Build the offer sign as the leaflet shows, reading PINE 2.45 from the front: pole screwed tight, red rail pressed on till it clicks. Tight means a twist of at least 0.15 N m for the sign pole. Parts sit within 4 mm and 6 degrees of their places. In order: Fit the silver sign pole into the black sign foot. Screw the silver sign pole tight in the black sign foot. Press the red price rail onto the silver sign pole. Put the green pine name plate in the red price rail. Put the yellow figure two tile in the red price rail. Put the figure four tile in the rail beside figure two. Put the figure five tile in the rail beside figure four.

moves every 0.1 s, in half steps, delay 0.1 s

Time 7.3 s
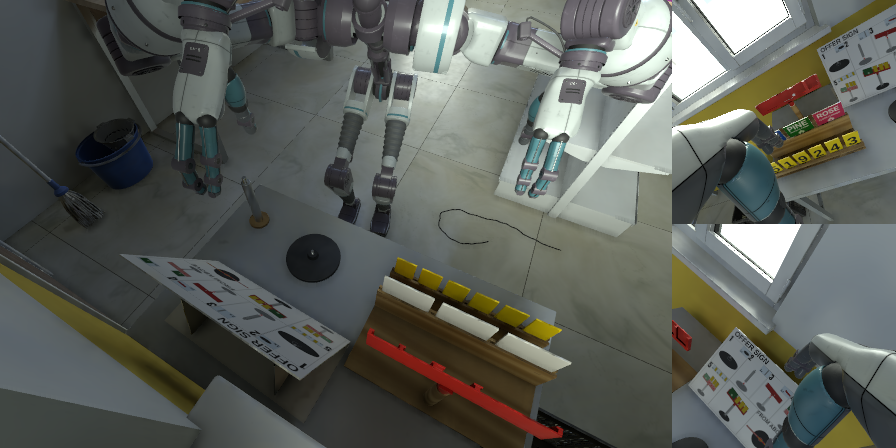C555 R456586349500600500470500404119t521486652i530630654m506630655e386587440 L591615369500600501530499595119t521513652i530370654m506370654e685617443

hold
B500498498
B499492493
B499484486
B498475479
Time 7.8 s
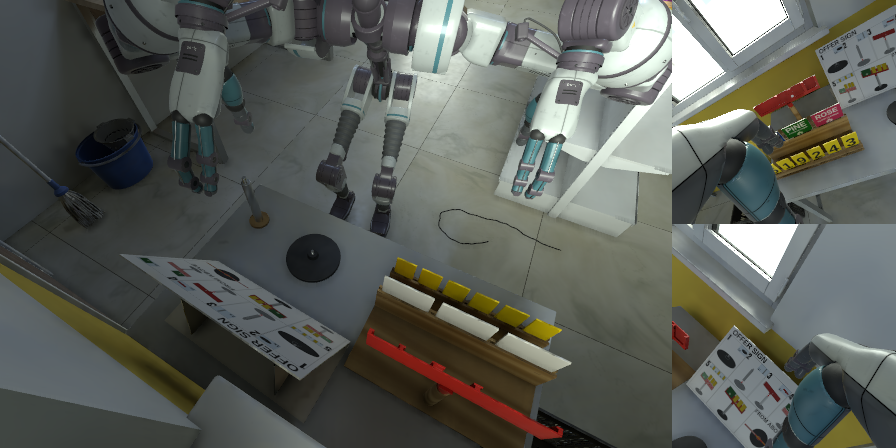C555 R453586350500600500469500405119t521486652i530630654m506630655e385587441 L588615369500600501531499595119t521513652i530370654m506370654e684617443

B497469473
B497466470
B497466470
B497468472
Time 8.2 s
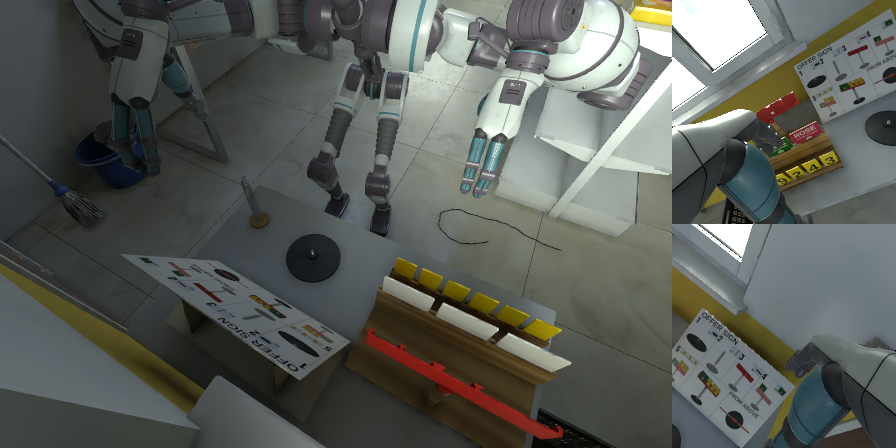C555 R427586362500600500462500407119t521486652i530630654m506630655e369587456 L563614370500600501538499593119t521513652i530370654m506370654e667617437

B497472475
B498478480
B499486487
hold
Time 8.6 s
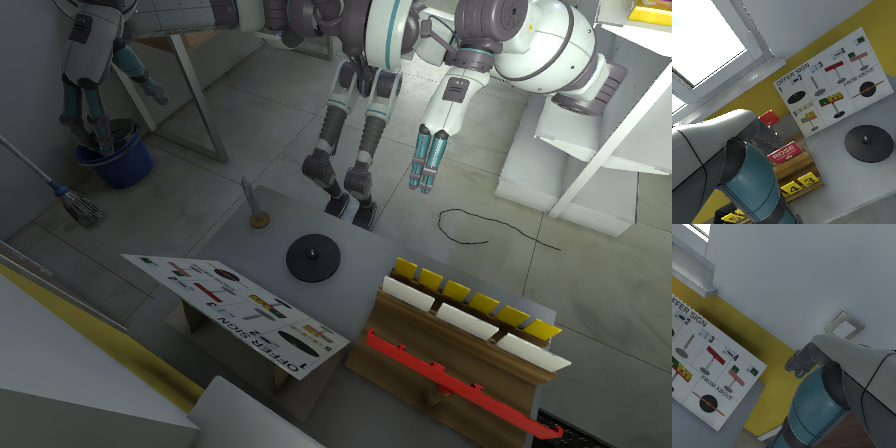C555 R406586373500600499456500410119t521486652i530630654m506630655e353587472 L543614373501600500544499590119t521513652i530370654m506370654e649617432

hold
hold
hold
hold
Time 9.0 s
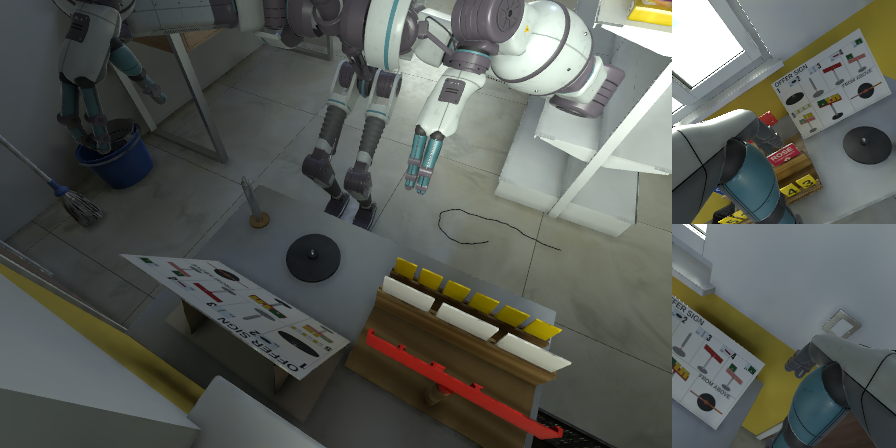C555 R407586373500600500456500410119t521486652i530630654m506630655e351587474 L543615372500600501544499590119t521513652i530370654m506370654e647617431

hold
hold
hold
hold
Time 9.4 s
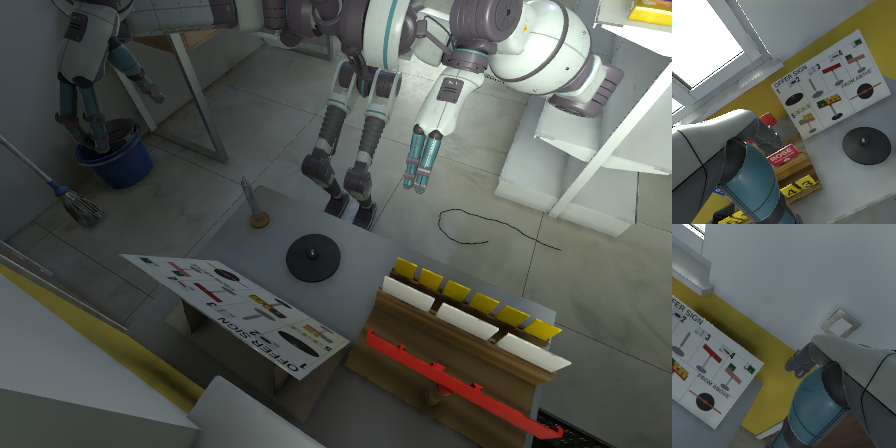C555 R406586374500600500456500410119t521486652i530630654m506630655e351587474 L542615373500600501544499590119t521513652i530370654m506370654e647617431

hold
hold
hold
Ri501500500m501500500
Ri503500500m502500500
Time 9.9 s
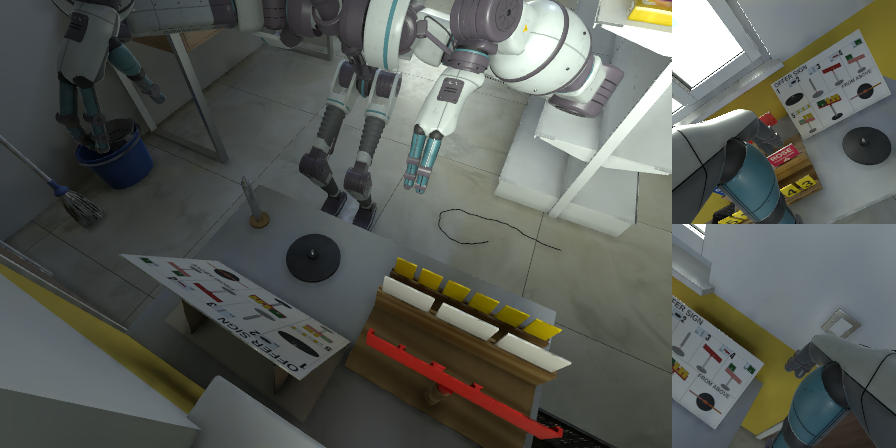C555 R406586374500600500456500410119t521486652i530630654m506630655e351587474 L542615373500600501544499590119t521513652i530370654m506370654e647617431

Rm503500500
Ri503501500
hold
hold
hold
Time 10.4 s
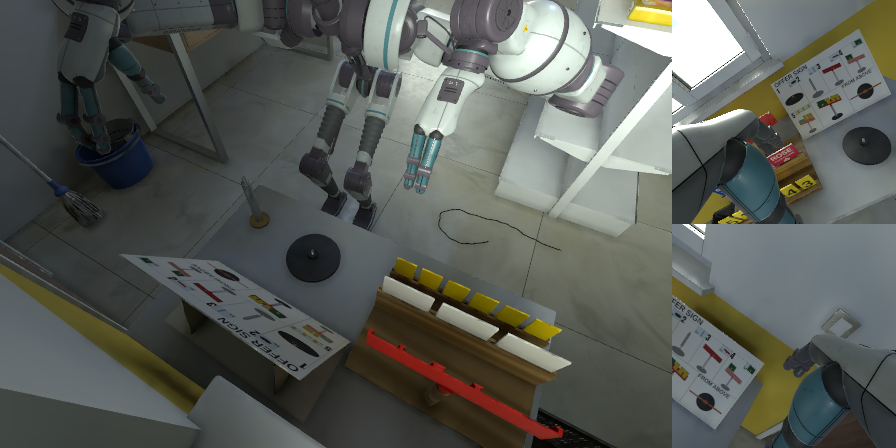C555 R406586374500600500456500410119t521486652i534630653m509630655e351587474 L542615373500600501544499590119t521513652i530370654m506370654e647617431

R502502501i500497501 L496502499
R510512507500498500500t500503501i500494501m500496500e494490511 L485508489500496506500t500497501i500503501m500504500
R520528515500494500500t500507501i500491501m500493500e490486520 L467516477502492513500t500493501i500507501m500507500
R532544525500492500500t500510501i500490500m500490500e487498521 L446526464502490521500t500490501i500510501m500510500
R540554532500490500500t500511501i500490500m500489500 L430532457502486528500t500489500i500511500m500511500
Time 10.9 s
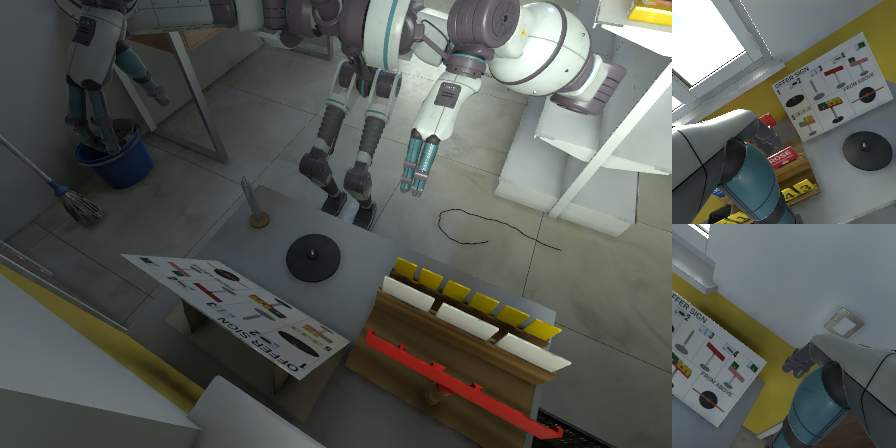C555 R408589375500600500457500410116t521489653i534624655m509627654e350586476 L539616371496600501542500591117t522511653i530374655m506373654e648614431

R545562535501490498500t500510500i500489500m500489500 L426538454501484530500t500495500i500504500m500501500
R545560535501488498500t500511500i500489500m500489500 L432534456501484530500t500491501i500504501m500503500
R545562535501488498500t500511500i500489500m500489500 L434536458499486529500t500498500i500501500m500502500
R548564534500488500500t500511500i500489500m500489500 L433544460501486532500t500497500i500503500m500505500
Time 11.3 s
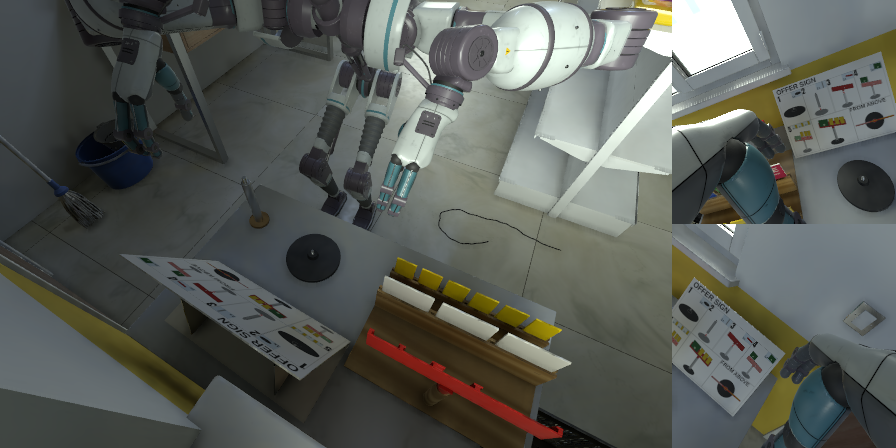C555 R417600382500600499464499407089t522503653i534610655m509613654e348590479 L525623362479598502532505595099t522500653i530383655m506380655e649587436

R551566533501488498500t500511500i500489500m500488500 L430548463501486532500i500501499m500505500
R548566534503488499500t500510500i500489500m500488500 L432554470501486530500t500497500m500501500
R545566535503490499500t500509500i500495500m500489500 L435558480499486529500t500484501i500508501m500505500
R544566533500490500500t500508500i500495500m500495500 L440564490500488527500t499500500i500501500m500501500
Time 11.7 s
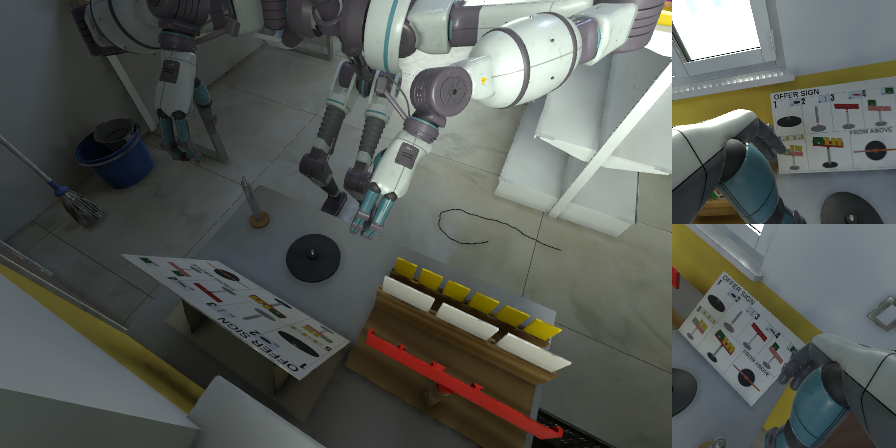C555 R427613388500600500472500404062t522516653i534597655m509599655e346597480 L510632355460592501521508597091t522497653i530385655m506386654e642576430

R541566530500490500500t500502500i500498500m500497500 L446568498500488525500t500503500
R538566527501492498500t500503500 L453570504502490521500i500497499
R529564522501492498500i500498500m500498500 L458574512500490519500
R522560515t499500500i500499500m501500500 L462578520499492516500
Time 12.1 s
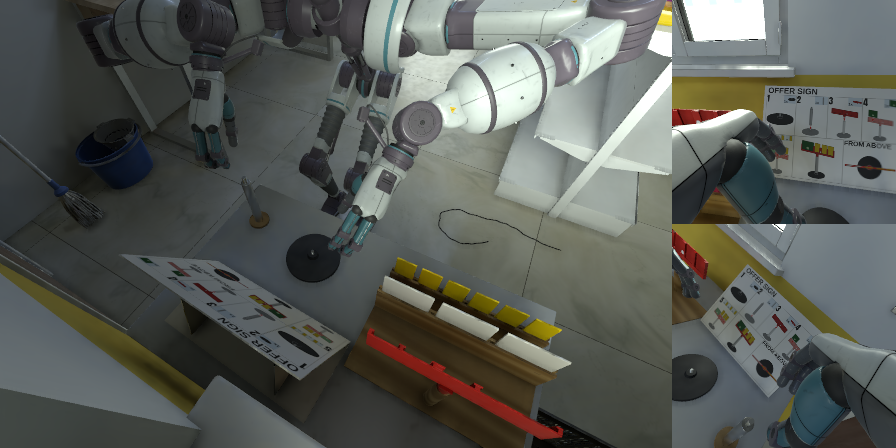C555 R434625394499600499477499403051t522522653i534593655m509593655e346604480 L500643353448585498513510599087t521495654i530387655m506387654e636577421

R517554512501496498500t500501500i500501500 L464582527499492516500
R510542507i500501500 L466582527502492515500
R503532503 L466582527502492515500
R500518500 L466582527502494515500
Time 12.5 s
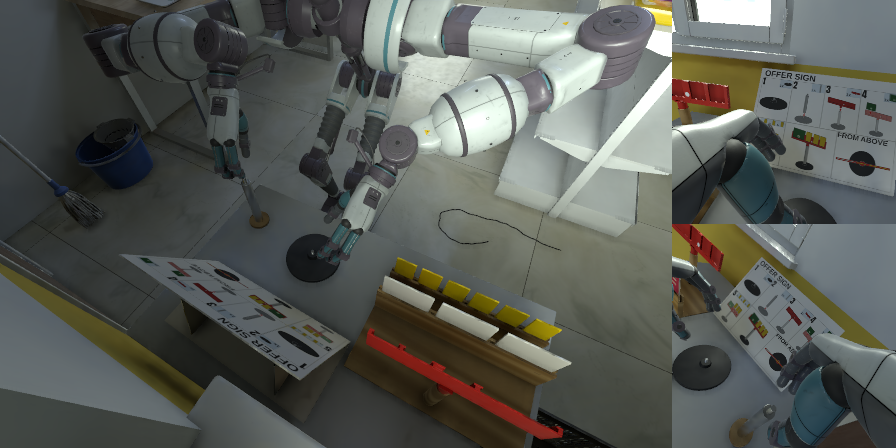C555 R439638397500600500481500402049t521523653i534592655m510593654e346610480 L491661358438578495505510599089t522497654i530387654m506387654e632585413

Rm499500500 L468582528502494515500
L474568523500494513500
L480550517500496508500
L489528509500498506500
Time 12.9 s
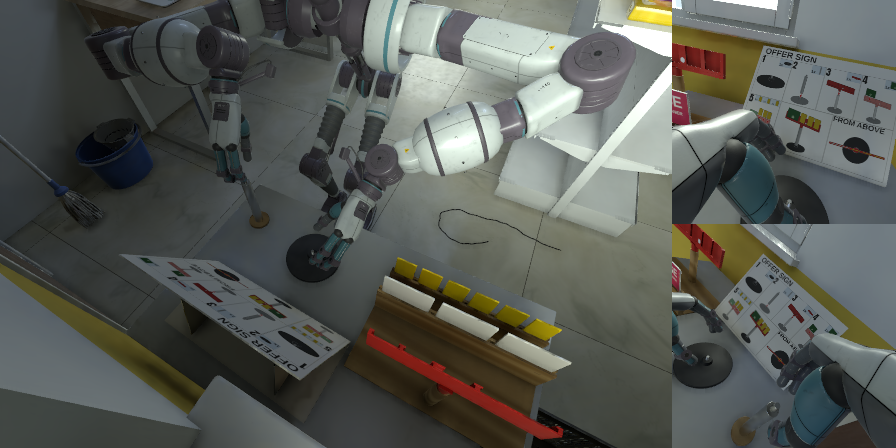C555 R439640397500600500481500402049t521523653i534592655m509593655e346612480 L485675363432573493500510600089t522497654i530387654m506387654e625593405

hold
hold
hold
hold
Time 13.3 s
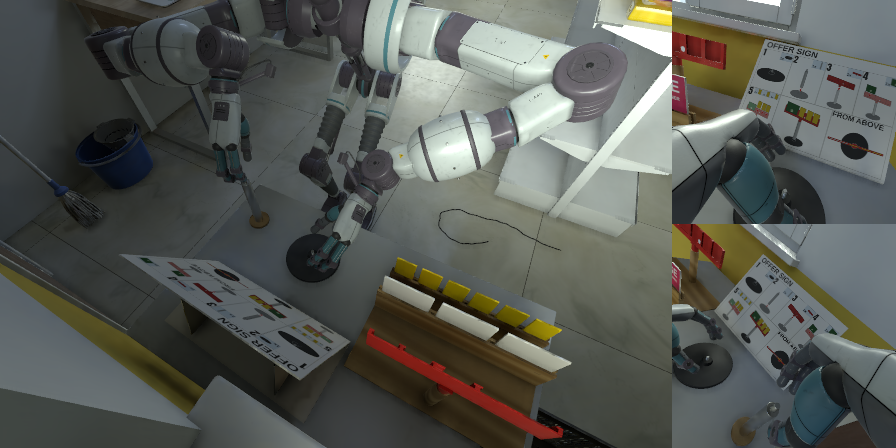C555 R439640397501600500481500402049t521523653i534592655m509593655e346612480 L483679364429570492498510600089t522497654i530387654m506387654e623596403

R495514496500494500500t500503500i500497500m500498500 L497510501
R492528491500490500500t500506500i500494500m500495500 L497520503
R488544490500484500500 L496532505
R492550491500482500500t500505500i500494500m500495500 L495536503
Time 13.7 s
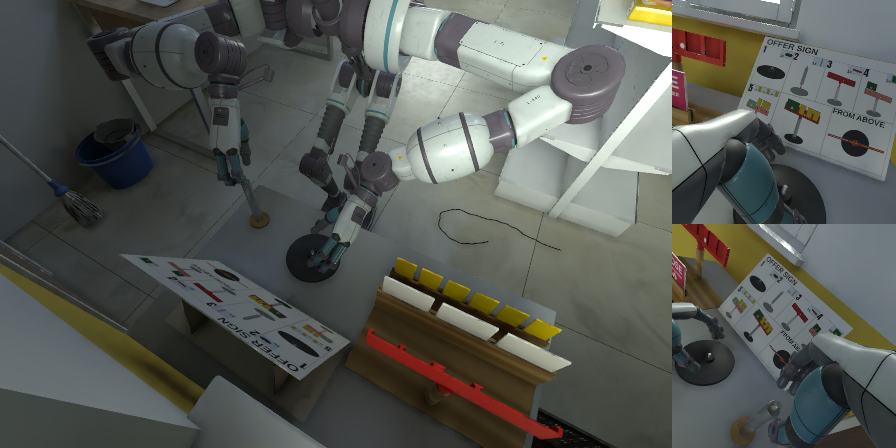C555 R438643396500600500486500401042t521527654i534589655m509590655e345613482 L482682365429570492498510600089t522497654i530387654m506387654e622596402

R495554494500480500500t500505500i500494500m500495500 L497534503
R499550497500482500500t500505500i500494500m500495500e491522522 L499522502
R500540500500486500500t500505500i500494500m500495500 L502514501
R501526503498490499500t500505500i500494500m500495500 L500510500
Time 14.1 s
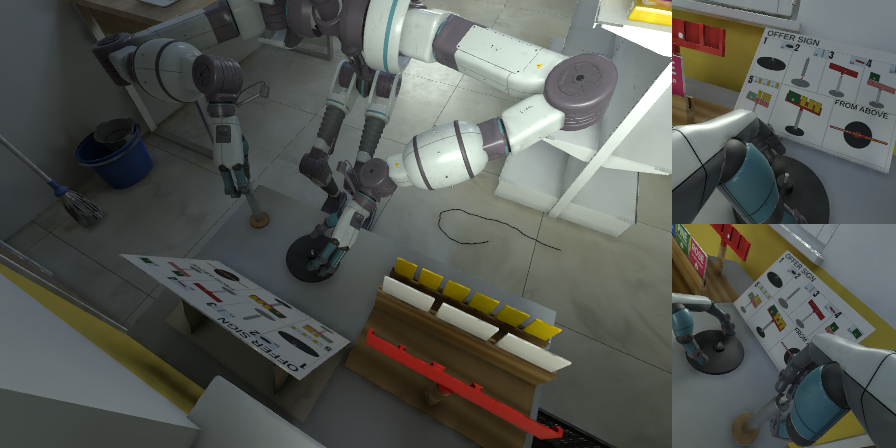C555 R437654395500600501499501400030t522532654i534582655m509584655e343619486 L482688365429570492498510600089t522497654i530387654m506387654e620599400

R501516503t500505500i500494500m500495500 L500510500
Rt500505500i500494500m500495500 L498512499t498501499
Rt500505500i500497500m500495500 L498514499
Rt500500499i500499500m501495500 L498516499
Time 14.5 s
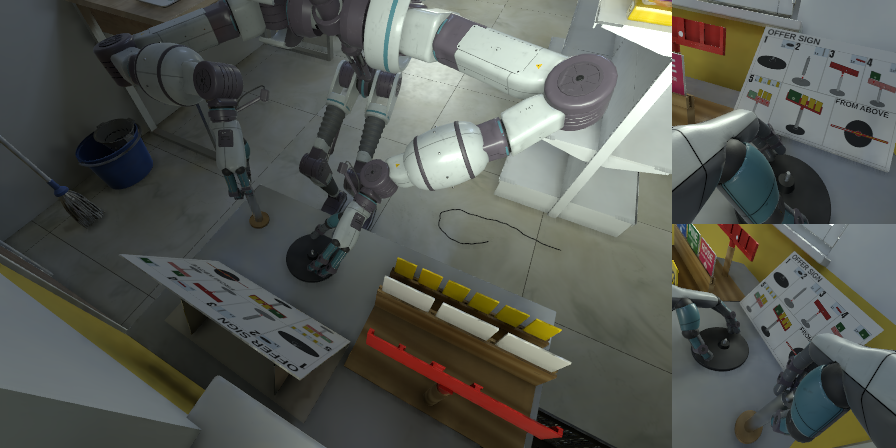C555 R437656396500600500502500400020t522537654i534576655m509578655e343621488 L482688365429570492498510600089t524497653i530387654m507387654e620600400

R499502497t500500499m501495500 Lt496501499
Rm500495500 L497516501501498498500t495501500m498500501
Rt500505499i499496499m500499499
Rt501512498i499493498m499498498 Lt494501500m497500501
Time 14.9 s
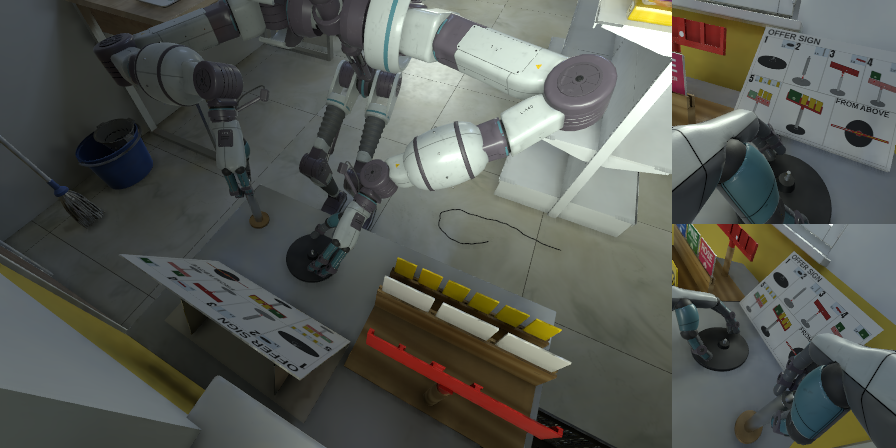C555 R437656396500600500502500400018t521535653i534576655m509573655e343621488 L482688365429570492498510600090t524497653i530387654m507386654e620600400

Rt501515497i499492498m500497498 Lt494502500
Lt493502500
Rm500495498 Lt493502500m497501500
Ri498492497 Lt492502499m497501500
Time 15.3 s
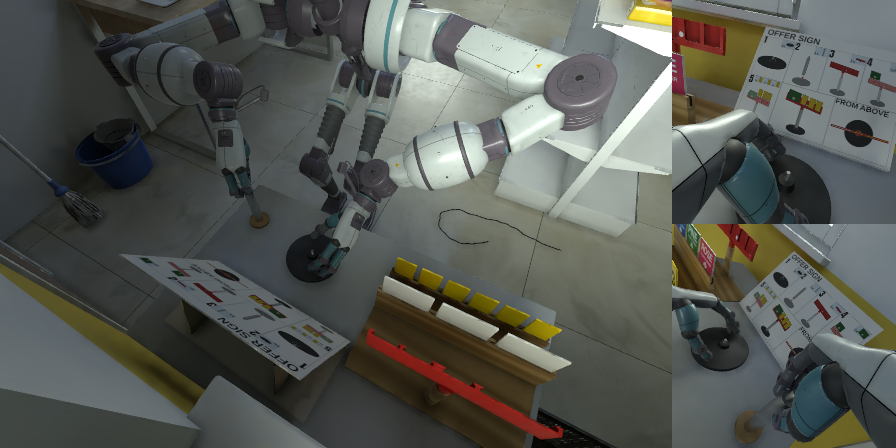C555 R437656396500600500502500400016t521538653i534575655m509574654e343621488 L482688365429570492498510600089t524496653i530387654m507386654e620600400

Ri498491497
Rt502513496 Lt492503499m497501501
hold
R499502496t502514496 Lt491503500m497501501
Rm499494497
R499502496 Lt491503499
Rt502515496 L498518499m497501500
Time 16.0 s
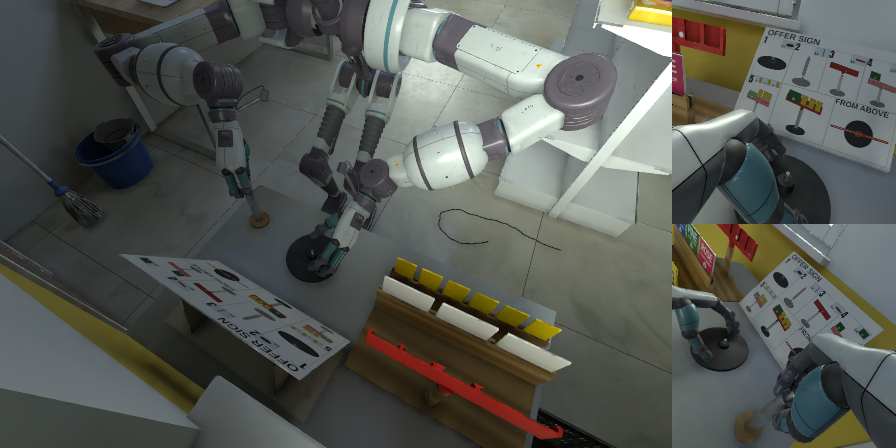C555 R437656395500600500502500400015t521538653i534575655m509573654e343621488 L482688365429570492498509600089t523496654i530387654m506387655e620600400

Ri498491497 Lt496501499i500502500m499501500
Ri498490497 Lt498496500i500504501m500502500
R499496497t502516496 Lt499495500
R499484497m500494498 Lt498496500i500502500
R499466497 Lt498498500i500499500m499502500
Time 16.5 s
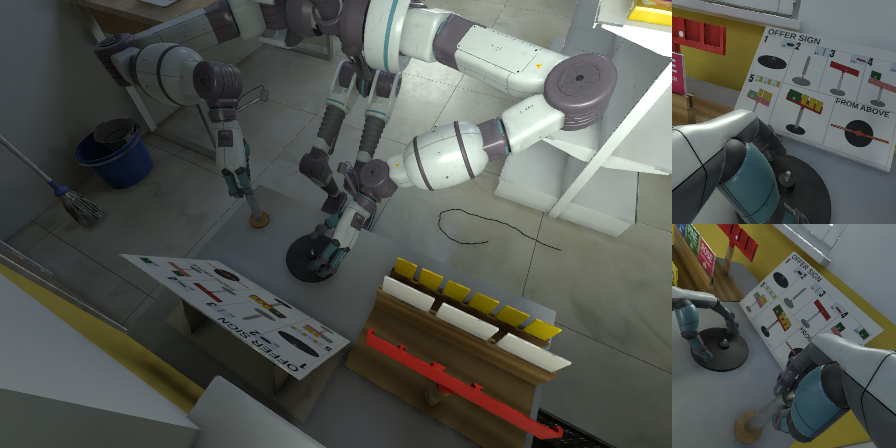C555 R437656395500600500502500400015t521539653i534575655m508573654e343621488 L482688365429570492498509600087t524496653i530390655m507386654e620600400

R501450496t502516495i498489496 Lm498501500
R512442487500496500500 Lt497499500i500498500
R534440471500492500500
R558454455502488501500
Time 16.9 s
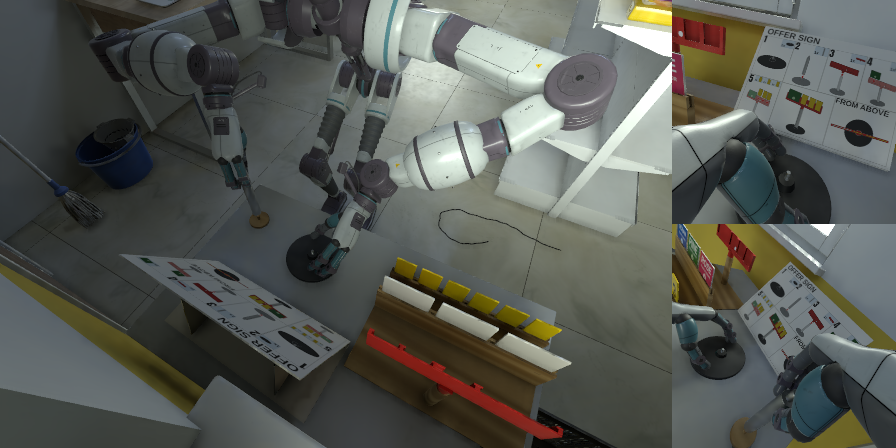C555 R438646394500600499503499400015t521539653i534575655m509573654e343616486 L482688365429570492498509600088t524496653i530389655m507386654e620600400

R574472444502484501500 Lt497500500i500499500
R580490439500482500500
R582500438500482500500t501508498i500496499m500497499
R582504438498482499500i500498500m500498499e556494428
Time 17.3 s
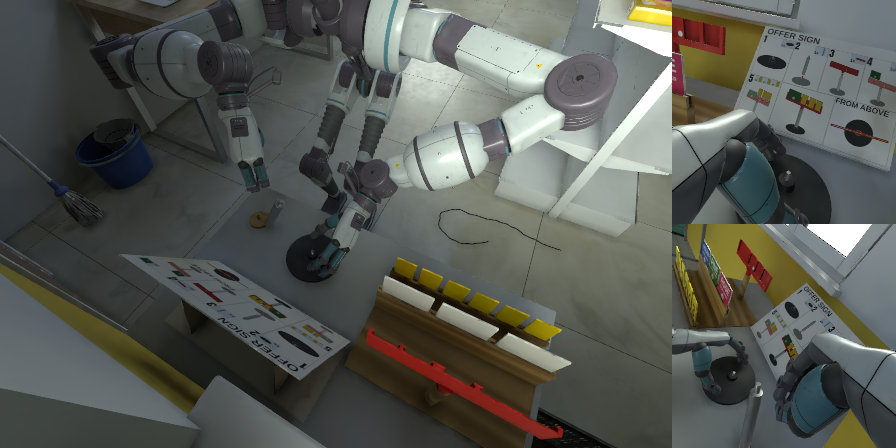C555 R451640385500600500513500401000t523552649i532566652m509568652e352613470 L482688365429570492499509600089t524497653i530388655m507386654e620599400

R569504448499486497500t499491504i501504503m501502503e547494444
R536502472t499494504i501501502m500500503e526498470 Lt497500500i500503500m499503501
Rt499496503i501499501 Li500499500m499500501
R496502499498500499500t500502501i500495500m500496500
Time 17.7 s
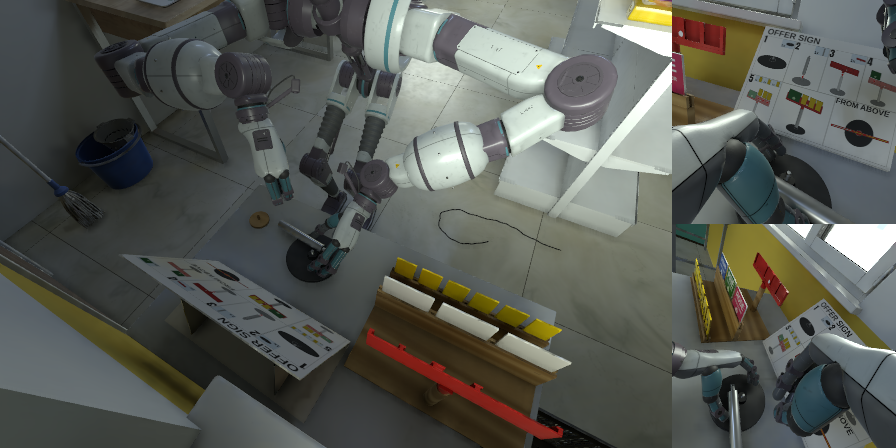C555 R465640375500600501522501403001t522547652i533569655m509568654e362612459 L482689365429570492498510600089t525497653i530388655m507387654e620600400

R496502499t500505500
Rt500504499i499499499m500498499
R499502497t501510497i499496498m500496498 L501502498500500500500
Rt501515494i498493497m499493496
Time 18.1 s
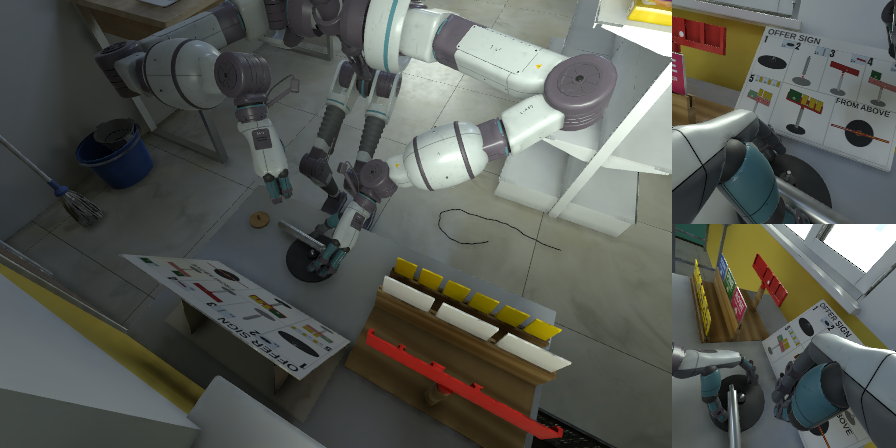C555 R465640375500600500522500403000t522550653i533565654m509565654e361612459 L482688365429570492498510600089t525497653i530387655m508387654e620600400

Rt501515495m499492497
Rm499493497 Lm499500500
hold
Rt501512495i499495498m499496498 Lt498499500i500501500
Rt501501499i501508502m499494495
Rt500481504i499532506m498486476
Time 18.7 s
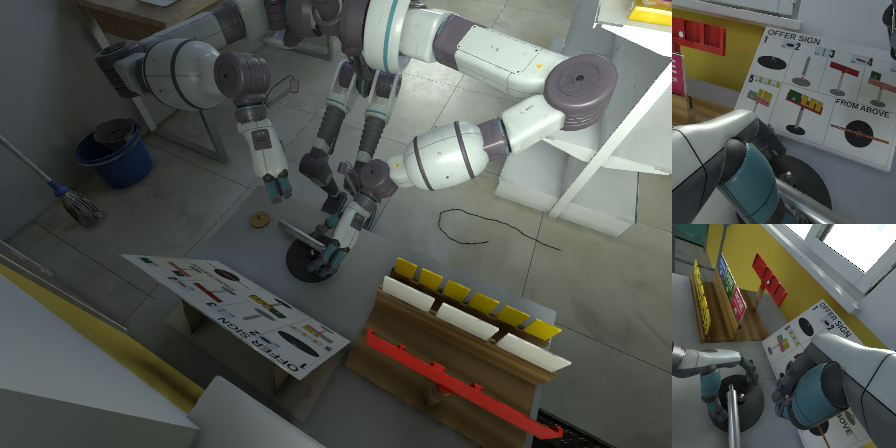C555 R464640375500600500522500403000t521553652i533564654m509563653e361612459 L482688365429570492498510600089t523497653i530387655m507387655e620600400

Rt497454504i493554502m498486455
Rt497447502i492550499m500496448
Rt501458498m501504466
Rt502472495i494518495
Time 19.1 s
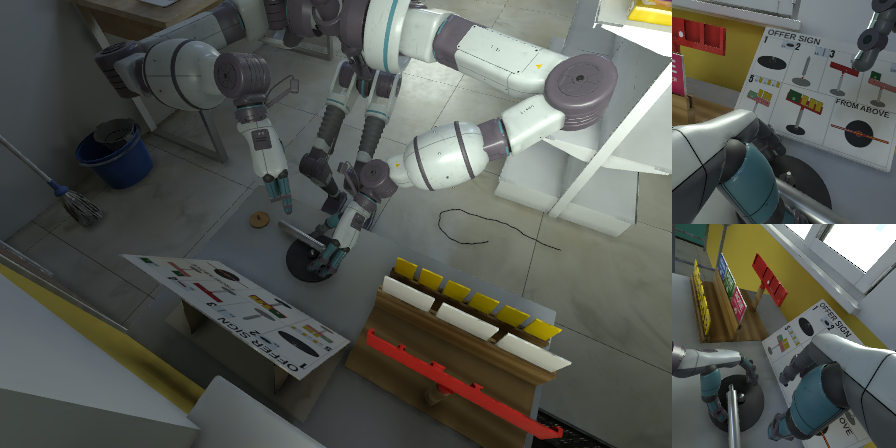C555 R464640375500600500522500403045t519515657i528612658m506549610e361612459 L482688365429570492498510600089t523497653i530388655m507387655e620600400

Rt502484496m501502495
Ri496507497m501501497
Rt500496499
Rt500506501i499498500
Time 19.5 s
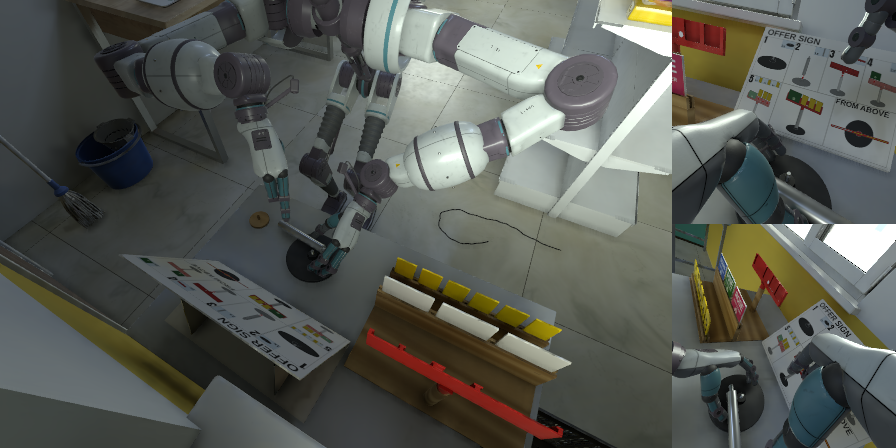C555 R464640375500600500522500403083t522487652i522627654m508554594e361612459 L482688365429570492498510600089t523497653i530388655m507387655e620600400

R500506500501504498500t500511502i500496501
R497510503500508494500t500513501i500494500
R494516506499514491500t500512500i500494499 Li500499500
R491520510497520489500t500511500i500493499
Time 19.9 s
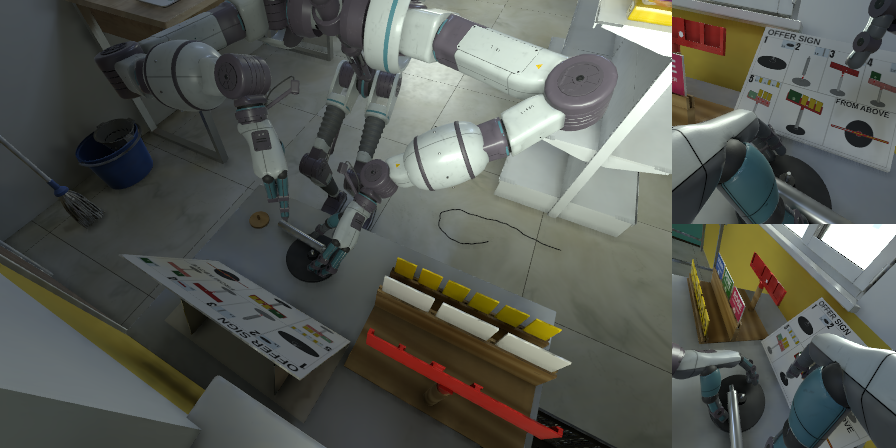C555 R465641376502600500520500402070t522496654i522620656m508554593e361613459 L482688365429570492498510600089t523497653i530388655m507387654e620600400

R489528513497526484500t500510500i500492499
R489534515495528482500t500511500i500491500
R486536517496530480500t500511500i500489500 Li500501500
R486536517496530480500t500510500i500489500 Lt498498500m499501500
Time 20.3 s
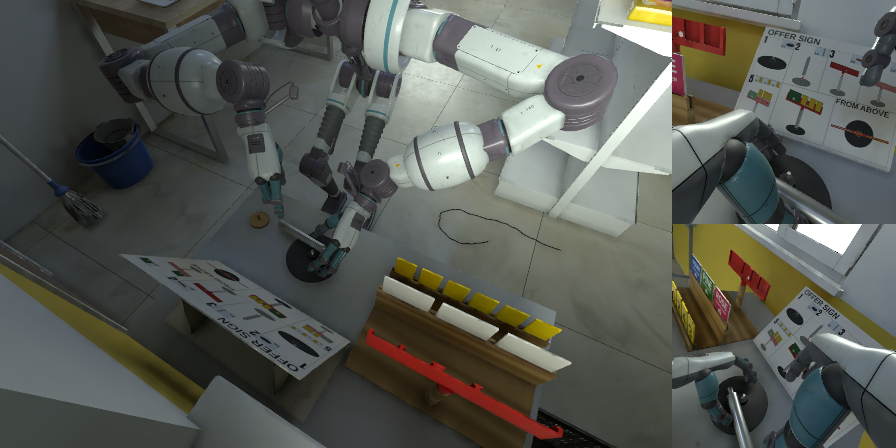C555 R463646378512599496503496400052t522509653i522610654m508554593e358620464 L482688365429570492498510600089t523497653i530387655m507387654e620600400

R486536517496532480500t500510500i500489500
R486536517495532482500t500509500i500489500
R488536517496532480500t500498500i500499500 Lt498499500
R488536517496530480500t500504499i500494499m500500498
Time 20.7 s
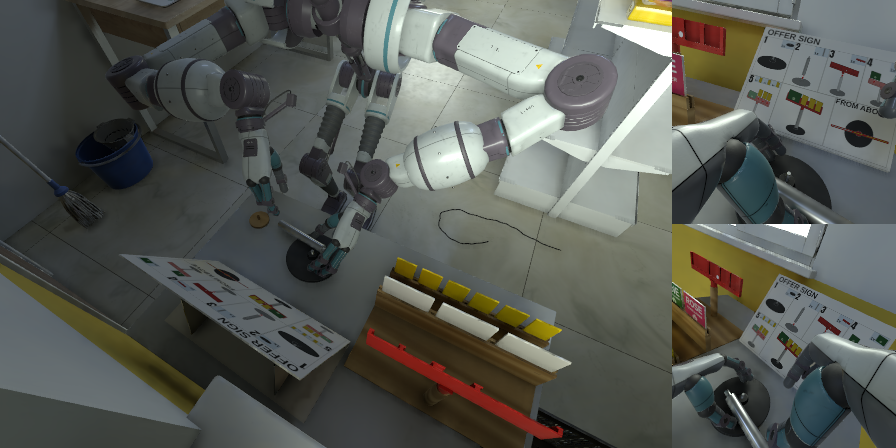C555 R461652381523597490483494402035t522520653i522598655m508554593e355629470 L482688365429570492498510600089t523497653i530388655m506387654e620600400

R488538517496530480500t500499500i500498500m500500499
R488538517495532482500t500504500i500496500 Lm499500500
R488540517495532482500t500499500i500500501m500500501 Li500499500
R493542515495530482500t500507499i500494499m500500499 Lt498500500
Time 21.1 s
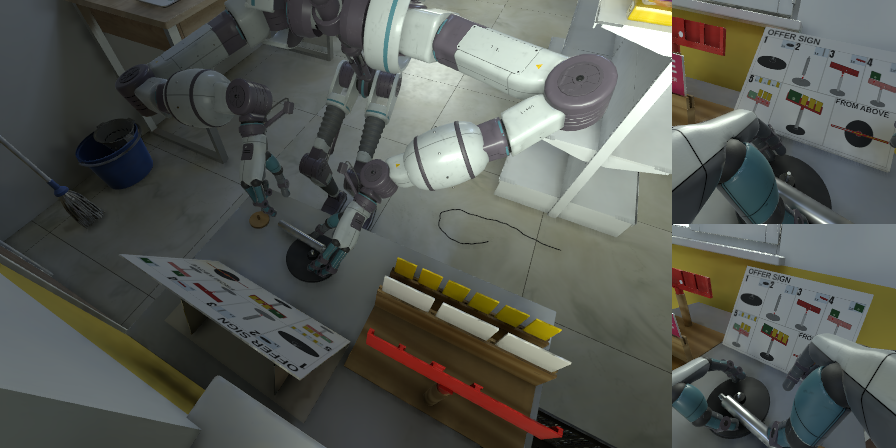C555 R458660384534592480459495409030t522522653i522592654m509554592e353639477 L482688365429570492498510600089t523497653i530388655m506387654e620600400

R499552510497528482500t500501500i500499500m500500501
R506560502497526484500t500502500i500497500
R514560494497518489500t500506499i501493499m500500498 Lt498499500i500501500
R518552489t500501500i500499500m500501500 Lt498498500m500501500
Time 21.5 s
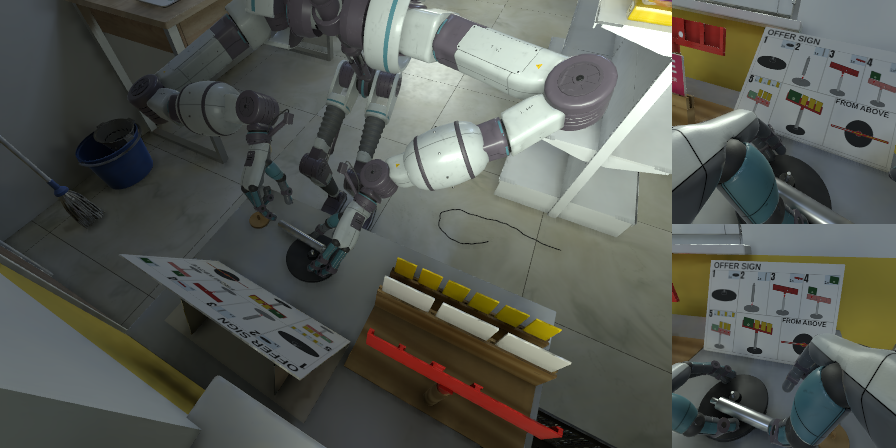C555 R458670386541586470441499419026t522525653i522590654m509554593e355651481 L482688365429570492498510600089t523497653i530387655m506387654e620600400

R516538488500504500500i500502500
R511526491500502500500m500500502
R508516494 Lt498499500
R503510497t500499500
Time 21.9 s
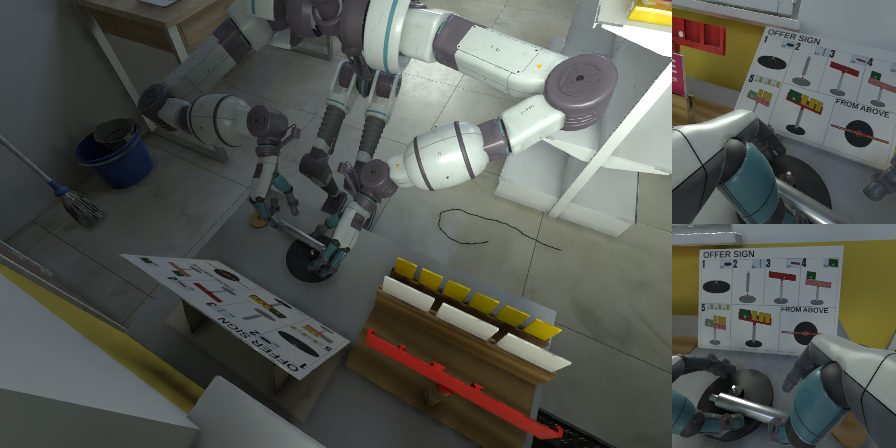C555 R461677384541585467438500422024t522527653i522589654m509555592e358657481 L482688365429570492498510600089t523497653i530388655m507387654e620600400

hold
hold
Li500499500
Lt498500500m499500500
hold
hold
Lt498499500i500501500m499501500
R500500500 Lt498498500
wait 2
R508514496t500503500i500498500 Lt498499500
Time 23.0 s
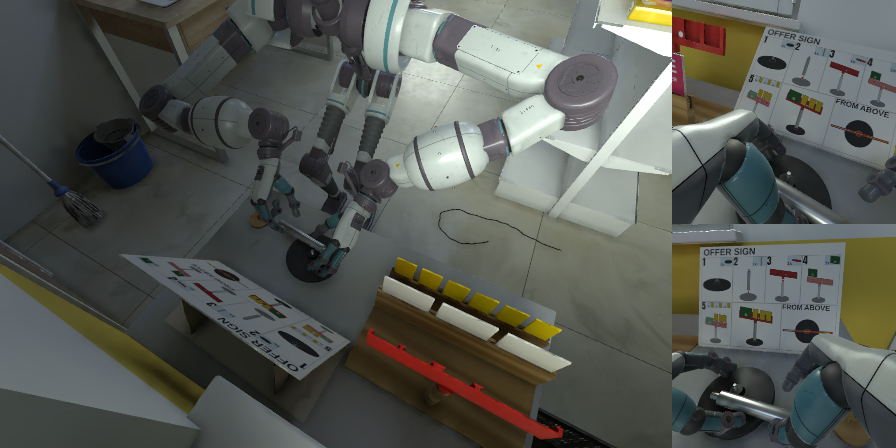C555 R462679384542585467438500422025t521526653i522590654m509554593e359658481 L482688365429570492498510600089t523497653i530388655m506387654e620600400

R513528492500502500500t500504500i500496500
R519542487
R519542485500502500500t500503500i500496500 Li500499500
R516534488t500503500i501496500
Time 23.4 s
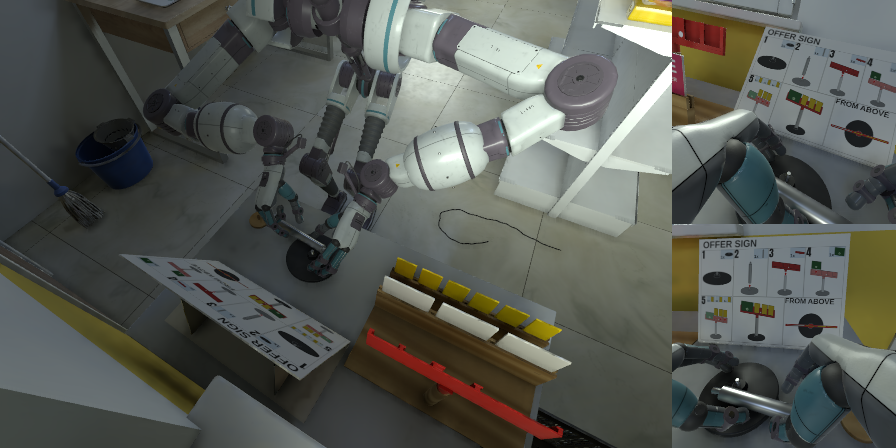C555 R464685382541585467437500422020t522530653i522587654m509554593e361660480 L482688365429570492498510600089t523497653i530388655m506387654e620600400

R511522493 Lt498500500m499500500
R503510497t499503500i500496500 Lt498499500
Rt500503500i500496500 Li500501500
Rt500503500 Lt498498500m499501500
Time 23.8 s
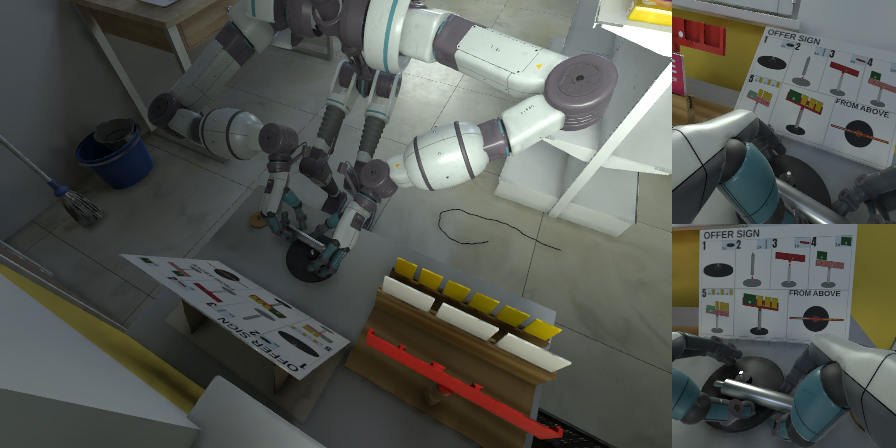C555 R466689381541585467437500422015t521533653i523583655m509554593e364663479 L482688365429570492498510600089t523497653i530387655m506387654e620600400

Rt500503500i500496500
Rt500503500i501496500
Rt500503500i500501500 Lt498499500
Rt500503500 Li500503500m500503500
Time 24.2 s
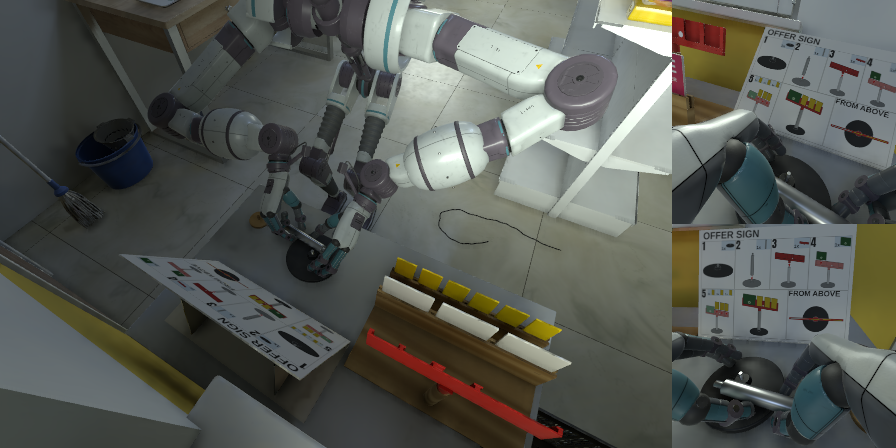C555 R466689381541585467437500422010t522536653i523579655m509554593e364663479 L482688365429570492498510600089t523497653i530388655m506387654e620600400

Rt500501500i500497500
Rt500505498i501491498m500500497 Li500499500m499500500
Rt501510497i502486497m500499496 Lm499500500
Rt501513497i502486496 Lt498499500i500500499m499502500
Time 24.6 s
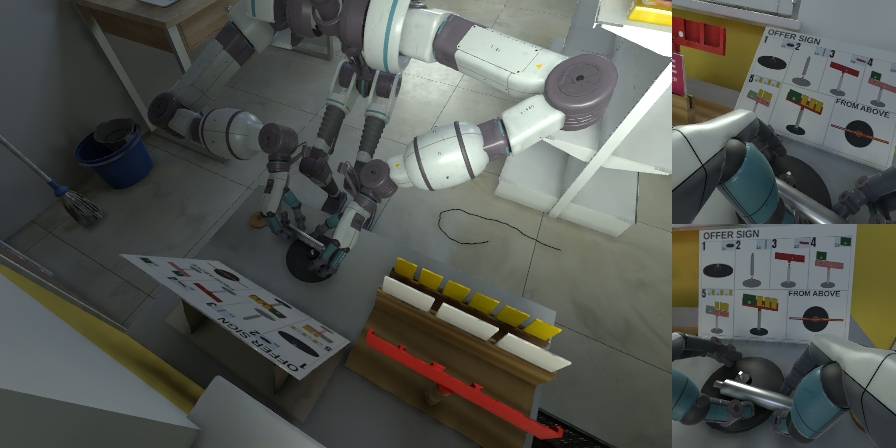C555 R466689381541585467437500422009t522537653i523578655m509554592e364663479 L482688365429570492498510600088t523497653i530389655m507387654e620600400

Rt501513497m500500496
Rm500500496 Lt498500500i500502500
Rm500500496
Rm500500496
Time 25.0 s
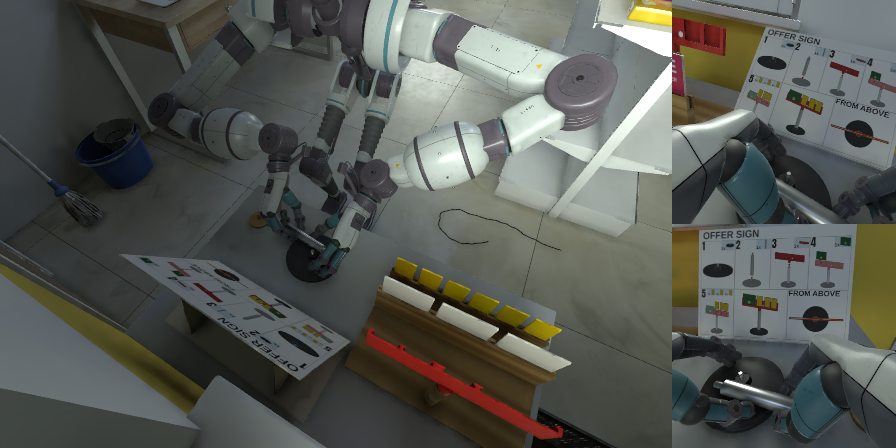C555 R466689381541585467437500423007t522538653i523578655m509554587e364663479 L482688365429570492498510600088t523497653i530390654m506387654e620600400

hold
Rm500500496
hold
Rm500500496e497492495
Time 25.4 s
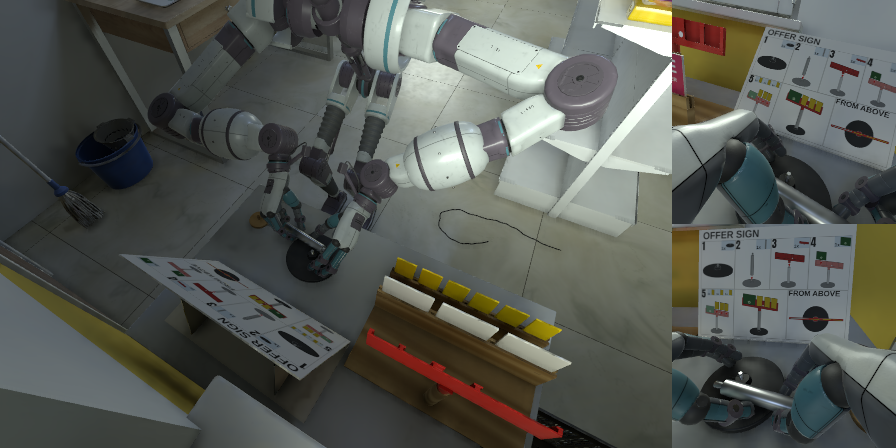C555 R466689381541585467437500423007t522538653i523578655m509554582e364663479 L482688365429570492498510600088t523497653i530390655m506387654e620600400

Re489468488
Re483448480
Rm500502499e482436478
R502502501e483434476
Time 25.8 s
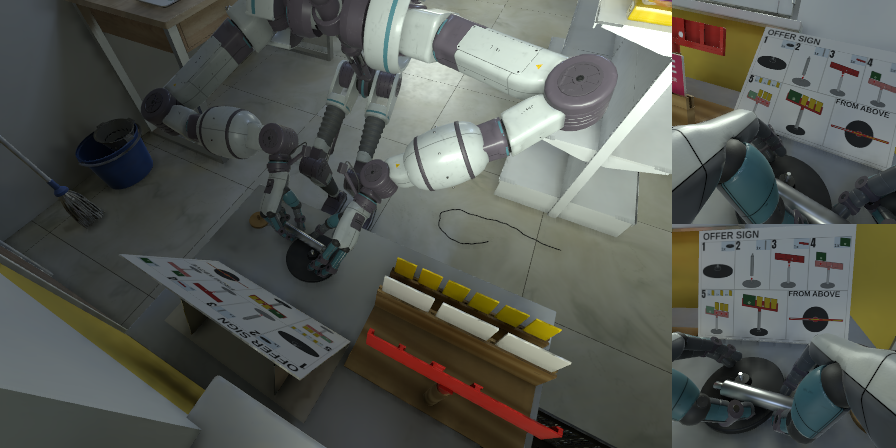C555 R466689381541585466437500423007t522538653i523578655m509554579e362658477 L482688365429570492498510600088t523497653i530390655m506387654e620600400

Re485430474
Re487430475
Re491430476
R500502500e493430477
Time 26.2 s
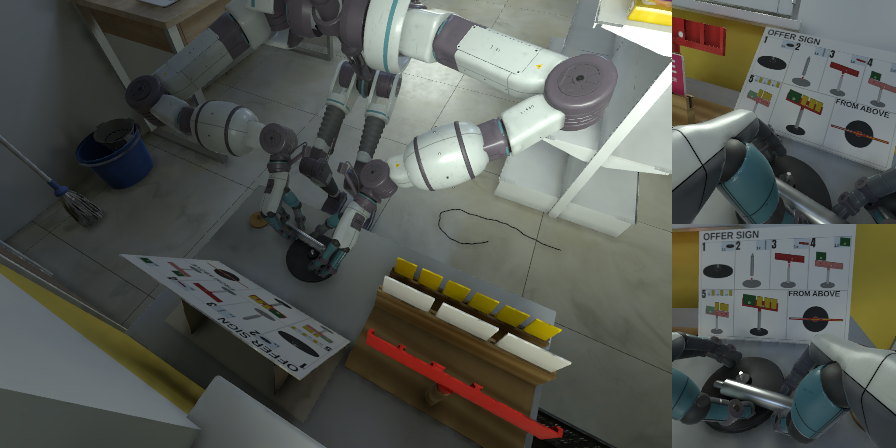C555 R466689381541585466437500423008t522538653i523578655m509556579e358645472 L482688365429570492498510600088t523497653i530390655m506387654e620600400

Re497432476
Re500430475
Re501428475
R498502499502500501500e503428476
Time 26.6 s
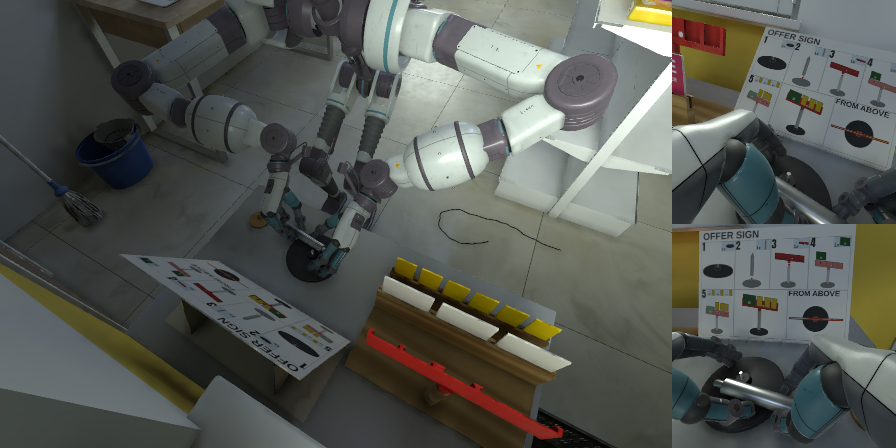C555 R466689381541585466437500423008t522538653i523578655m509556579e357631467 L482688365429570492498510600088t523497653i530390655m506387654e620600400

Re507430477
Re509430478
Re514426475
Re516426476
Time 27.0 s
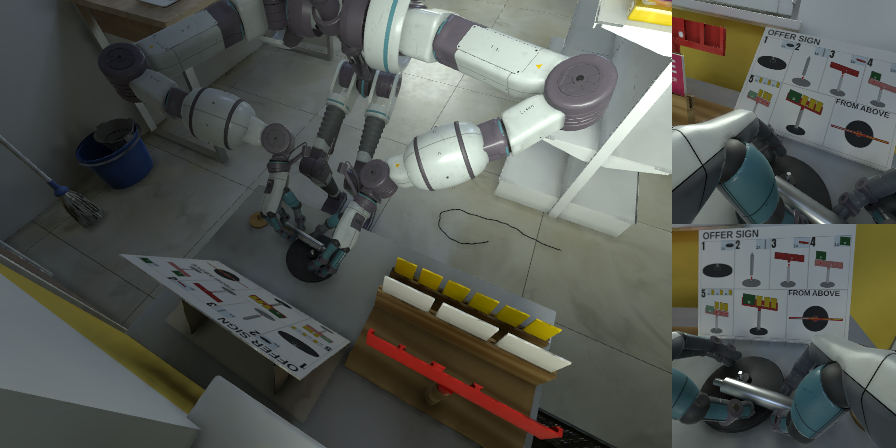C555 R466689381541585466437500423008t522538653i523578655m509556579e358617463 L482688365429570492498510600088t523497653i530391655m506387654e620600400

R498500499e517434480
R495494503e509456492
R489486507e496470505
R481476515e483478520
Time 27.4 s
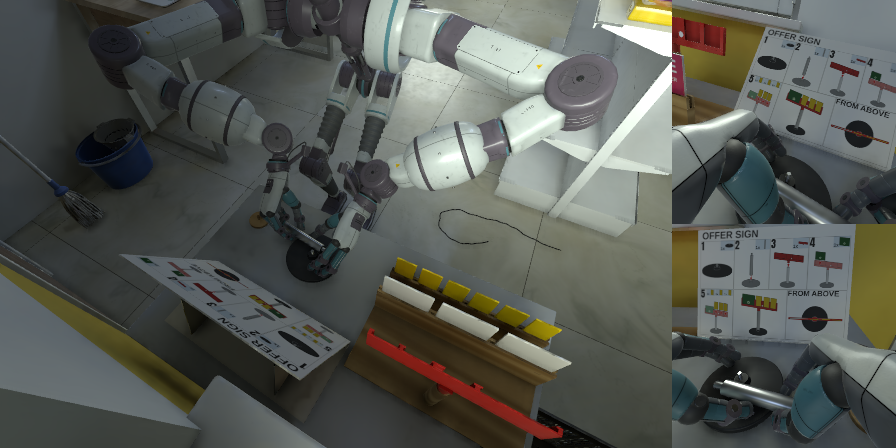C555 R466688381541585467437500423008t522538653i523578655m509556579e361605459 L482688365429570492498510600088t524497653i530391655m506387654e620600400

R472474523500496500500e472478535
R458476535500494500500e457478556 Li500497500m499500500
R442484545500490500500e444480577
R429490551500484500500e433482600
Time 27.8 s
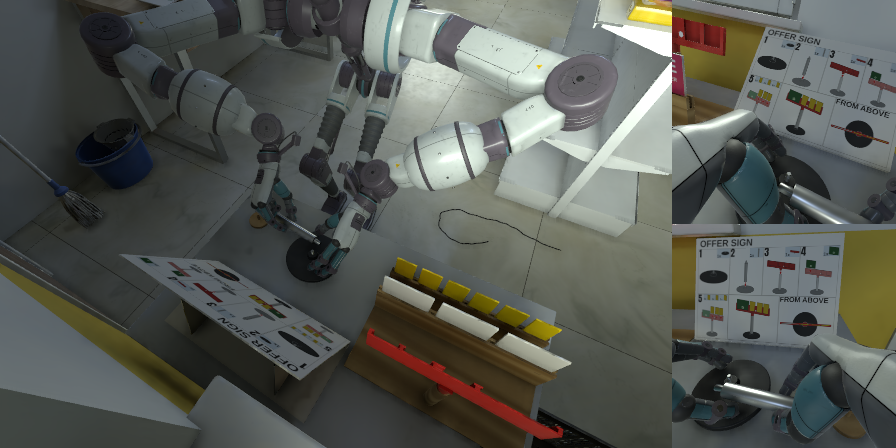C555 R459684387542585468439500421008t521538653i523578655m509556579e356600466 L482688365429570492498510600089t523497653i530389655m506387654e620600400

R431494547500476500500e434480609
R450496526502468501500
R472500502502464501500e471486560
R489502482502460501500e488484530
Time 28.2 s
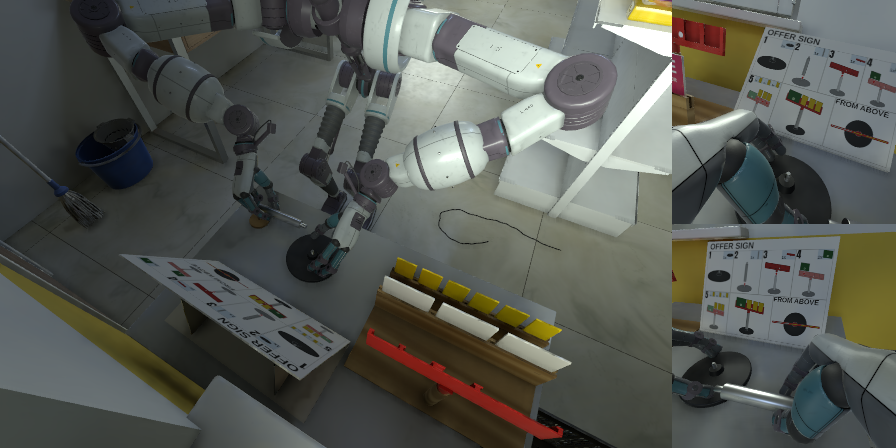C555 R448683394546585476454500411008t521538653i523578655m509556579e344596485 L482688365429570492498510600089t523497653i530388655m506387654e620600400

R496504474500460500500e500470508
R496502472500460500500
R498504474500460500500
R498502472500460500500
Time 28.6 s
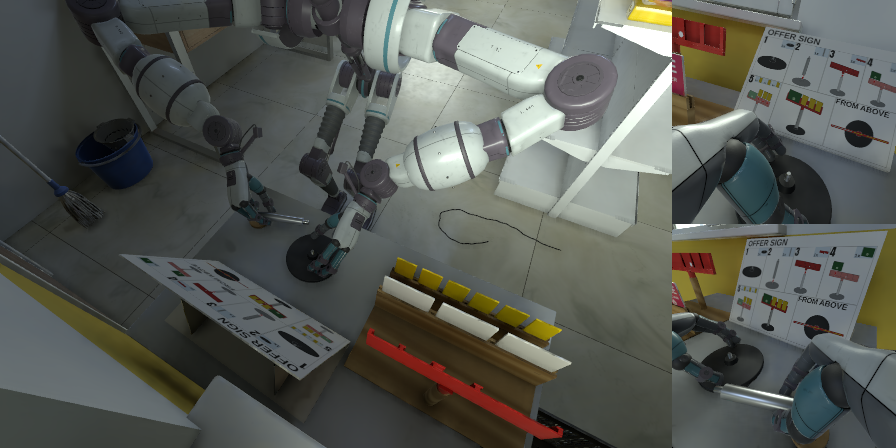C555 R447684391550586489480500402008t521538653i523578655m509556579e343590488 L482688365429570492498510600089t523497653i530388655m506387654e620600400

R498504472500460500500
R501502471499460502500
R501502471499460502500
R499502470501460503500
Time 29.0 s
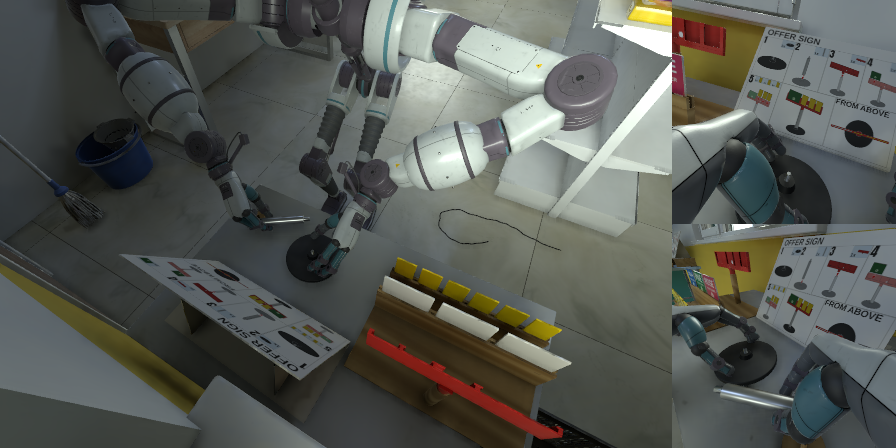C555 R447684386550586503508499400008t521538653i523578655m509556579e351576480 L482688365429570492498510600089t523497653i530388655m506387654e620600400

R498502472501462503500e590424428
R500502475501462503500e558468449
R498506480501464503500
R496506480502470501500 L498504499
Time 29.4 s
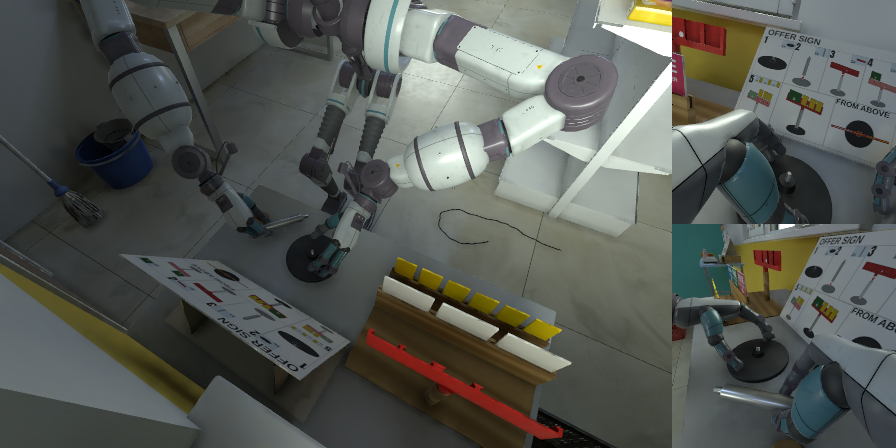C555 R447685382546587517534500406008t521538653i523578655m509556579e366561466 L482688365429570492498510600089t524497653i530388655m506387654e620600400

R501508484502476501500e524508470
R502514486500480500500t503512497e514518475
R501516490500484500500e511520478
R500518494
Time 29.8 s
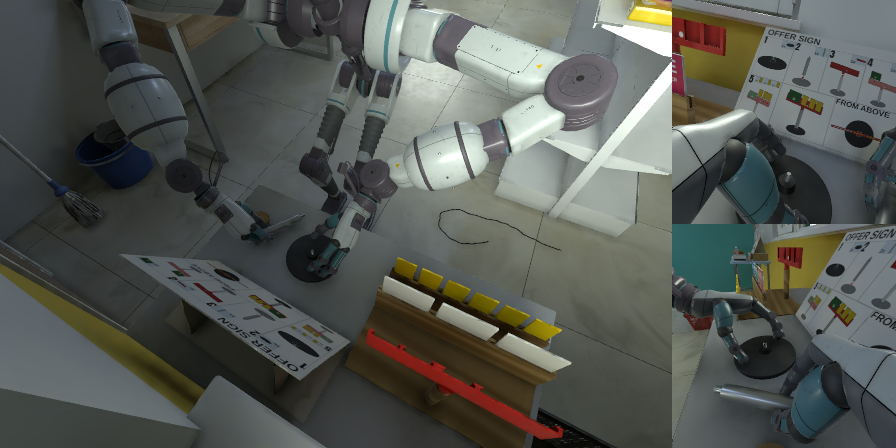C555 R447687379542587524550500413008t521538653i523578655m509556579e372563460 L482688365429570492498510600089t523497653i530388655m506387654e620599400

R501512496
R500508500
R500502500
hold
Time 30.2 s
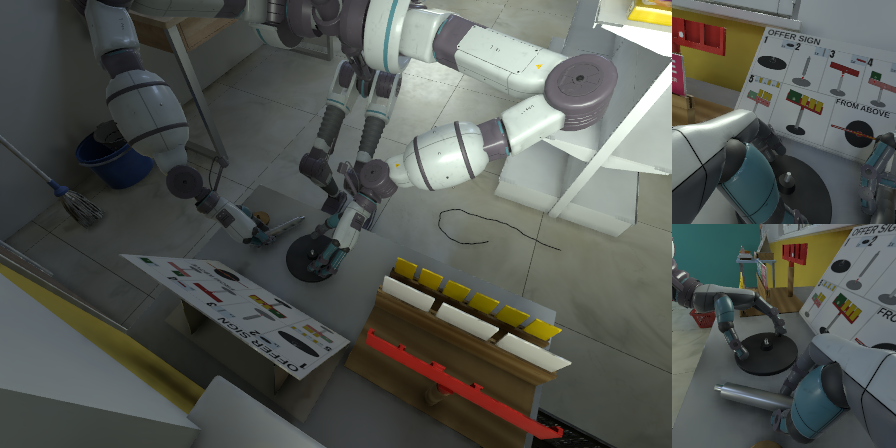C555 R447689378542587525552500414008t522538653i523578655m509556579e373565458 L482688365429570492498510600089t523497653i530388655m506387654e620600400

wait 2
R500502500
R500506500
R500510500
R498510499
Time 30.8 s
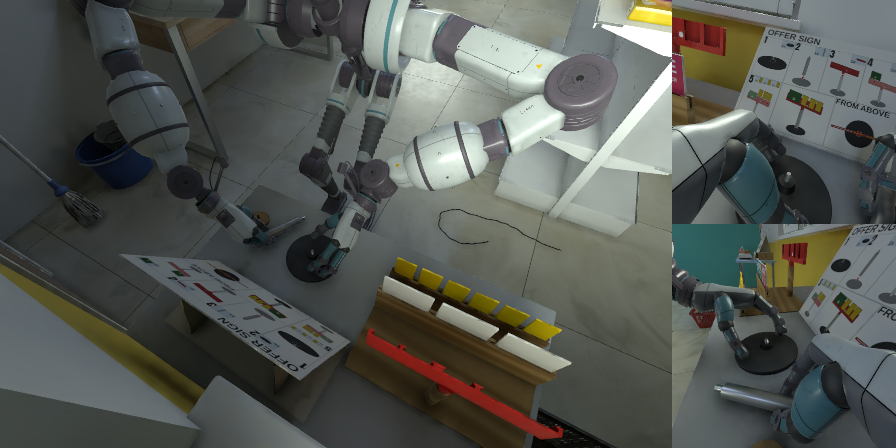C555 R447690379542587525551500414008t522538653i523578655m509556579e372566458 L482688365429570492498510600089t523497653i530388655m506387654e620600400

R499508497
R500500500 L500500500
hold
hold
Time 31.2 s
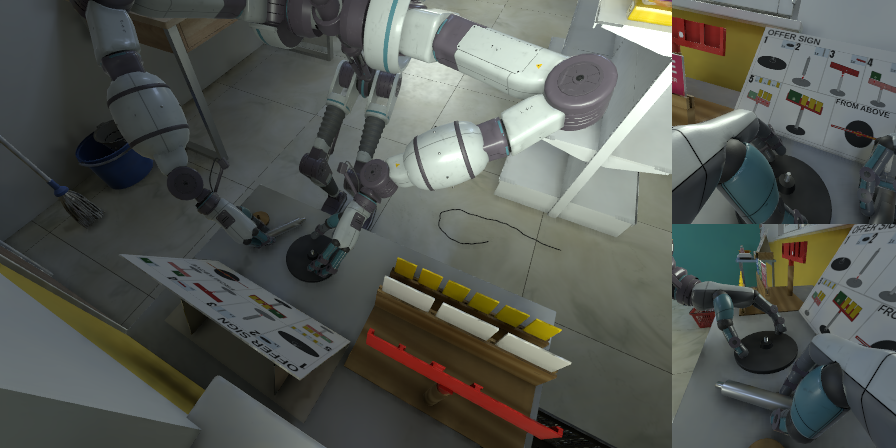C555 R447690379542587526551501414008t523538653i523578655m509556579e372566457 L482688365429570492498510600089t523497653i530388655m506387654e620600400

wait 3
Rt501506498i501494498
R500500500498498499500t500501500i500499500
Rt500499500i500501500
Rt500499500
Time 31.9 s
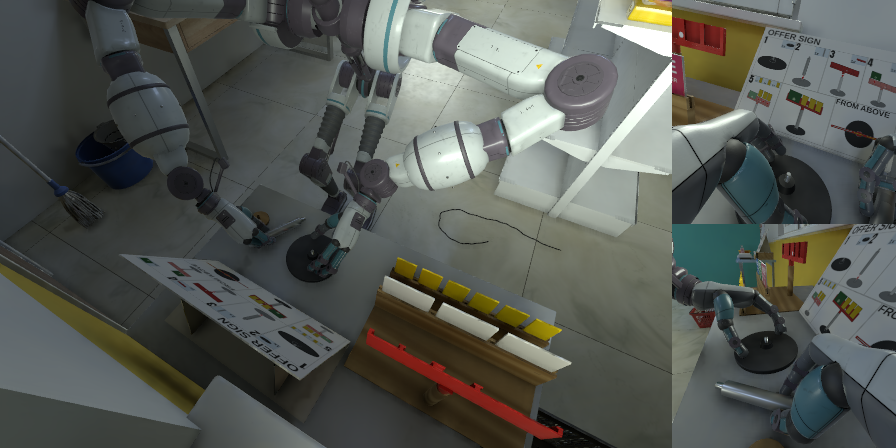C555 R447690379542587525552500414009t523538653i523579655m509556579e372566458 L482688365429570492498510600089t523497653i530388655m506387654e620599400

Rt500499500i500501500
R500498500t500498500
R500496500t500494500i499505500m500500501
R502496501t499491500i499508499m500499506
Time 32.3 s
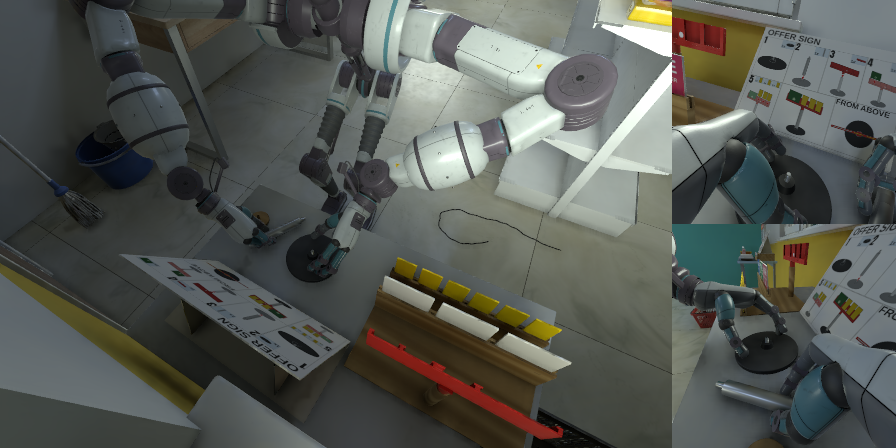C555 R447690379542587525552500415012t523536653i523580655m509556579e372566458 L482688365429570492498510600089t523497653i530388655m506387654e620599400

R504496501499500504500t499493500m500498509
R509496505496500507500i499504500m500498509
R514492509493500510500m500500507
R519492512491500516500m500500505
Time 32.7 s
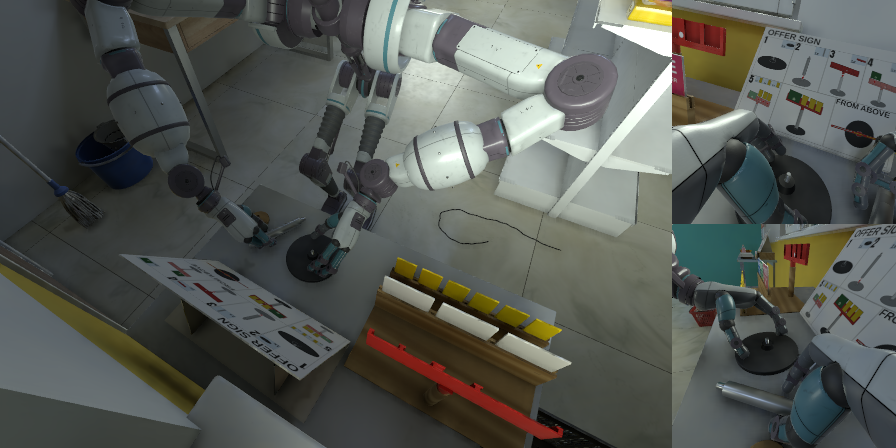C555 R447689379540589524552500415022t522528653i522588654m509554587e373564458 L482688365429570492498510600089t523497653i530388655m506387654e620599400

R525492514487500521500
R532496518485500527500m500500502
R536498520482500530500
R536498520482500532500
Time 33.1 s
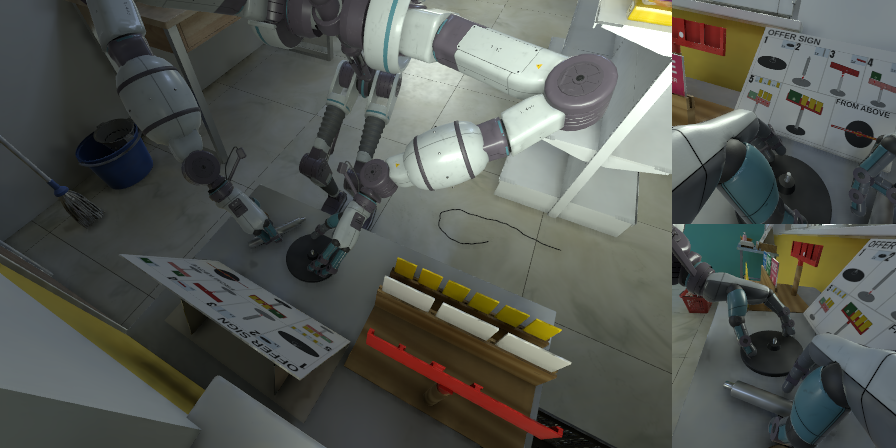C555 R451688381528595516552500414023t522528653i522588655m509554592e377557458 L482688365429570492498510600089t522497653i530388655m506387654e620599400

R538498520482500532500
R535498522482500532500e553464485
R533498521482500530500e540476487
R529500520483500528500e531486487
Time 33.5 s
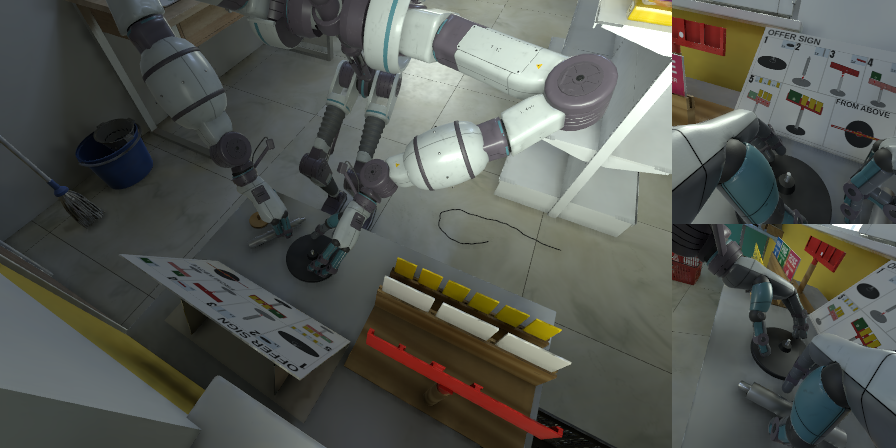C555 R458688385506600503552500414023t522528653i522588655m509554592e388547456 L482688365429570492498510600089t523497653i530388655m506387654e620599400

R527500515486498523500e532492485
R521502513490500518500e525498487
R515502507492500512500e516500490
R511500506495500509500e504504493
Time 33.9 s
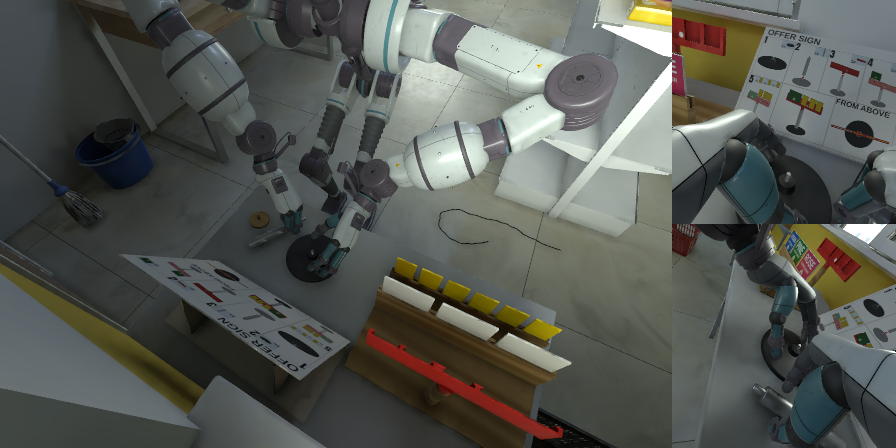C555 R462688388491599495552500414023t522528653i522588655m509554592e394545453 L482688365429570492498509600089t522497653i530388655m506387654e620600400

R505500504496500507500e495508496
Re490510499
hold
hold
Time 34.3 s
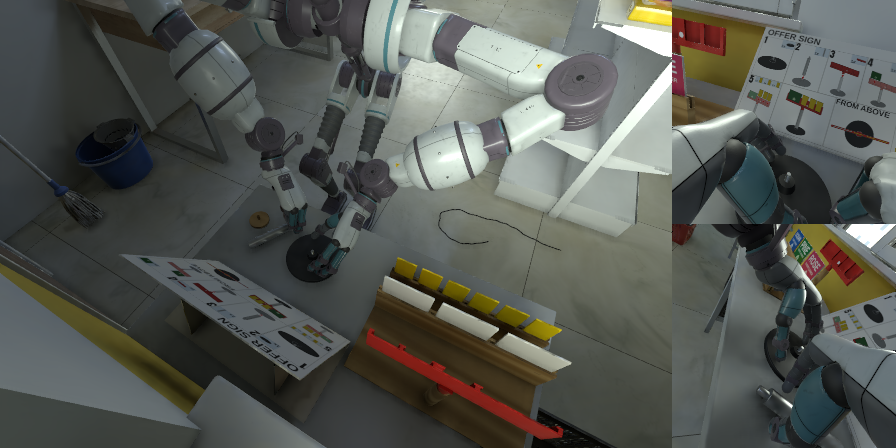C555 R464688389485598491551500414023t522528653i522588655m509554592e394547452 L482688365429570492498509600089t522497653i530388655m506387654e620599400

hold
hold
R502504501e492508500
R502506501e485516500
R502508501e482522498
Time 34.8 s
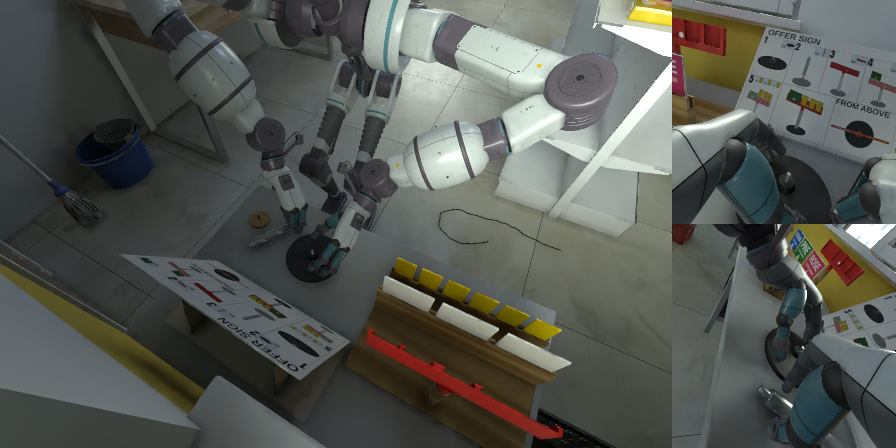C555 R464689389485598491551500414023t522528653i522588655m509554592e393548452 L482688365429570492498510600089t522497653i530388655m506387654e620599400

R502506501e479522500
R502506501e479522500
R500506500500502500500e481520500
Re487514500
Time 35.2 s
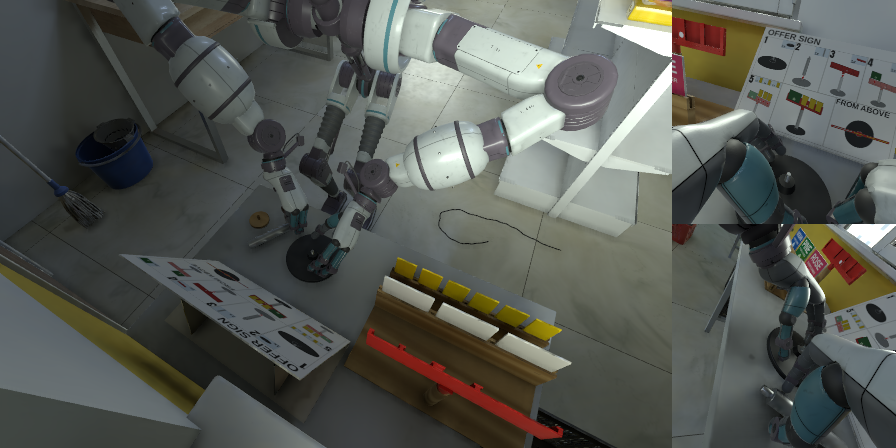C555 R464690389485598491551500414023t522528653i522588655m509554592e389552452 L482688365429570492498509600089t522497653i530388655m506387654e620599400

hold
R500500500
hold
L500500500
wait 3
Rt500502500i501497500
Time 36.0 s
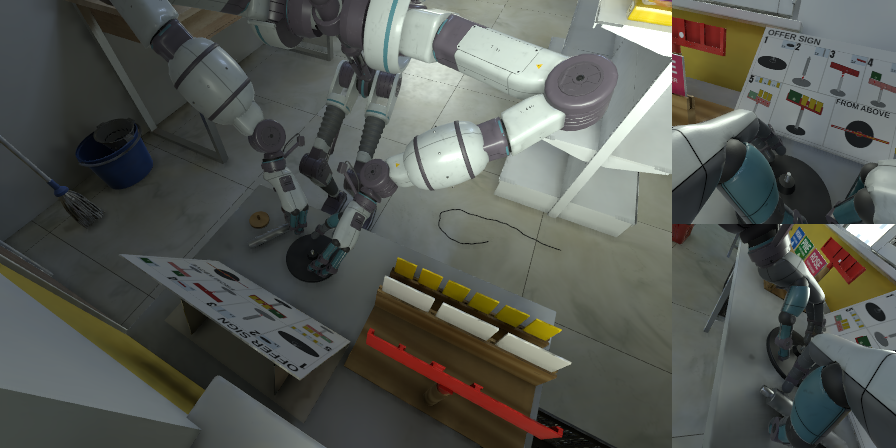C555 R464690389485598491551500414023t522528653i522588655m509554592e388553452 L482688365429570492498510600089t522497653i530388655m505387654e620599400

Rt500504500i501495500
Ri501495500 Li500499500
Rt499504500i500495500
Ri500495500
Rt500503500i500495500 Lt498500500
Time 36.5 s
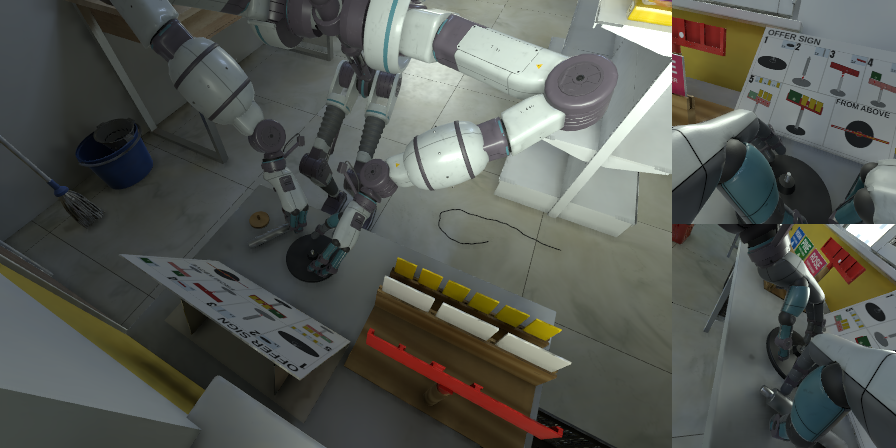C555 R464690389485598491551500414016t521532653i523583655m509554592e388553452 L482688365429570492498510600090t522497653i530387655m505387654e620599400

Rt500503500i500495500
Rt501504500i501494500
Rt500503500i501494500
Rt500504500i500499499
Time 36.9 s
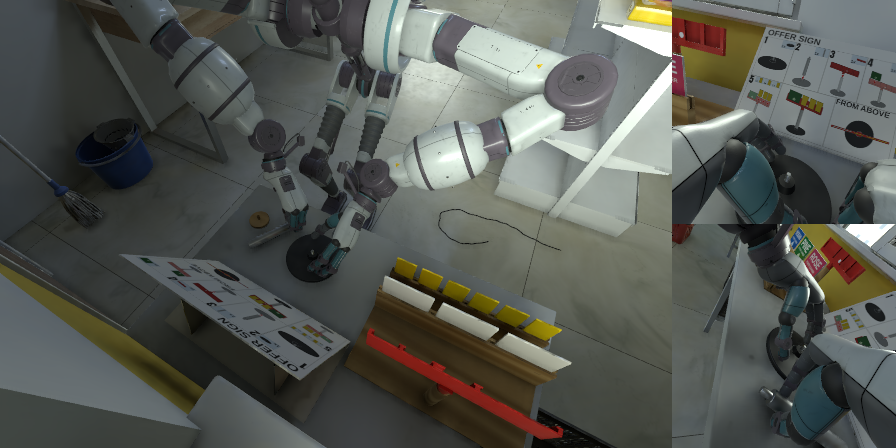C555 R464690389485598491551500414010t521535653i523578655m509554592e388553452 L482688365429570492498509600090t522497653i530387655m505387654e620599400

Rt500502500i500496499
Rt500505499i501493498m500500497
Rt500505498i501491498m500499496 Lt498500499
Rt501507498i502491498
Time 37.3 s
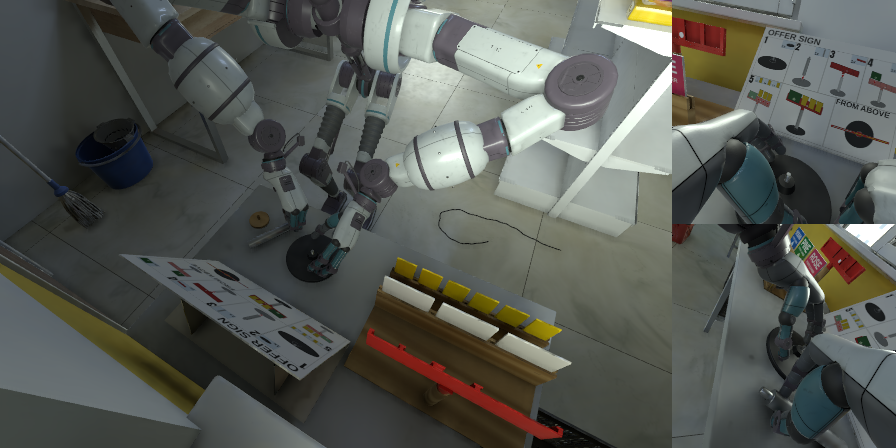C555 R464690389485598491551500414009t521536653i523577655m509554591e388553452 L482688365429570492498509600089t522497653i530387655m505387654e620599400

Ri501492498m500500496
Rm500500496
Rm500500496 Lt498500500
Rm500500496
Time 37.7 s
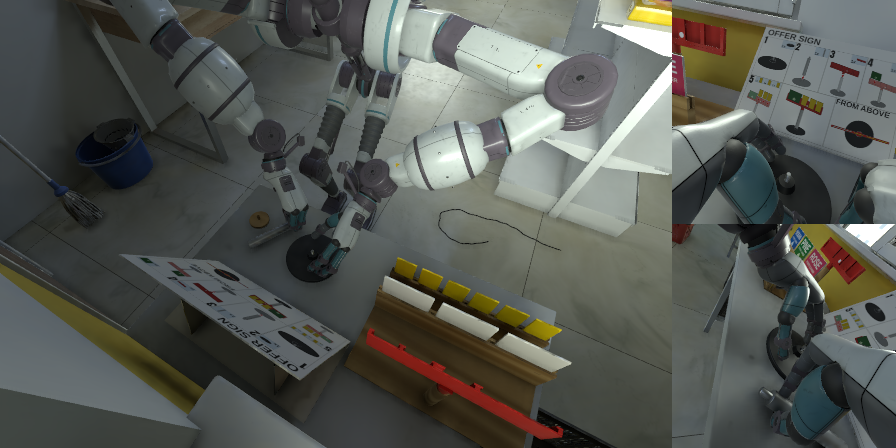C555 R464690389485598491551500414009t521536653i524576655m509554586e388553452 L482688365429570492498509600090t521497653i530387655m505387654e620599400

R500494500
R498488499m500500496e496494507
R497476497e487492515
R495468496e476492522
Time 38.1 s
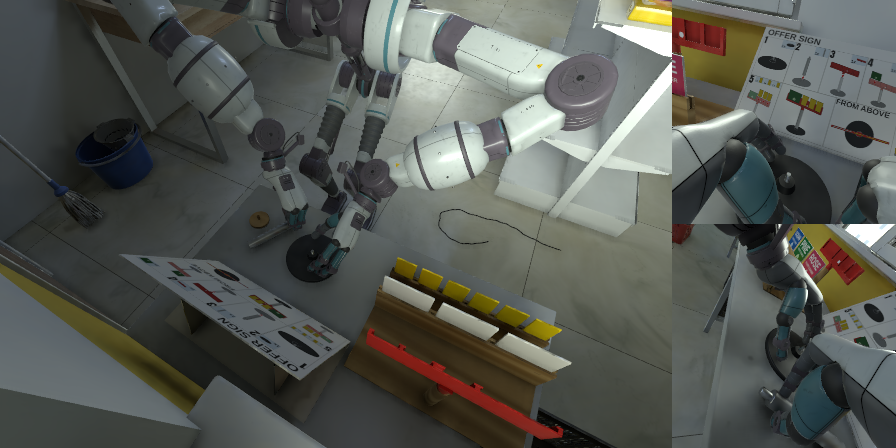C555 R464688389485598491551500414009t521535653i524576655m509554582e387553453 L482688365429570492498509600090t521497653i530387655m505387654e620599400

R491458495m500501498e473490527 Lt498500501
R488450492e473486531
R481444488e470486537
R476442484e462492540
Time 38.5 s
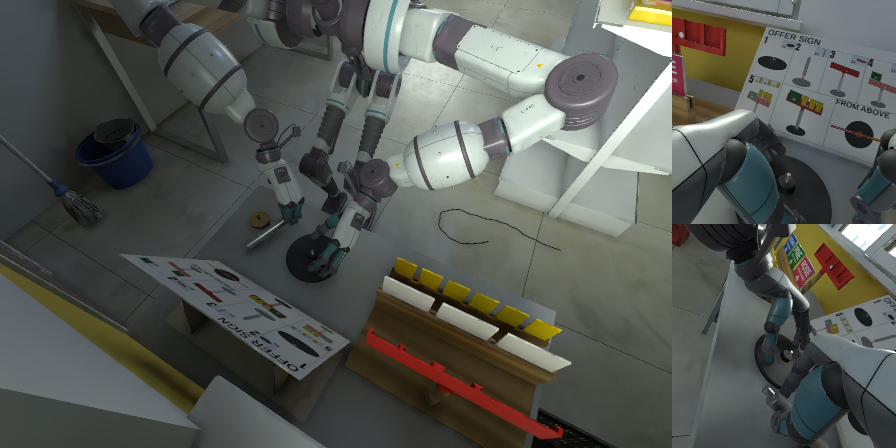C555 R462679388485598491551500414009t521535653i524576655m509555579e382551458 L482688365429570492498509600089t521497654i530387655m505387654e620599400

R469444480m500501499e456500541
R465448478e454508540
R461452477e453518537 Lt498501499
R458456474e451524537
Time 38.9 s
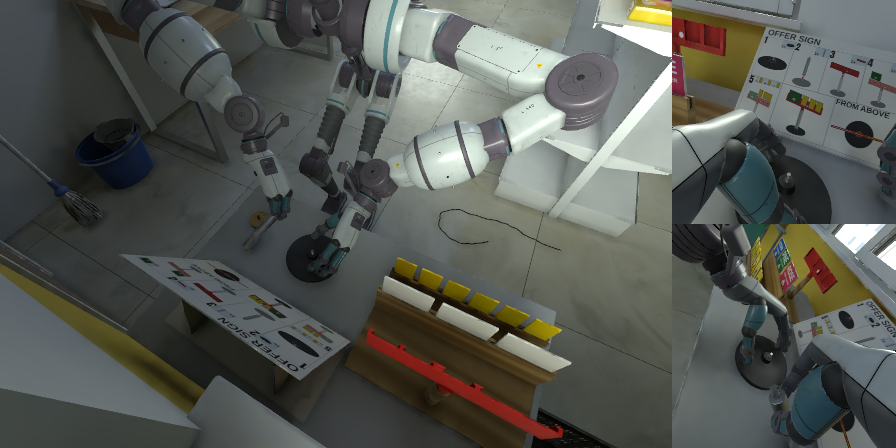C555 R457670384485598491551500414010t521535653i524576655m509555578e374550466 L482688365429570492498509600089t521497654i530387655m505387654e620599400

R455460471e447536534
R451468470e446546531
R449474469e452550527 Lt498501500
R451480470e459546523
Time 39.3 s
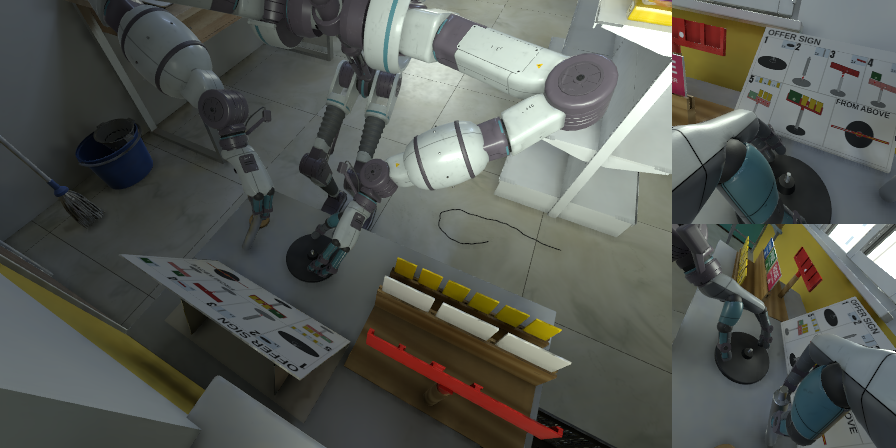C555 R446661378485598491551500414010t522536653i524576655m509556578e363557473 L482688365429570492498509600090t521497653i530387655m505387654e620599400

R454486473e464544520
R456490474e474534515
R463494478e486516510
R469496480
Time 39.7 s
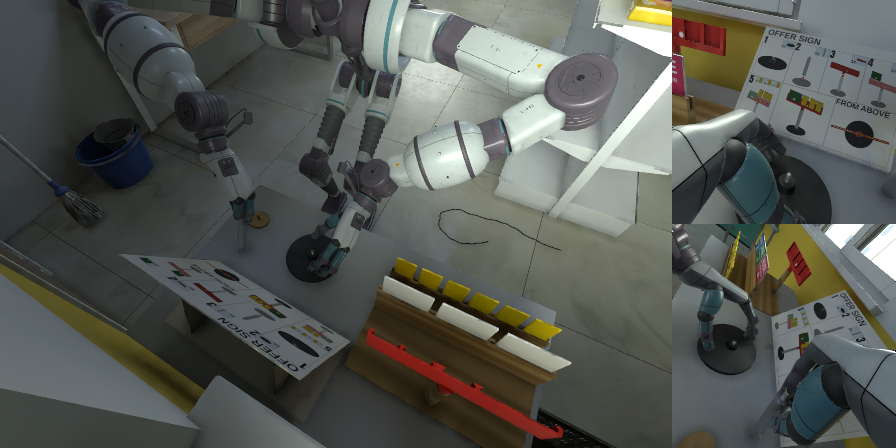C555 R437658373485598491551500414010t522536653i524576655m509556578e356566477 L482688365429570492498509600090t521497653i530387655m505387654e621599400

R476498484
R481500488
R487500494
R493500496
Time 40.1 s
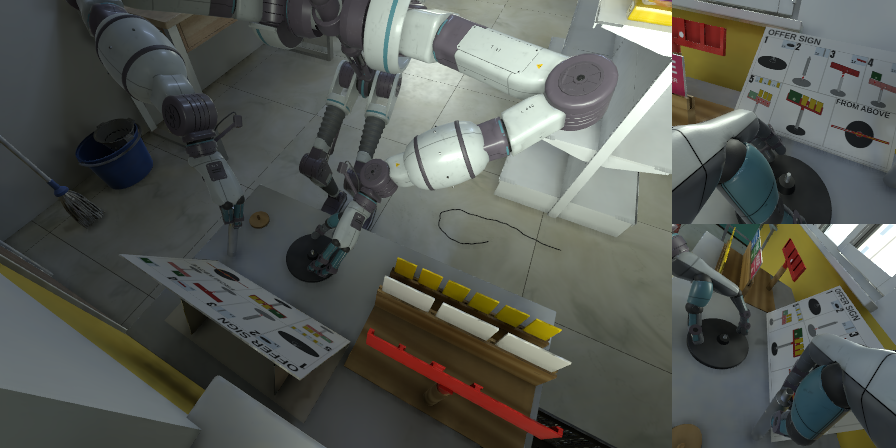C555 R432658370485598491551500414010t522536653i524576655m509556578e355567478 L482688365429570492498509600090t521497653i530387655m505387654e621599400

R497500497
hold
hold
Lt499501499
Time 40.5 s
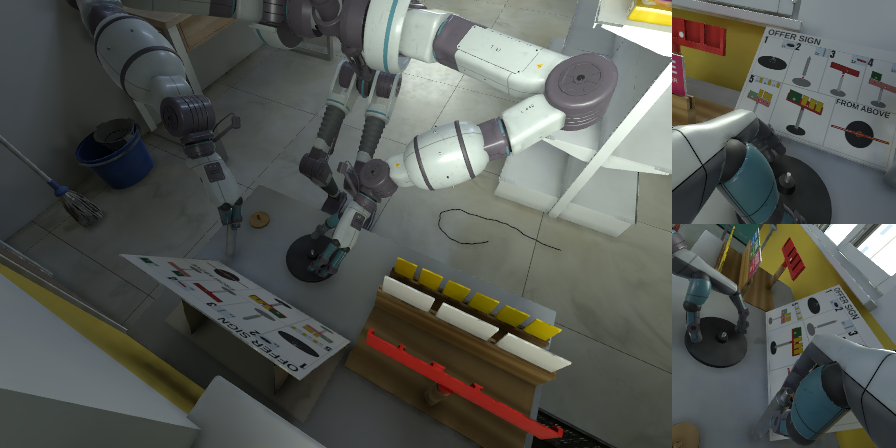C555 R431658369485598491551500414010t522536653i524576655m509556578e355567478 L482688365429570492498509600090t521497653i530387655m505387654e621599400

hold
R500496500t501511497i501490497m500500501 L500504500
R504488499500502500500t502515496i502487496 L500510500
R509476499500506500500i502486496 L500514500m500499500
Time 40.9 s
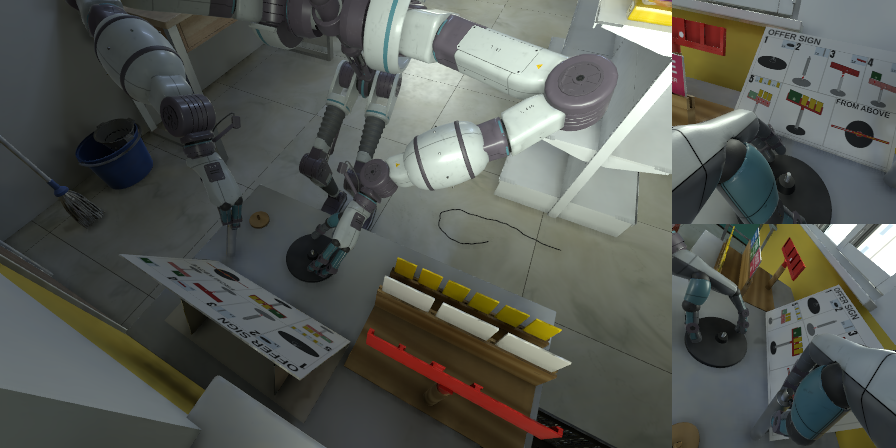C555 R431658369485598491550500414009t522536653i524576655m509556579e355567478 L482688365429570492498509600090t522498653i530387655m506387654e620600400

R516464497500508500500 Lt498501500
R523452493500512500500
R535444490501514498500e515488486 Lt496501501
R550444488502516494500e517494478 Lm499500501
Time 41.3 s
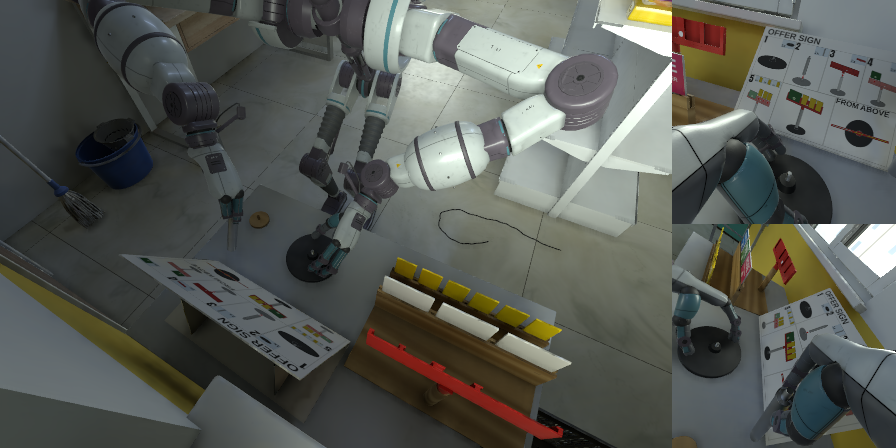C555 R435650369485598492544500410008t522537653i524575655m509556579e357564478 L482688365429570492499509600090t523497653i530387655m507387654e621600400

R563456486503518490500 Lt495502500
R572470483502516486500
R579484483503514484500 Lm498499501
R581494483502514482500e534500458 Lt494502500
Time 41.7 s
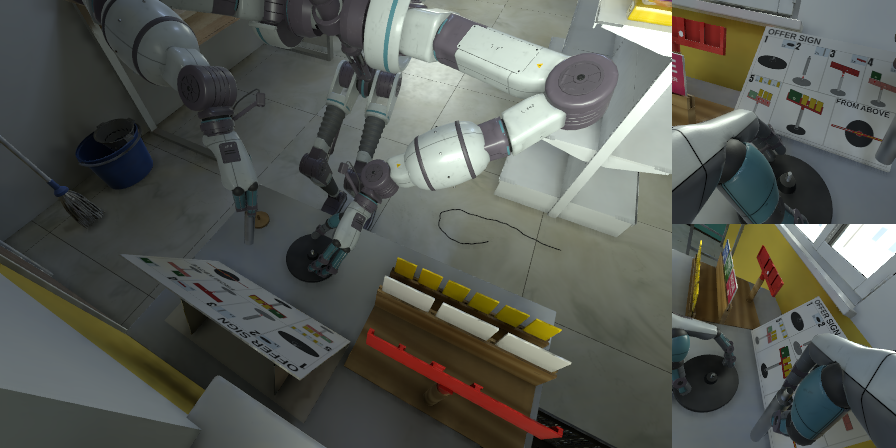C555 R449641367492600495534498406008t522537653i524575655m509556579e361562472 L482688365429570492499509600089t523497653i530387655m507387654e621600400

R581500482502512482500e537502457
R581502482502512482500e534506458 Lt494502499
R579502483502512482500e534510458 Lt494502499m498499500
R570504484502510482500e528512465
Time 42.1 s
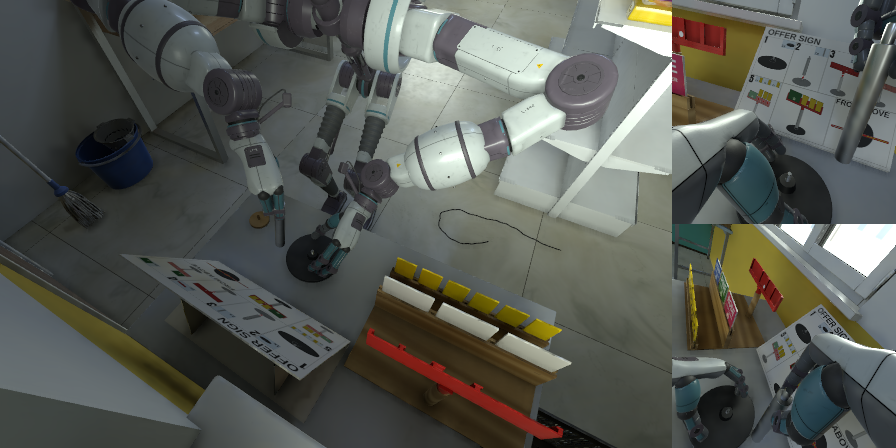C555 R466641363504600497525496403008t522537653i524575655m509556579e369563463 L482688365429570492498509600089t523497654i530387655m506387655e621600400

R559512487502508486500 Lt493502499
R543516490501506490500
R525518493500504494500 Lm498499500
R509516497
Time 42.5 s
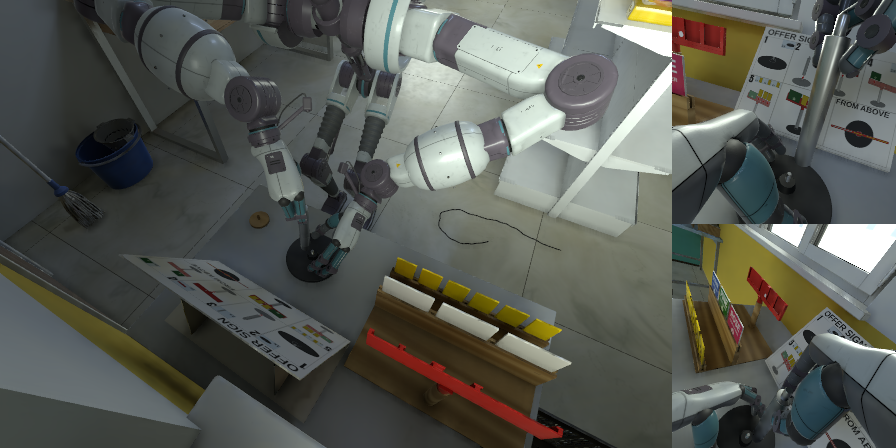C555 R477643361513599498519496402008t522537653i524575655m509556579e374565456 L482688365429570492498509600090t522497653i530387655m506387654e621600400

R503512499 Lt493502499
R501508498
hold
R499502497 Lt493502499
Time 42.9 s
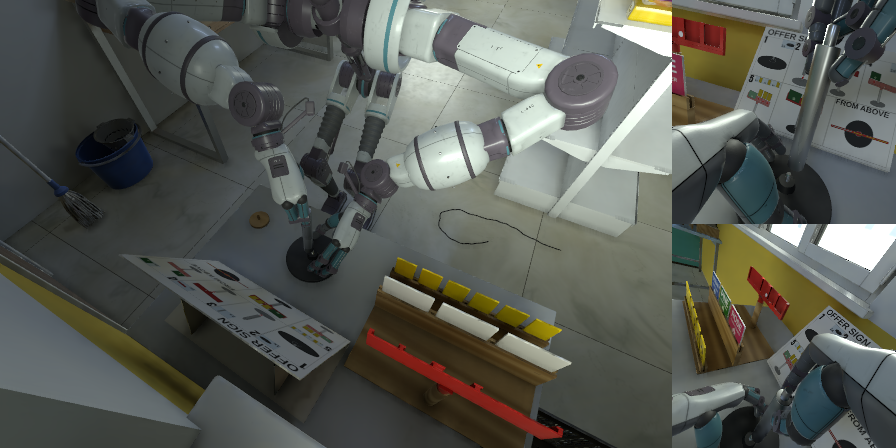C555 R478645361513599498519495402008t522537653i524575655m509556579e375567455 L482688365429570492498509600090t522497653i530387655m506387654e621600400

hold
Lm499498501
R499500497501500498500 Lt492502500
R498502499501500496500
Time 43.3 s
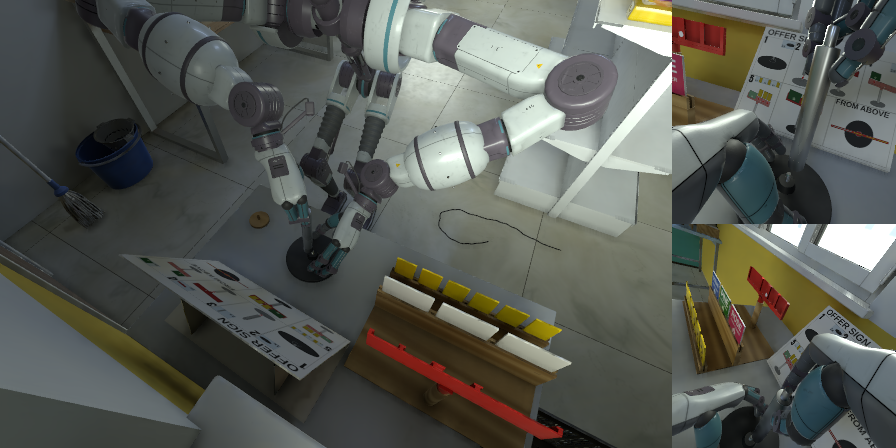C555 R478645361513599498519495402008t522537653i524575655m509556579e375567455 L482688365429570492498509600090t522497653i530387655m506387654e621600400

R497504501500500492500
R497508501500500492500 Lt492503499
R498510499502500492500
R500510500
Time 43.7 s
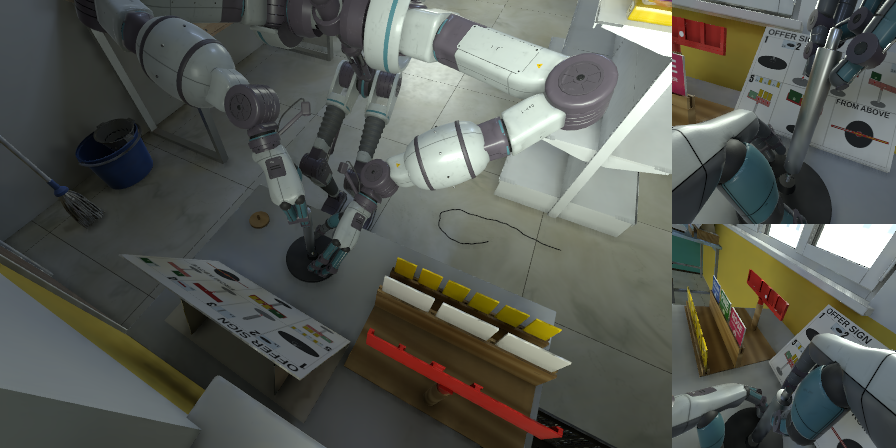C555 R478646362518598498519495402008t522537653i524575655m509556579e372570456 L482688365429570492498509600089t522497654i530387655m506387655e621600400

R501510498
R499510497
R499512497 Lt492503498
R498512499
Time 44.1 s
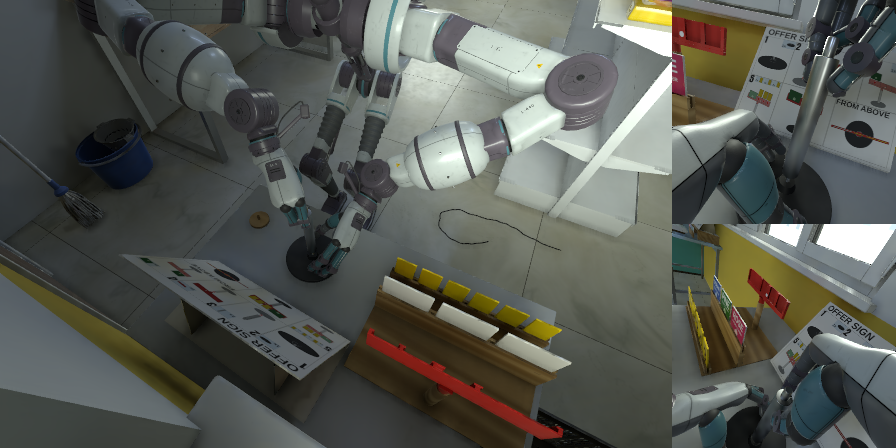C555 R478648362519598499519495402008t522537653i524575655m509556579e372571456 L482688365429570492498509600089t522497654i530387655m506387655e621600400

R500510500
R501510498 Lt491503499m499498500
R501510498
R499512497
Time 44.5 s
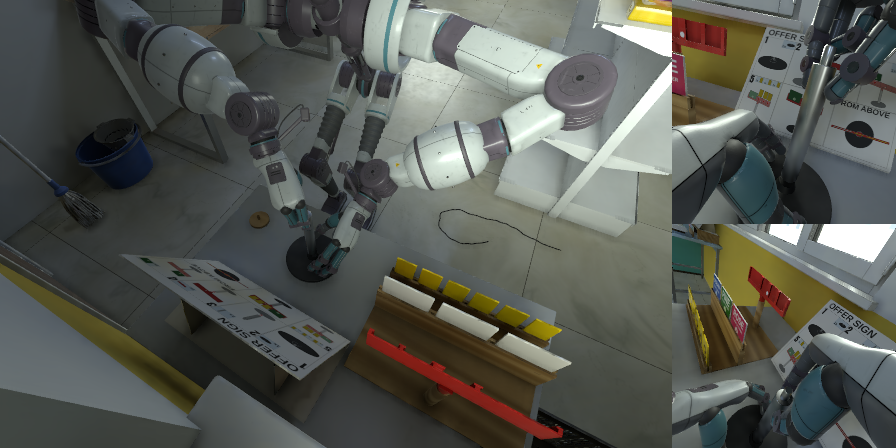C555 R478650362519598499519495402008t522537653i524575655m509556579e372572455 L482688365429570492498509600090t522497653i530387655m506387655e620600400

R499510497e500500500
Re503498499
R500500500 L501502498500500500500
hold
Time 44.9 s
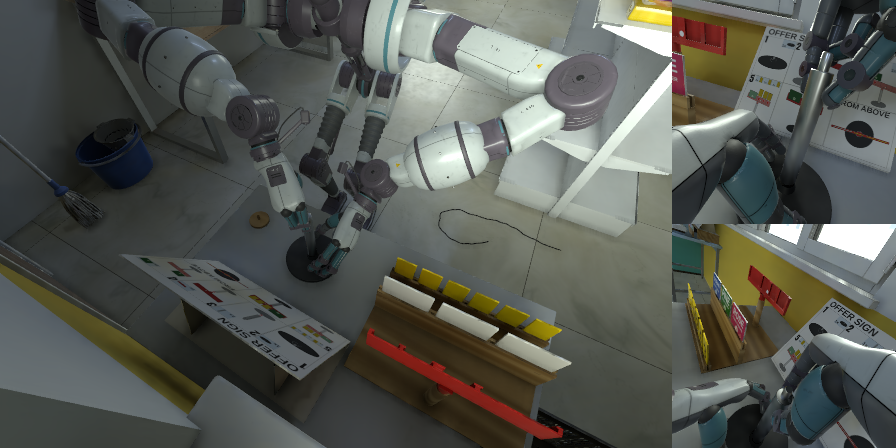C555 R478651362519598499519495402008t522537652i524576655m509556579e372573455 L482688365429570492498509600090t521497653i530387655m506387654e621600400

Lm499498500
Lm500501500
Lt494501500m501501500
Lt495500500
R500500500500504500500 Lm501501500
R500502500500518500500 L500510500t496500500
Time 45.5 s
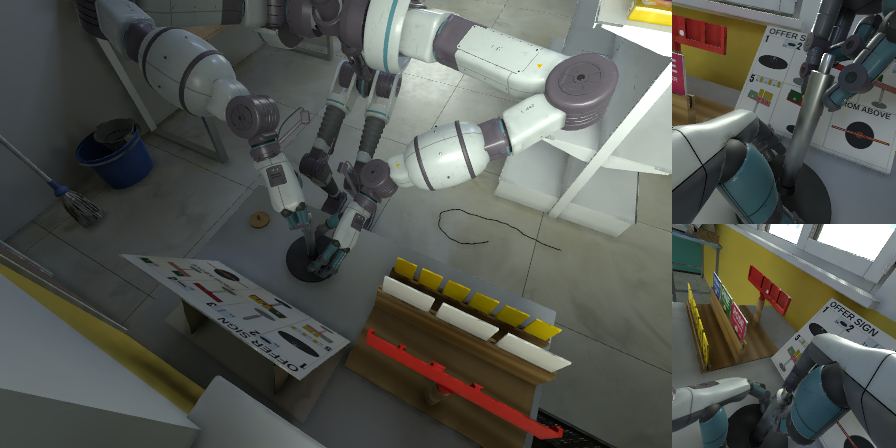C555 R478651362519598499519495402008t522537652i524576655m509556579e372573455 L482688365429570493498508600092t519499653i530387655m506386655e621599400

R500504500500534500500 L500514500
R501504503499556502500 L500516500
R501504503501574504500 Lt496500499
R504504501502594507500 Lm499501500
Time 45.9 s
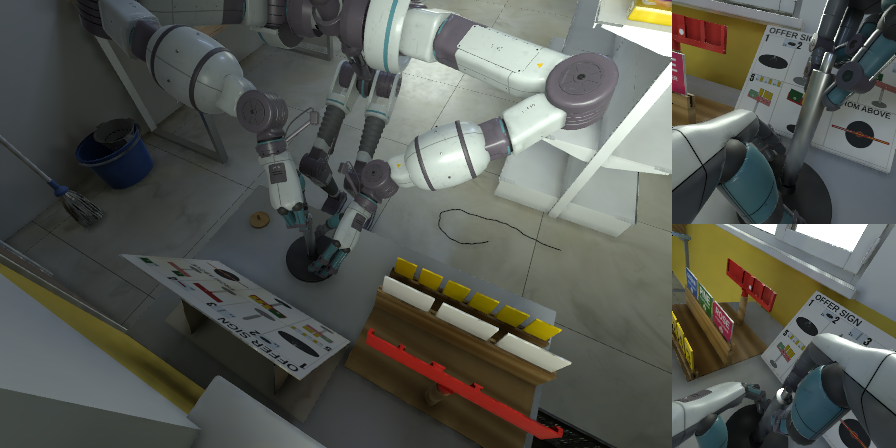C555 R478651362519598495497495400008t522537652i524576655m509556579e374572453 L482688365429570493498508600091t521498654i530387655m507386655e621600400

R504504501505608510500e618464430
R504504499507616511500
R505502497507618511500 Lt495499500m498501500
R503502497510616509500
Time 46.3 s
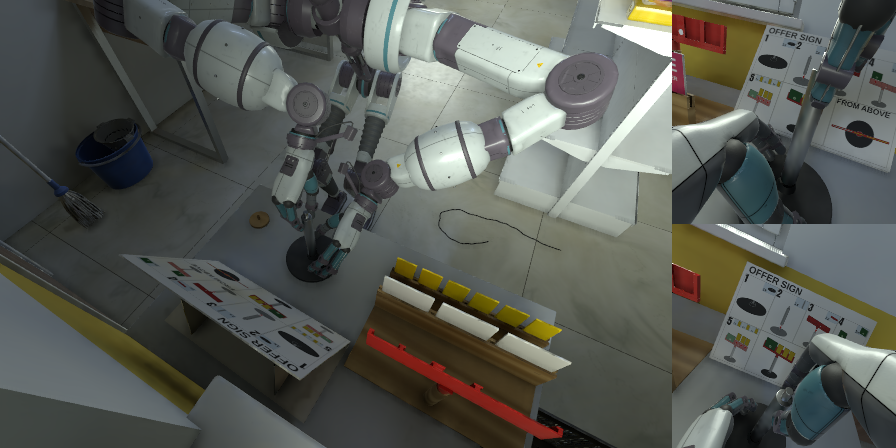C555 R478651363509599487433497426009t521536653i524575655m509556579e394567442 L482688365429570493498508600091t521498653i530387655m507386654e621600400

R504502495510614509500e615556434
R504502493513614506500 Lm498502500
R502504492513616504500e600548456
R500504492512618502500t506515497i502488496m500500499e600502475 Lt495499500
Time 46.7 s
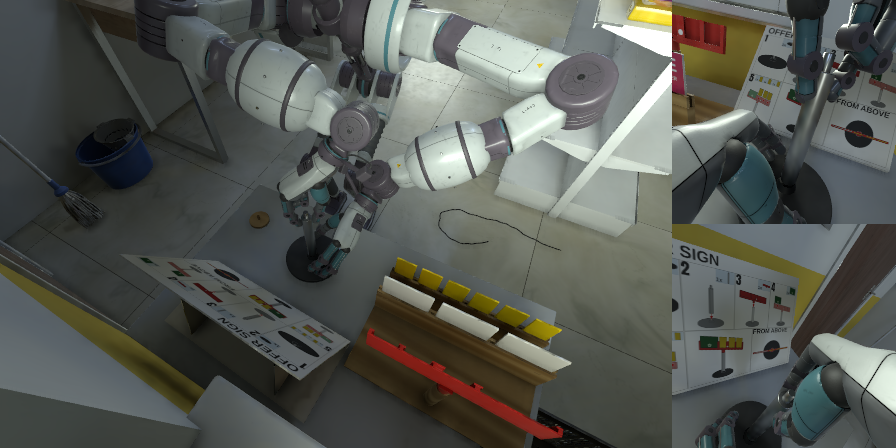C555 R479651363498599490401497486009t519535653i524574655m509556579e415575429 L482688365429570493499508600091t521498653i530387655m506386654e621600400

R499504491511618499500e593484483
R497502491509616499500e570490491 Lt495498500
R497502491508616496500e539512489 Lm498503500
R497502491503616497500e495542490
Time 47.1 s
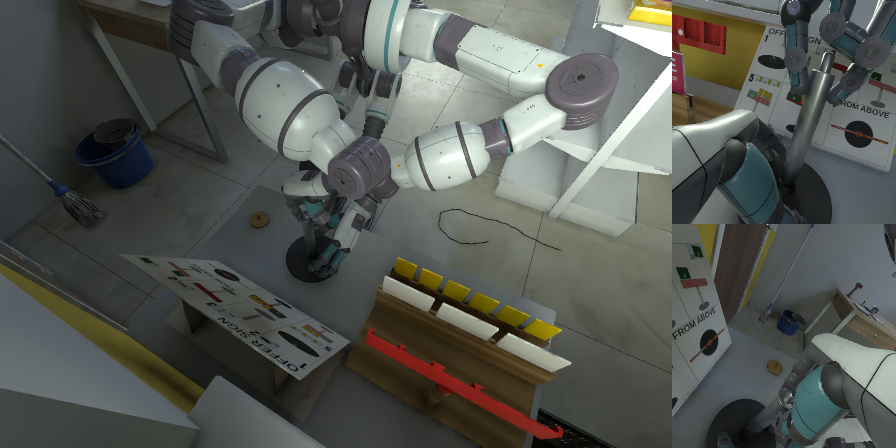C555 R480651364496600501428496569009t519536653i524575655m509556578e432574425 L482688365429570493499509600091t522498653i530387655m506386654e621600400

R496504492503614499500e455576490
R494504494503612499500e427576498
R492504493503610497500e411560510
R494504494501612498500e393550521
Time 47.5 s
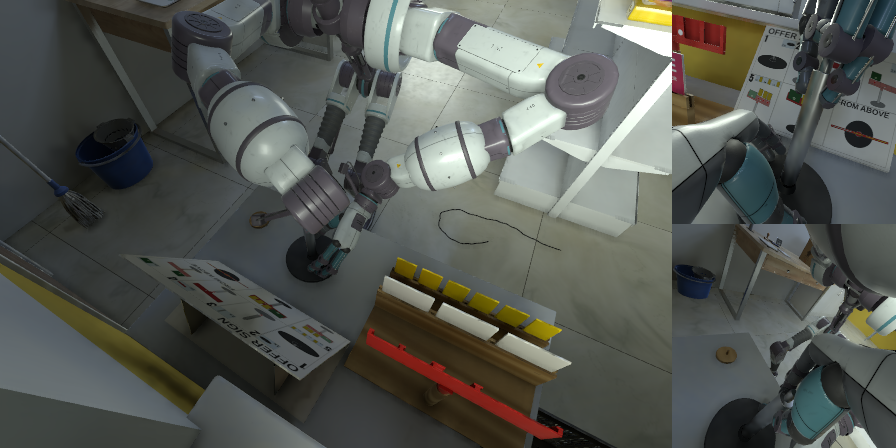C555 R480651363499600504497496600008t520537653i524576655m509556578e427585424 L482688365429570493499509600091t522498653i530387655m506386654e621599400

R491504495501612498500t507514497e381530532
R491504495501614496500e370510547 Lm498503501
R490504497499616496500e366488558 Lt494497499
R492504498499618496500e366474571
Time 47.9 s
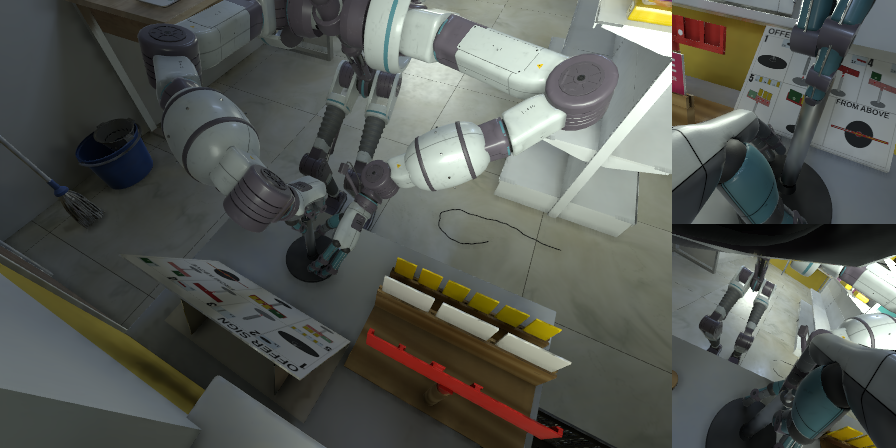C555 R480651362501600503567497574008t520537653i524576655m509556578e406590429 L482688365429570493499509600091t522498653i530387655m506386654e621600400

R492504500499616496500e379456577
R492504500500614494500e399436579 Lt494496500
R493504502497610495500e428410576
R493504502497600495500 Lm498503500
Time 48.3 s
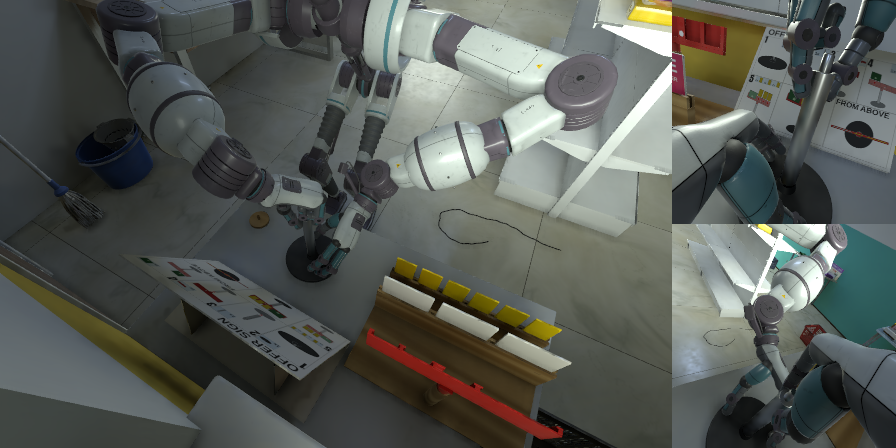C555 R480651361503600501600497503008t521538653i524576655m509556578e385581442 L482688365429570492498509600091t522499653i530387655m506386655e621600400

R497504503497586497500 Lt494495500
R497504501499560497500
R497504501498530499500
hold
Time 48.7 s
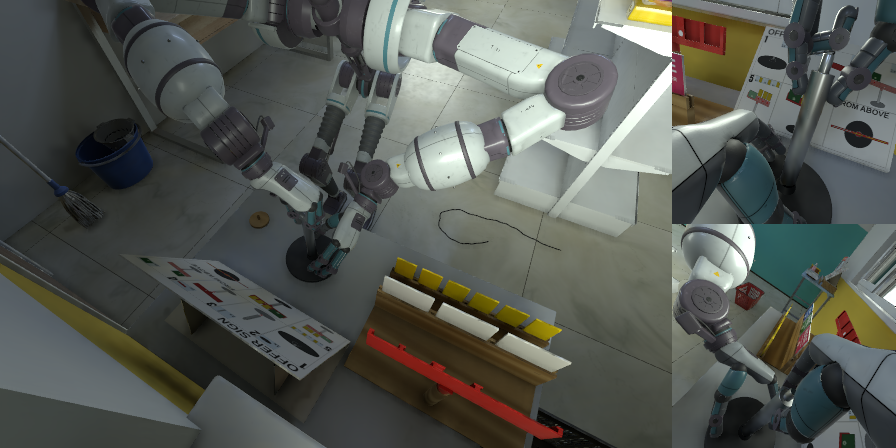C555 R479651361504600498585496447008t522538653i523577655m509556578e384558452 L482688365429570493498509600091t521498653i530387655m506386655e621600400

Lt494495500
Lm498504500
Rt502509498i501489497
R500506500500498500500t501503499i501496499
R500506500501496498500t500499500i500501500 Lt494494501
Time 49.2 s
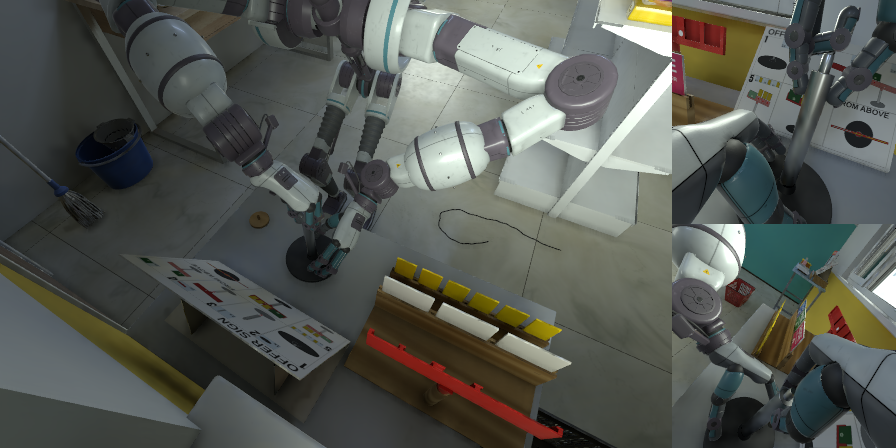C555 R479651361504600497582495444008t523538653i523577655m509556578e385555453 L482688365429570493499509600091t521498653i530387655m506386655e621600400

R501506498501492498500
R501506498500486500500t500499500
R503504499501476504500t500499500i500500499 Lt494494500
R503502497504462508500t501497500i500502500
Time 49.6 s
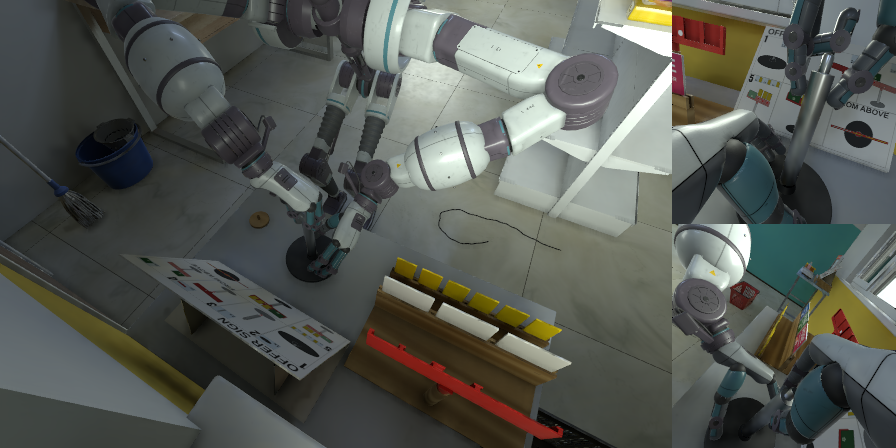C555 R479651362504600497585495448011t522536653i523579655m509556578e383559453 L482688365429570493499509600091t521498654i530387655m506386655e621600400

R503502497504434508500t500493500i499508499m500498503
R503504497504408508500t500492500i499510499m500499507
R503506497501390509500t499495500i499506500m499501509
R505502497501382511500t499499500m499501509e587560429 Lm499505500
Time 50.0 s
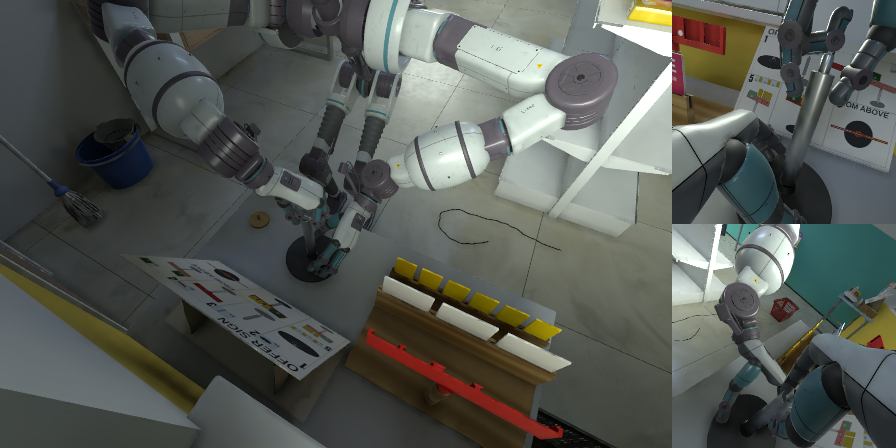C555 R479652362499600499599500488019t523530653i523585655m509554581e383575445 L482688365429570493499509600090t521498654i530387655m505386655e621600400

R504500499499380510500m500500507 L500514500t494494499
R504500501497380510500m500499505
R499504502495380509500m500500503
R499502504493378510500m500500503e585518462 Lt494493500
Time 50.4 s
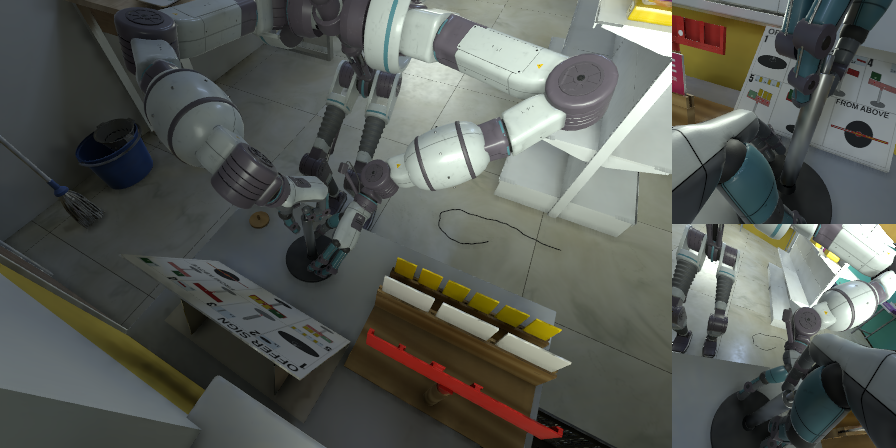C555 R480652362496600494577507564021t522529653i522588655m509554590e399586433 L482688365429570493499509600091t521498653i530387655m506386654e621600400

R497504503491378510500
R495504503490380505500 Lm498506500
R494500500492380504500
R494500498497380503500
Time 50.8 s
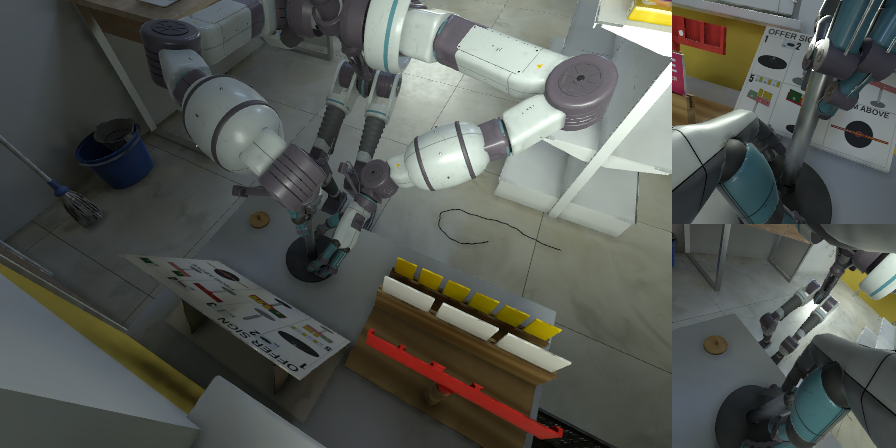C555 R479652363500599486513514598021t522529653i522588655m509554593e412588427 L482688365429570493498509600091t521498653i530387655m506386654e621600400

R495502496499380504500
R495504494499380504500
R494502494497380501500e486466510
R495502494497380501500e473456519 Lm499507500
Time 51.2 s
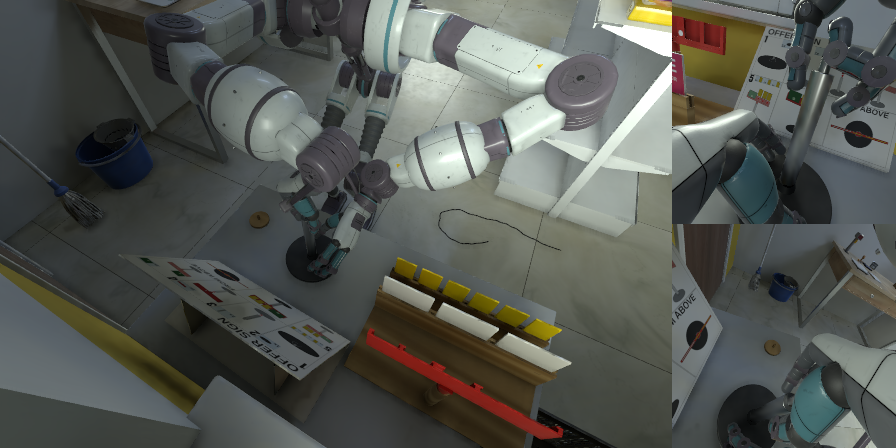C555 R479652363513599489429516568021t522529653i522588655m509554593e415584427 L482688365429570493499509600091t521498653i530387655m506386654e621600400

R495500494497380501500e464444527
R497500495497378501500
R496502492498378499500
R498504493498380499500 Lt494492501
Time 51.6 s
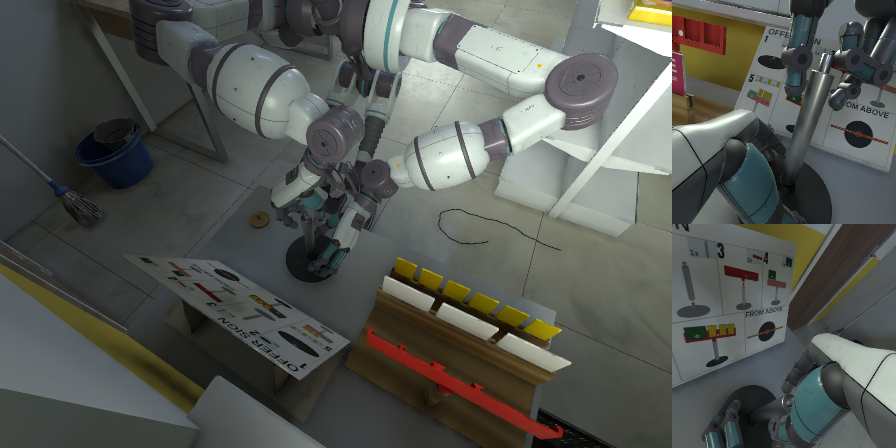C555 R478652362516599500401516504021t522529653i522588655m509554593e408575432 L482688365429570493498509600091t521498653i530387655m506386654e621600400

R500502492499380497500e420510535
R502500492499380497500 Lm499508500
R502502494499382497500 Lt493493500
R501502496497386497500
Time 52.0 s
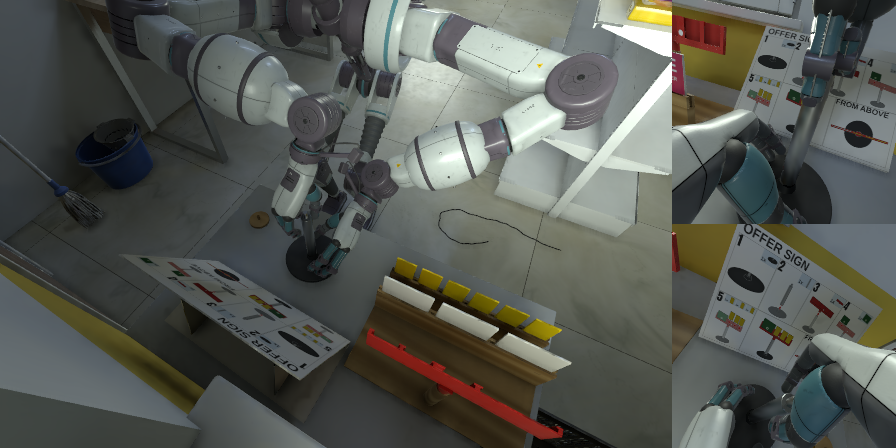C555 R478652362509599513439516422021t522529653i522588655m509554593e394576438 L482688365429570493499509600090t522497654i530387655m506386655e621600400

R503502497497398495500
R501502496499416496500
R501502496499444496500
R501500496499472497500 Lt494493499
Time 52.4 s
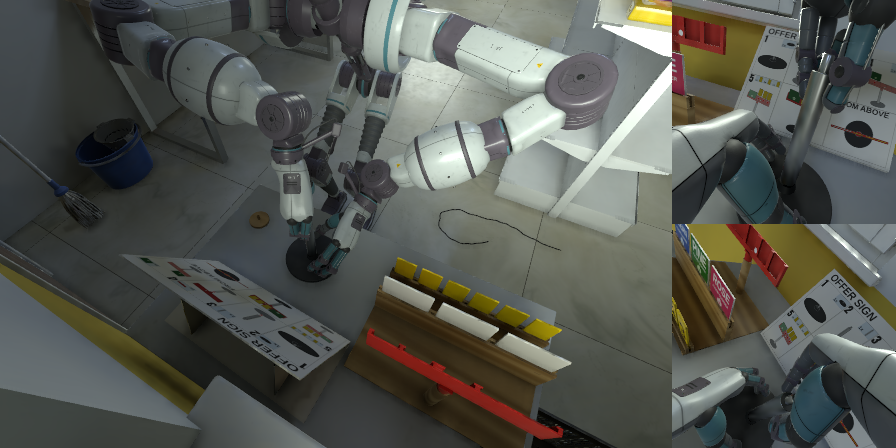C555 R478652362498599516504516401021t522529653i522588655m509554593e382582443 L482688365429570493499509600090t521497654i530387655m506386655e621600400

hold
hold
hold
Lm498508499
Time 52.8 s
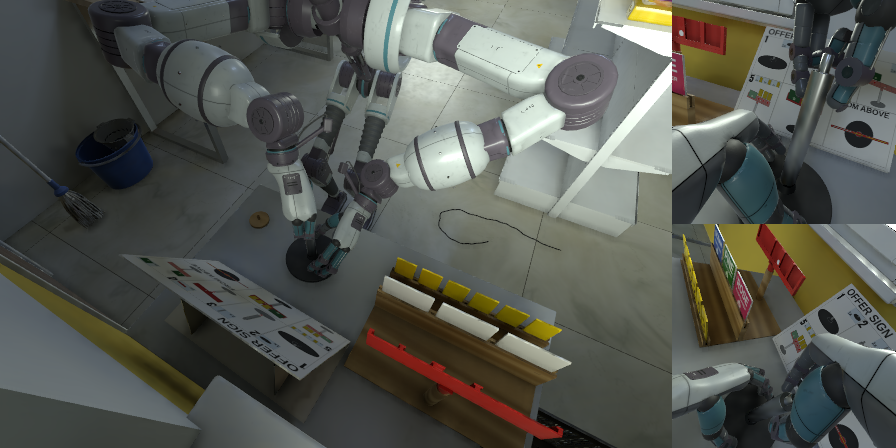C555 R478652361497599515517515403021t522529653i522588655m509554593e381584444 L482688365429570492498509600090t521498653i530387655m506386655e621600400

hold
R501504498 Lt494492500
R501504496
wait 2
Lm499508500
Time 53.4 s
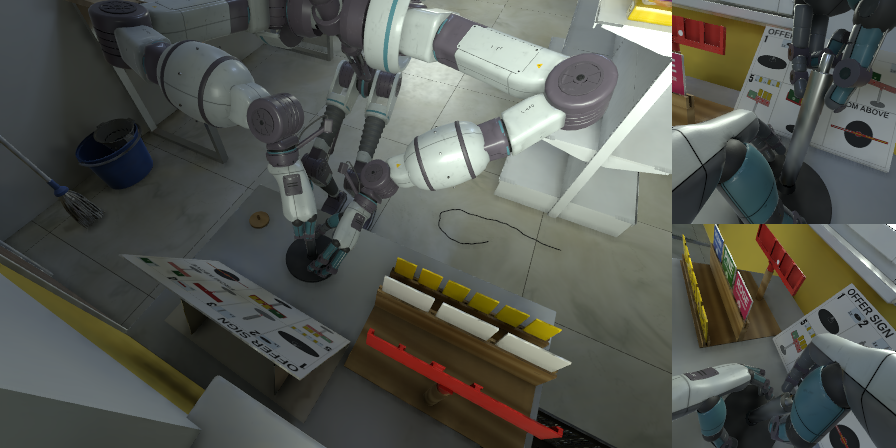C555 R479652361497599515516515403021t522529653i522588655m509554593e381584444 L482688365429570493499509600090t521498653i530387655m506387654e621600400

hold
R499502497500502500500t500502500i501496500
R499502497500508500500t500505500i501493500 Lt494491501
R499502497500516500500t500509500e507486498
R499502497500518500500t500509500i501493500
R499502497500516500500t500499500i500498500
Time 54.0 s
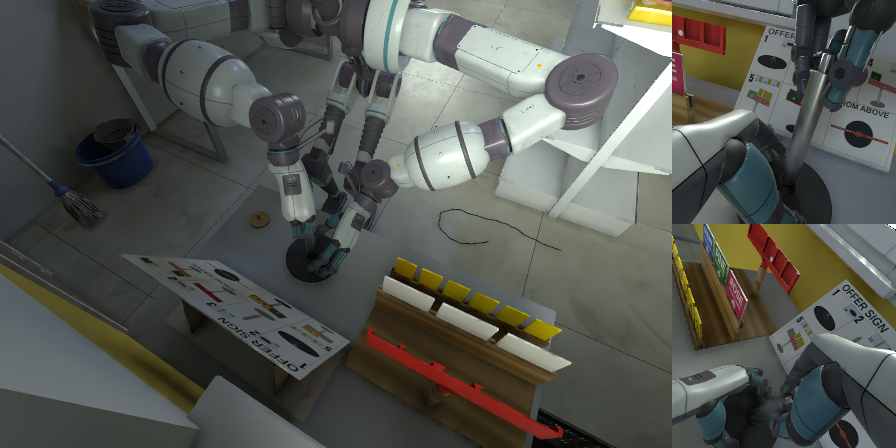C555 R479652361499599515509515402014t521533654i523581655m509554593e381583444 L482688365429570493499509600090t521497654i530387655m506387654e621600400

R499502497500514500500t501508497i501490497m500500498
R499504497500518500500t502519494i503481493m500499496
R499502497502530501500t503527491i504475490
R499500497502548501500t504533488i505471488m500500496 Lt495492500m499507501
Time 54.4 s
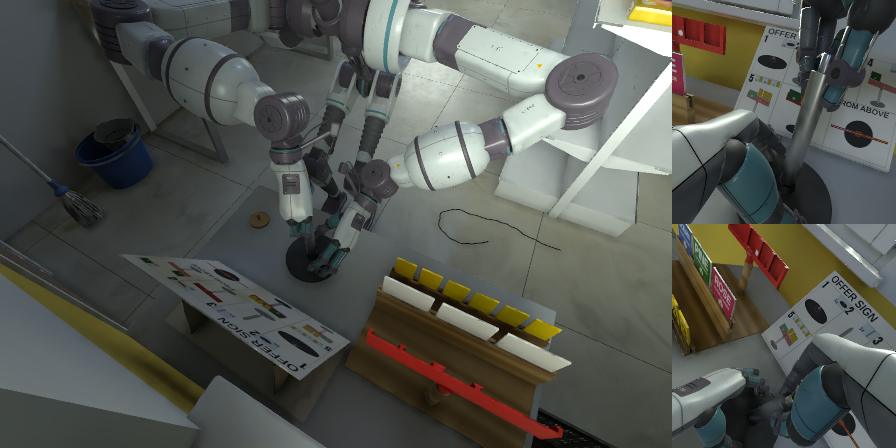C555 R478652361500599515500515401009t521535653i524575654m509554592e382582444 L482688365429570493499509600089t521497654i530387655m506387654e621600400

R496500499502574501500t505533487i505471487m500500496
R496500499500598500500t506535487i504469487m500500496e557474472
R500500500499612502500t509533488i499471487m500500496
R500500500501616503500t512531490i498473488m500500496
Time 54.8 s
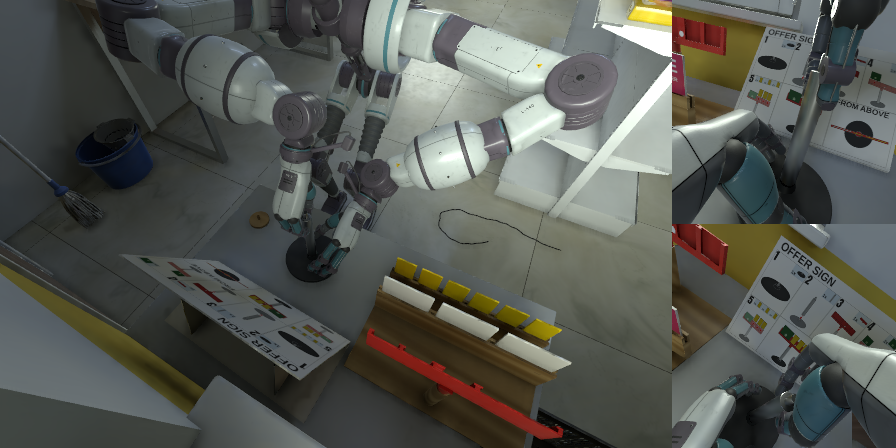C555 R478653362510599512446516417005t514537652i530573654m509554586e389578440 L482688365429570492498509600089t522497654i530387655m506387655e621600400

R497500501503616503500t514528491i501476490m500500496e582492461
R497500501504616501500t513525492i502480492m500500496 Lt495493500m498506500
R502500501503618503500t513522494i499483493e580498466 Lt495493499
R503500499503618503500t513520495i499485495m500501498e564522470
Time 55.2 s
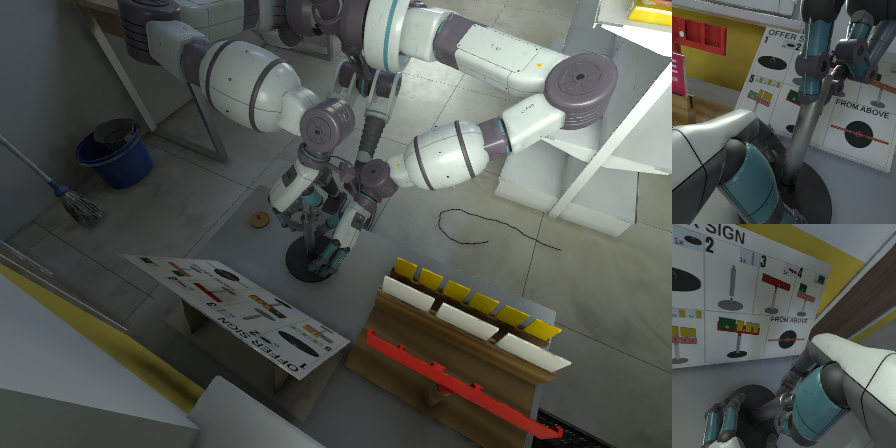C555 R478653363517599502403517482007t517536652i526574654m509554581e403577433 L482688365429570492498509600089t522497654i530387655m506387655e620600400

R503500499503618503500t511519495i502486495m500501498 Lt495494499m498506499
R501502496502618501500t509518495m500502498
R502502494502618501500i502486495
R502502494502618501500t507518495i503484495
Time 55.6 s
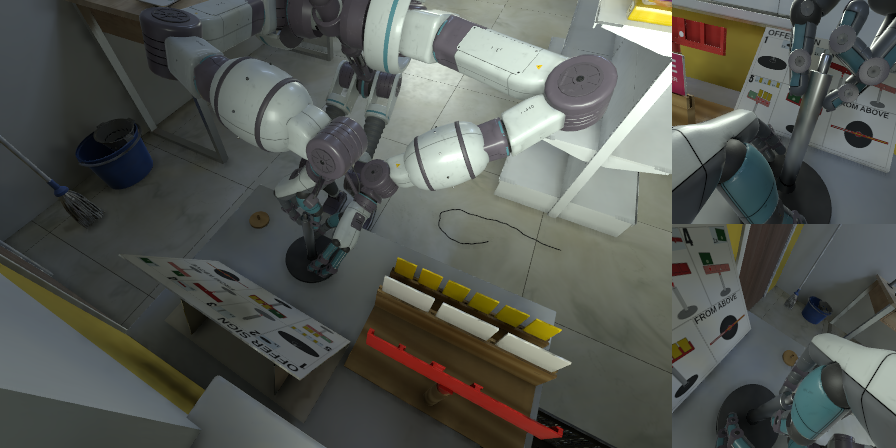C555 R479653363514599491415517550009t521536653i524576654m509555579e414582428 L482688365429570492498510600089t522496653i530387655m506387655e621600400

R502502494503618499500t507521494i503481494e504528493
R500502494501618498500t507523493i504478492 Lt495495501
R500502494501618498500
R499502496501618498500t506522493
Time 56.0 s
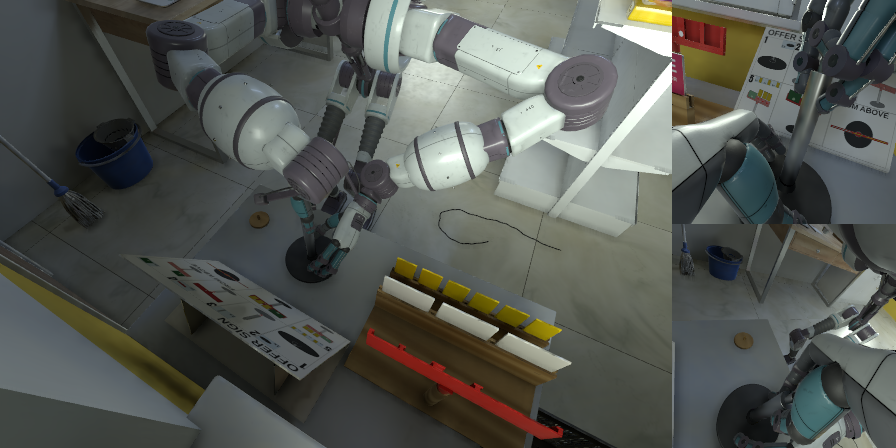C555 R480653363501599484487516598008t522537653i524576654m509556578e415588426 L482688365429570492498509600089t522496653i530387655m506387654e620600400

R498502493501618498500t506521493e441506521
R498502493501618498500 Lt494496500
R498502493499618497500
R495502494499618497500
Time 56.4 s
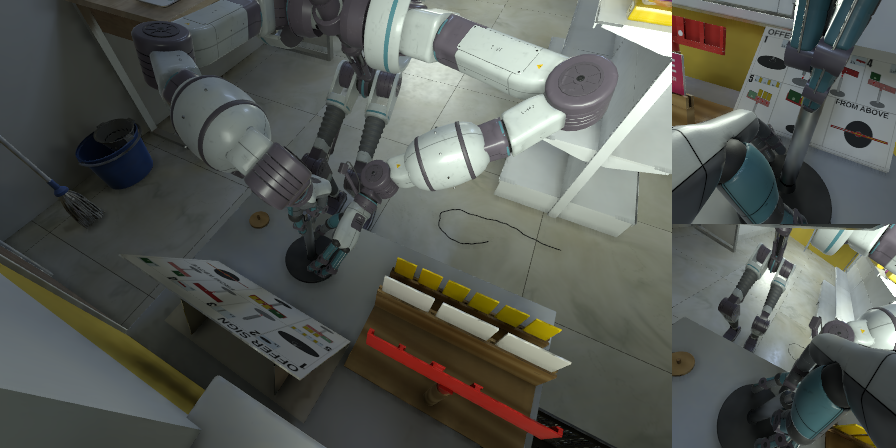C555 R480653362489599488563516576009t522537653i524576654m509556578e406589429 L482688365429570493499509600089t522496654i530387655m506387654e621600400

R494502494499618496500e415466549 Lt494496500
R494502494499616497500t506523493e426454550
R495502496499612497500e438438552 Lt494497500
R495502496497606497500 Lm499506501
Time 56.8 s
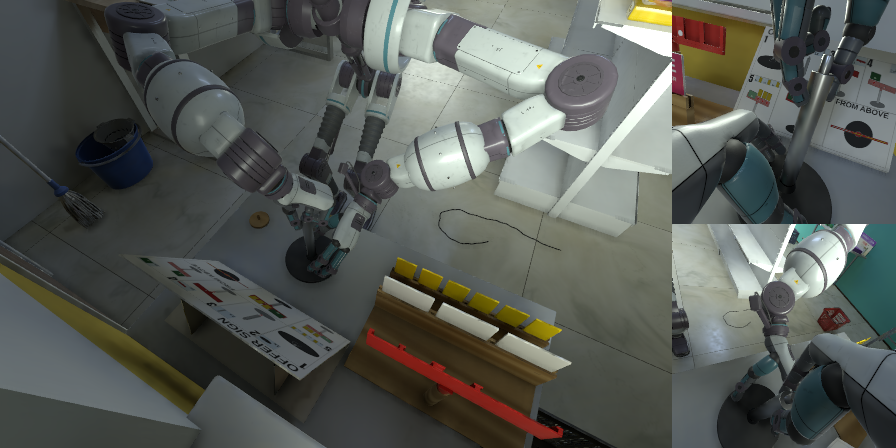C555 R480653361483599500598517507009t522537653i524576654m509556578e392583437 L482688365429570493499509600089t522497654i530387655m506387654e621600400

R494502498497594497500
R494502498498580499500 Lt494497499
R496502499498554499500 Lm498505500
hold
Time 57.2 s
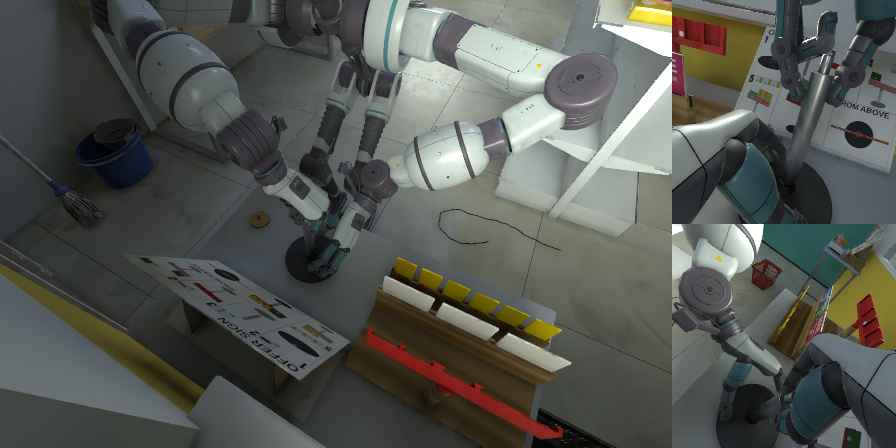C555 R479653361486599509584516449009t523537653i524576654m509556578e388567445 L482688365429570492498509600089t522497653i530387655m506387655e620600400

R499502502
R499502502500500500500 Lm498504500
hold
R501502498
hold
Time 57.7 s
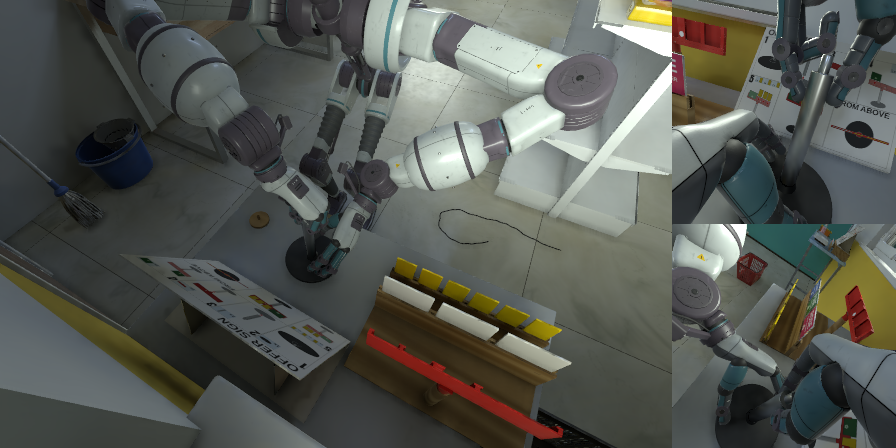C555 R479653361488599508581515444008t523537653i524576654m509556578e388563446 L482688365429570492498510600089t522497653i530387655m506388654e620600400

hold
Lm498504500
R501502498
Lt494497500m498503500
Rt504522493
hold
Rt503519494i502481493
R500502500500498500500t501508498i501492498 Lt494498500
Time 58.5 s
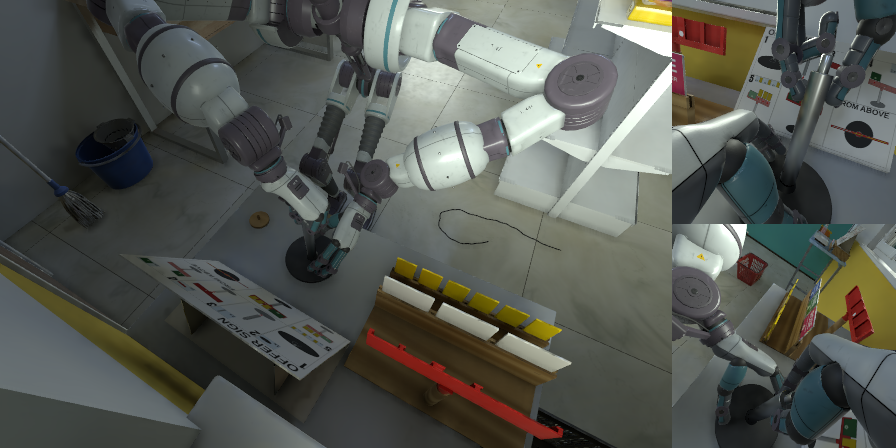C555 R479653361488599508582515444009t523537653i524576654m509556578e388563446 L482688365429570492498509600089t522497653i530387655m506387654e620600400

R502502501500492500500t501500500i501500500
R502502501502480501500t500499500i500501500 Lm497503500
R502502501502468501500i500501500
R502502501500444500500t501500500
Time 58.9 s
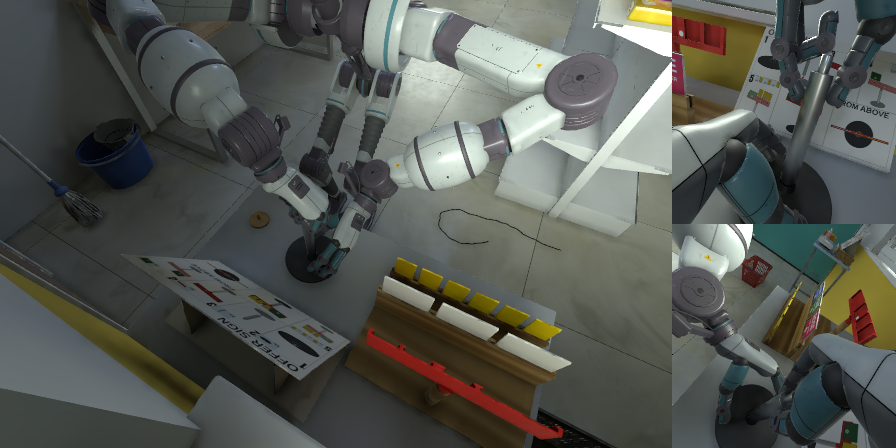C555 R479653361487599507585515449011t523535653i524578655m509556578e387566446 L482688365429570492498509600089t522497653i530387655m506387654e620600400

R502502501500422500500t500498500i500501500 Lt494499500
R500504500502404501500t500494500i500506500m500499503 Lm498503501
R502502501502394501500t499494500i499509500m500498508
R501502503502386501500t499496500i499509500m500498509
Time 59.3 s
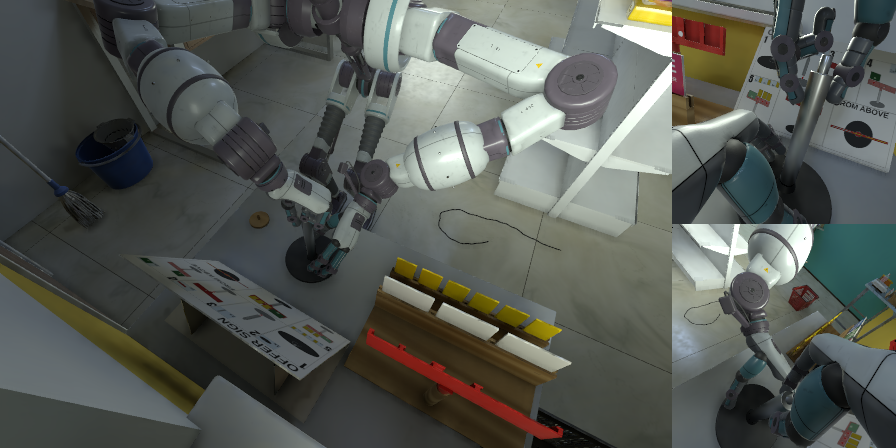C555 R479653361485599500599515496015t523533653i524580655m509556579e388580440 L482688365429570492499509600089t522497654i530387655m505387654e620600400

R499502502501380503500t499499500i499504500m500499509
R499502502501378503500i499500500m500500507
R499502502501378503500m500500503 Lt494500499m498502500
R497502501501378503500m500500503e579496468
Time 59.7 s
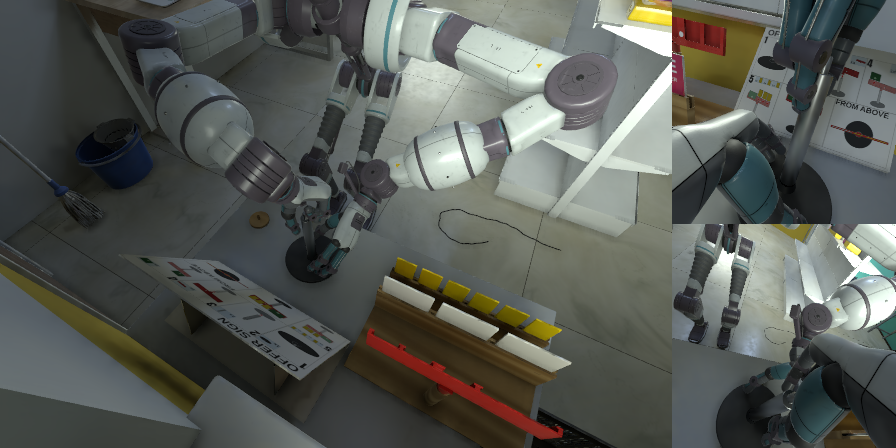C555 R479653362490599488571516569021t522529653i523588655m509554590e400590432 L482688365429570492498510600089t522497654i530387655m506387655e620600400

R496502501501378504500m500501502
R494500498500378506500
R494500498499378504500
R494500498499378504500 Lm498501500
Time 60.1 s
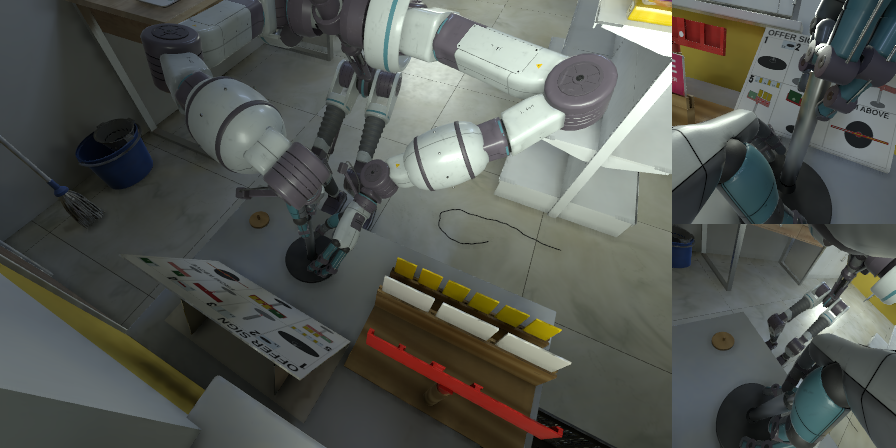C555 R479653362503599484495516599021t522529653i522587655m509554593e413590427 L482688365429570492498510600089t522497653i530387655m506387655e620600400

R495502496499378504500e510468503
R495502494499378504500
R494500494497378503500
R494500494497378501500e462462522 Lt493500500
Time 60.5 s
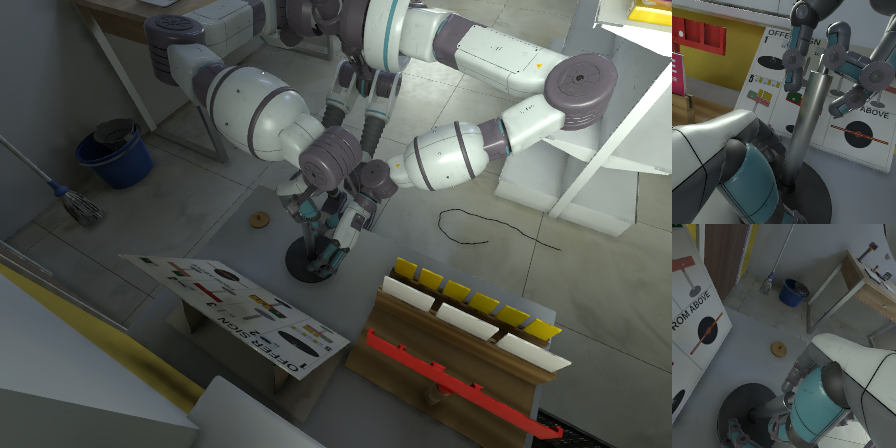C555 R479653362514599491423517561021t522529653i522587655m509555593e415585427 L482688365429570492498509600089t522497653i530387655m506387654e620600400

R494500492497376501500e452460527
R496500492497376501500
R498500493498378499500 Lt493501500
R500502494498378499500
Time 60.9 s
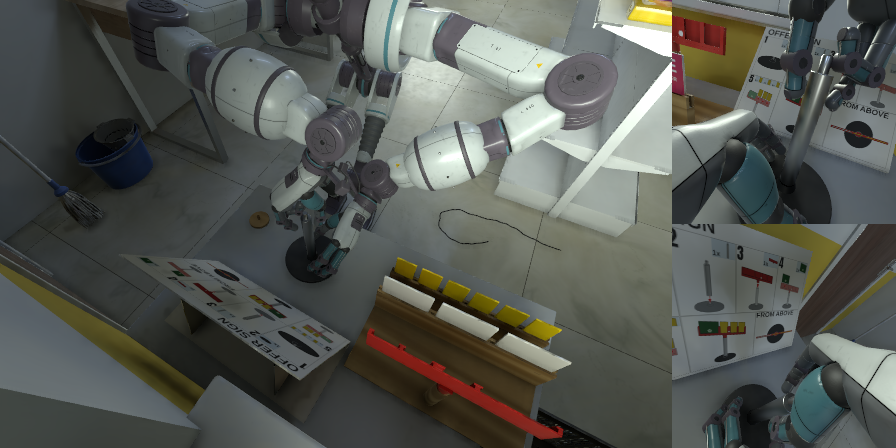C555 R478653362516599504403516481021t522529653i522587655m509555593e406578432 L482688365429570492498509600089t522497654i530387655m506387654e620599400

R500500492497378497500
R502500492497380497500e422508540
R504502495497386497500e424514541 Lt494502499
R504502495497392497500e438508537
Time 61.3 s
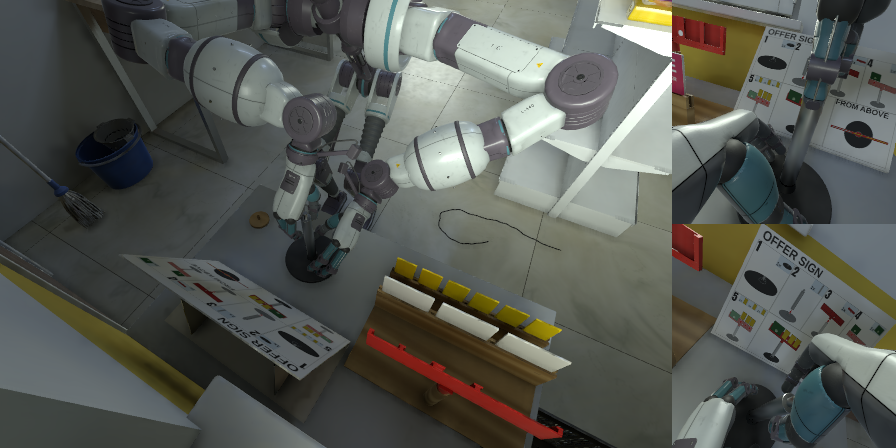C555 R478653361507599514450516415021t522529653i522587655m509555593e392578439 L482688365429570493499509600089t522496654i530387655m506387654e620599400

R504500495499404496500 Lm499501501
R501500496499422496500
R501502496499452496500 Lt494502499m499500501
hold
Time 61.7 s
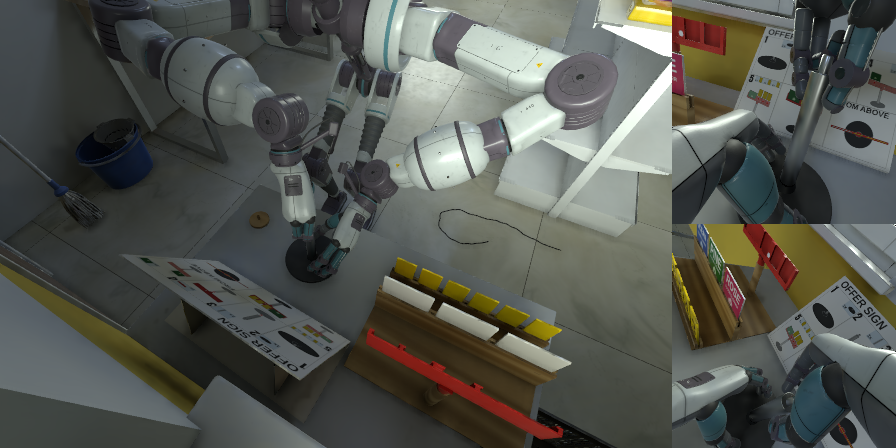C555 R479653361497599516513516402021t522529653i522587655m509555593e382581444 L482688365429570492498509600089t522497654i530387655m506387655e620599400

Lt494502498
hold
hold
R499502497500508500500t499503500i500497500
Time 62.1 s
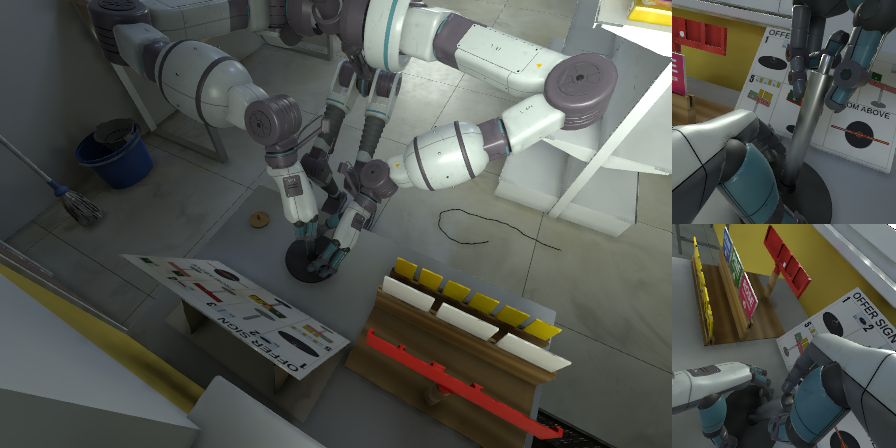C555 R479653361497599515522515404021t522529653i522587655m509555593e381583445 L482688365429570492498510600090t522497653i530387655m506387655e620599400

R499502497500514500500t500506500i501494500 Lm498499500
R500502500500518500500t500509500i501491500
R498502499500516500500t500502500i500497500 Lt493501500
R499502497500516500500t501512497i502489497m500500497e509488497 Lm497499500
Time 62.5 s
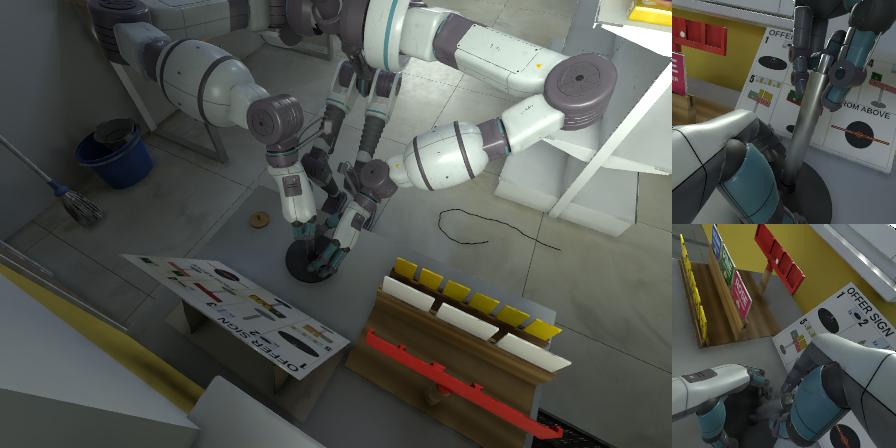C555 R479653361498599515514515402014t521533653i523582655m509555593e381582444 L482688365429570492498510600090t522498652i530387655m506387654e620599400

R499502497500518500500t503524492i504478492m500499496
R499502497500528500500t504534487i506470487
R499500497500544500500m500500496
R499500497502574501500t505534487i503470487m500500496e533508475 Lt494502500
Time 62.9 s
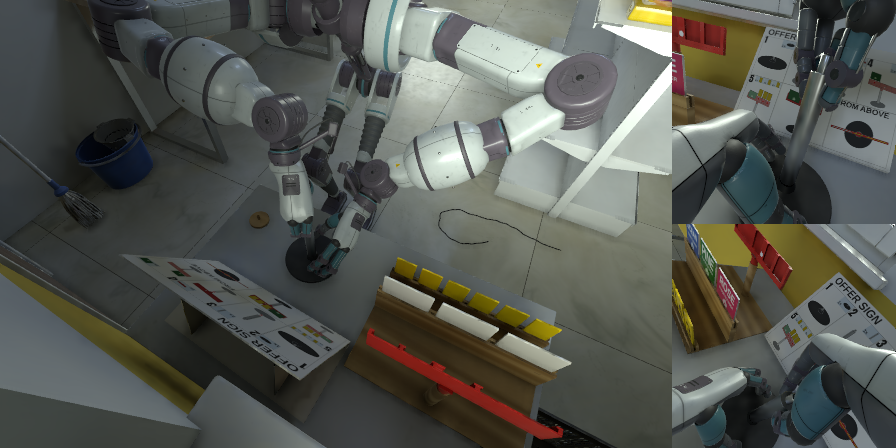C555 R478653361501599515500515401008t521537652i526576653m509554589e383580444 L482688365429570492498509600089t522497653i530387655m506387654e620599400

R501500498502600501500t508533487m500500496
R499500497501614503500t512532488m500500496 Lt494503500
R496500499501616504500t515532488m500500496e579476462
R497500501503616503500t515532488i501474489m500500496e583482461 Lm498499501
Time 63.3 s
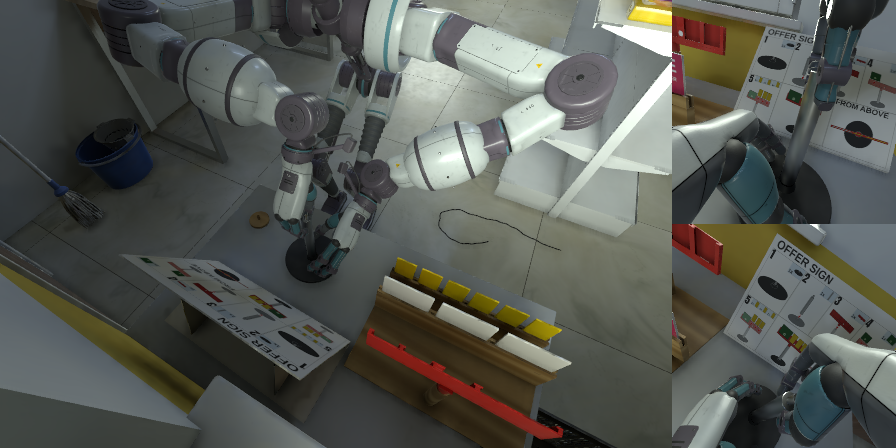C555 R478653362511599512443516419006t514538652i527575653m509554585e391580438 L482688365429570492498509600089t522497654i530387655m505387654e620599400

R497500501503618503500t515530489i502476490m500500496
R499500502503618503500t513529490i503478492m500501497e571524462
R500500500503616503500t511527491i504479493 Lt494504499
R501500498503616503500t510526491i503480492m500501499
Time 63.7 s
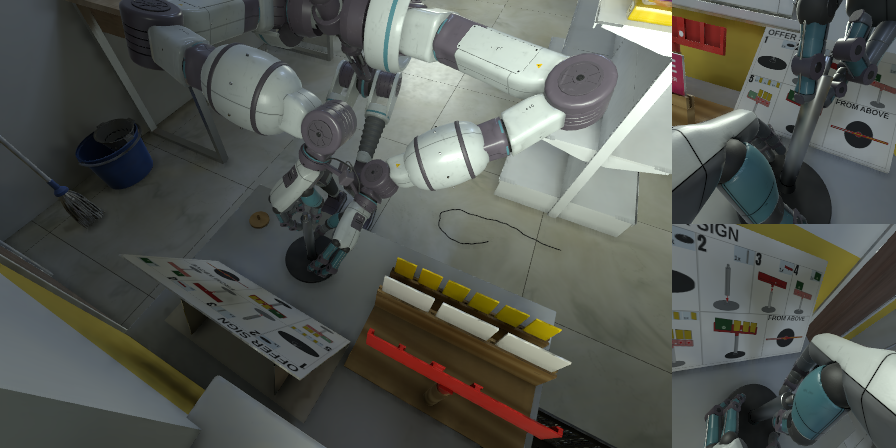C555 R478653362517599503404517476007t519537653i524576653m509554580e405580432 L482688365429570492498509600089t522496654i530387655m505387655e620600400

R503502497504618501500t508525492i503481493m500501499
R503502497502618501500t508524492 Lm499499500
R501500496502618501500 Lt494505498
R501500496502616501500t508525492i504478492
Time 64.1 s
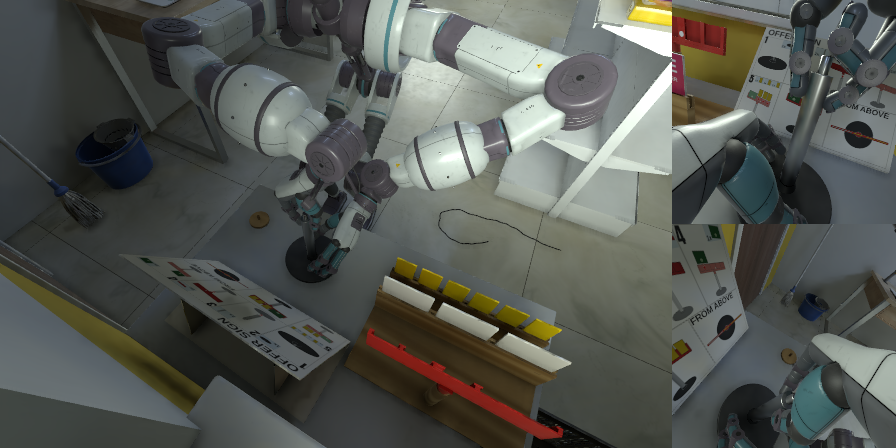C555 R479653363513599489423517561008t521538652i524577654m509556579e414588427 L482688365429570492498509600089t522496654i530387655m506387655e620600400

R502502494503618499500t507526491i504477491
R502500494501618498500t506527491i504476491e477518505
R500500494501618498500
R500500494501616498500
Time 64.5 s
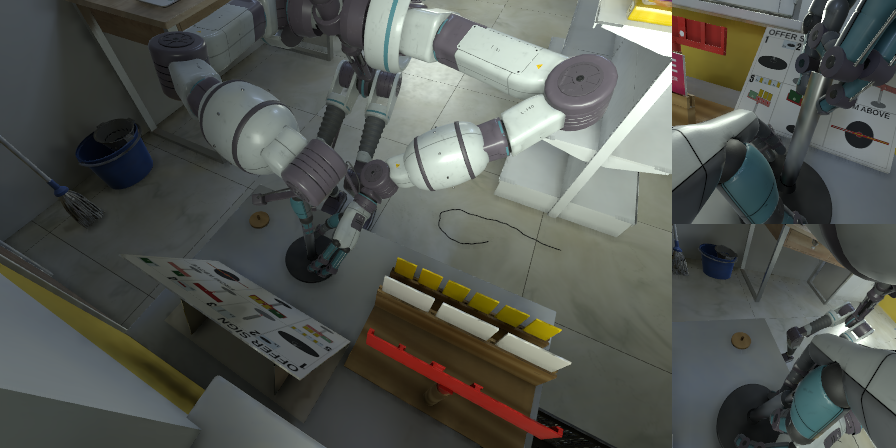C555 R480653363503599484481516597008t523538653i524577654m509556578e414593426 L482688365429570492498509600090t522497653i530387655m506387654e620600400

R500502494499618497500 Lm498498501
R498502493499618497500
R498500493499618497500
R498502493499616497500
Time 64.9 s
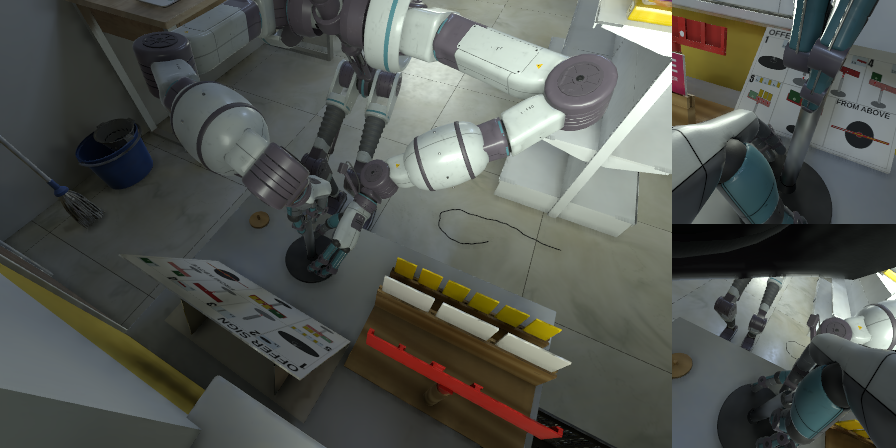C555 R480653362488599488565517574008t523538653i524577654m509556578e403595430 L482688365429570492498509600090t522498653i530387655m506387655e620600400

R498502493499616497500e420464548 Lt493504500
R495502494497612497500 Lm497498501
R495502494497606497500t503526491 Lm497497500
R497502495497594497500e464424541 Lt493504499
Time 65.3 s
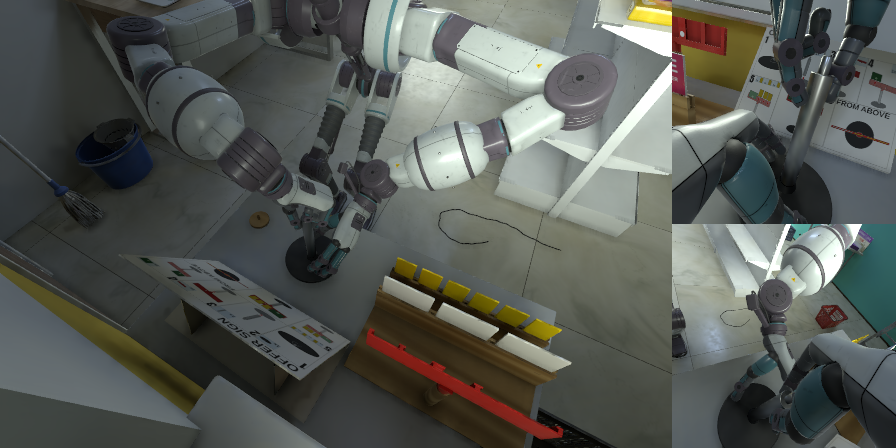C555 R480653361483599500598517505008t524538653i524577654m509556578e389588438 L482688365429570492498509600089t522497654i530387655m506387655e620600400

R497502497499580497500
R499502497499552497500
R499502497499524497500
Lt493505498
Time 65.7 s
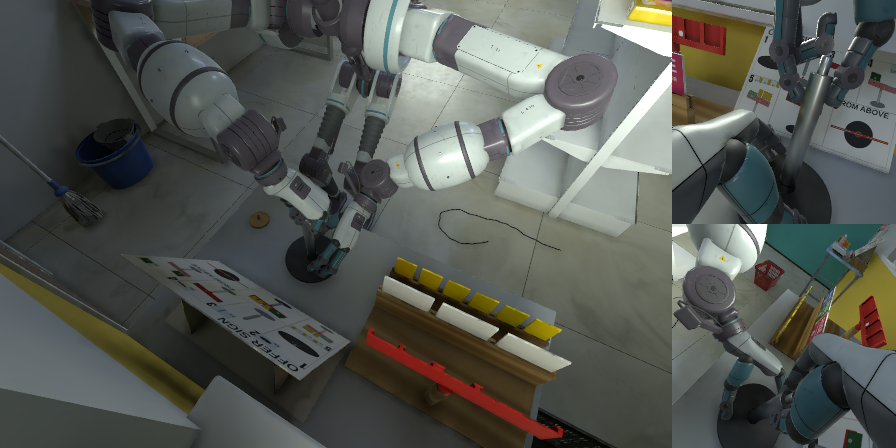C555 R479653361486599508587516453008t523537653i524577654m509556578e384575444 L482688365429570492498509600089t522496654i530387655m505387654e621600400

hold
hold
R501502498500496500500t502518495i503484495
R501502498500490500500t500504499i500496499
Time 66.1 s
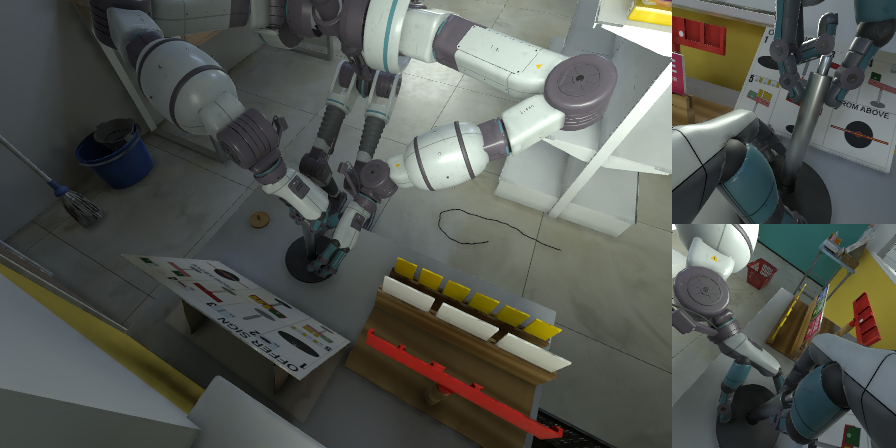C555 R479653361487599507586515450008t523538653i524577654m509556578e384574445 L482688365429570492498509600090t522497653i530387655m505387654e621600400

R503502499500480500500t500499500i500501500
R503502499501464503500 Lt494504499
R502502501501438503500i500501500 Lm498498501
R502502501500414500500t500500499
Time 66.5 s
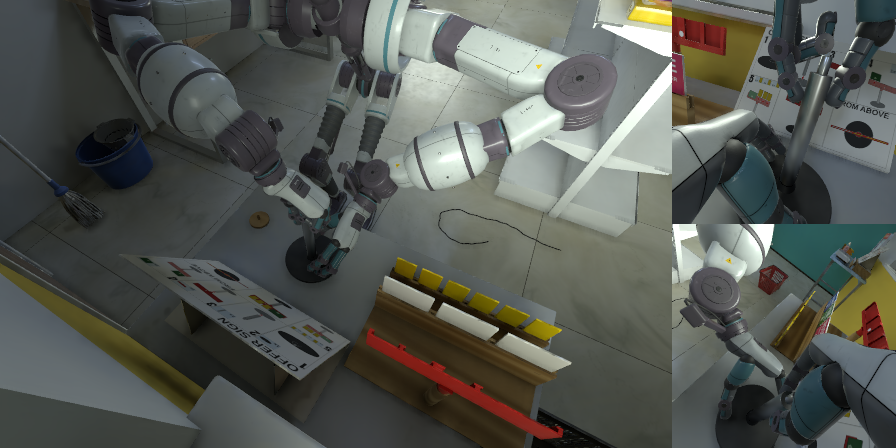C555 R479653361487599506590515459011t523535653i523578654m509556578e384578444 L482688365429570492498509600090t522497653i530387655m505387654e620600400

R502502501500400500500t500497500i500503500e542562461 Lt494503499
R501502503502392501500t499493500i499507500m500499505
R501502503501384503500i499509500m500498509
R499504502501380503500t498496500i499506500m500499510 Lm499497501
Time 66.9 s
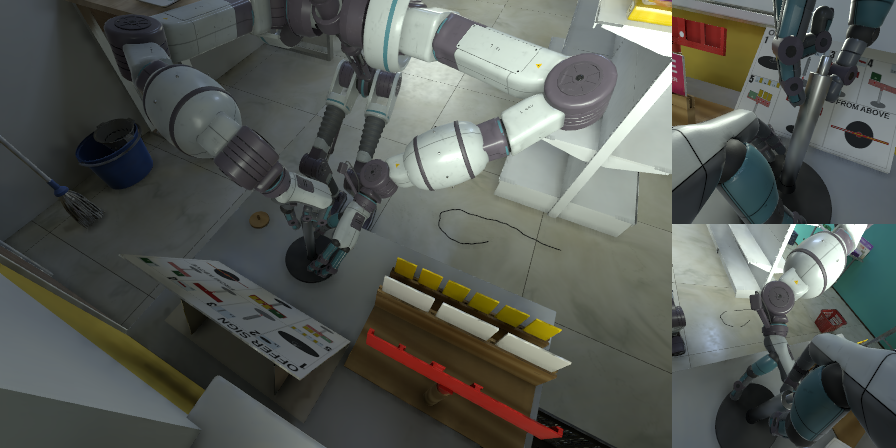C555 R479653361486599494595515526015t523533653i523582654m509556579e391590437 L482688365429570492498510600090t522498653i530387655m506387655e620599400

R499502502501380503500i500501500m500500509 Lt494502500
R497502501503380503500 Lt494501500
R496502501501380504500i500499501e577486470
R496500501501380504500m499500502 Lm498497500
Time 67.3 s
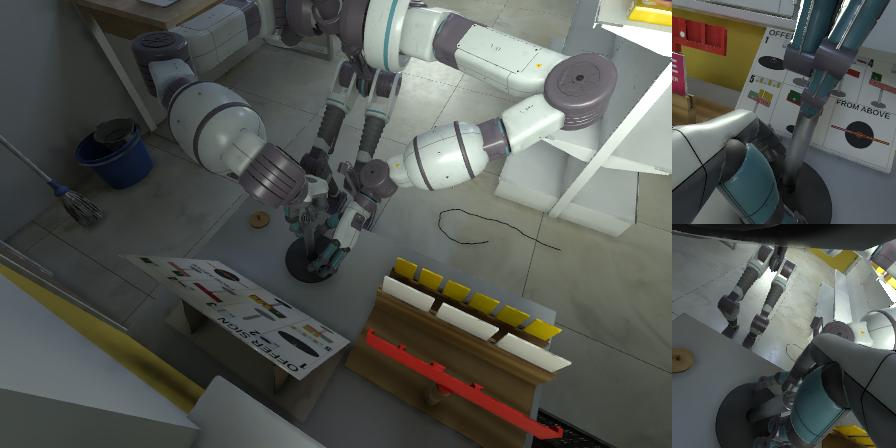C555 R480653362495599485545516588021t522529653i523587654m509554591e405595429 L482688365429570492498510600089t522497653i530387655m506387655e620599400

R494500500499380504500 Lt494501499
R494502498499378504500
R493502496499378504500
R495500496499380504500
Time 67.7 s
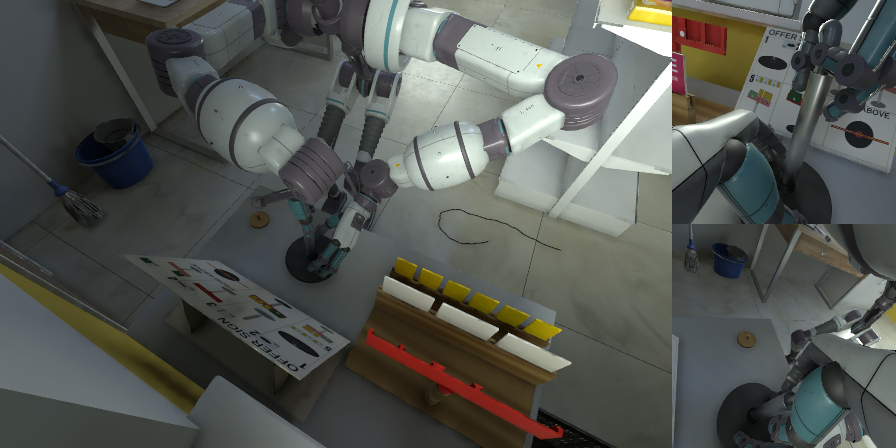C555 R479653362508599485465517592022t521529653i522587655m508554593e414591426 L482688365429570492498509600089t522497653i530387655m506386654e620600400

R495500494499380504500e486460512
R494502494497380503500
R495500494497380501500 Lt493502500
R495502494497380501500 Lm497498501
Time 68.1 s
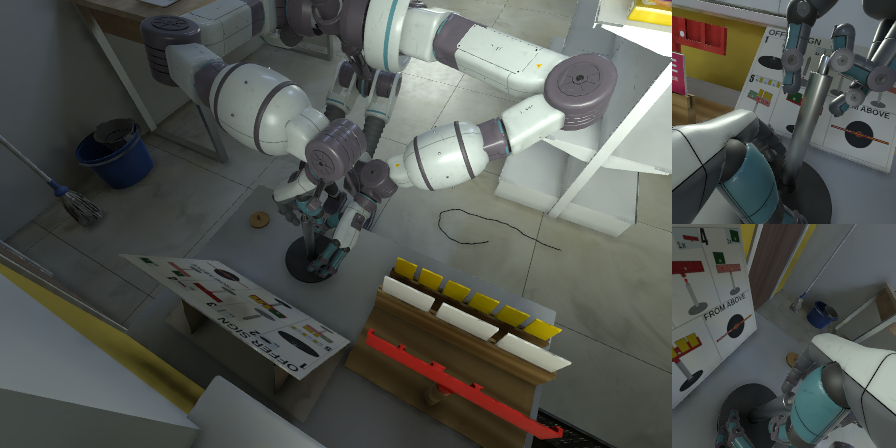C555 R479653362516599495408517535022t521529653i522587655m508554593e412585428 L482688365429570492498509600089t522497653i530387655m506386654e620600400

R496500492497378501500e437470533
R499502491498378499500 Lm497498500
R500500492498380499500
R500500492499380497500
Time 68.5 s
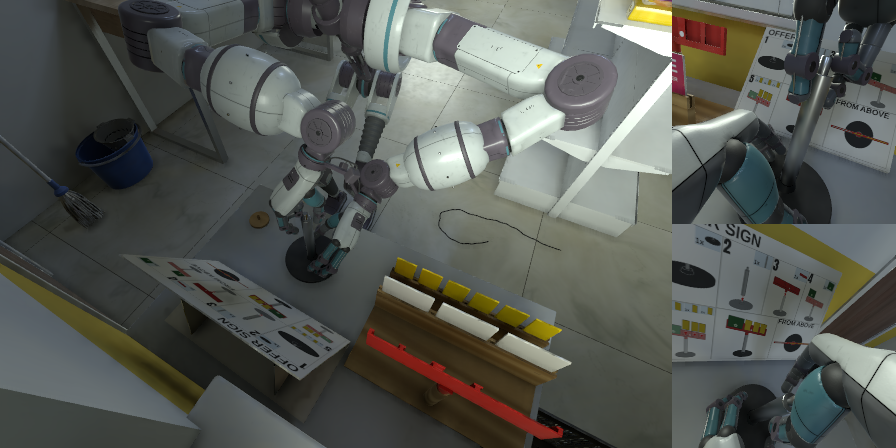C555 R478653362514599508413516454021t521529653i522587655m508554593e401580433 L482688365429570492498509600089t522496654i530387655m506386655e620600400

R502500494497382497500e420510540
R501502496497388495500e429512540 Lt493503499
R501500496497396495500e440506536
R501500496499410496500
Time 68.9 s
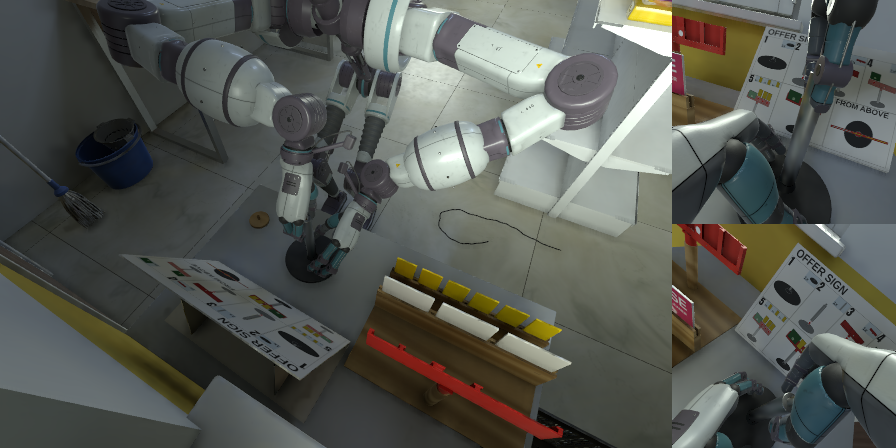C555 R479653361503599516473516405021t521529653i522587655m508554593e387581441 L482688365429570492498509600089t522496654i530387655m505386654e620599400

R501500496499432497500 Lt494504499
R501502496499462497500 Lm498498501
hold
Lm498498501
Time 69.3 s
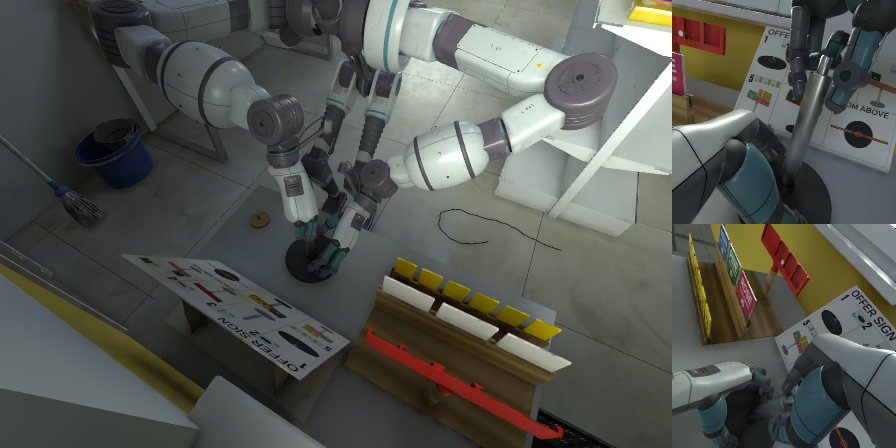C555 R479653361496599515521516403021t521529653i522587655m508554593e381584444 L482688365429570492498509600089t522497653i530387655m505387654e620600400

hold
Ri500498500 Lt494504499
R499502497501506498500t500503501i500494500
R499502497501512498500t500507501i501493500
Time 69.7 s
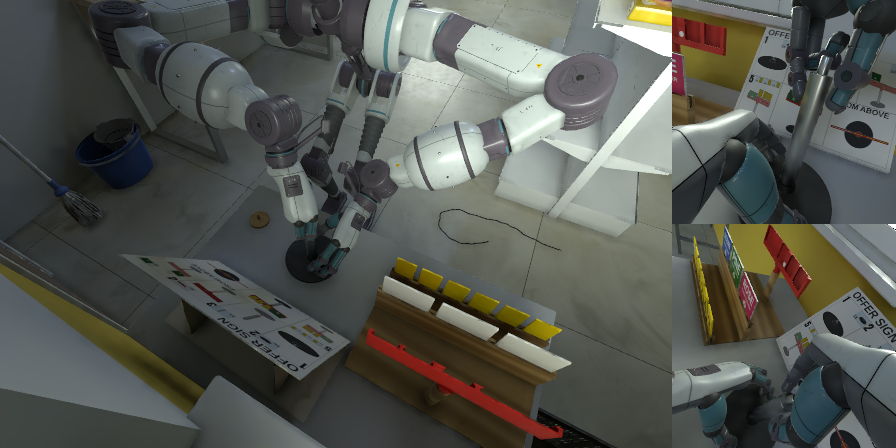C555 R479653361497599515521515404021t521529653i523587655m508554593e380584444 L482688365429570492498509600089t522497653i530387655m506387655e620600400

R499502497500516500500t500510500i501493499
R501502498500516500500t500506500i501493500
R501502498500516500500t500502499i500498499
R499502497500516500500t501510497i501490497m500500498 Lt494505499
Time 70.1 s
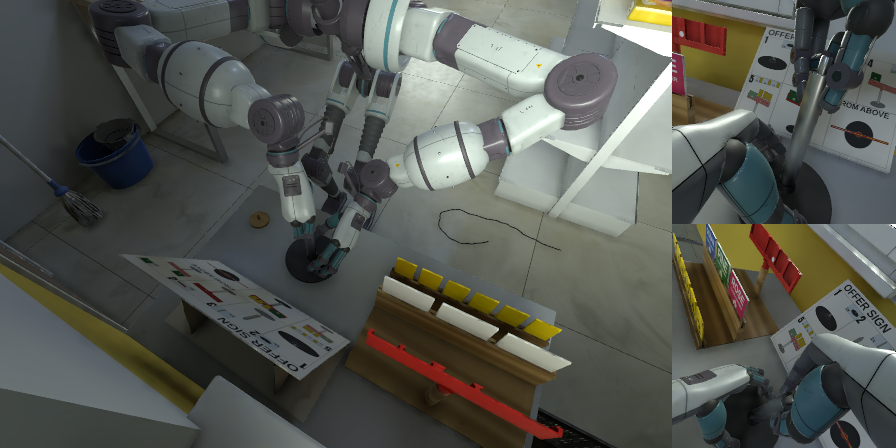C555 R479653361499599515512515402011t521535654i524579655m508554593e381584444 L482688365429570492498509600089t522497653i530387655m506387655e620600400

R499502497501524503500t503520494i503482494m501499496
R499502497502538501500t504527491i504477491
R499500497500566500500t504532488i505472488m500500496e527504481
R496500499500594500500t505531489i505473489m500500496e541510471 Lm499497501
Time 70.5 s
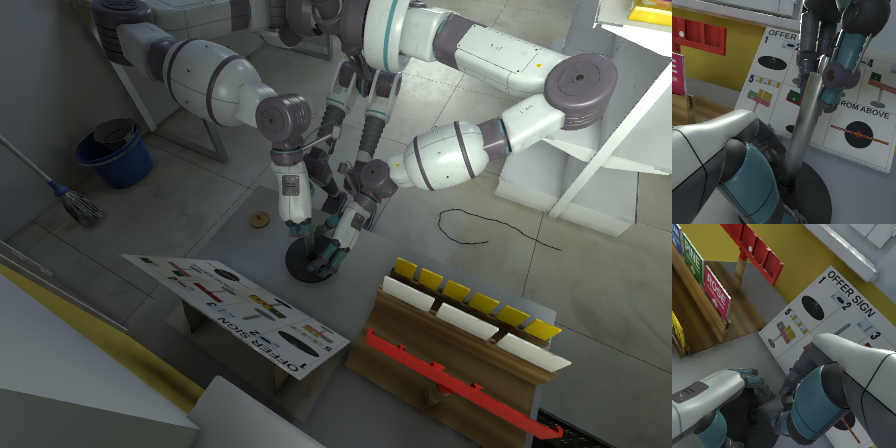C555 R478653361503599516490516402008t520536653i524575654m509554589e383582443 L482688365429570492498509600089t522497653i530387655m506387655e620600400

R498500499501610503500t505532489m500500496 Lm499497500
R498500499503616503500t507530490i504474490m500500496e580476460 Le495506496
R500500500501616503500t509528490i498476490m500500496
R500500500501618503500t513525492i497479491m500500496e583488463
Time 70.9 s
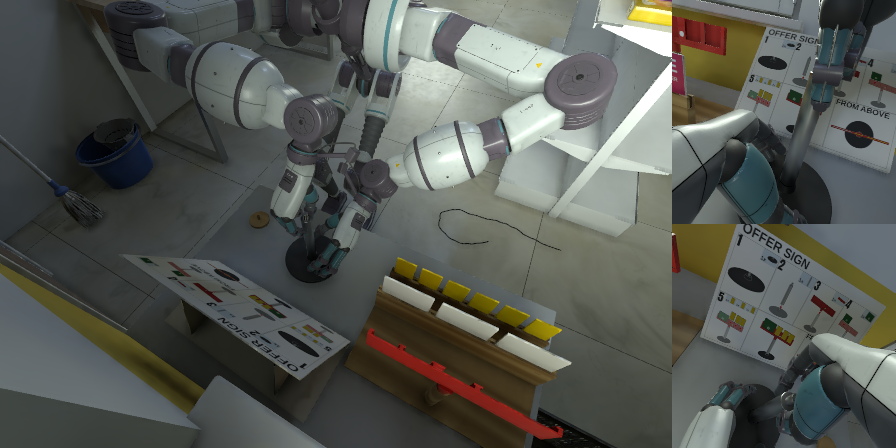C555 R478653362514599510425517436005t514538652i530574654m509554584e393582437 L482688365429570492498509600089t522497653i530387655m506387654e620599400

R499500502503618503500t514523493i500481493m500500496e583474470
R501500503503616503500t512521494i502484495m500501497e582476471
R502500501503616503500t511520494i501485495
R503500499504618501500t510519495i501485495m500502499 Lm498497501
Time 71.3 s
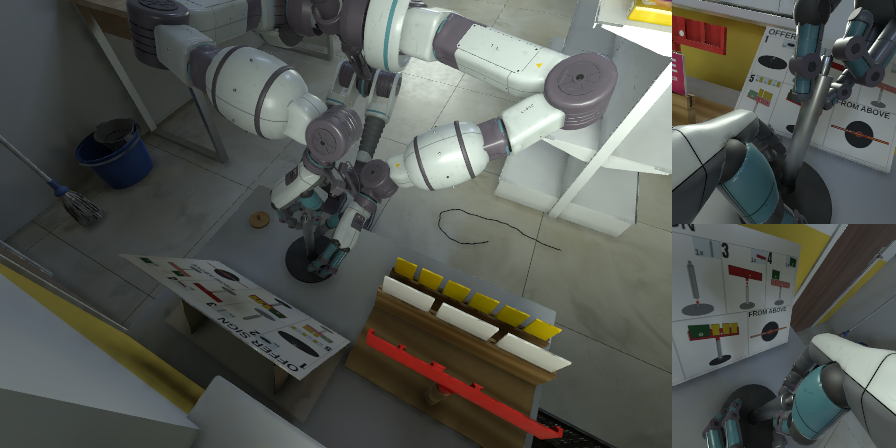C555 R478653363516599497402517509008t518537653i524576654m509555580e408578431 L482688365429570492498509600089t522497653i530387655m506387654e620599400

R503502497503618499500t508518495i502486495m500501499
R503500497502616501500e525528487
R504502495502616501500 Lt493506498m497497500
R502500494503618499500t507519494i503483494
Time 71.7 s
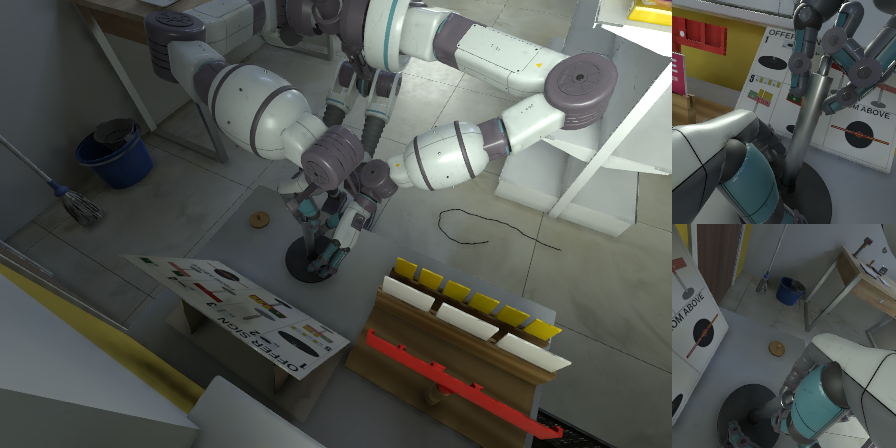C555 R479653363511599487432517571009t520537653i524577654m509556579e415584427 L482688365429570492498509600089t522497653i530387655m506387655e620599400

R502500494501618498500t506521493i503480493
R500502494501618498500t506523493i504477492e466514508
R500500494501618498500t506524492i504476492 Lt494504499
R500500494499618496500t506525492 Lt494503499
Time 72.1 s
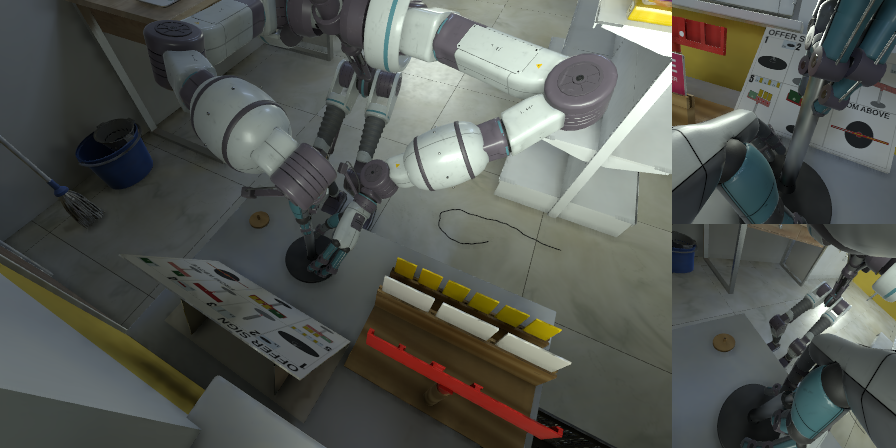C555 R480653363496599484515516598008t522538653i524577654m509556579e414588427 L482688365429570492498509600090t522498653i530387655m506387654e620599400

R499500491499616496500 Lt494502499
R498502493499616497500t505524492i504478492
R498502493499618497500t505522493e420476542 Lt494501500
R498502493499618497500t505521493i503480493
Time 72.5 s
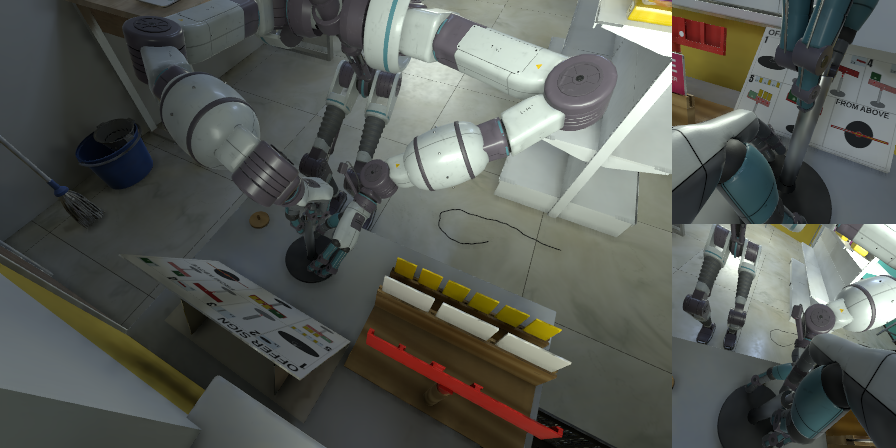C555 R480653362486599491581517556008t522538653i524577654m509556578e401588431 L482688365429570492498510600090t522497652i530387655m506386654e620600400

R496502492499614497500 Lt494500500m498498501
R495502494497610497500e450430547
R495502494497600497500
R495502496497586497500
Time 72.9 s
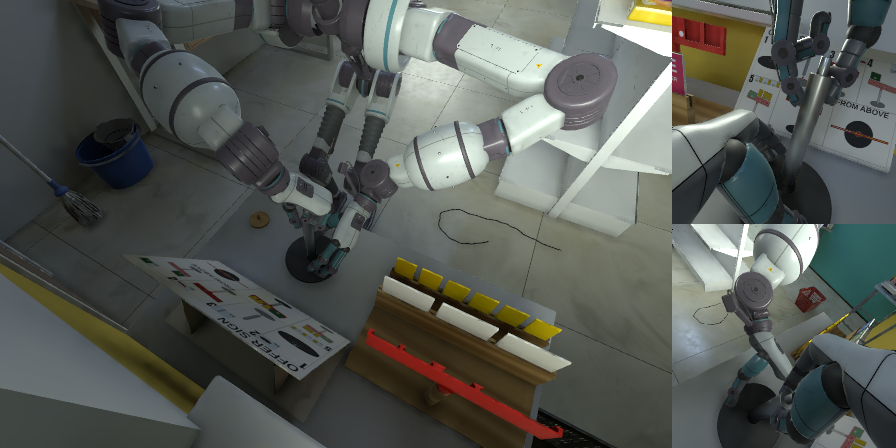C555 R480653361484599503597517483009t522537653i524577654m509556578e390577440 L482688365429570492498509600089t522497653i530387655m506386654e620600400

R497502497499560497500
R498502499498530499500
hold
Rt503522493i503479493
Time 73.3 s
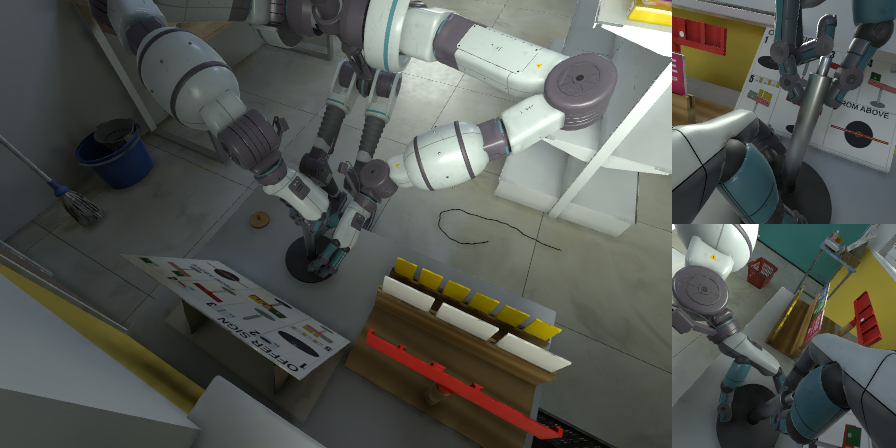C555 R479653361487599508585515450009t522537653i524577654m509556578e388565445 L482688365429570492498510600089t522497653i530387655m506386654e620600400

hold
Rt503517495i503484495
R501502498500496500500t501506499i501494499
R501502498502490501500t500499500i500501500 Lt493501500
R501502498502478501500 Lm498499501
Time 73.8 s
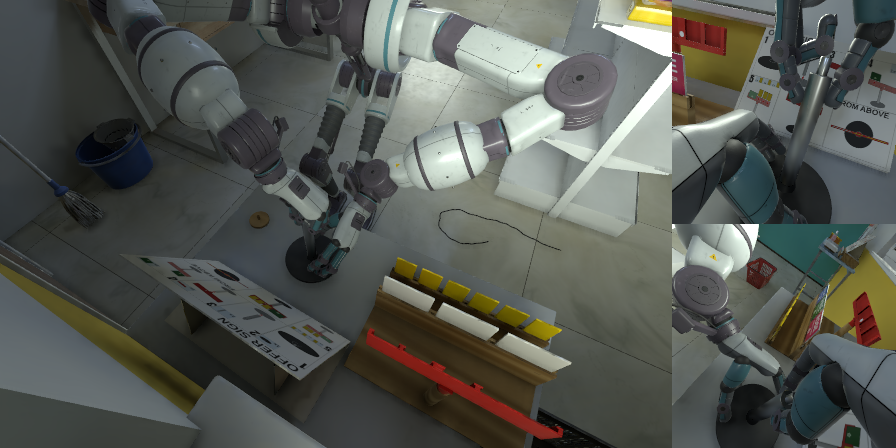C555 R479653361487599507585515450009t522537653i524577654m509556578e388565446 L482688365429570492498510600089t522497653i530387655m506386654e620600400

R503502499500464500500t500499500
R502504501500438500500i500500499
R502502501500416500500t500498500i499502500 Lt493502499
R502504501502398501500t500494500i499507500m500499503
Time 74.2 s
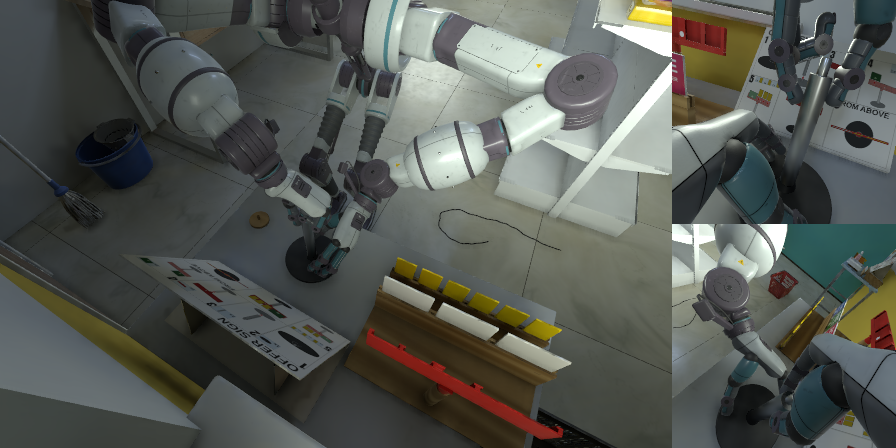C555 R479653361485599503595515474012t522535653i523579654m509556578e387573443 L482688365429570492498510600089t522496654i530387655m506386655e620600400

R501502503502386501500i499509500m500500507
R501502503502380501500t499496500i499506500m500501509e572546451
R499502502501378503500i500502500m500500507 Lt493502499
R497502501501380503500m500500503 Lm498498500
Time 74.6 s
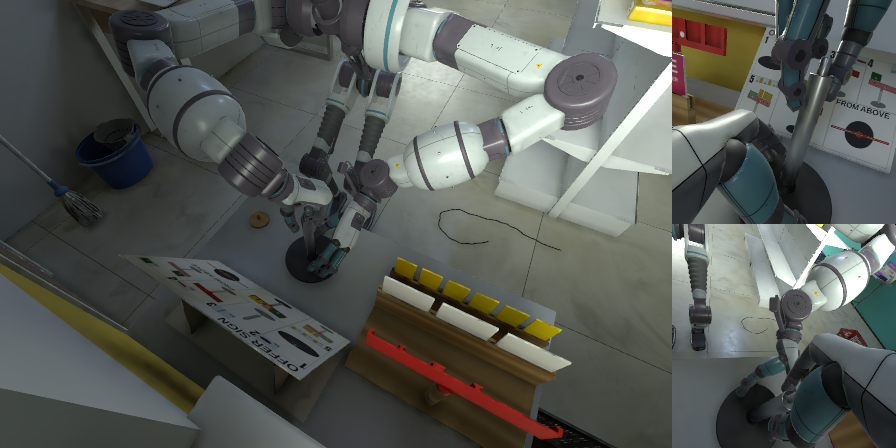C555 R480653362488599491587515547022t522529653i522587654m509555585e395587435 L482688365429570492498510600089t522497653i530387655m506387655e620599400

R497502501501380503500m500500503
R496502501501380504500m500500503
R496502501501378504500e563486480
R494502498499380504500m500500503
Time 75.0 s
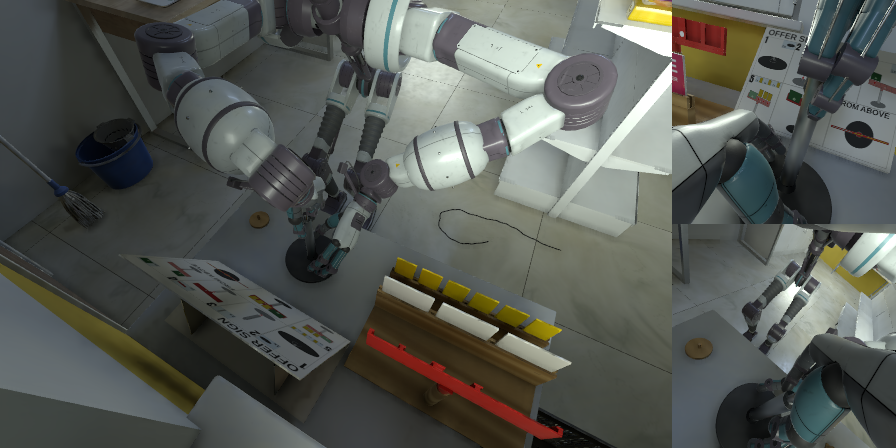C555 R479653362497599485534516593022t521529653i523587654m509555589e409590428 L482688365429570492498509600090t522497653i530387655m506387655e620599400

R494502498499380504500m499500504
R495502496499380504500m499499503
R495500496499378504500m500499501e505462506
R495500494499380504500
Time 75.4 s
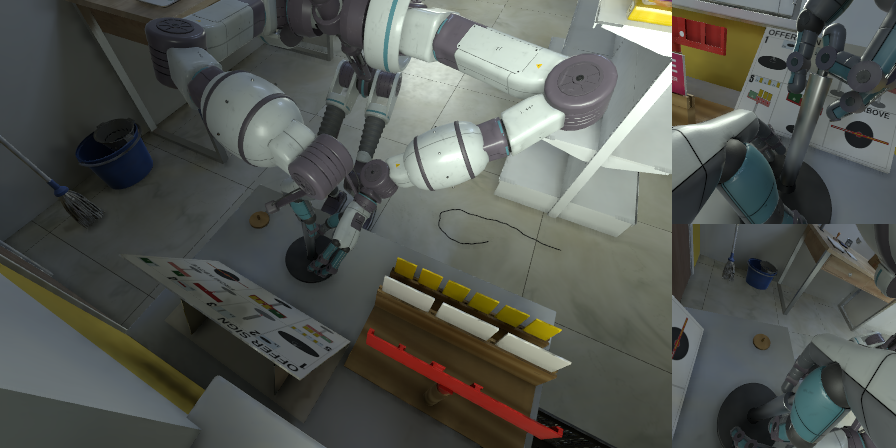C555 R479653362511599487444517581022t521529653i523587654m508555593e415586427 L482688365429570492498509600090t522497653i530387655m506387654e620600400

R494500494497380503500
R495502494497380501500
R496502492498378499500
R499500491498378499500e440472531
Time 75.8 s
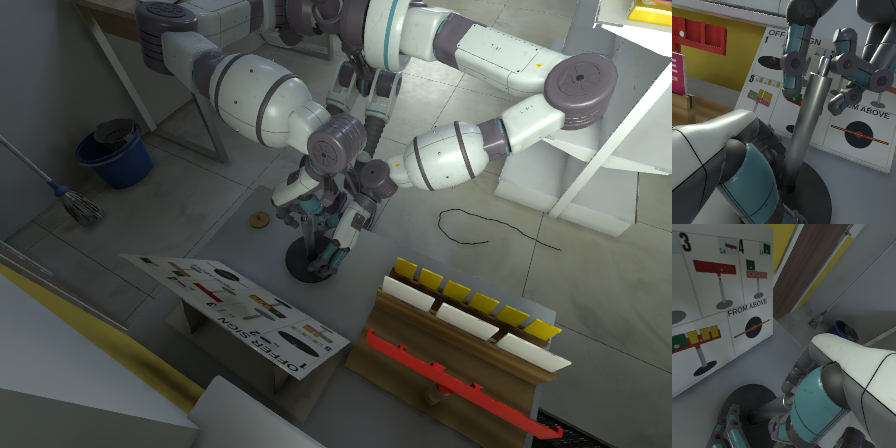C555 R478653362516599498402516513021t521529653i523587654m509554593e410580430 L482688365429570492498509600090t522497653i530387655m506387654e620599400

R499502491498380499500e430480537
R500500494498380499500e422490540
R502502494497380497500
R502500494497382497500 Lm497499500
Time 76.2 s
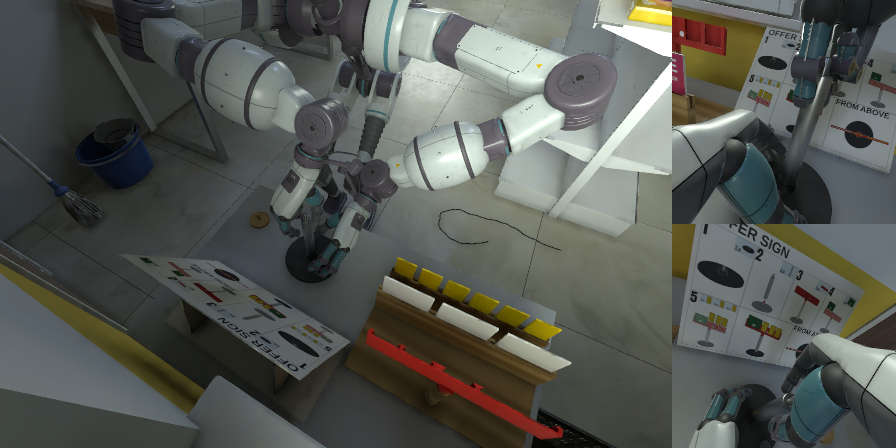C555 R478653362511599511425516436021t521529653i523587654m509554593e398576436 L482688365429570492498509600089t522497653i530387655m506386654e620600400

R502502494499388496500e429514538
R504500495499398496500e443508534 Lt493503500
R504500495497412495500
R503504499499434497500
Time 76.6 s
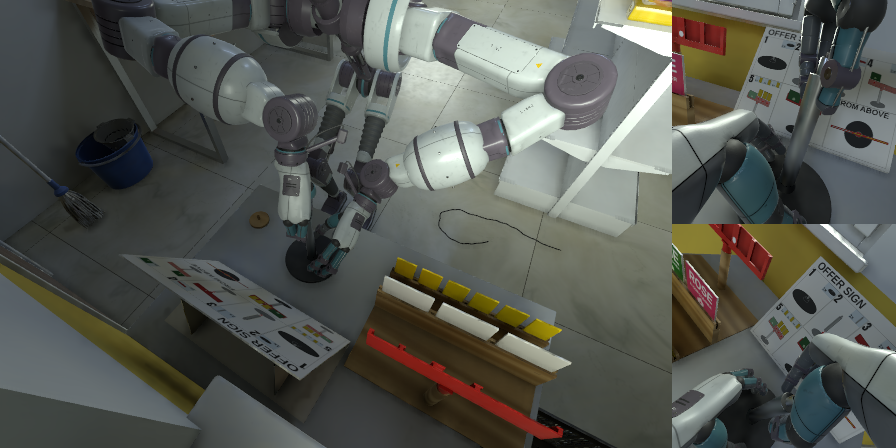C555 R479653361500599516492516402021t521529653i523587654m509554593e385578443 L482688365429570492498509600090t521497653i530387655m505387654e620599400

R499502496499464497500 Lt493503499m498499501
R499500496
hold
Lt493503499
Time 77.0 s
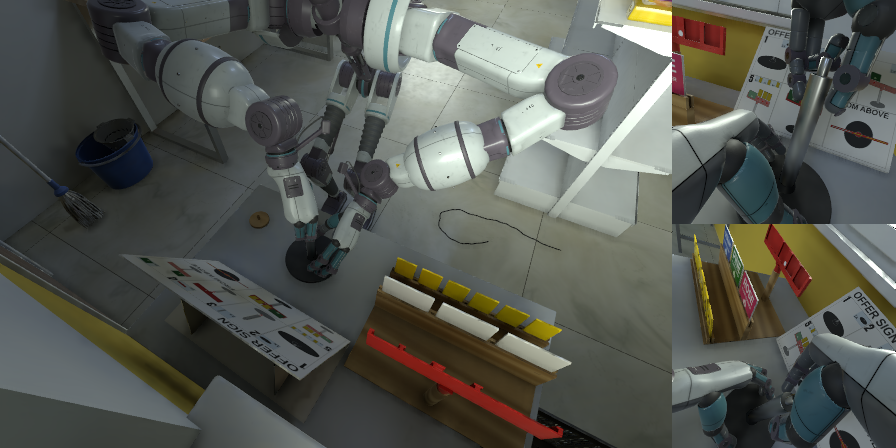C555 R478653361496599515522515404021t521529653i523587654m509554593e381581445 L482688365429570492498509600089t522497654i530387655m505387654e620600400

Rt500501500
R501502498501506498500t500505500i500497500 Lm499499500
R499502497501514498500 Lt494504499
R499502497500518500500t500505500i500496500
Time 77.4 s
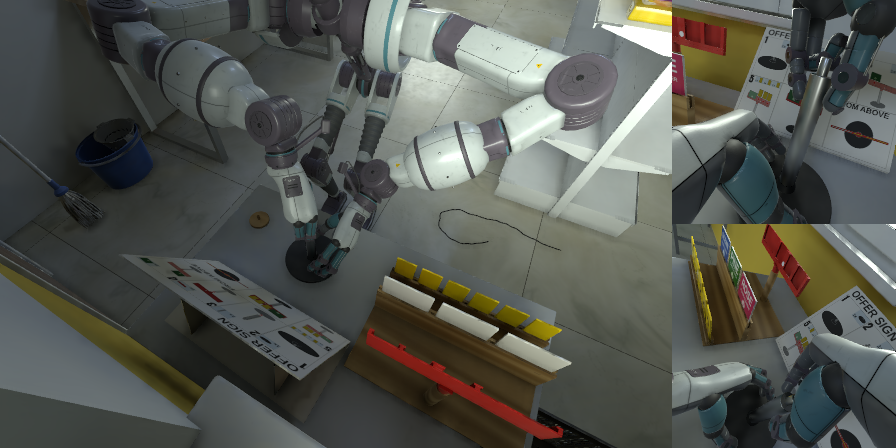C555 R479653361498599515519515403018t522531653i523586654m509554593e381582445 L482688365429570492498509600089t522497654i530387655m506387655e620600400

R499502497500516500500t500504500i500496500
R501502498500516500500t500499500
R499502497500516500500i500496501
R499502497501526503500i500496501e516478495 Lt493504498
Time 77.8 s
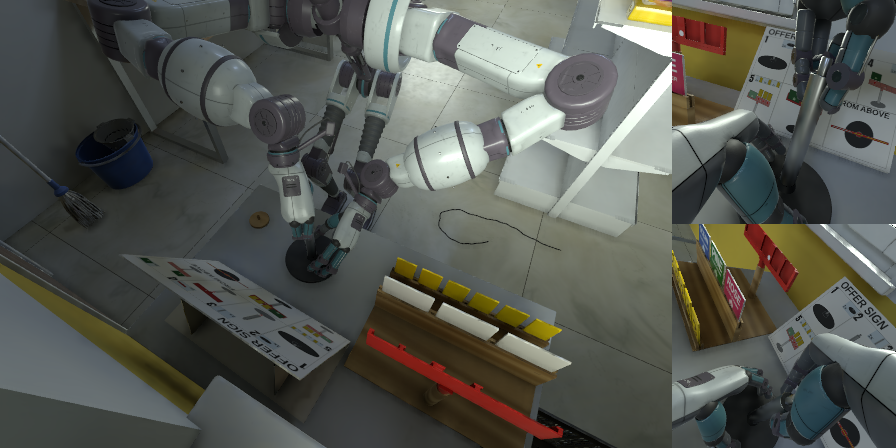C555 R479653361500599515508515401014t521533653i523581655m509554593e382580444 L482688365429570492498509600089t522497654i530387655m506387654e620600400

R498502499501540503500i500495500
R498502499500568500500i501493500e528510477
R497504501500594500500i501493500
R496504501502612501500t500503499i500497499
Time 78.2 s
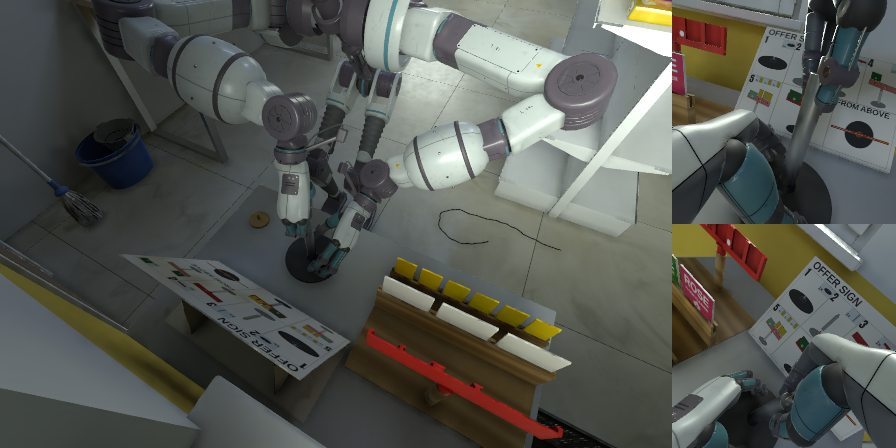C555 R478653361506599515473516405013t521532653i523577656m509554593e386578442 L482688365429570492498509600090t522497653i530387655m506387654e620599400

R499502504501618503500t501514497i502487495m500500497e580480460
R499502504503620505500t503524493i504478491m500499496e585476462
R499502504503620505500t504528491i505473488 Lt494502500
R501500503503618503500i505474489m500500496 Lt494501500
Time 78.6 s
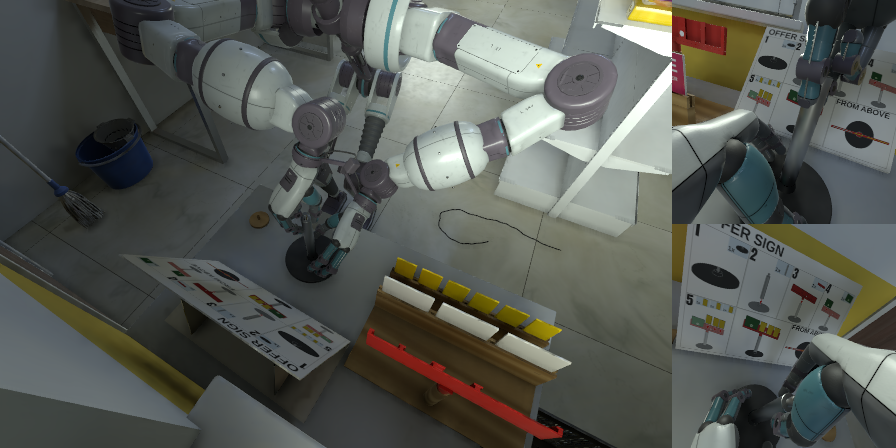C555 R478653362516599506412517455009t520535653i524574655m509554590e398577435 L482688365429570492498509600090t522498653i530387655m506387654e620599400

R501500503501614503500t505527492i505473489m500500496e561538465 Lm498498501
R504500501502614501500m500500496
R504500499504616501500m500500496 Lt494501499
R505500497504620501500t510526492m500500496e543518482
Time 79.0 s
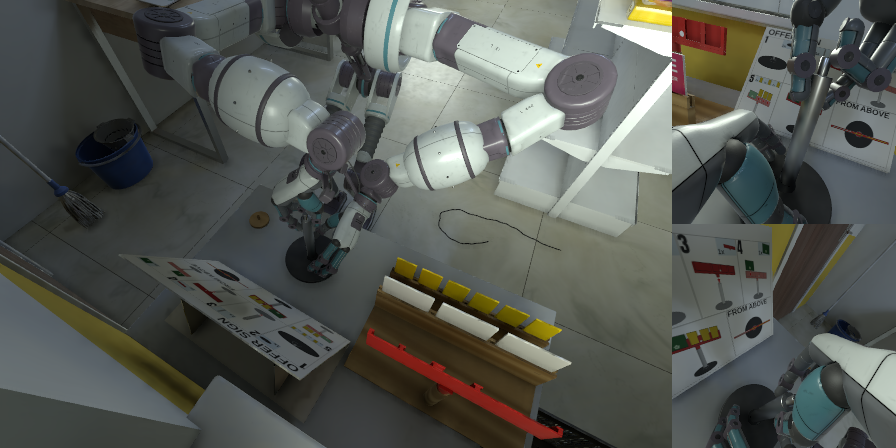C555 R478653363516599493407517532006t516537652i532573655m509554586e410583429 L482688365429570492498509600089t522497653i530387655m506386655e620600400

R505500497502620501500
R505500497502622501500t514525492i497473488m500500496
R504502495503622499500e494526498
R504502493501622496500t515525492i498473488m500501497
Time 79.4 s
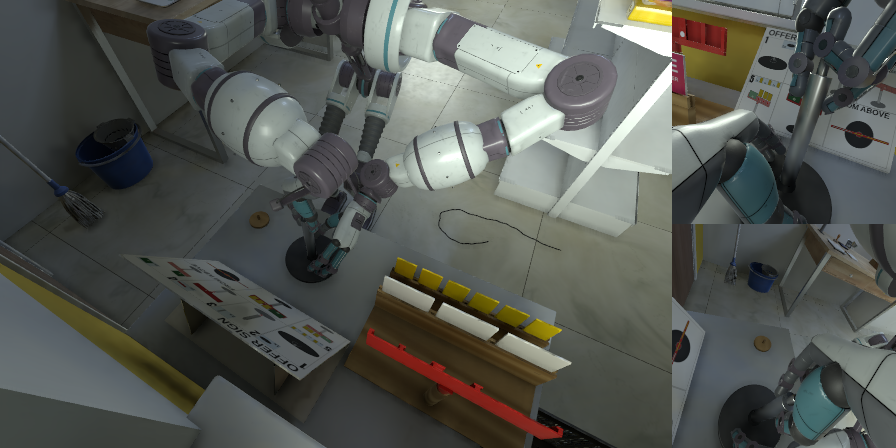C555 R479653363505599485462516591007t516537652i527575655m509554581e416587426 L482688365429570492498510600090t522497653i530387655m506386655e620600400

R506502494499620496500i504473489m500502498 Lm497499501
R502502492501606496500 Lt493501500
R500502492501580496500t505525491
R498502493501560498500
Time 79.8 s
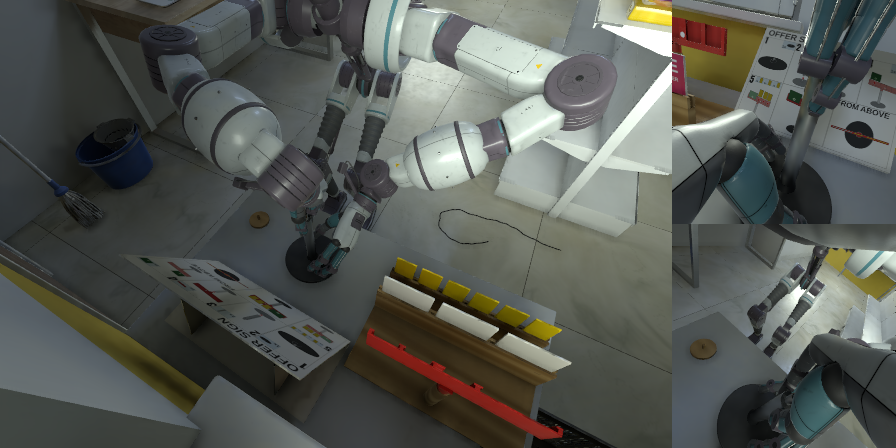C555 R480653363493599486536516592009t525537653i525576655m509556578e410591428 L482688365429570491498510599090t522497653i530387655m506387655e620600400

R497502495499552497500 Lm498499500
R498502493499552497500e459510516
R498502493499550497500
R498502493499550497500
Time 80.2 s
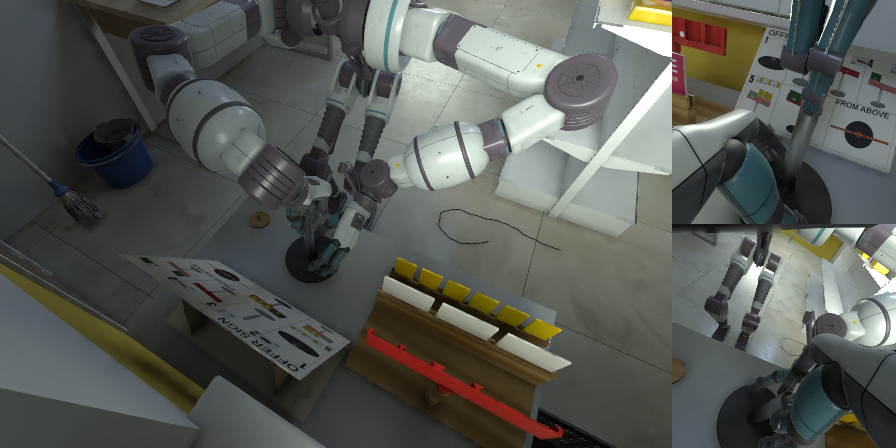C555 R480653362489599488563516576009t522537653i526576655m509556578e403592430 L482688365429570492498510600089t522497653i530387655m506387655e620600400

R498502493498550499500
R498502493498544499500
R498502493499532497500
R497502495499524497500t511526492 Lt493502500
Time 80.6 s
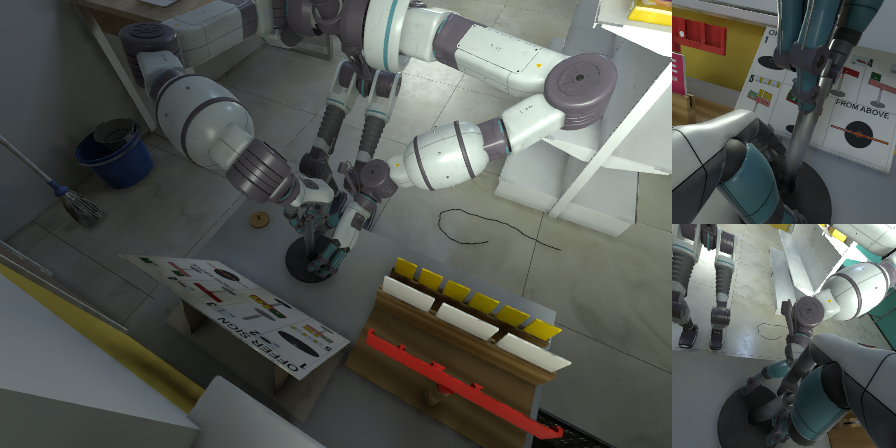C555 R480654362486599493585516549008t519537652i527575655m509556578e397591433 L482688365429570492498509600089t522497653i530387655m506386655e620600400

R501502498500496500500 L499502497500500500500
Lt493502499
R501502496 L501504498t494503499
hold
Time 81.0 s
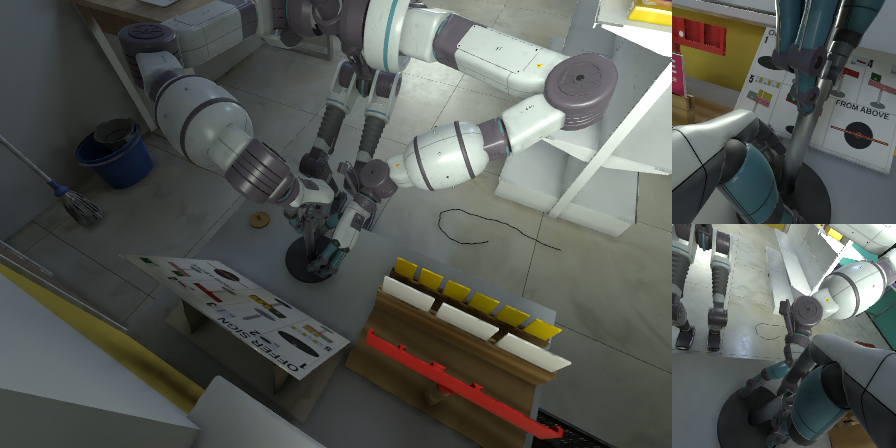C555 R480654362486599494585515550009t520536653i527575655m509556578e397591433 L482688365429570492498509600090t520498654i530387655m504386655e620599400

Rt512527491 Lm500500499
Rt509519495i501480493 L501502498t496502499
R499502497500496500500t503506499i500494498 L501492498m501501500
R499502497500492500500t500499500i500501500 L501480498
R499502497497492501500 L505470497t499500500
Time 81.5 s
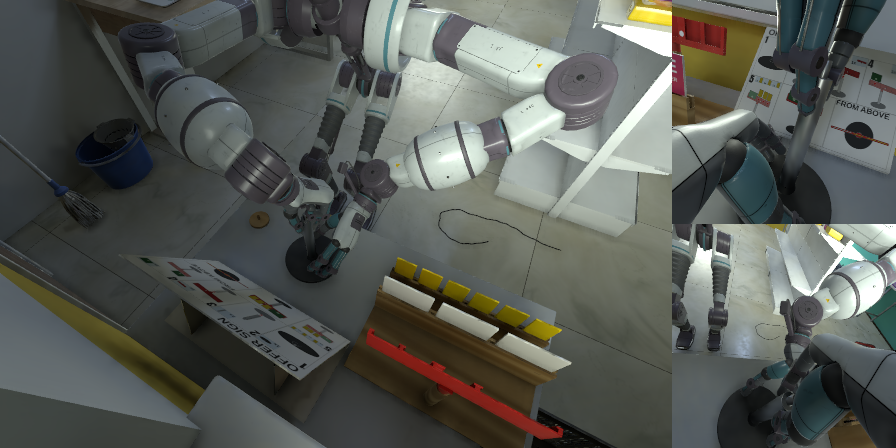C555 R480653362486599493585515551009t520536653i527575655m509556578e397591433 L482687365429570492498509600091t518499653i530387655m505386654e621599400

R501500498497492501500t500499500 L512464495t504499501
R501496498500490500500t500499500i500500499 L521448494t504498501
R501488498500490500500t500496500i500502500 L528434490501502498500
R500476500500490500500t500493500i498508499m500499505 L533418483500504494500t502499500e557492558
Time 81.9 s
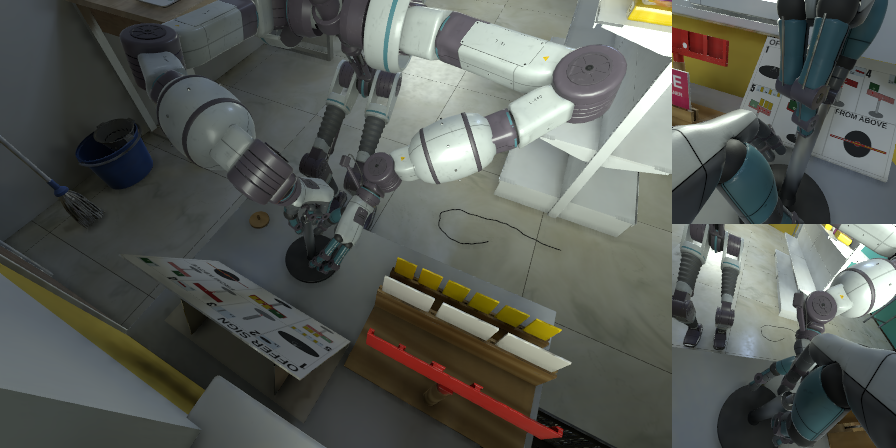C555 R480653362486599492581516556012t520534653i527578655m509556578e398592432 L484680364429570492498509600091t520498653i530387655m505387655e625597404

R500464500500488500500t501491500i497513499m500498509 L535408475499506489500e555494559
R500452500503476499500t501490500i495514499m500499510 L534404471498508485500e546490552
R499444502503462499500i496509500m500500508 L534404465497510482500e536482545
R490438512503444499500t501497500i498503500m500500506 L535406463496512478500e525482533
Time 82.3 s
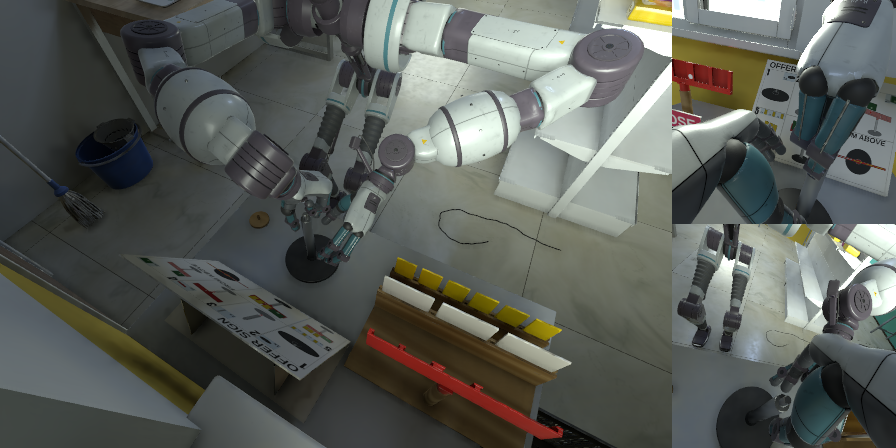C555 R480646362488599491575515564026t520525653i524590654m509554586e401588432 L491662360433574494502510599090t521497653i530387655m505387655e636594416

R476436522504426499500m500500504 L536396459497514476500e520476529
R464430535504410499500 L536388453496514478500
R455446549508398500500e520412515 L540414452497512476500
R446450552508394500500e513384525 L543426436497512476500
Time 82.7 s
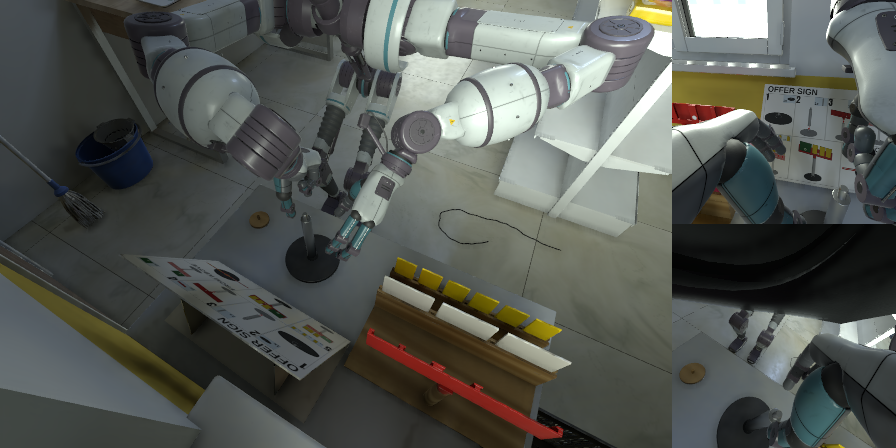C555 R476634366495599488537513592031t521522653i522594654m509554592e405584431 L499644352445583498513511599090t521497653i530387655m505387655e640590421

R443454555510392503500e499392535 L549440425497512476500
R441466561509392505500e486406544 L552456416496512478500
R439470560508392507500e481398555 L552464409496512478500
R438472564508392507500e468408561 L554474408498512479500
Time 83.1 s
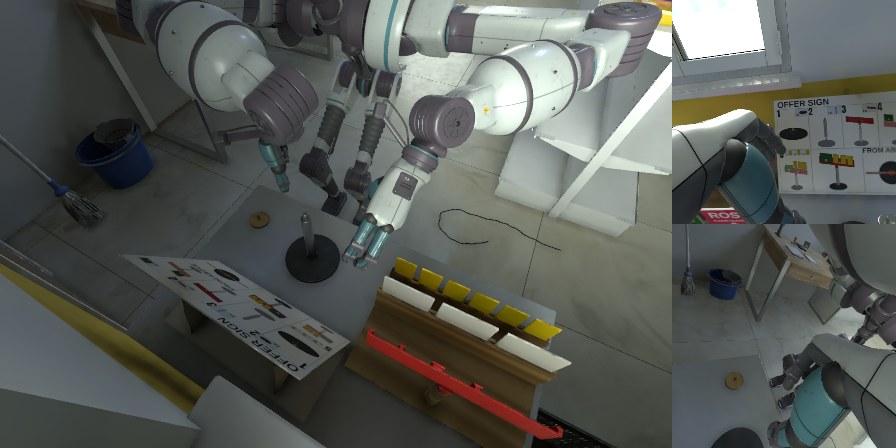C555 R466625377502600492464509593031t521522653i522594654m509554593e405563437 L509631337458591500523510597090t522497653i530387655m505387655e638583421

R438474564508390507500e446434565 L552478407496510480500
R437476566506390508500e428456570 L552484407496510480500
R437476566503392509500e413470577 L552488407496510480500
R440476565501392509500e402474591 L553488406498510480500
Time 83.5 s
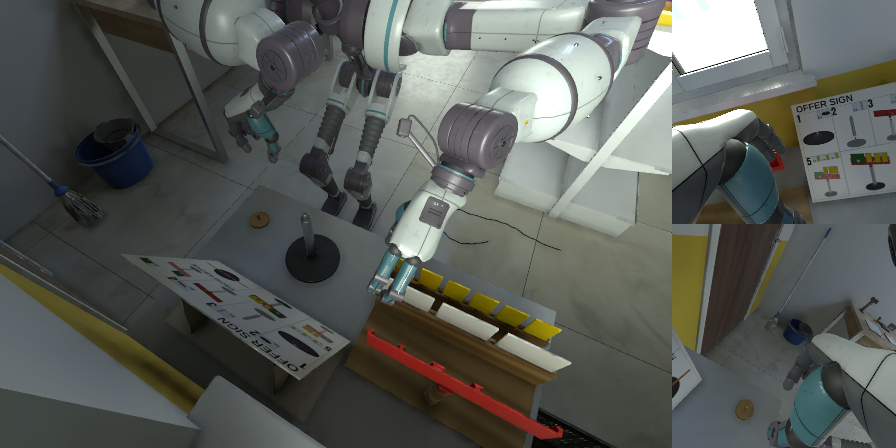C555 R454620390502600498410503543031t521522653i522594654m509554593e394549450 L520627319471596502532508594090t521497653i530387655m505387655e633576417

R440476565502392507500e392486604 L553488406496510480500
R442476565500394508500e381500618 L552492407495508482500
R442476565498398506500e377518631 L549494411495508482500
R445478560496404505500e376534641 L546498414497508482500
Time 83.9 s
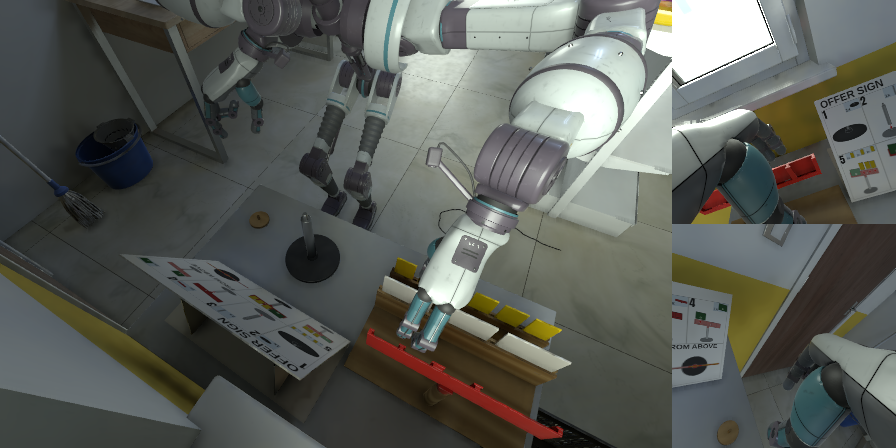C555 R441615403497600498405497469031t521522653i522594654m509554593e373546471 L531625300484599502540505592090t521497653i530387655m505387655e625570411

R448482557497410503500e382552647 L544502420497508482500
R454484553497412501500e388582643 L539508429497508484500
R458484548496414501500e395610639 L533514441496506486500
R457484543496416501500 L528520452497504489500
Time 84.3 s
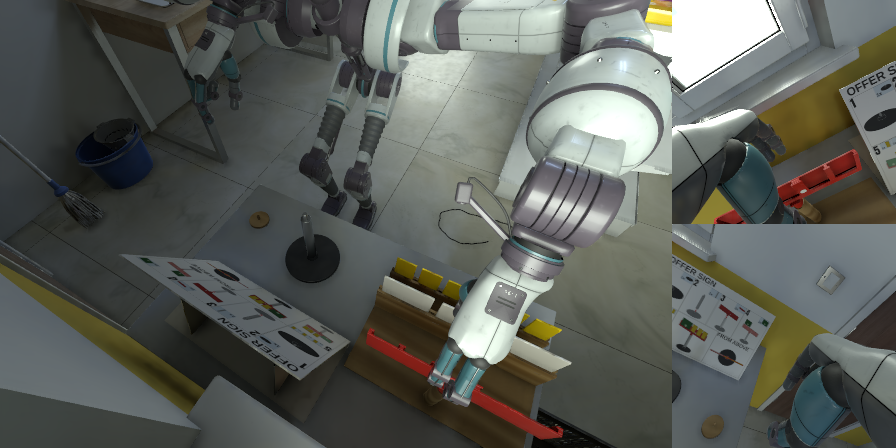C555 R431610414495600494443492418031t521522653i522594654m509554593e350555499 L540625283495600501546501589090t521497653i530387655m505387655e615568403

R458486539496422499500e429614631 L519524466498502493500
R463486539497426497500e446606624 L510526480
R469490532497438495500 L507522492499500497500
R476492524497452495500 L505512497
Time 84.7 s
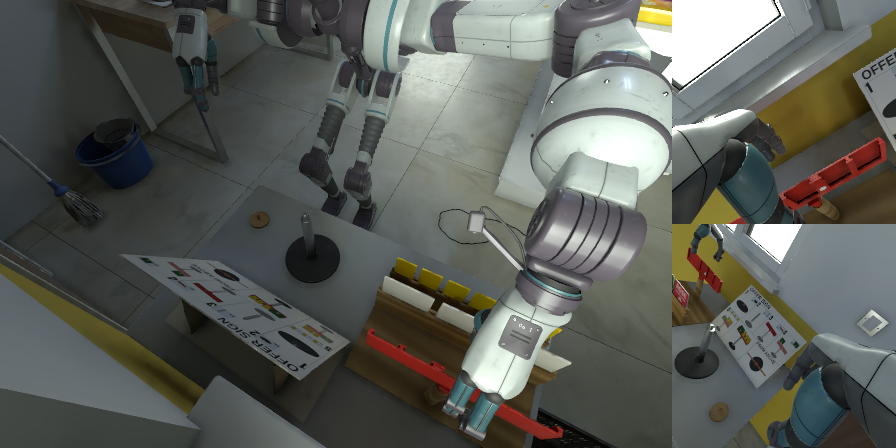C555 R423607423497599489496489401031t521522653i522594654m509554593e335577524 L544629276500600501548500588090t522497653i530387655m505387655e610570399

R486494512499470496500
hold
hold
hold
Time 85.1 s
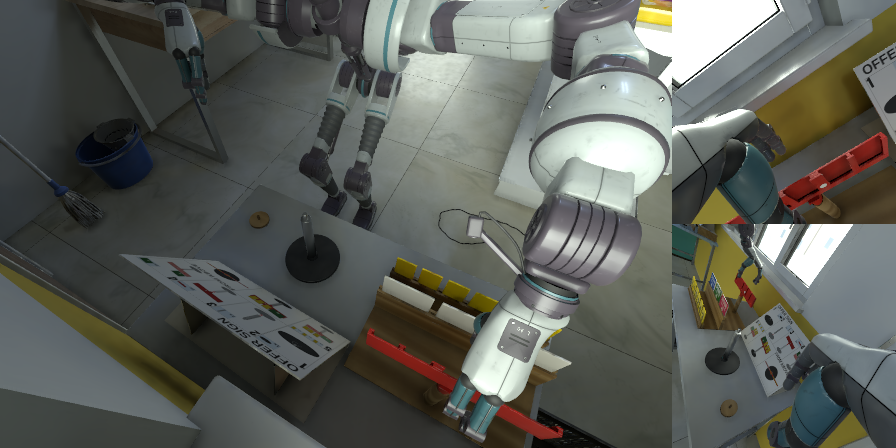C555 R420606426501599487519487403031t521522653i522594654m509554593e332584535 L545631276500600500548500588090t522497653i530387655m505387655e610570399

hold
hold
hold
R499500502
hold
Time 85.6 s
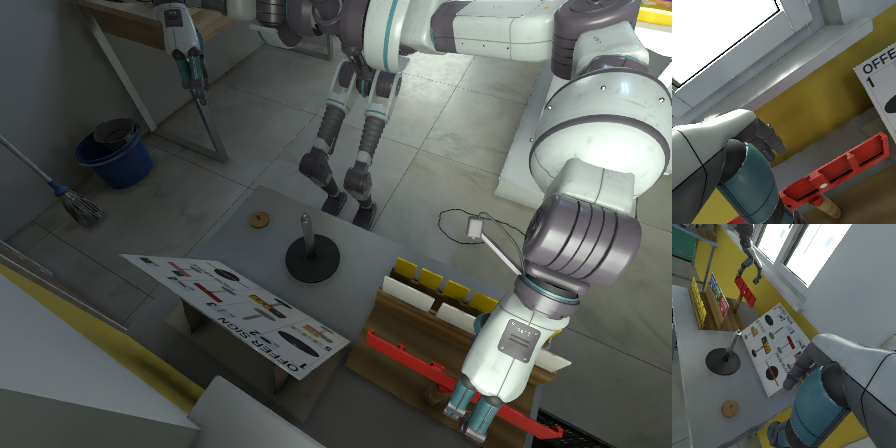C555 R420606426502599487519487403031t521522653i522594654m509554593e332584535 L545631276500600500548500588090t522497653i530387655m505387655e610570399

R499500502
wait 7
L496514501i500499500
L492528500500502500500t500496500i500503500m500504500
R500500500 L489544501t500495500m500505500
L491550501
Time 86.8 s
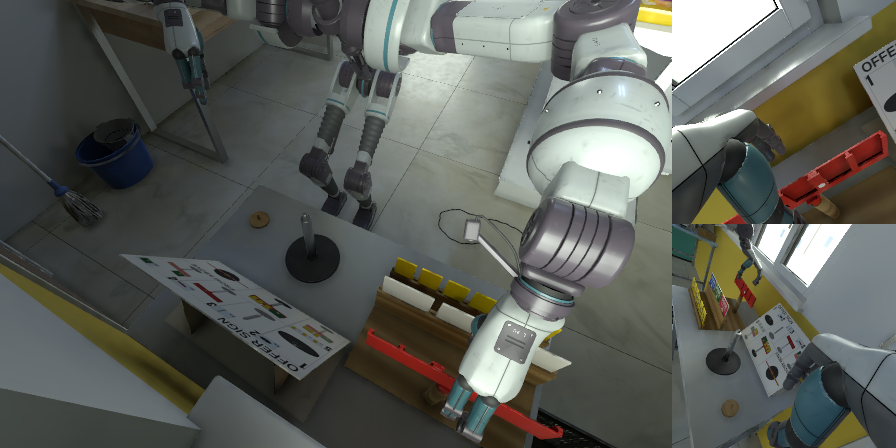C555 R420606426502599487519487403031t521522653i522594654m509554593e332584535 L544633276500600500548500588089t522497653i530387655m505387655e610571399

L496544501t500496500i500504500m500505500
L498530499t500496500m500505500
L500516500t500496500i500504500m500505500
Lt500496500i500504500m500505500
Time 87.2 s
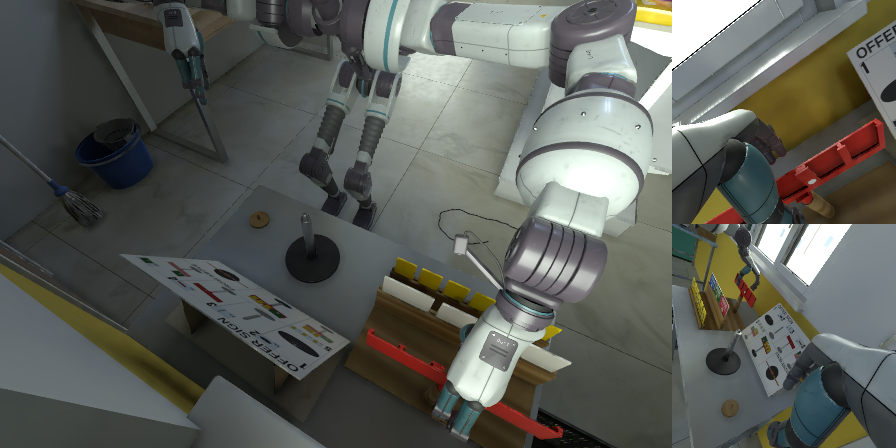C555 R420606426502599488519487403031t521522653i522594654m509554593e332584535 L543641276501600500549499587079t522492653i530391655m505393655e610573398

Lt500496500i500504500m500505500
Lt500496500i500504500m500505500
Lt500496500i500504500m500505500
Lt500496500i500504500m500506500
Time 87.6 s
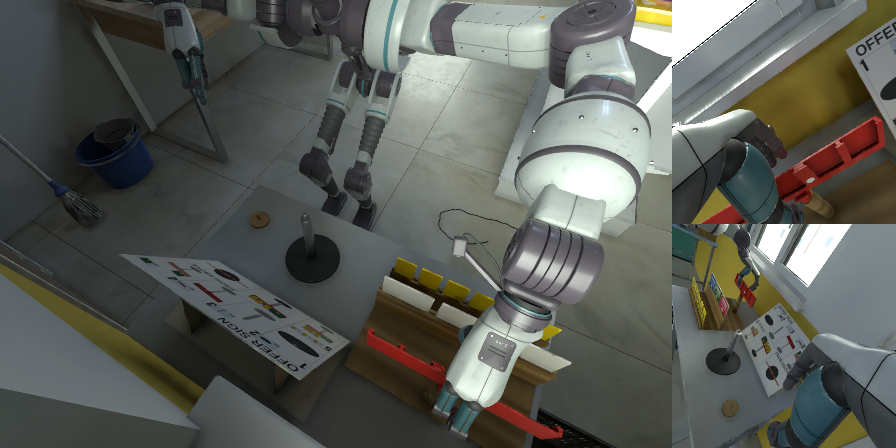C555 R420606426502599487519487403031t521522653i522594654m509554593e332584535 L543643276500600500549500587068t522487653i530396655m506400655e610573398

Lt500496500i500505500m500506500
Lt500496500i500505500m500506500
Lt500496500i500505500m500506500
Lt500496500i500505500m500506500
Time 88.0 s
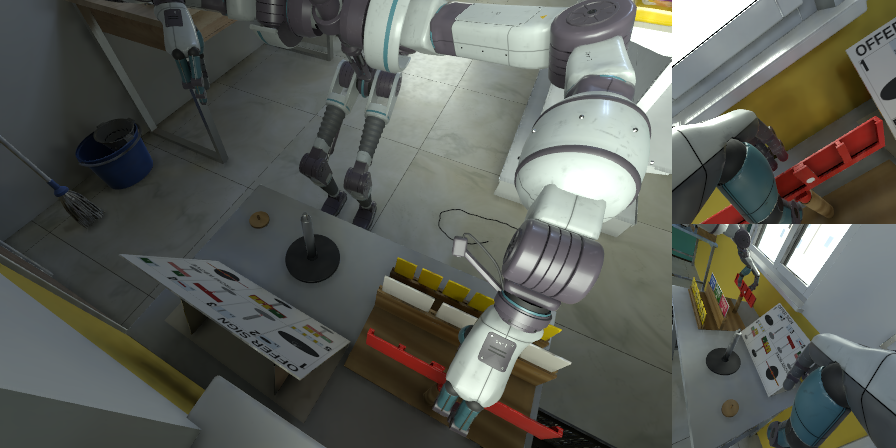C555 R420606426502599488519487403031t521522653i522594654m509554593e332584535 L543643276500600500549500587057t522482653i530402655m506407655e610573398

Lt500496500i500506500m500506500
Lt500496500i500506500m500506500
Lt500496500i500506500m500506500
Lt500496500i500506500m500506500
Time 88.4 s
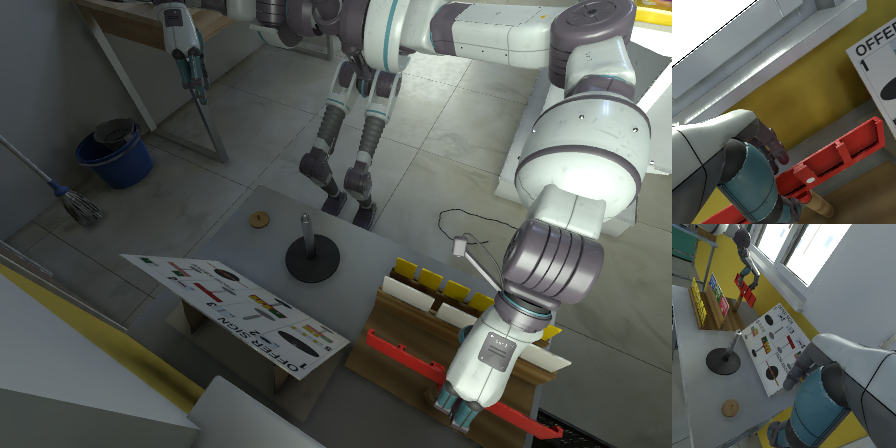C555 R420606426502599488519487403031t521522653i522594654m509554593e332584535 L543643276500600500549500587046t522478653i530409655m506414655e610573398

Lt500495500i500506500m500506500
Lt500495500i500506500m500506500
Lt500495500i500506500m500506500
Lt500495500i500506500m500506500
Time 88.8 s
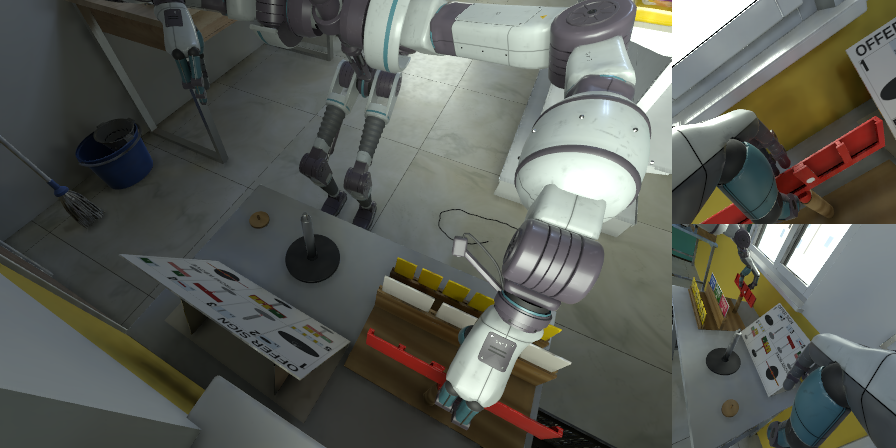C555 R420606426502599488519487403031t521522653i522594654m509554593e332584535 L543643276500600500549500587033t522473653i530416655m506422655e610573398

Lt500495500i500506500m500506500
Lt499495500i500506500m500506500
Lt499494500i500506500m500506500
Lt500494500i500507500m500506500
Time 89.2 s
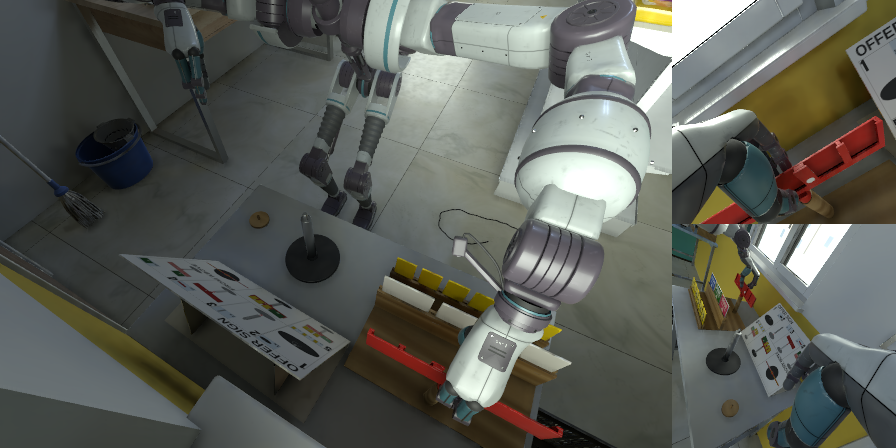C555 R420606426502599488519487403031t521522653i522594654m509554593e332584535 L543643276500600500549500587021t522467653i530423655m506429655e610573398

Lt500494500i500507500m500505500
Lt500494499i500507499m500501499
Lt500494500i500507499m500500499
Lt500495500
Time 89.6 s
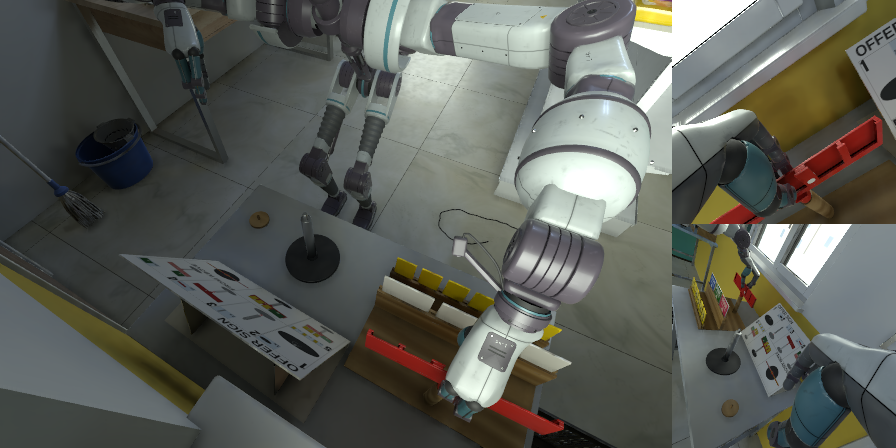C555 R420606426502599487519487403031t521522653i522594654m509554593e332584535 L543643276500600500549500587007t521460653i530431655m506434655e610573398

Lt500496500
Lt500495500i500499500
Lt500496499i500502499m500501500
Lt501491498i500506498m500503499
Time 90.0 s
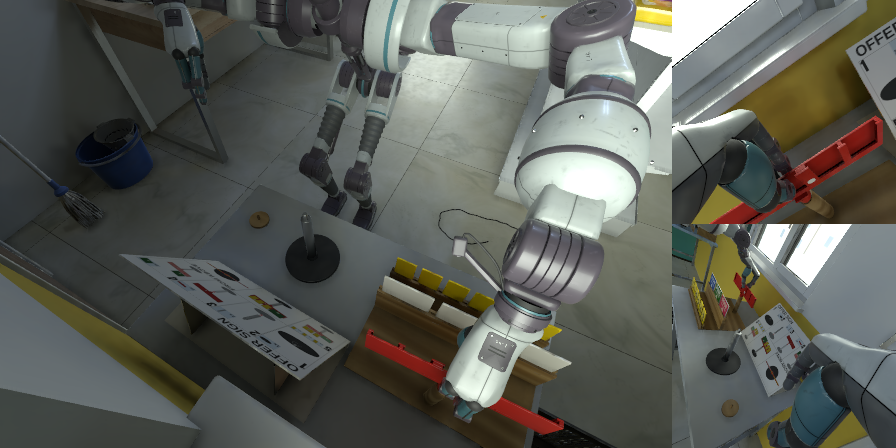C555 R420606426502599488519487403031t521522653i522594654m509554593e332584535 L543643276500600500549500587001t522456653i530434655m506434654e610573398

Lt501487496i500511496m501505498
Lt501486495i500512496
Lt501485495i499512496m501506498
hold
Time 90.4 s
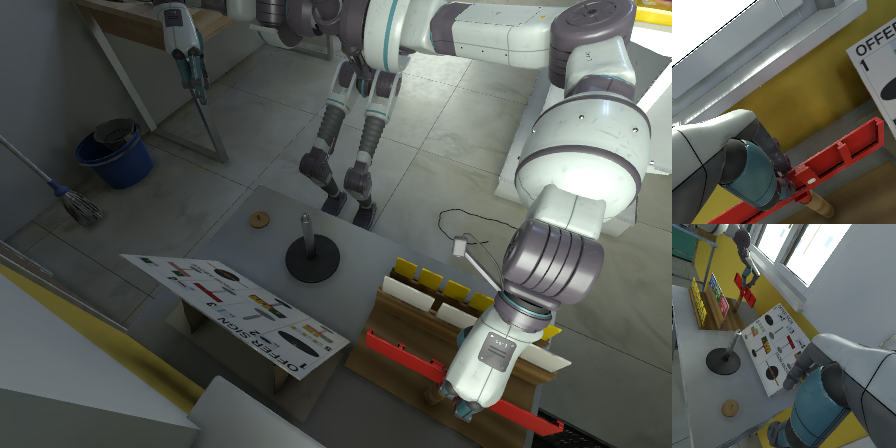C555 R420606426502599488519487403031t521522653i522594654m509554593e332584535 L543643276500600500549500587000t522454653i530435654m506435654e610573398

hold
hold
L500486500
L500472500
L499448502
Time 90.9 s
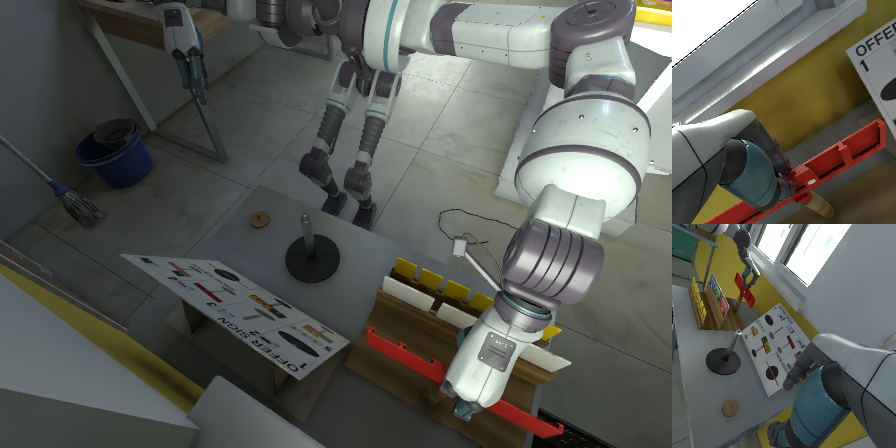C555 R420606426502599488519487403031t521522653i522594654m509554593e332584535 L543642276500600500549500587000t521454653i529436655m506435655e610573398

L495434509
L478424529
L461428551
L444444572500500500500
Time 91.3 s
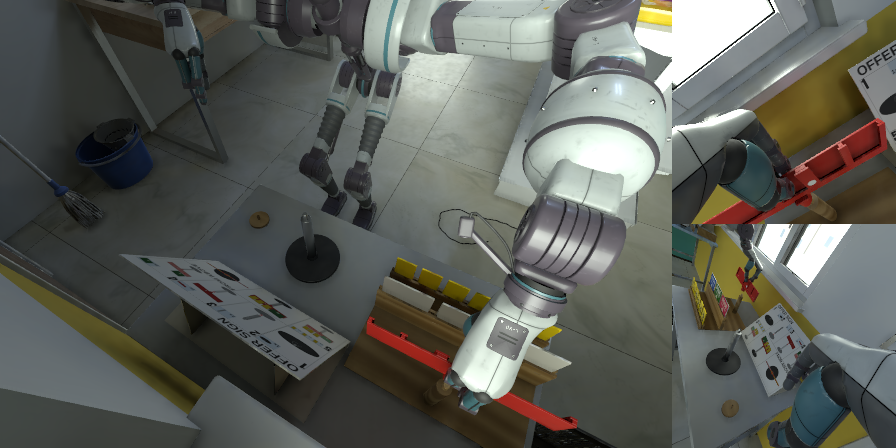C555 R420606426502599488519487403031t521522653i522594654m509554593e332584535 L541630278500600500549500587000t521454653i529436655m506435655e610569400

L436462585
L431480592
L431488592
L429494593
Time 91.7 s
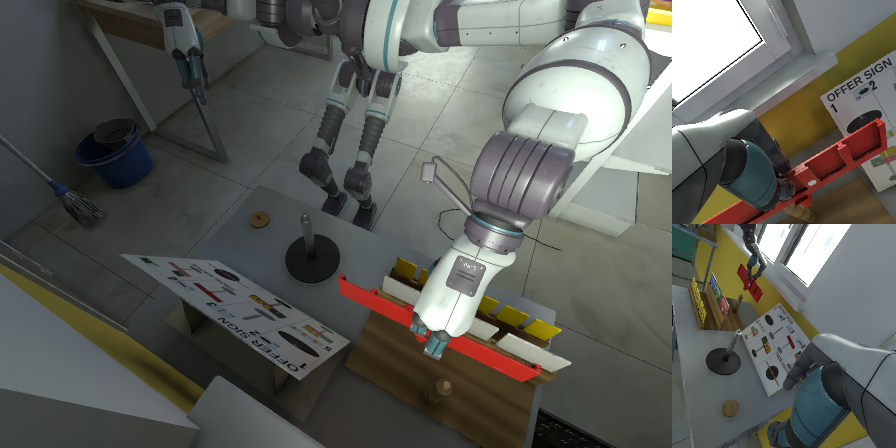C555 R420606426502599488519487403031t521522653i522594654m509554593e332584535 L529622294500600499548500587000t521454653i529436655m506435655e615563406

L429496593
L429496593e506484514
L429496593501500503500
L429498593
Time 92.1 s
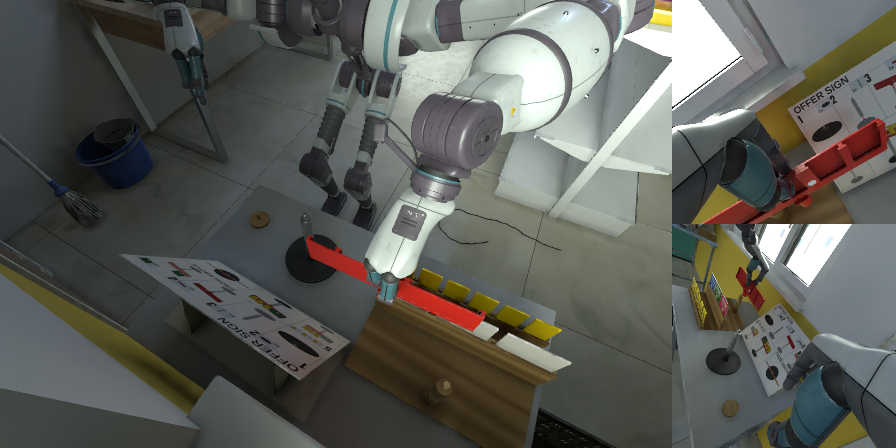C555 R420606426502599488519487403031t521522653i522594654m509554593e332584535 L515621313501600499548500587000t521454653i529436655m506435655e617558410

L429496593
L431496593
L431496593
L429496593
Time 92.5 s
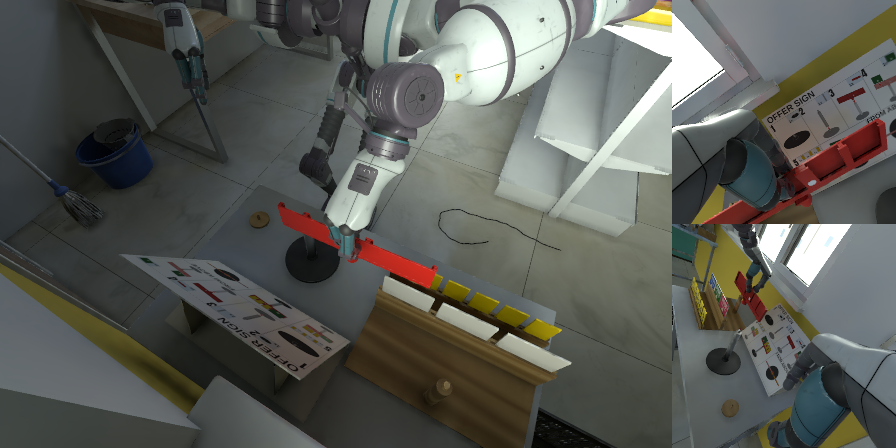C555 R420606426502599488519487403031t521522653i522594654m509554593e332584535 L501620332500600499548501588000t521454653i529436655m506435655e615553412

L429498593
L434500588502500501500
L441504580e466470496
L452508565e471478493
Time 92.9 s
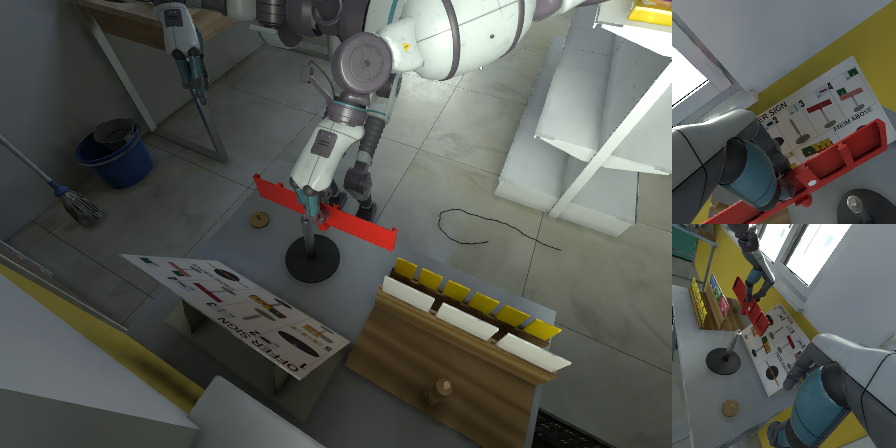C555 R420606426502599488519487403031t521522653i522594654m509554593e332584535 L488620350500600500548500588000t521454653i529436655m506435655e609545412

L462510549
L475512534
L483512520
L493512510t503485495m500505497
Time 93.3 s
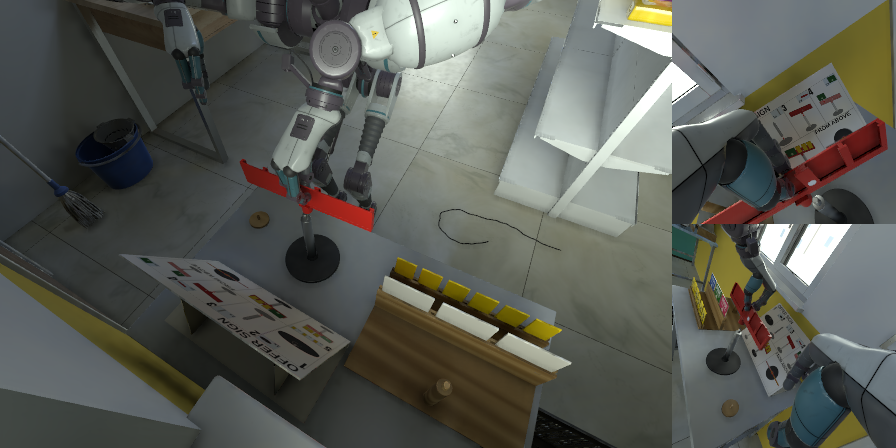C555 R420606426502599488519487403031t521522653i522594654m509554593e332584535 L480622361500600500548500588000t521454653i529436655m506435655e603541411

L497508503
hold
hold
hold
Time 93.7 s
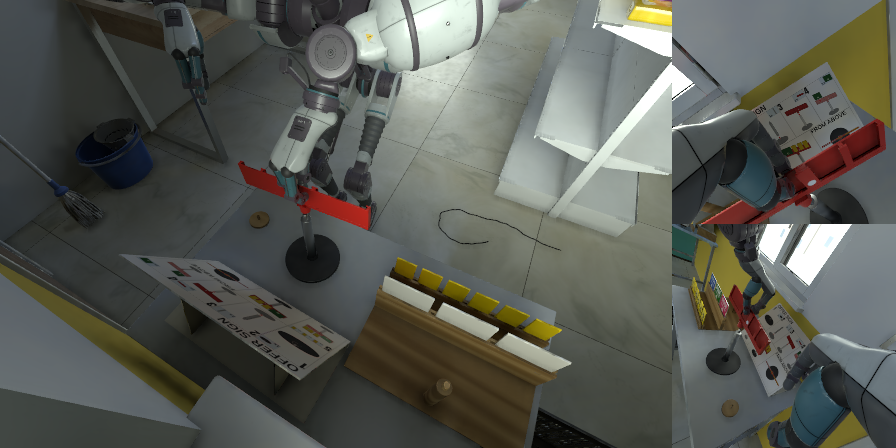C555 R420606426502599488519487403031t521522653i522594654m509554593e332584535 L479624362500600500548500588000t522454653i529436655m506435654e602541410

L501502498499500502500
L501506496498502506500
L503510497500504508500
L503510497500504506500
L501510498
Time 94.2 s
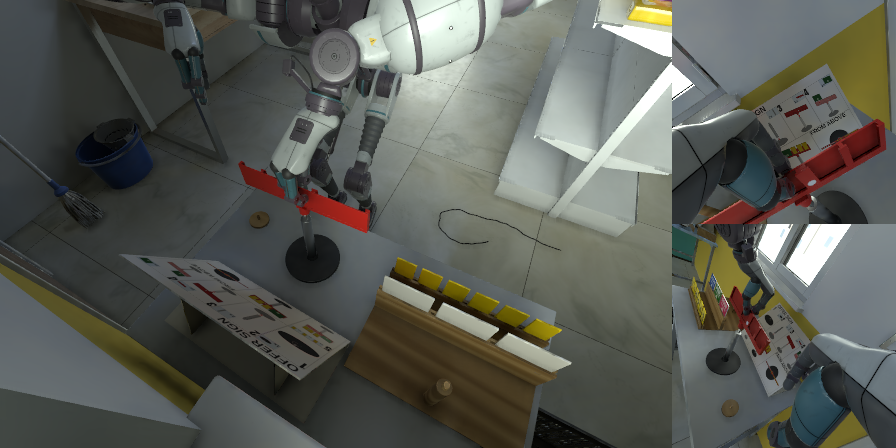C555 R420606426502599487519487403031t521522653i522594654m509554593e332584535 L478625362497600500549502587000t522454653i529436655m506435654e604543410

L498510499
L497508501
L500508500
L502510501
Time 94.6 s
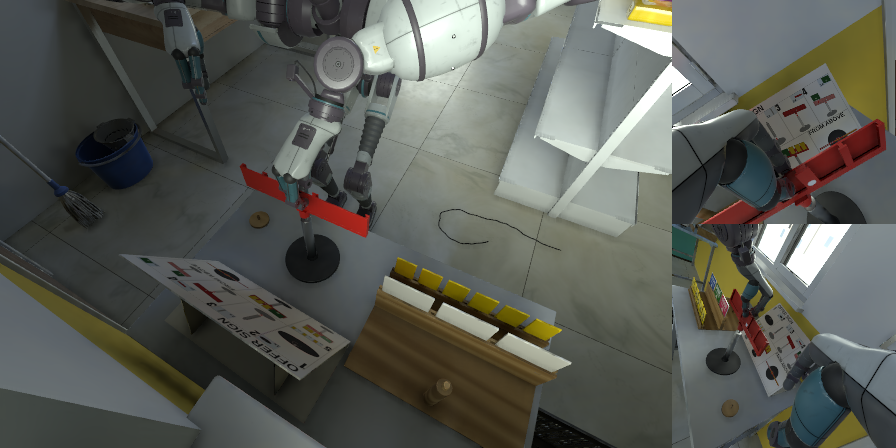C555 R420606426502599488519487403031t521522653i522594654m509554593e332584535 L478627362495600500550502587000t522454653i529436655m506435654e605544409

L502512501
L500512500
L498510499
L500510500
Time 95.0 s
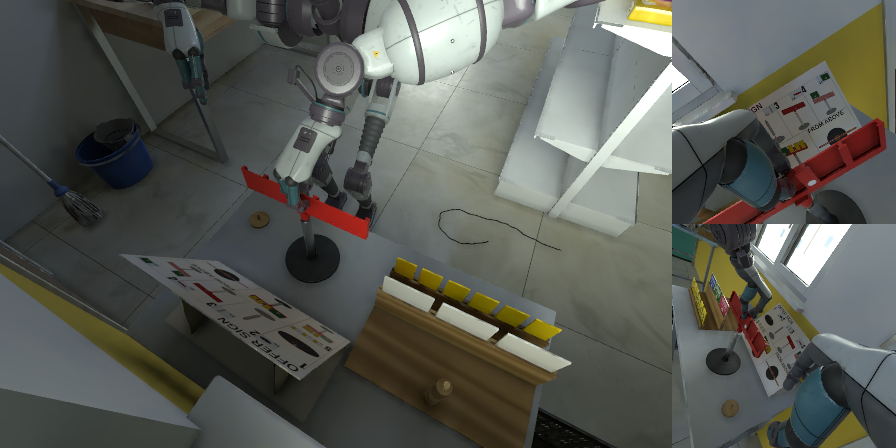C555 R420606426502599488519487403031t521522653i522594654m509554593e332584535 L479630362495600500550502587000t522454653i529436655m506435654e605545409

L500510500
L500510500
L500508500
hold
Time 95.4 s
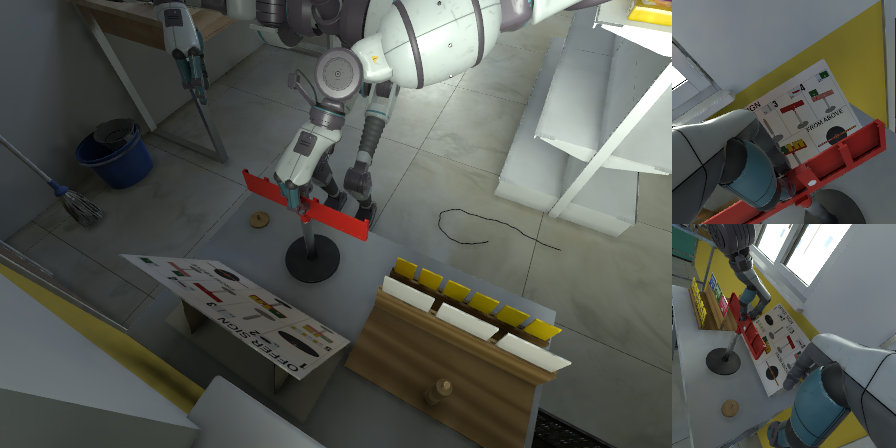C555 R420606426502599487519487403031t521522653i522594654m509554593e332584535 L478632362495600500550502587000t522454653i529436655m506436654e604545408

L501500498
hold
hold
L500500500
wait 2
L500508500t502482494i500512495
L500516500t503474490i500517492m500508496
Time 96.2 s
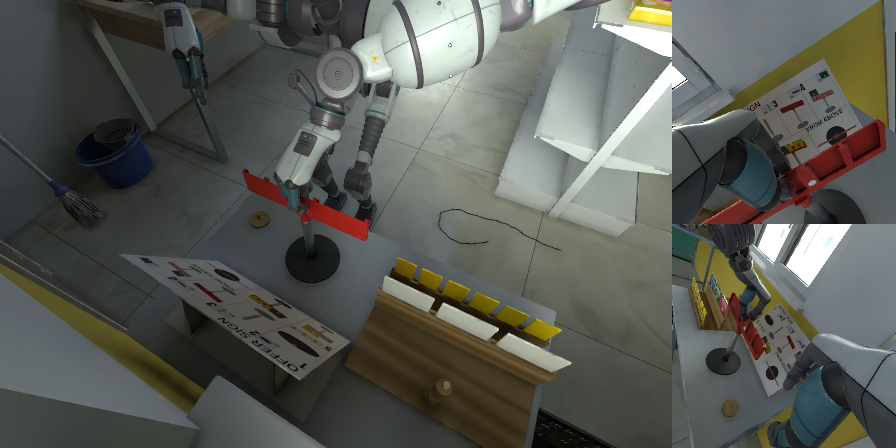C555 R420606426502599487519487403031t521522653i522594654m509554593e332584535 L479631362495600500550502587000t522454653i529436655m506436654e604545408

L501524498t503473489i499518492
L501528498500500500500t504472489i498518492m500509496
L501532498t503472489
L501534496
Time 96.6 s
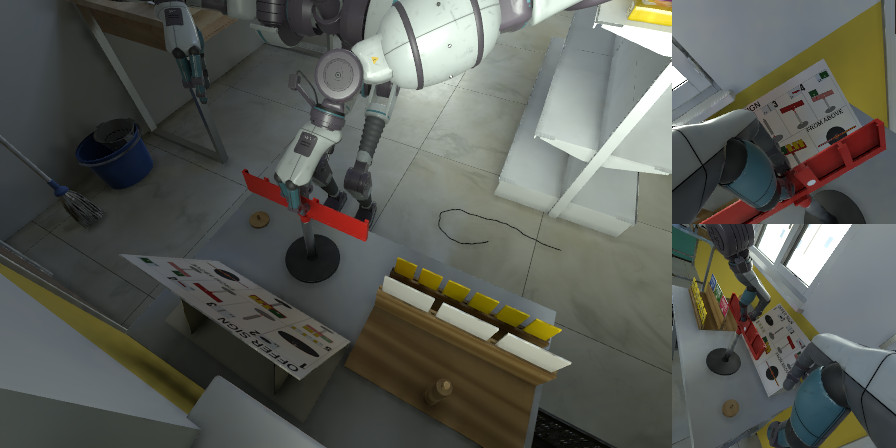C555 R420606427502599487519487403031t521522653i522594654m509554593e332584535 L478632362495600499550503587000t521453653i528436654m505436654e604546408

hold
hold
L501522498
L501510498
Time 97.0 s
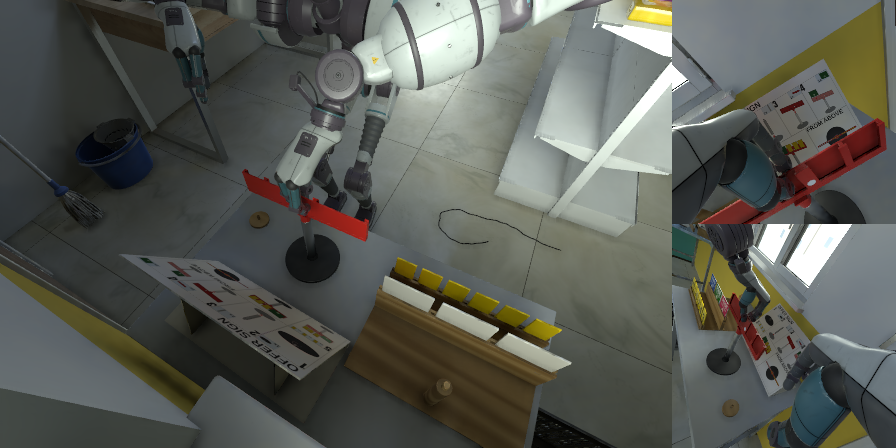C555 R420606427502599487519487403031t521522653i522594654m509554593e332584535 L478632362495600499550504587000t522453653i532437654m505436654e604546408

L501502498
L501494498
hold
L498494499
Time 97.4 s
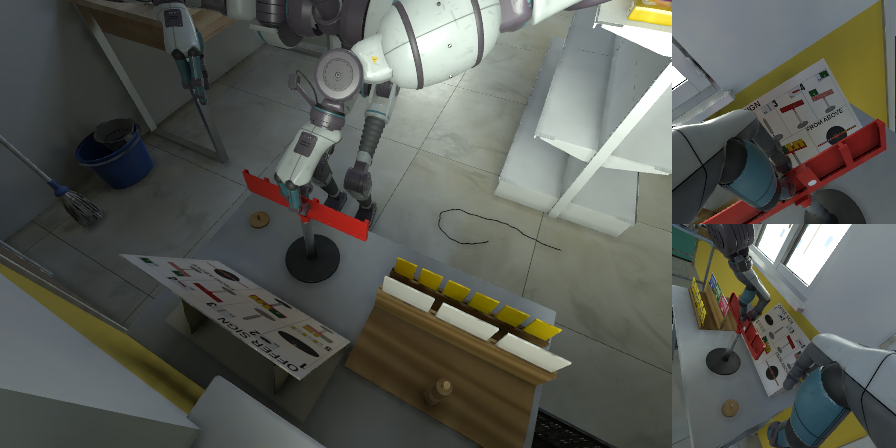C555 R420606426502599488519487403031t521522653i522594654m509554593e332584535 L479632362495600500550503587000t522454653i532437655m505436654e604545408

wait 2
L500498500t501485495i498509496m501504498
Lt500499500i500499500m500500501
Lt500501500m500499500
hold
L501496498t500500499i500499500m500499499
L500490500t500500499m500499500
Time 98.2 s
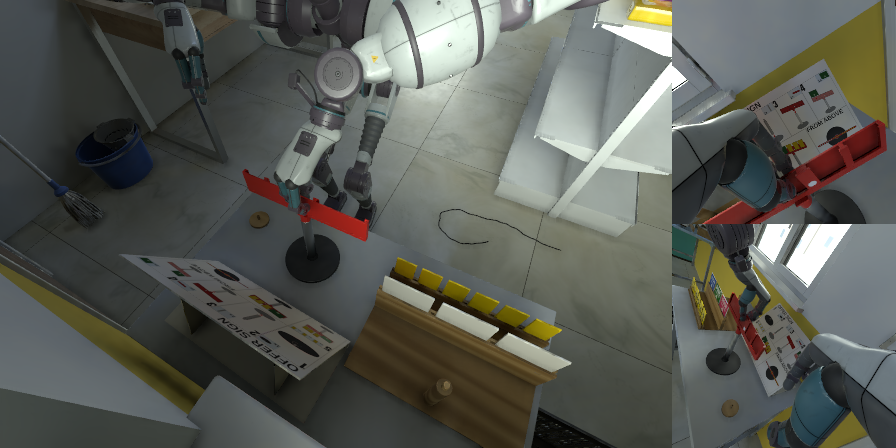C555 R420606426502599487519487403031t521522653i522594654m509554593e332584535 L478632362495600500550503587001t522457654i532435655m505435655e604545408

L500480500t500504500i500495500m500495500
L499470502t500507500i500489500m500489500
L500456500t500510500i499486500m501487500
L504446499t500509500i499487500m501487500
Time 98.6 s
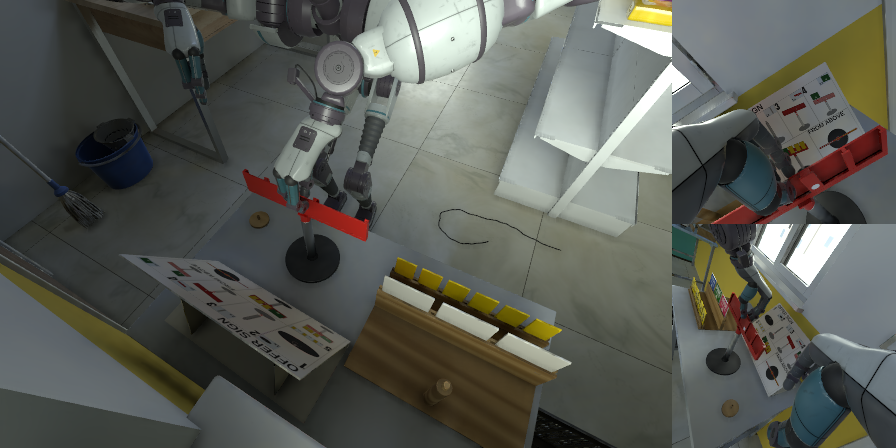C555 R420606426502599488519487403031t521522653i522594654m509554593e332584535 L479628362495600500550503587009t522460653i532431655m505430654e605544410

L523450486t500505500i499492500
L547464471t500501500
L569484453t500499500i499499500
L584496445501500498500e562552515
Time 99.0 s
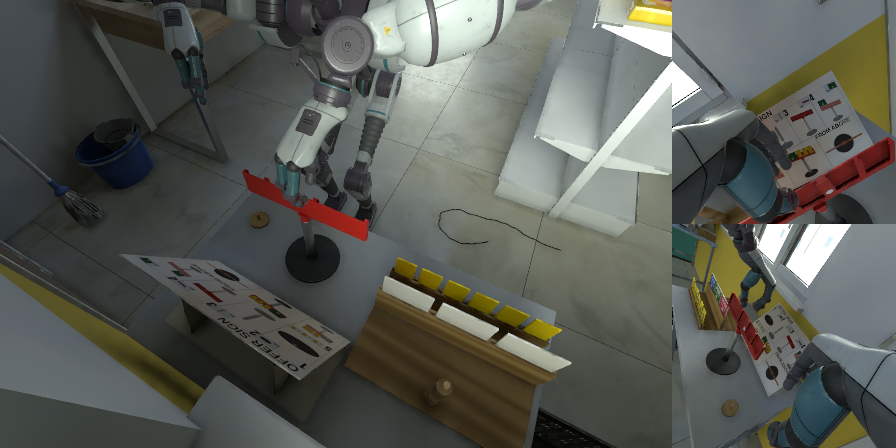C555 R420606426502599487519487403031t521522653i522594654m509554593e332584535 L483618359495600499550503587029t522468653i531418655m506418654e609544413

L590504440501498498500e562558515
L590504440501498498500t500499500e558558516
L590502442e553552519
L590502442499500496500e548554515
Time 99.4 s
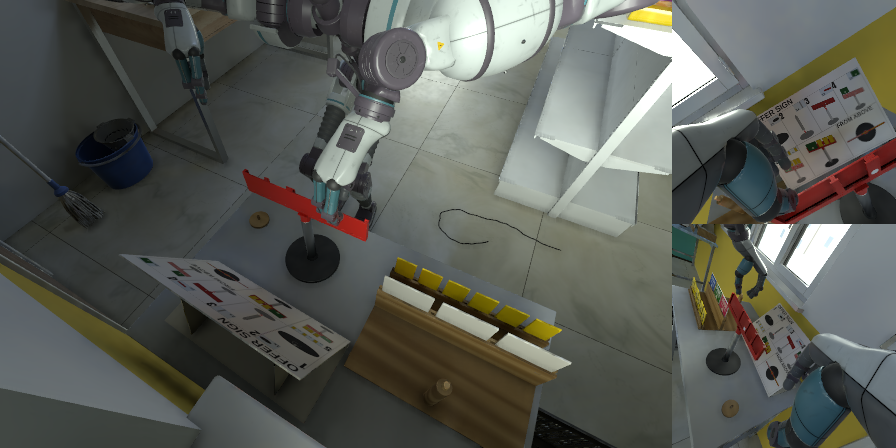C555 R420606426502599487519487403031t521522653i522594654m509554593e332584535 L500618348495600500549502587029t522467653i530418655m506417654e622555417

L590504440e541550515
L590506440
L590506440501498498500
L590506442
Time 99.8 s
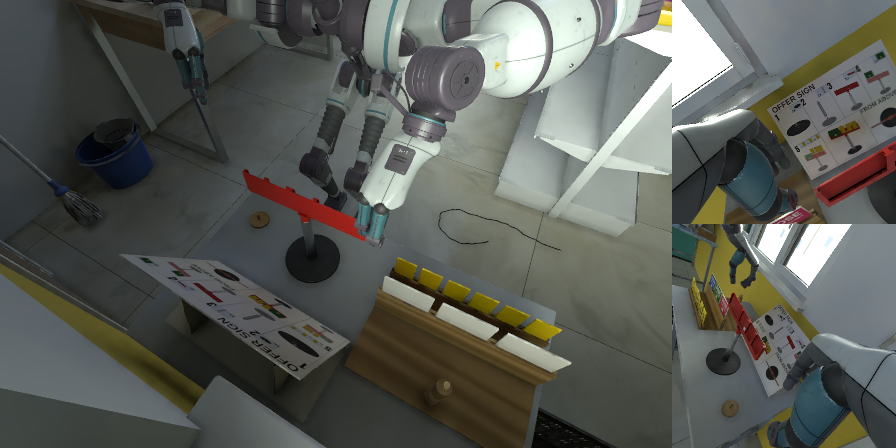C555 R420606426502599487519487403031t521522653i522594654m509554593e332584535 L516618337497600500550502587028t522466653i530418655m506417654e631565420

L590510442
L590516442499498497500
L588524442
L585530443499500496500
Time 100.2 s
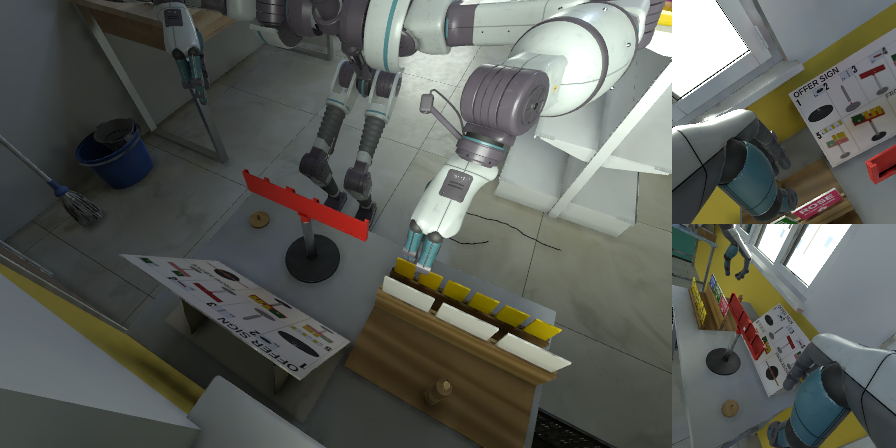C555 R420606426502599487519487403031t521522653i522594654m509554593e332584535 L534620325497600500549501587028t522466653i530418655m506417654e637574423

L582542446
L574554450
L564572457501498498500
L551582466
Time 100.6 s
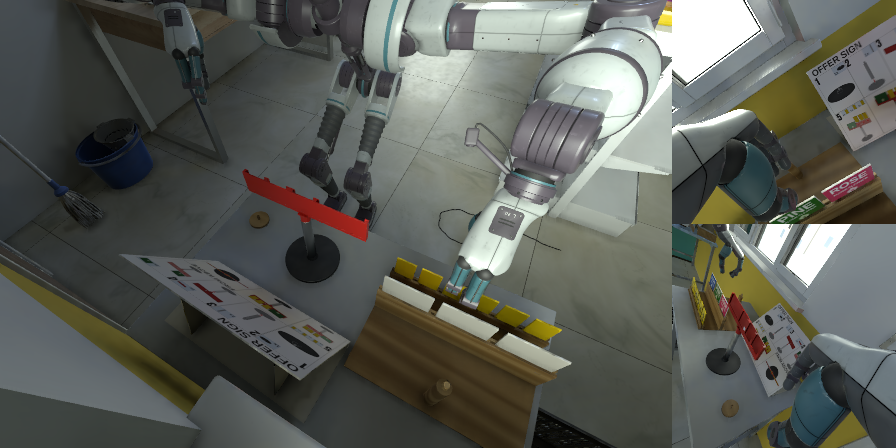C555 R420606426502599487519487403031t521522653i522594654m509554593e332584535 L553628313499600500549500587028t522466653i530418655m506417654e639580424

L532584479
L516576490
L505558497
L500540500498500499500
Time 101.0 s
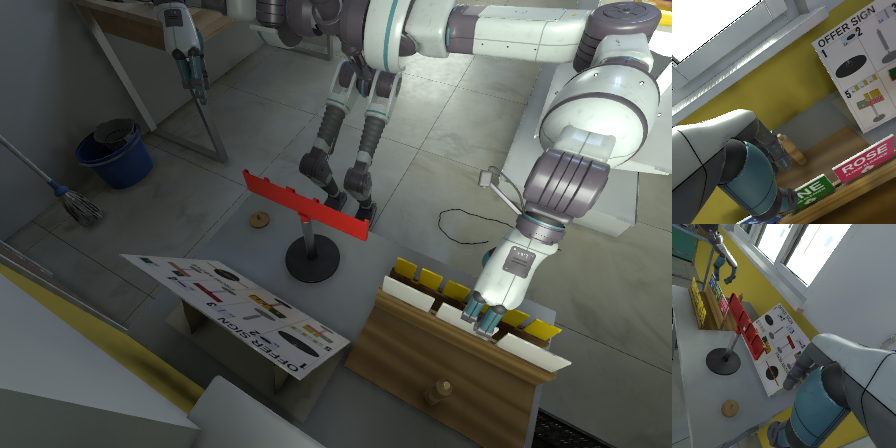C555 R420606426502599488519487403031t521522653i522594654m509554593e332584535 L560645308499600501548500588028t522466653i530418655m506417654e640585423

L500520500
hold
hold
hold
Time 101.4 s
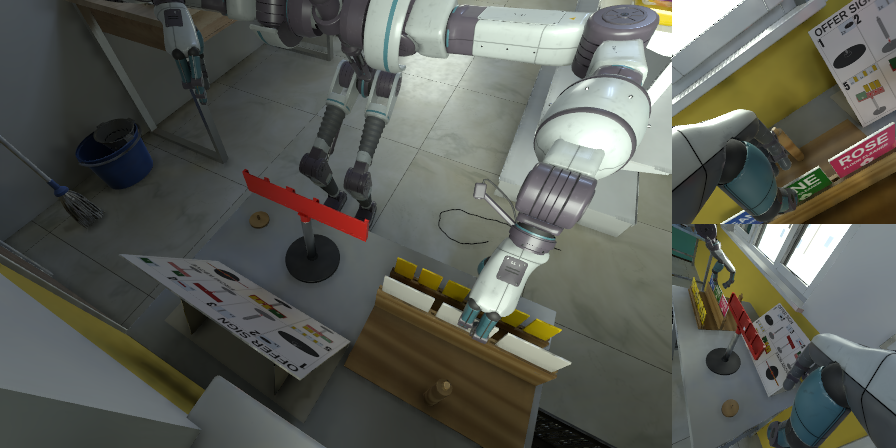C555 R420606426502599487519487403031t521522653i522594654m509554593e332584535 L561650308500600500548500588028t522466653i530418655m506417654e640587423

L500508500t500496500i500504500m500503500
L503520499t500495500i500505500m500505500
L504532499t500495500i500505500
L504536499t500495500i500505500m500505500
L503530499t500495500i500505500m500505500
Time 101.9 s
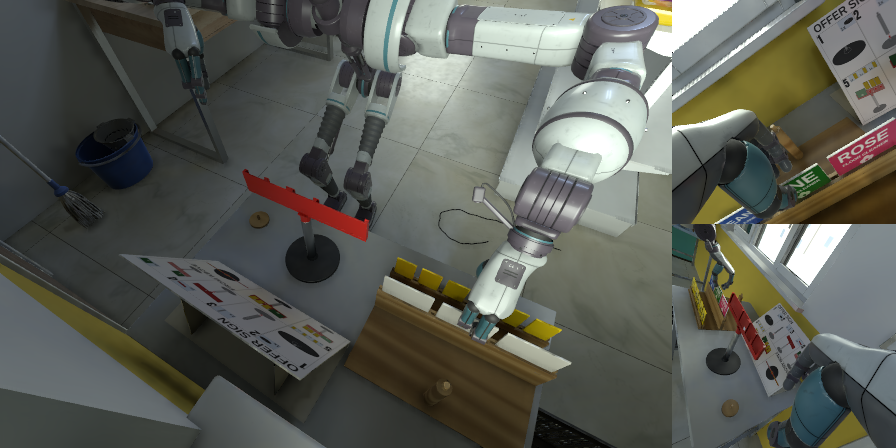C555 R420606426502599487519487403031t521522653i522594654m509554593e332584535 L561652307500600500548500588021t522463653i530422655m506421654e640587423

L500518500i500506500m500505500
L500508500t499495500i500506500m500505500
Lt499495500i500506500m500505500
Lt500495500i500506500m500505500
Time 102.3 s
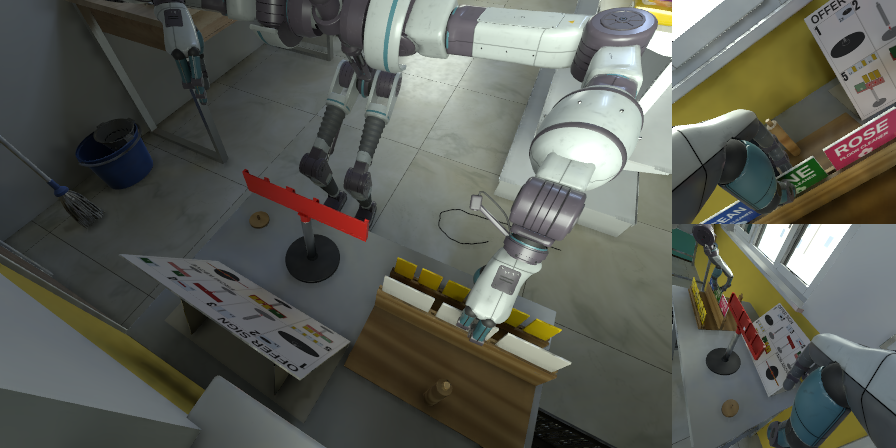C555 R420606426502599488519487403031t521522653i522594654m509554593e332584535 L561658307500600500548500588009t522457653i530429655m506427654e640588422

Lt500495500i500506500m500505500
Lt500499500i500501500m500505500
Lt501494498i500505498m500501499
Lt502485495i500510496m500503498
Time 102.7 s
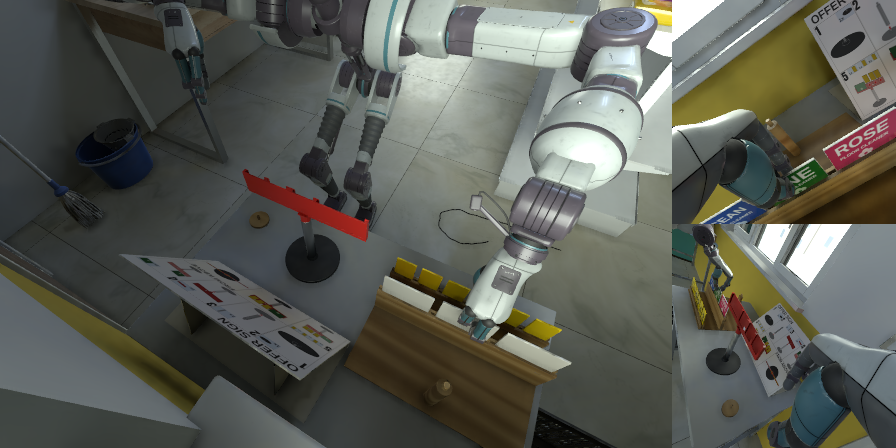C555 R420606426502599487519487403031t521522653i522594654m509554593e332584535 L561658307500600500548500588001t521454654i530433656m506432655e640588422

Lt503477491i499515493m501505496
Lt503476490i499516493m501507496
Li499517493
Lt502477491m500507497
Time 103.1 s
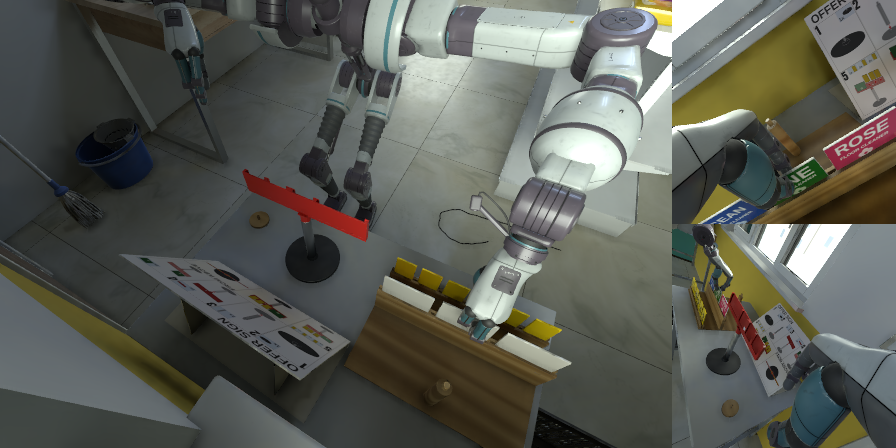C555 R420606426502599488519487403031t521522653i522594654m509554593e332584535 L561658307500600500548500588000t522452653i530433655m506432654e640588422

hold
hold
L500484500
L500464500
L500438500
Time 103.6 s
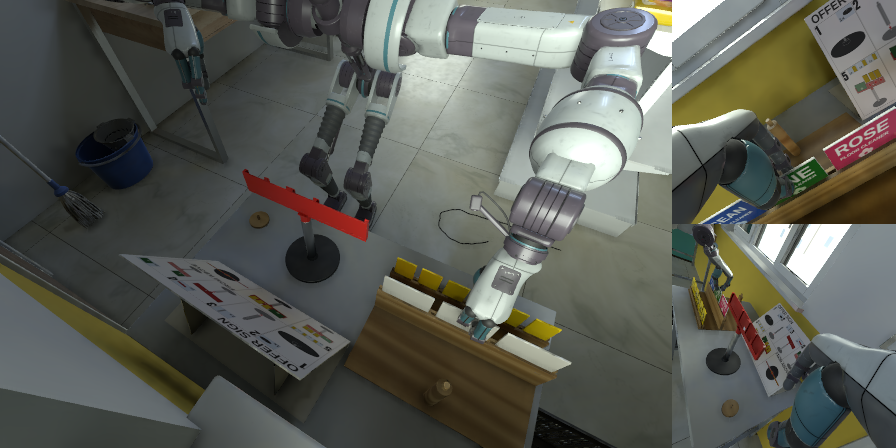C555 R420606426502599488519487403031t521522653i522594654m509554593e332584535 L561657307500600500548500588000t522452653i531434655m506432654e640588423

L501420503e503492505
L499402502e501486504
L497392503
L492386506
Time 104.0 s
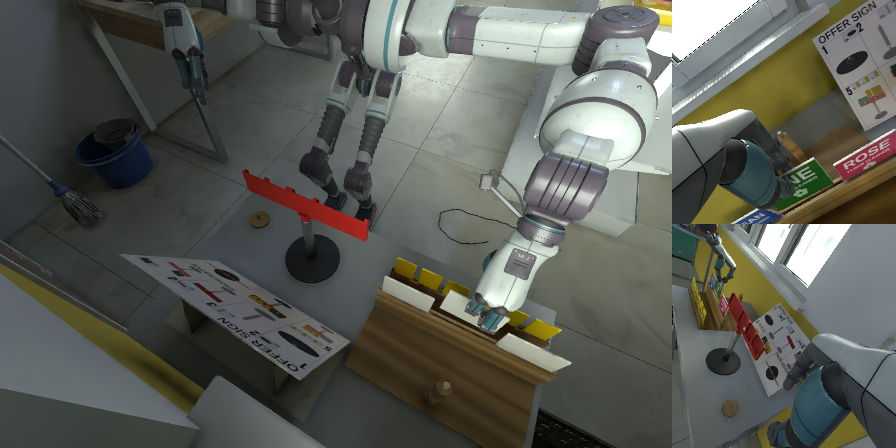C555 R420606426502599487519487403031t521522653i522594654m509554593e332584535 L561642307499600500548501588000t521452653i531434655m506432654e641586424

L484386512
L471390518
L458396527499500497500
L444410537
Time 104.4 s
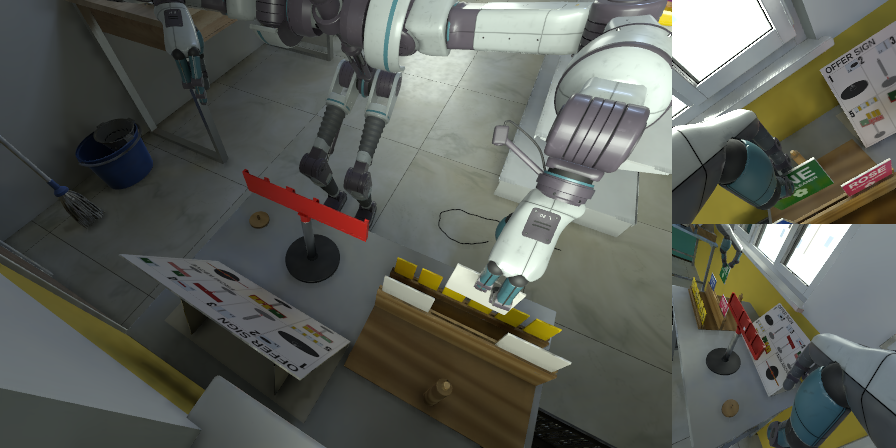C555 R420606426502599488519487403031t521522653i522594654m509554593e332584535 L558619310499600500548501588000t521452653i531434655m506432654e639579424

L431424545
L420440554498500499500
L412456558497500497500
L407472561
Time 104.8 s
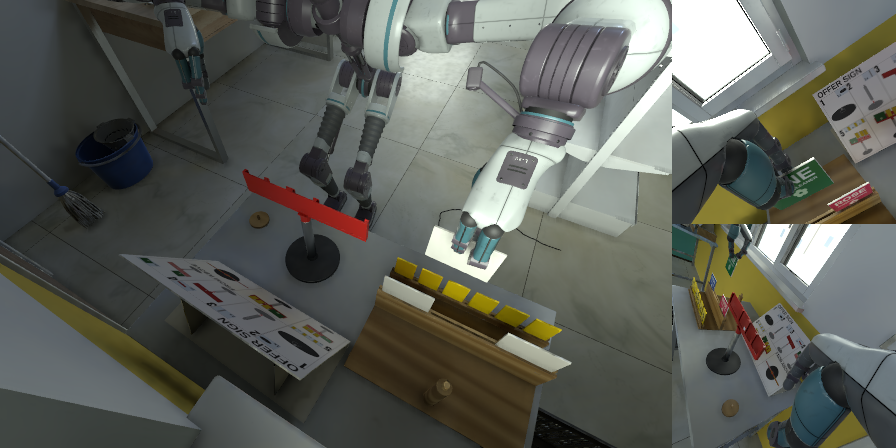C555 R420606426502599488519487403031t521522653i522594654m509554593e332584535 L545604318501600498548501588000t521452653i531434655m506432654e636569424

L405484562499500497500e475458494
L405494562498500499500
L405498562498500499500
L402498564498500499500
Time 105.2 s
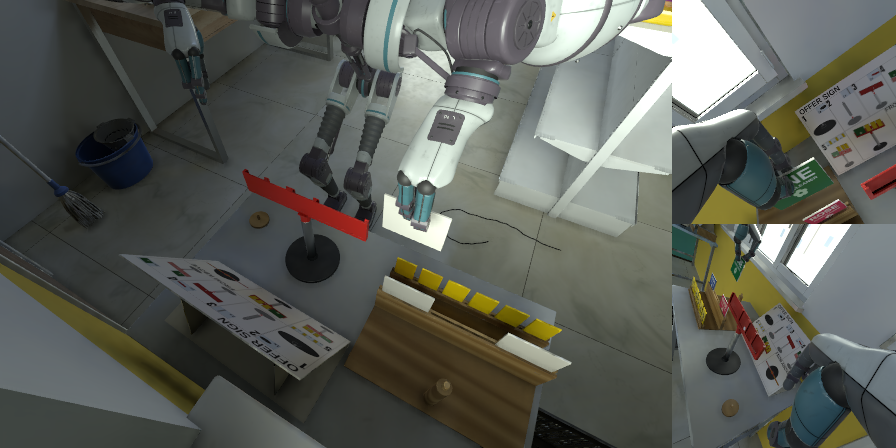C555 R420606426502599488519487403031t521522653i522594654m509554593e332584535 L527600331503600496548502588000t521452653i531434655m506432654e631560423

L402498564498500499500
L409502563498502499500
L418506560498502499500
L438514552498500499500
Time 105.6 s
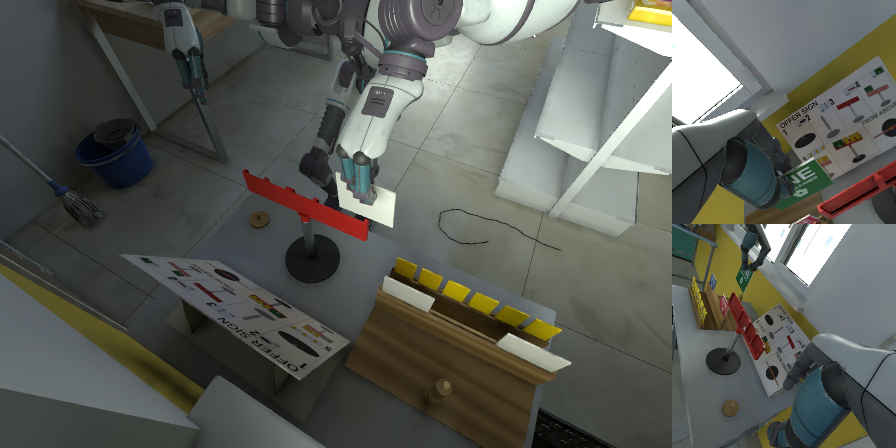C555 R420606426502599488519487403031t521522653i522594654m509554593e332584535 L507600344504600494548503588000t521452653i531434655m506432654e622548422

L460518542498500499500
L480520529
L494518519
L501514511
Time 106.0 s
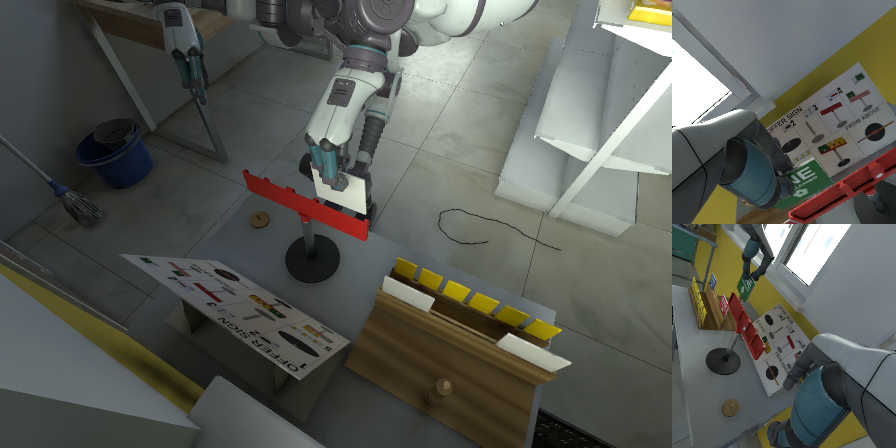C555 R420606426502599488519487403031t521522653i522594654m509554593e332584535 L498603353505600493548504587000t521452653i531434655m506432654e617543421

L503508505
L501502503
hold
hold
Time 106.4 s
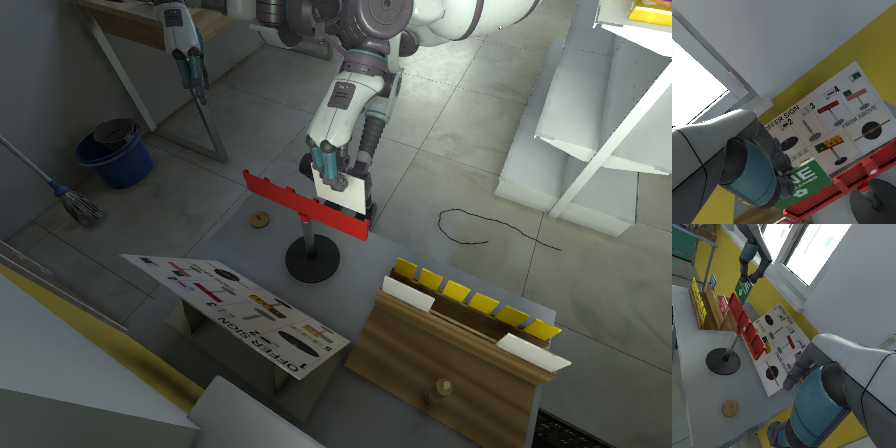C555 R420606426502599488519487403031t521522653i522594654m509554593e332584535 L498605354505600493548504587000t521452653i531434655m506432654e618543421

hold
L501502498t503477491i498517493m501508496
L504506495502496501500e502506494
L504508493502494501500e500506494
L504508493
L503510497
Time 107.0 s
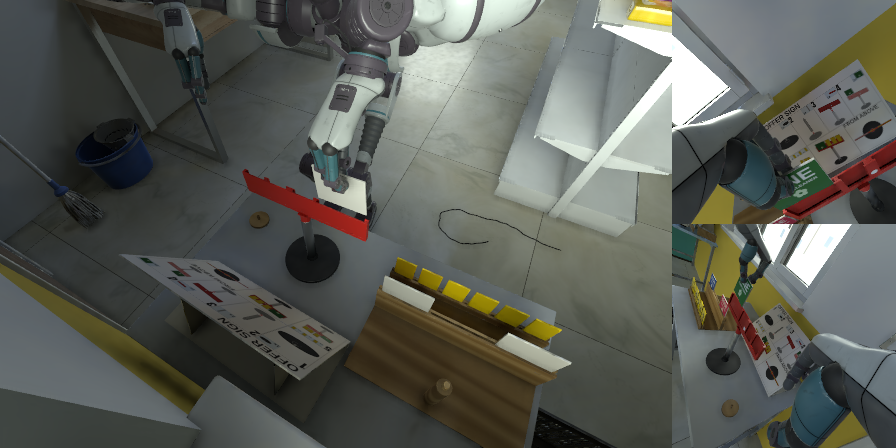C555 R420606426502599487519487403031t521522653i522594654m509554593e332584535 L499606353505600494546503588000t522452653i530434655m506432654e618544420

L501510498
L499510497
L497506497
L495504496
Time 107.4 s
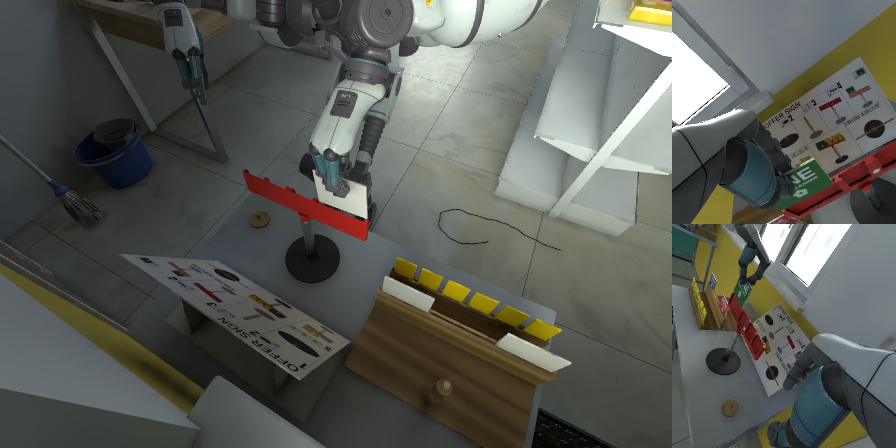C555 R420606426502599487519487403031t521522653i522594654m509554593e332584535 L499608353505600494546503589000t522452653i530434655m506432654e618545420

L492502500
L491502501
L495506503499500502500
L502510501501500504500
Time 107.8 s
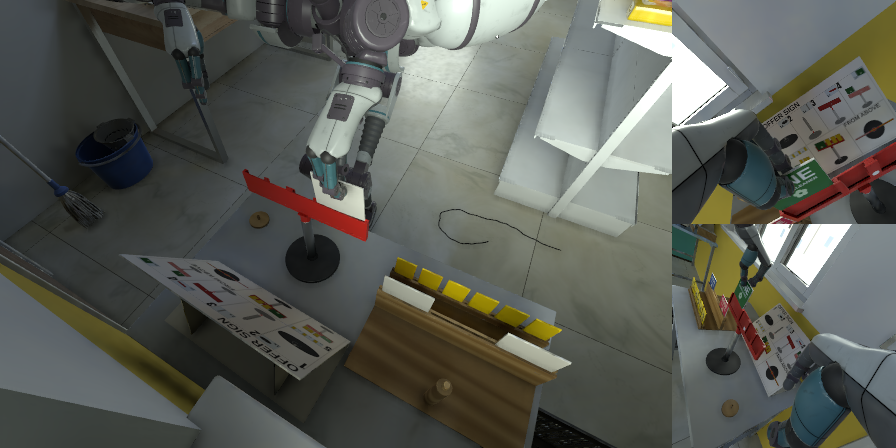C555 R420606426502599488519487403031t521522653i522594654m509554593e332584535 L498609352505600494546503589000t522452653i530434655m506432654e616544419

L506512500503500505500
L507512498503500505500
L504512499503500505500
L504512499503500505500
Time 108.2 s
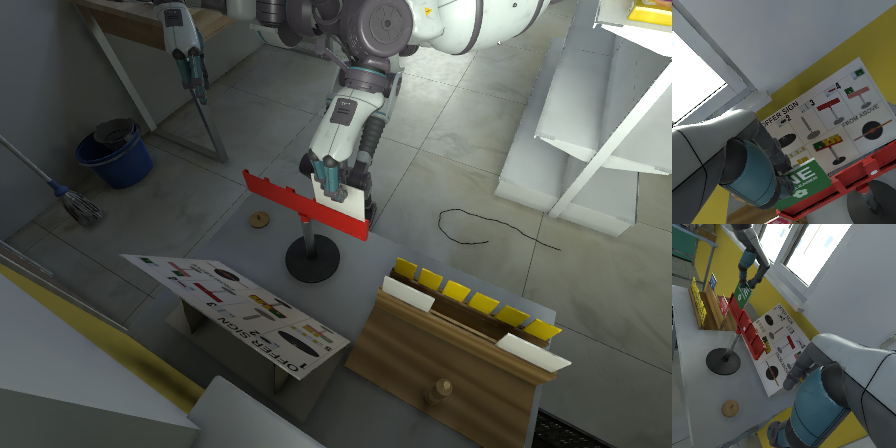C555 R420606426502599487519487403031t521522653i522594654m509554593e332584535 L498611352502600495546503589000t522452653i530434655m506432654e618546419

L506510500503500505500
L507512498503500505500
L505512497
L503512499501500503500
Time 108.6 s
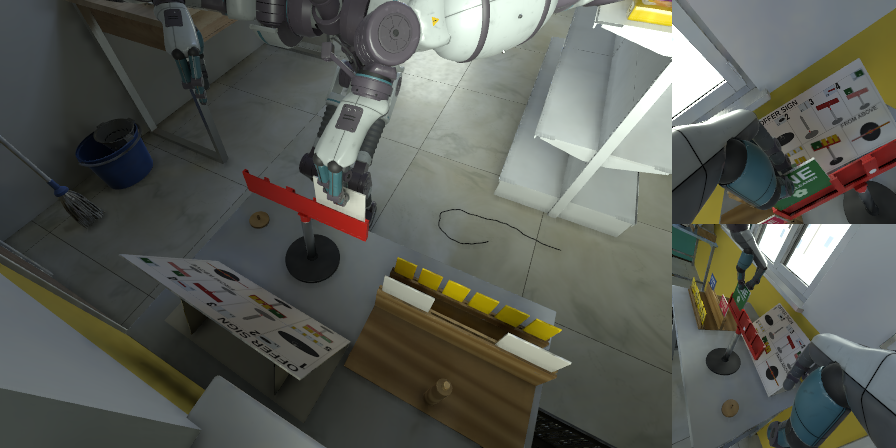C555 R420606426502599487519487403031t521522653i522594654m509554593e332584535 L499613352499600497546503589000t522452653i530434655m506432654e621550419

L500512500
L500512500
L500510500
L500510500
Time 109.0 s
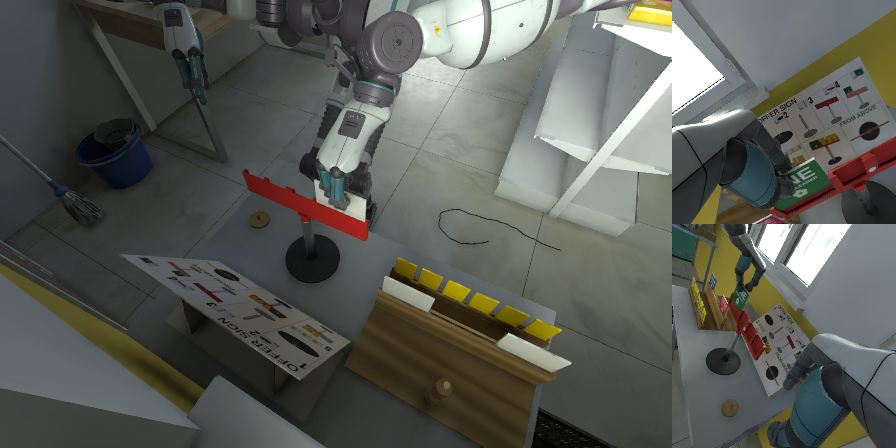C555 R420606426502599488519487403031t521522653i522594654m509554593e332584535 L499616352498600497546503589000t522452653i530434655m506432654e621551419

L500510500
L500512500
L500510500
L500510500
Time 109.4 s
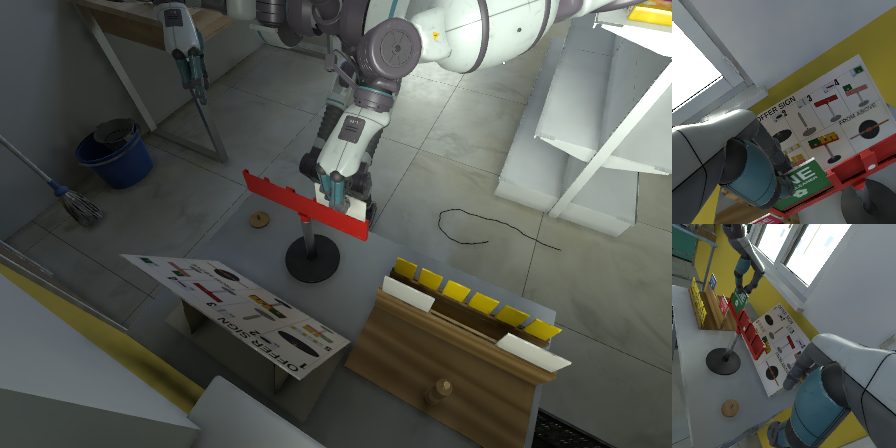C555 R420606426502599488519487403031t521522653i522594654m509554593e332584535 L499618352498600498546503589000t522452653i530434655m506432654e621552418

L500510500
L500512500
L500512500
L499512502
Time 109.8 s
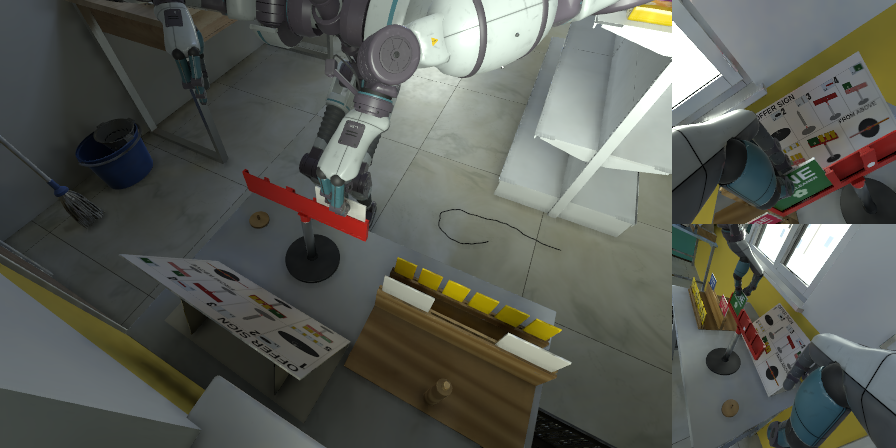C555 R420606426502599488519487403031t521522653i522594654m509554593e332584535 L499620352498600497546503589000t522452653i530434655m506432654e621552418

L499510502
L500508500
L500506500
hold
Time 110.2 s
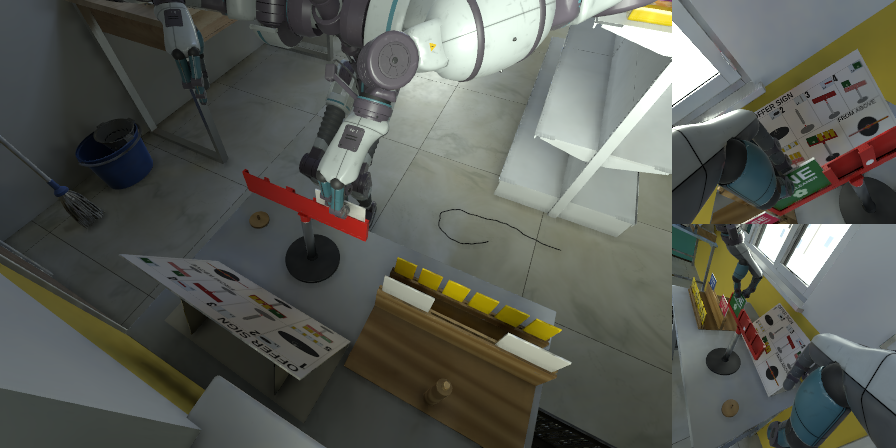C555 R420606426502599488519487403031t521522653i522594654m509554593e332584535 L499622352498600497546503589000t522452653i530434655m506432654e621553417

Lt504477491
hold
Lt503482494i499514494m500506497
L500500500t501493498i499505498m500502499
Lt500501500i500499500m500499500
hold
Lt500501500i500499500m500499500
Lm500499500
Lt500502500i500498500m500497500
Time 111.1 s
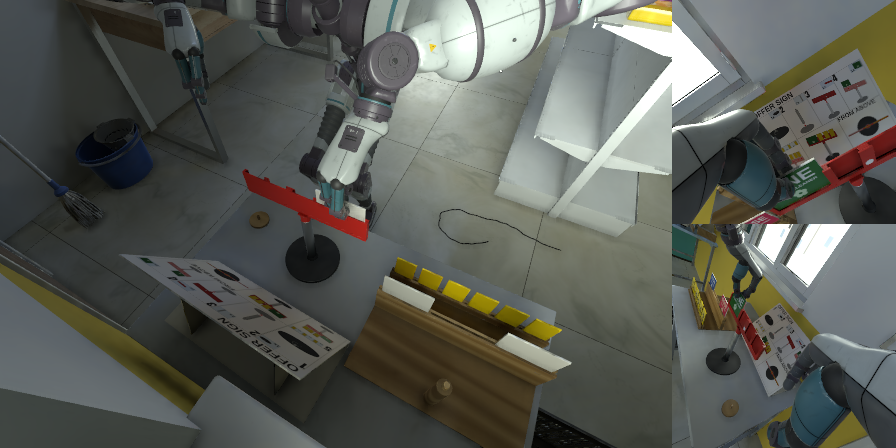C555 R420606426502599488519487403031t521522653i522594654m509554593e332584535 L499622352498600497546503589002t521454653i530432655m506431654e621553417

Lt500506500i500492500m500494500
Lt500511500i500487499m500491500
Lt500512500i500487499m500489500
Lt500507500i500492500m500493500
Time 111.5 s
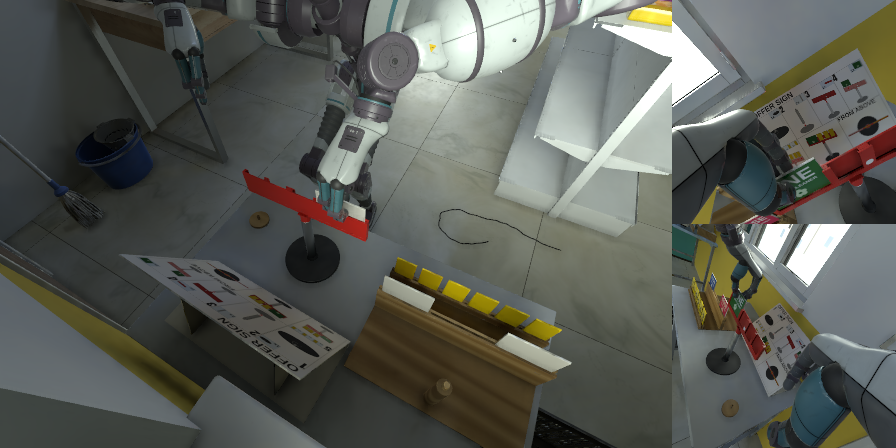C555 R420606426502599488519487403031t521522653i522594654m509554593e332584535 L499622352498600497546503589018t521461653i530423655m506423654e621553417

hold
hold
L500498500
hold
L500496500
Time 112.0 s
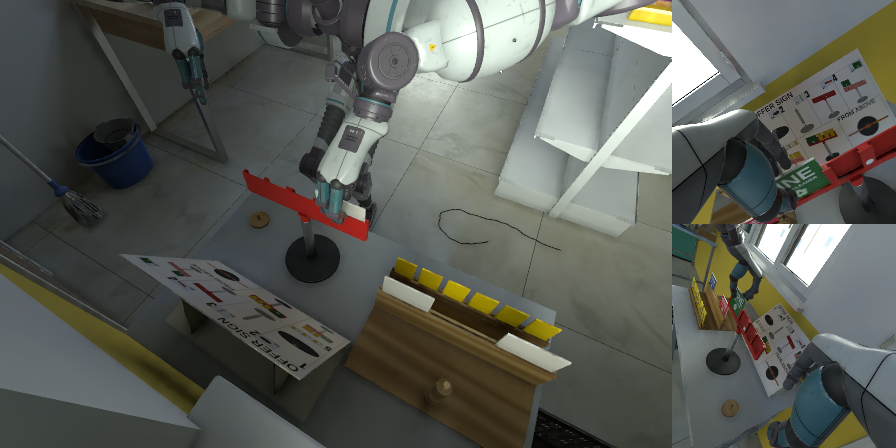C555 R420606426502599488519487403031t521522653i522594654m509554593e332584535 L499622352498600497546503589028t521466653i530417655m506418654e621553417

L500492500
L500482500
L500472500
L500458500
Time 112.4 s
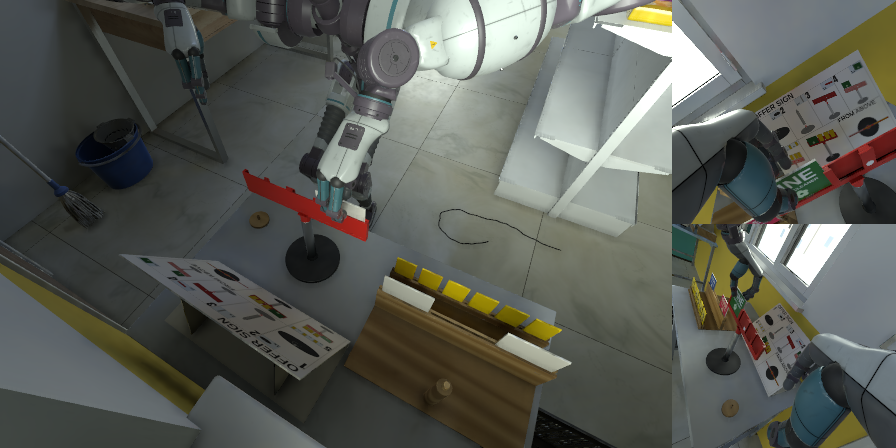C555 R420606426502599488519487403031t521522653i522594654m509554593e332584535 L499621352498600498546503589028t521466653i530417655m506418654e621552418

L503448499
L523452493
L551466485501500498500
L581484475e556558522
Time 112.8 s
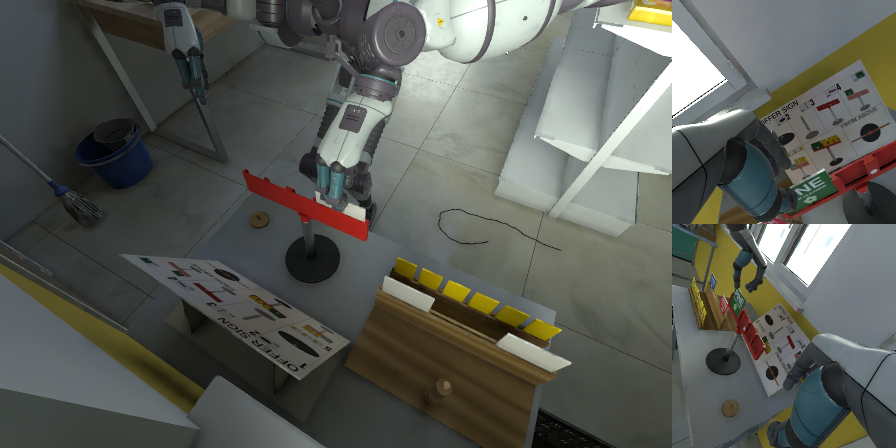C555 R420606426502599487519487403031t521522653i522594654m509554593e332584535 L501611352498600497546504589028t521466653i530417655m506418654e622551420

L600496469503502499500
L608504465
L606504464
L605506466501500498500
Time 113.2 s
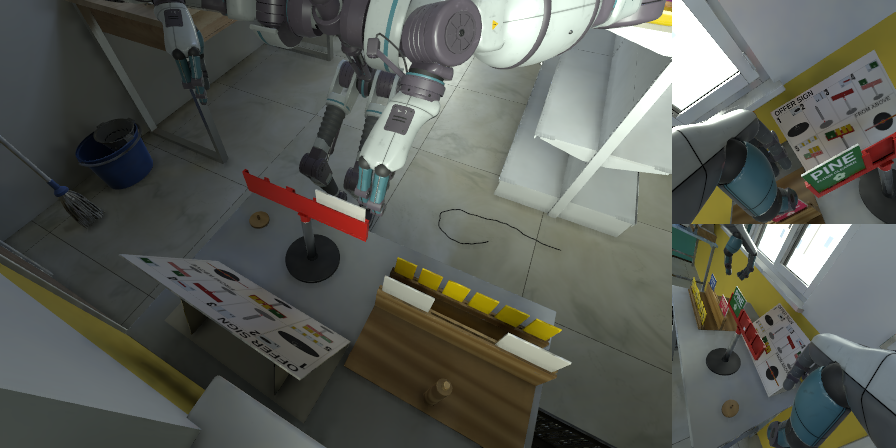C555 R420606426502599487519487403031t521522653i522594654m509554593e332584535 L519609346498600498547503588028t521466653i530417655m506418654e635565425

L603508467501502496500
L603520467
L601534467
L592552468501500498500
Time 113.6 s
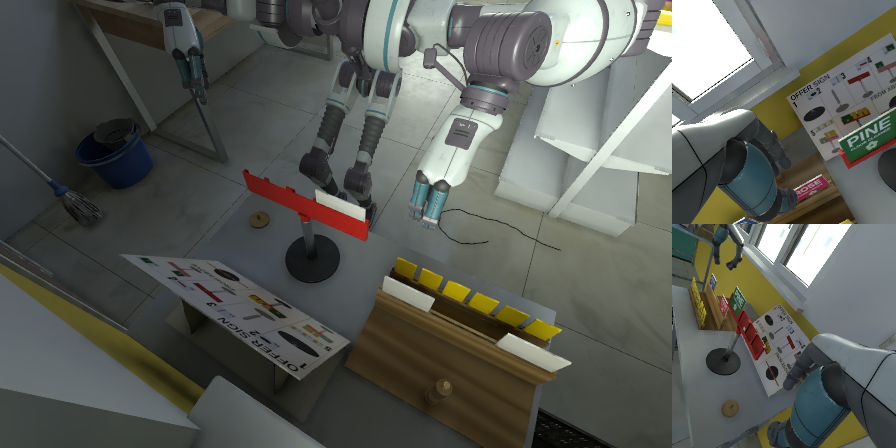C555 R420606426502599487519487403031t521522653i522594654m509554593e332584535 L540611339498600499548502588028t521466653i530417655m506418654e644582430

L582566471
L568582477501502496500
L556594482
L542602486
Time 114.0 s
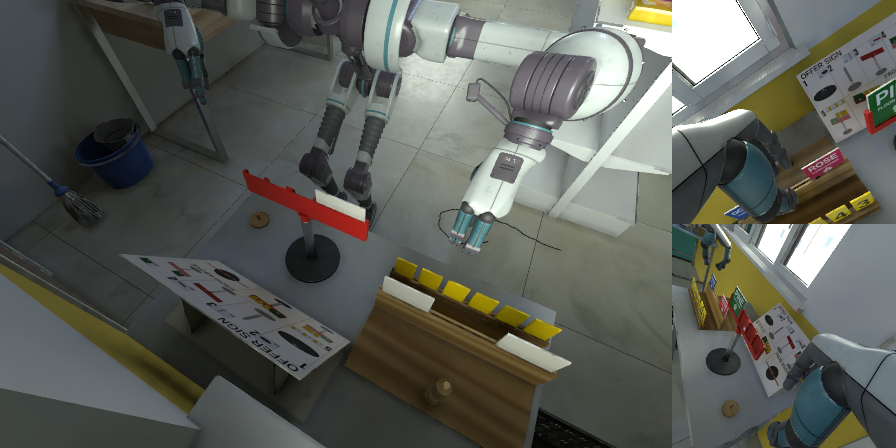C555 R420606426502599487519487403031t521522653i522594654m509554593e332584535 L557623334499600499548501588028t521466653i530417655m506418654e649603433

L531606489e508570521
L521608492e504562520
L514608496e505554523
L507598498500500500500e503546518
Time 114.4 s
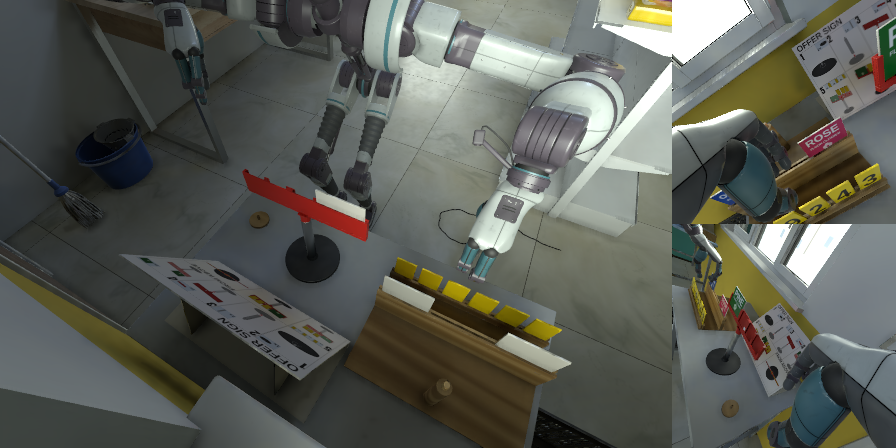C555 R420606426502599487519487403031t521522653i522594654m509554593e332584535 L564645331500600500549500587028t521466653i530417655m506418654e650618437

L504586499e500536513
L501562498e500524508
L500542500
L499522502
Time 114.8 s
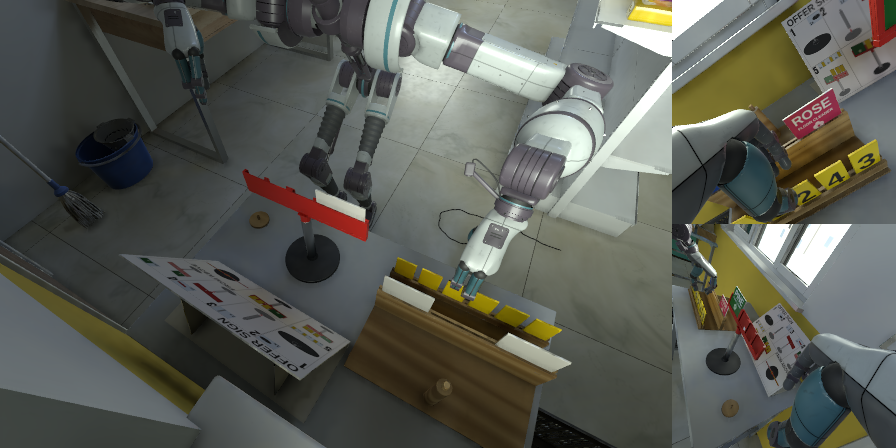C555 R420606426502599487519487403031t521522653i522594654m509554593e332584535 L565662331500600500549500587028t521466653i530417655m506418654e651626440

hold
hold
hold
hold
L501510498t500496500i499504500m500503500
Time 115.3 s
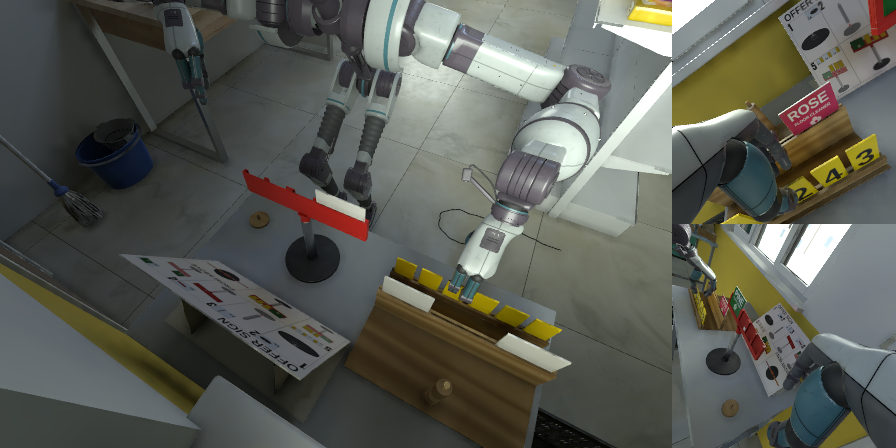C555 R420606426502599488519487403031t521522653i522594654m509554593e332584535 L565665331499600500549500587028t521466653i530417655m506418654e651627441

L503520499t500494500i499506500m500505500
L504532501t500494500i500506500
L502536501500502500500t500495500i500507500m500505500
L502532501t500496500i500507500m500505500
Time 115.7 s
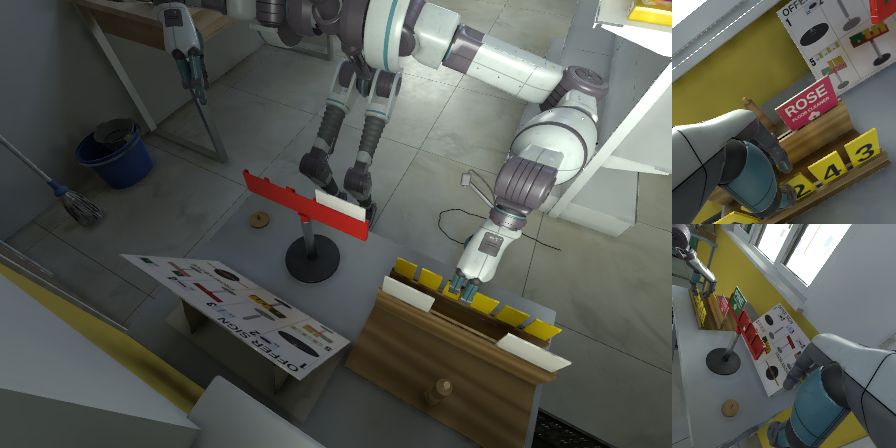C555 R420606426502599487519487403031t521522653i522594654m509554593e332584535 L566669331500600500549501587017t521461653i530423655m506423654e651629441

L500522500t500496500i500507499m500505500
Lt500495500i500507499m500505500
Lt500495500i500506500m500505500
Lt500495500m500505500
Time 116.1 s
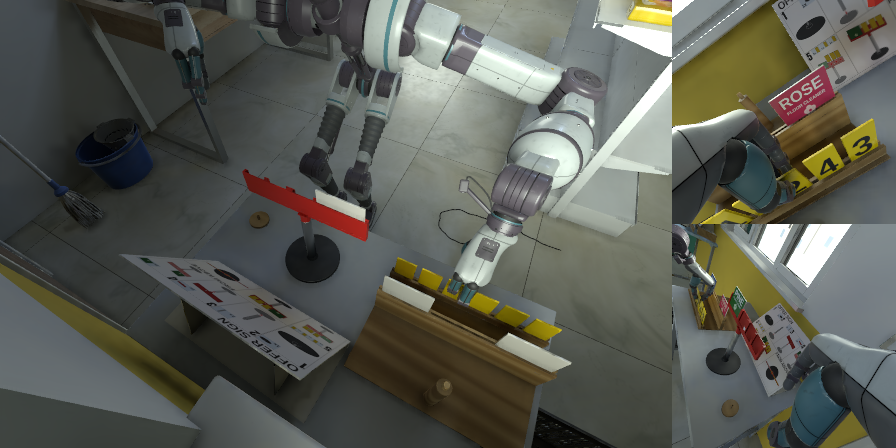C555 R420606426502599488519487403031t521522653i522594654m509554593e332584535 L566673331499600500549501587005t522456653i530431654m506429654e651630442

Lt500495500i500499500m500505500
Lt500499499i500501499m500502500
Lt501491497i500509497m500502499
Lt502483493i499515495m500504497
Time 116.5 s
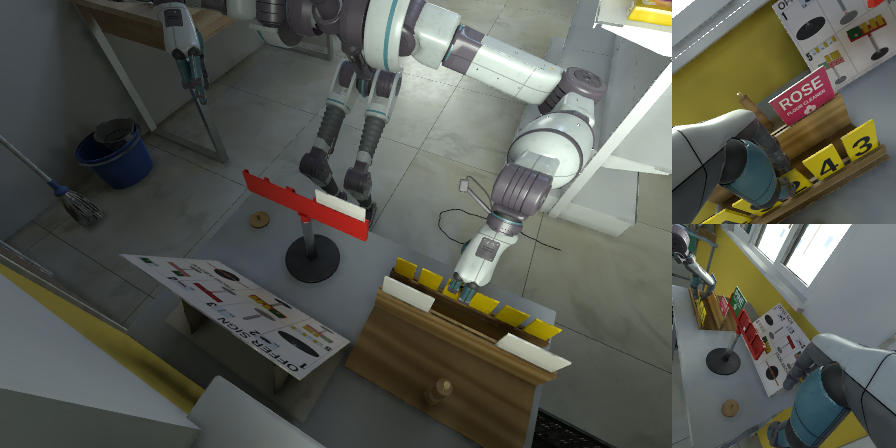C555 R420606426502599487519487403031t521522653i522594654m509554593e332584535 L566673331500600500549501587001t522454654i530432655m506432655e651630442

Lt502476491i499518493m500507496
hold
hold
L502484501m501506497
L502464501
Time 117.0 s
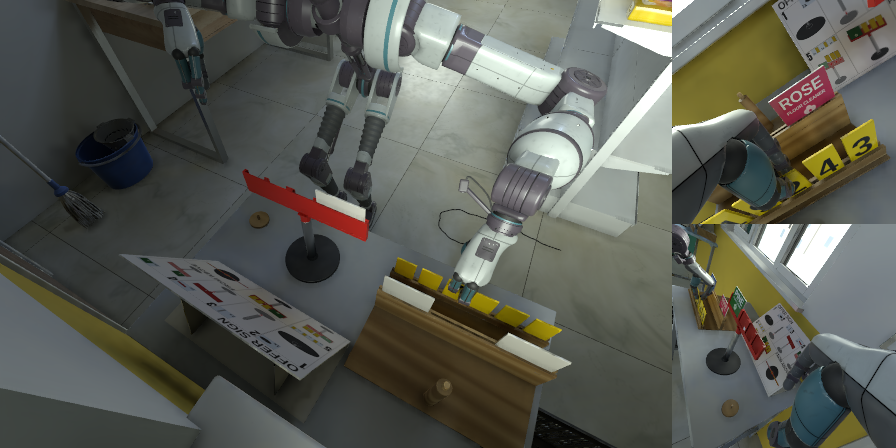C555 R420606426502599488519487403031t521522653i522594654m509554593e332584535 L566673331499600500549501587000t521452653i530434655m505433654e651630442

L500436500
L500418500
L498400499
L497388501
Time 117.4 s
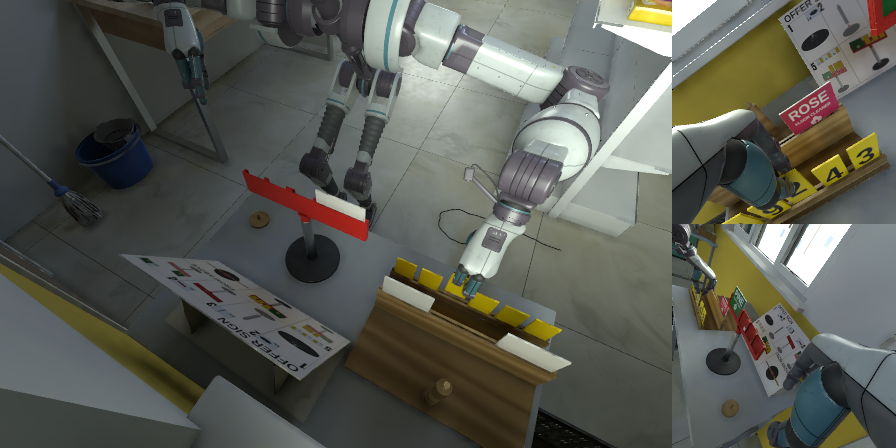C555 R420606426502599488519487403031t521522653i522594654m509554593e332584535 L566662331499600499549501587000t521452653i530434655m506433654e651628441

L492382504
L487384507
L477386512501500498500
L469388518
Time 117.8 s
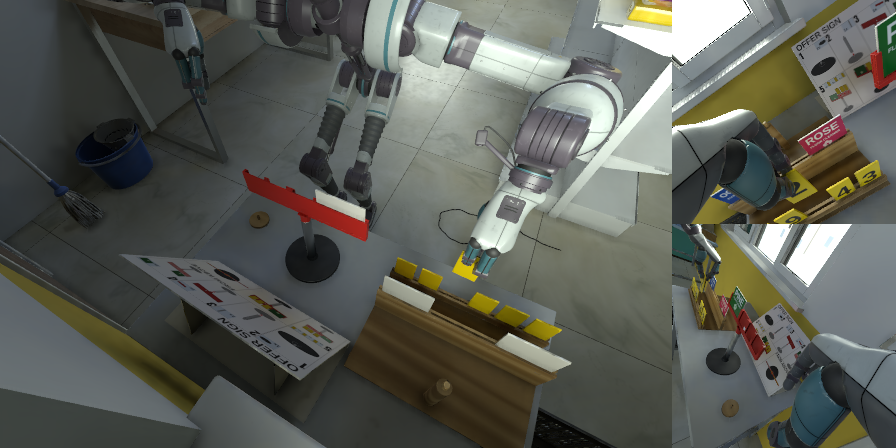C555 R420606426502599488519487403031t521522653i522594654m509554593e332584535 L564639332500600499549501587000t521452653i530434655m506433654e650618437

L455394524499500497500
L443402528
L430414535497500497500
L420426542e483408488
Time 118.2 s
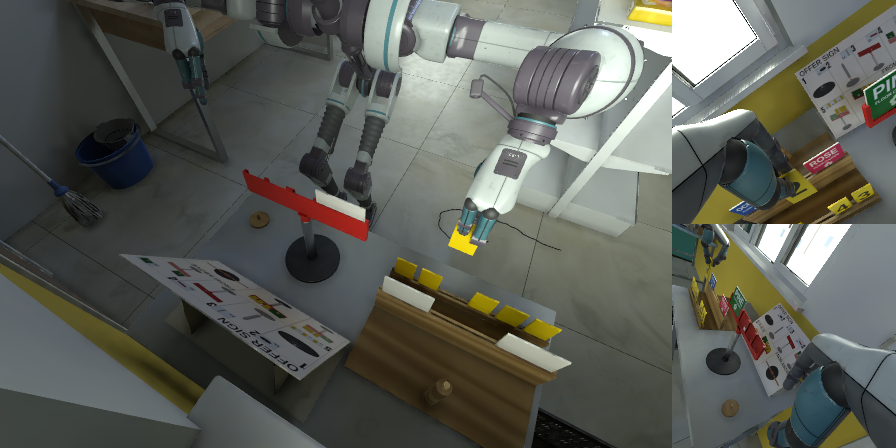C555 R420606426502599488519487403031t521522653i522594654m509554593e332584535 L556618336501600499549500587000t521452653i530434655m506433654e649599433

L410444547497500497500e475408486
L403458549497500497500e469408484
L398472550497500497500e465406485
L396482551496500499500
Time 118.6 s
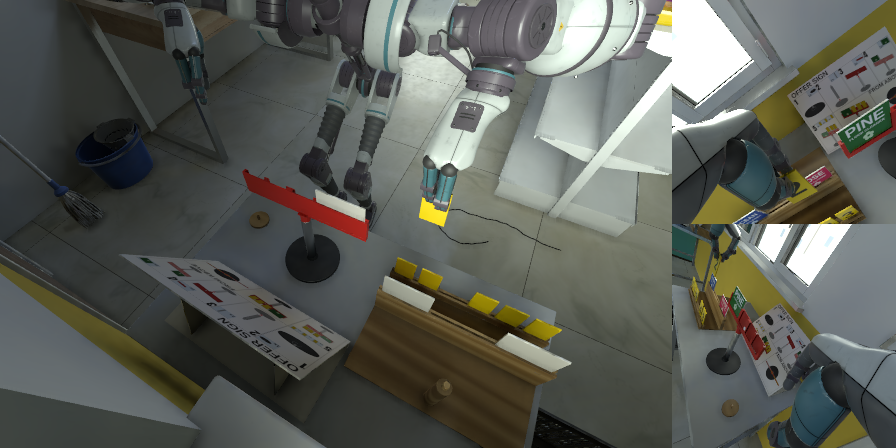C555 R420606426502599488519487403031t521522653i522594654m509554593e332584535 L539606345504600496549501587000t521452653i530434655m506433654e644580430

L393490552496500499500
L393494552496500499500
L393498552497500497500
L393500552497500497500
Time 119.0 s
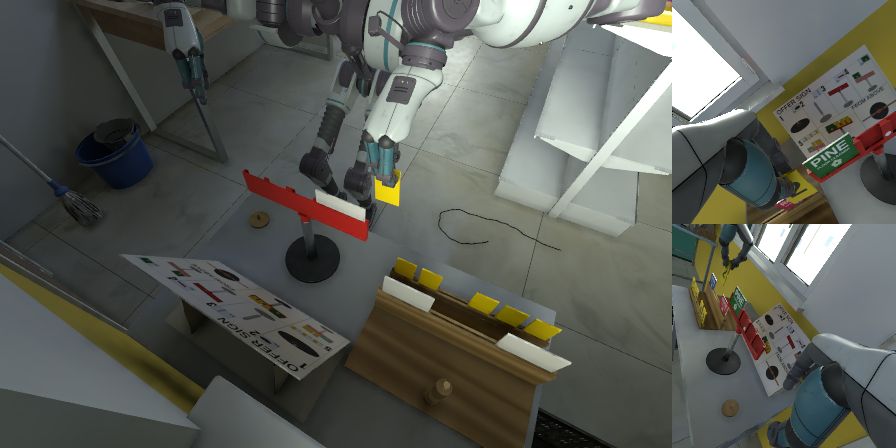C555 R420606426502599488519487403031t521522653i522594654m509554593e332584535 L520603354506600494549502587000t521452653i530434655m506433654e634560427

L393500552495502496500
L395498553e414418481
L398500545496500499500e410426480
L403500534496500499500e407434481
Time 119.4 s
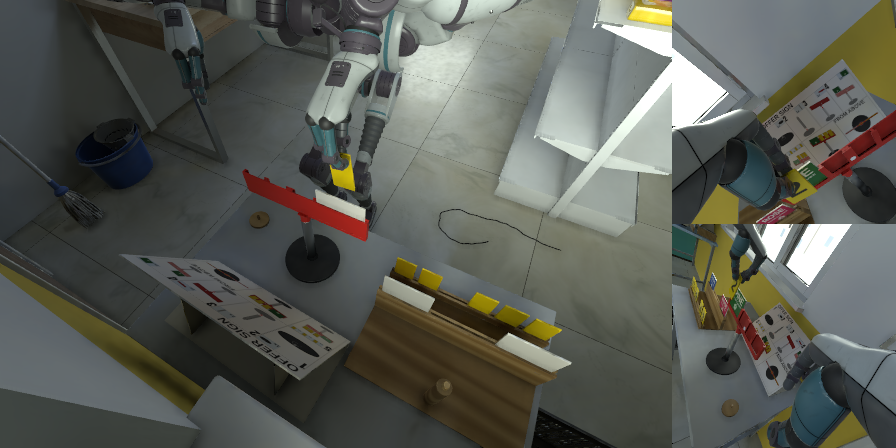C555 R420606426502599488519488403031t521522653i522594654m509554593e332584535 L496604366510599491549503587000t521452653i530434655m506433654e617540423

L421504513
L440504492
L465506478500500500500
L482504478
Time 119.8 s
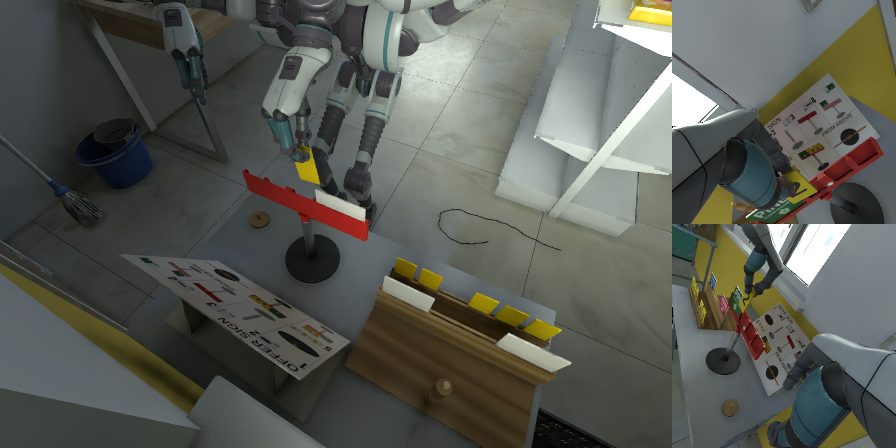C555 R420606426502599488519487403031t521522653i522594654m509554593e332584535 L481604370512599489549504587000t521452653i530434655m506433654e600529419

L493502483
L497500491
hold
hold
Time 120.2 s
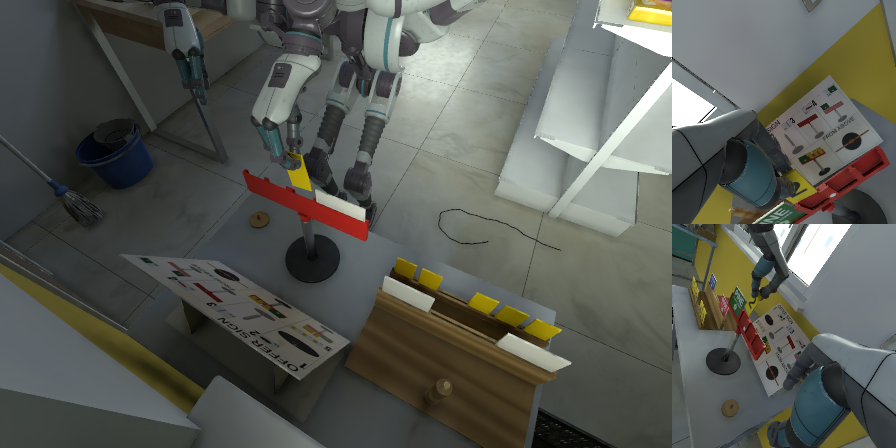C555 R420606426502599488519487403031t521522653i522594654m509554593e332584535 L477605366512599489549504587000t521452653i530434655m506433654e596529417

hold
L501502496499498502500
L500504492504496501500
L501506490506494500500
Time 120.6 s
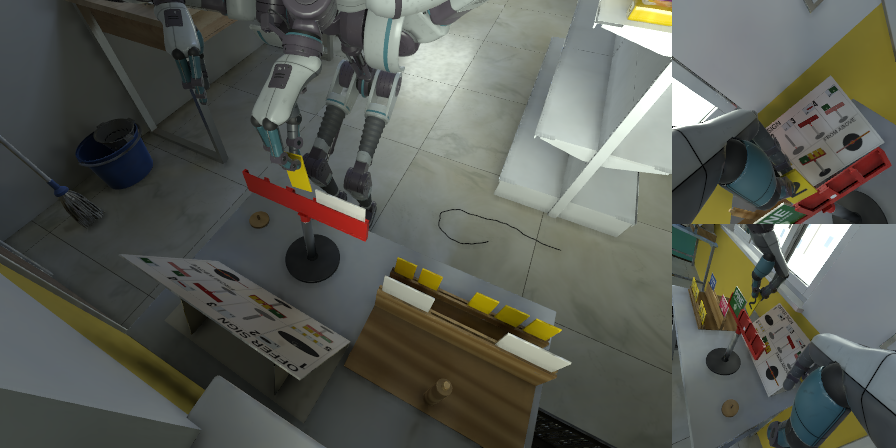C555 R420606426502599487519487403031t521522653i522594654m509554593e332584535 L477605366511599489549504587000t521452653i530434655m506433654e596529417

L501506490504494499500
L502506494
L503506499t504477491
L504508501
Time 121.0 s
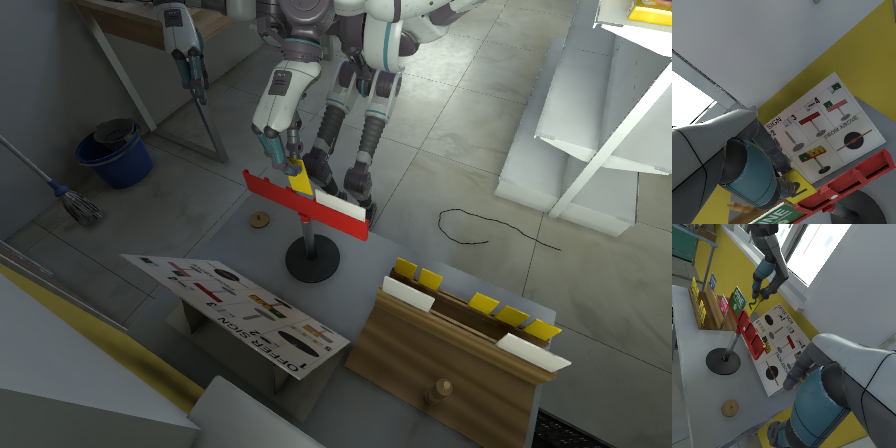C555 R420606426502599488519487403031t521522653i522594654m509554593e332584535 L477606364511599492546502589000t521452653i530434655m506433654e595529416

L503512499
L501512498
L497508497
L495504496
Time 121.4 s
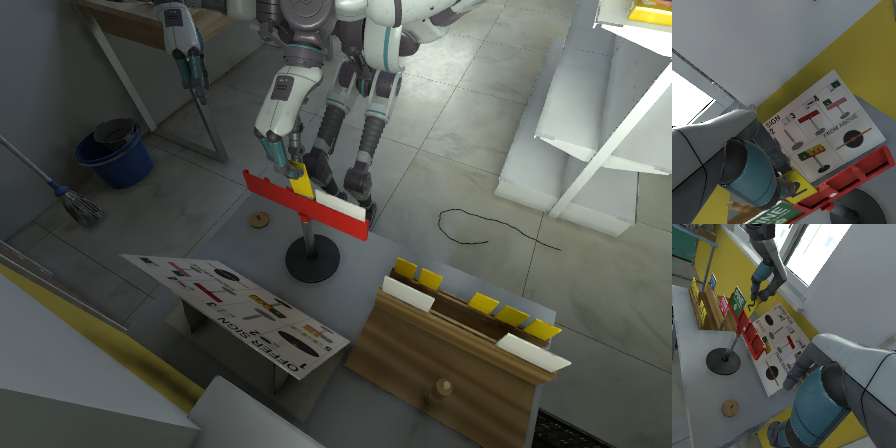C555 R420606426502599488519487403031t521522653i522594654m509554593e332584535 L478609364511599492546502589000t522452653i530434655m506433654e595529416

L492502498
L491502501
L495504503501500503500
L500506500503500505500
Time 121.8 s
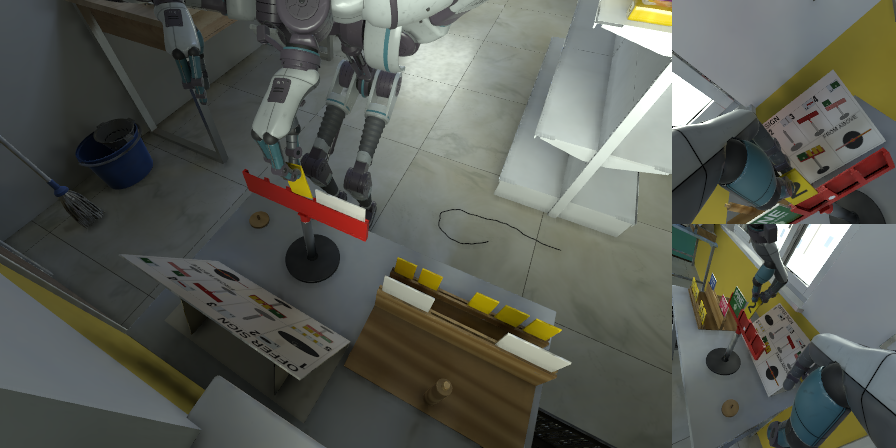C555 R420606426502599488519487403031t521522653i522594654m509554593e332584535 L476609364511599492546502589000t522452653i530434655m506433654e594529415

L508510496504500508500
L510510495506500508500
L509512497506500508500
L509510497505500510500
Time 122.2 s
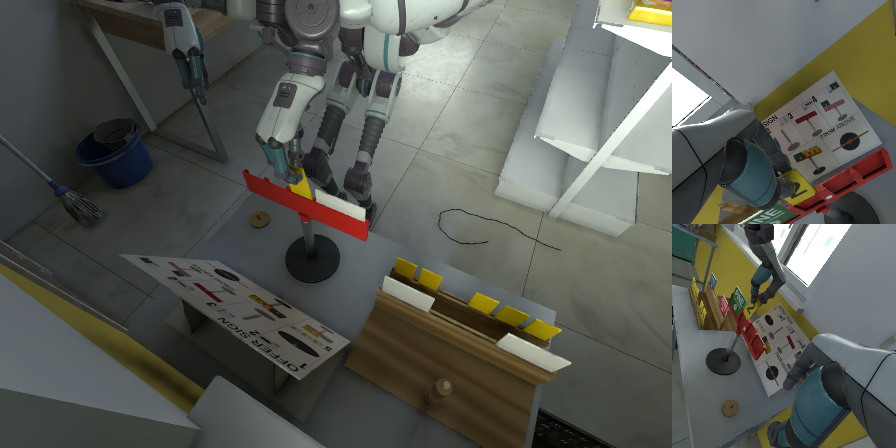C555 R420606426502599487519487403031t521522653i522594654m509554593e332584535 L477611363507600496546501589000t522452653i530434655m506433654e597532415

L508510496503500509500
L509510497503500509500
L509510497504500508500
L507512498505500506500
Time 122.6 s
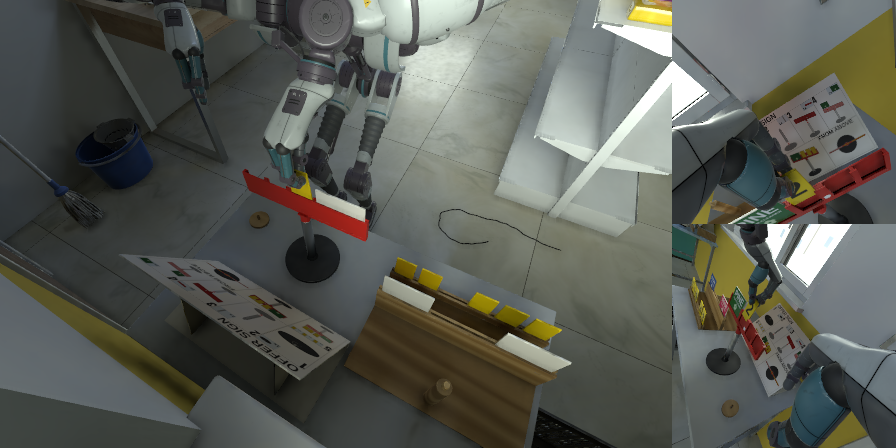C555 R420606426502599487519487403031t521522653i522594654m509554593e332584535 L479613363501600498546502589000t522452653i530434655m506433654e602536414

L505512497505500506500
L503512499
L503510499
L500510500
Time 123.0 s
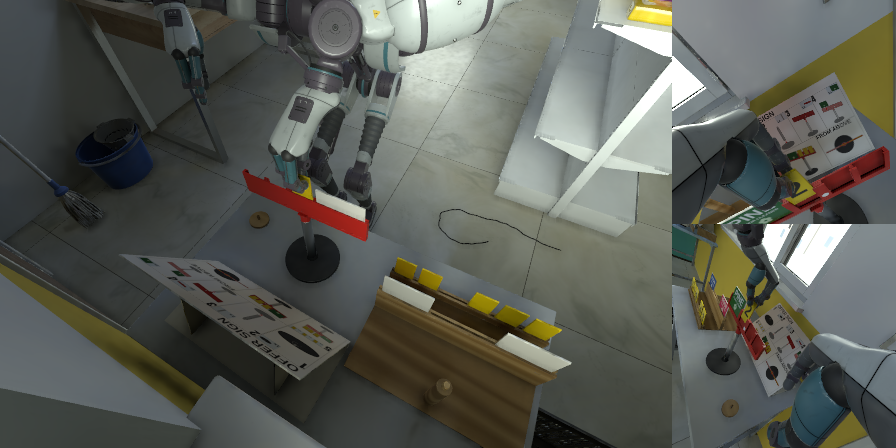C555 R420606426502599488519487403031t521522653i522594654m509554593e332584535 L479615363497600500545501589000t522452653i530434655m506433654e605539413

L499510502
L499512502
L500512500
L501512498
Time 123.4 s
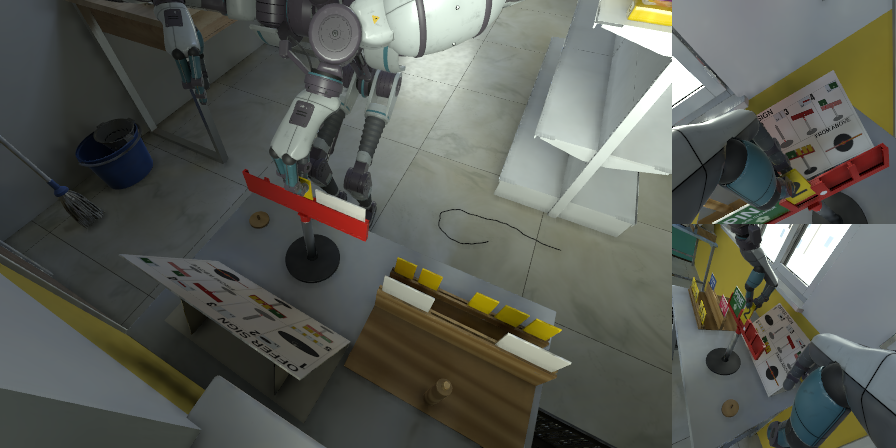C555 R420606426502599487519487403031t521522653i522594654m509554593e332584535 L479617363497600500546501589000t522452653i530434655m506433654e604540413

L500510500
L500510500
L500512500
L500512500
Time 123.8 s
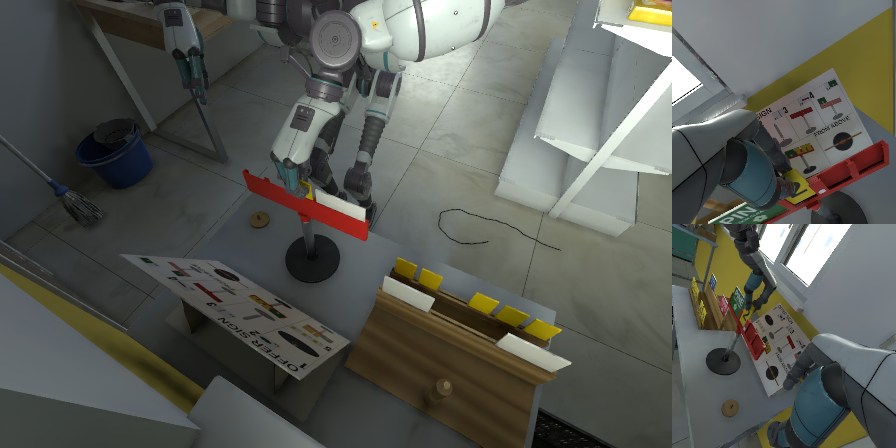C555 R420606426502599487519487403031t521522653i522594654m509554593e332584535 L479619363497600500546501589000t522452653i530434655m506432654e604540412

L500512500
L500512500
L500510500
L500506500
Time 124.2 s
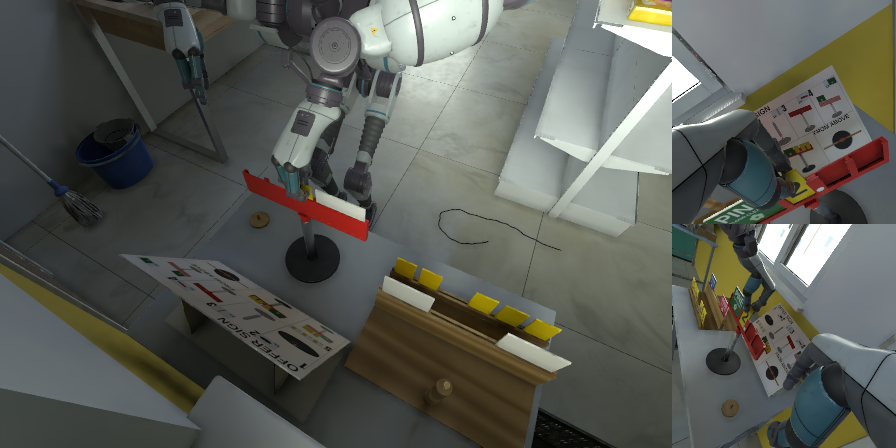C555 R420606426502599487519487403031t521522653i522594654m509554593e332584535 L479622363497600500546501589000t522452653i530434655m506432654e604541412

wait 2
Lt502484495i499512496m500505498
Lt501495499i500503499m500501500
Lt500501500i500499500m500499500
hold
Lt500501500i500499500m500499500
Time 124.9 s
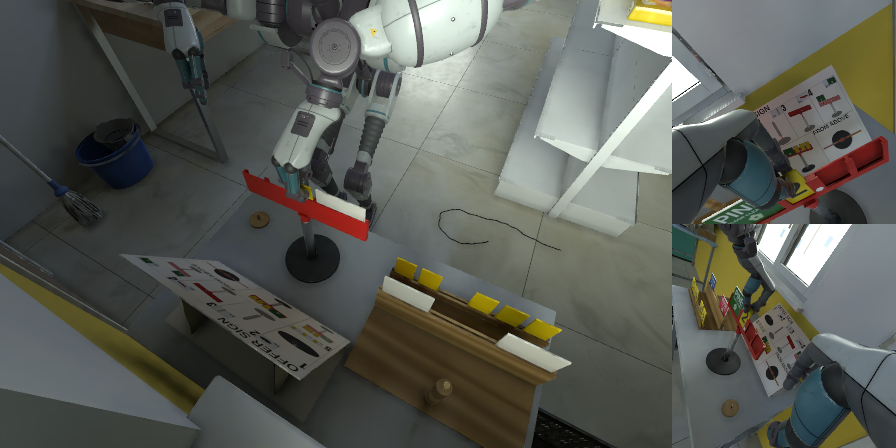C555 R420606426502599487519487403031t521522653i522594654m509554593e332584535 L479622363497600500546501589001t521453653i530433655m506432654e604541411

Lm500499500
Lt500503500i500497500m500496500
Lt500507499i500490499m500493500
Lt500511499i500487499m500490500
Lt500510500i500488500m500490500
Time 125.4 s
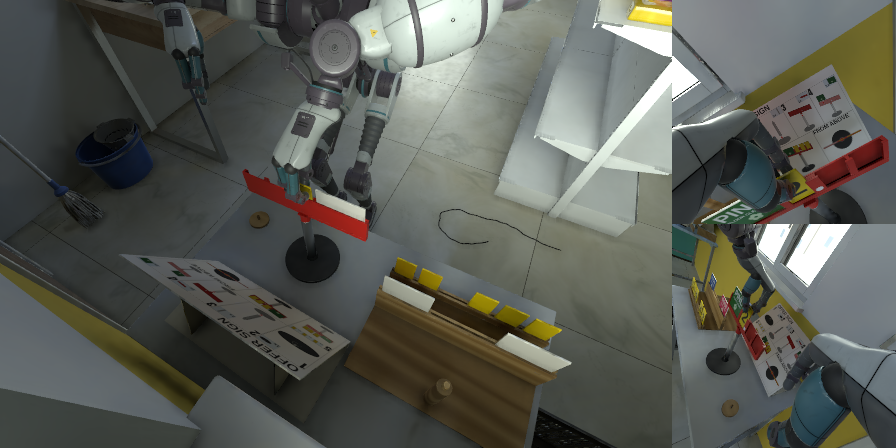C555 R420606426502599488519487403031t521522653i522594654m509554593e332584535 L479622363497600500545501589008t521457653i530430655m506428654e604541411

hold
hold
L500498500
hold
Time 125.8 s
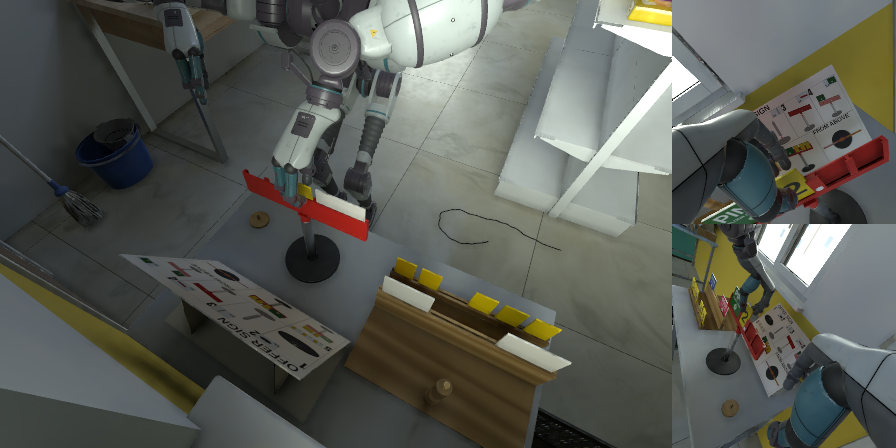C555 R420606426502599488519487403031t521522653i522594654m509554593e332584535 L479622363497600500545501589028t521466653i530418655m506418654e604541411

L500496500
L500496500t500499500
L500492500
L500482500
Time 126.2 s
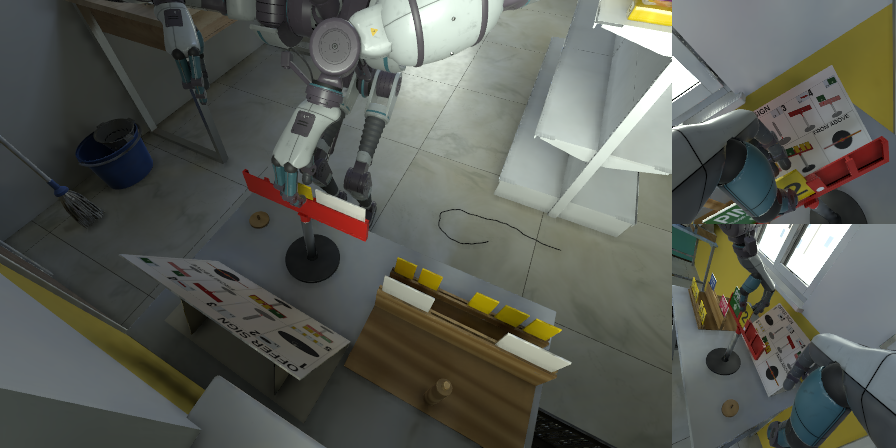C555 R420606426502599488519487403031t521522653i522594654m509554593e332584535 L479622363497600500546501589028t521467653i530418655m506418654e604541412

L500470500e503496505
L500456500e504494508
L507450498
L530454491
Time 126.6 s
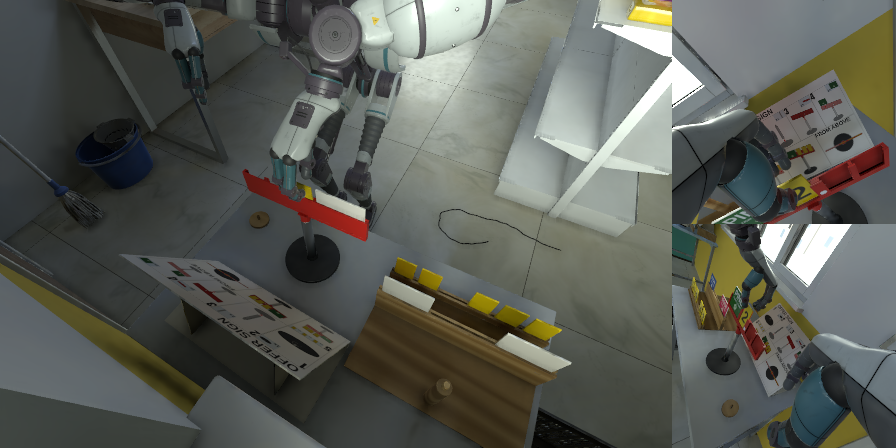C555 R420606426502599487519487403031t521522653i522594654m509554593e332584535 L479616363497600500545501589028t521466653i530418655m506418654e605540413

L560468481
L589484469501502498500
L608496465
L613504462
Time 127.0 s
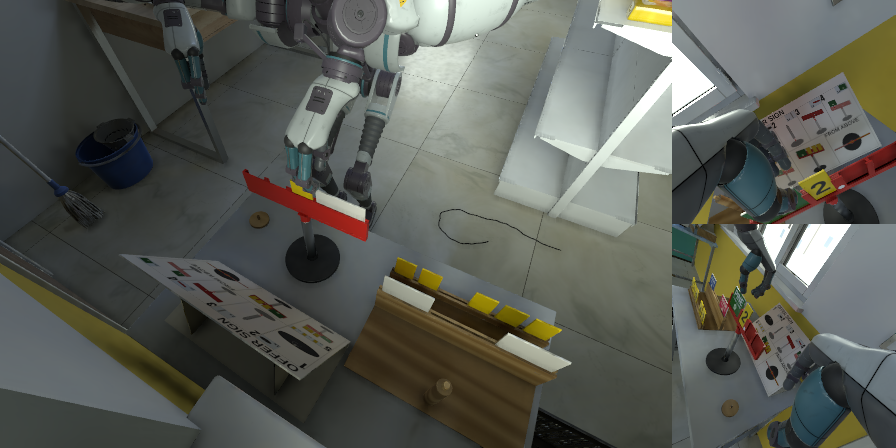C555 R420606426502599487519487403031t521522653i522594654m509554593e332584535 L490609359498600500546501589028t521466653i530418655m506418654e614544417

L612506464e583588528
L610506463499502497500e576592526
L610510463
L610516463
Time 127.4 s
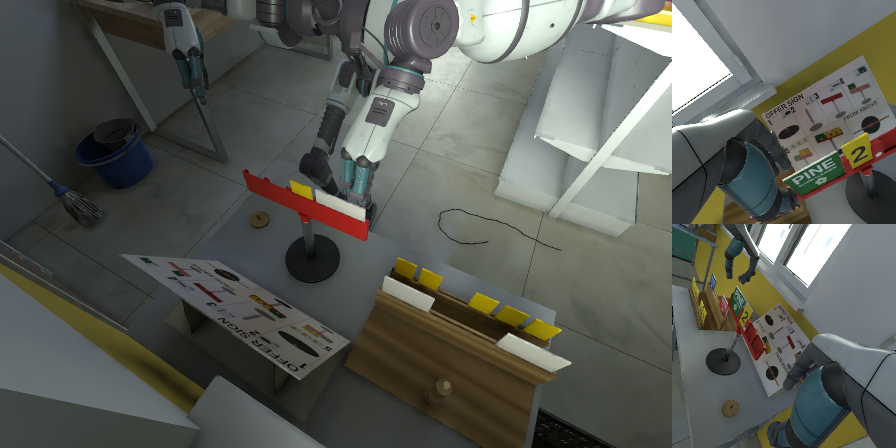C555 R420606426502599487519487403031t521522653i522594654m509554593e332584535 L512610352498600500547501588028t521466653i530418655m506418654e632562423

L608530465501500496500
L598546468
L589562469
L577580474499502497500
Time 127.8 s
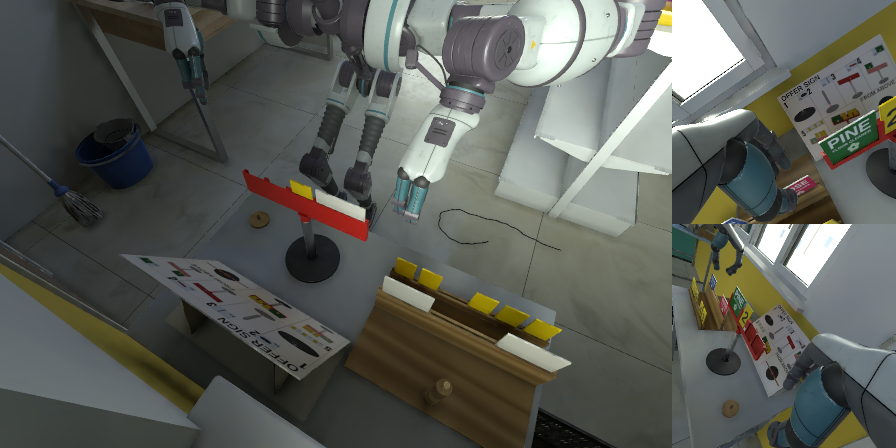C555 R420606426502599487519487403031t521522653i522594654m509554593e332584535 L534615345498600500548501588028t521466653i530418655m506418654e643582429

L565594479
L552604483
L538610487501500498500
L524612491
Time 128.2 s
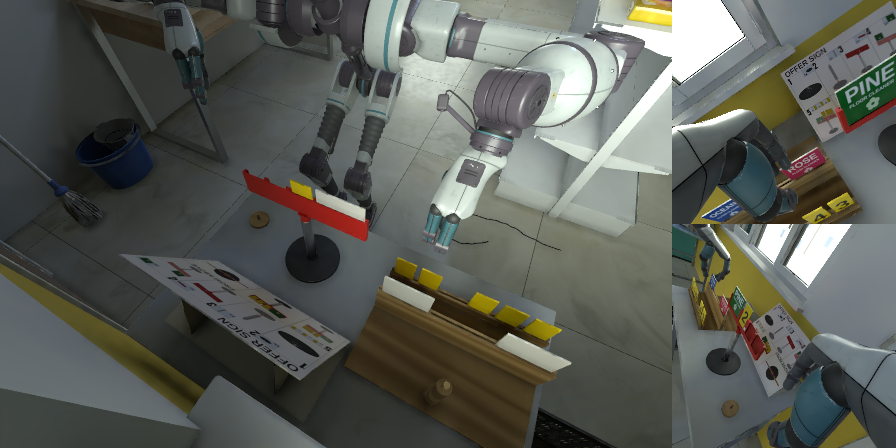C555 R420606426502599487519487403031t521522653i522594654m509554593e332584535 L548633340499600500548501587028t521466653i530418655m506418654e649604433

L516612495
L509602497
L504586499
L500562500
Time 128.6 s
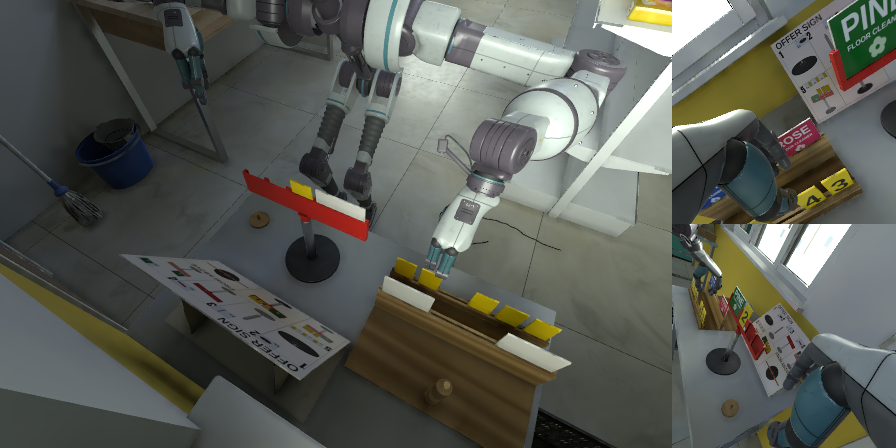C555 R420606426502599487519487403031t521522653i522594654m509554593e332584535 L552655339499600500549500587028t521466653i530418655m506418654e650616437

L500540500e503502505
L500518500e501498503
hold
hold
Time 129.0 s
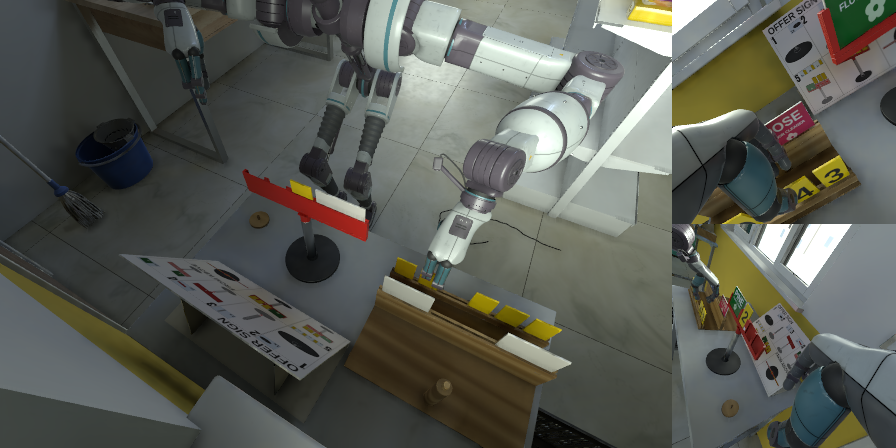C555 R420606426502599487519487403031t521522653i522594654m509554593e332584535 L552664339500600500548500587028t521466653i530418655m506418654e651618438

L500500500
Li500501500
L499508502t500496500i500505500m500503500
L499516502t500495500i500506500m500504500
L499528502i500506500m500504500
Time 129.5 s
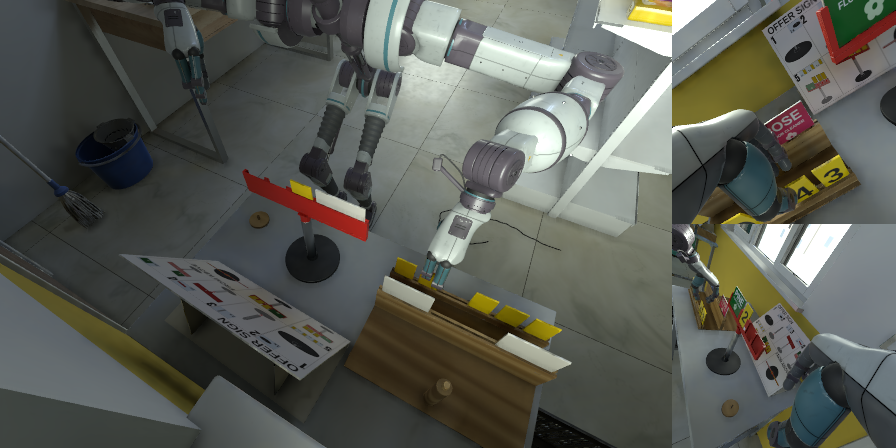C555 R420606426502599487519487403031t521522653i522594654m509554593e332584535 L552665339499600500548500587024t521464653i530420655m506419654e651618438

L502536501t500496500i500506500m500505500
L502536501t500496500i500506500m500504500
L500526500t500496500i500506499m500505500
L500514500t500496500i500507499m500505500
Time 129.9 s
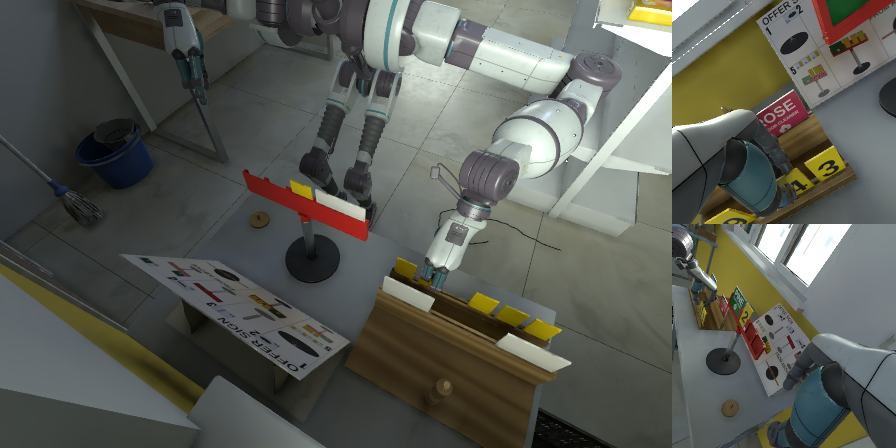C555 R420606426502599488519487403031t521522653i522594654m509554593e332584535 L552672339500600500548500587013t521459653i530428655m506425654e651619438

L500506500t500496500i500506500m500505500
Lt500496500m500505500
Lt500496500i500499500m500505500
Lt500496500m500505500
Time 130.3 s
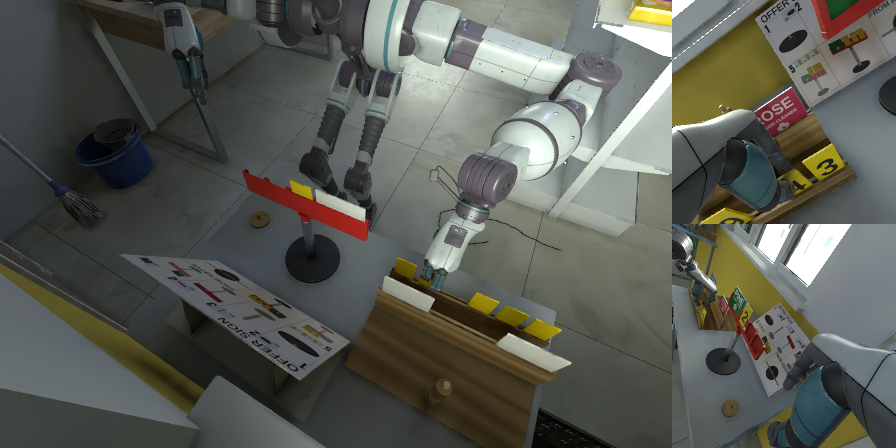C555 R420606426502599487519487403031t521522653i522594654m509554593e332584535 L552673339499600500548501587003t522455653i530432655m506430654e651619438

Lt500499500i500503499m500500499
Lt501492497i500511497m500502498
Lt502483493i499515495m500505496
Lt502477491i499518493m501508496
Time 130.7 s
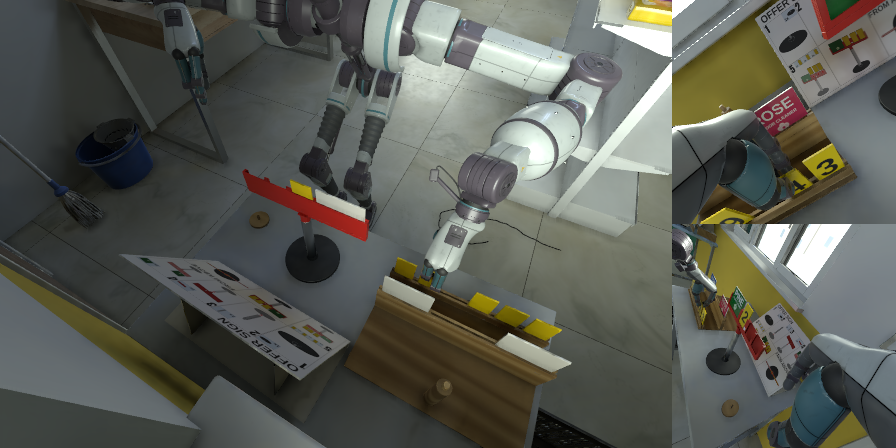C555 R420606426502599488519487403031t521522653i522594654m509554593e332584535 L552673339499600500548501587000t522453653i530433655m506431654e651619438

hold
Lt502479492
Lm500506498
hold
L499496502
L499480502
L500460500
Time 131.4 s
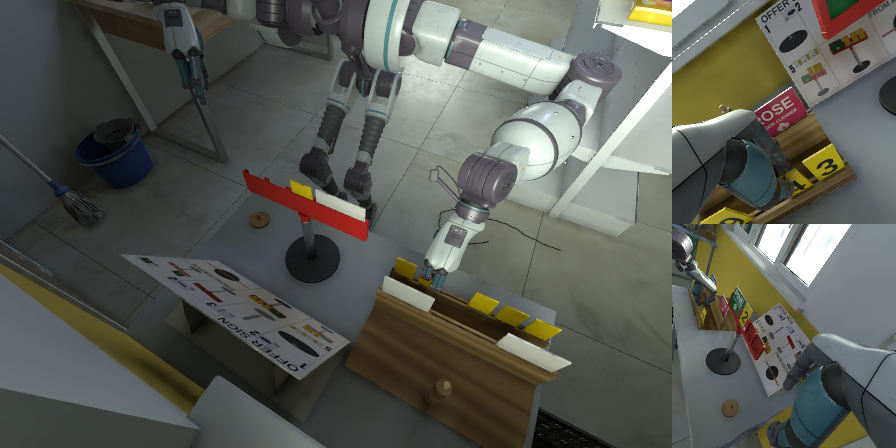C555 R420606426502599488519487403031t521522653i522594654m509554593e332584535 L552673339499600500548501588000t522452653i530434655m506432654e651619439

L502432501
L501416503
L499400502
L496388501
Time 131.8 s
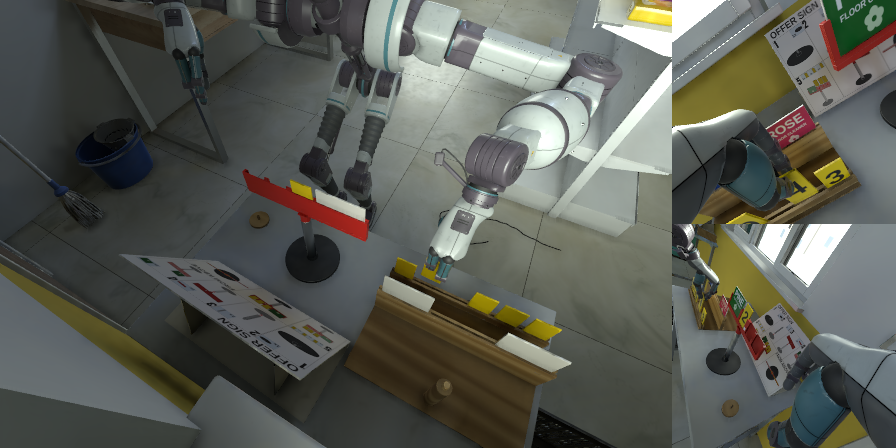C555 R420606426502599487519487403031t521522653i522594654m509554593e332584535 L552659339499600499548501587000t521452653i530434655m506432654e651619438

L491384503
L485382508501500498500
L477384514
L465388516
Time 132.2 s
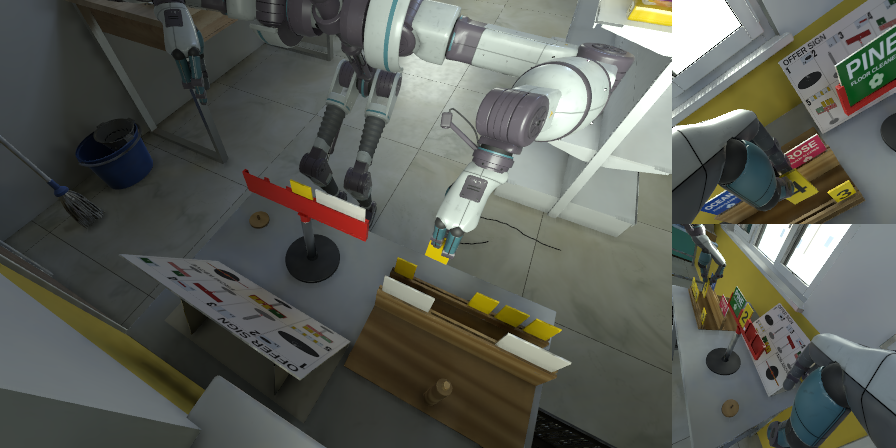C555 R420606426502599488519487403031t521522653i522594654m509554593e332584535 L550636340500600499548501587000t521452653i530434655m506432654e650610435

L453396523499500497500
L440406529e479404481
L427418538497500497500
L415432543496500499500
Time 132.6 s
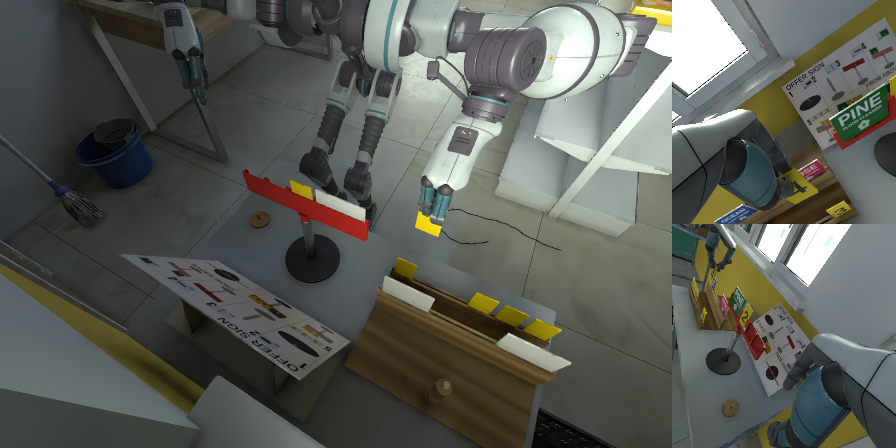C555 R420606426502599488519487403031t521522653i522594654m509554593e332584535 L542617344501600498548501588000t521452653i530434655m506432654e647591431

L406444546496500499500
L401460548497500497500
L398474552497500497500
L395484553495500496500
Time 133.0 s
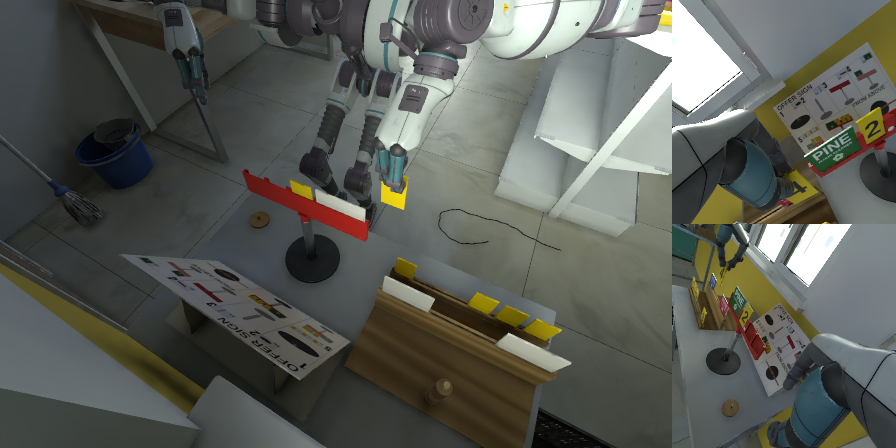C555 R420606426502599488519487403031t521522653i522594654m509554593e332584535 L521605355504600496548502588000t521452653i530434655m506432654e638569427

L393492552
L394496550496502499500e423412478
L393498552496502499500e417418478
L395498553494500498500e408418479
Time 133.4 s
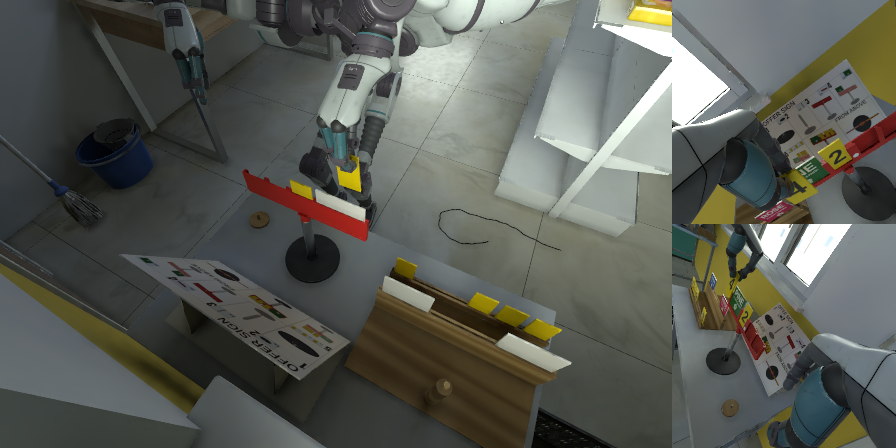C555 R420606426502599488519487403031t521522653i522594654m509554593e332584535 L500604365507600493549503587000t521452653i530434655m506432654e624549423

L393498552495500496500
L394498550
L396500545496500499500
L406500533496500499500e403460474
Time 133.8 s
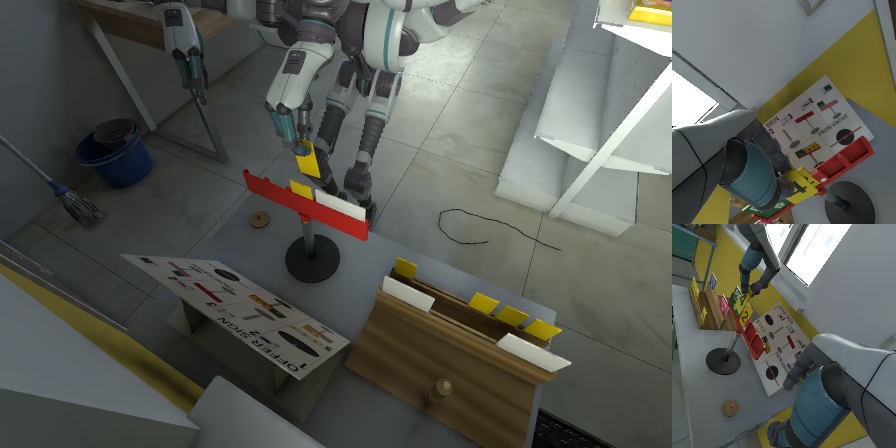C555 R420606426502599488519487403031t521522653i522594654m509554593e332584535 L479604376509599490549504587000t521452653i530434655m506432654e603531420

L424504509e425498458
L443508488e450522451
L467508477e471528459
L484504478e488524471
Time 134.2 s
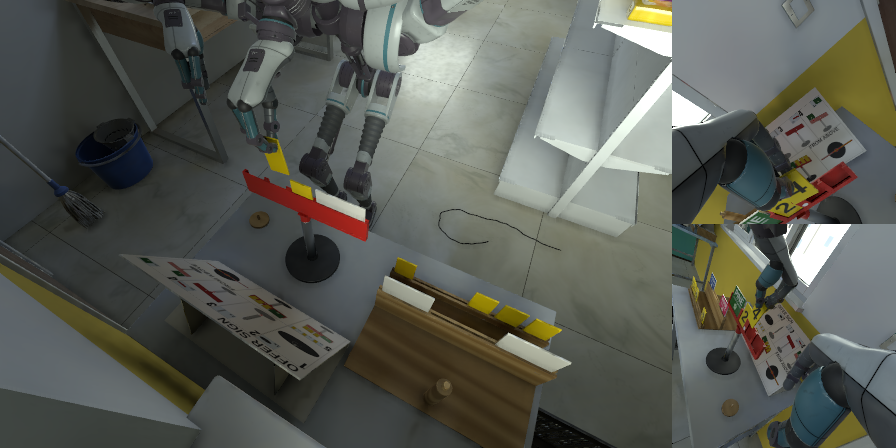C555 R420606426502599488519487403031t521522653i522594654m509554593e332584535 L465605378511599488548505587000t521452653i530434655m506432654e587527413

L494502486e497516484
L496500492e498508493
hold
L499500497498500499500
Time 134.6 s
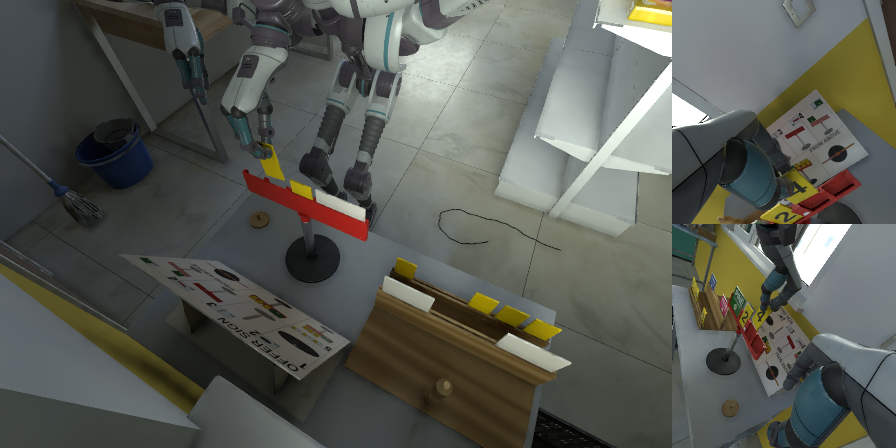C555 R420606426502599487519487403031t521522653i522594654m509554593e332584535 L462605374510599489549505587000t521452653i530434655m506432654e585531409

hold
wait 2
L501502498502500501500
L502504492504498499500
L505506491504498499500
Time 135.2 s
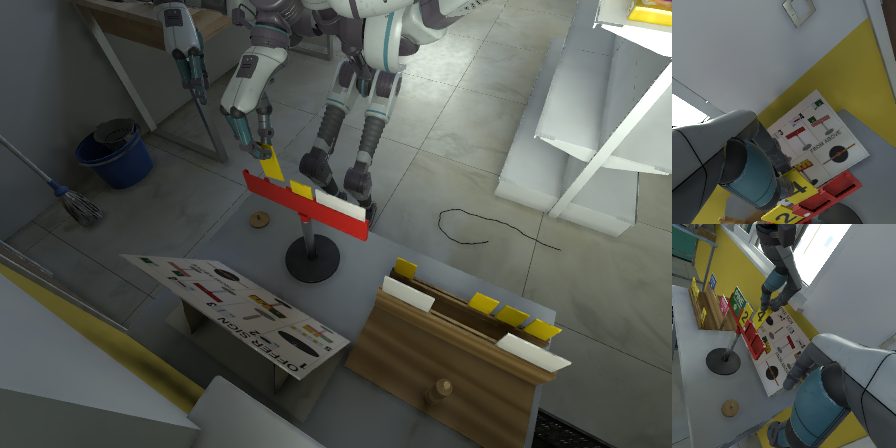C555 R420606426502599487519487403031t521522653i522594654m509554593e332584535 L462605374510599488549505587000t521452653i530434655m506432654e585531409

L504508493503498499500
L503510497
L503510499
L498510499
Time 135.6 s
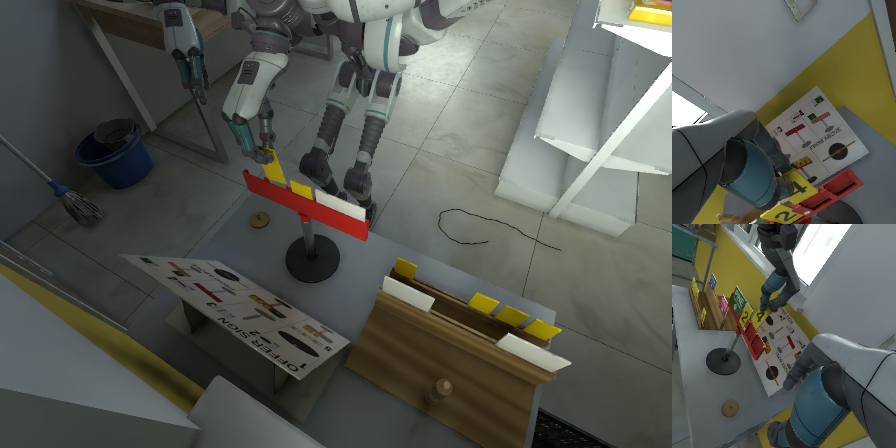C555 R420606426502599488519487403031t521522653i522594654m509554593e332584535 L463607373511599490547503588000t521452653i530434655m506432654e584531408

L495506496
L492504498
L492502500
L493504502501500503500
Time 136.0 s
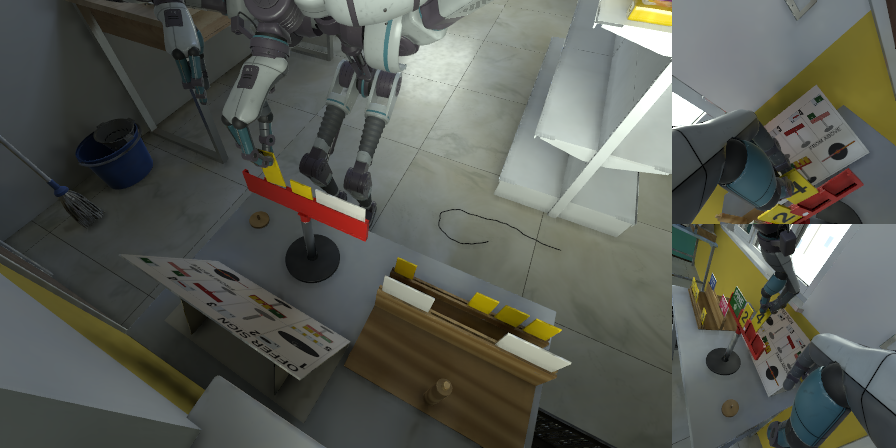C555 R420606426502599488519487403031t521522653i522594654m509554593e332584535 L462608372511599490547503588000t521452653i530434655m506432654e584532408

L500506500503500505500
L504510499505500506500
L509510497504500508500
L509510497505500510500
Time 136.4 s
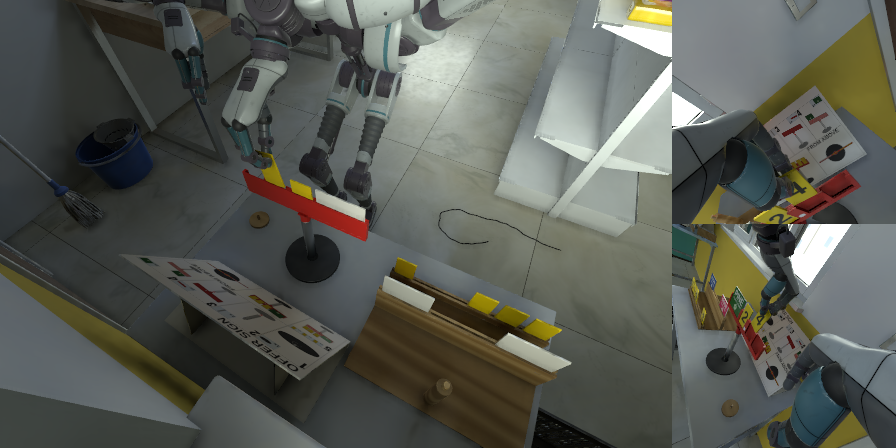C555 R420606426502599487519487403031t521522653i522594654m509554593e332584535 L462610372509599492547503588000t521452653i530434655m506432654e584533407

L509508497505500510500
L509508497506500508500
L508508496504500508500
L508510496504500508500
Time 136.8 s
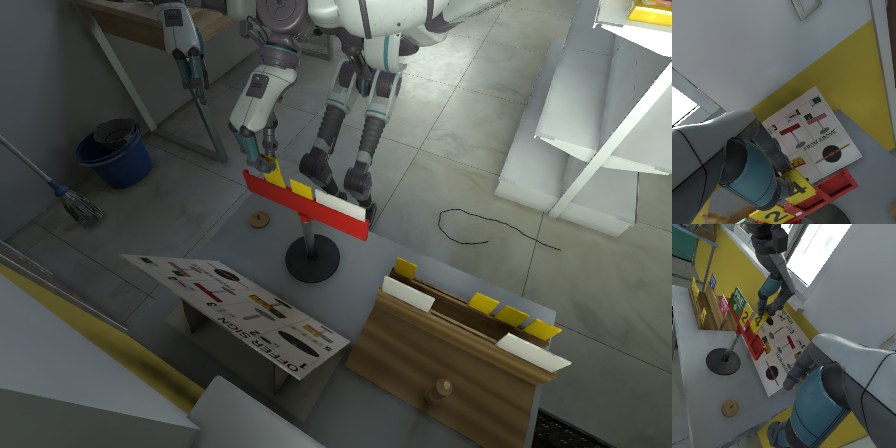C555 R420606426502599487519487403031t521522653i522594654m509554593e332584535 L464611372503600495547503588000t521452653i530434655m506432654e589537406

L507512498504500508500
L507512498
L505512497503500503500
L503512499501500503500
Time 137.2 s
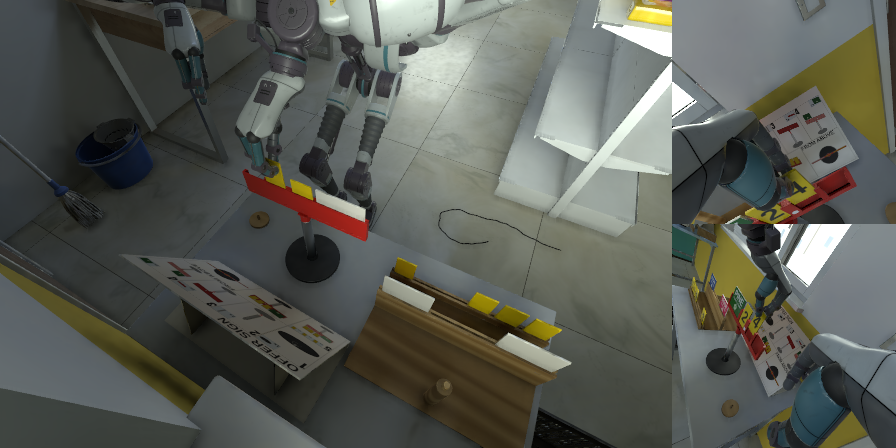C555 R420606426502599487519487403031t521522653i522594654m509554593e332584535 L465613371498600498547503588000t521452653i530434655m506432654e593540406

L500512500
L500512500
L500510500
L500510500
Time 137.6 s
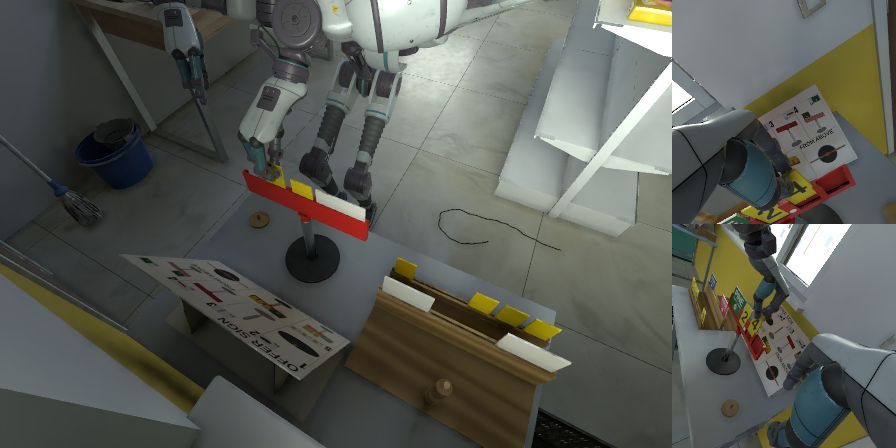C555 R420606426502599488519487403031t521522653i522594654m509554593e332584535 L465616371497600498547503588000t521452653i530434655m506432654e594541405

L500510500
L500512500t503479492i499517493
L500512500
L500512500
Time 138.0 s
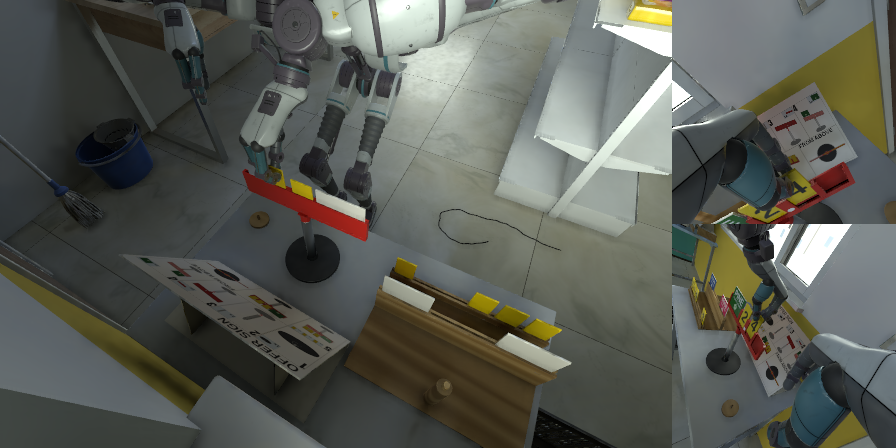C555 R420606426502599488519487403031t521522653i522594654m509554593e332584535 L465618371497600498547503588000t521452653i529434655m506432654e594542404

L500510500e500510494
L500512500
L500512500
L500512500
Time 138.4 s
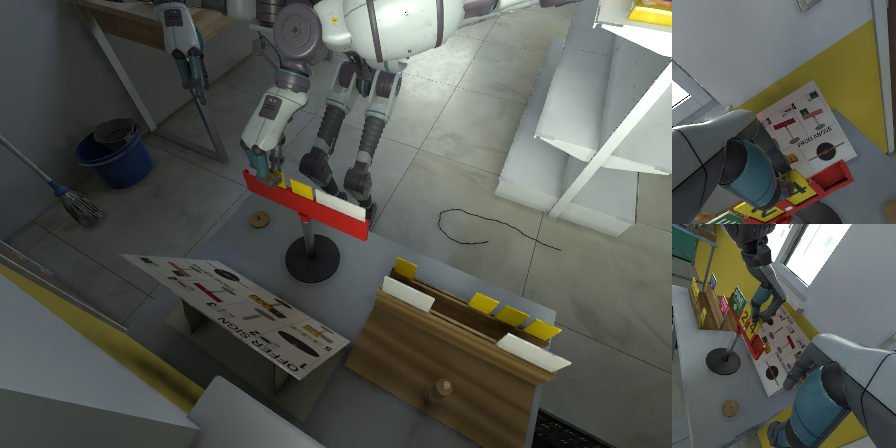C555 R420606426502599488519487403031t521522653i522594654m509554593e332584535 L465620371497600498547503588000t521452653i528434655m506433654e594543403

L500508500
hold
hold
L502498501t503481493i500516493m500505497
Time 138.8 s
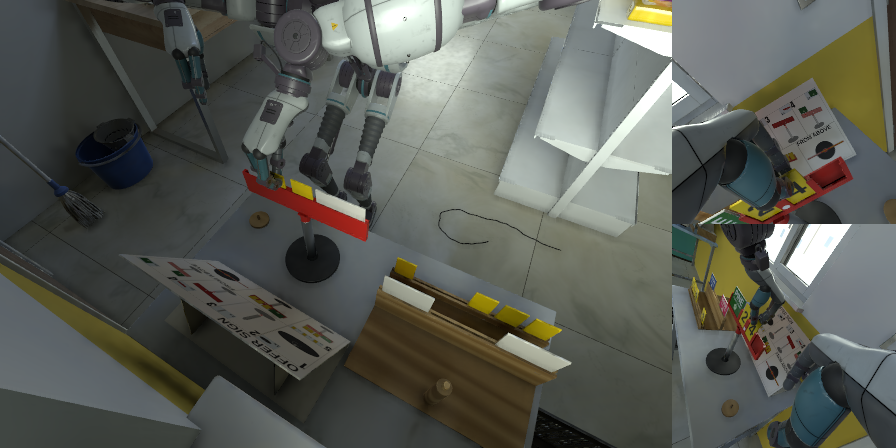C555 R420606426502599487519487403031t521522653i522594654m509554593e332584535 L465622371497600498547503588000t521452653i528434655m506433654e593544403

Lt501492497i500507497m500502499
L500498500t500501500i501500500m501500500
L500496500i500499500m500499500
L500494500i500499500m500499500
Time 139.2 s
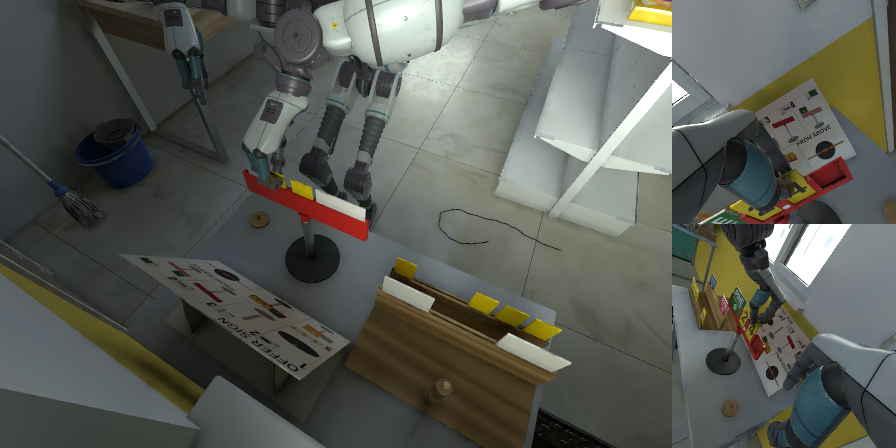C555 R420606426502599487519487403031t521522653i522594654m509554593e332584535 L465622371497600498547503588000t521454653i529434655m506432654e593544403

L500492500t500500499i499499500m500499500
L500484500t500501500i500498500m500498500
L500472500t500506500i500494500m500495500
L499456502t500510500i501488499m500491500
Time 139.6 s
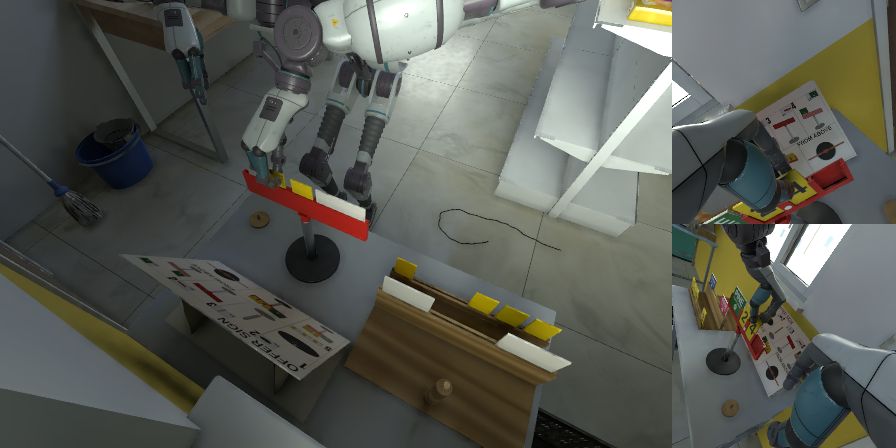C555 R420606426502599488519487403031t521522653i522594654m509554593e332584535 L465620371497600498547503588003t521455653i528432655m506430654e594543404

L504448499t500512500i501487499m500489500
L526452489t500508500i501491500
L556466476t500503500e560524517
L585482462e580546519
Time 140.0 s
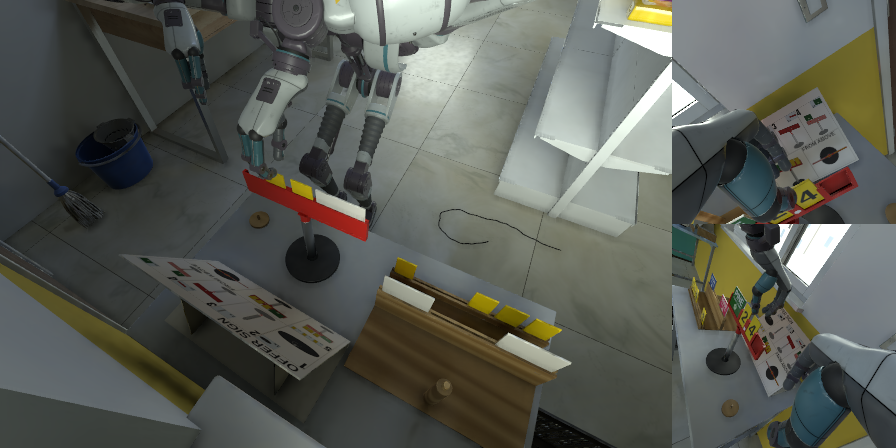C555 R420606426502599487519487403031t521522653i522594654m509554593e332584535 L466612371497600498547503588024t521465653i529420654m506421654e596541407

L604496455m500499500e591560523
L609502453501500498500e592566527
L609502453
L607502452501500498500
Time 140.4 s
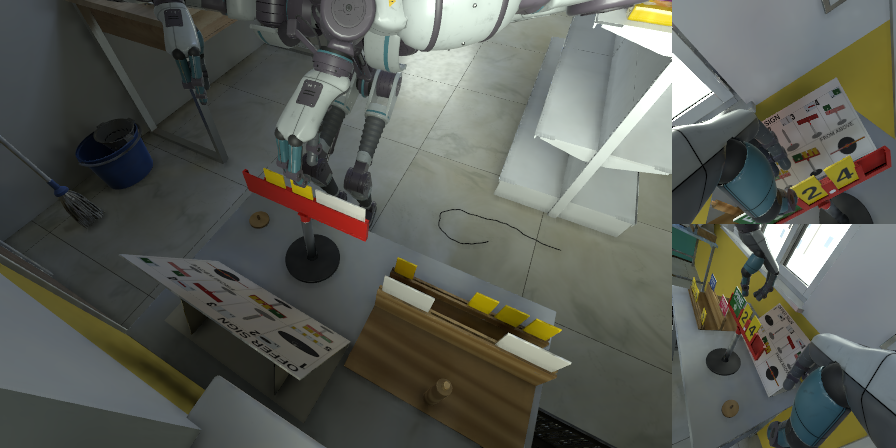C555 R420606426502599487519487403031t521522653i522594654m509554593e332584535 L486609362497600498547503588028t521466653i529418655m506418654e614552411

L607502452
L609504453501500498500
L609504453
L607502452
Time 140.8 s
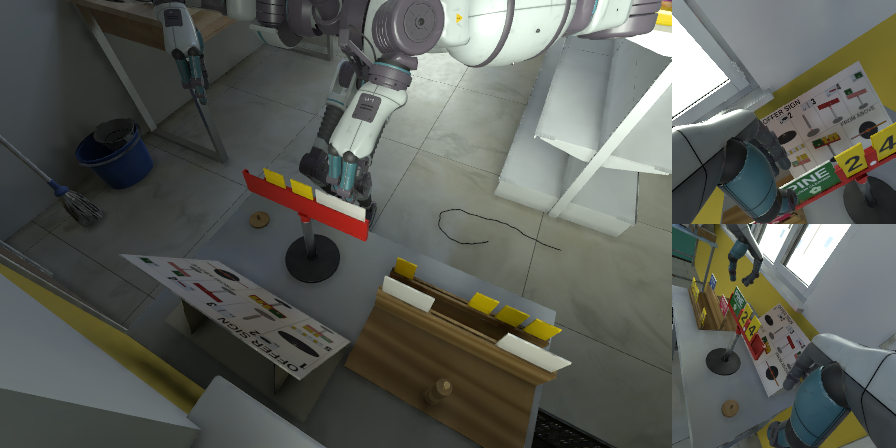C555 R420606426502599487519487403031t521522653i522594654m509554593e332584535 L507609353497600498547503588028t521466653i529418655m506418654e630566418

L607502452501500498500e548574528
L609504453
L609504453
L607504452501500498500
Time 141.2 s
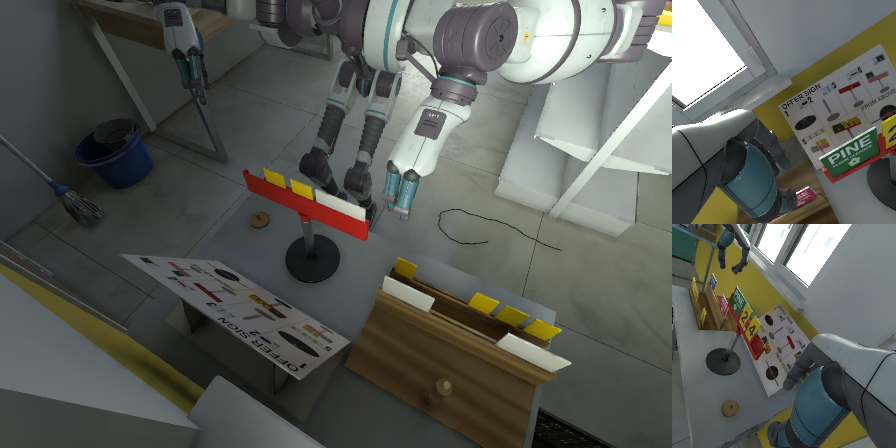C555 R420606426502599487519487403031t521522653i522594654m509554593e332584535 L529609343498600499548502588028t521466653i529418655m506418654e640581424

L607504454
L607508452
L607512452501500498500
L607518452
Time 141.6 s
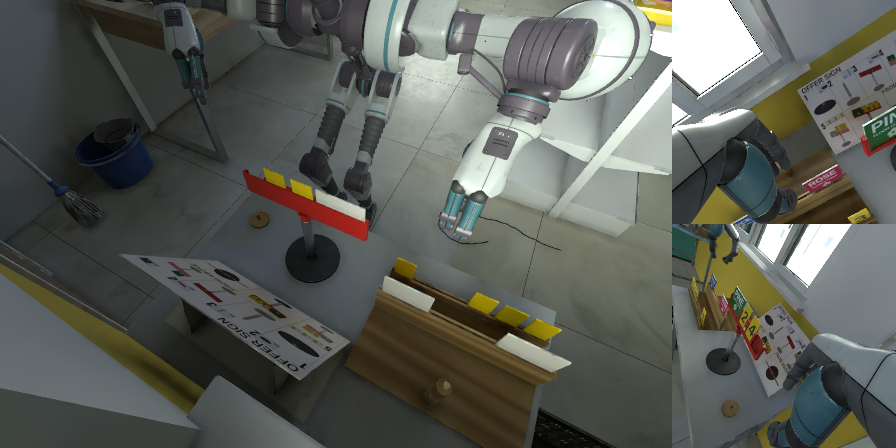C555 R420606426502599487519487403031t521522653i522594654m509554593e332584535 L551610333498600499548502588028t521466653i529418655m506418654e646593430

L605522453
L604530455499500496500
L602536455
L600544456
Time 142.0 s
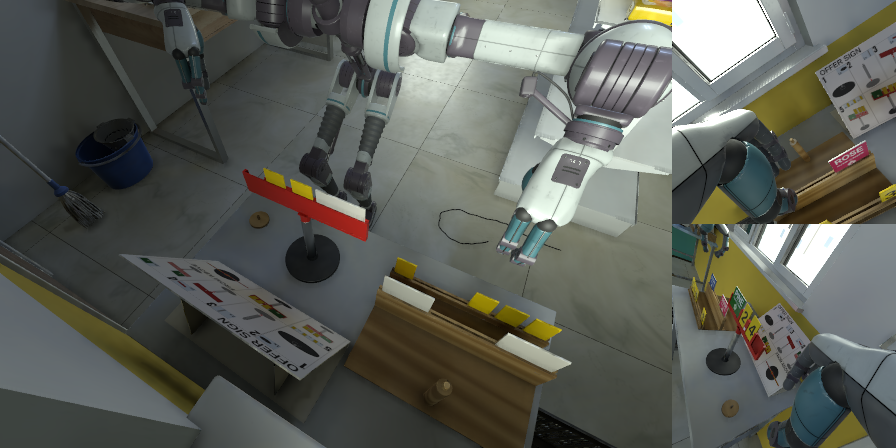C555 R420606426502599487519487403031t521522653i522594654m509554593e332584535 L573615324498600500548501588028t521466653i529418655m506418654e649601433

L595554457501500498500
L588566461
L580576465
L570588470
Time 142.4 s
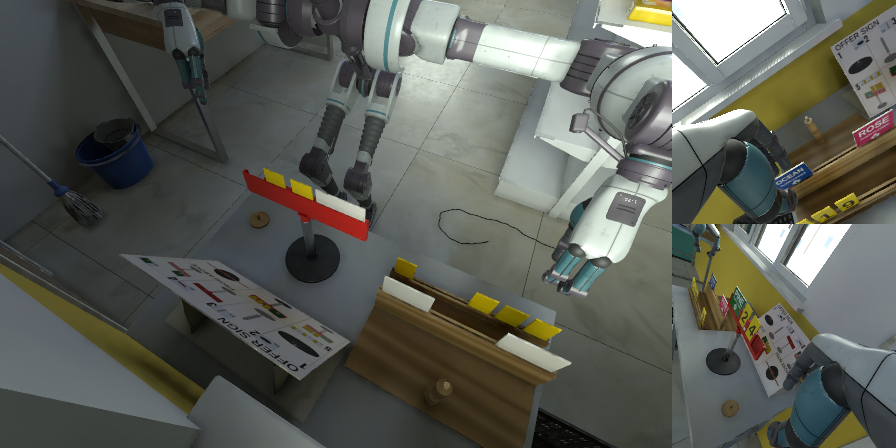C555 R420606426502599487519487403031t521522653i522594654m509554593e332584535 L592625315499600500549500587028t521466653i529418655m506418654e650607435

L558596474e508520513
L544606480e506522514
L534612486
L519604491
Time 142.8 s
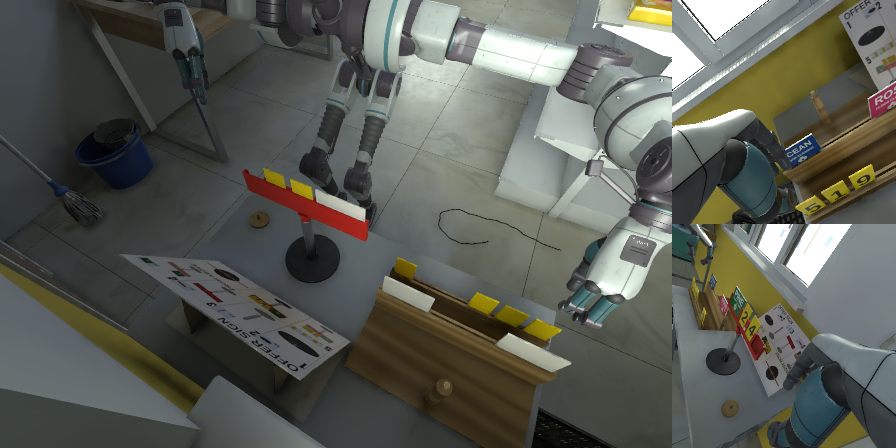C555 R420606426502599487519487403031t521522653i522594654m509554593e332584535 L604643310499600500549500587028t521466653i529418655m506418654e651612437

L510588495
L503564499
L500544500
L497520501
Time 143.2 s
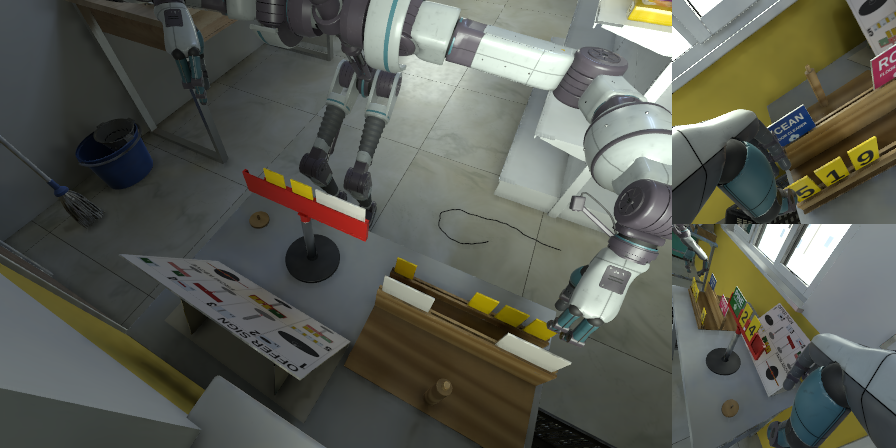C555 R420606426502599488519487403031t521522653i522594654m509554593e332584535 L607662308500600500548500588028t521466653i529418655m506418654e652615439

hold
hold
hold
L499510497t500498501i500504500m500503501
L499520497t500496501i500506500m500504501
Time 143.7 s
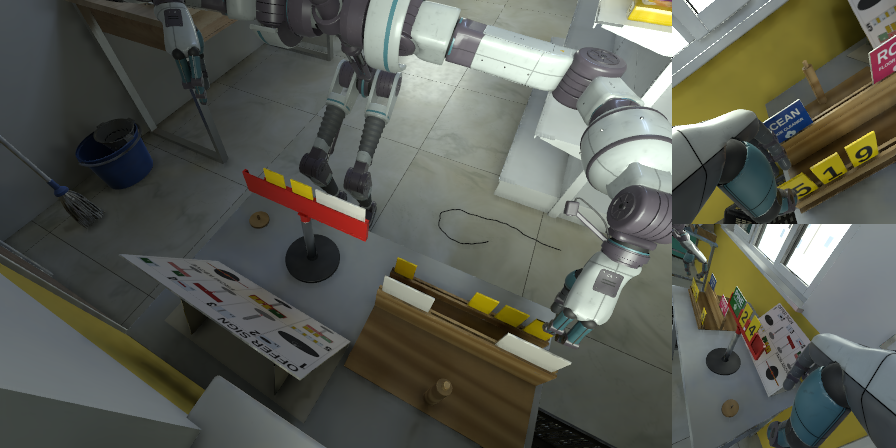C555 R420606426502599487519487403031t521522653i522594654m509554593e332584535 L607665308500600500548501588028t521466653i529418655m506418654e652616439

L499532497m500505500
L499534497t500495500i500506500m500506500
L499530497t500494500i500506500m500506500
L498522499t500494500i500506500m500506500
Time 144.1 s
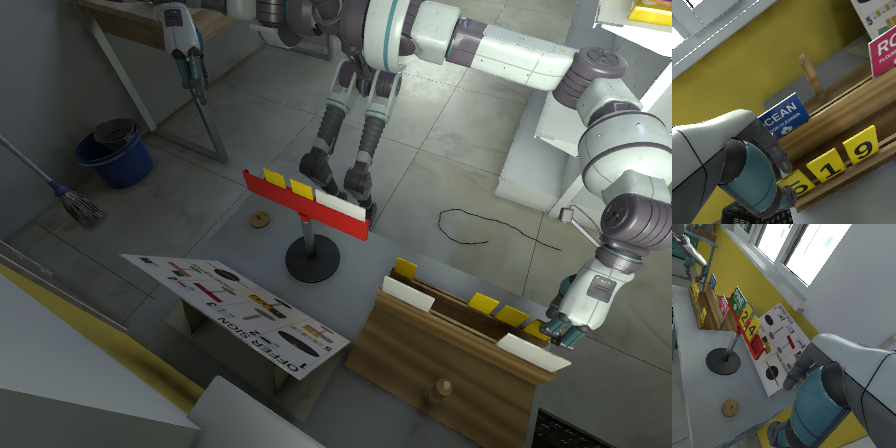C555 R420606426502599488519487403031t521522653i522594654m509554593e332584535 L607670308500600500548500588018t521462654i529424655m506423655e652615439

L500510500t500494500i500506500m500506500
Lt500494500i500506500m500506500
Lt500494500i500506500m500506500
Lt500494499i500502499m500506499
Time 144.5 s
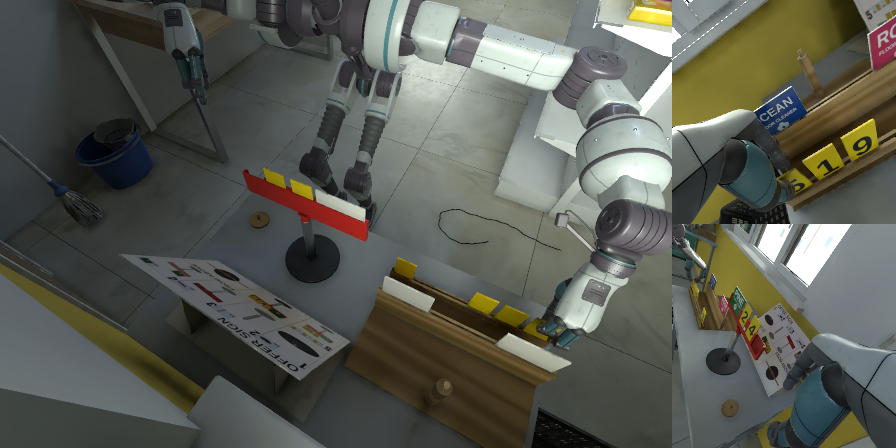C555 R420606426502599488519487403031t521522653i522594654m509554593e332584535 L607673308500600500548501588004t521455654i529431655m506430655e652615439

Li500505498m500503498
Lt501487495i500510496m500505497
Lt503479492i500516494m500507496
Lt503477490i499517493m501509495
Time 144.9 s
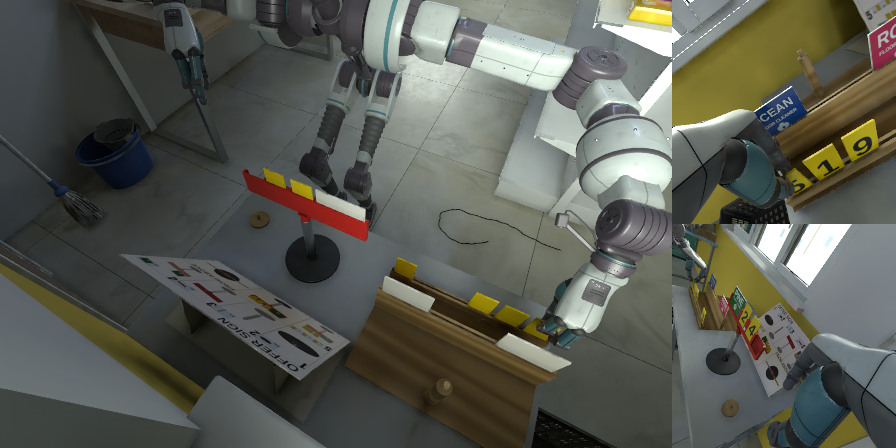C555 R420606426502599488519487403031t521522653i522594654m509554593e332584535 L607673308499600500548501588000t521452653i530433655m506432655e652615439

Lt503477491i499517493
Lm501509496
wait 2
L499482502
L499462502
L500434500
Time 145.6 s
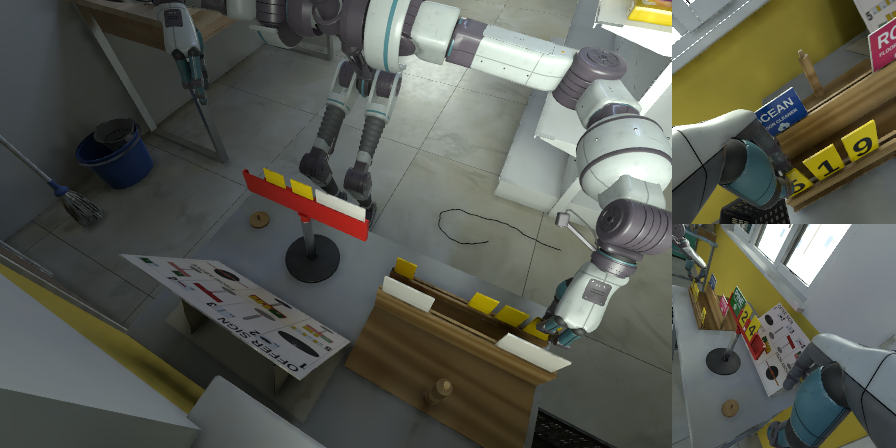C555 R420606426502599488519487403031t521522653i522594654m509554593e332584535 L607671308499600499548501588000t522452653i531434655m506433655e652616439

L500418500
L497400501
L495388503
L489382507
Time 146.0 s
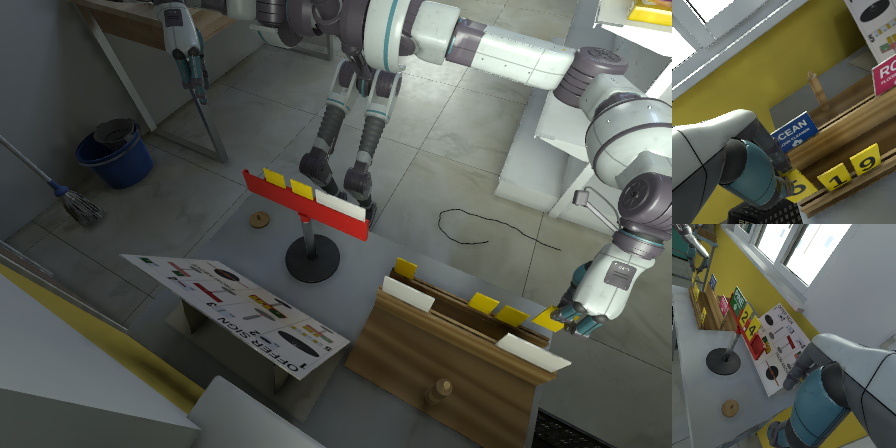C555 R420606426502599488519487403031t521522653i522594654m509554593e332584535 L606654308499600499548501588000t522452653i531434655m506433655e651615438

L480384510
L465390518501500498500
L453394523
L440408531
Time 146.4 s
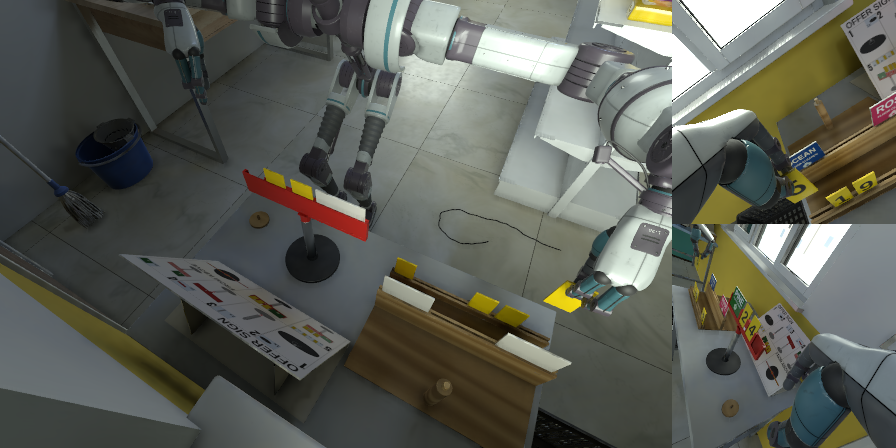C555 R420606426502599488519487403031t521522653i522594654m509554593e332584535 L601631311500600499548501588000t522452653i531434655m506433655e650610436

L430416537499500497500
L417428543
L412438548
L405450550500500500500
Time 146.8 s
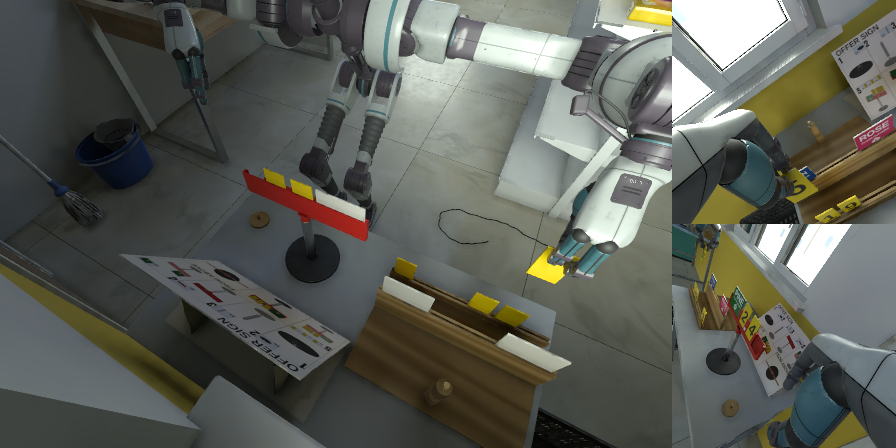C555 R420606426502599488519487403031t521522653i522594654m509554593e332584535 L587615319502600498548501588000t522452653i531434655m506433655e650604434

L402460551498500499500
L400468552
L399474554498502499500
L397480554498502499500e488468484
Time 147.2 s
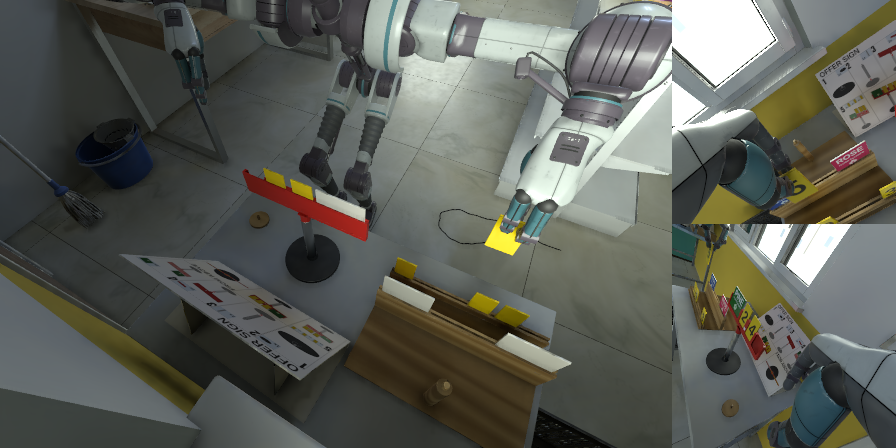C555 R420606426502599488519487403031t521522653i522594654m509554593e332584535 L567607329503600497548501588000t522452653i531434655m506433655e648598432

L395486555498500499500e485462483
L393492554499500497500e481454479
L393492554
L395496555
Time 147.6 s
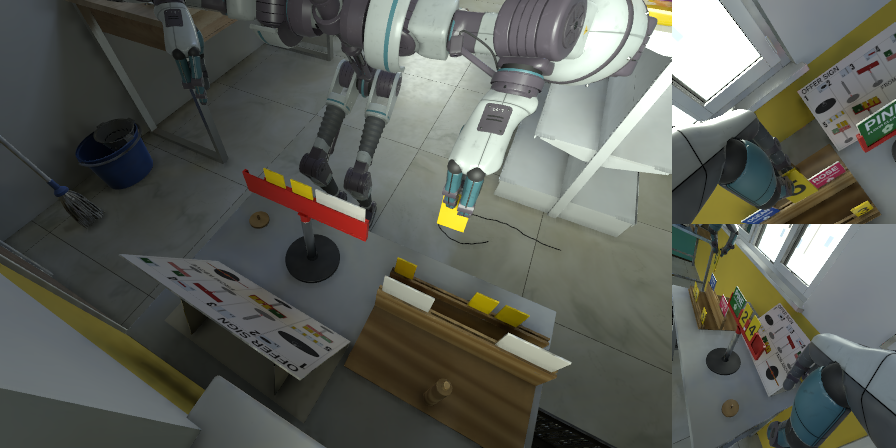C555 R420606426502599488519487403031t521522653i522594654m509554593e332584535 L546604340505600495548502587000t522452653i531434655m506433655e645590429

L397498555498500499500
L397500555
L395500555498502499500
L395498555498502499500
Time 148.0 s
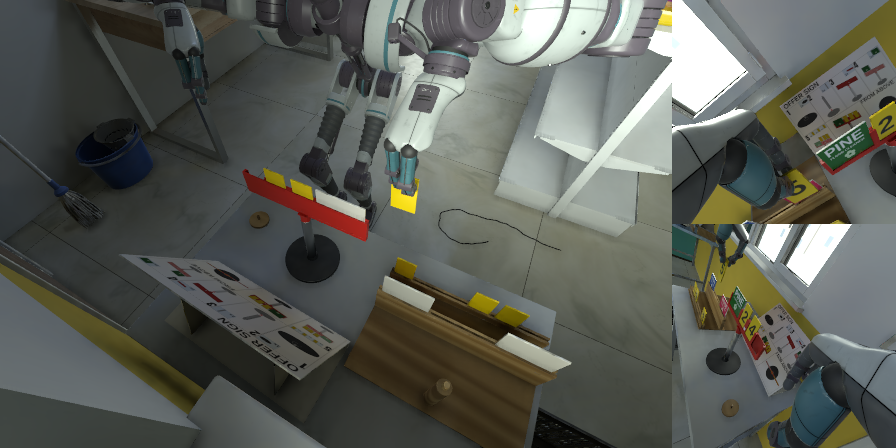C555 R420606426502599488519487403031t521522653i522594654m509554593e332584535 L525604351506600494548503588000t522452653i531434655m506433655e639577424

L395498555498500499500
L395498555498500499500e436424469
L395498555498500499500e428424469
L395500555e421424471
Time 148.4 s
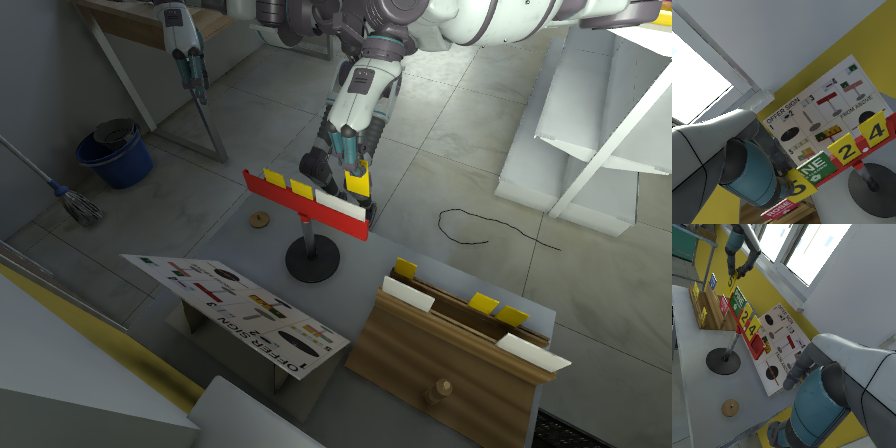C555 R420606426502599488519487403031t521522653i522594654m509554593e332584535 L504604362508599492549503587000t522452653i531434655m506433655e627561419

L395498555498500499500e414420475
L394498557e407422477
L394498557498502499500e400424479
L395498555498502499500e394428483
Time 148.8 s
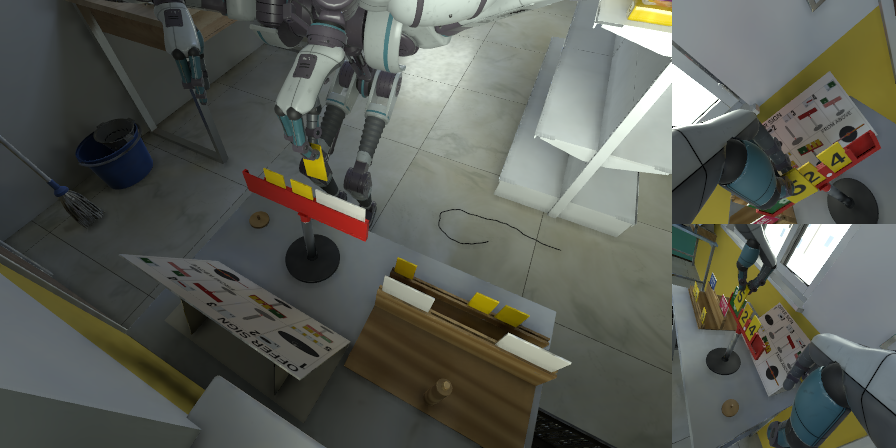C555 R420606426502599488519488403031t521522653i522594654m509554593e332584535 L483604374509599491548504587000t522452653i531434655m506433655e610545413

L397500554498500499500e389434486
L399500548498500499500e390444489
L404500537498500499500e396468478
L420504515498500499500e417502463
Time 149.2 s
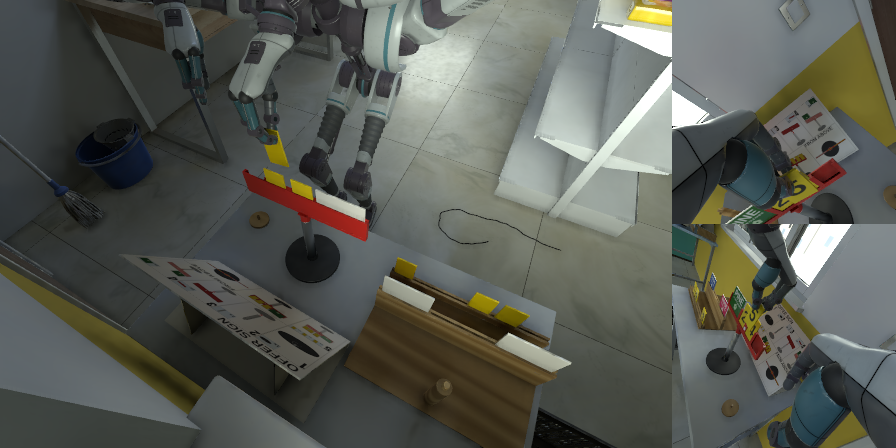C555 R420606426502599488519488403031t521522653i522594654m509554593e332584535 L462604384510599489549504587000t522452653i531434655m506433655e587531410

L442508492e440526456
L465508478e468532463
L482504478e486528472
L492502485e495518484
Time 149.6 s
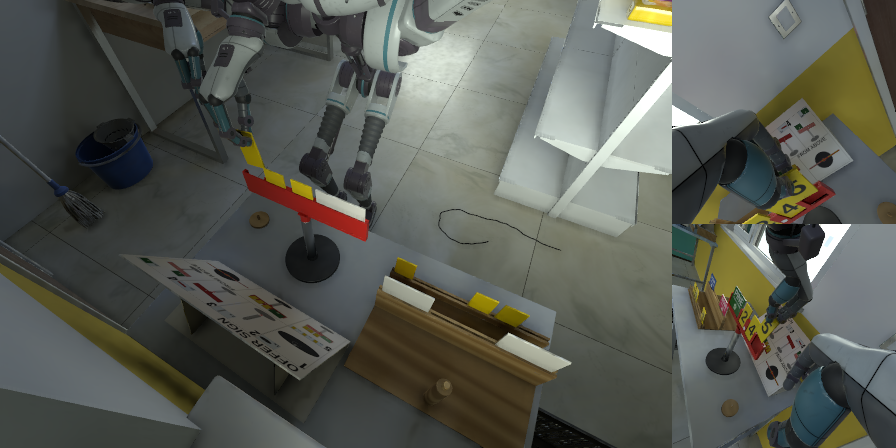C555 R420606426502599488519487403031t521522653i522594654m509554593e332584535 L451605383511599489549504587000t522452653i531434655m506433655e574533403

L496500492e498508493
L497500497
hold
hold
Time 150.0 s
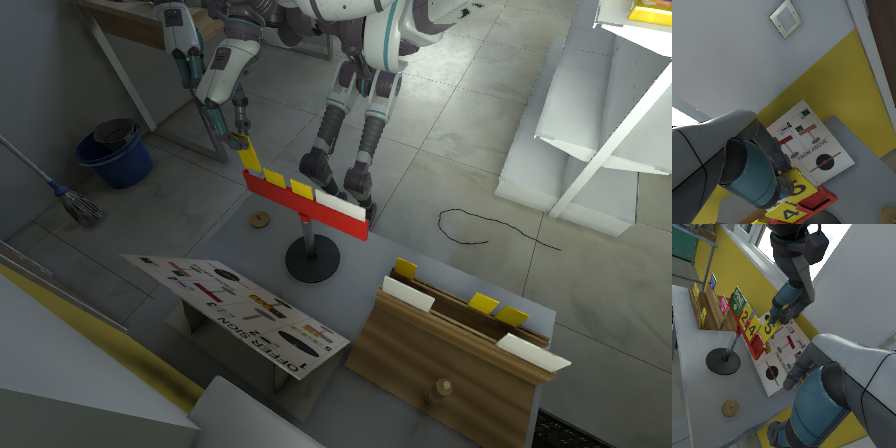C555 R420606426502599487519487403031t521522653i522594654m509554593e332584535 L450605381510599489549505587000t522452653i531434655m506433655e573535401

hold
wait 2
L503502499499498497500
L503506499499498496500
L503508499
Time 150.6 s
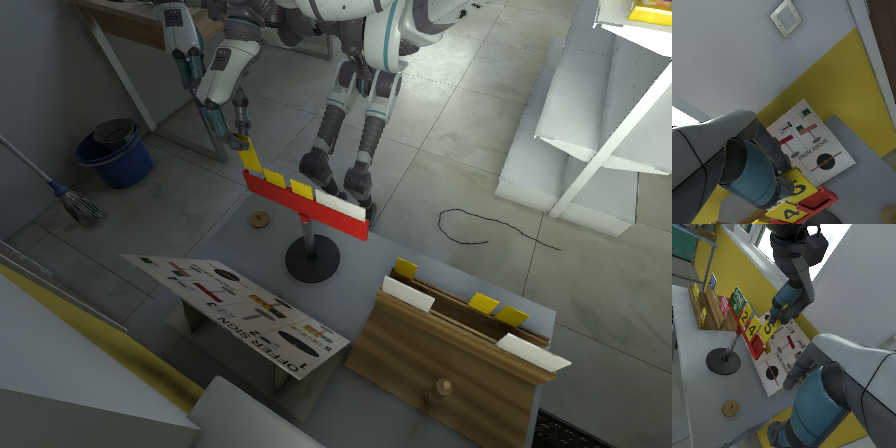C555 R420606426502599488519487403031t521522653i522594654m509554593e332584535 L451606381511599488548505588000t522452653i531434655m506433655e573535401

L503510499
L503510499
L499510497
L495506496
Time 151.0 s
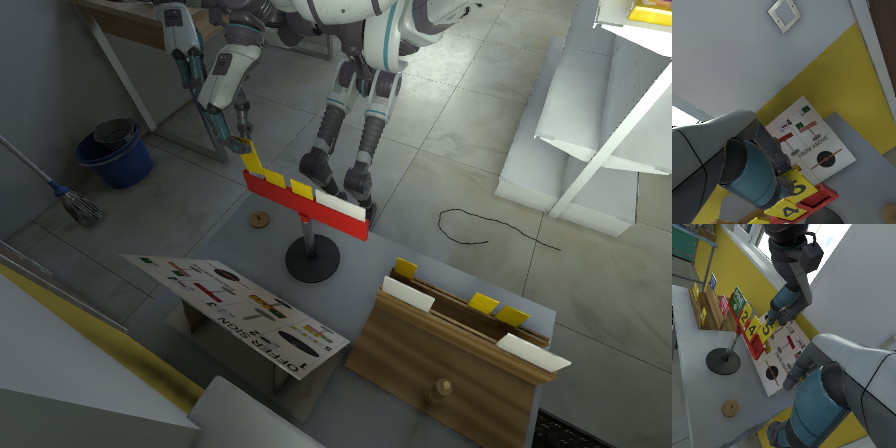C555 R420606426502599488519487403031t521522653i522594654m509554593e332584535 L451608381512599489548504588000t522452653i531434655m506433655e572535400

L490504497
L489500501
L493502502501500503500
L502506501503500505500
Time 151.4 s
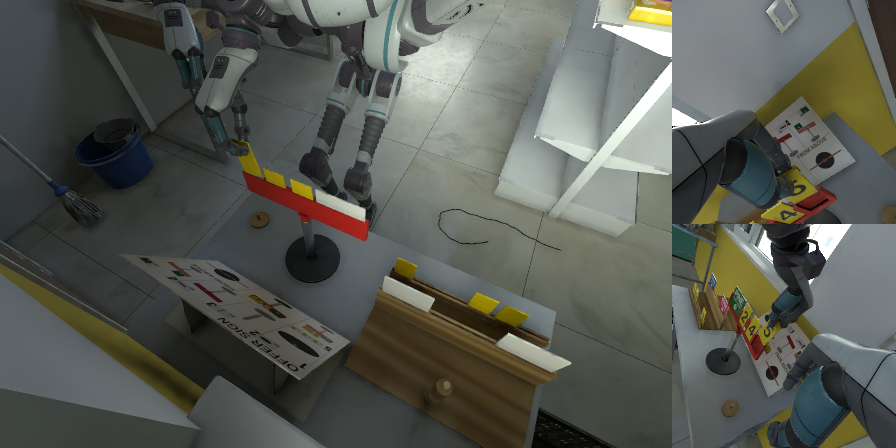C555 R420606426502599488519487403031t521522653i522594654m509554593e332584535 L449609380512599489548504588000t522452653i531434655m506433655e570535400

L507510498502500507500
L509510497504500508500
L508510496506500508500
L508508496505500510500
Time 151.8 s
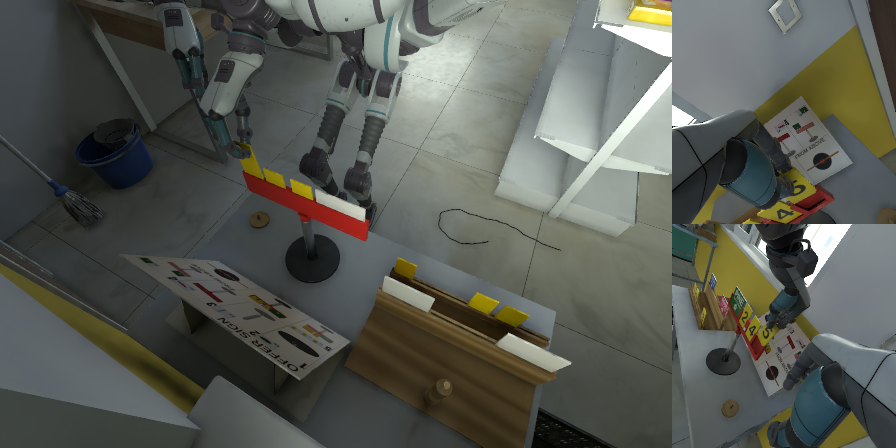C555 R420606426502599487519487403031t521522653i522594654m509554593e332584535 L450610380508599491548504588000t522452653i531434655m506433655e573537399

L509510497505500510500
L509510497506500508500
L509510497506500508500
L508510496504500508500
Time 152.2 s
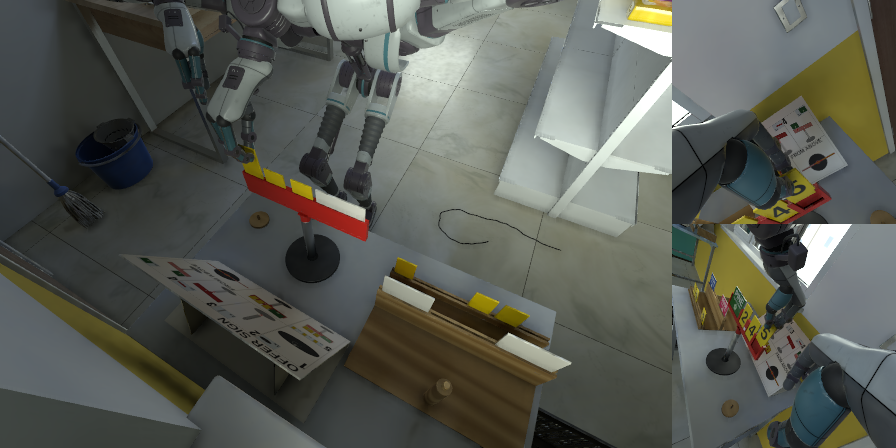C555 R420606426502599487519487403031t521522653i522594654m509554593e332584535 L452612380502600494547504588000t522452653i531434655m506433655e578541398

L507512498503500505500e519520493
L504512499501500503500
L503512499
L500510500
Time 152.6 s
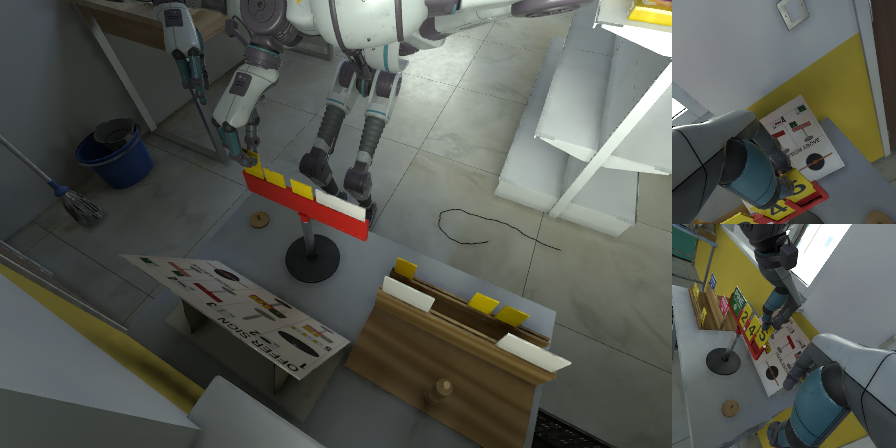C555 R420606426502599487519487403031t521522653i522594654m509554593e332584535 L453614379499600496547504588000t522452653i531434655m506433655e582544397

L500512500
L500512500
L500512500
L500510500
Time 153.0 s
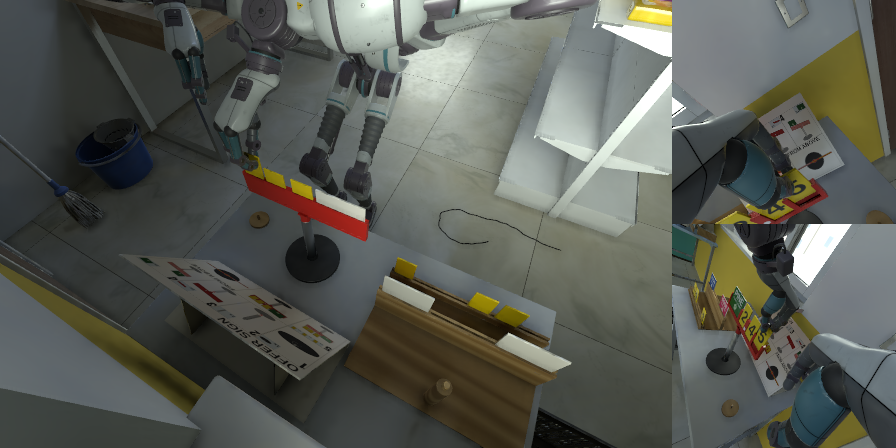C555 R420606426502599487519487403031t521522653i522594654m509554593e332584535 L453616379499600496547504588000t522452653i531434655m506433655e582545397

L500512500
L500512500
L500512500
L500510500
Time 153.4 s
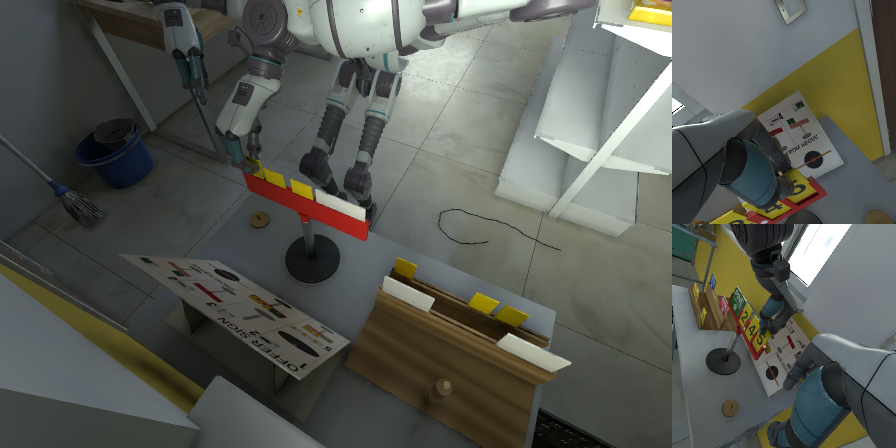C555 R420606426502599488519487403031t521522653i522594654m509554593e332584535 L453619379499600496547504588000t522452653i531434655m506433655e581546396

L499512502
L499512502
L500510500
L500508500
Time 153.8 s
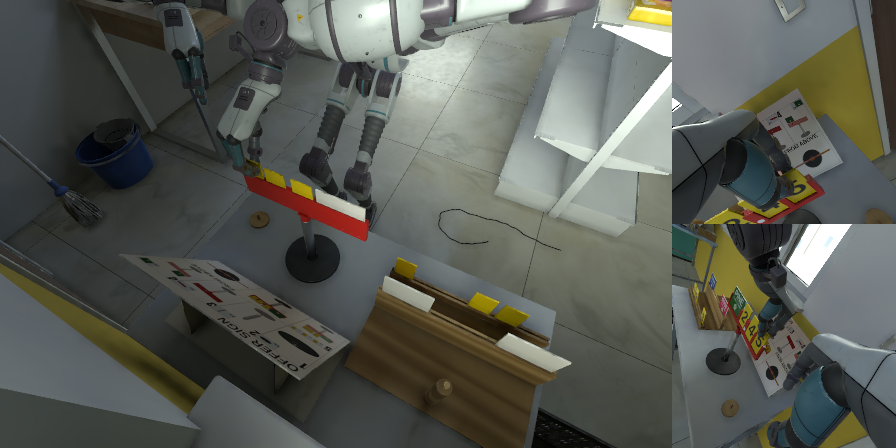C555 R420606426502599488519487403031t521522653i522594654m509554593e332584535 L453621379499600496547504588000t522452653i531434655m506433655e581546396

Lt504477491i498517493
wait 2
L502498501t503486495i500510496m500506497
Lt501498499i501502499m500501499
L502496501t500501500i501500500m500499500
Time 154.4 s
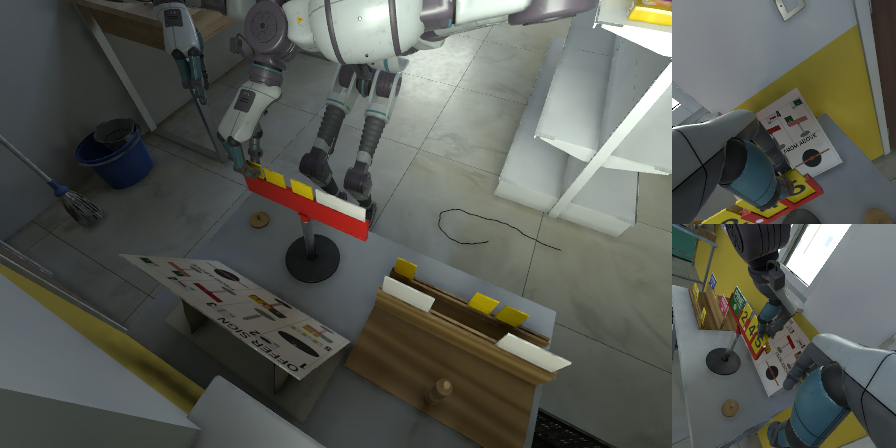C555 R420606426502599488519487403031t521522653i522594654m509554593e332584535 L453622379499600496547504588000t521452653i529433655m506432655e581547395

L500496500i501499500
L500494500t500501500m500499500
L499490502i500499500
L499482502t500504500i500496500m500496500
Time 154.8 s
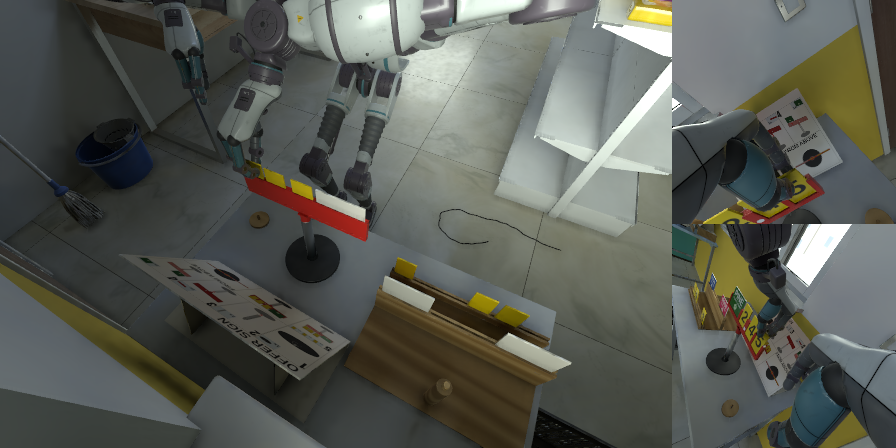C555 R420606426502599488519487403031t521522653i522594654m509554593e332584535 L453621379499600496547504588003t521454653i530431655m506430655e581546396

L500472500t500507500i500490499m500492499e505496504
L500458500t500510500i500488499m500490499e508492507
L504446501t500511500i500488500m500489500e509488511
L511438506t500512500i500490500m500489500
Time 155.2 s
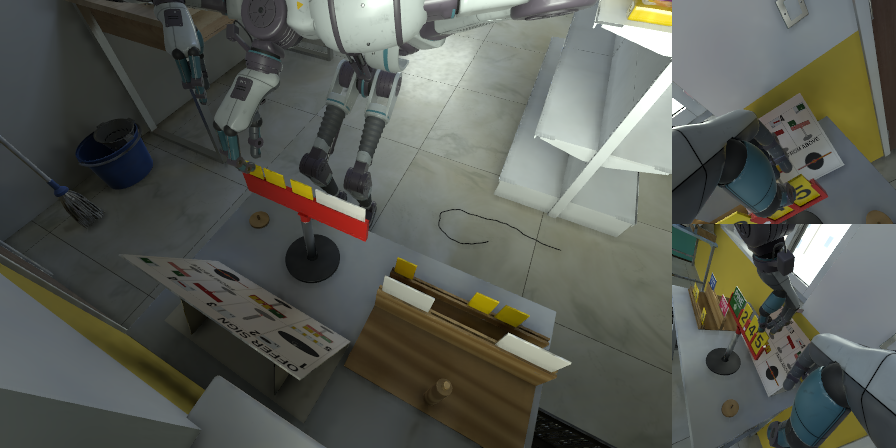C555 R420606426502599488519487403031t521522653i522594654m509554593e332584535 L453615379499600496547504588020t521462653i530421654m506422654e582545397

L523438514t500512500i500490500m500489500
L551450533503502499500t500511500i500490500m500490500
L575464549504502499500t500507500
L584478552504502499500e583520530
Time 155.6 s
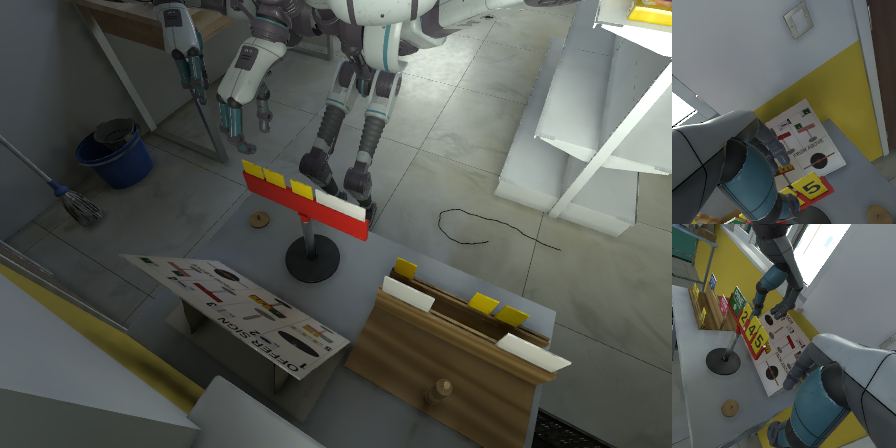C555 R420606426502599487519487403031t521522653i522594654m509554593e332584535 L459604384499600497548503588046t521475653i530409655m506409654e588542401

L576486545504500499500
L555494532505500497500
L533498521
L515500511
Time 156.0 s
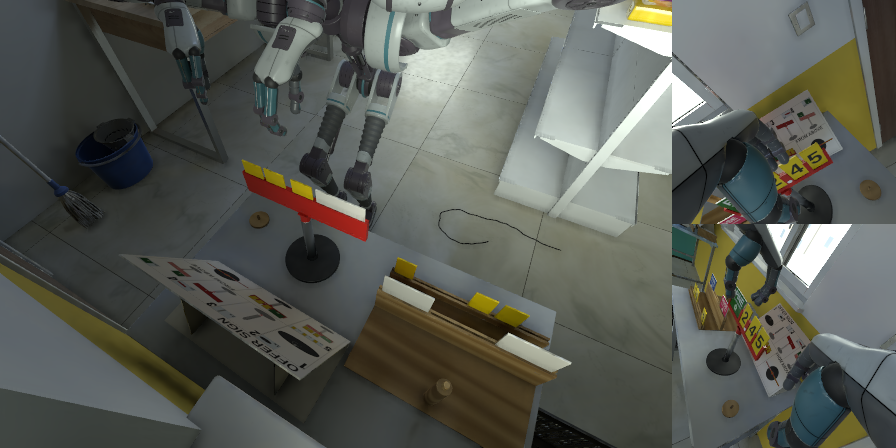C555 R420606426502599487519487403031t521522653i522594654m509554593e332584535 L473601392499600499548501588050t521477653i530407655m506407655e603546407

hold
hold
L500502500
hold
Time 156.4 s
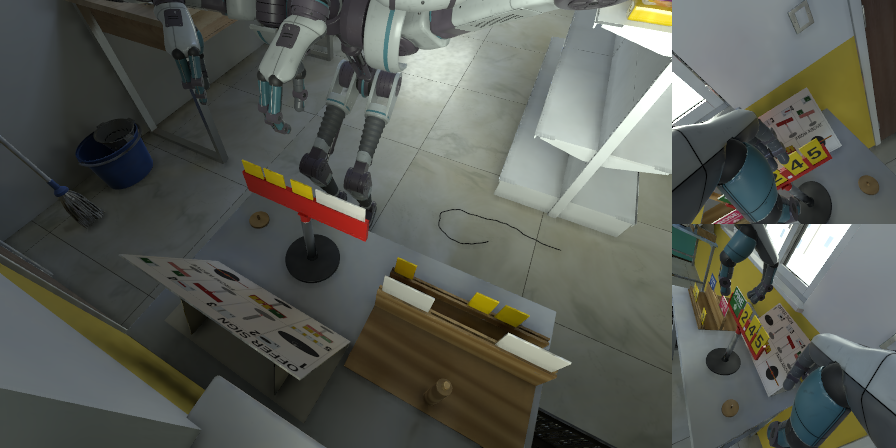C555 R420606426502599487519487403031t521522653i522594654m509554593e332584535 L475601393499600500548501588050t521477653i530407655m506407655e604546408

hold
hold
hold
hold
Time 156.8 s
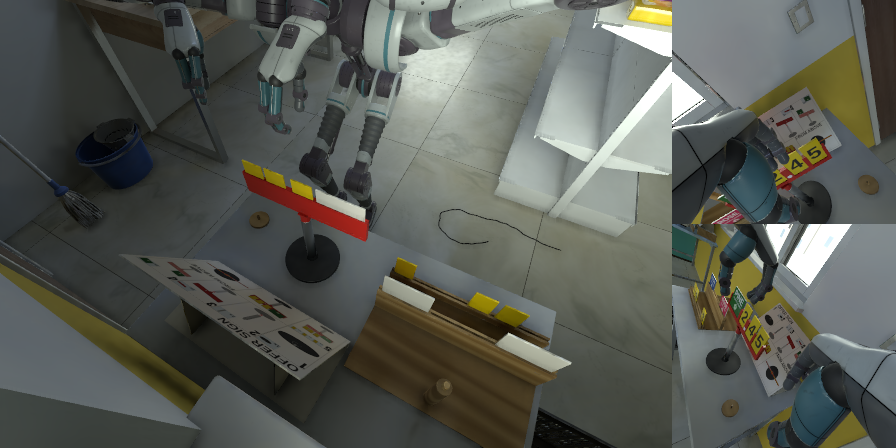C555 R420606426502599488519487403031t521522653i522594654m509554593e332584535 L475601393500600500548500588050t521477653i530407655m506407655e604546408

hold
hold
hold
hold
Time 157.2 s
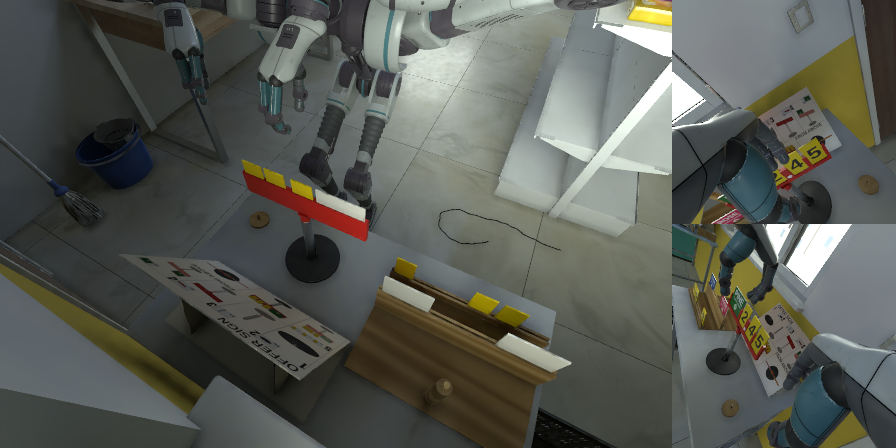C555 R420606426502599488519487403031t521522653i522594654m509554593e332584535 L475601393500600500548500588050t521477653i530407655m506407655e604546408

done
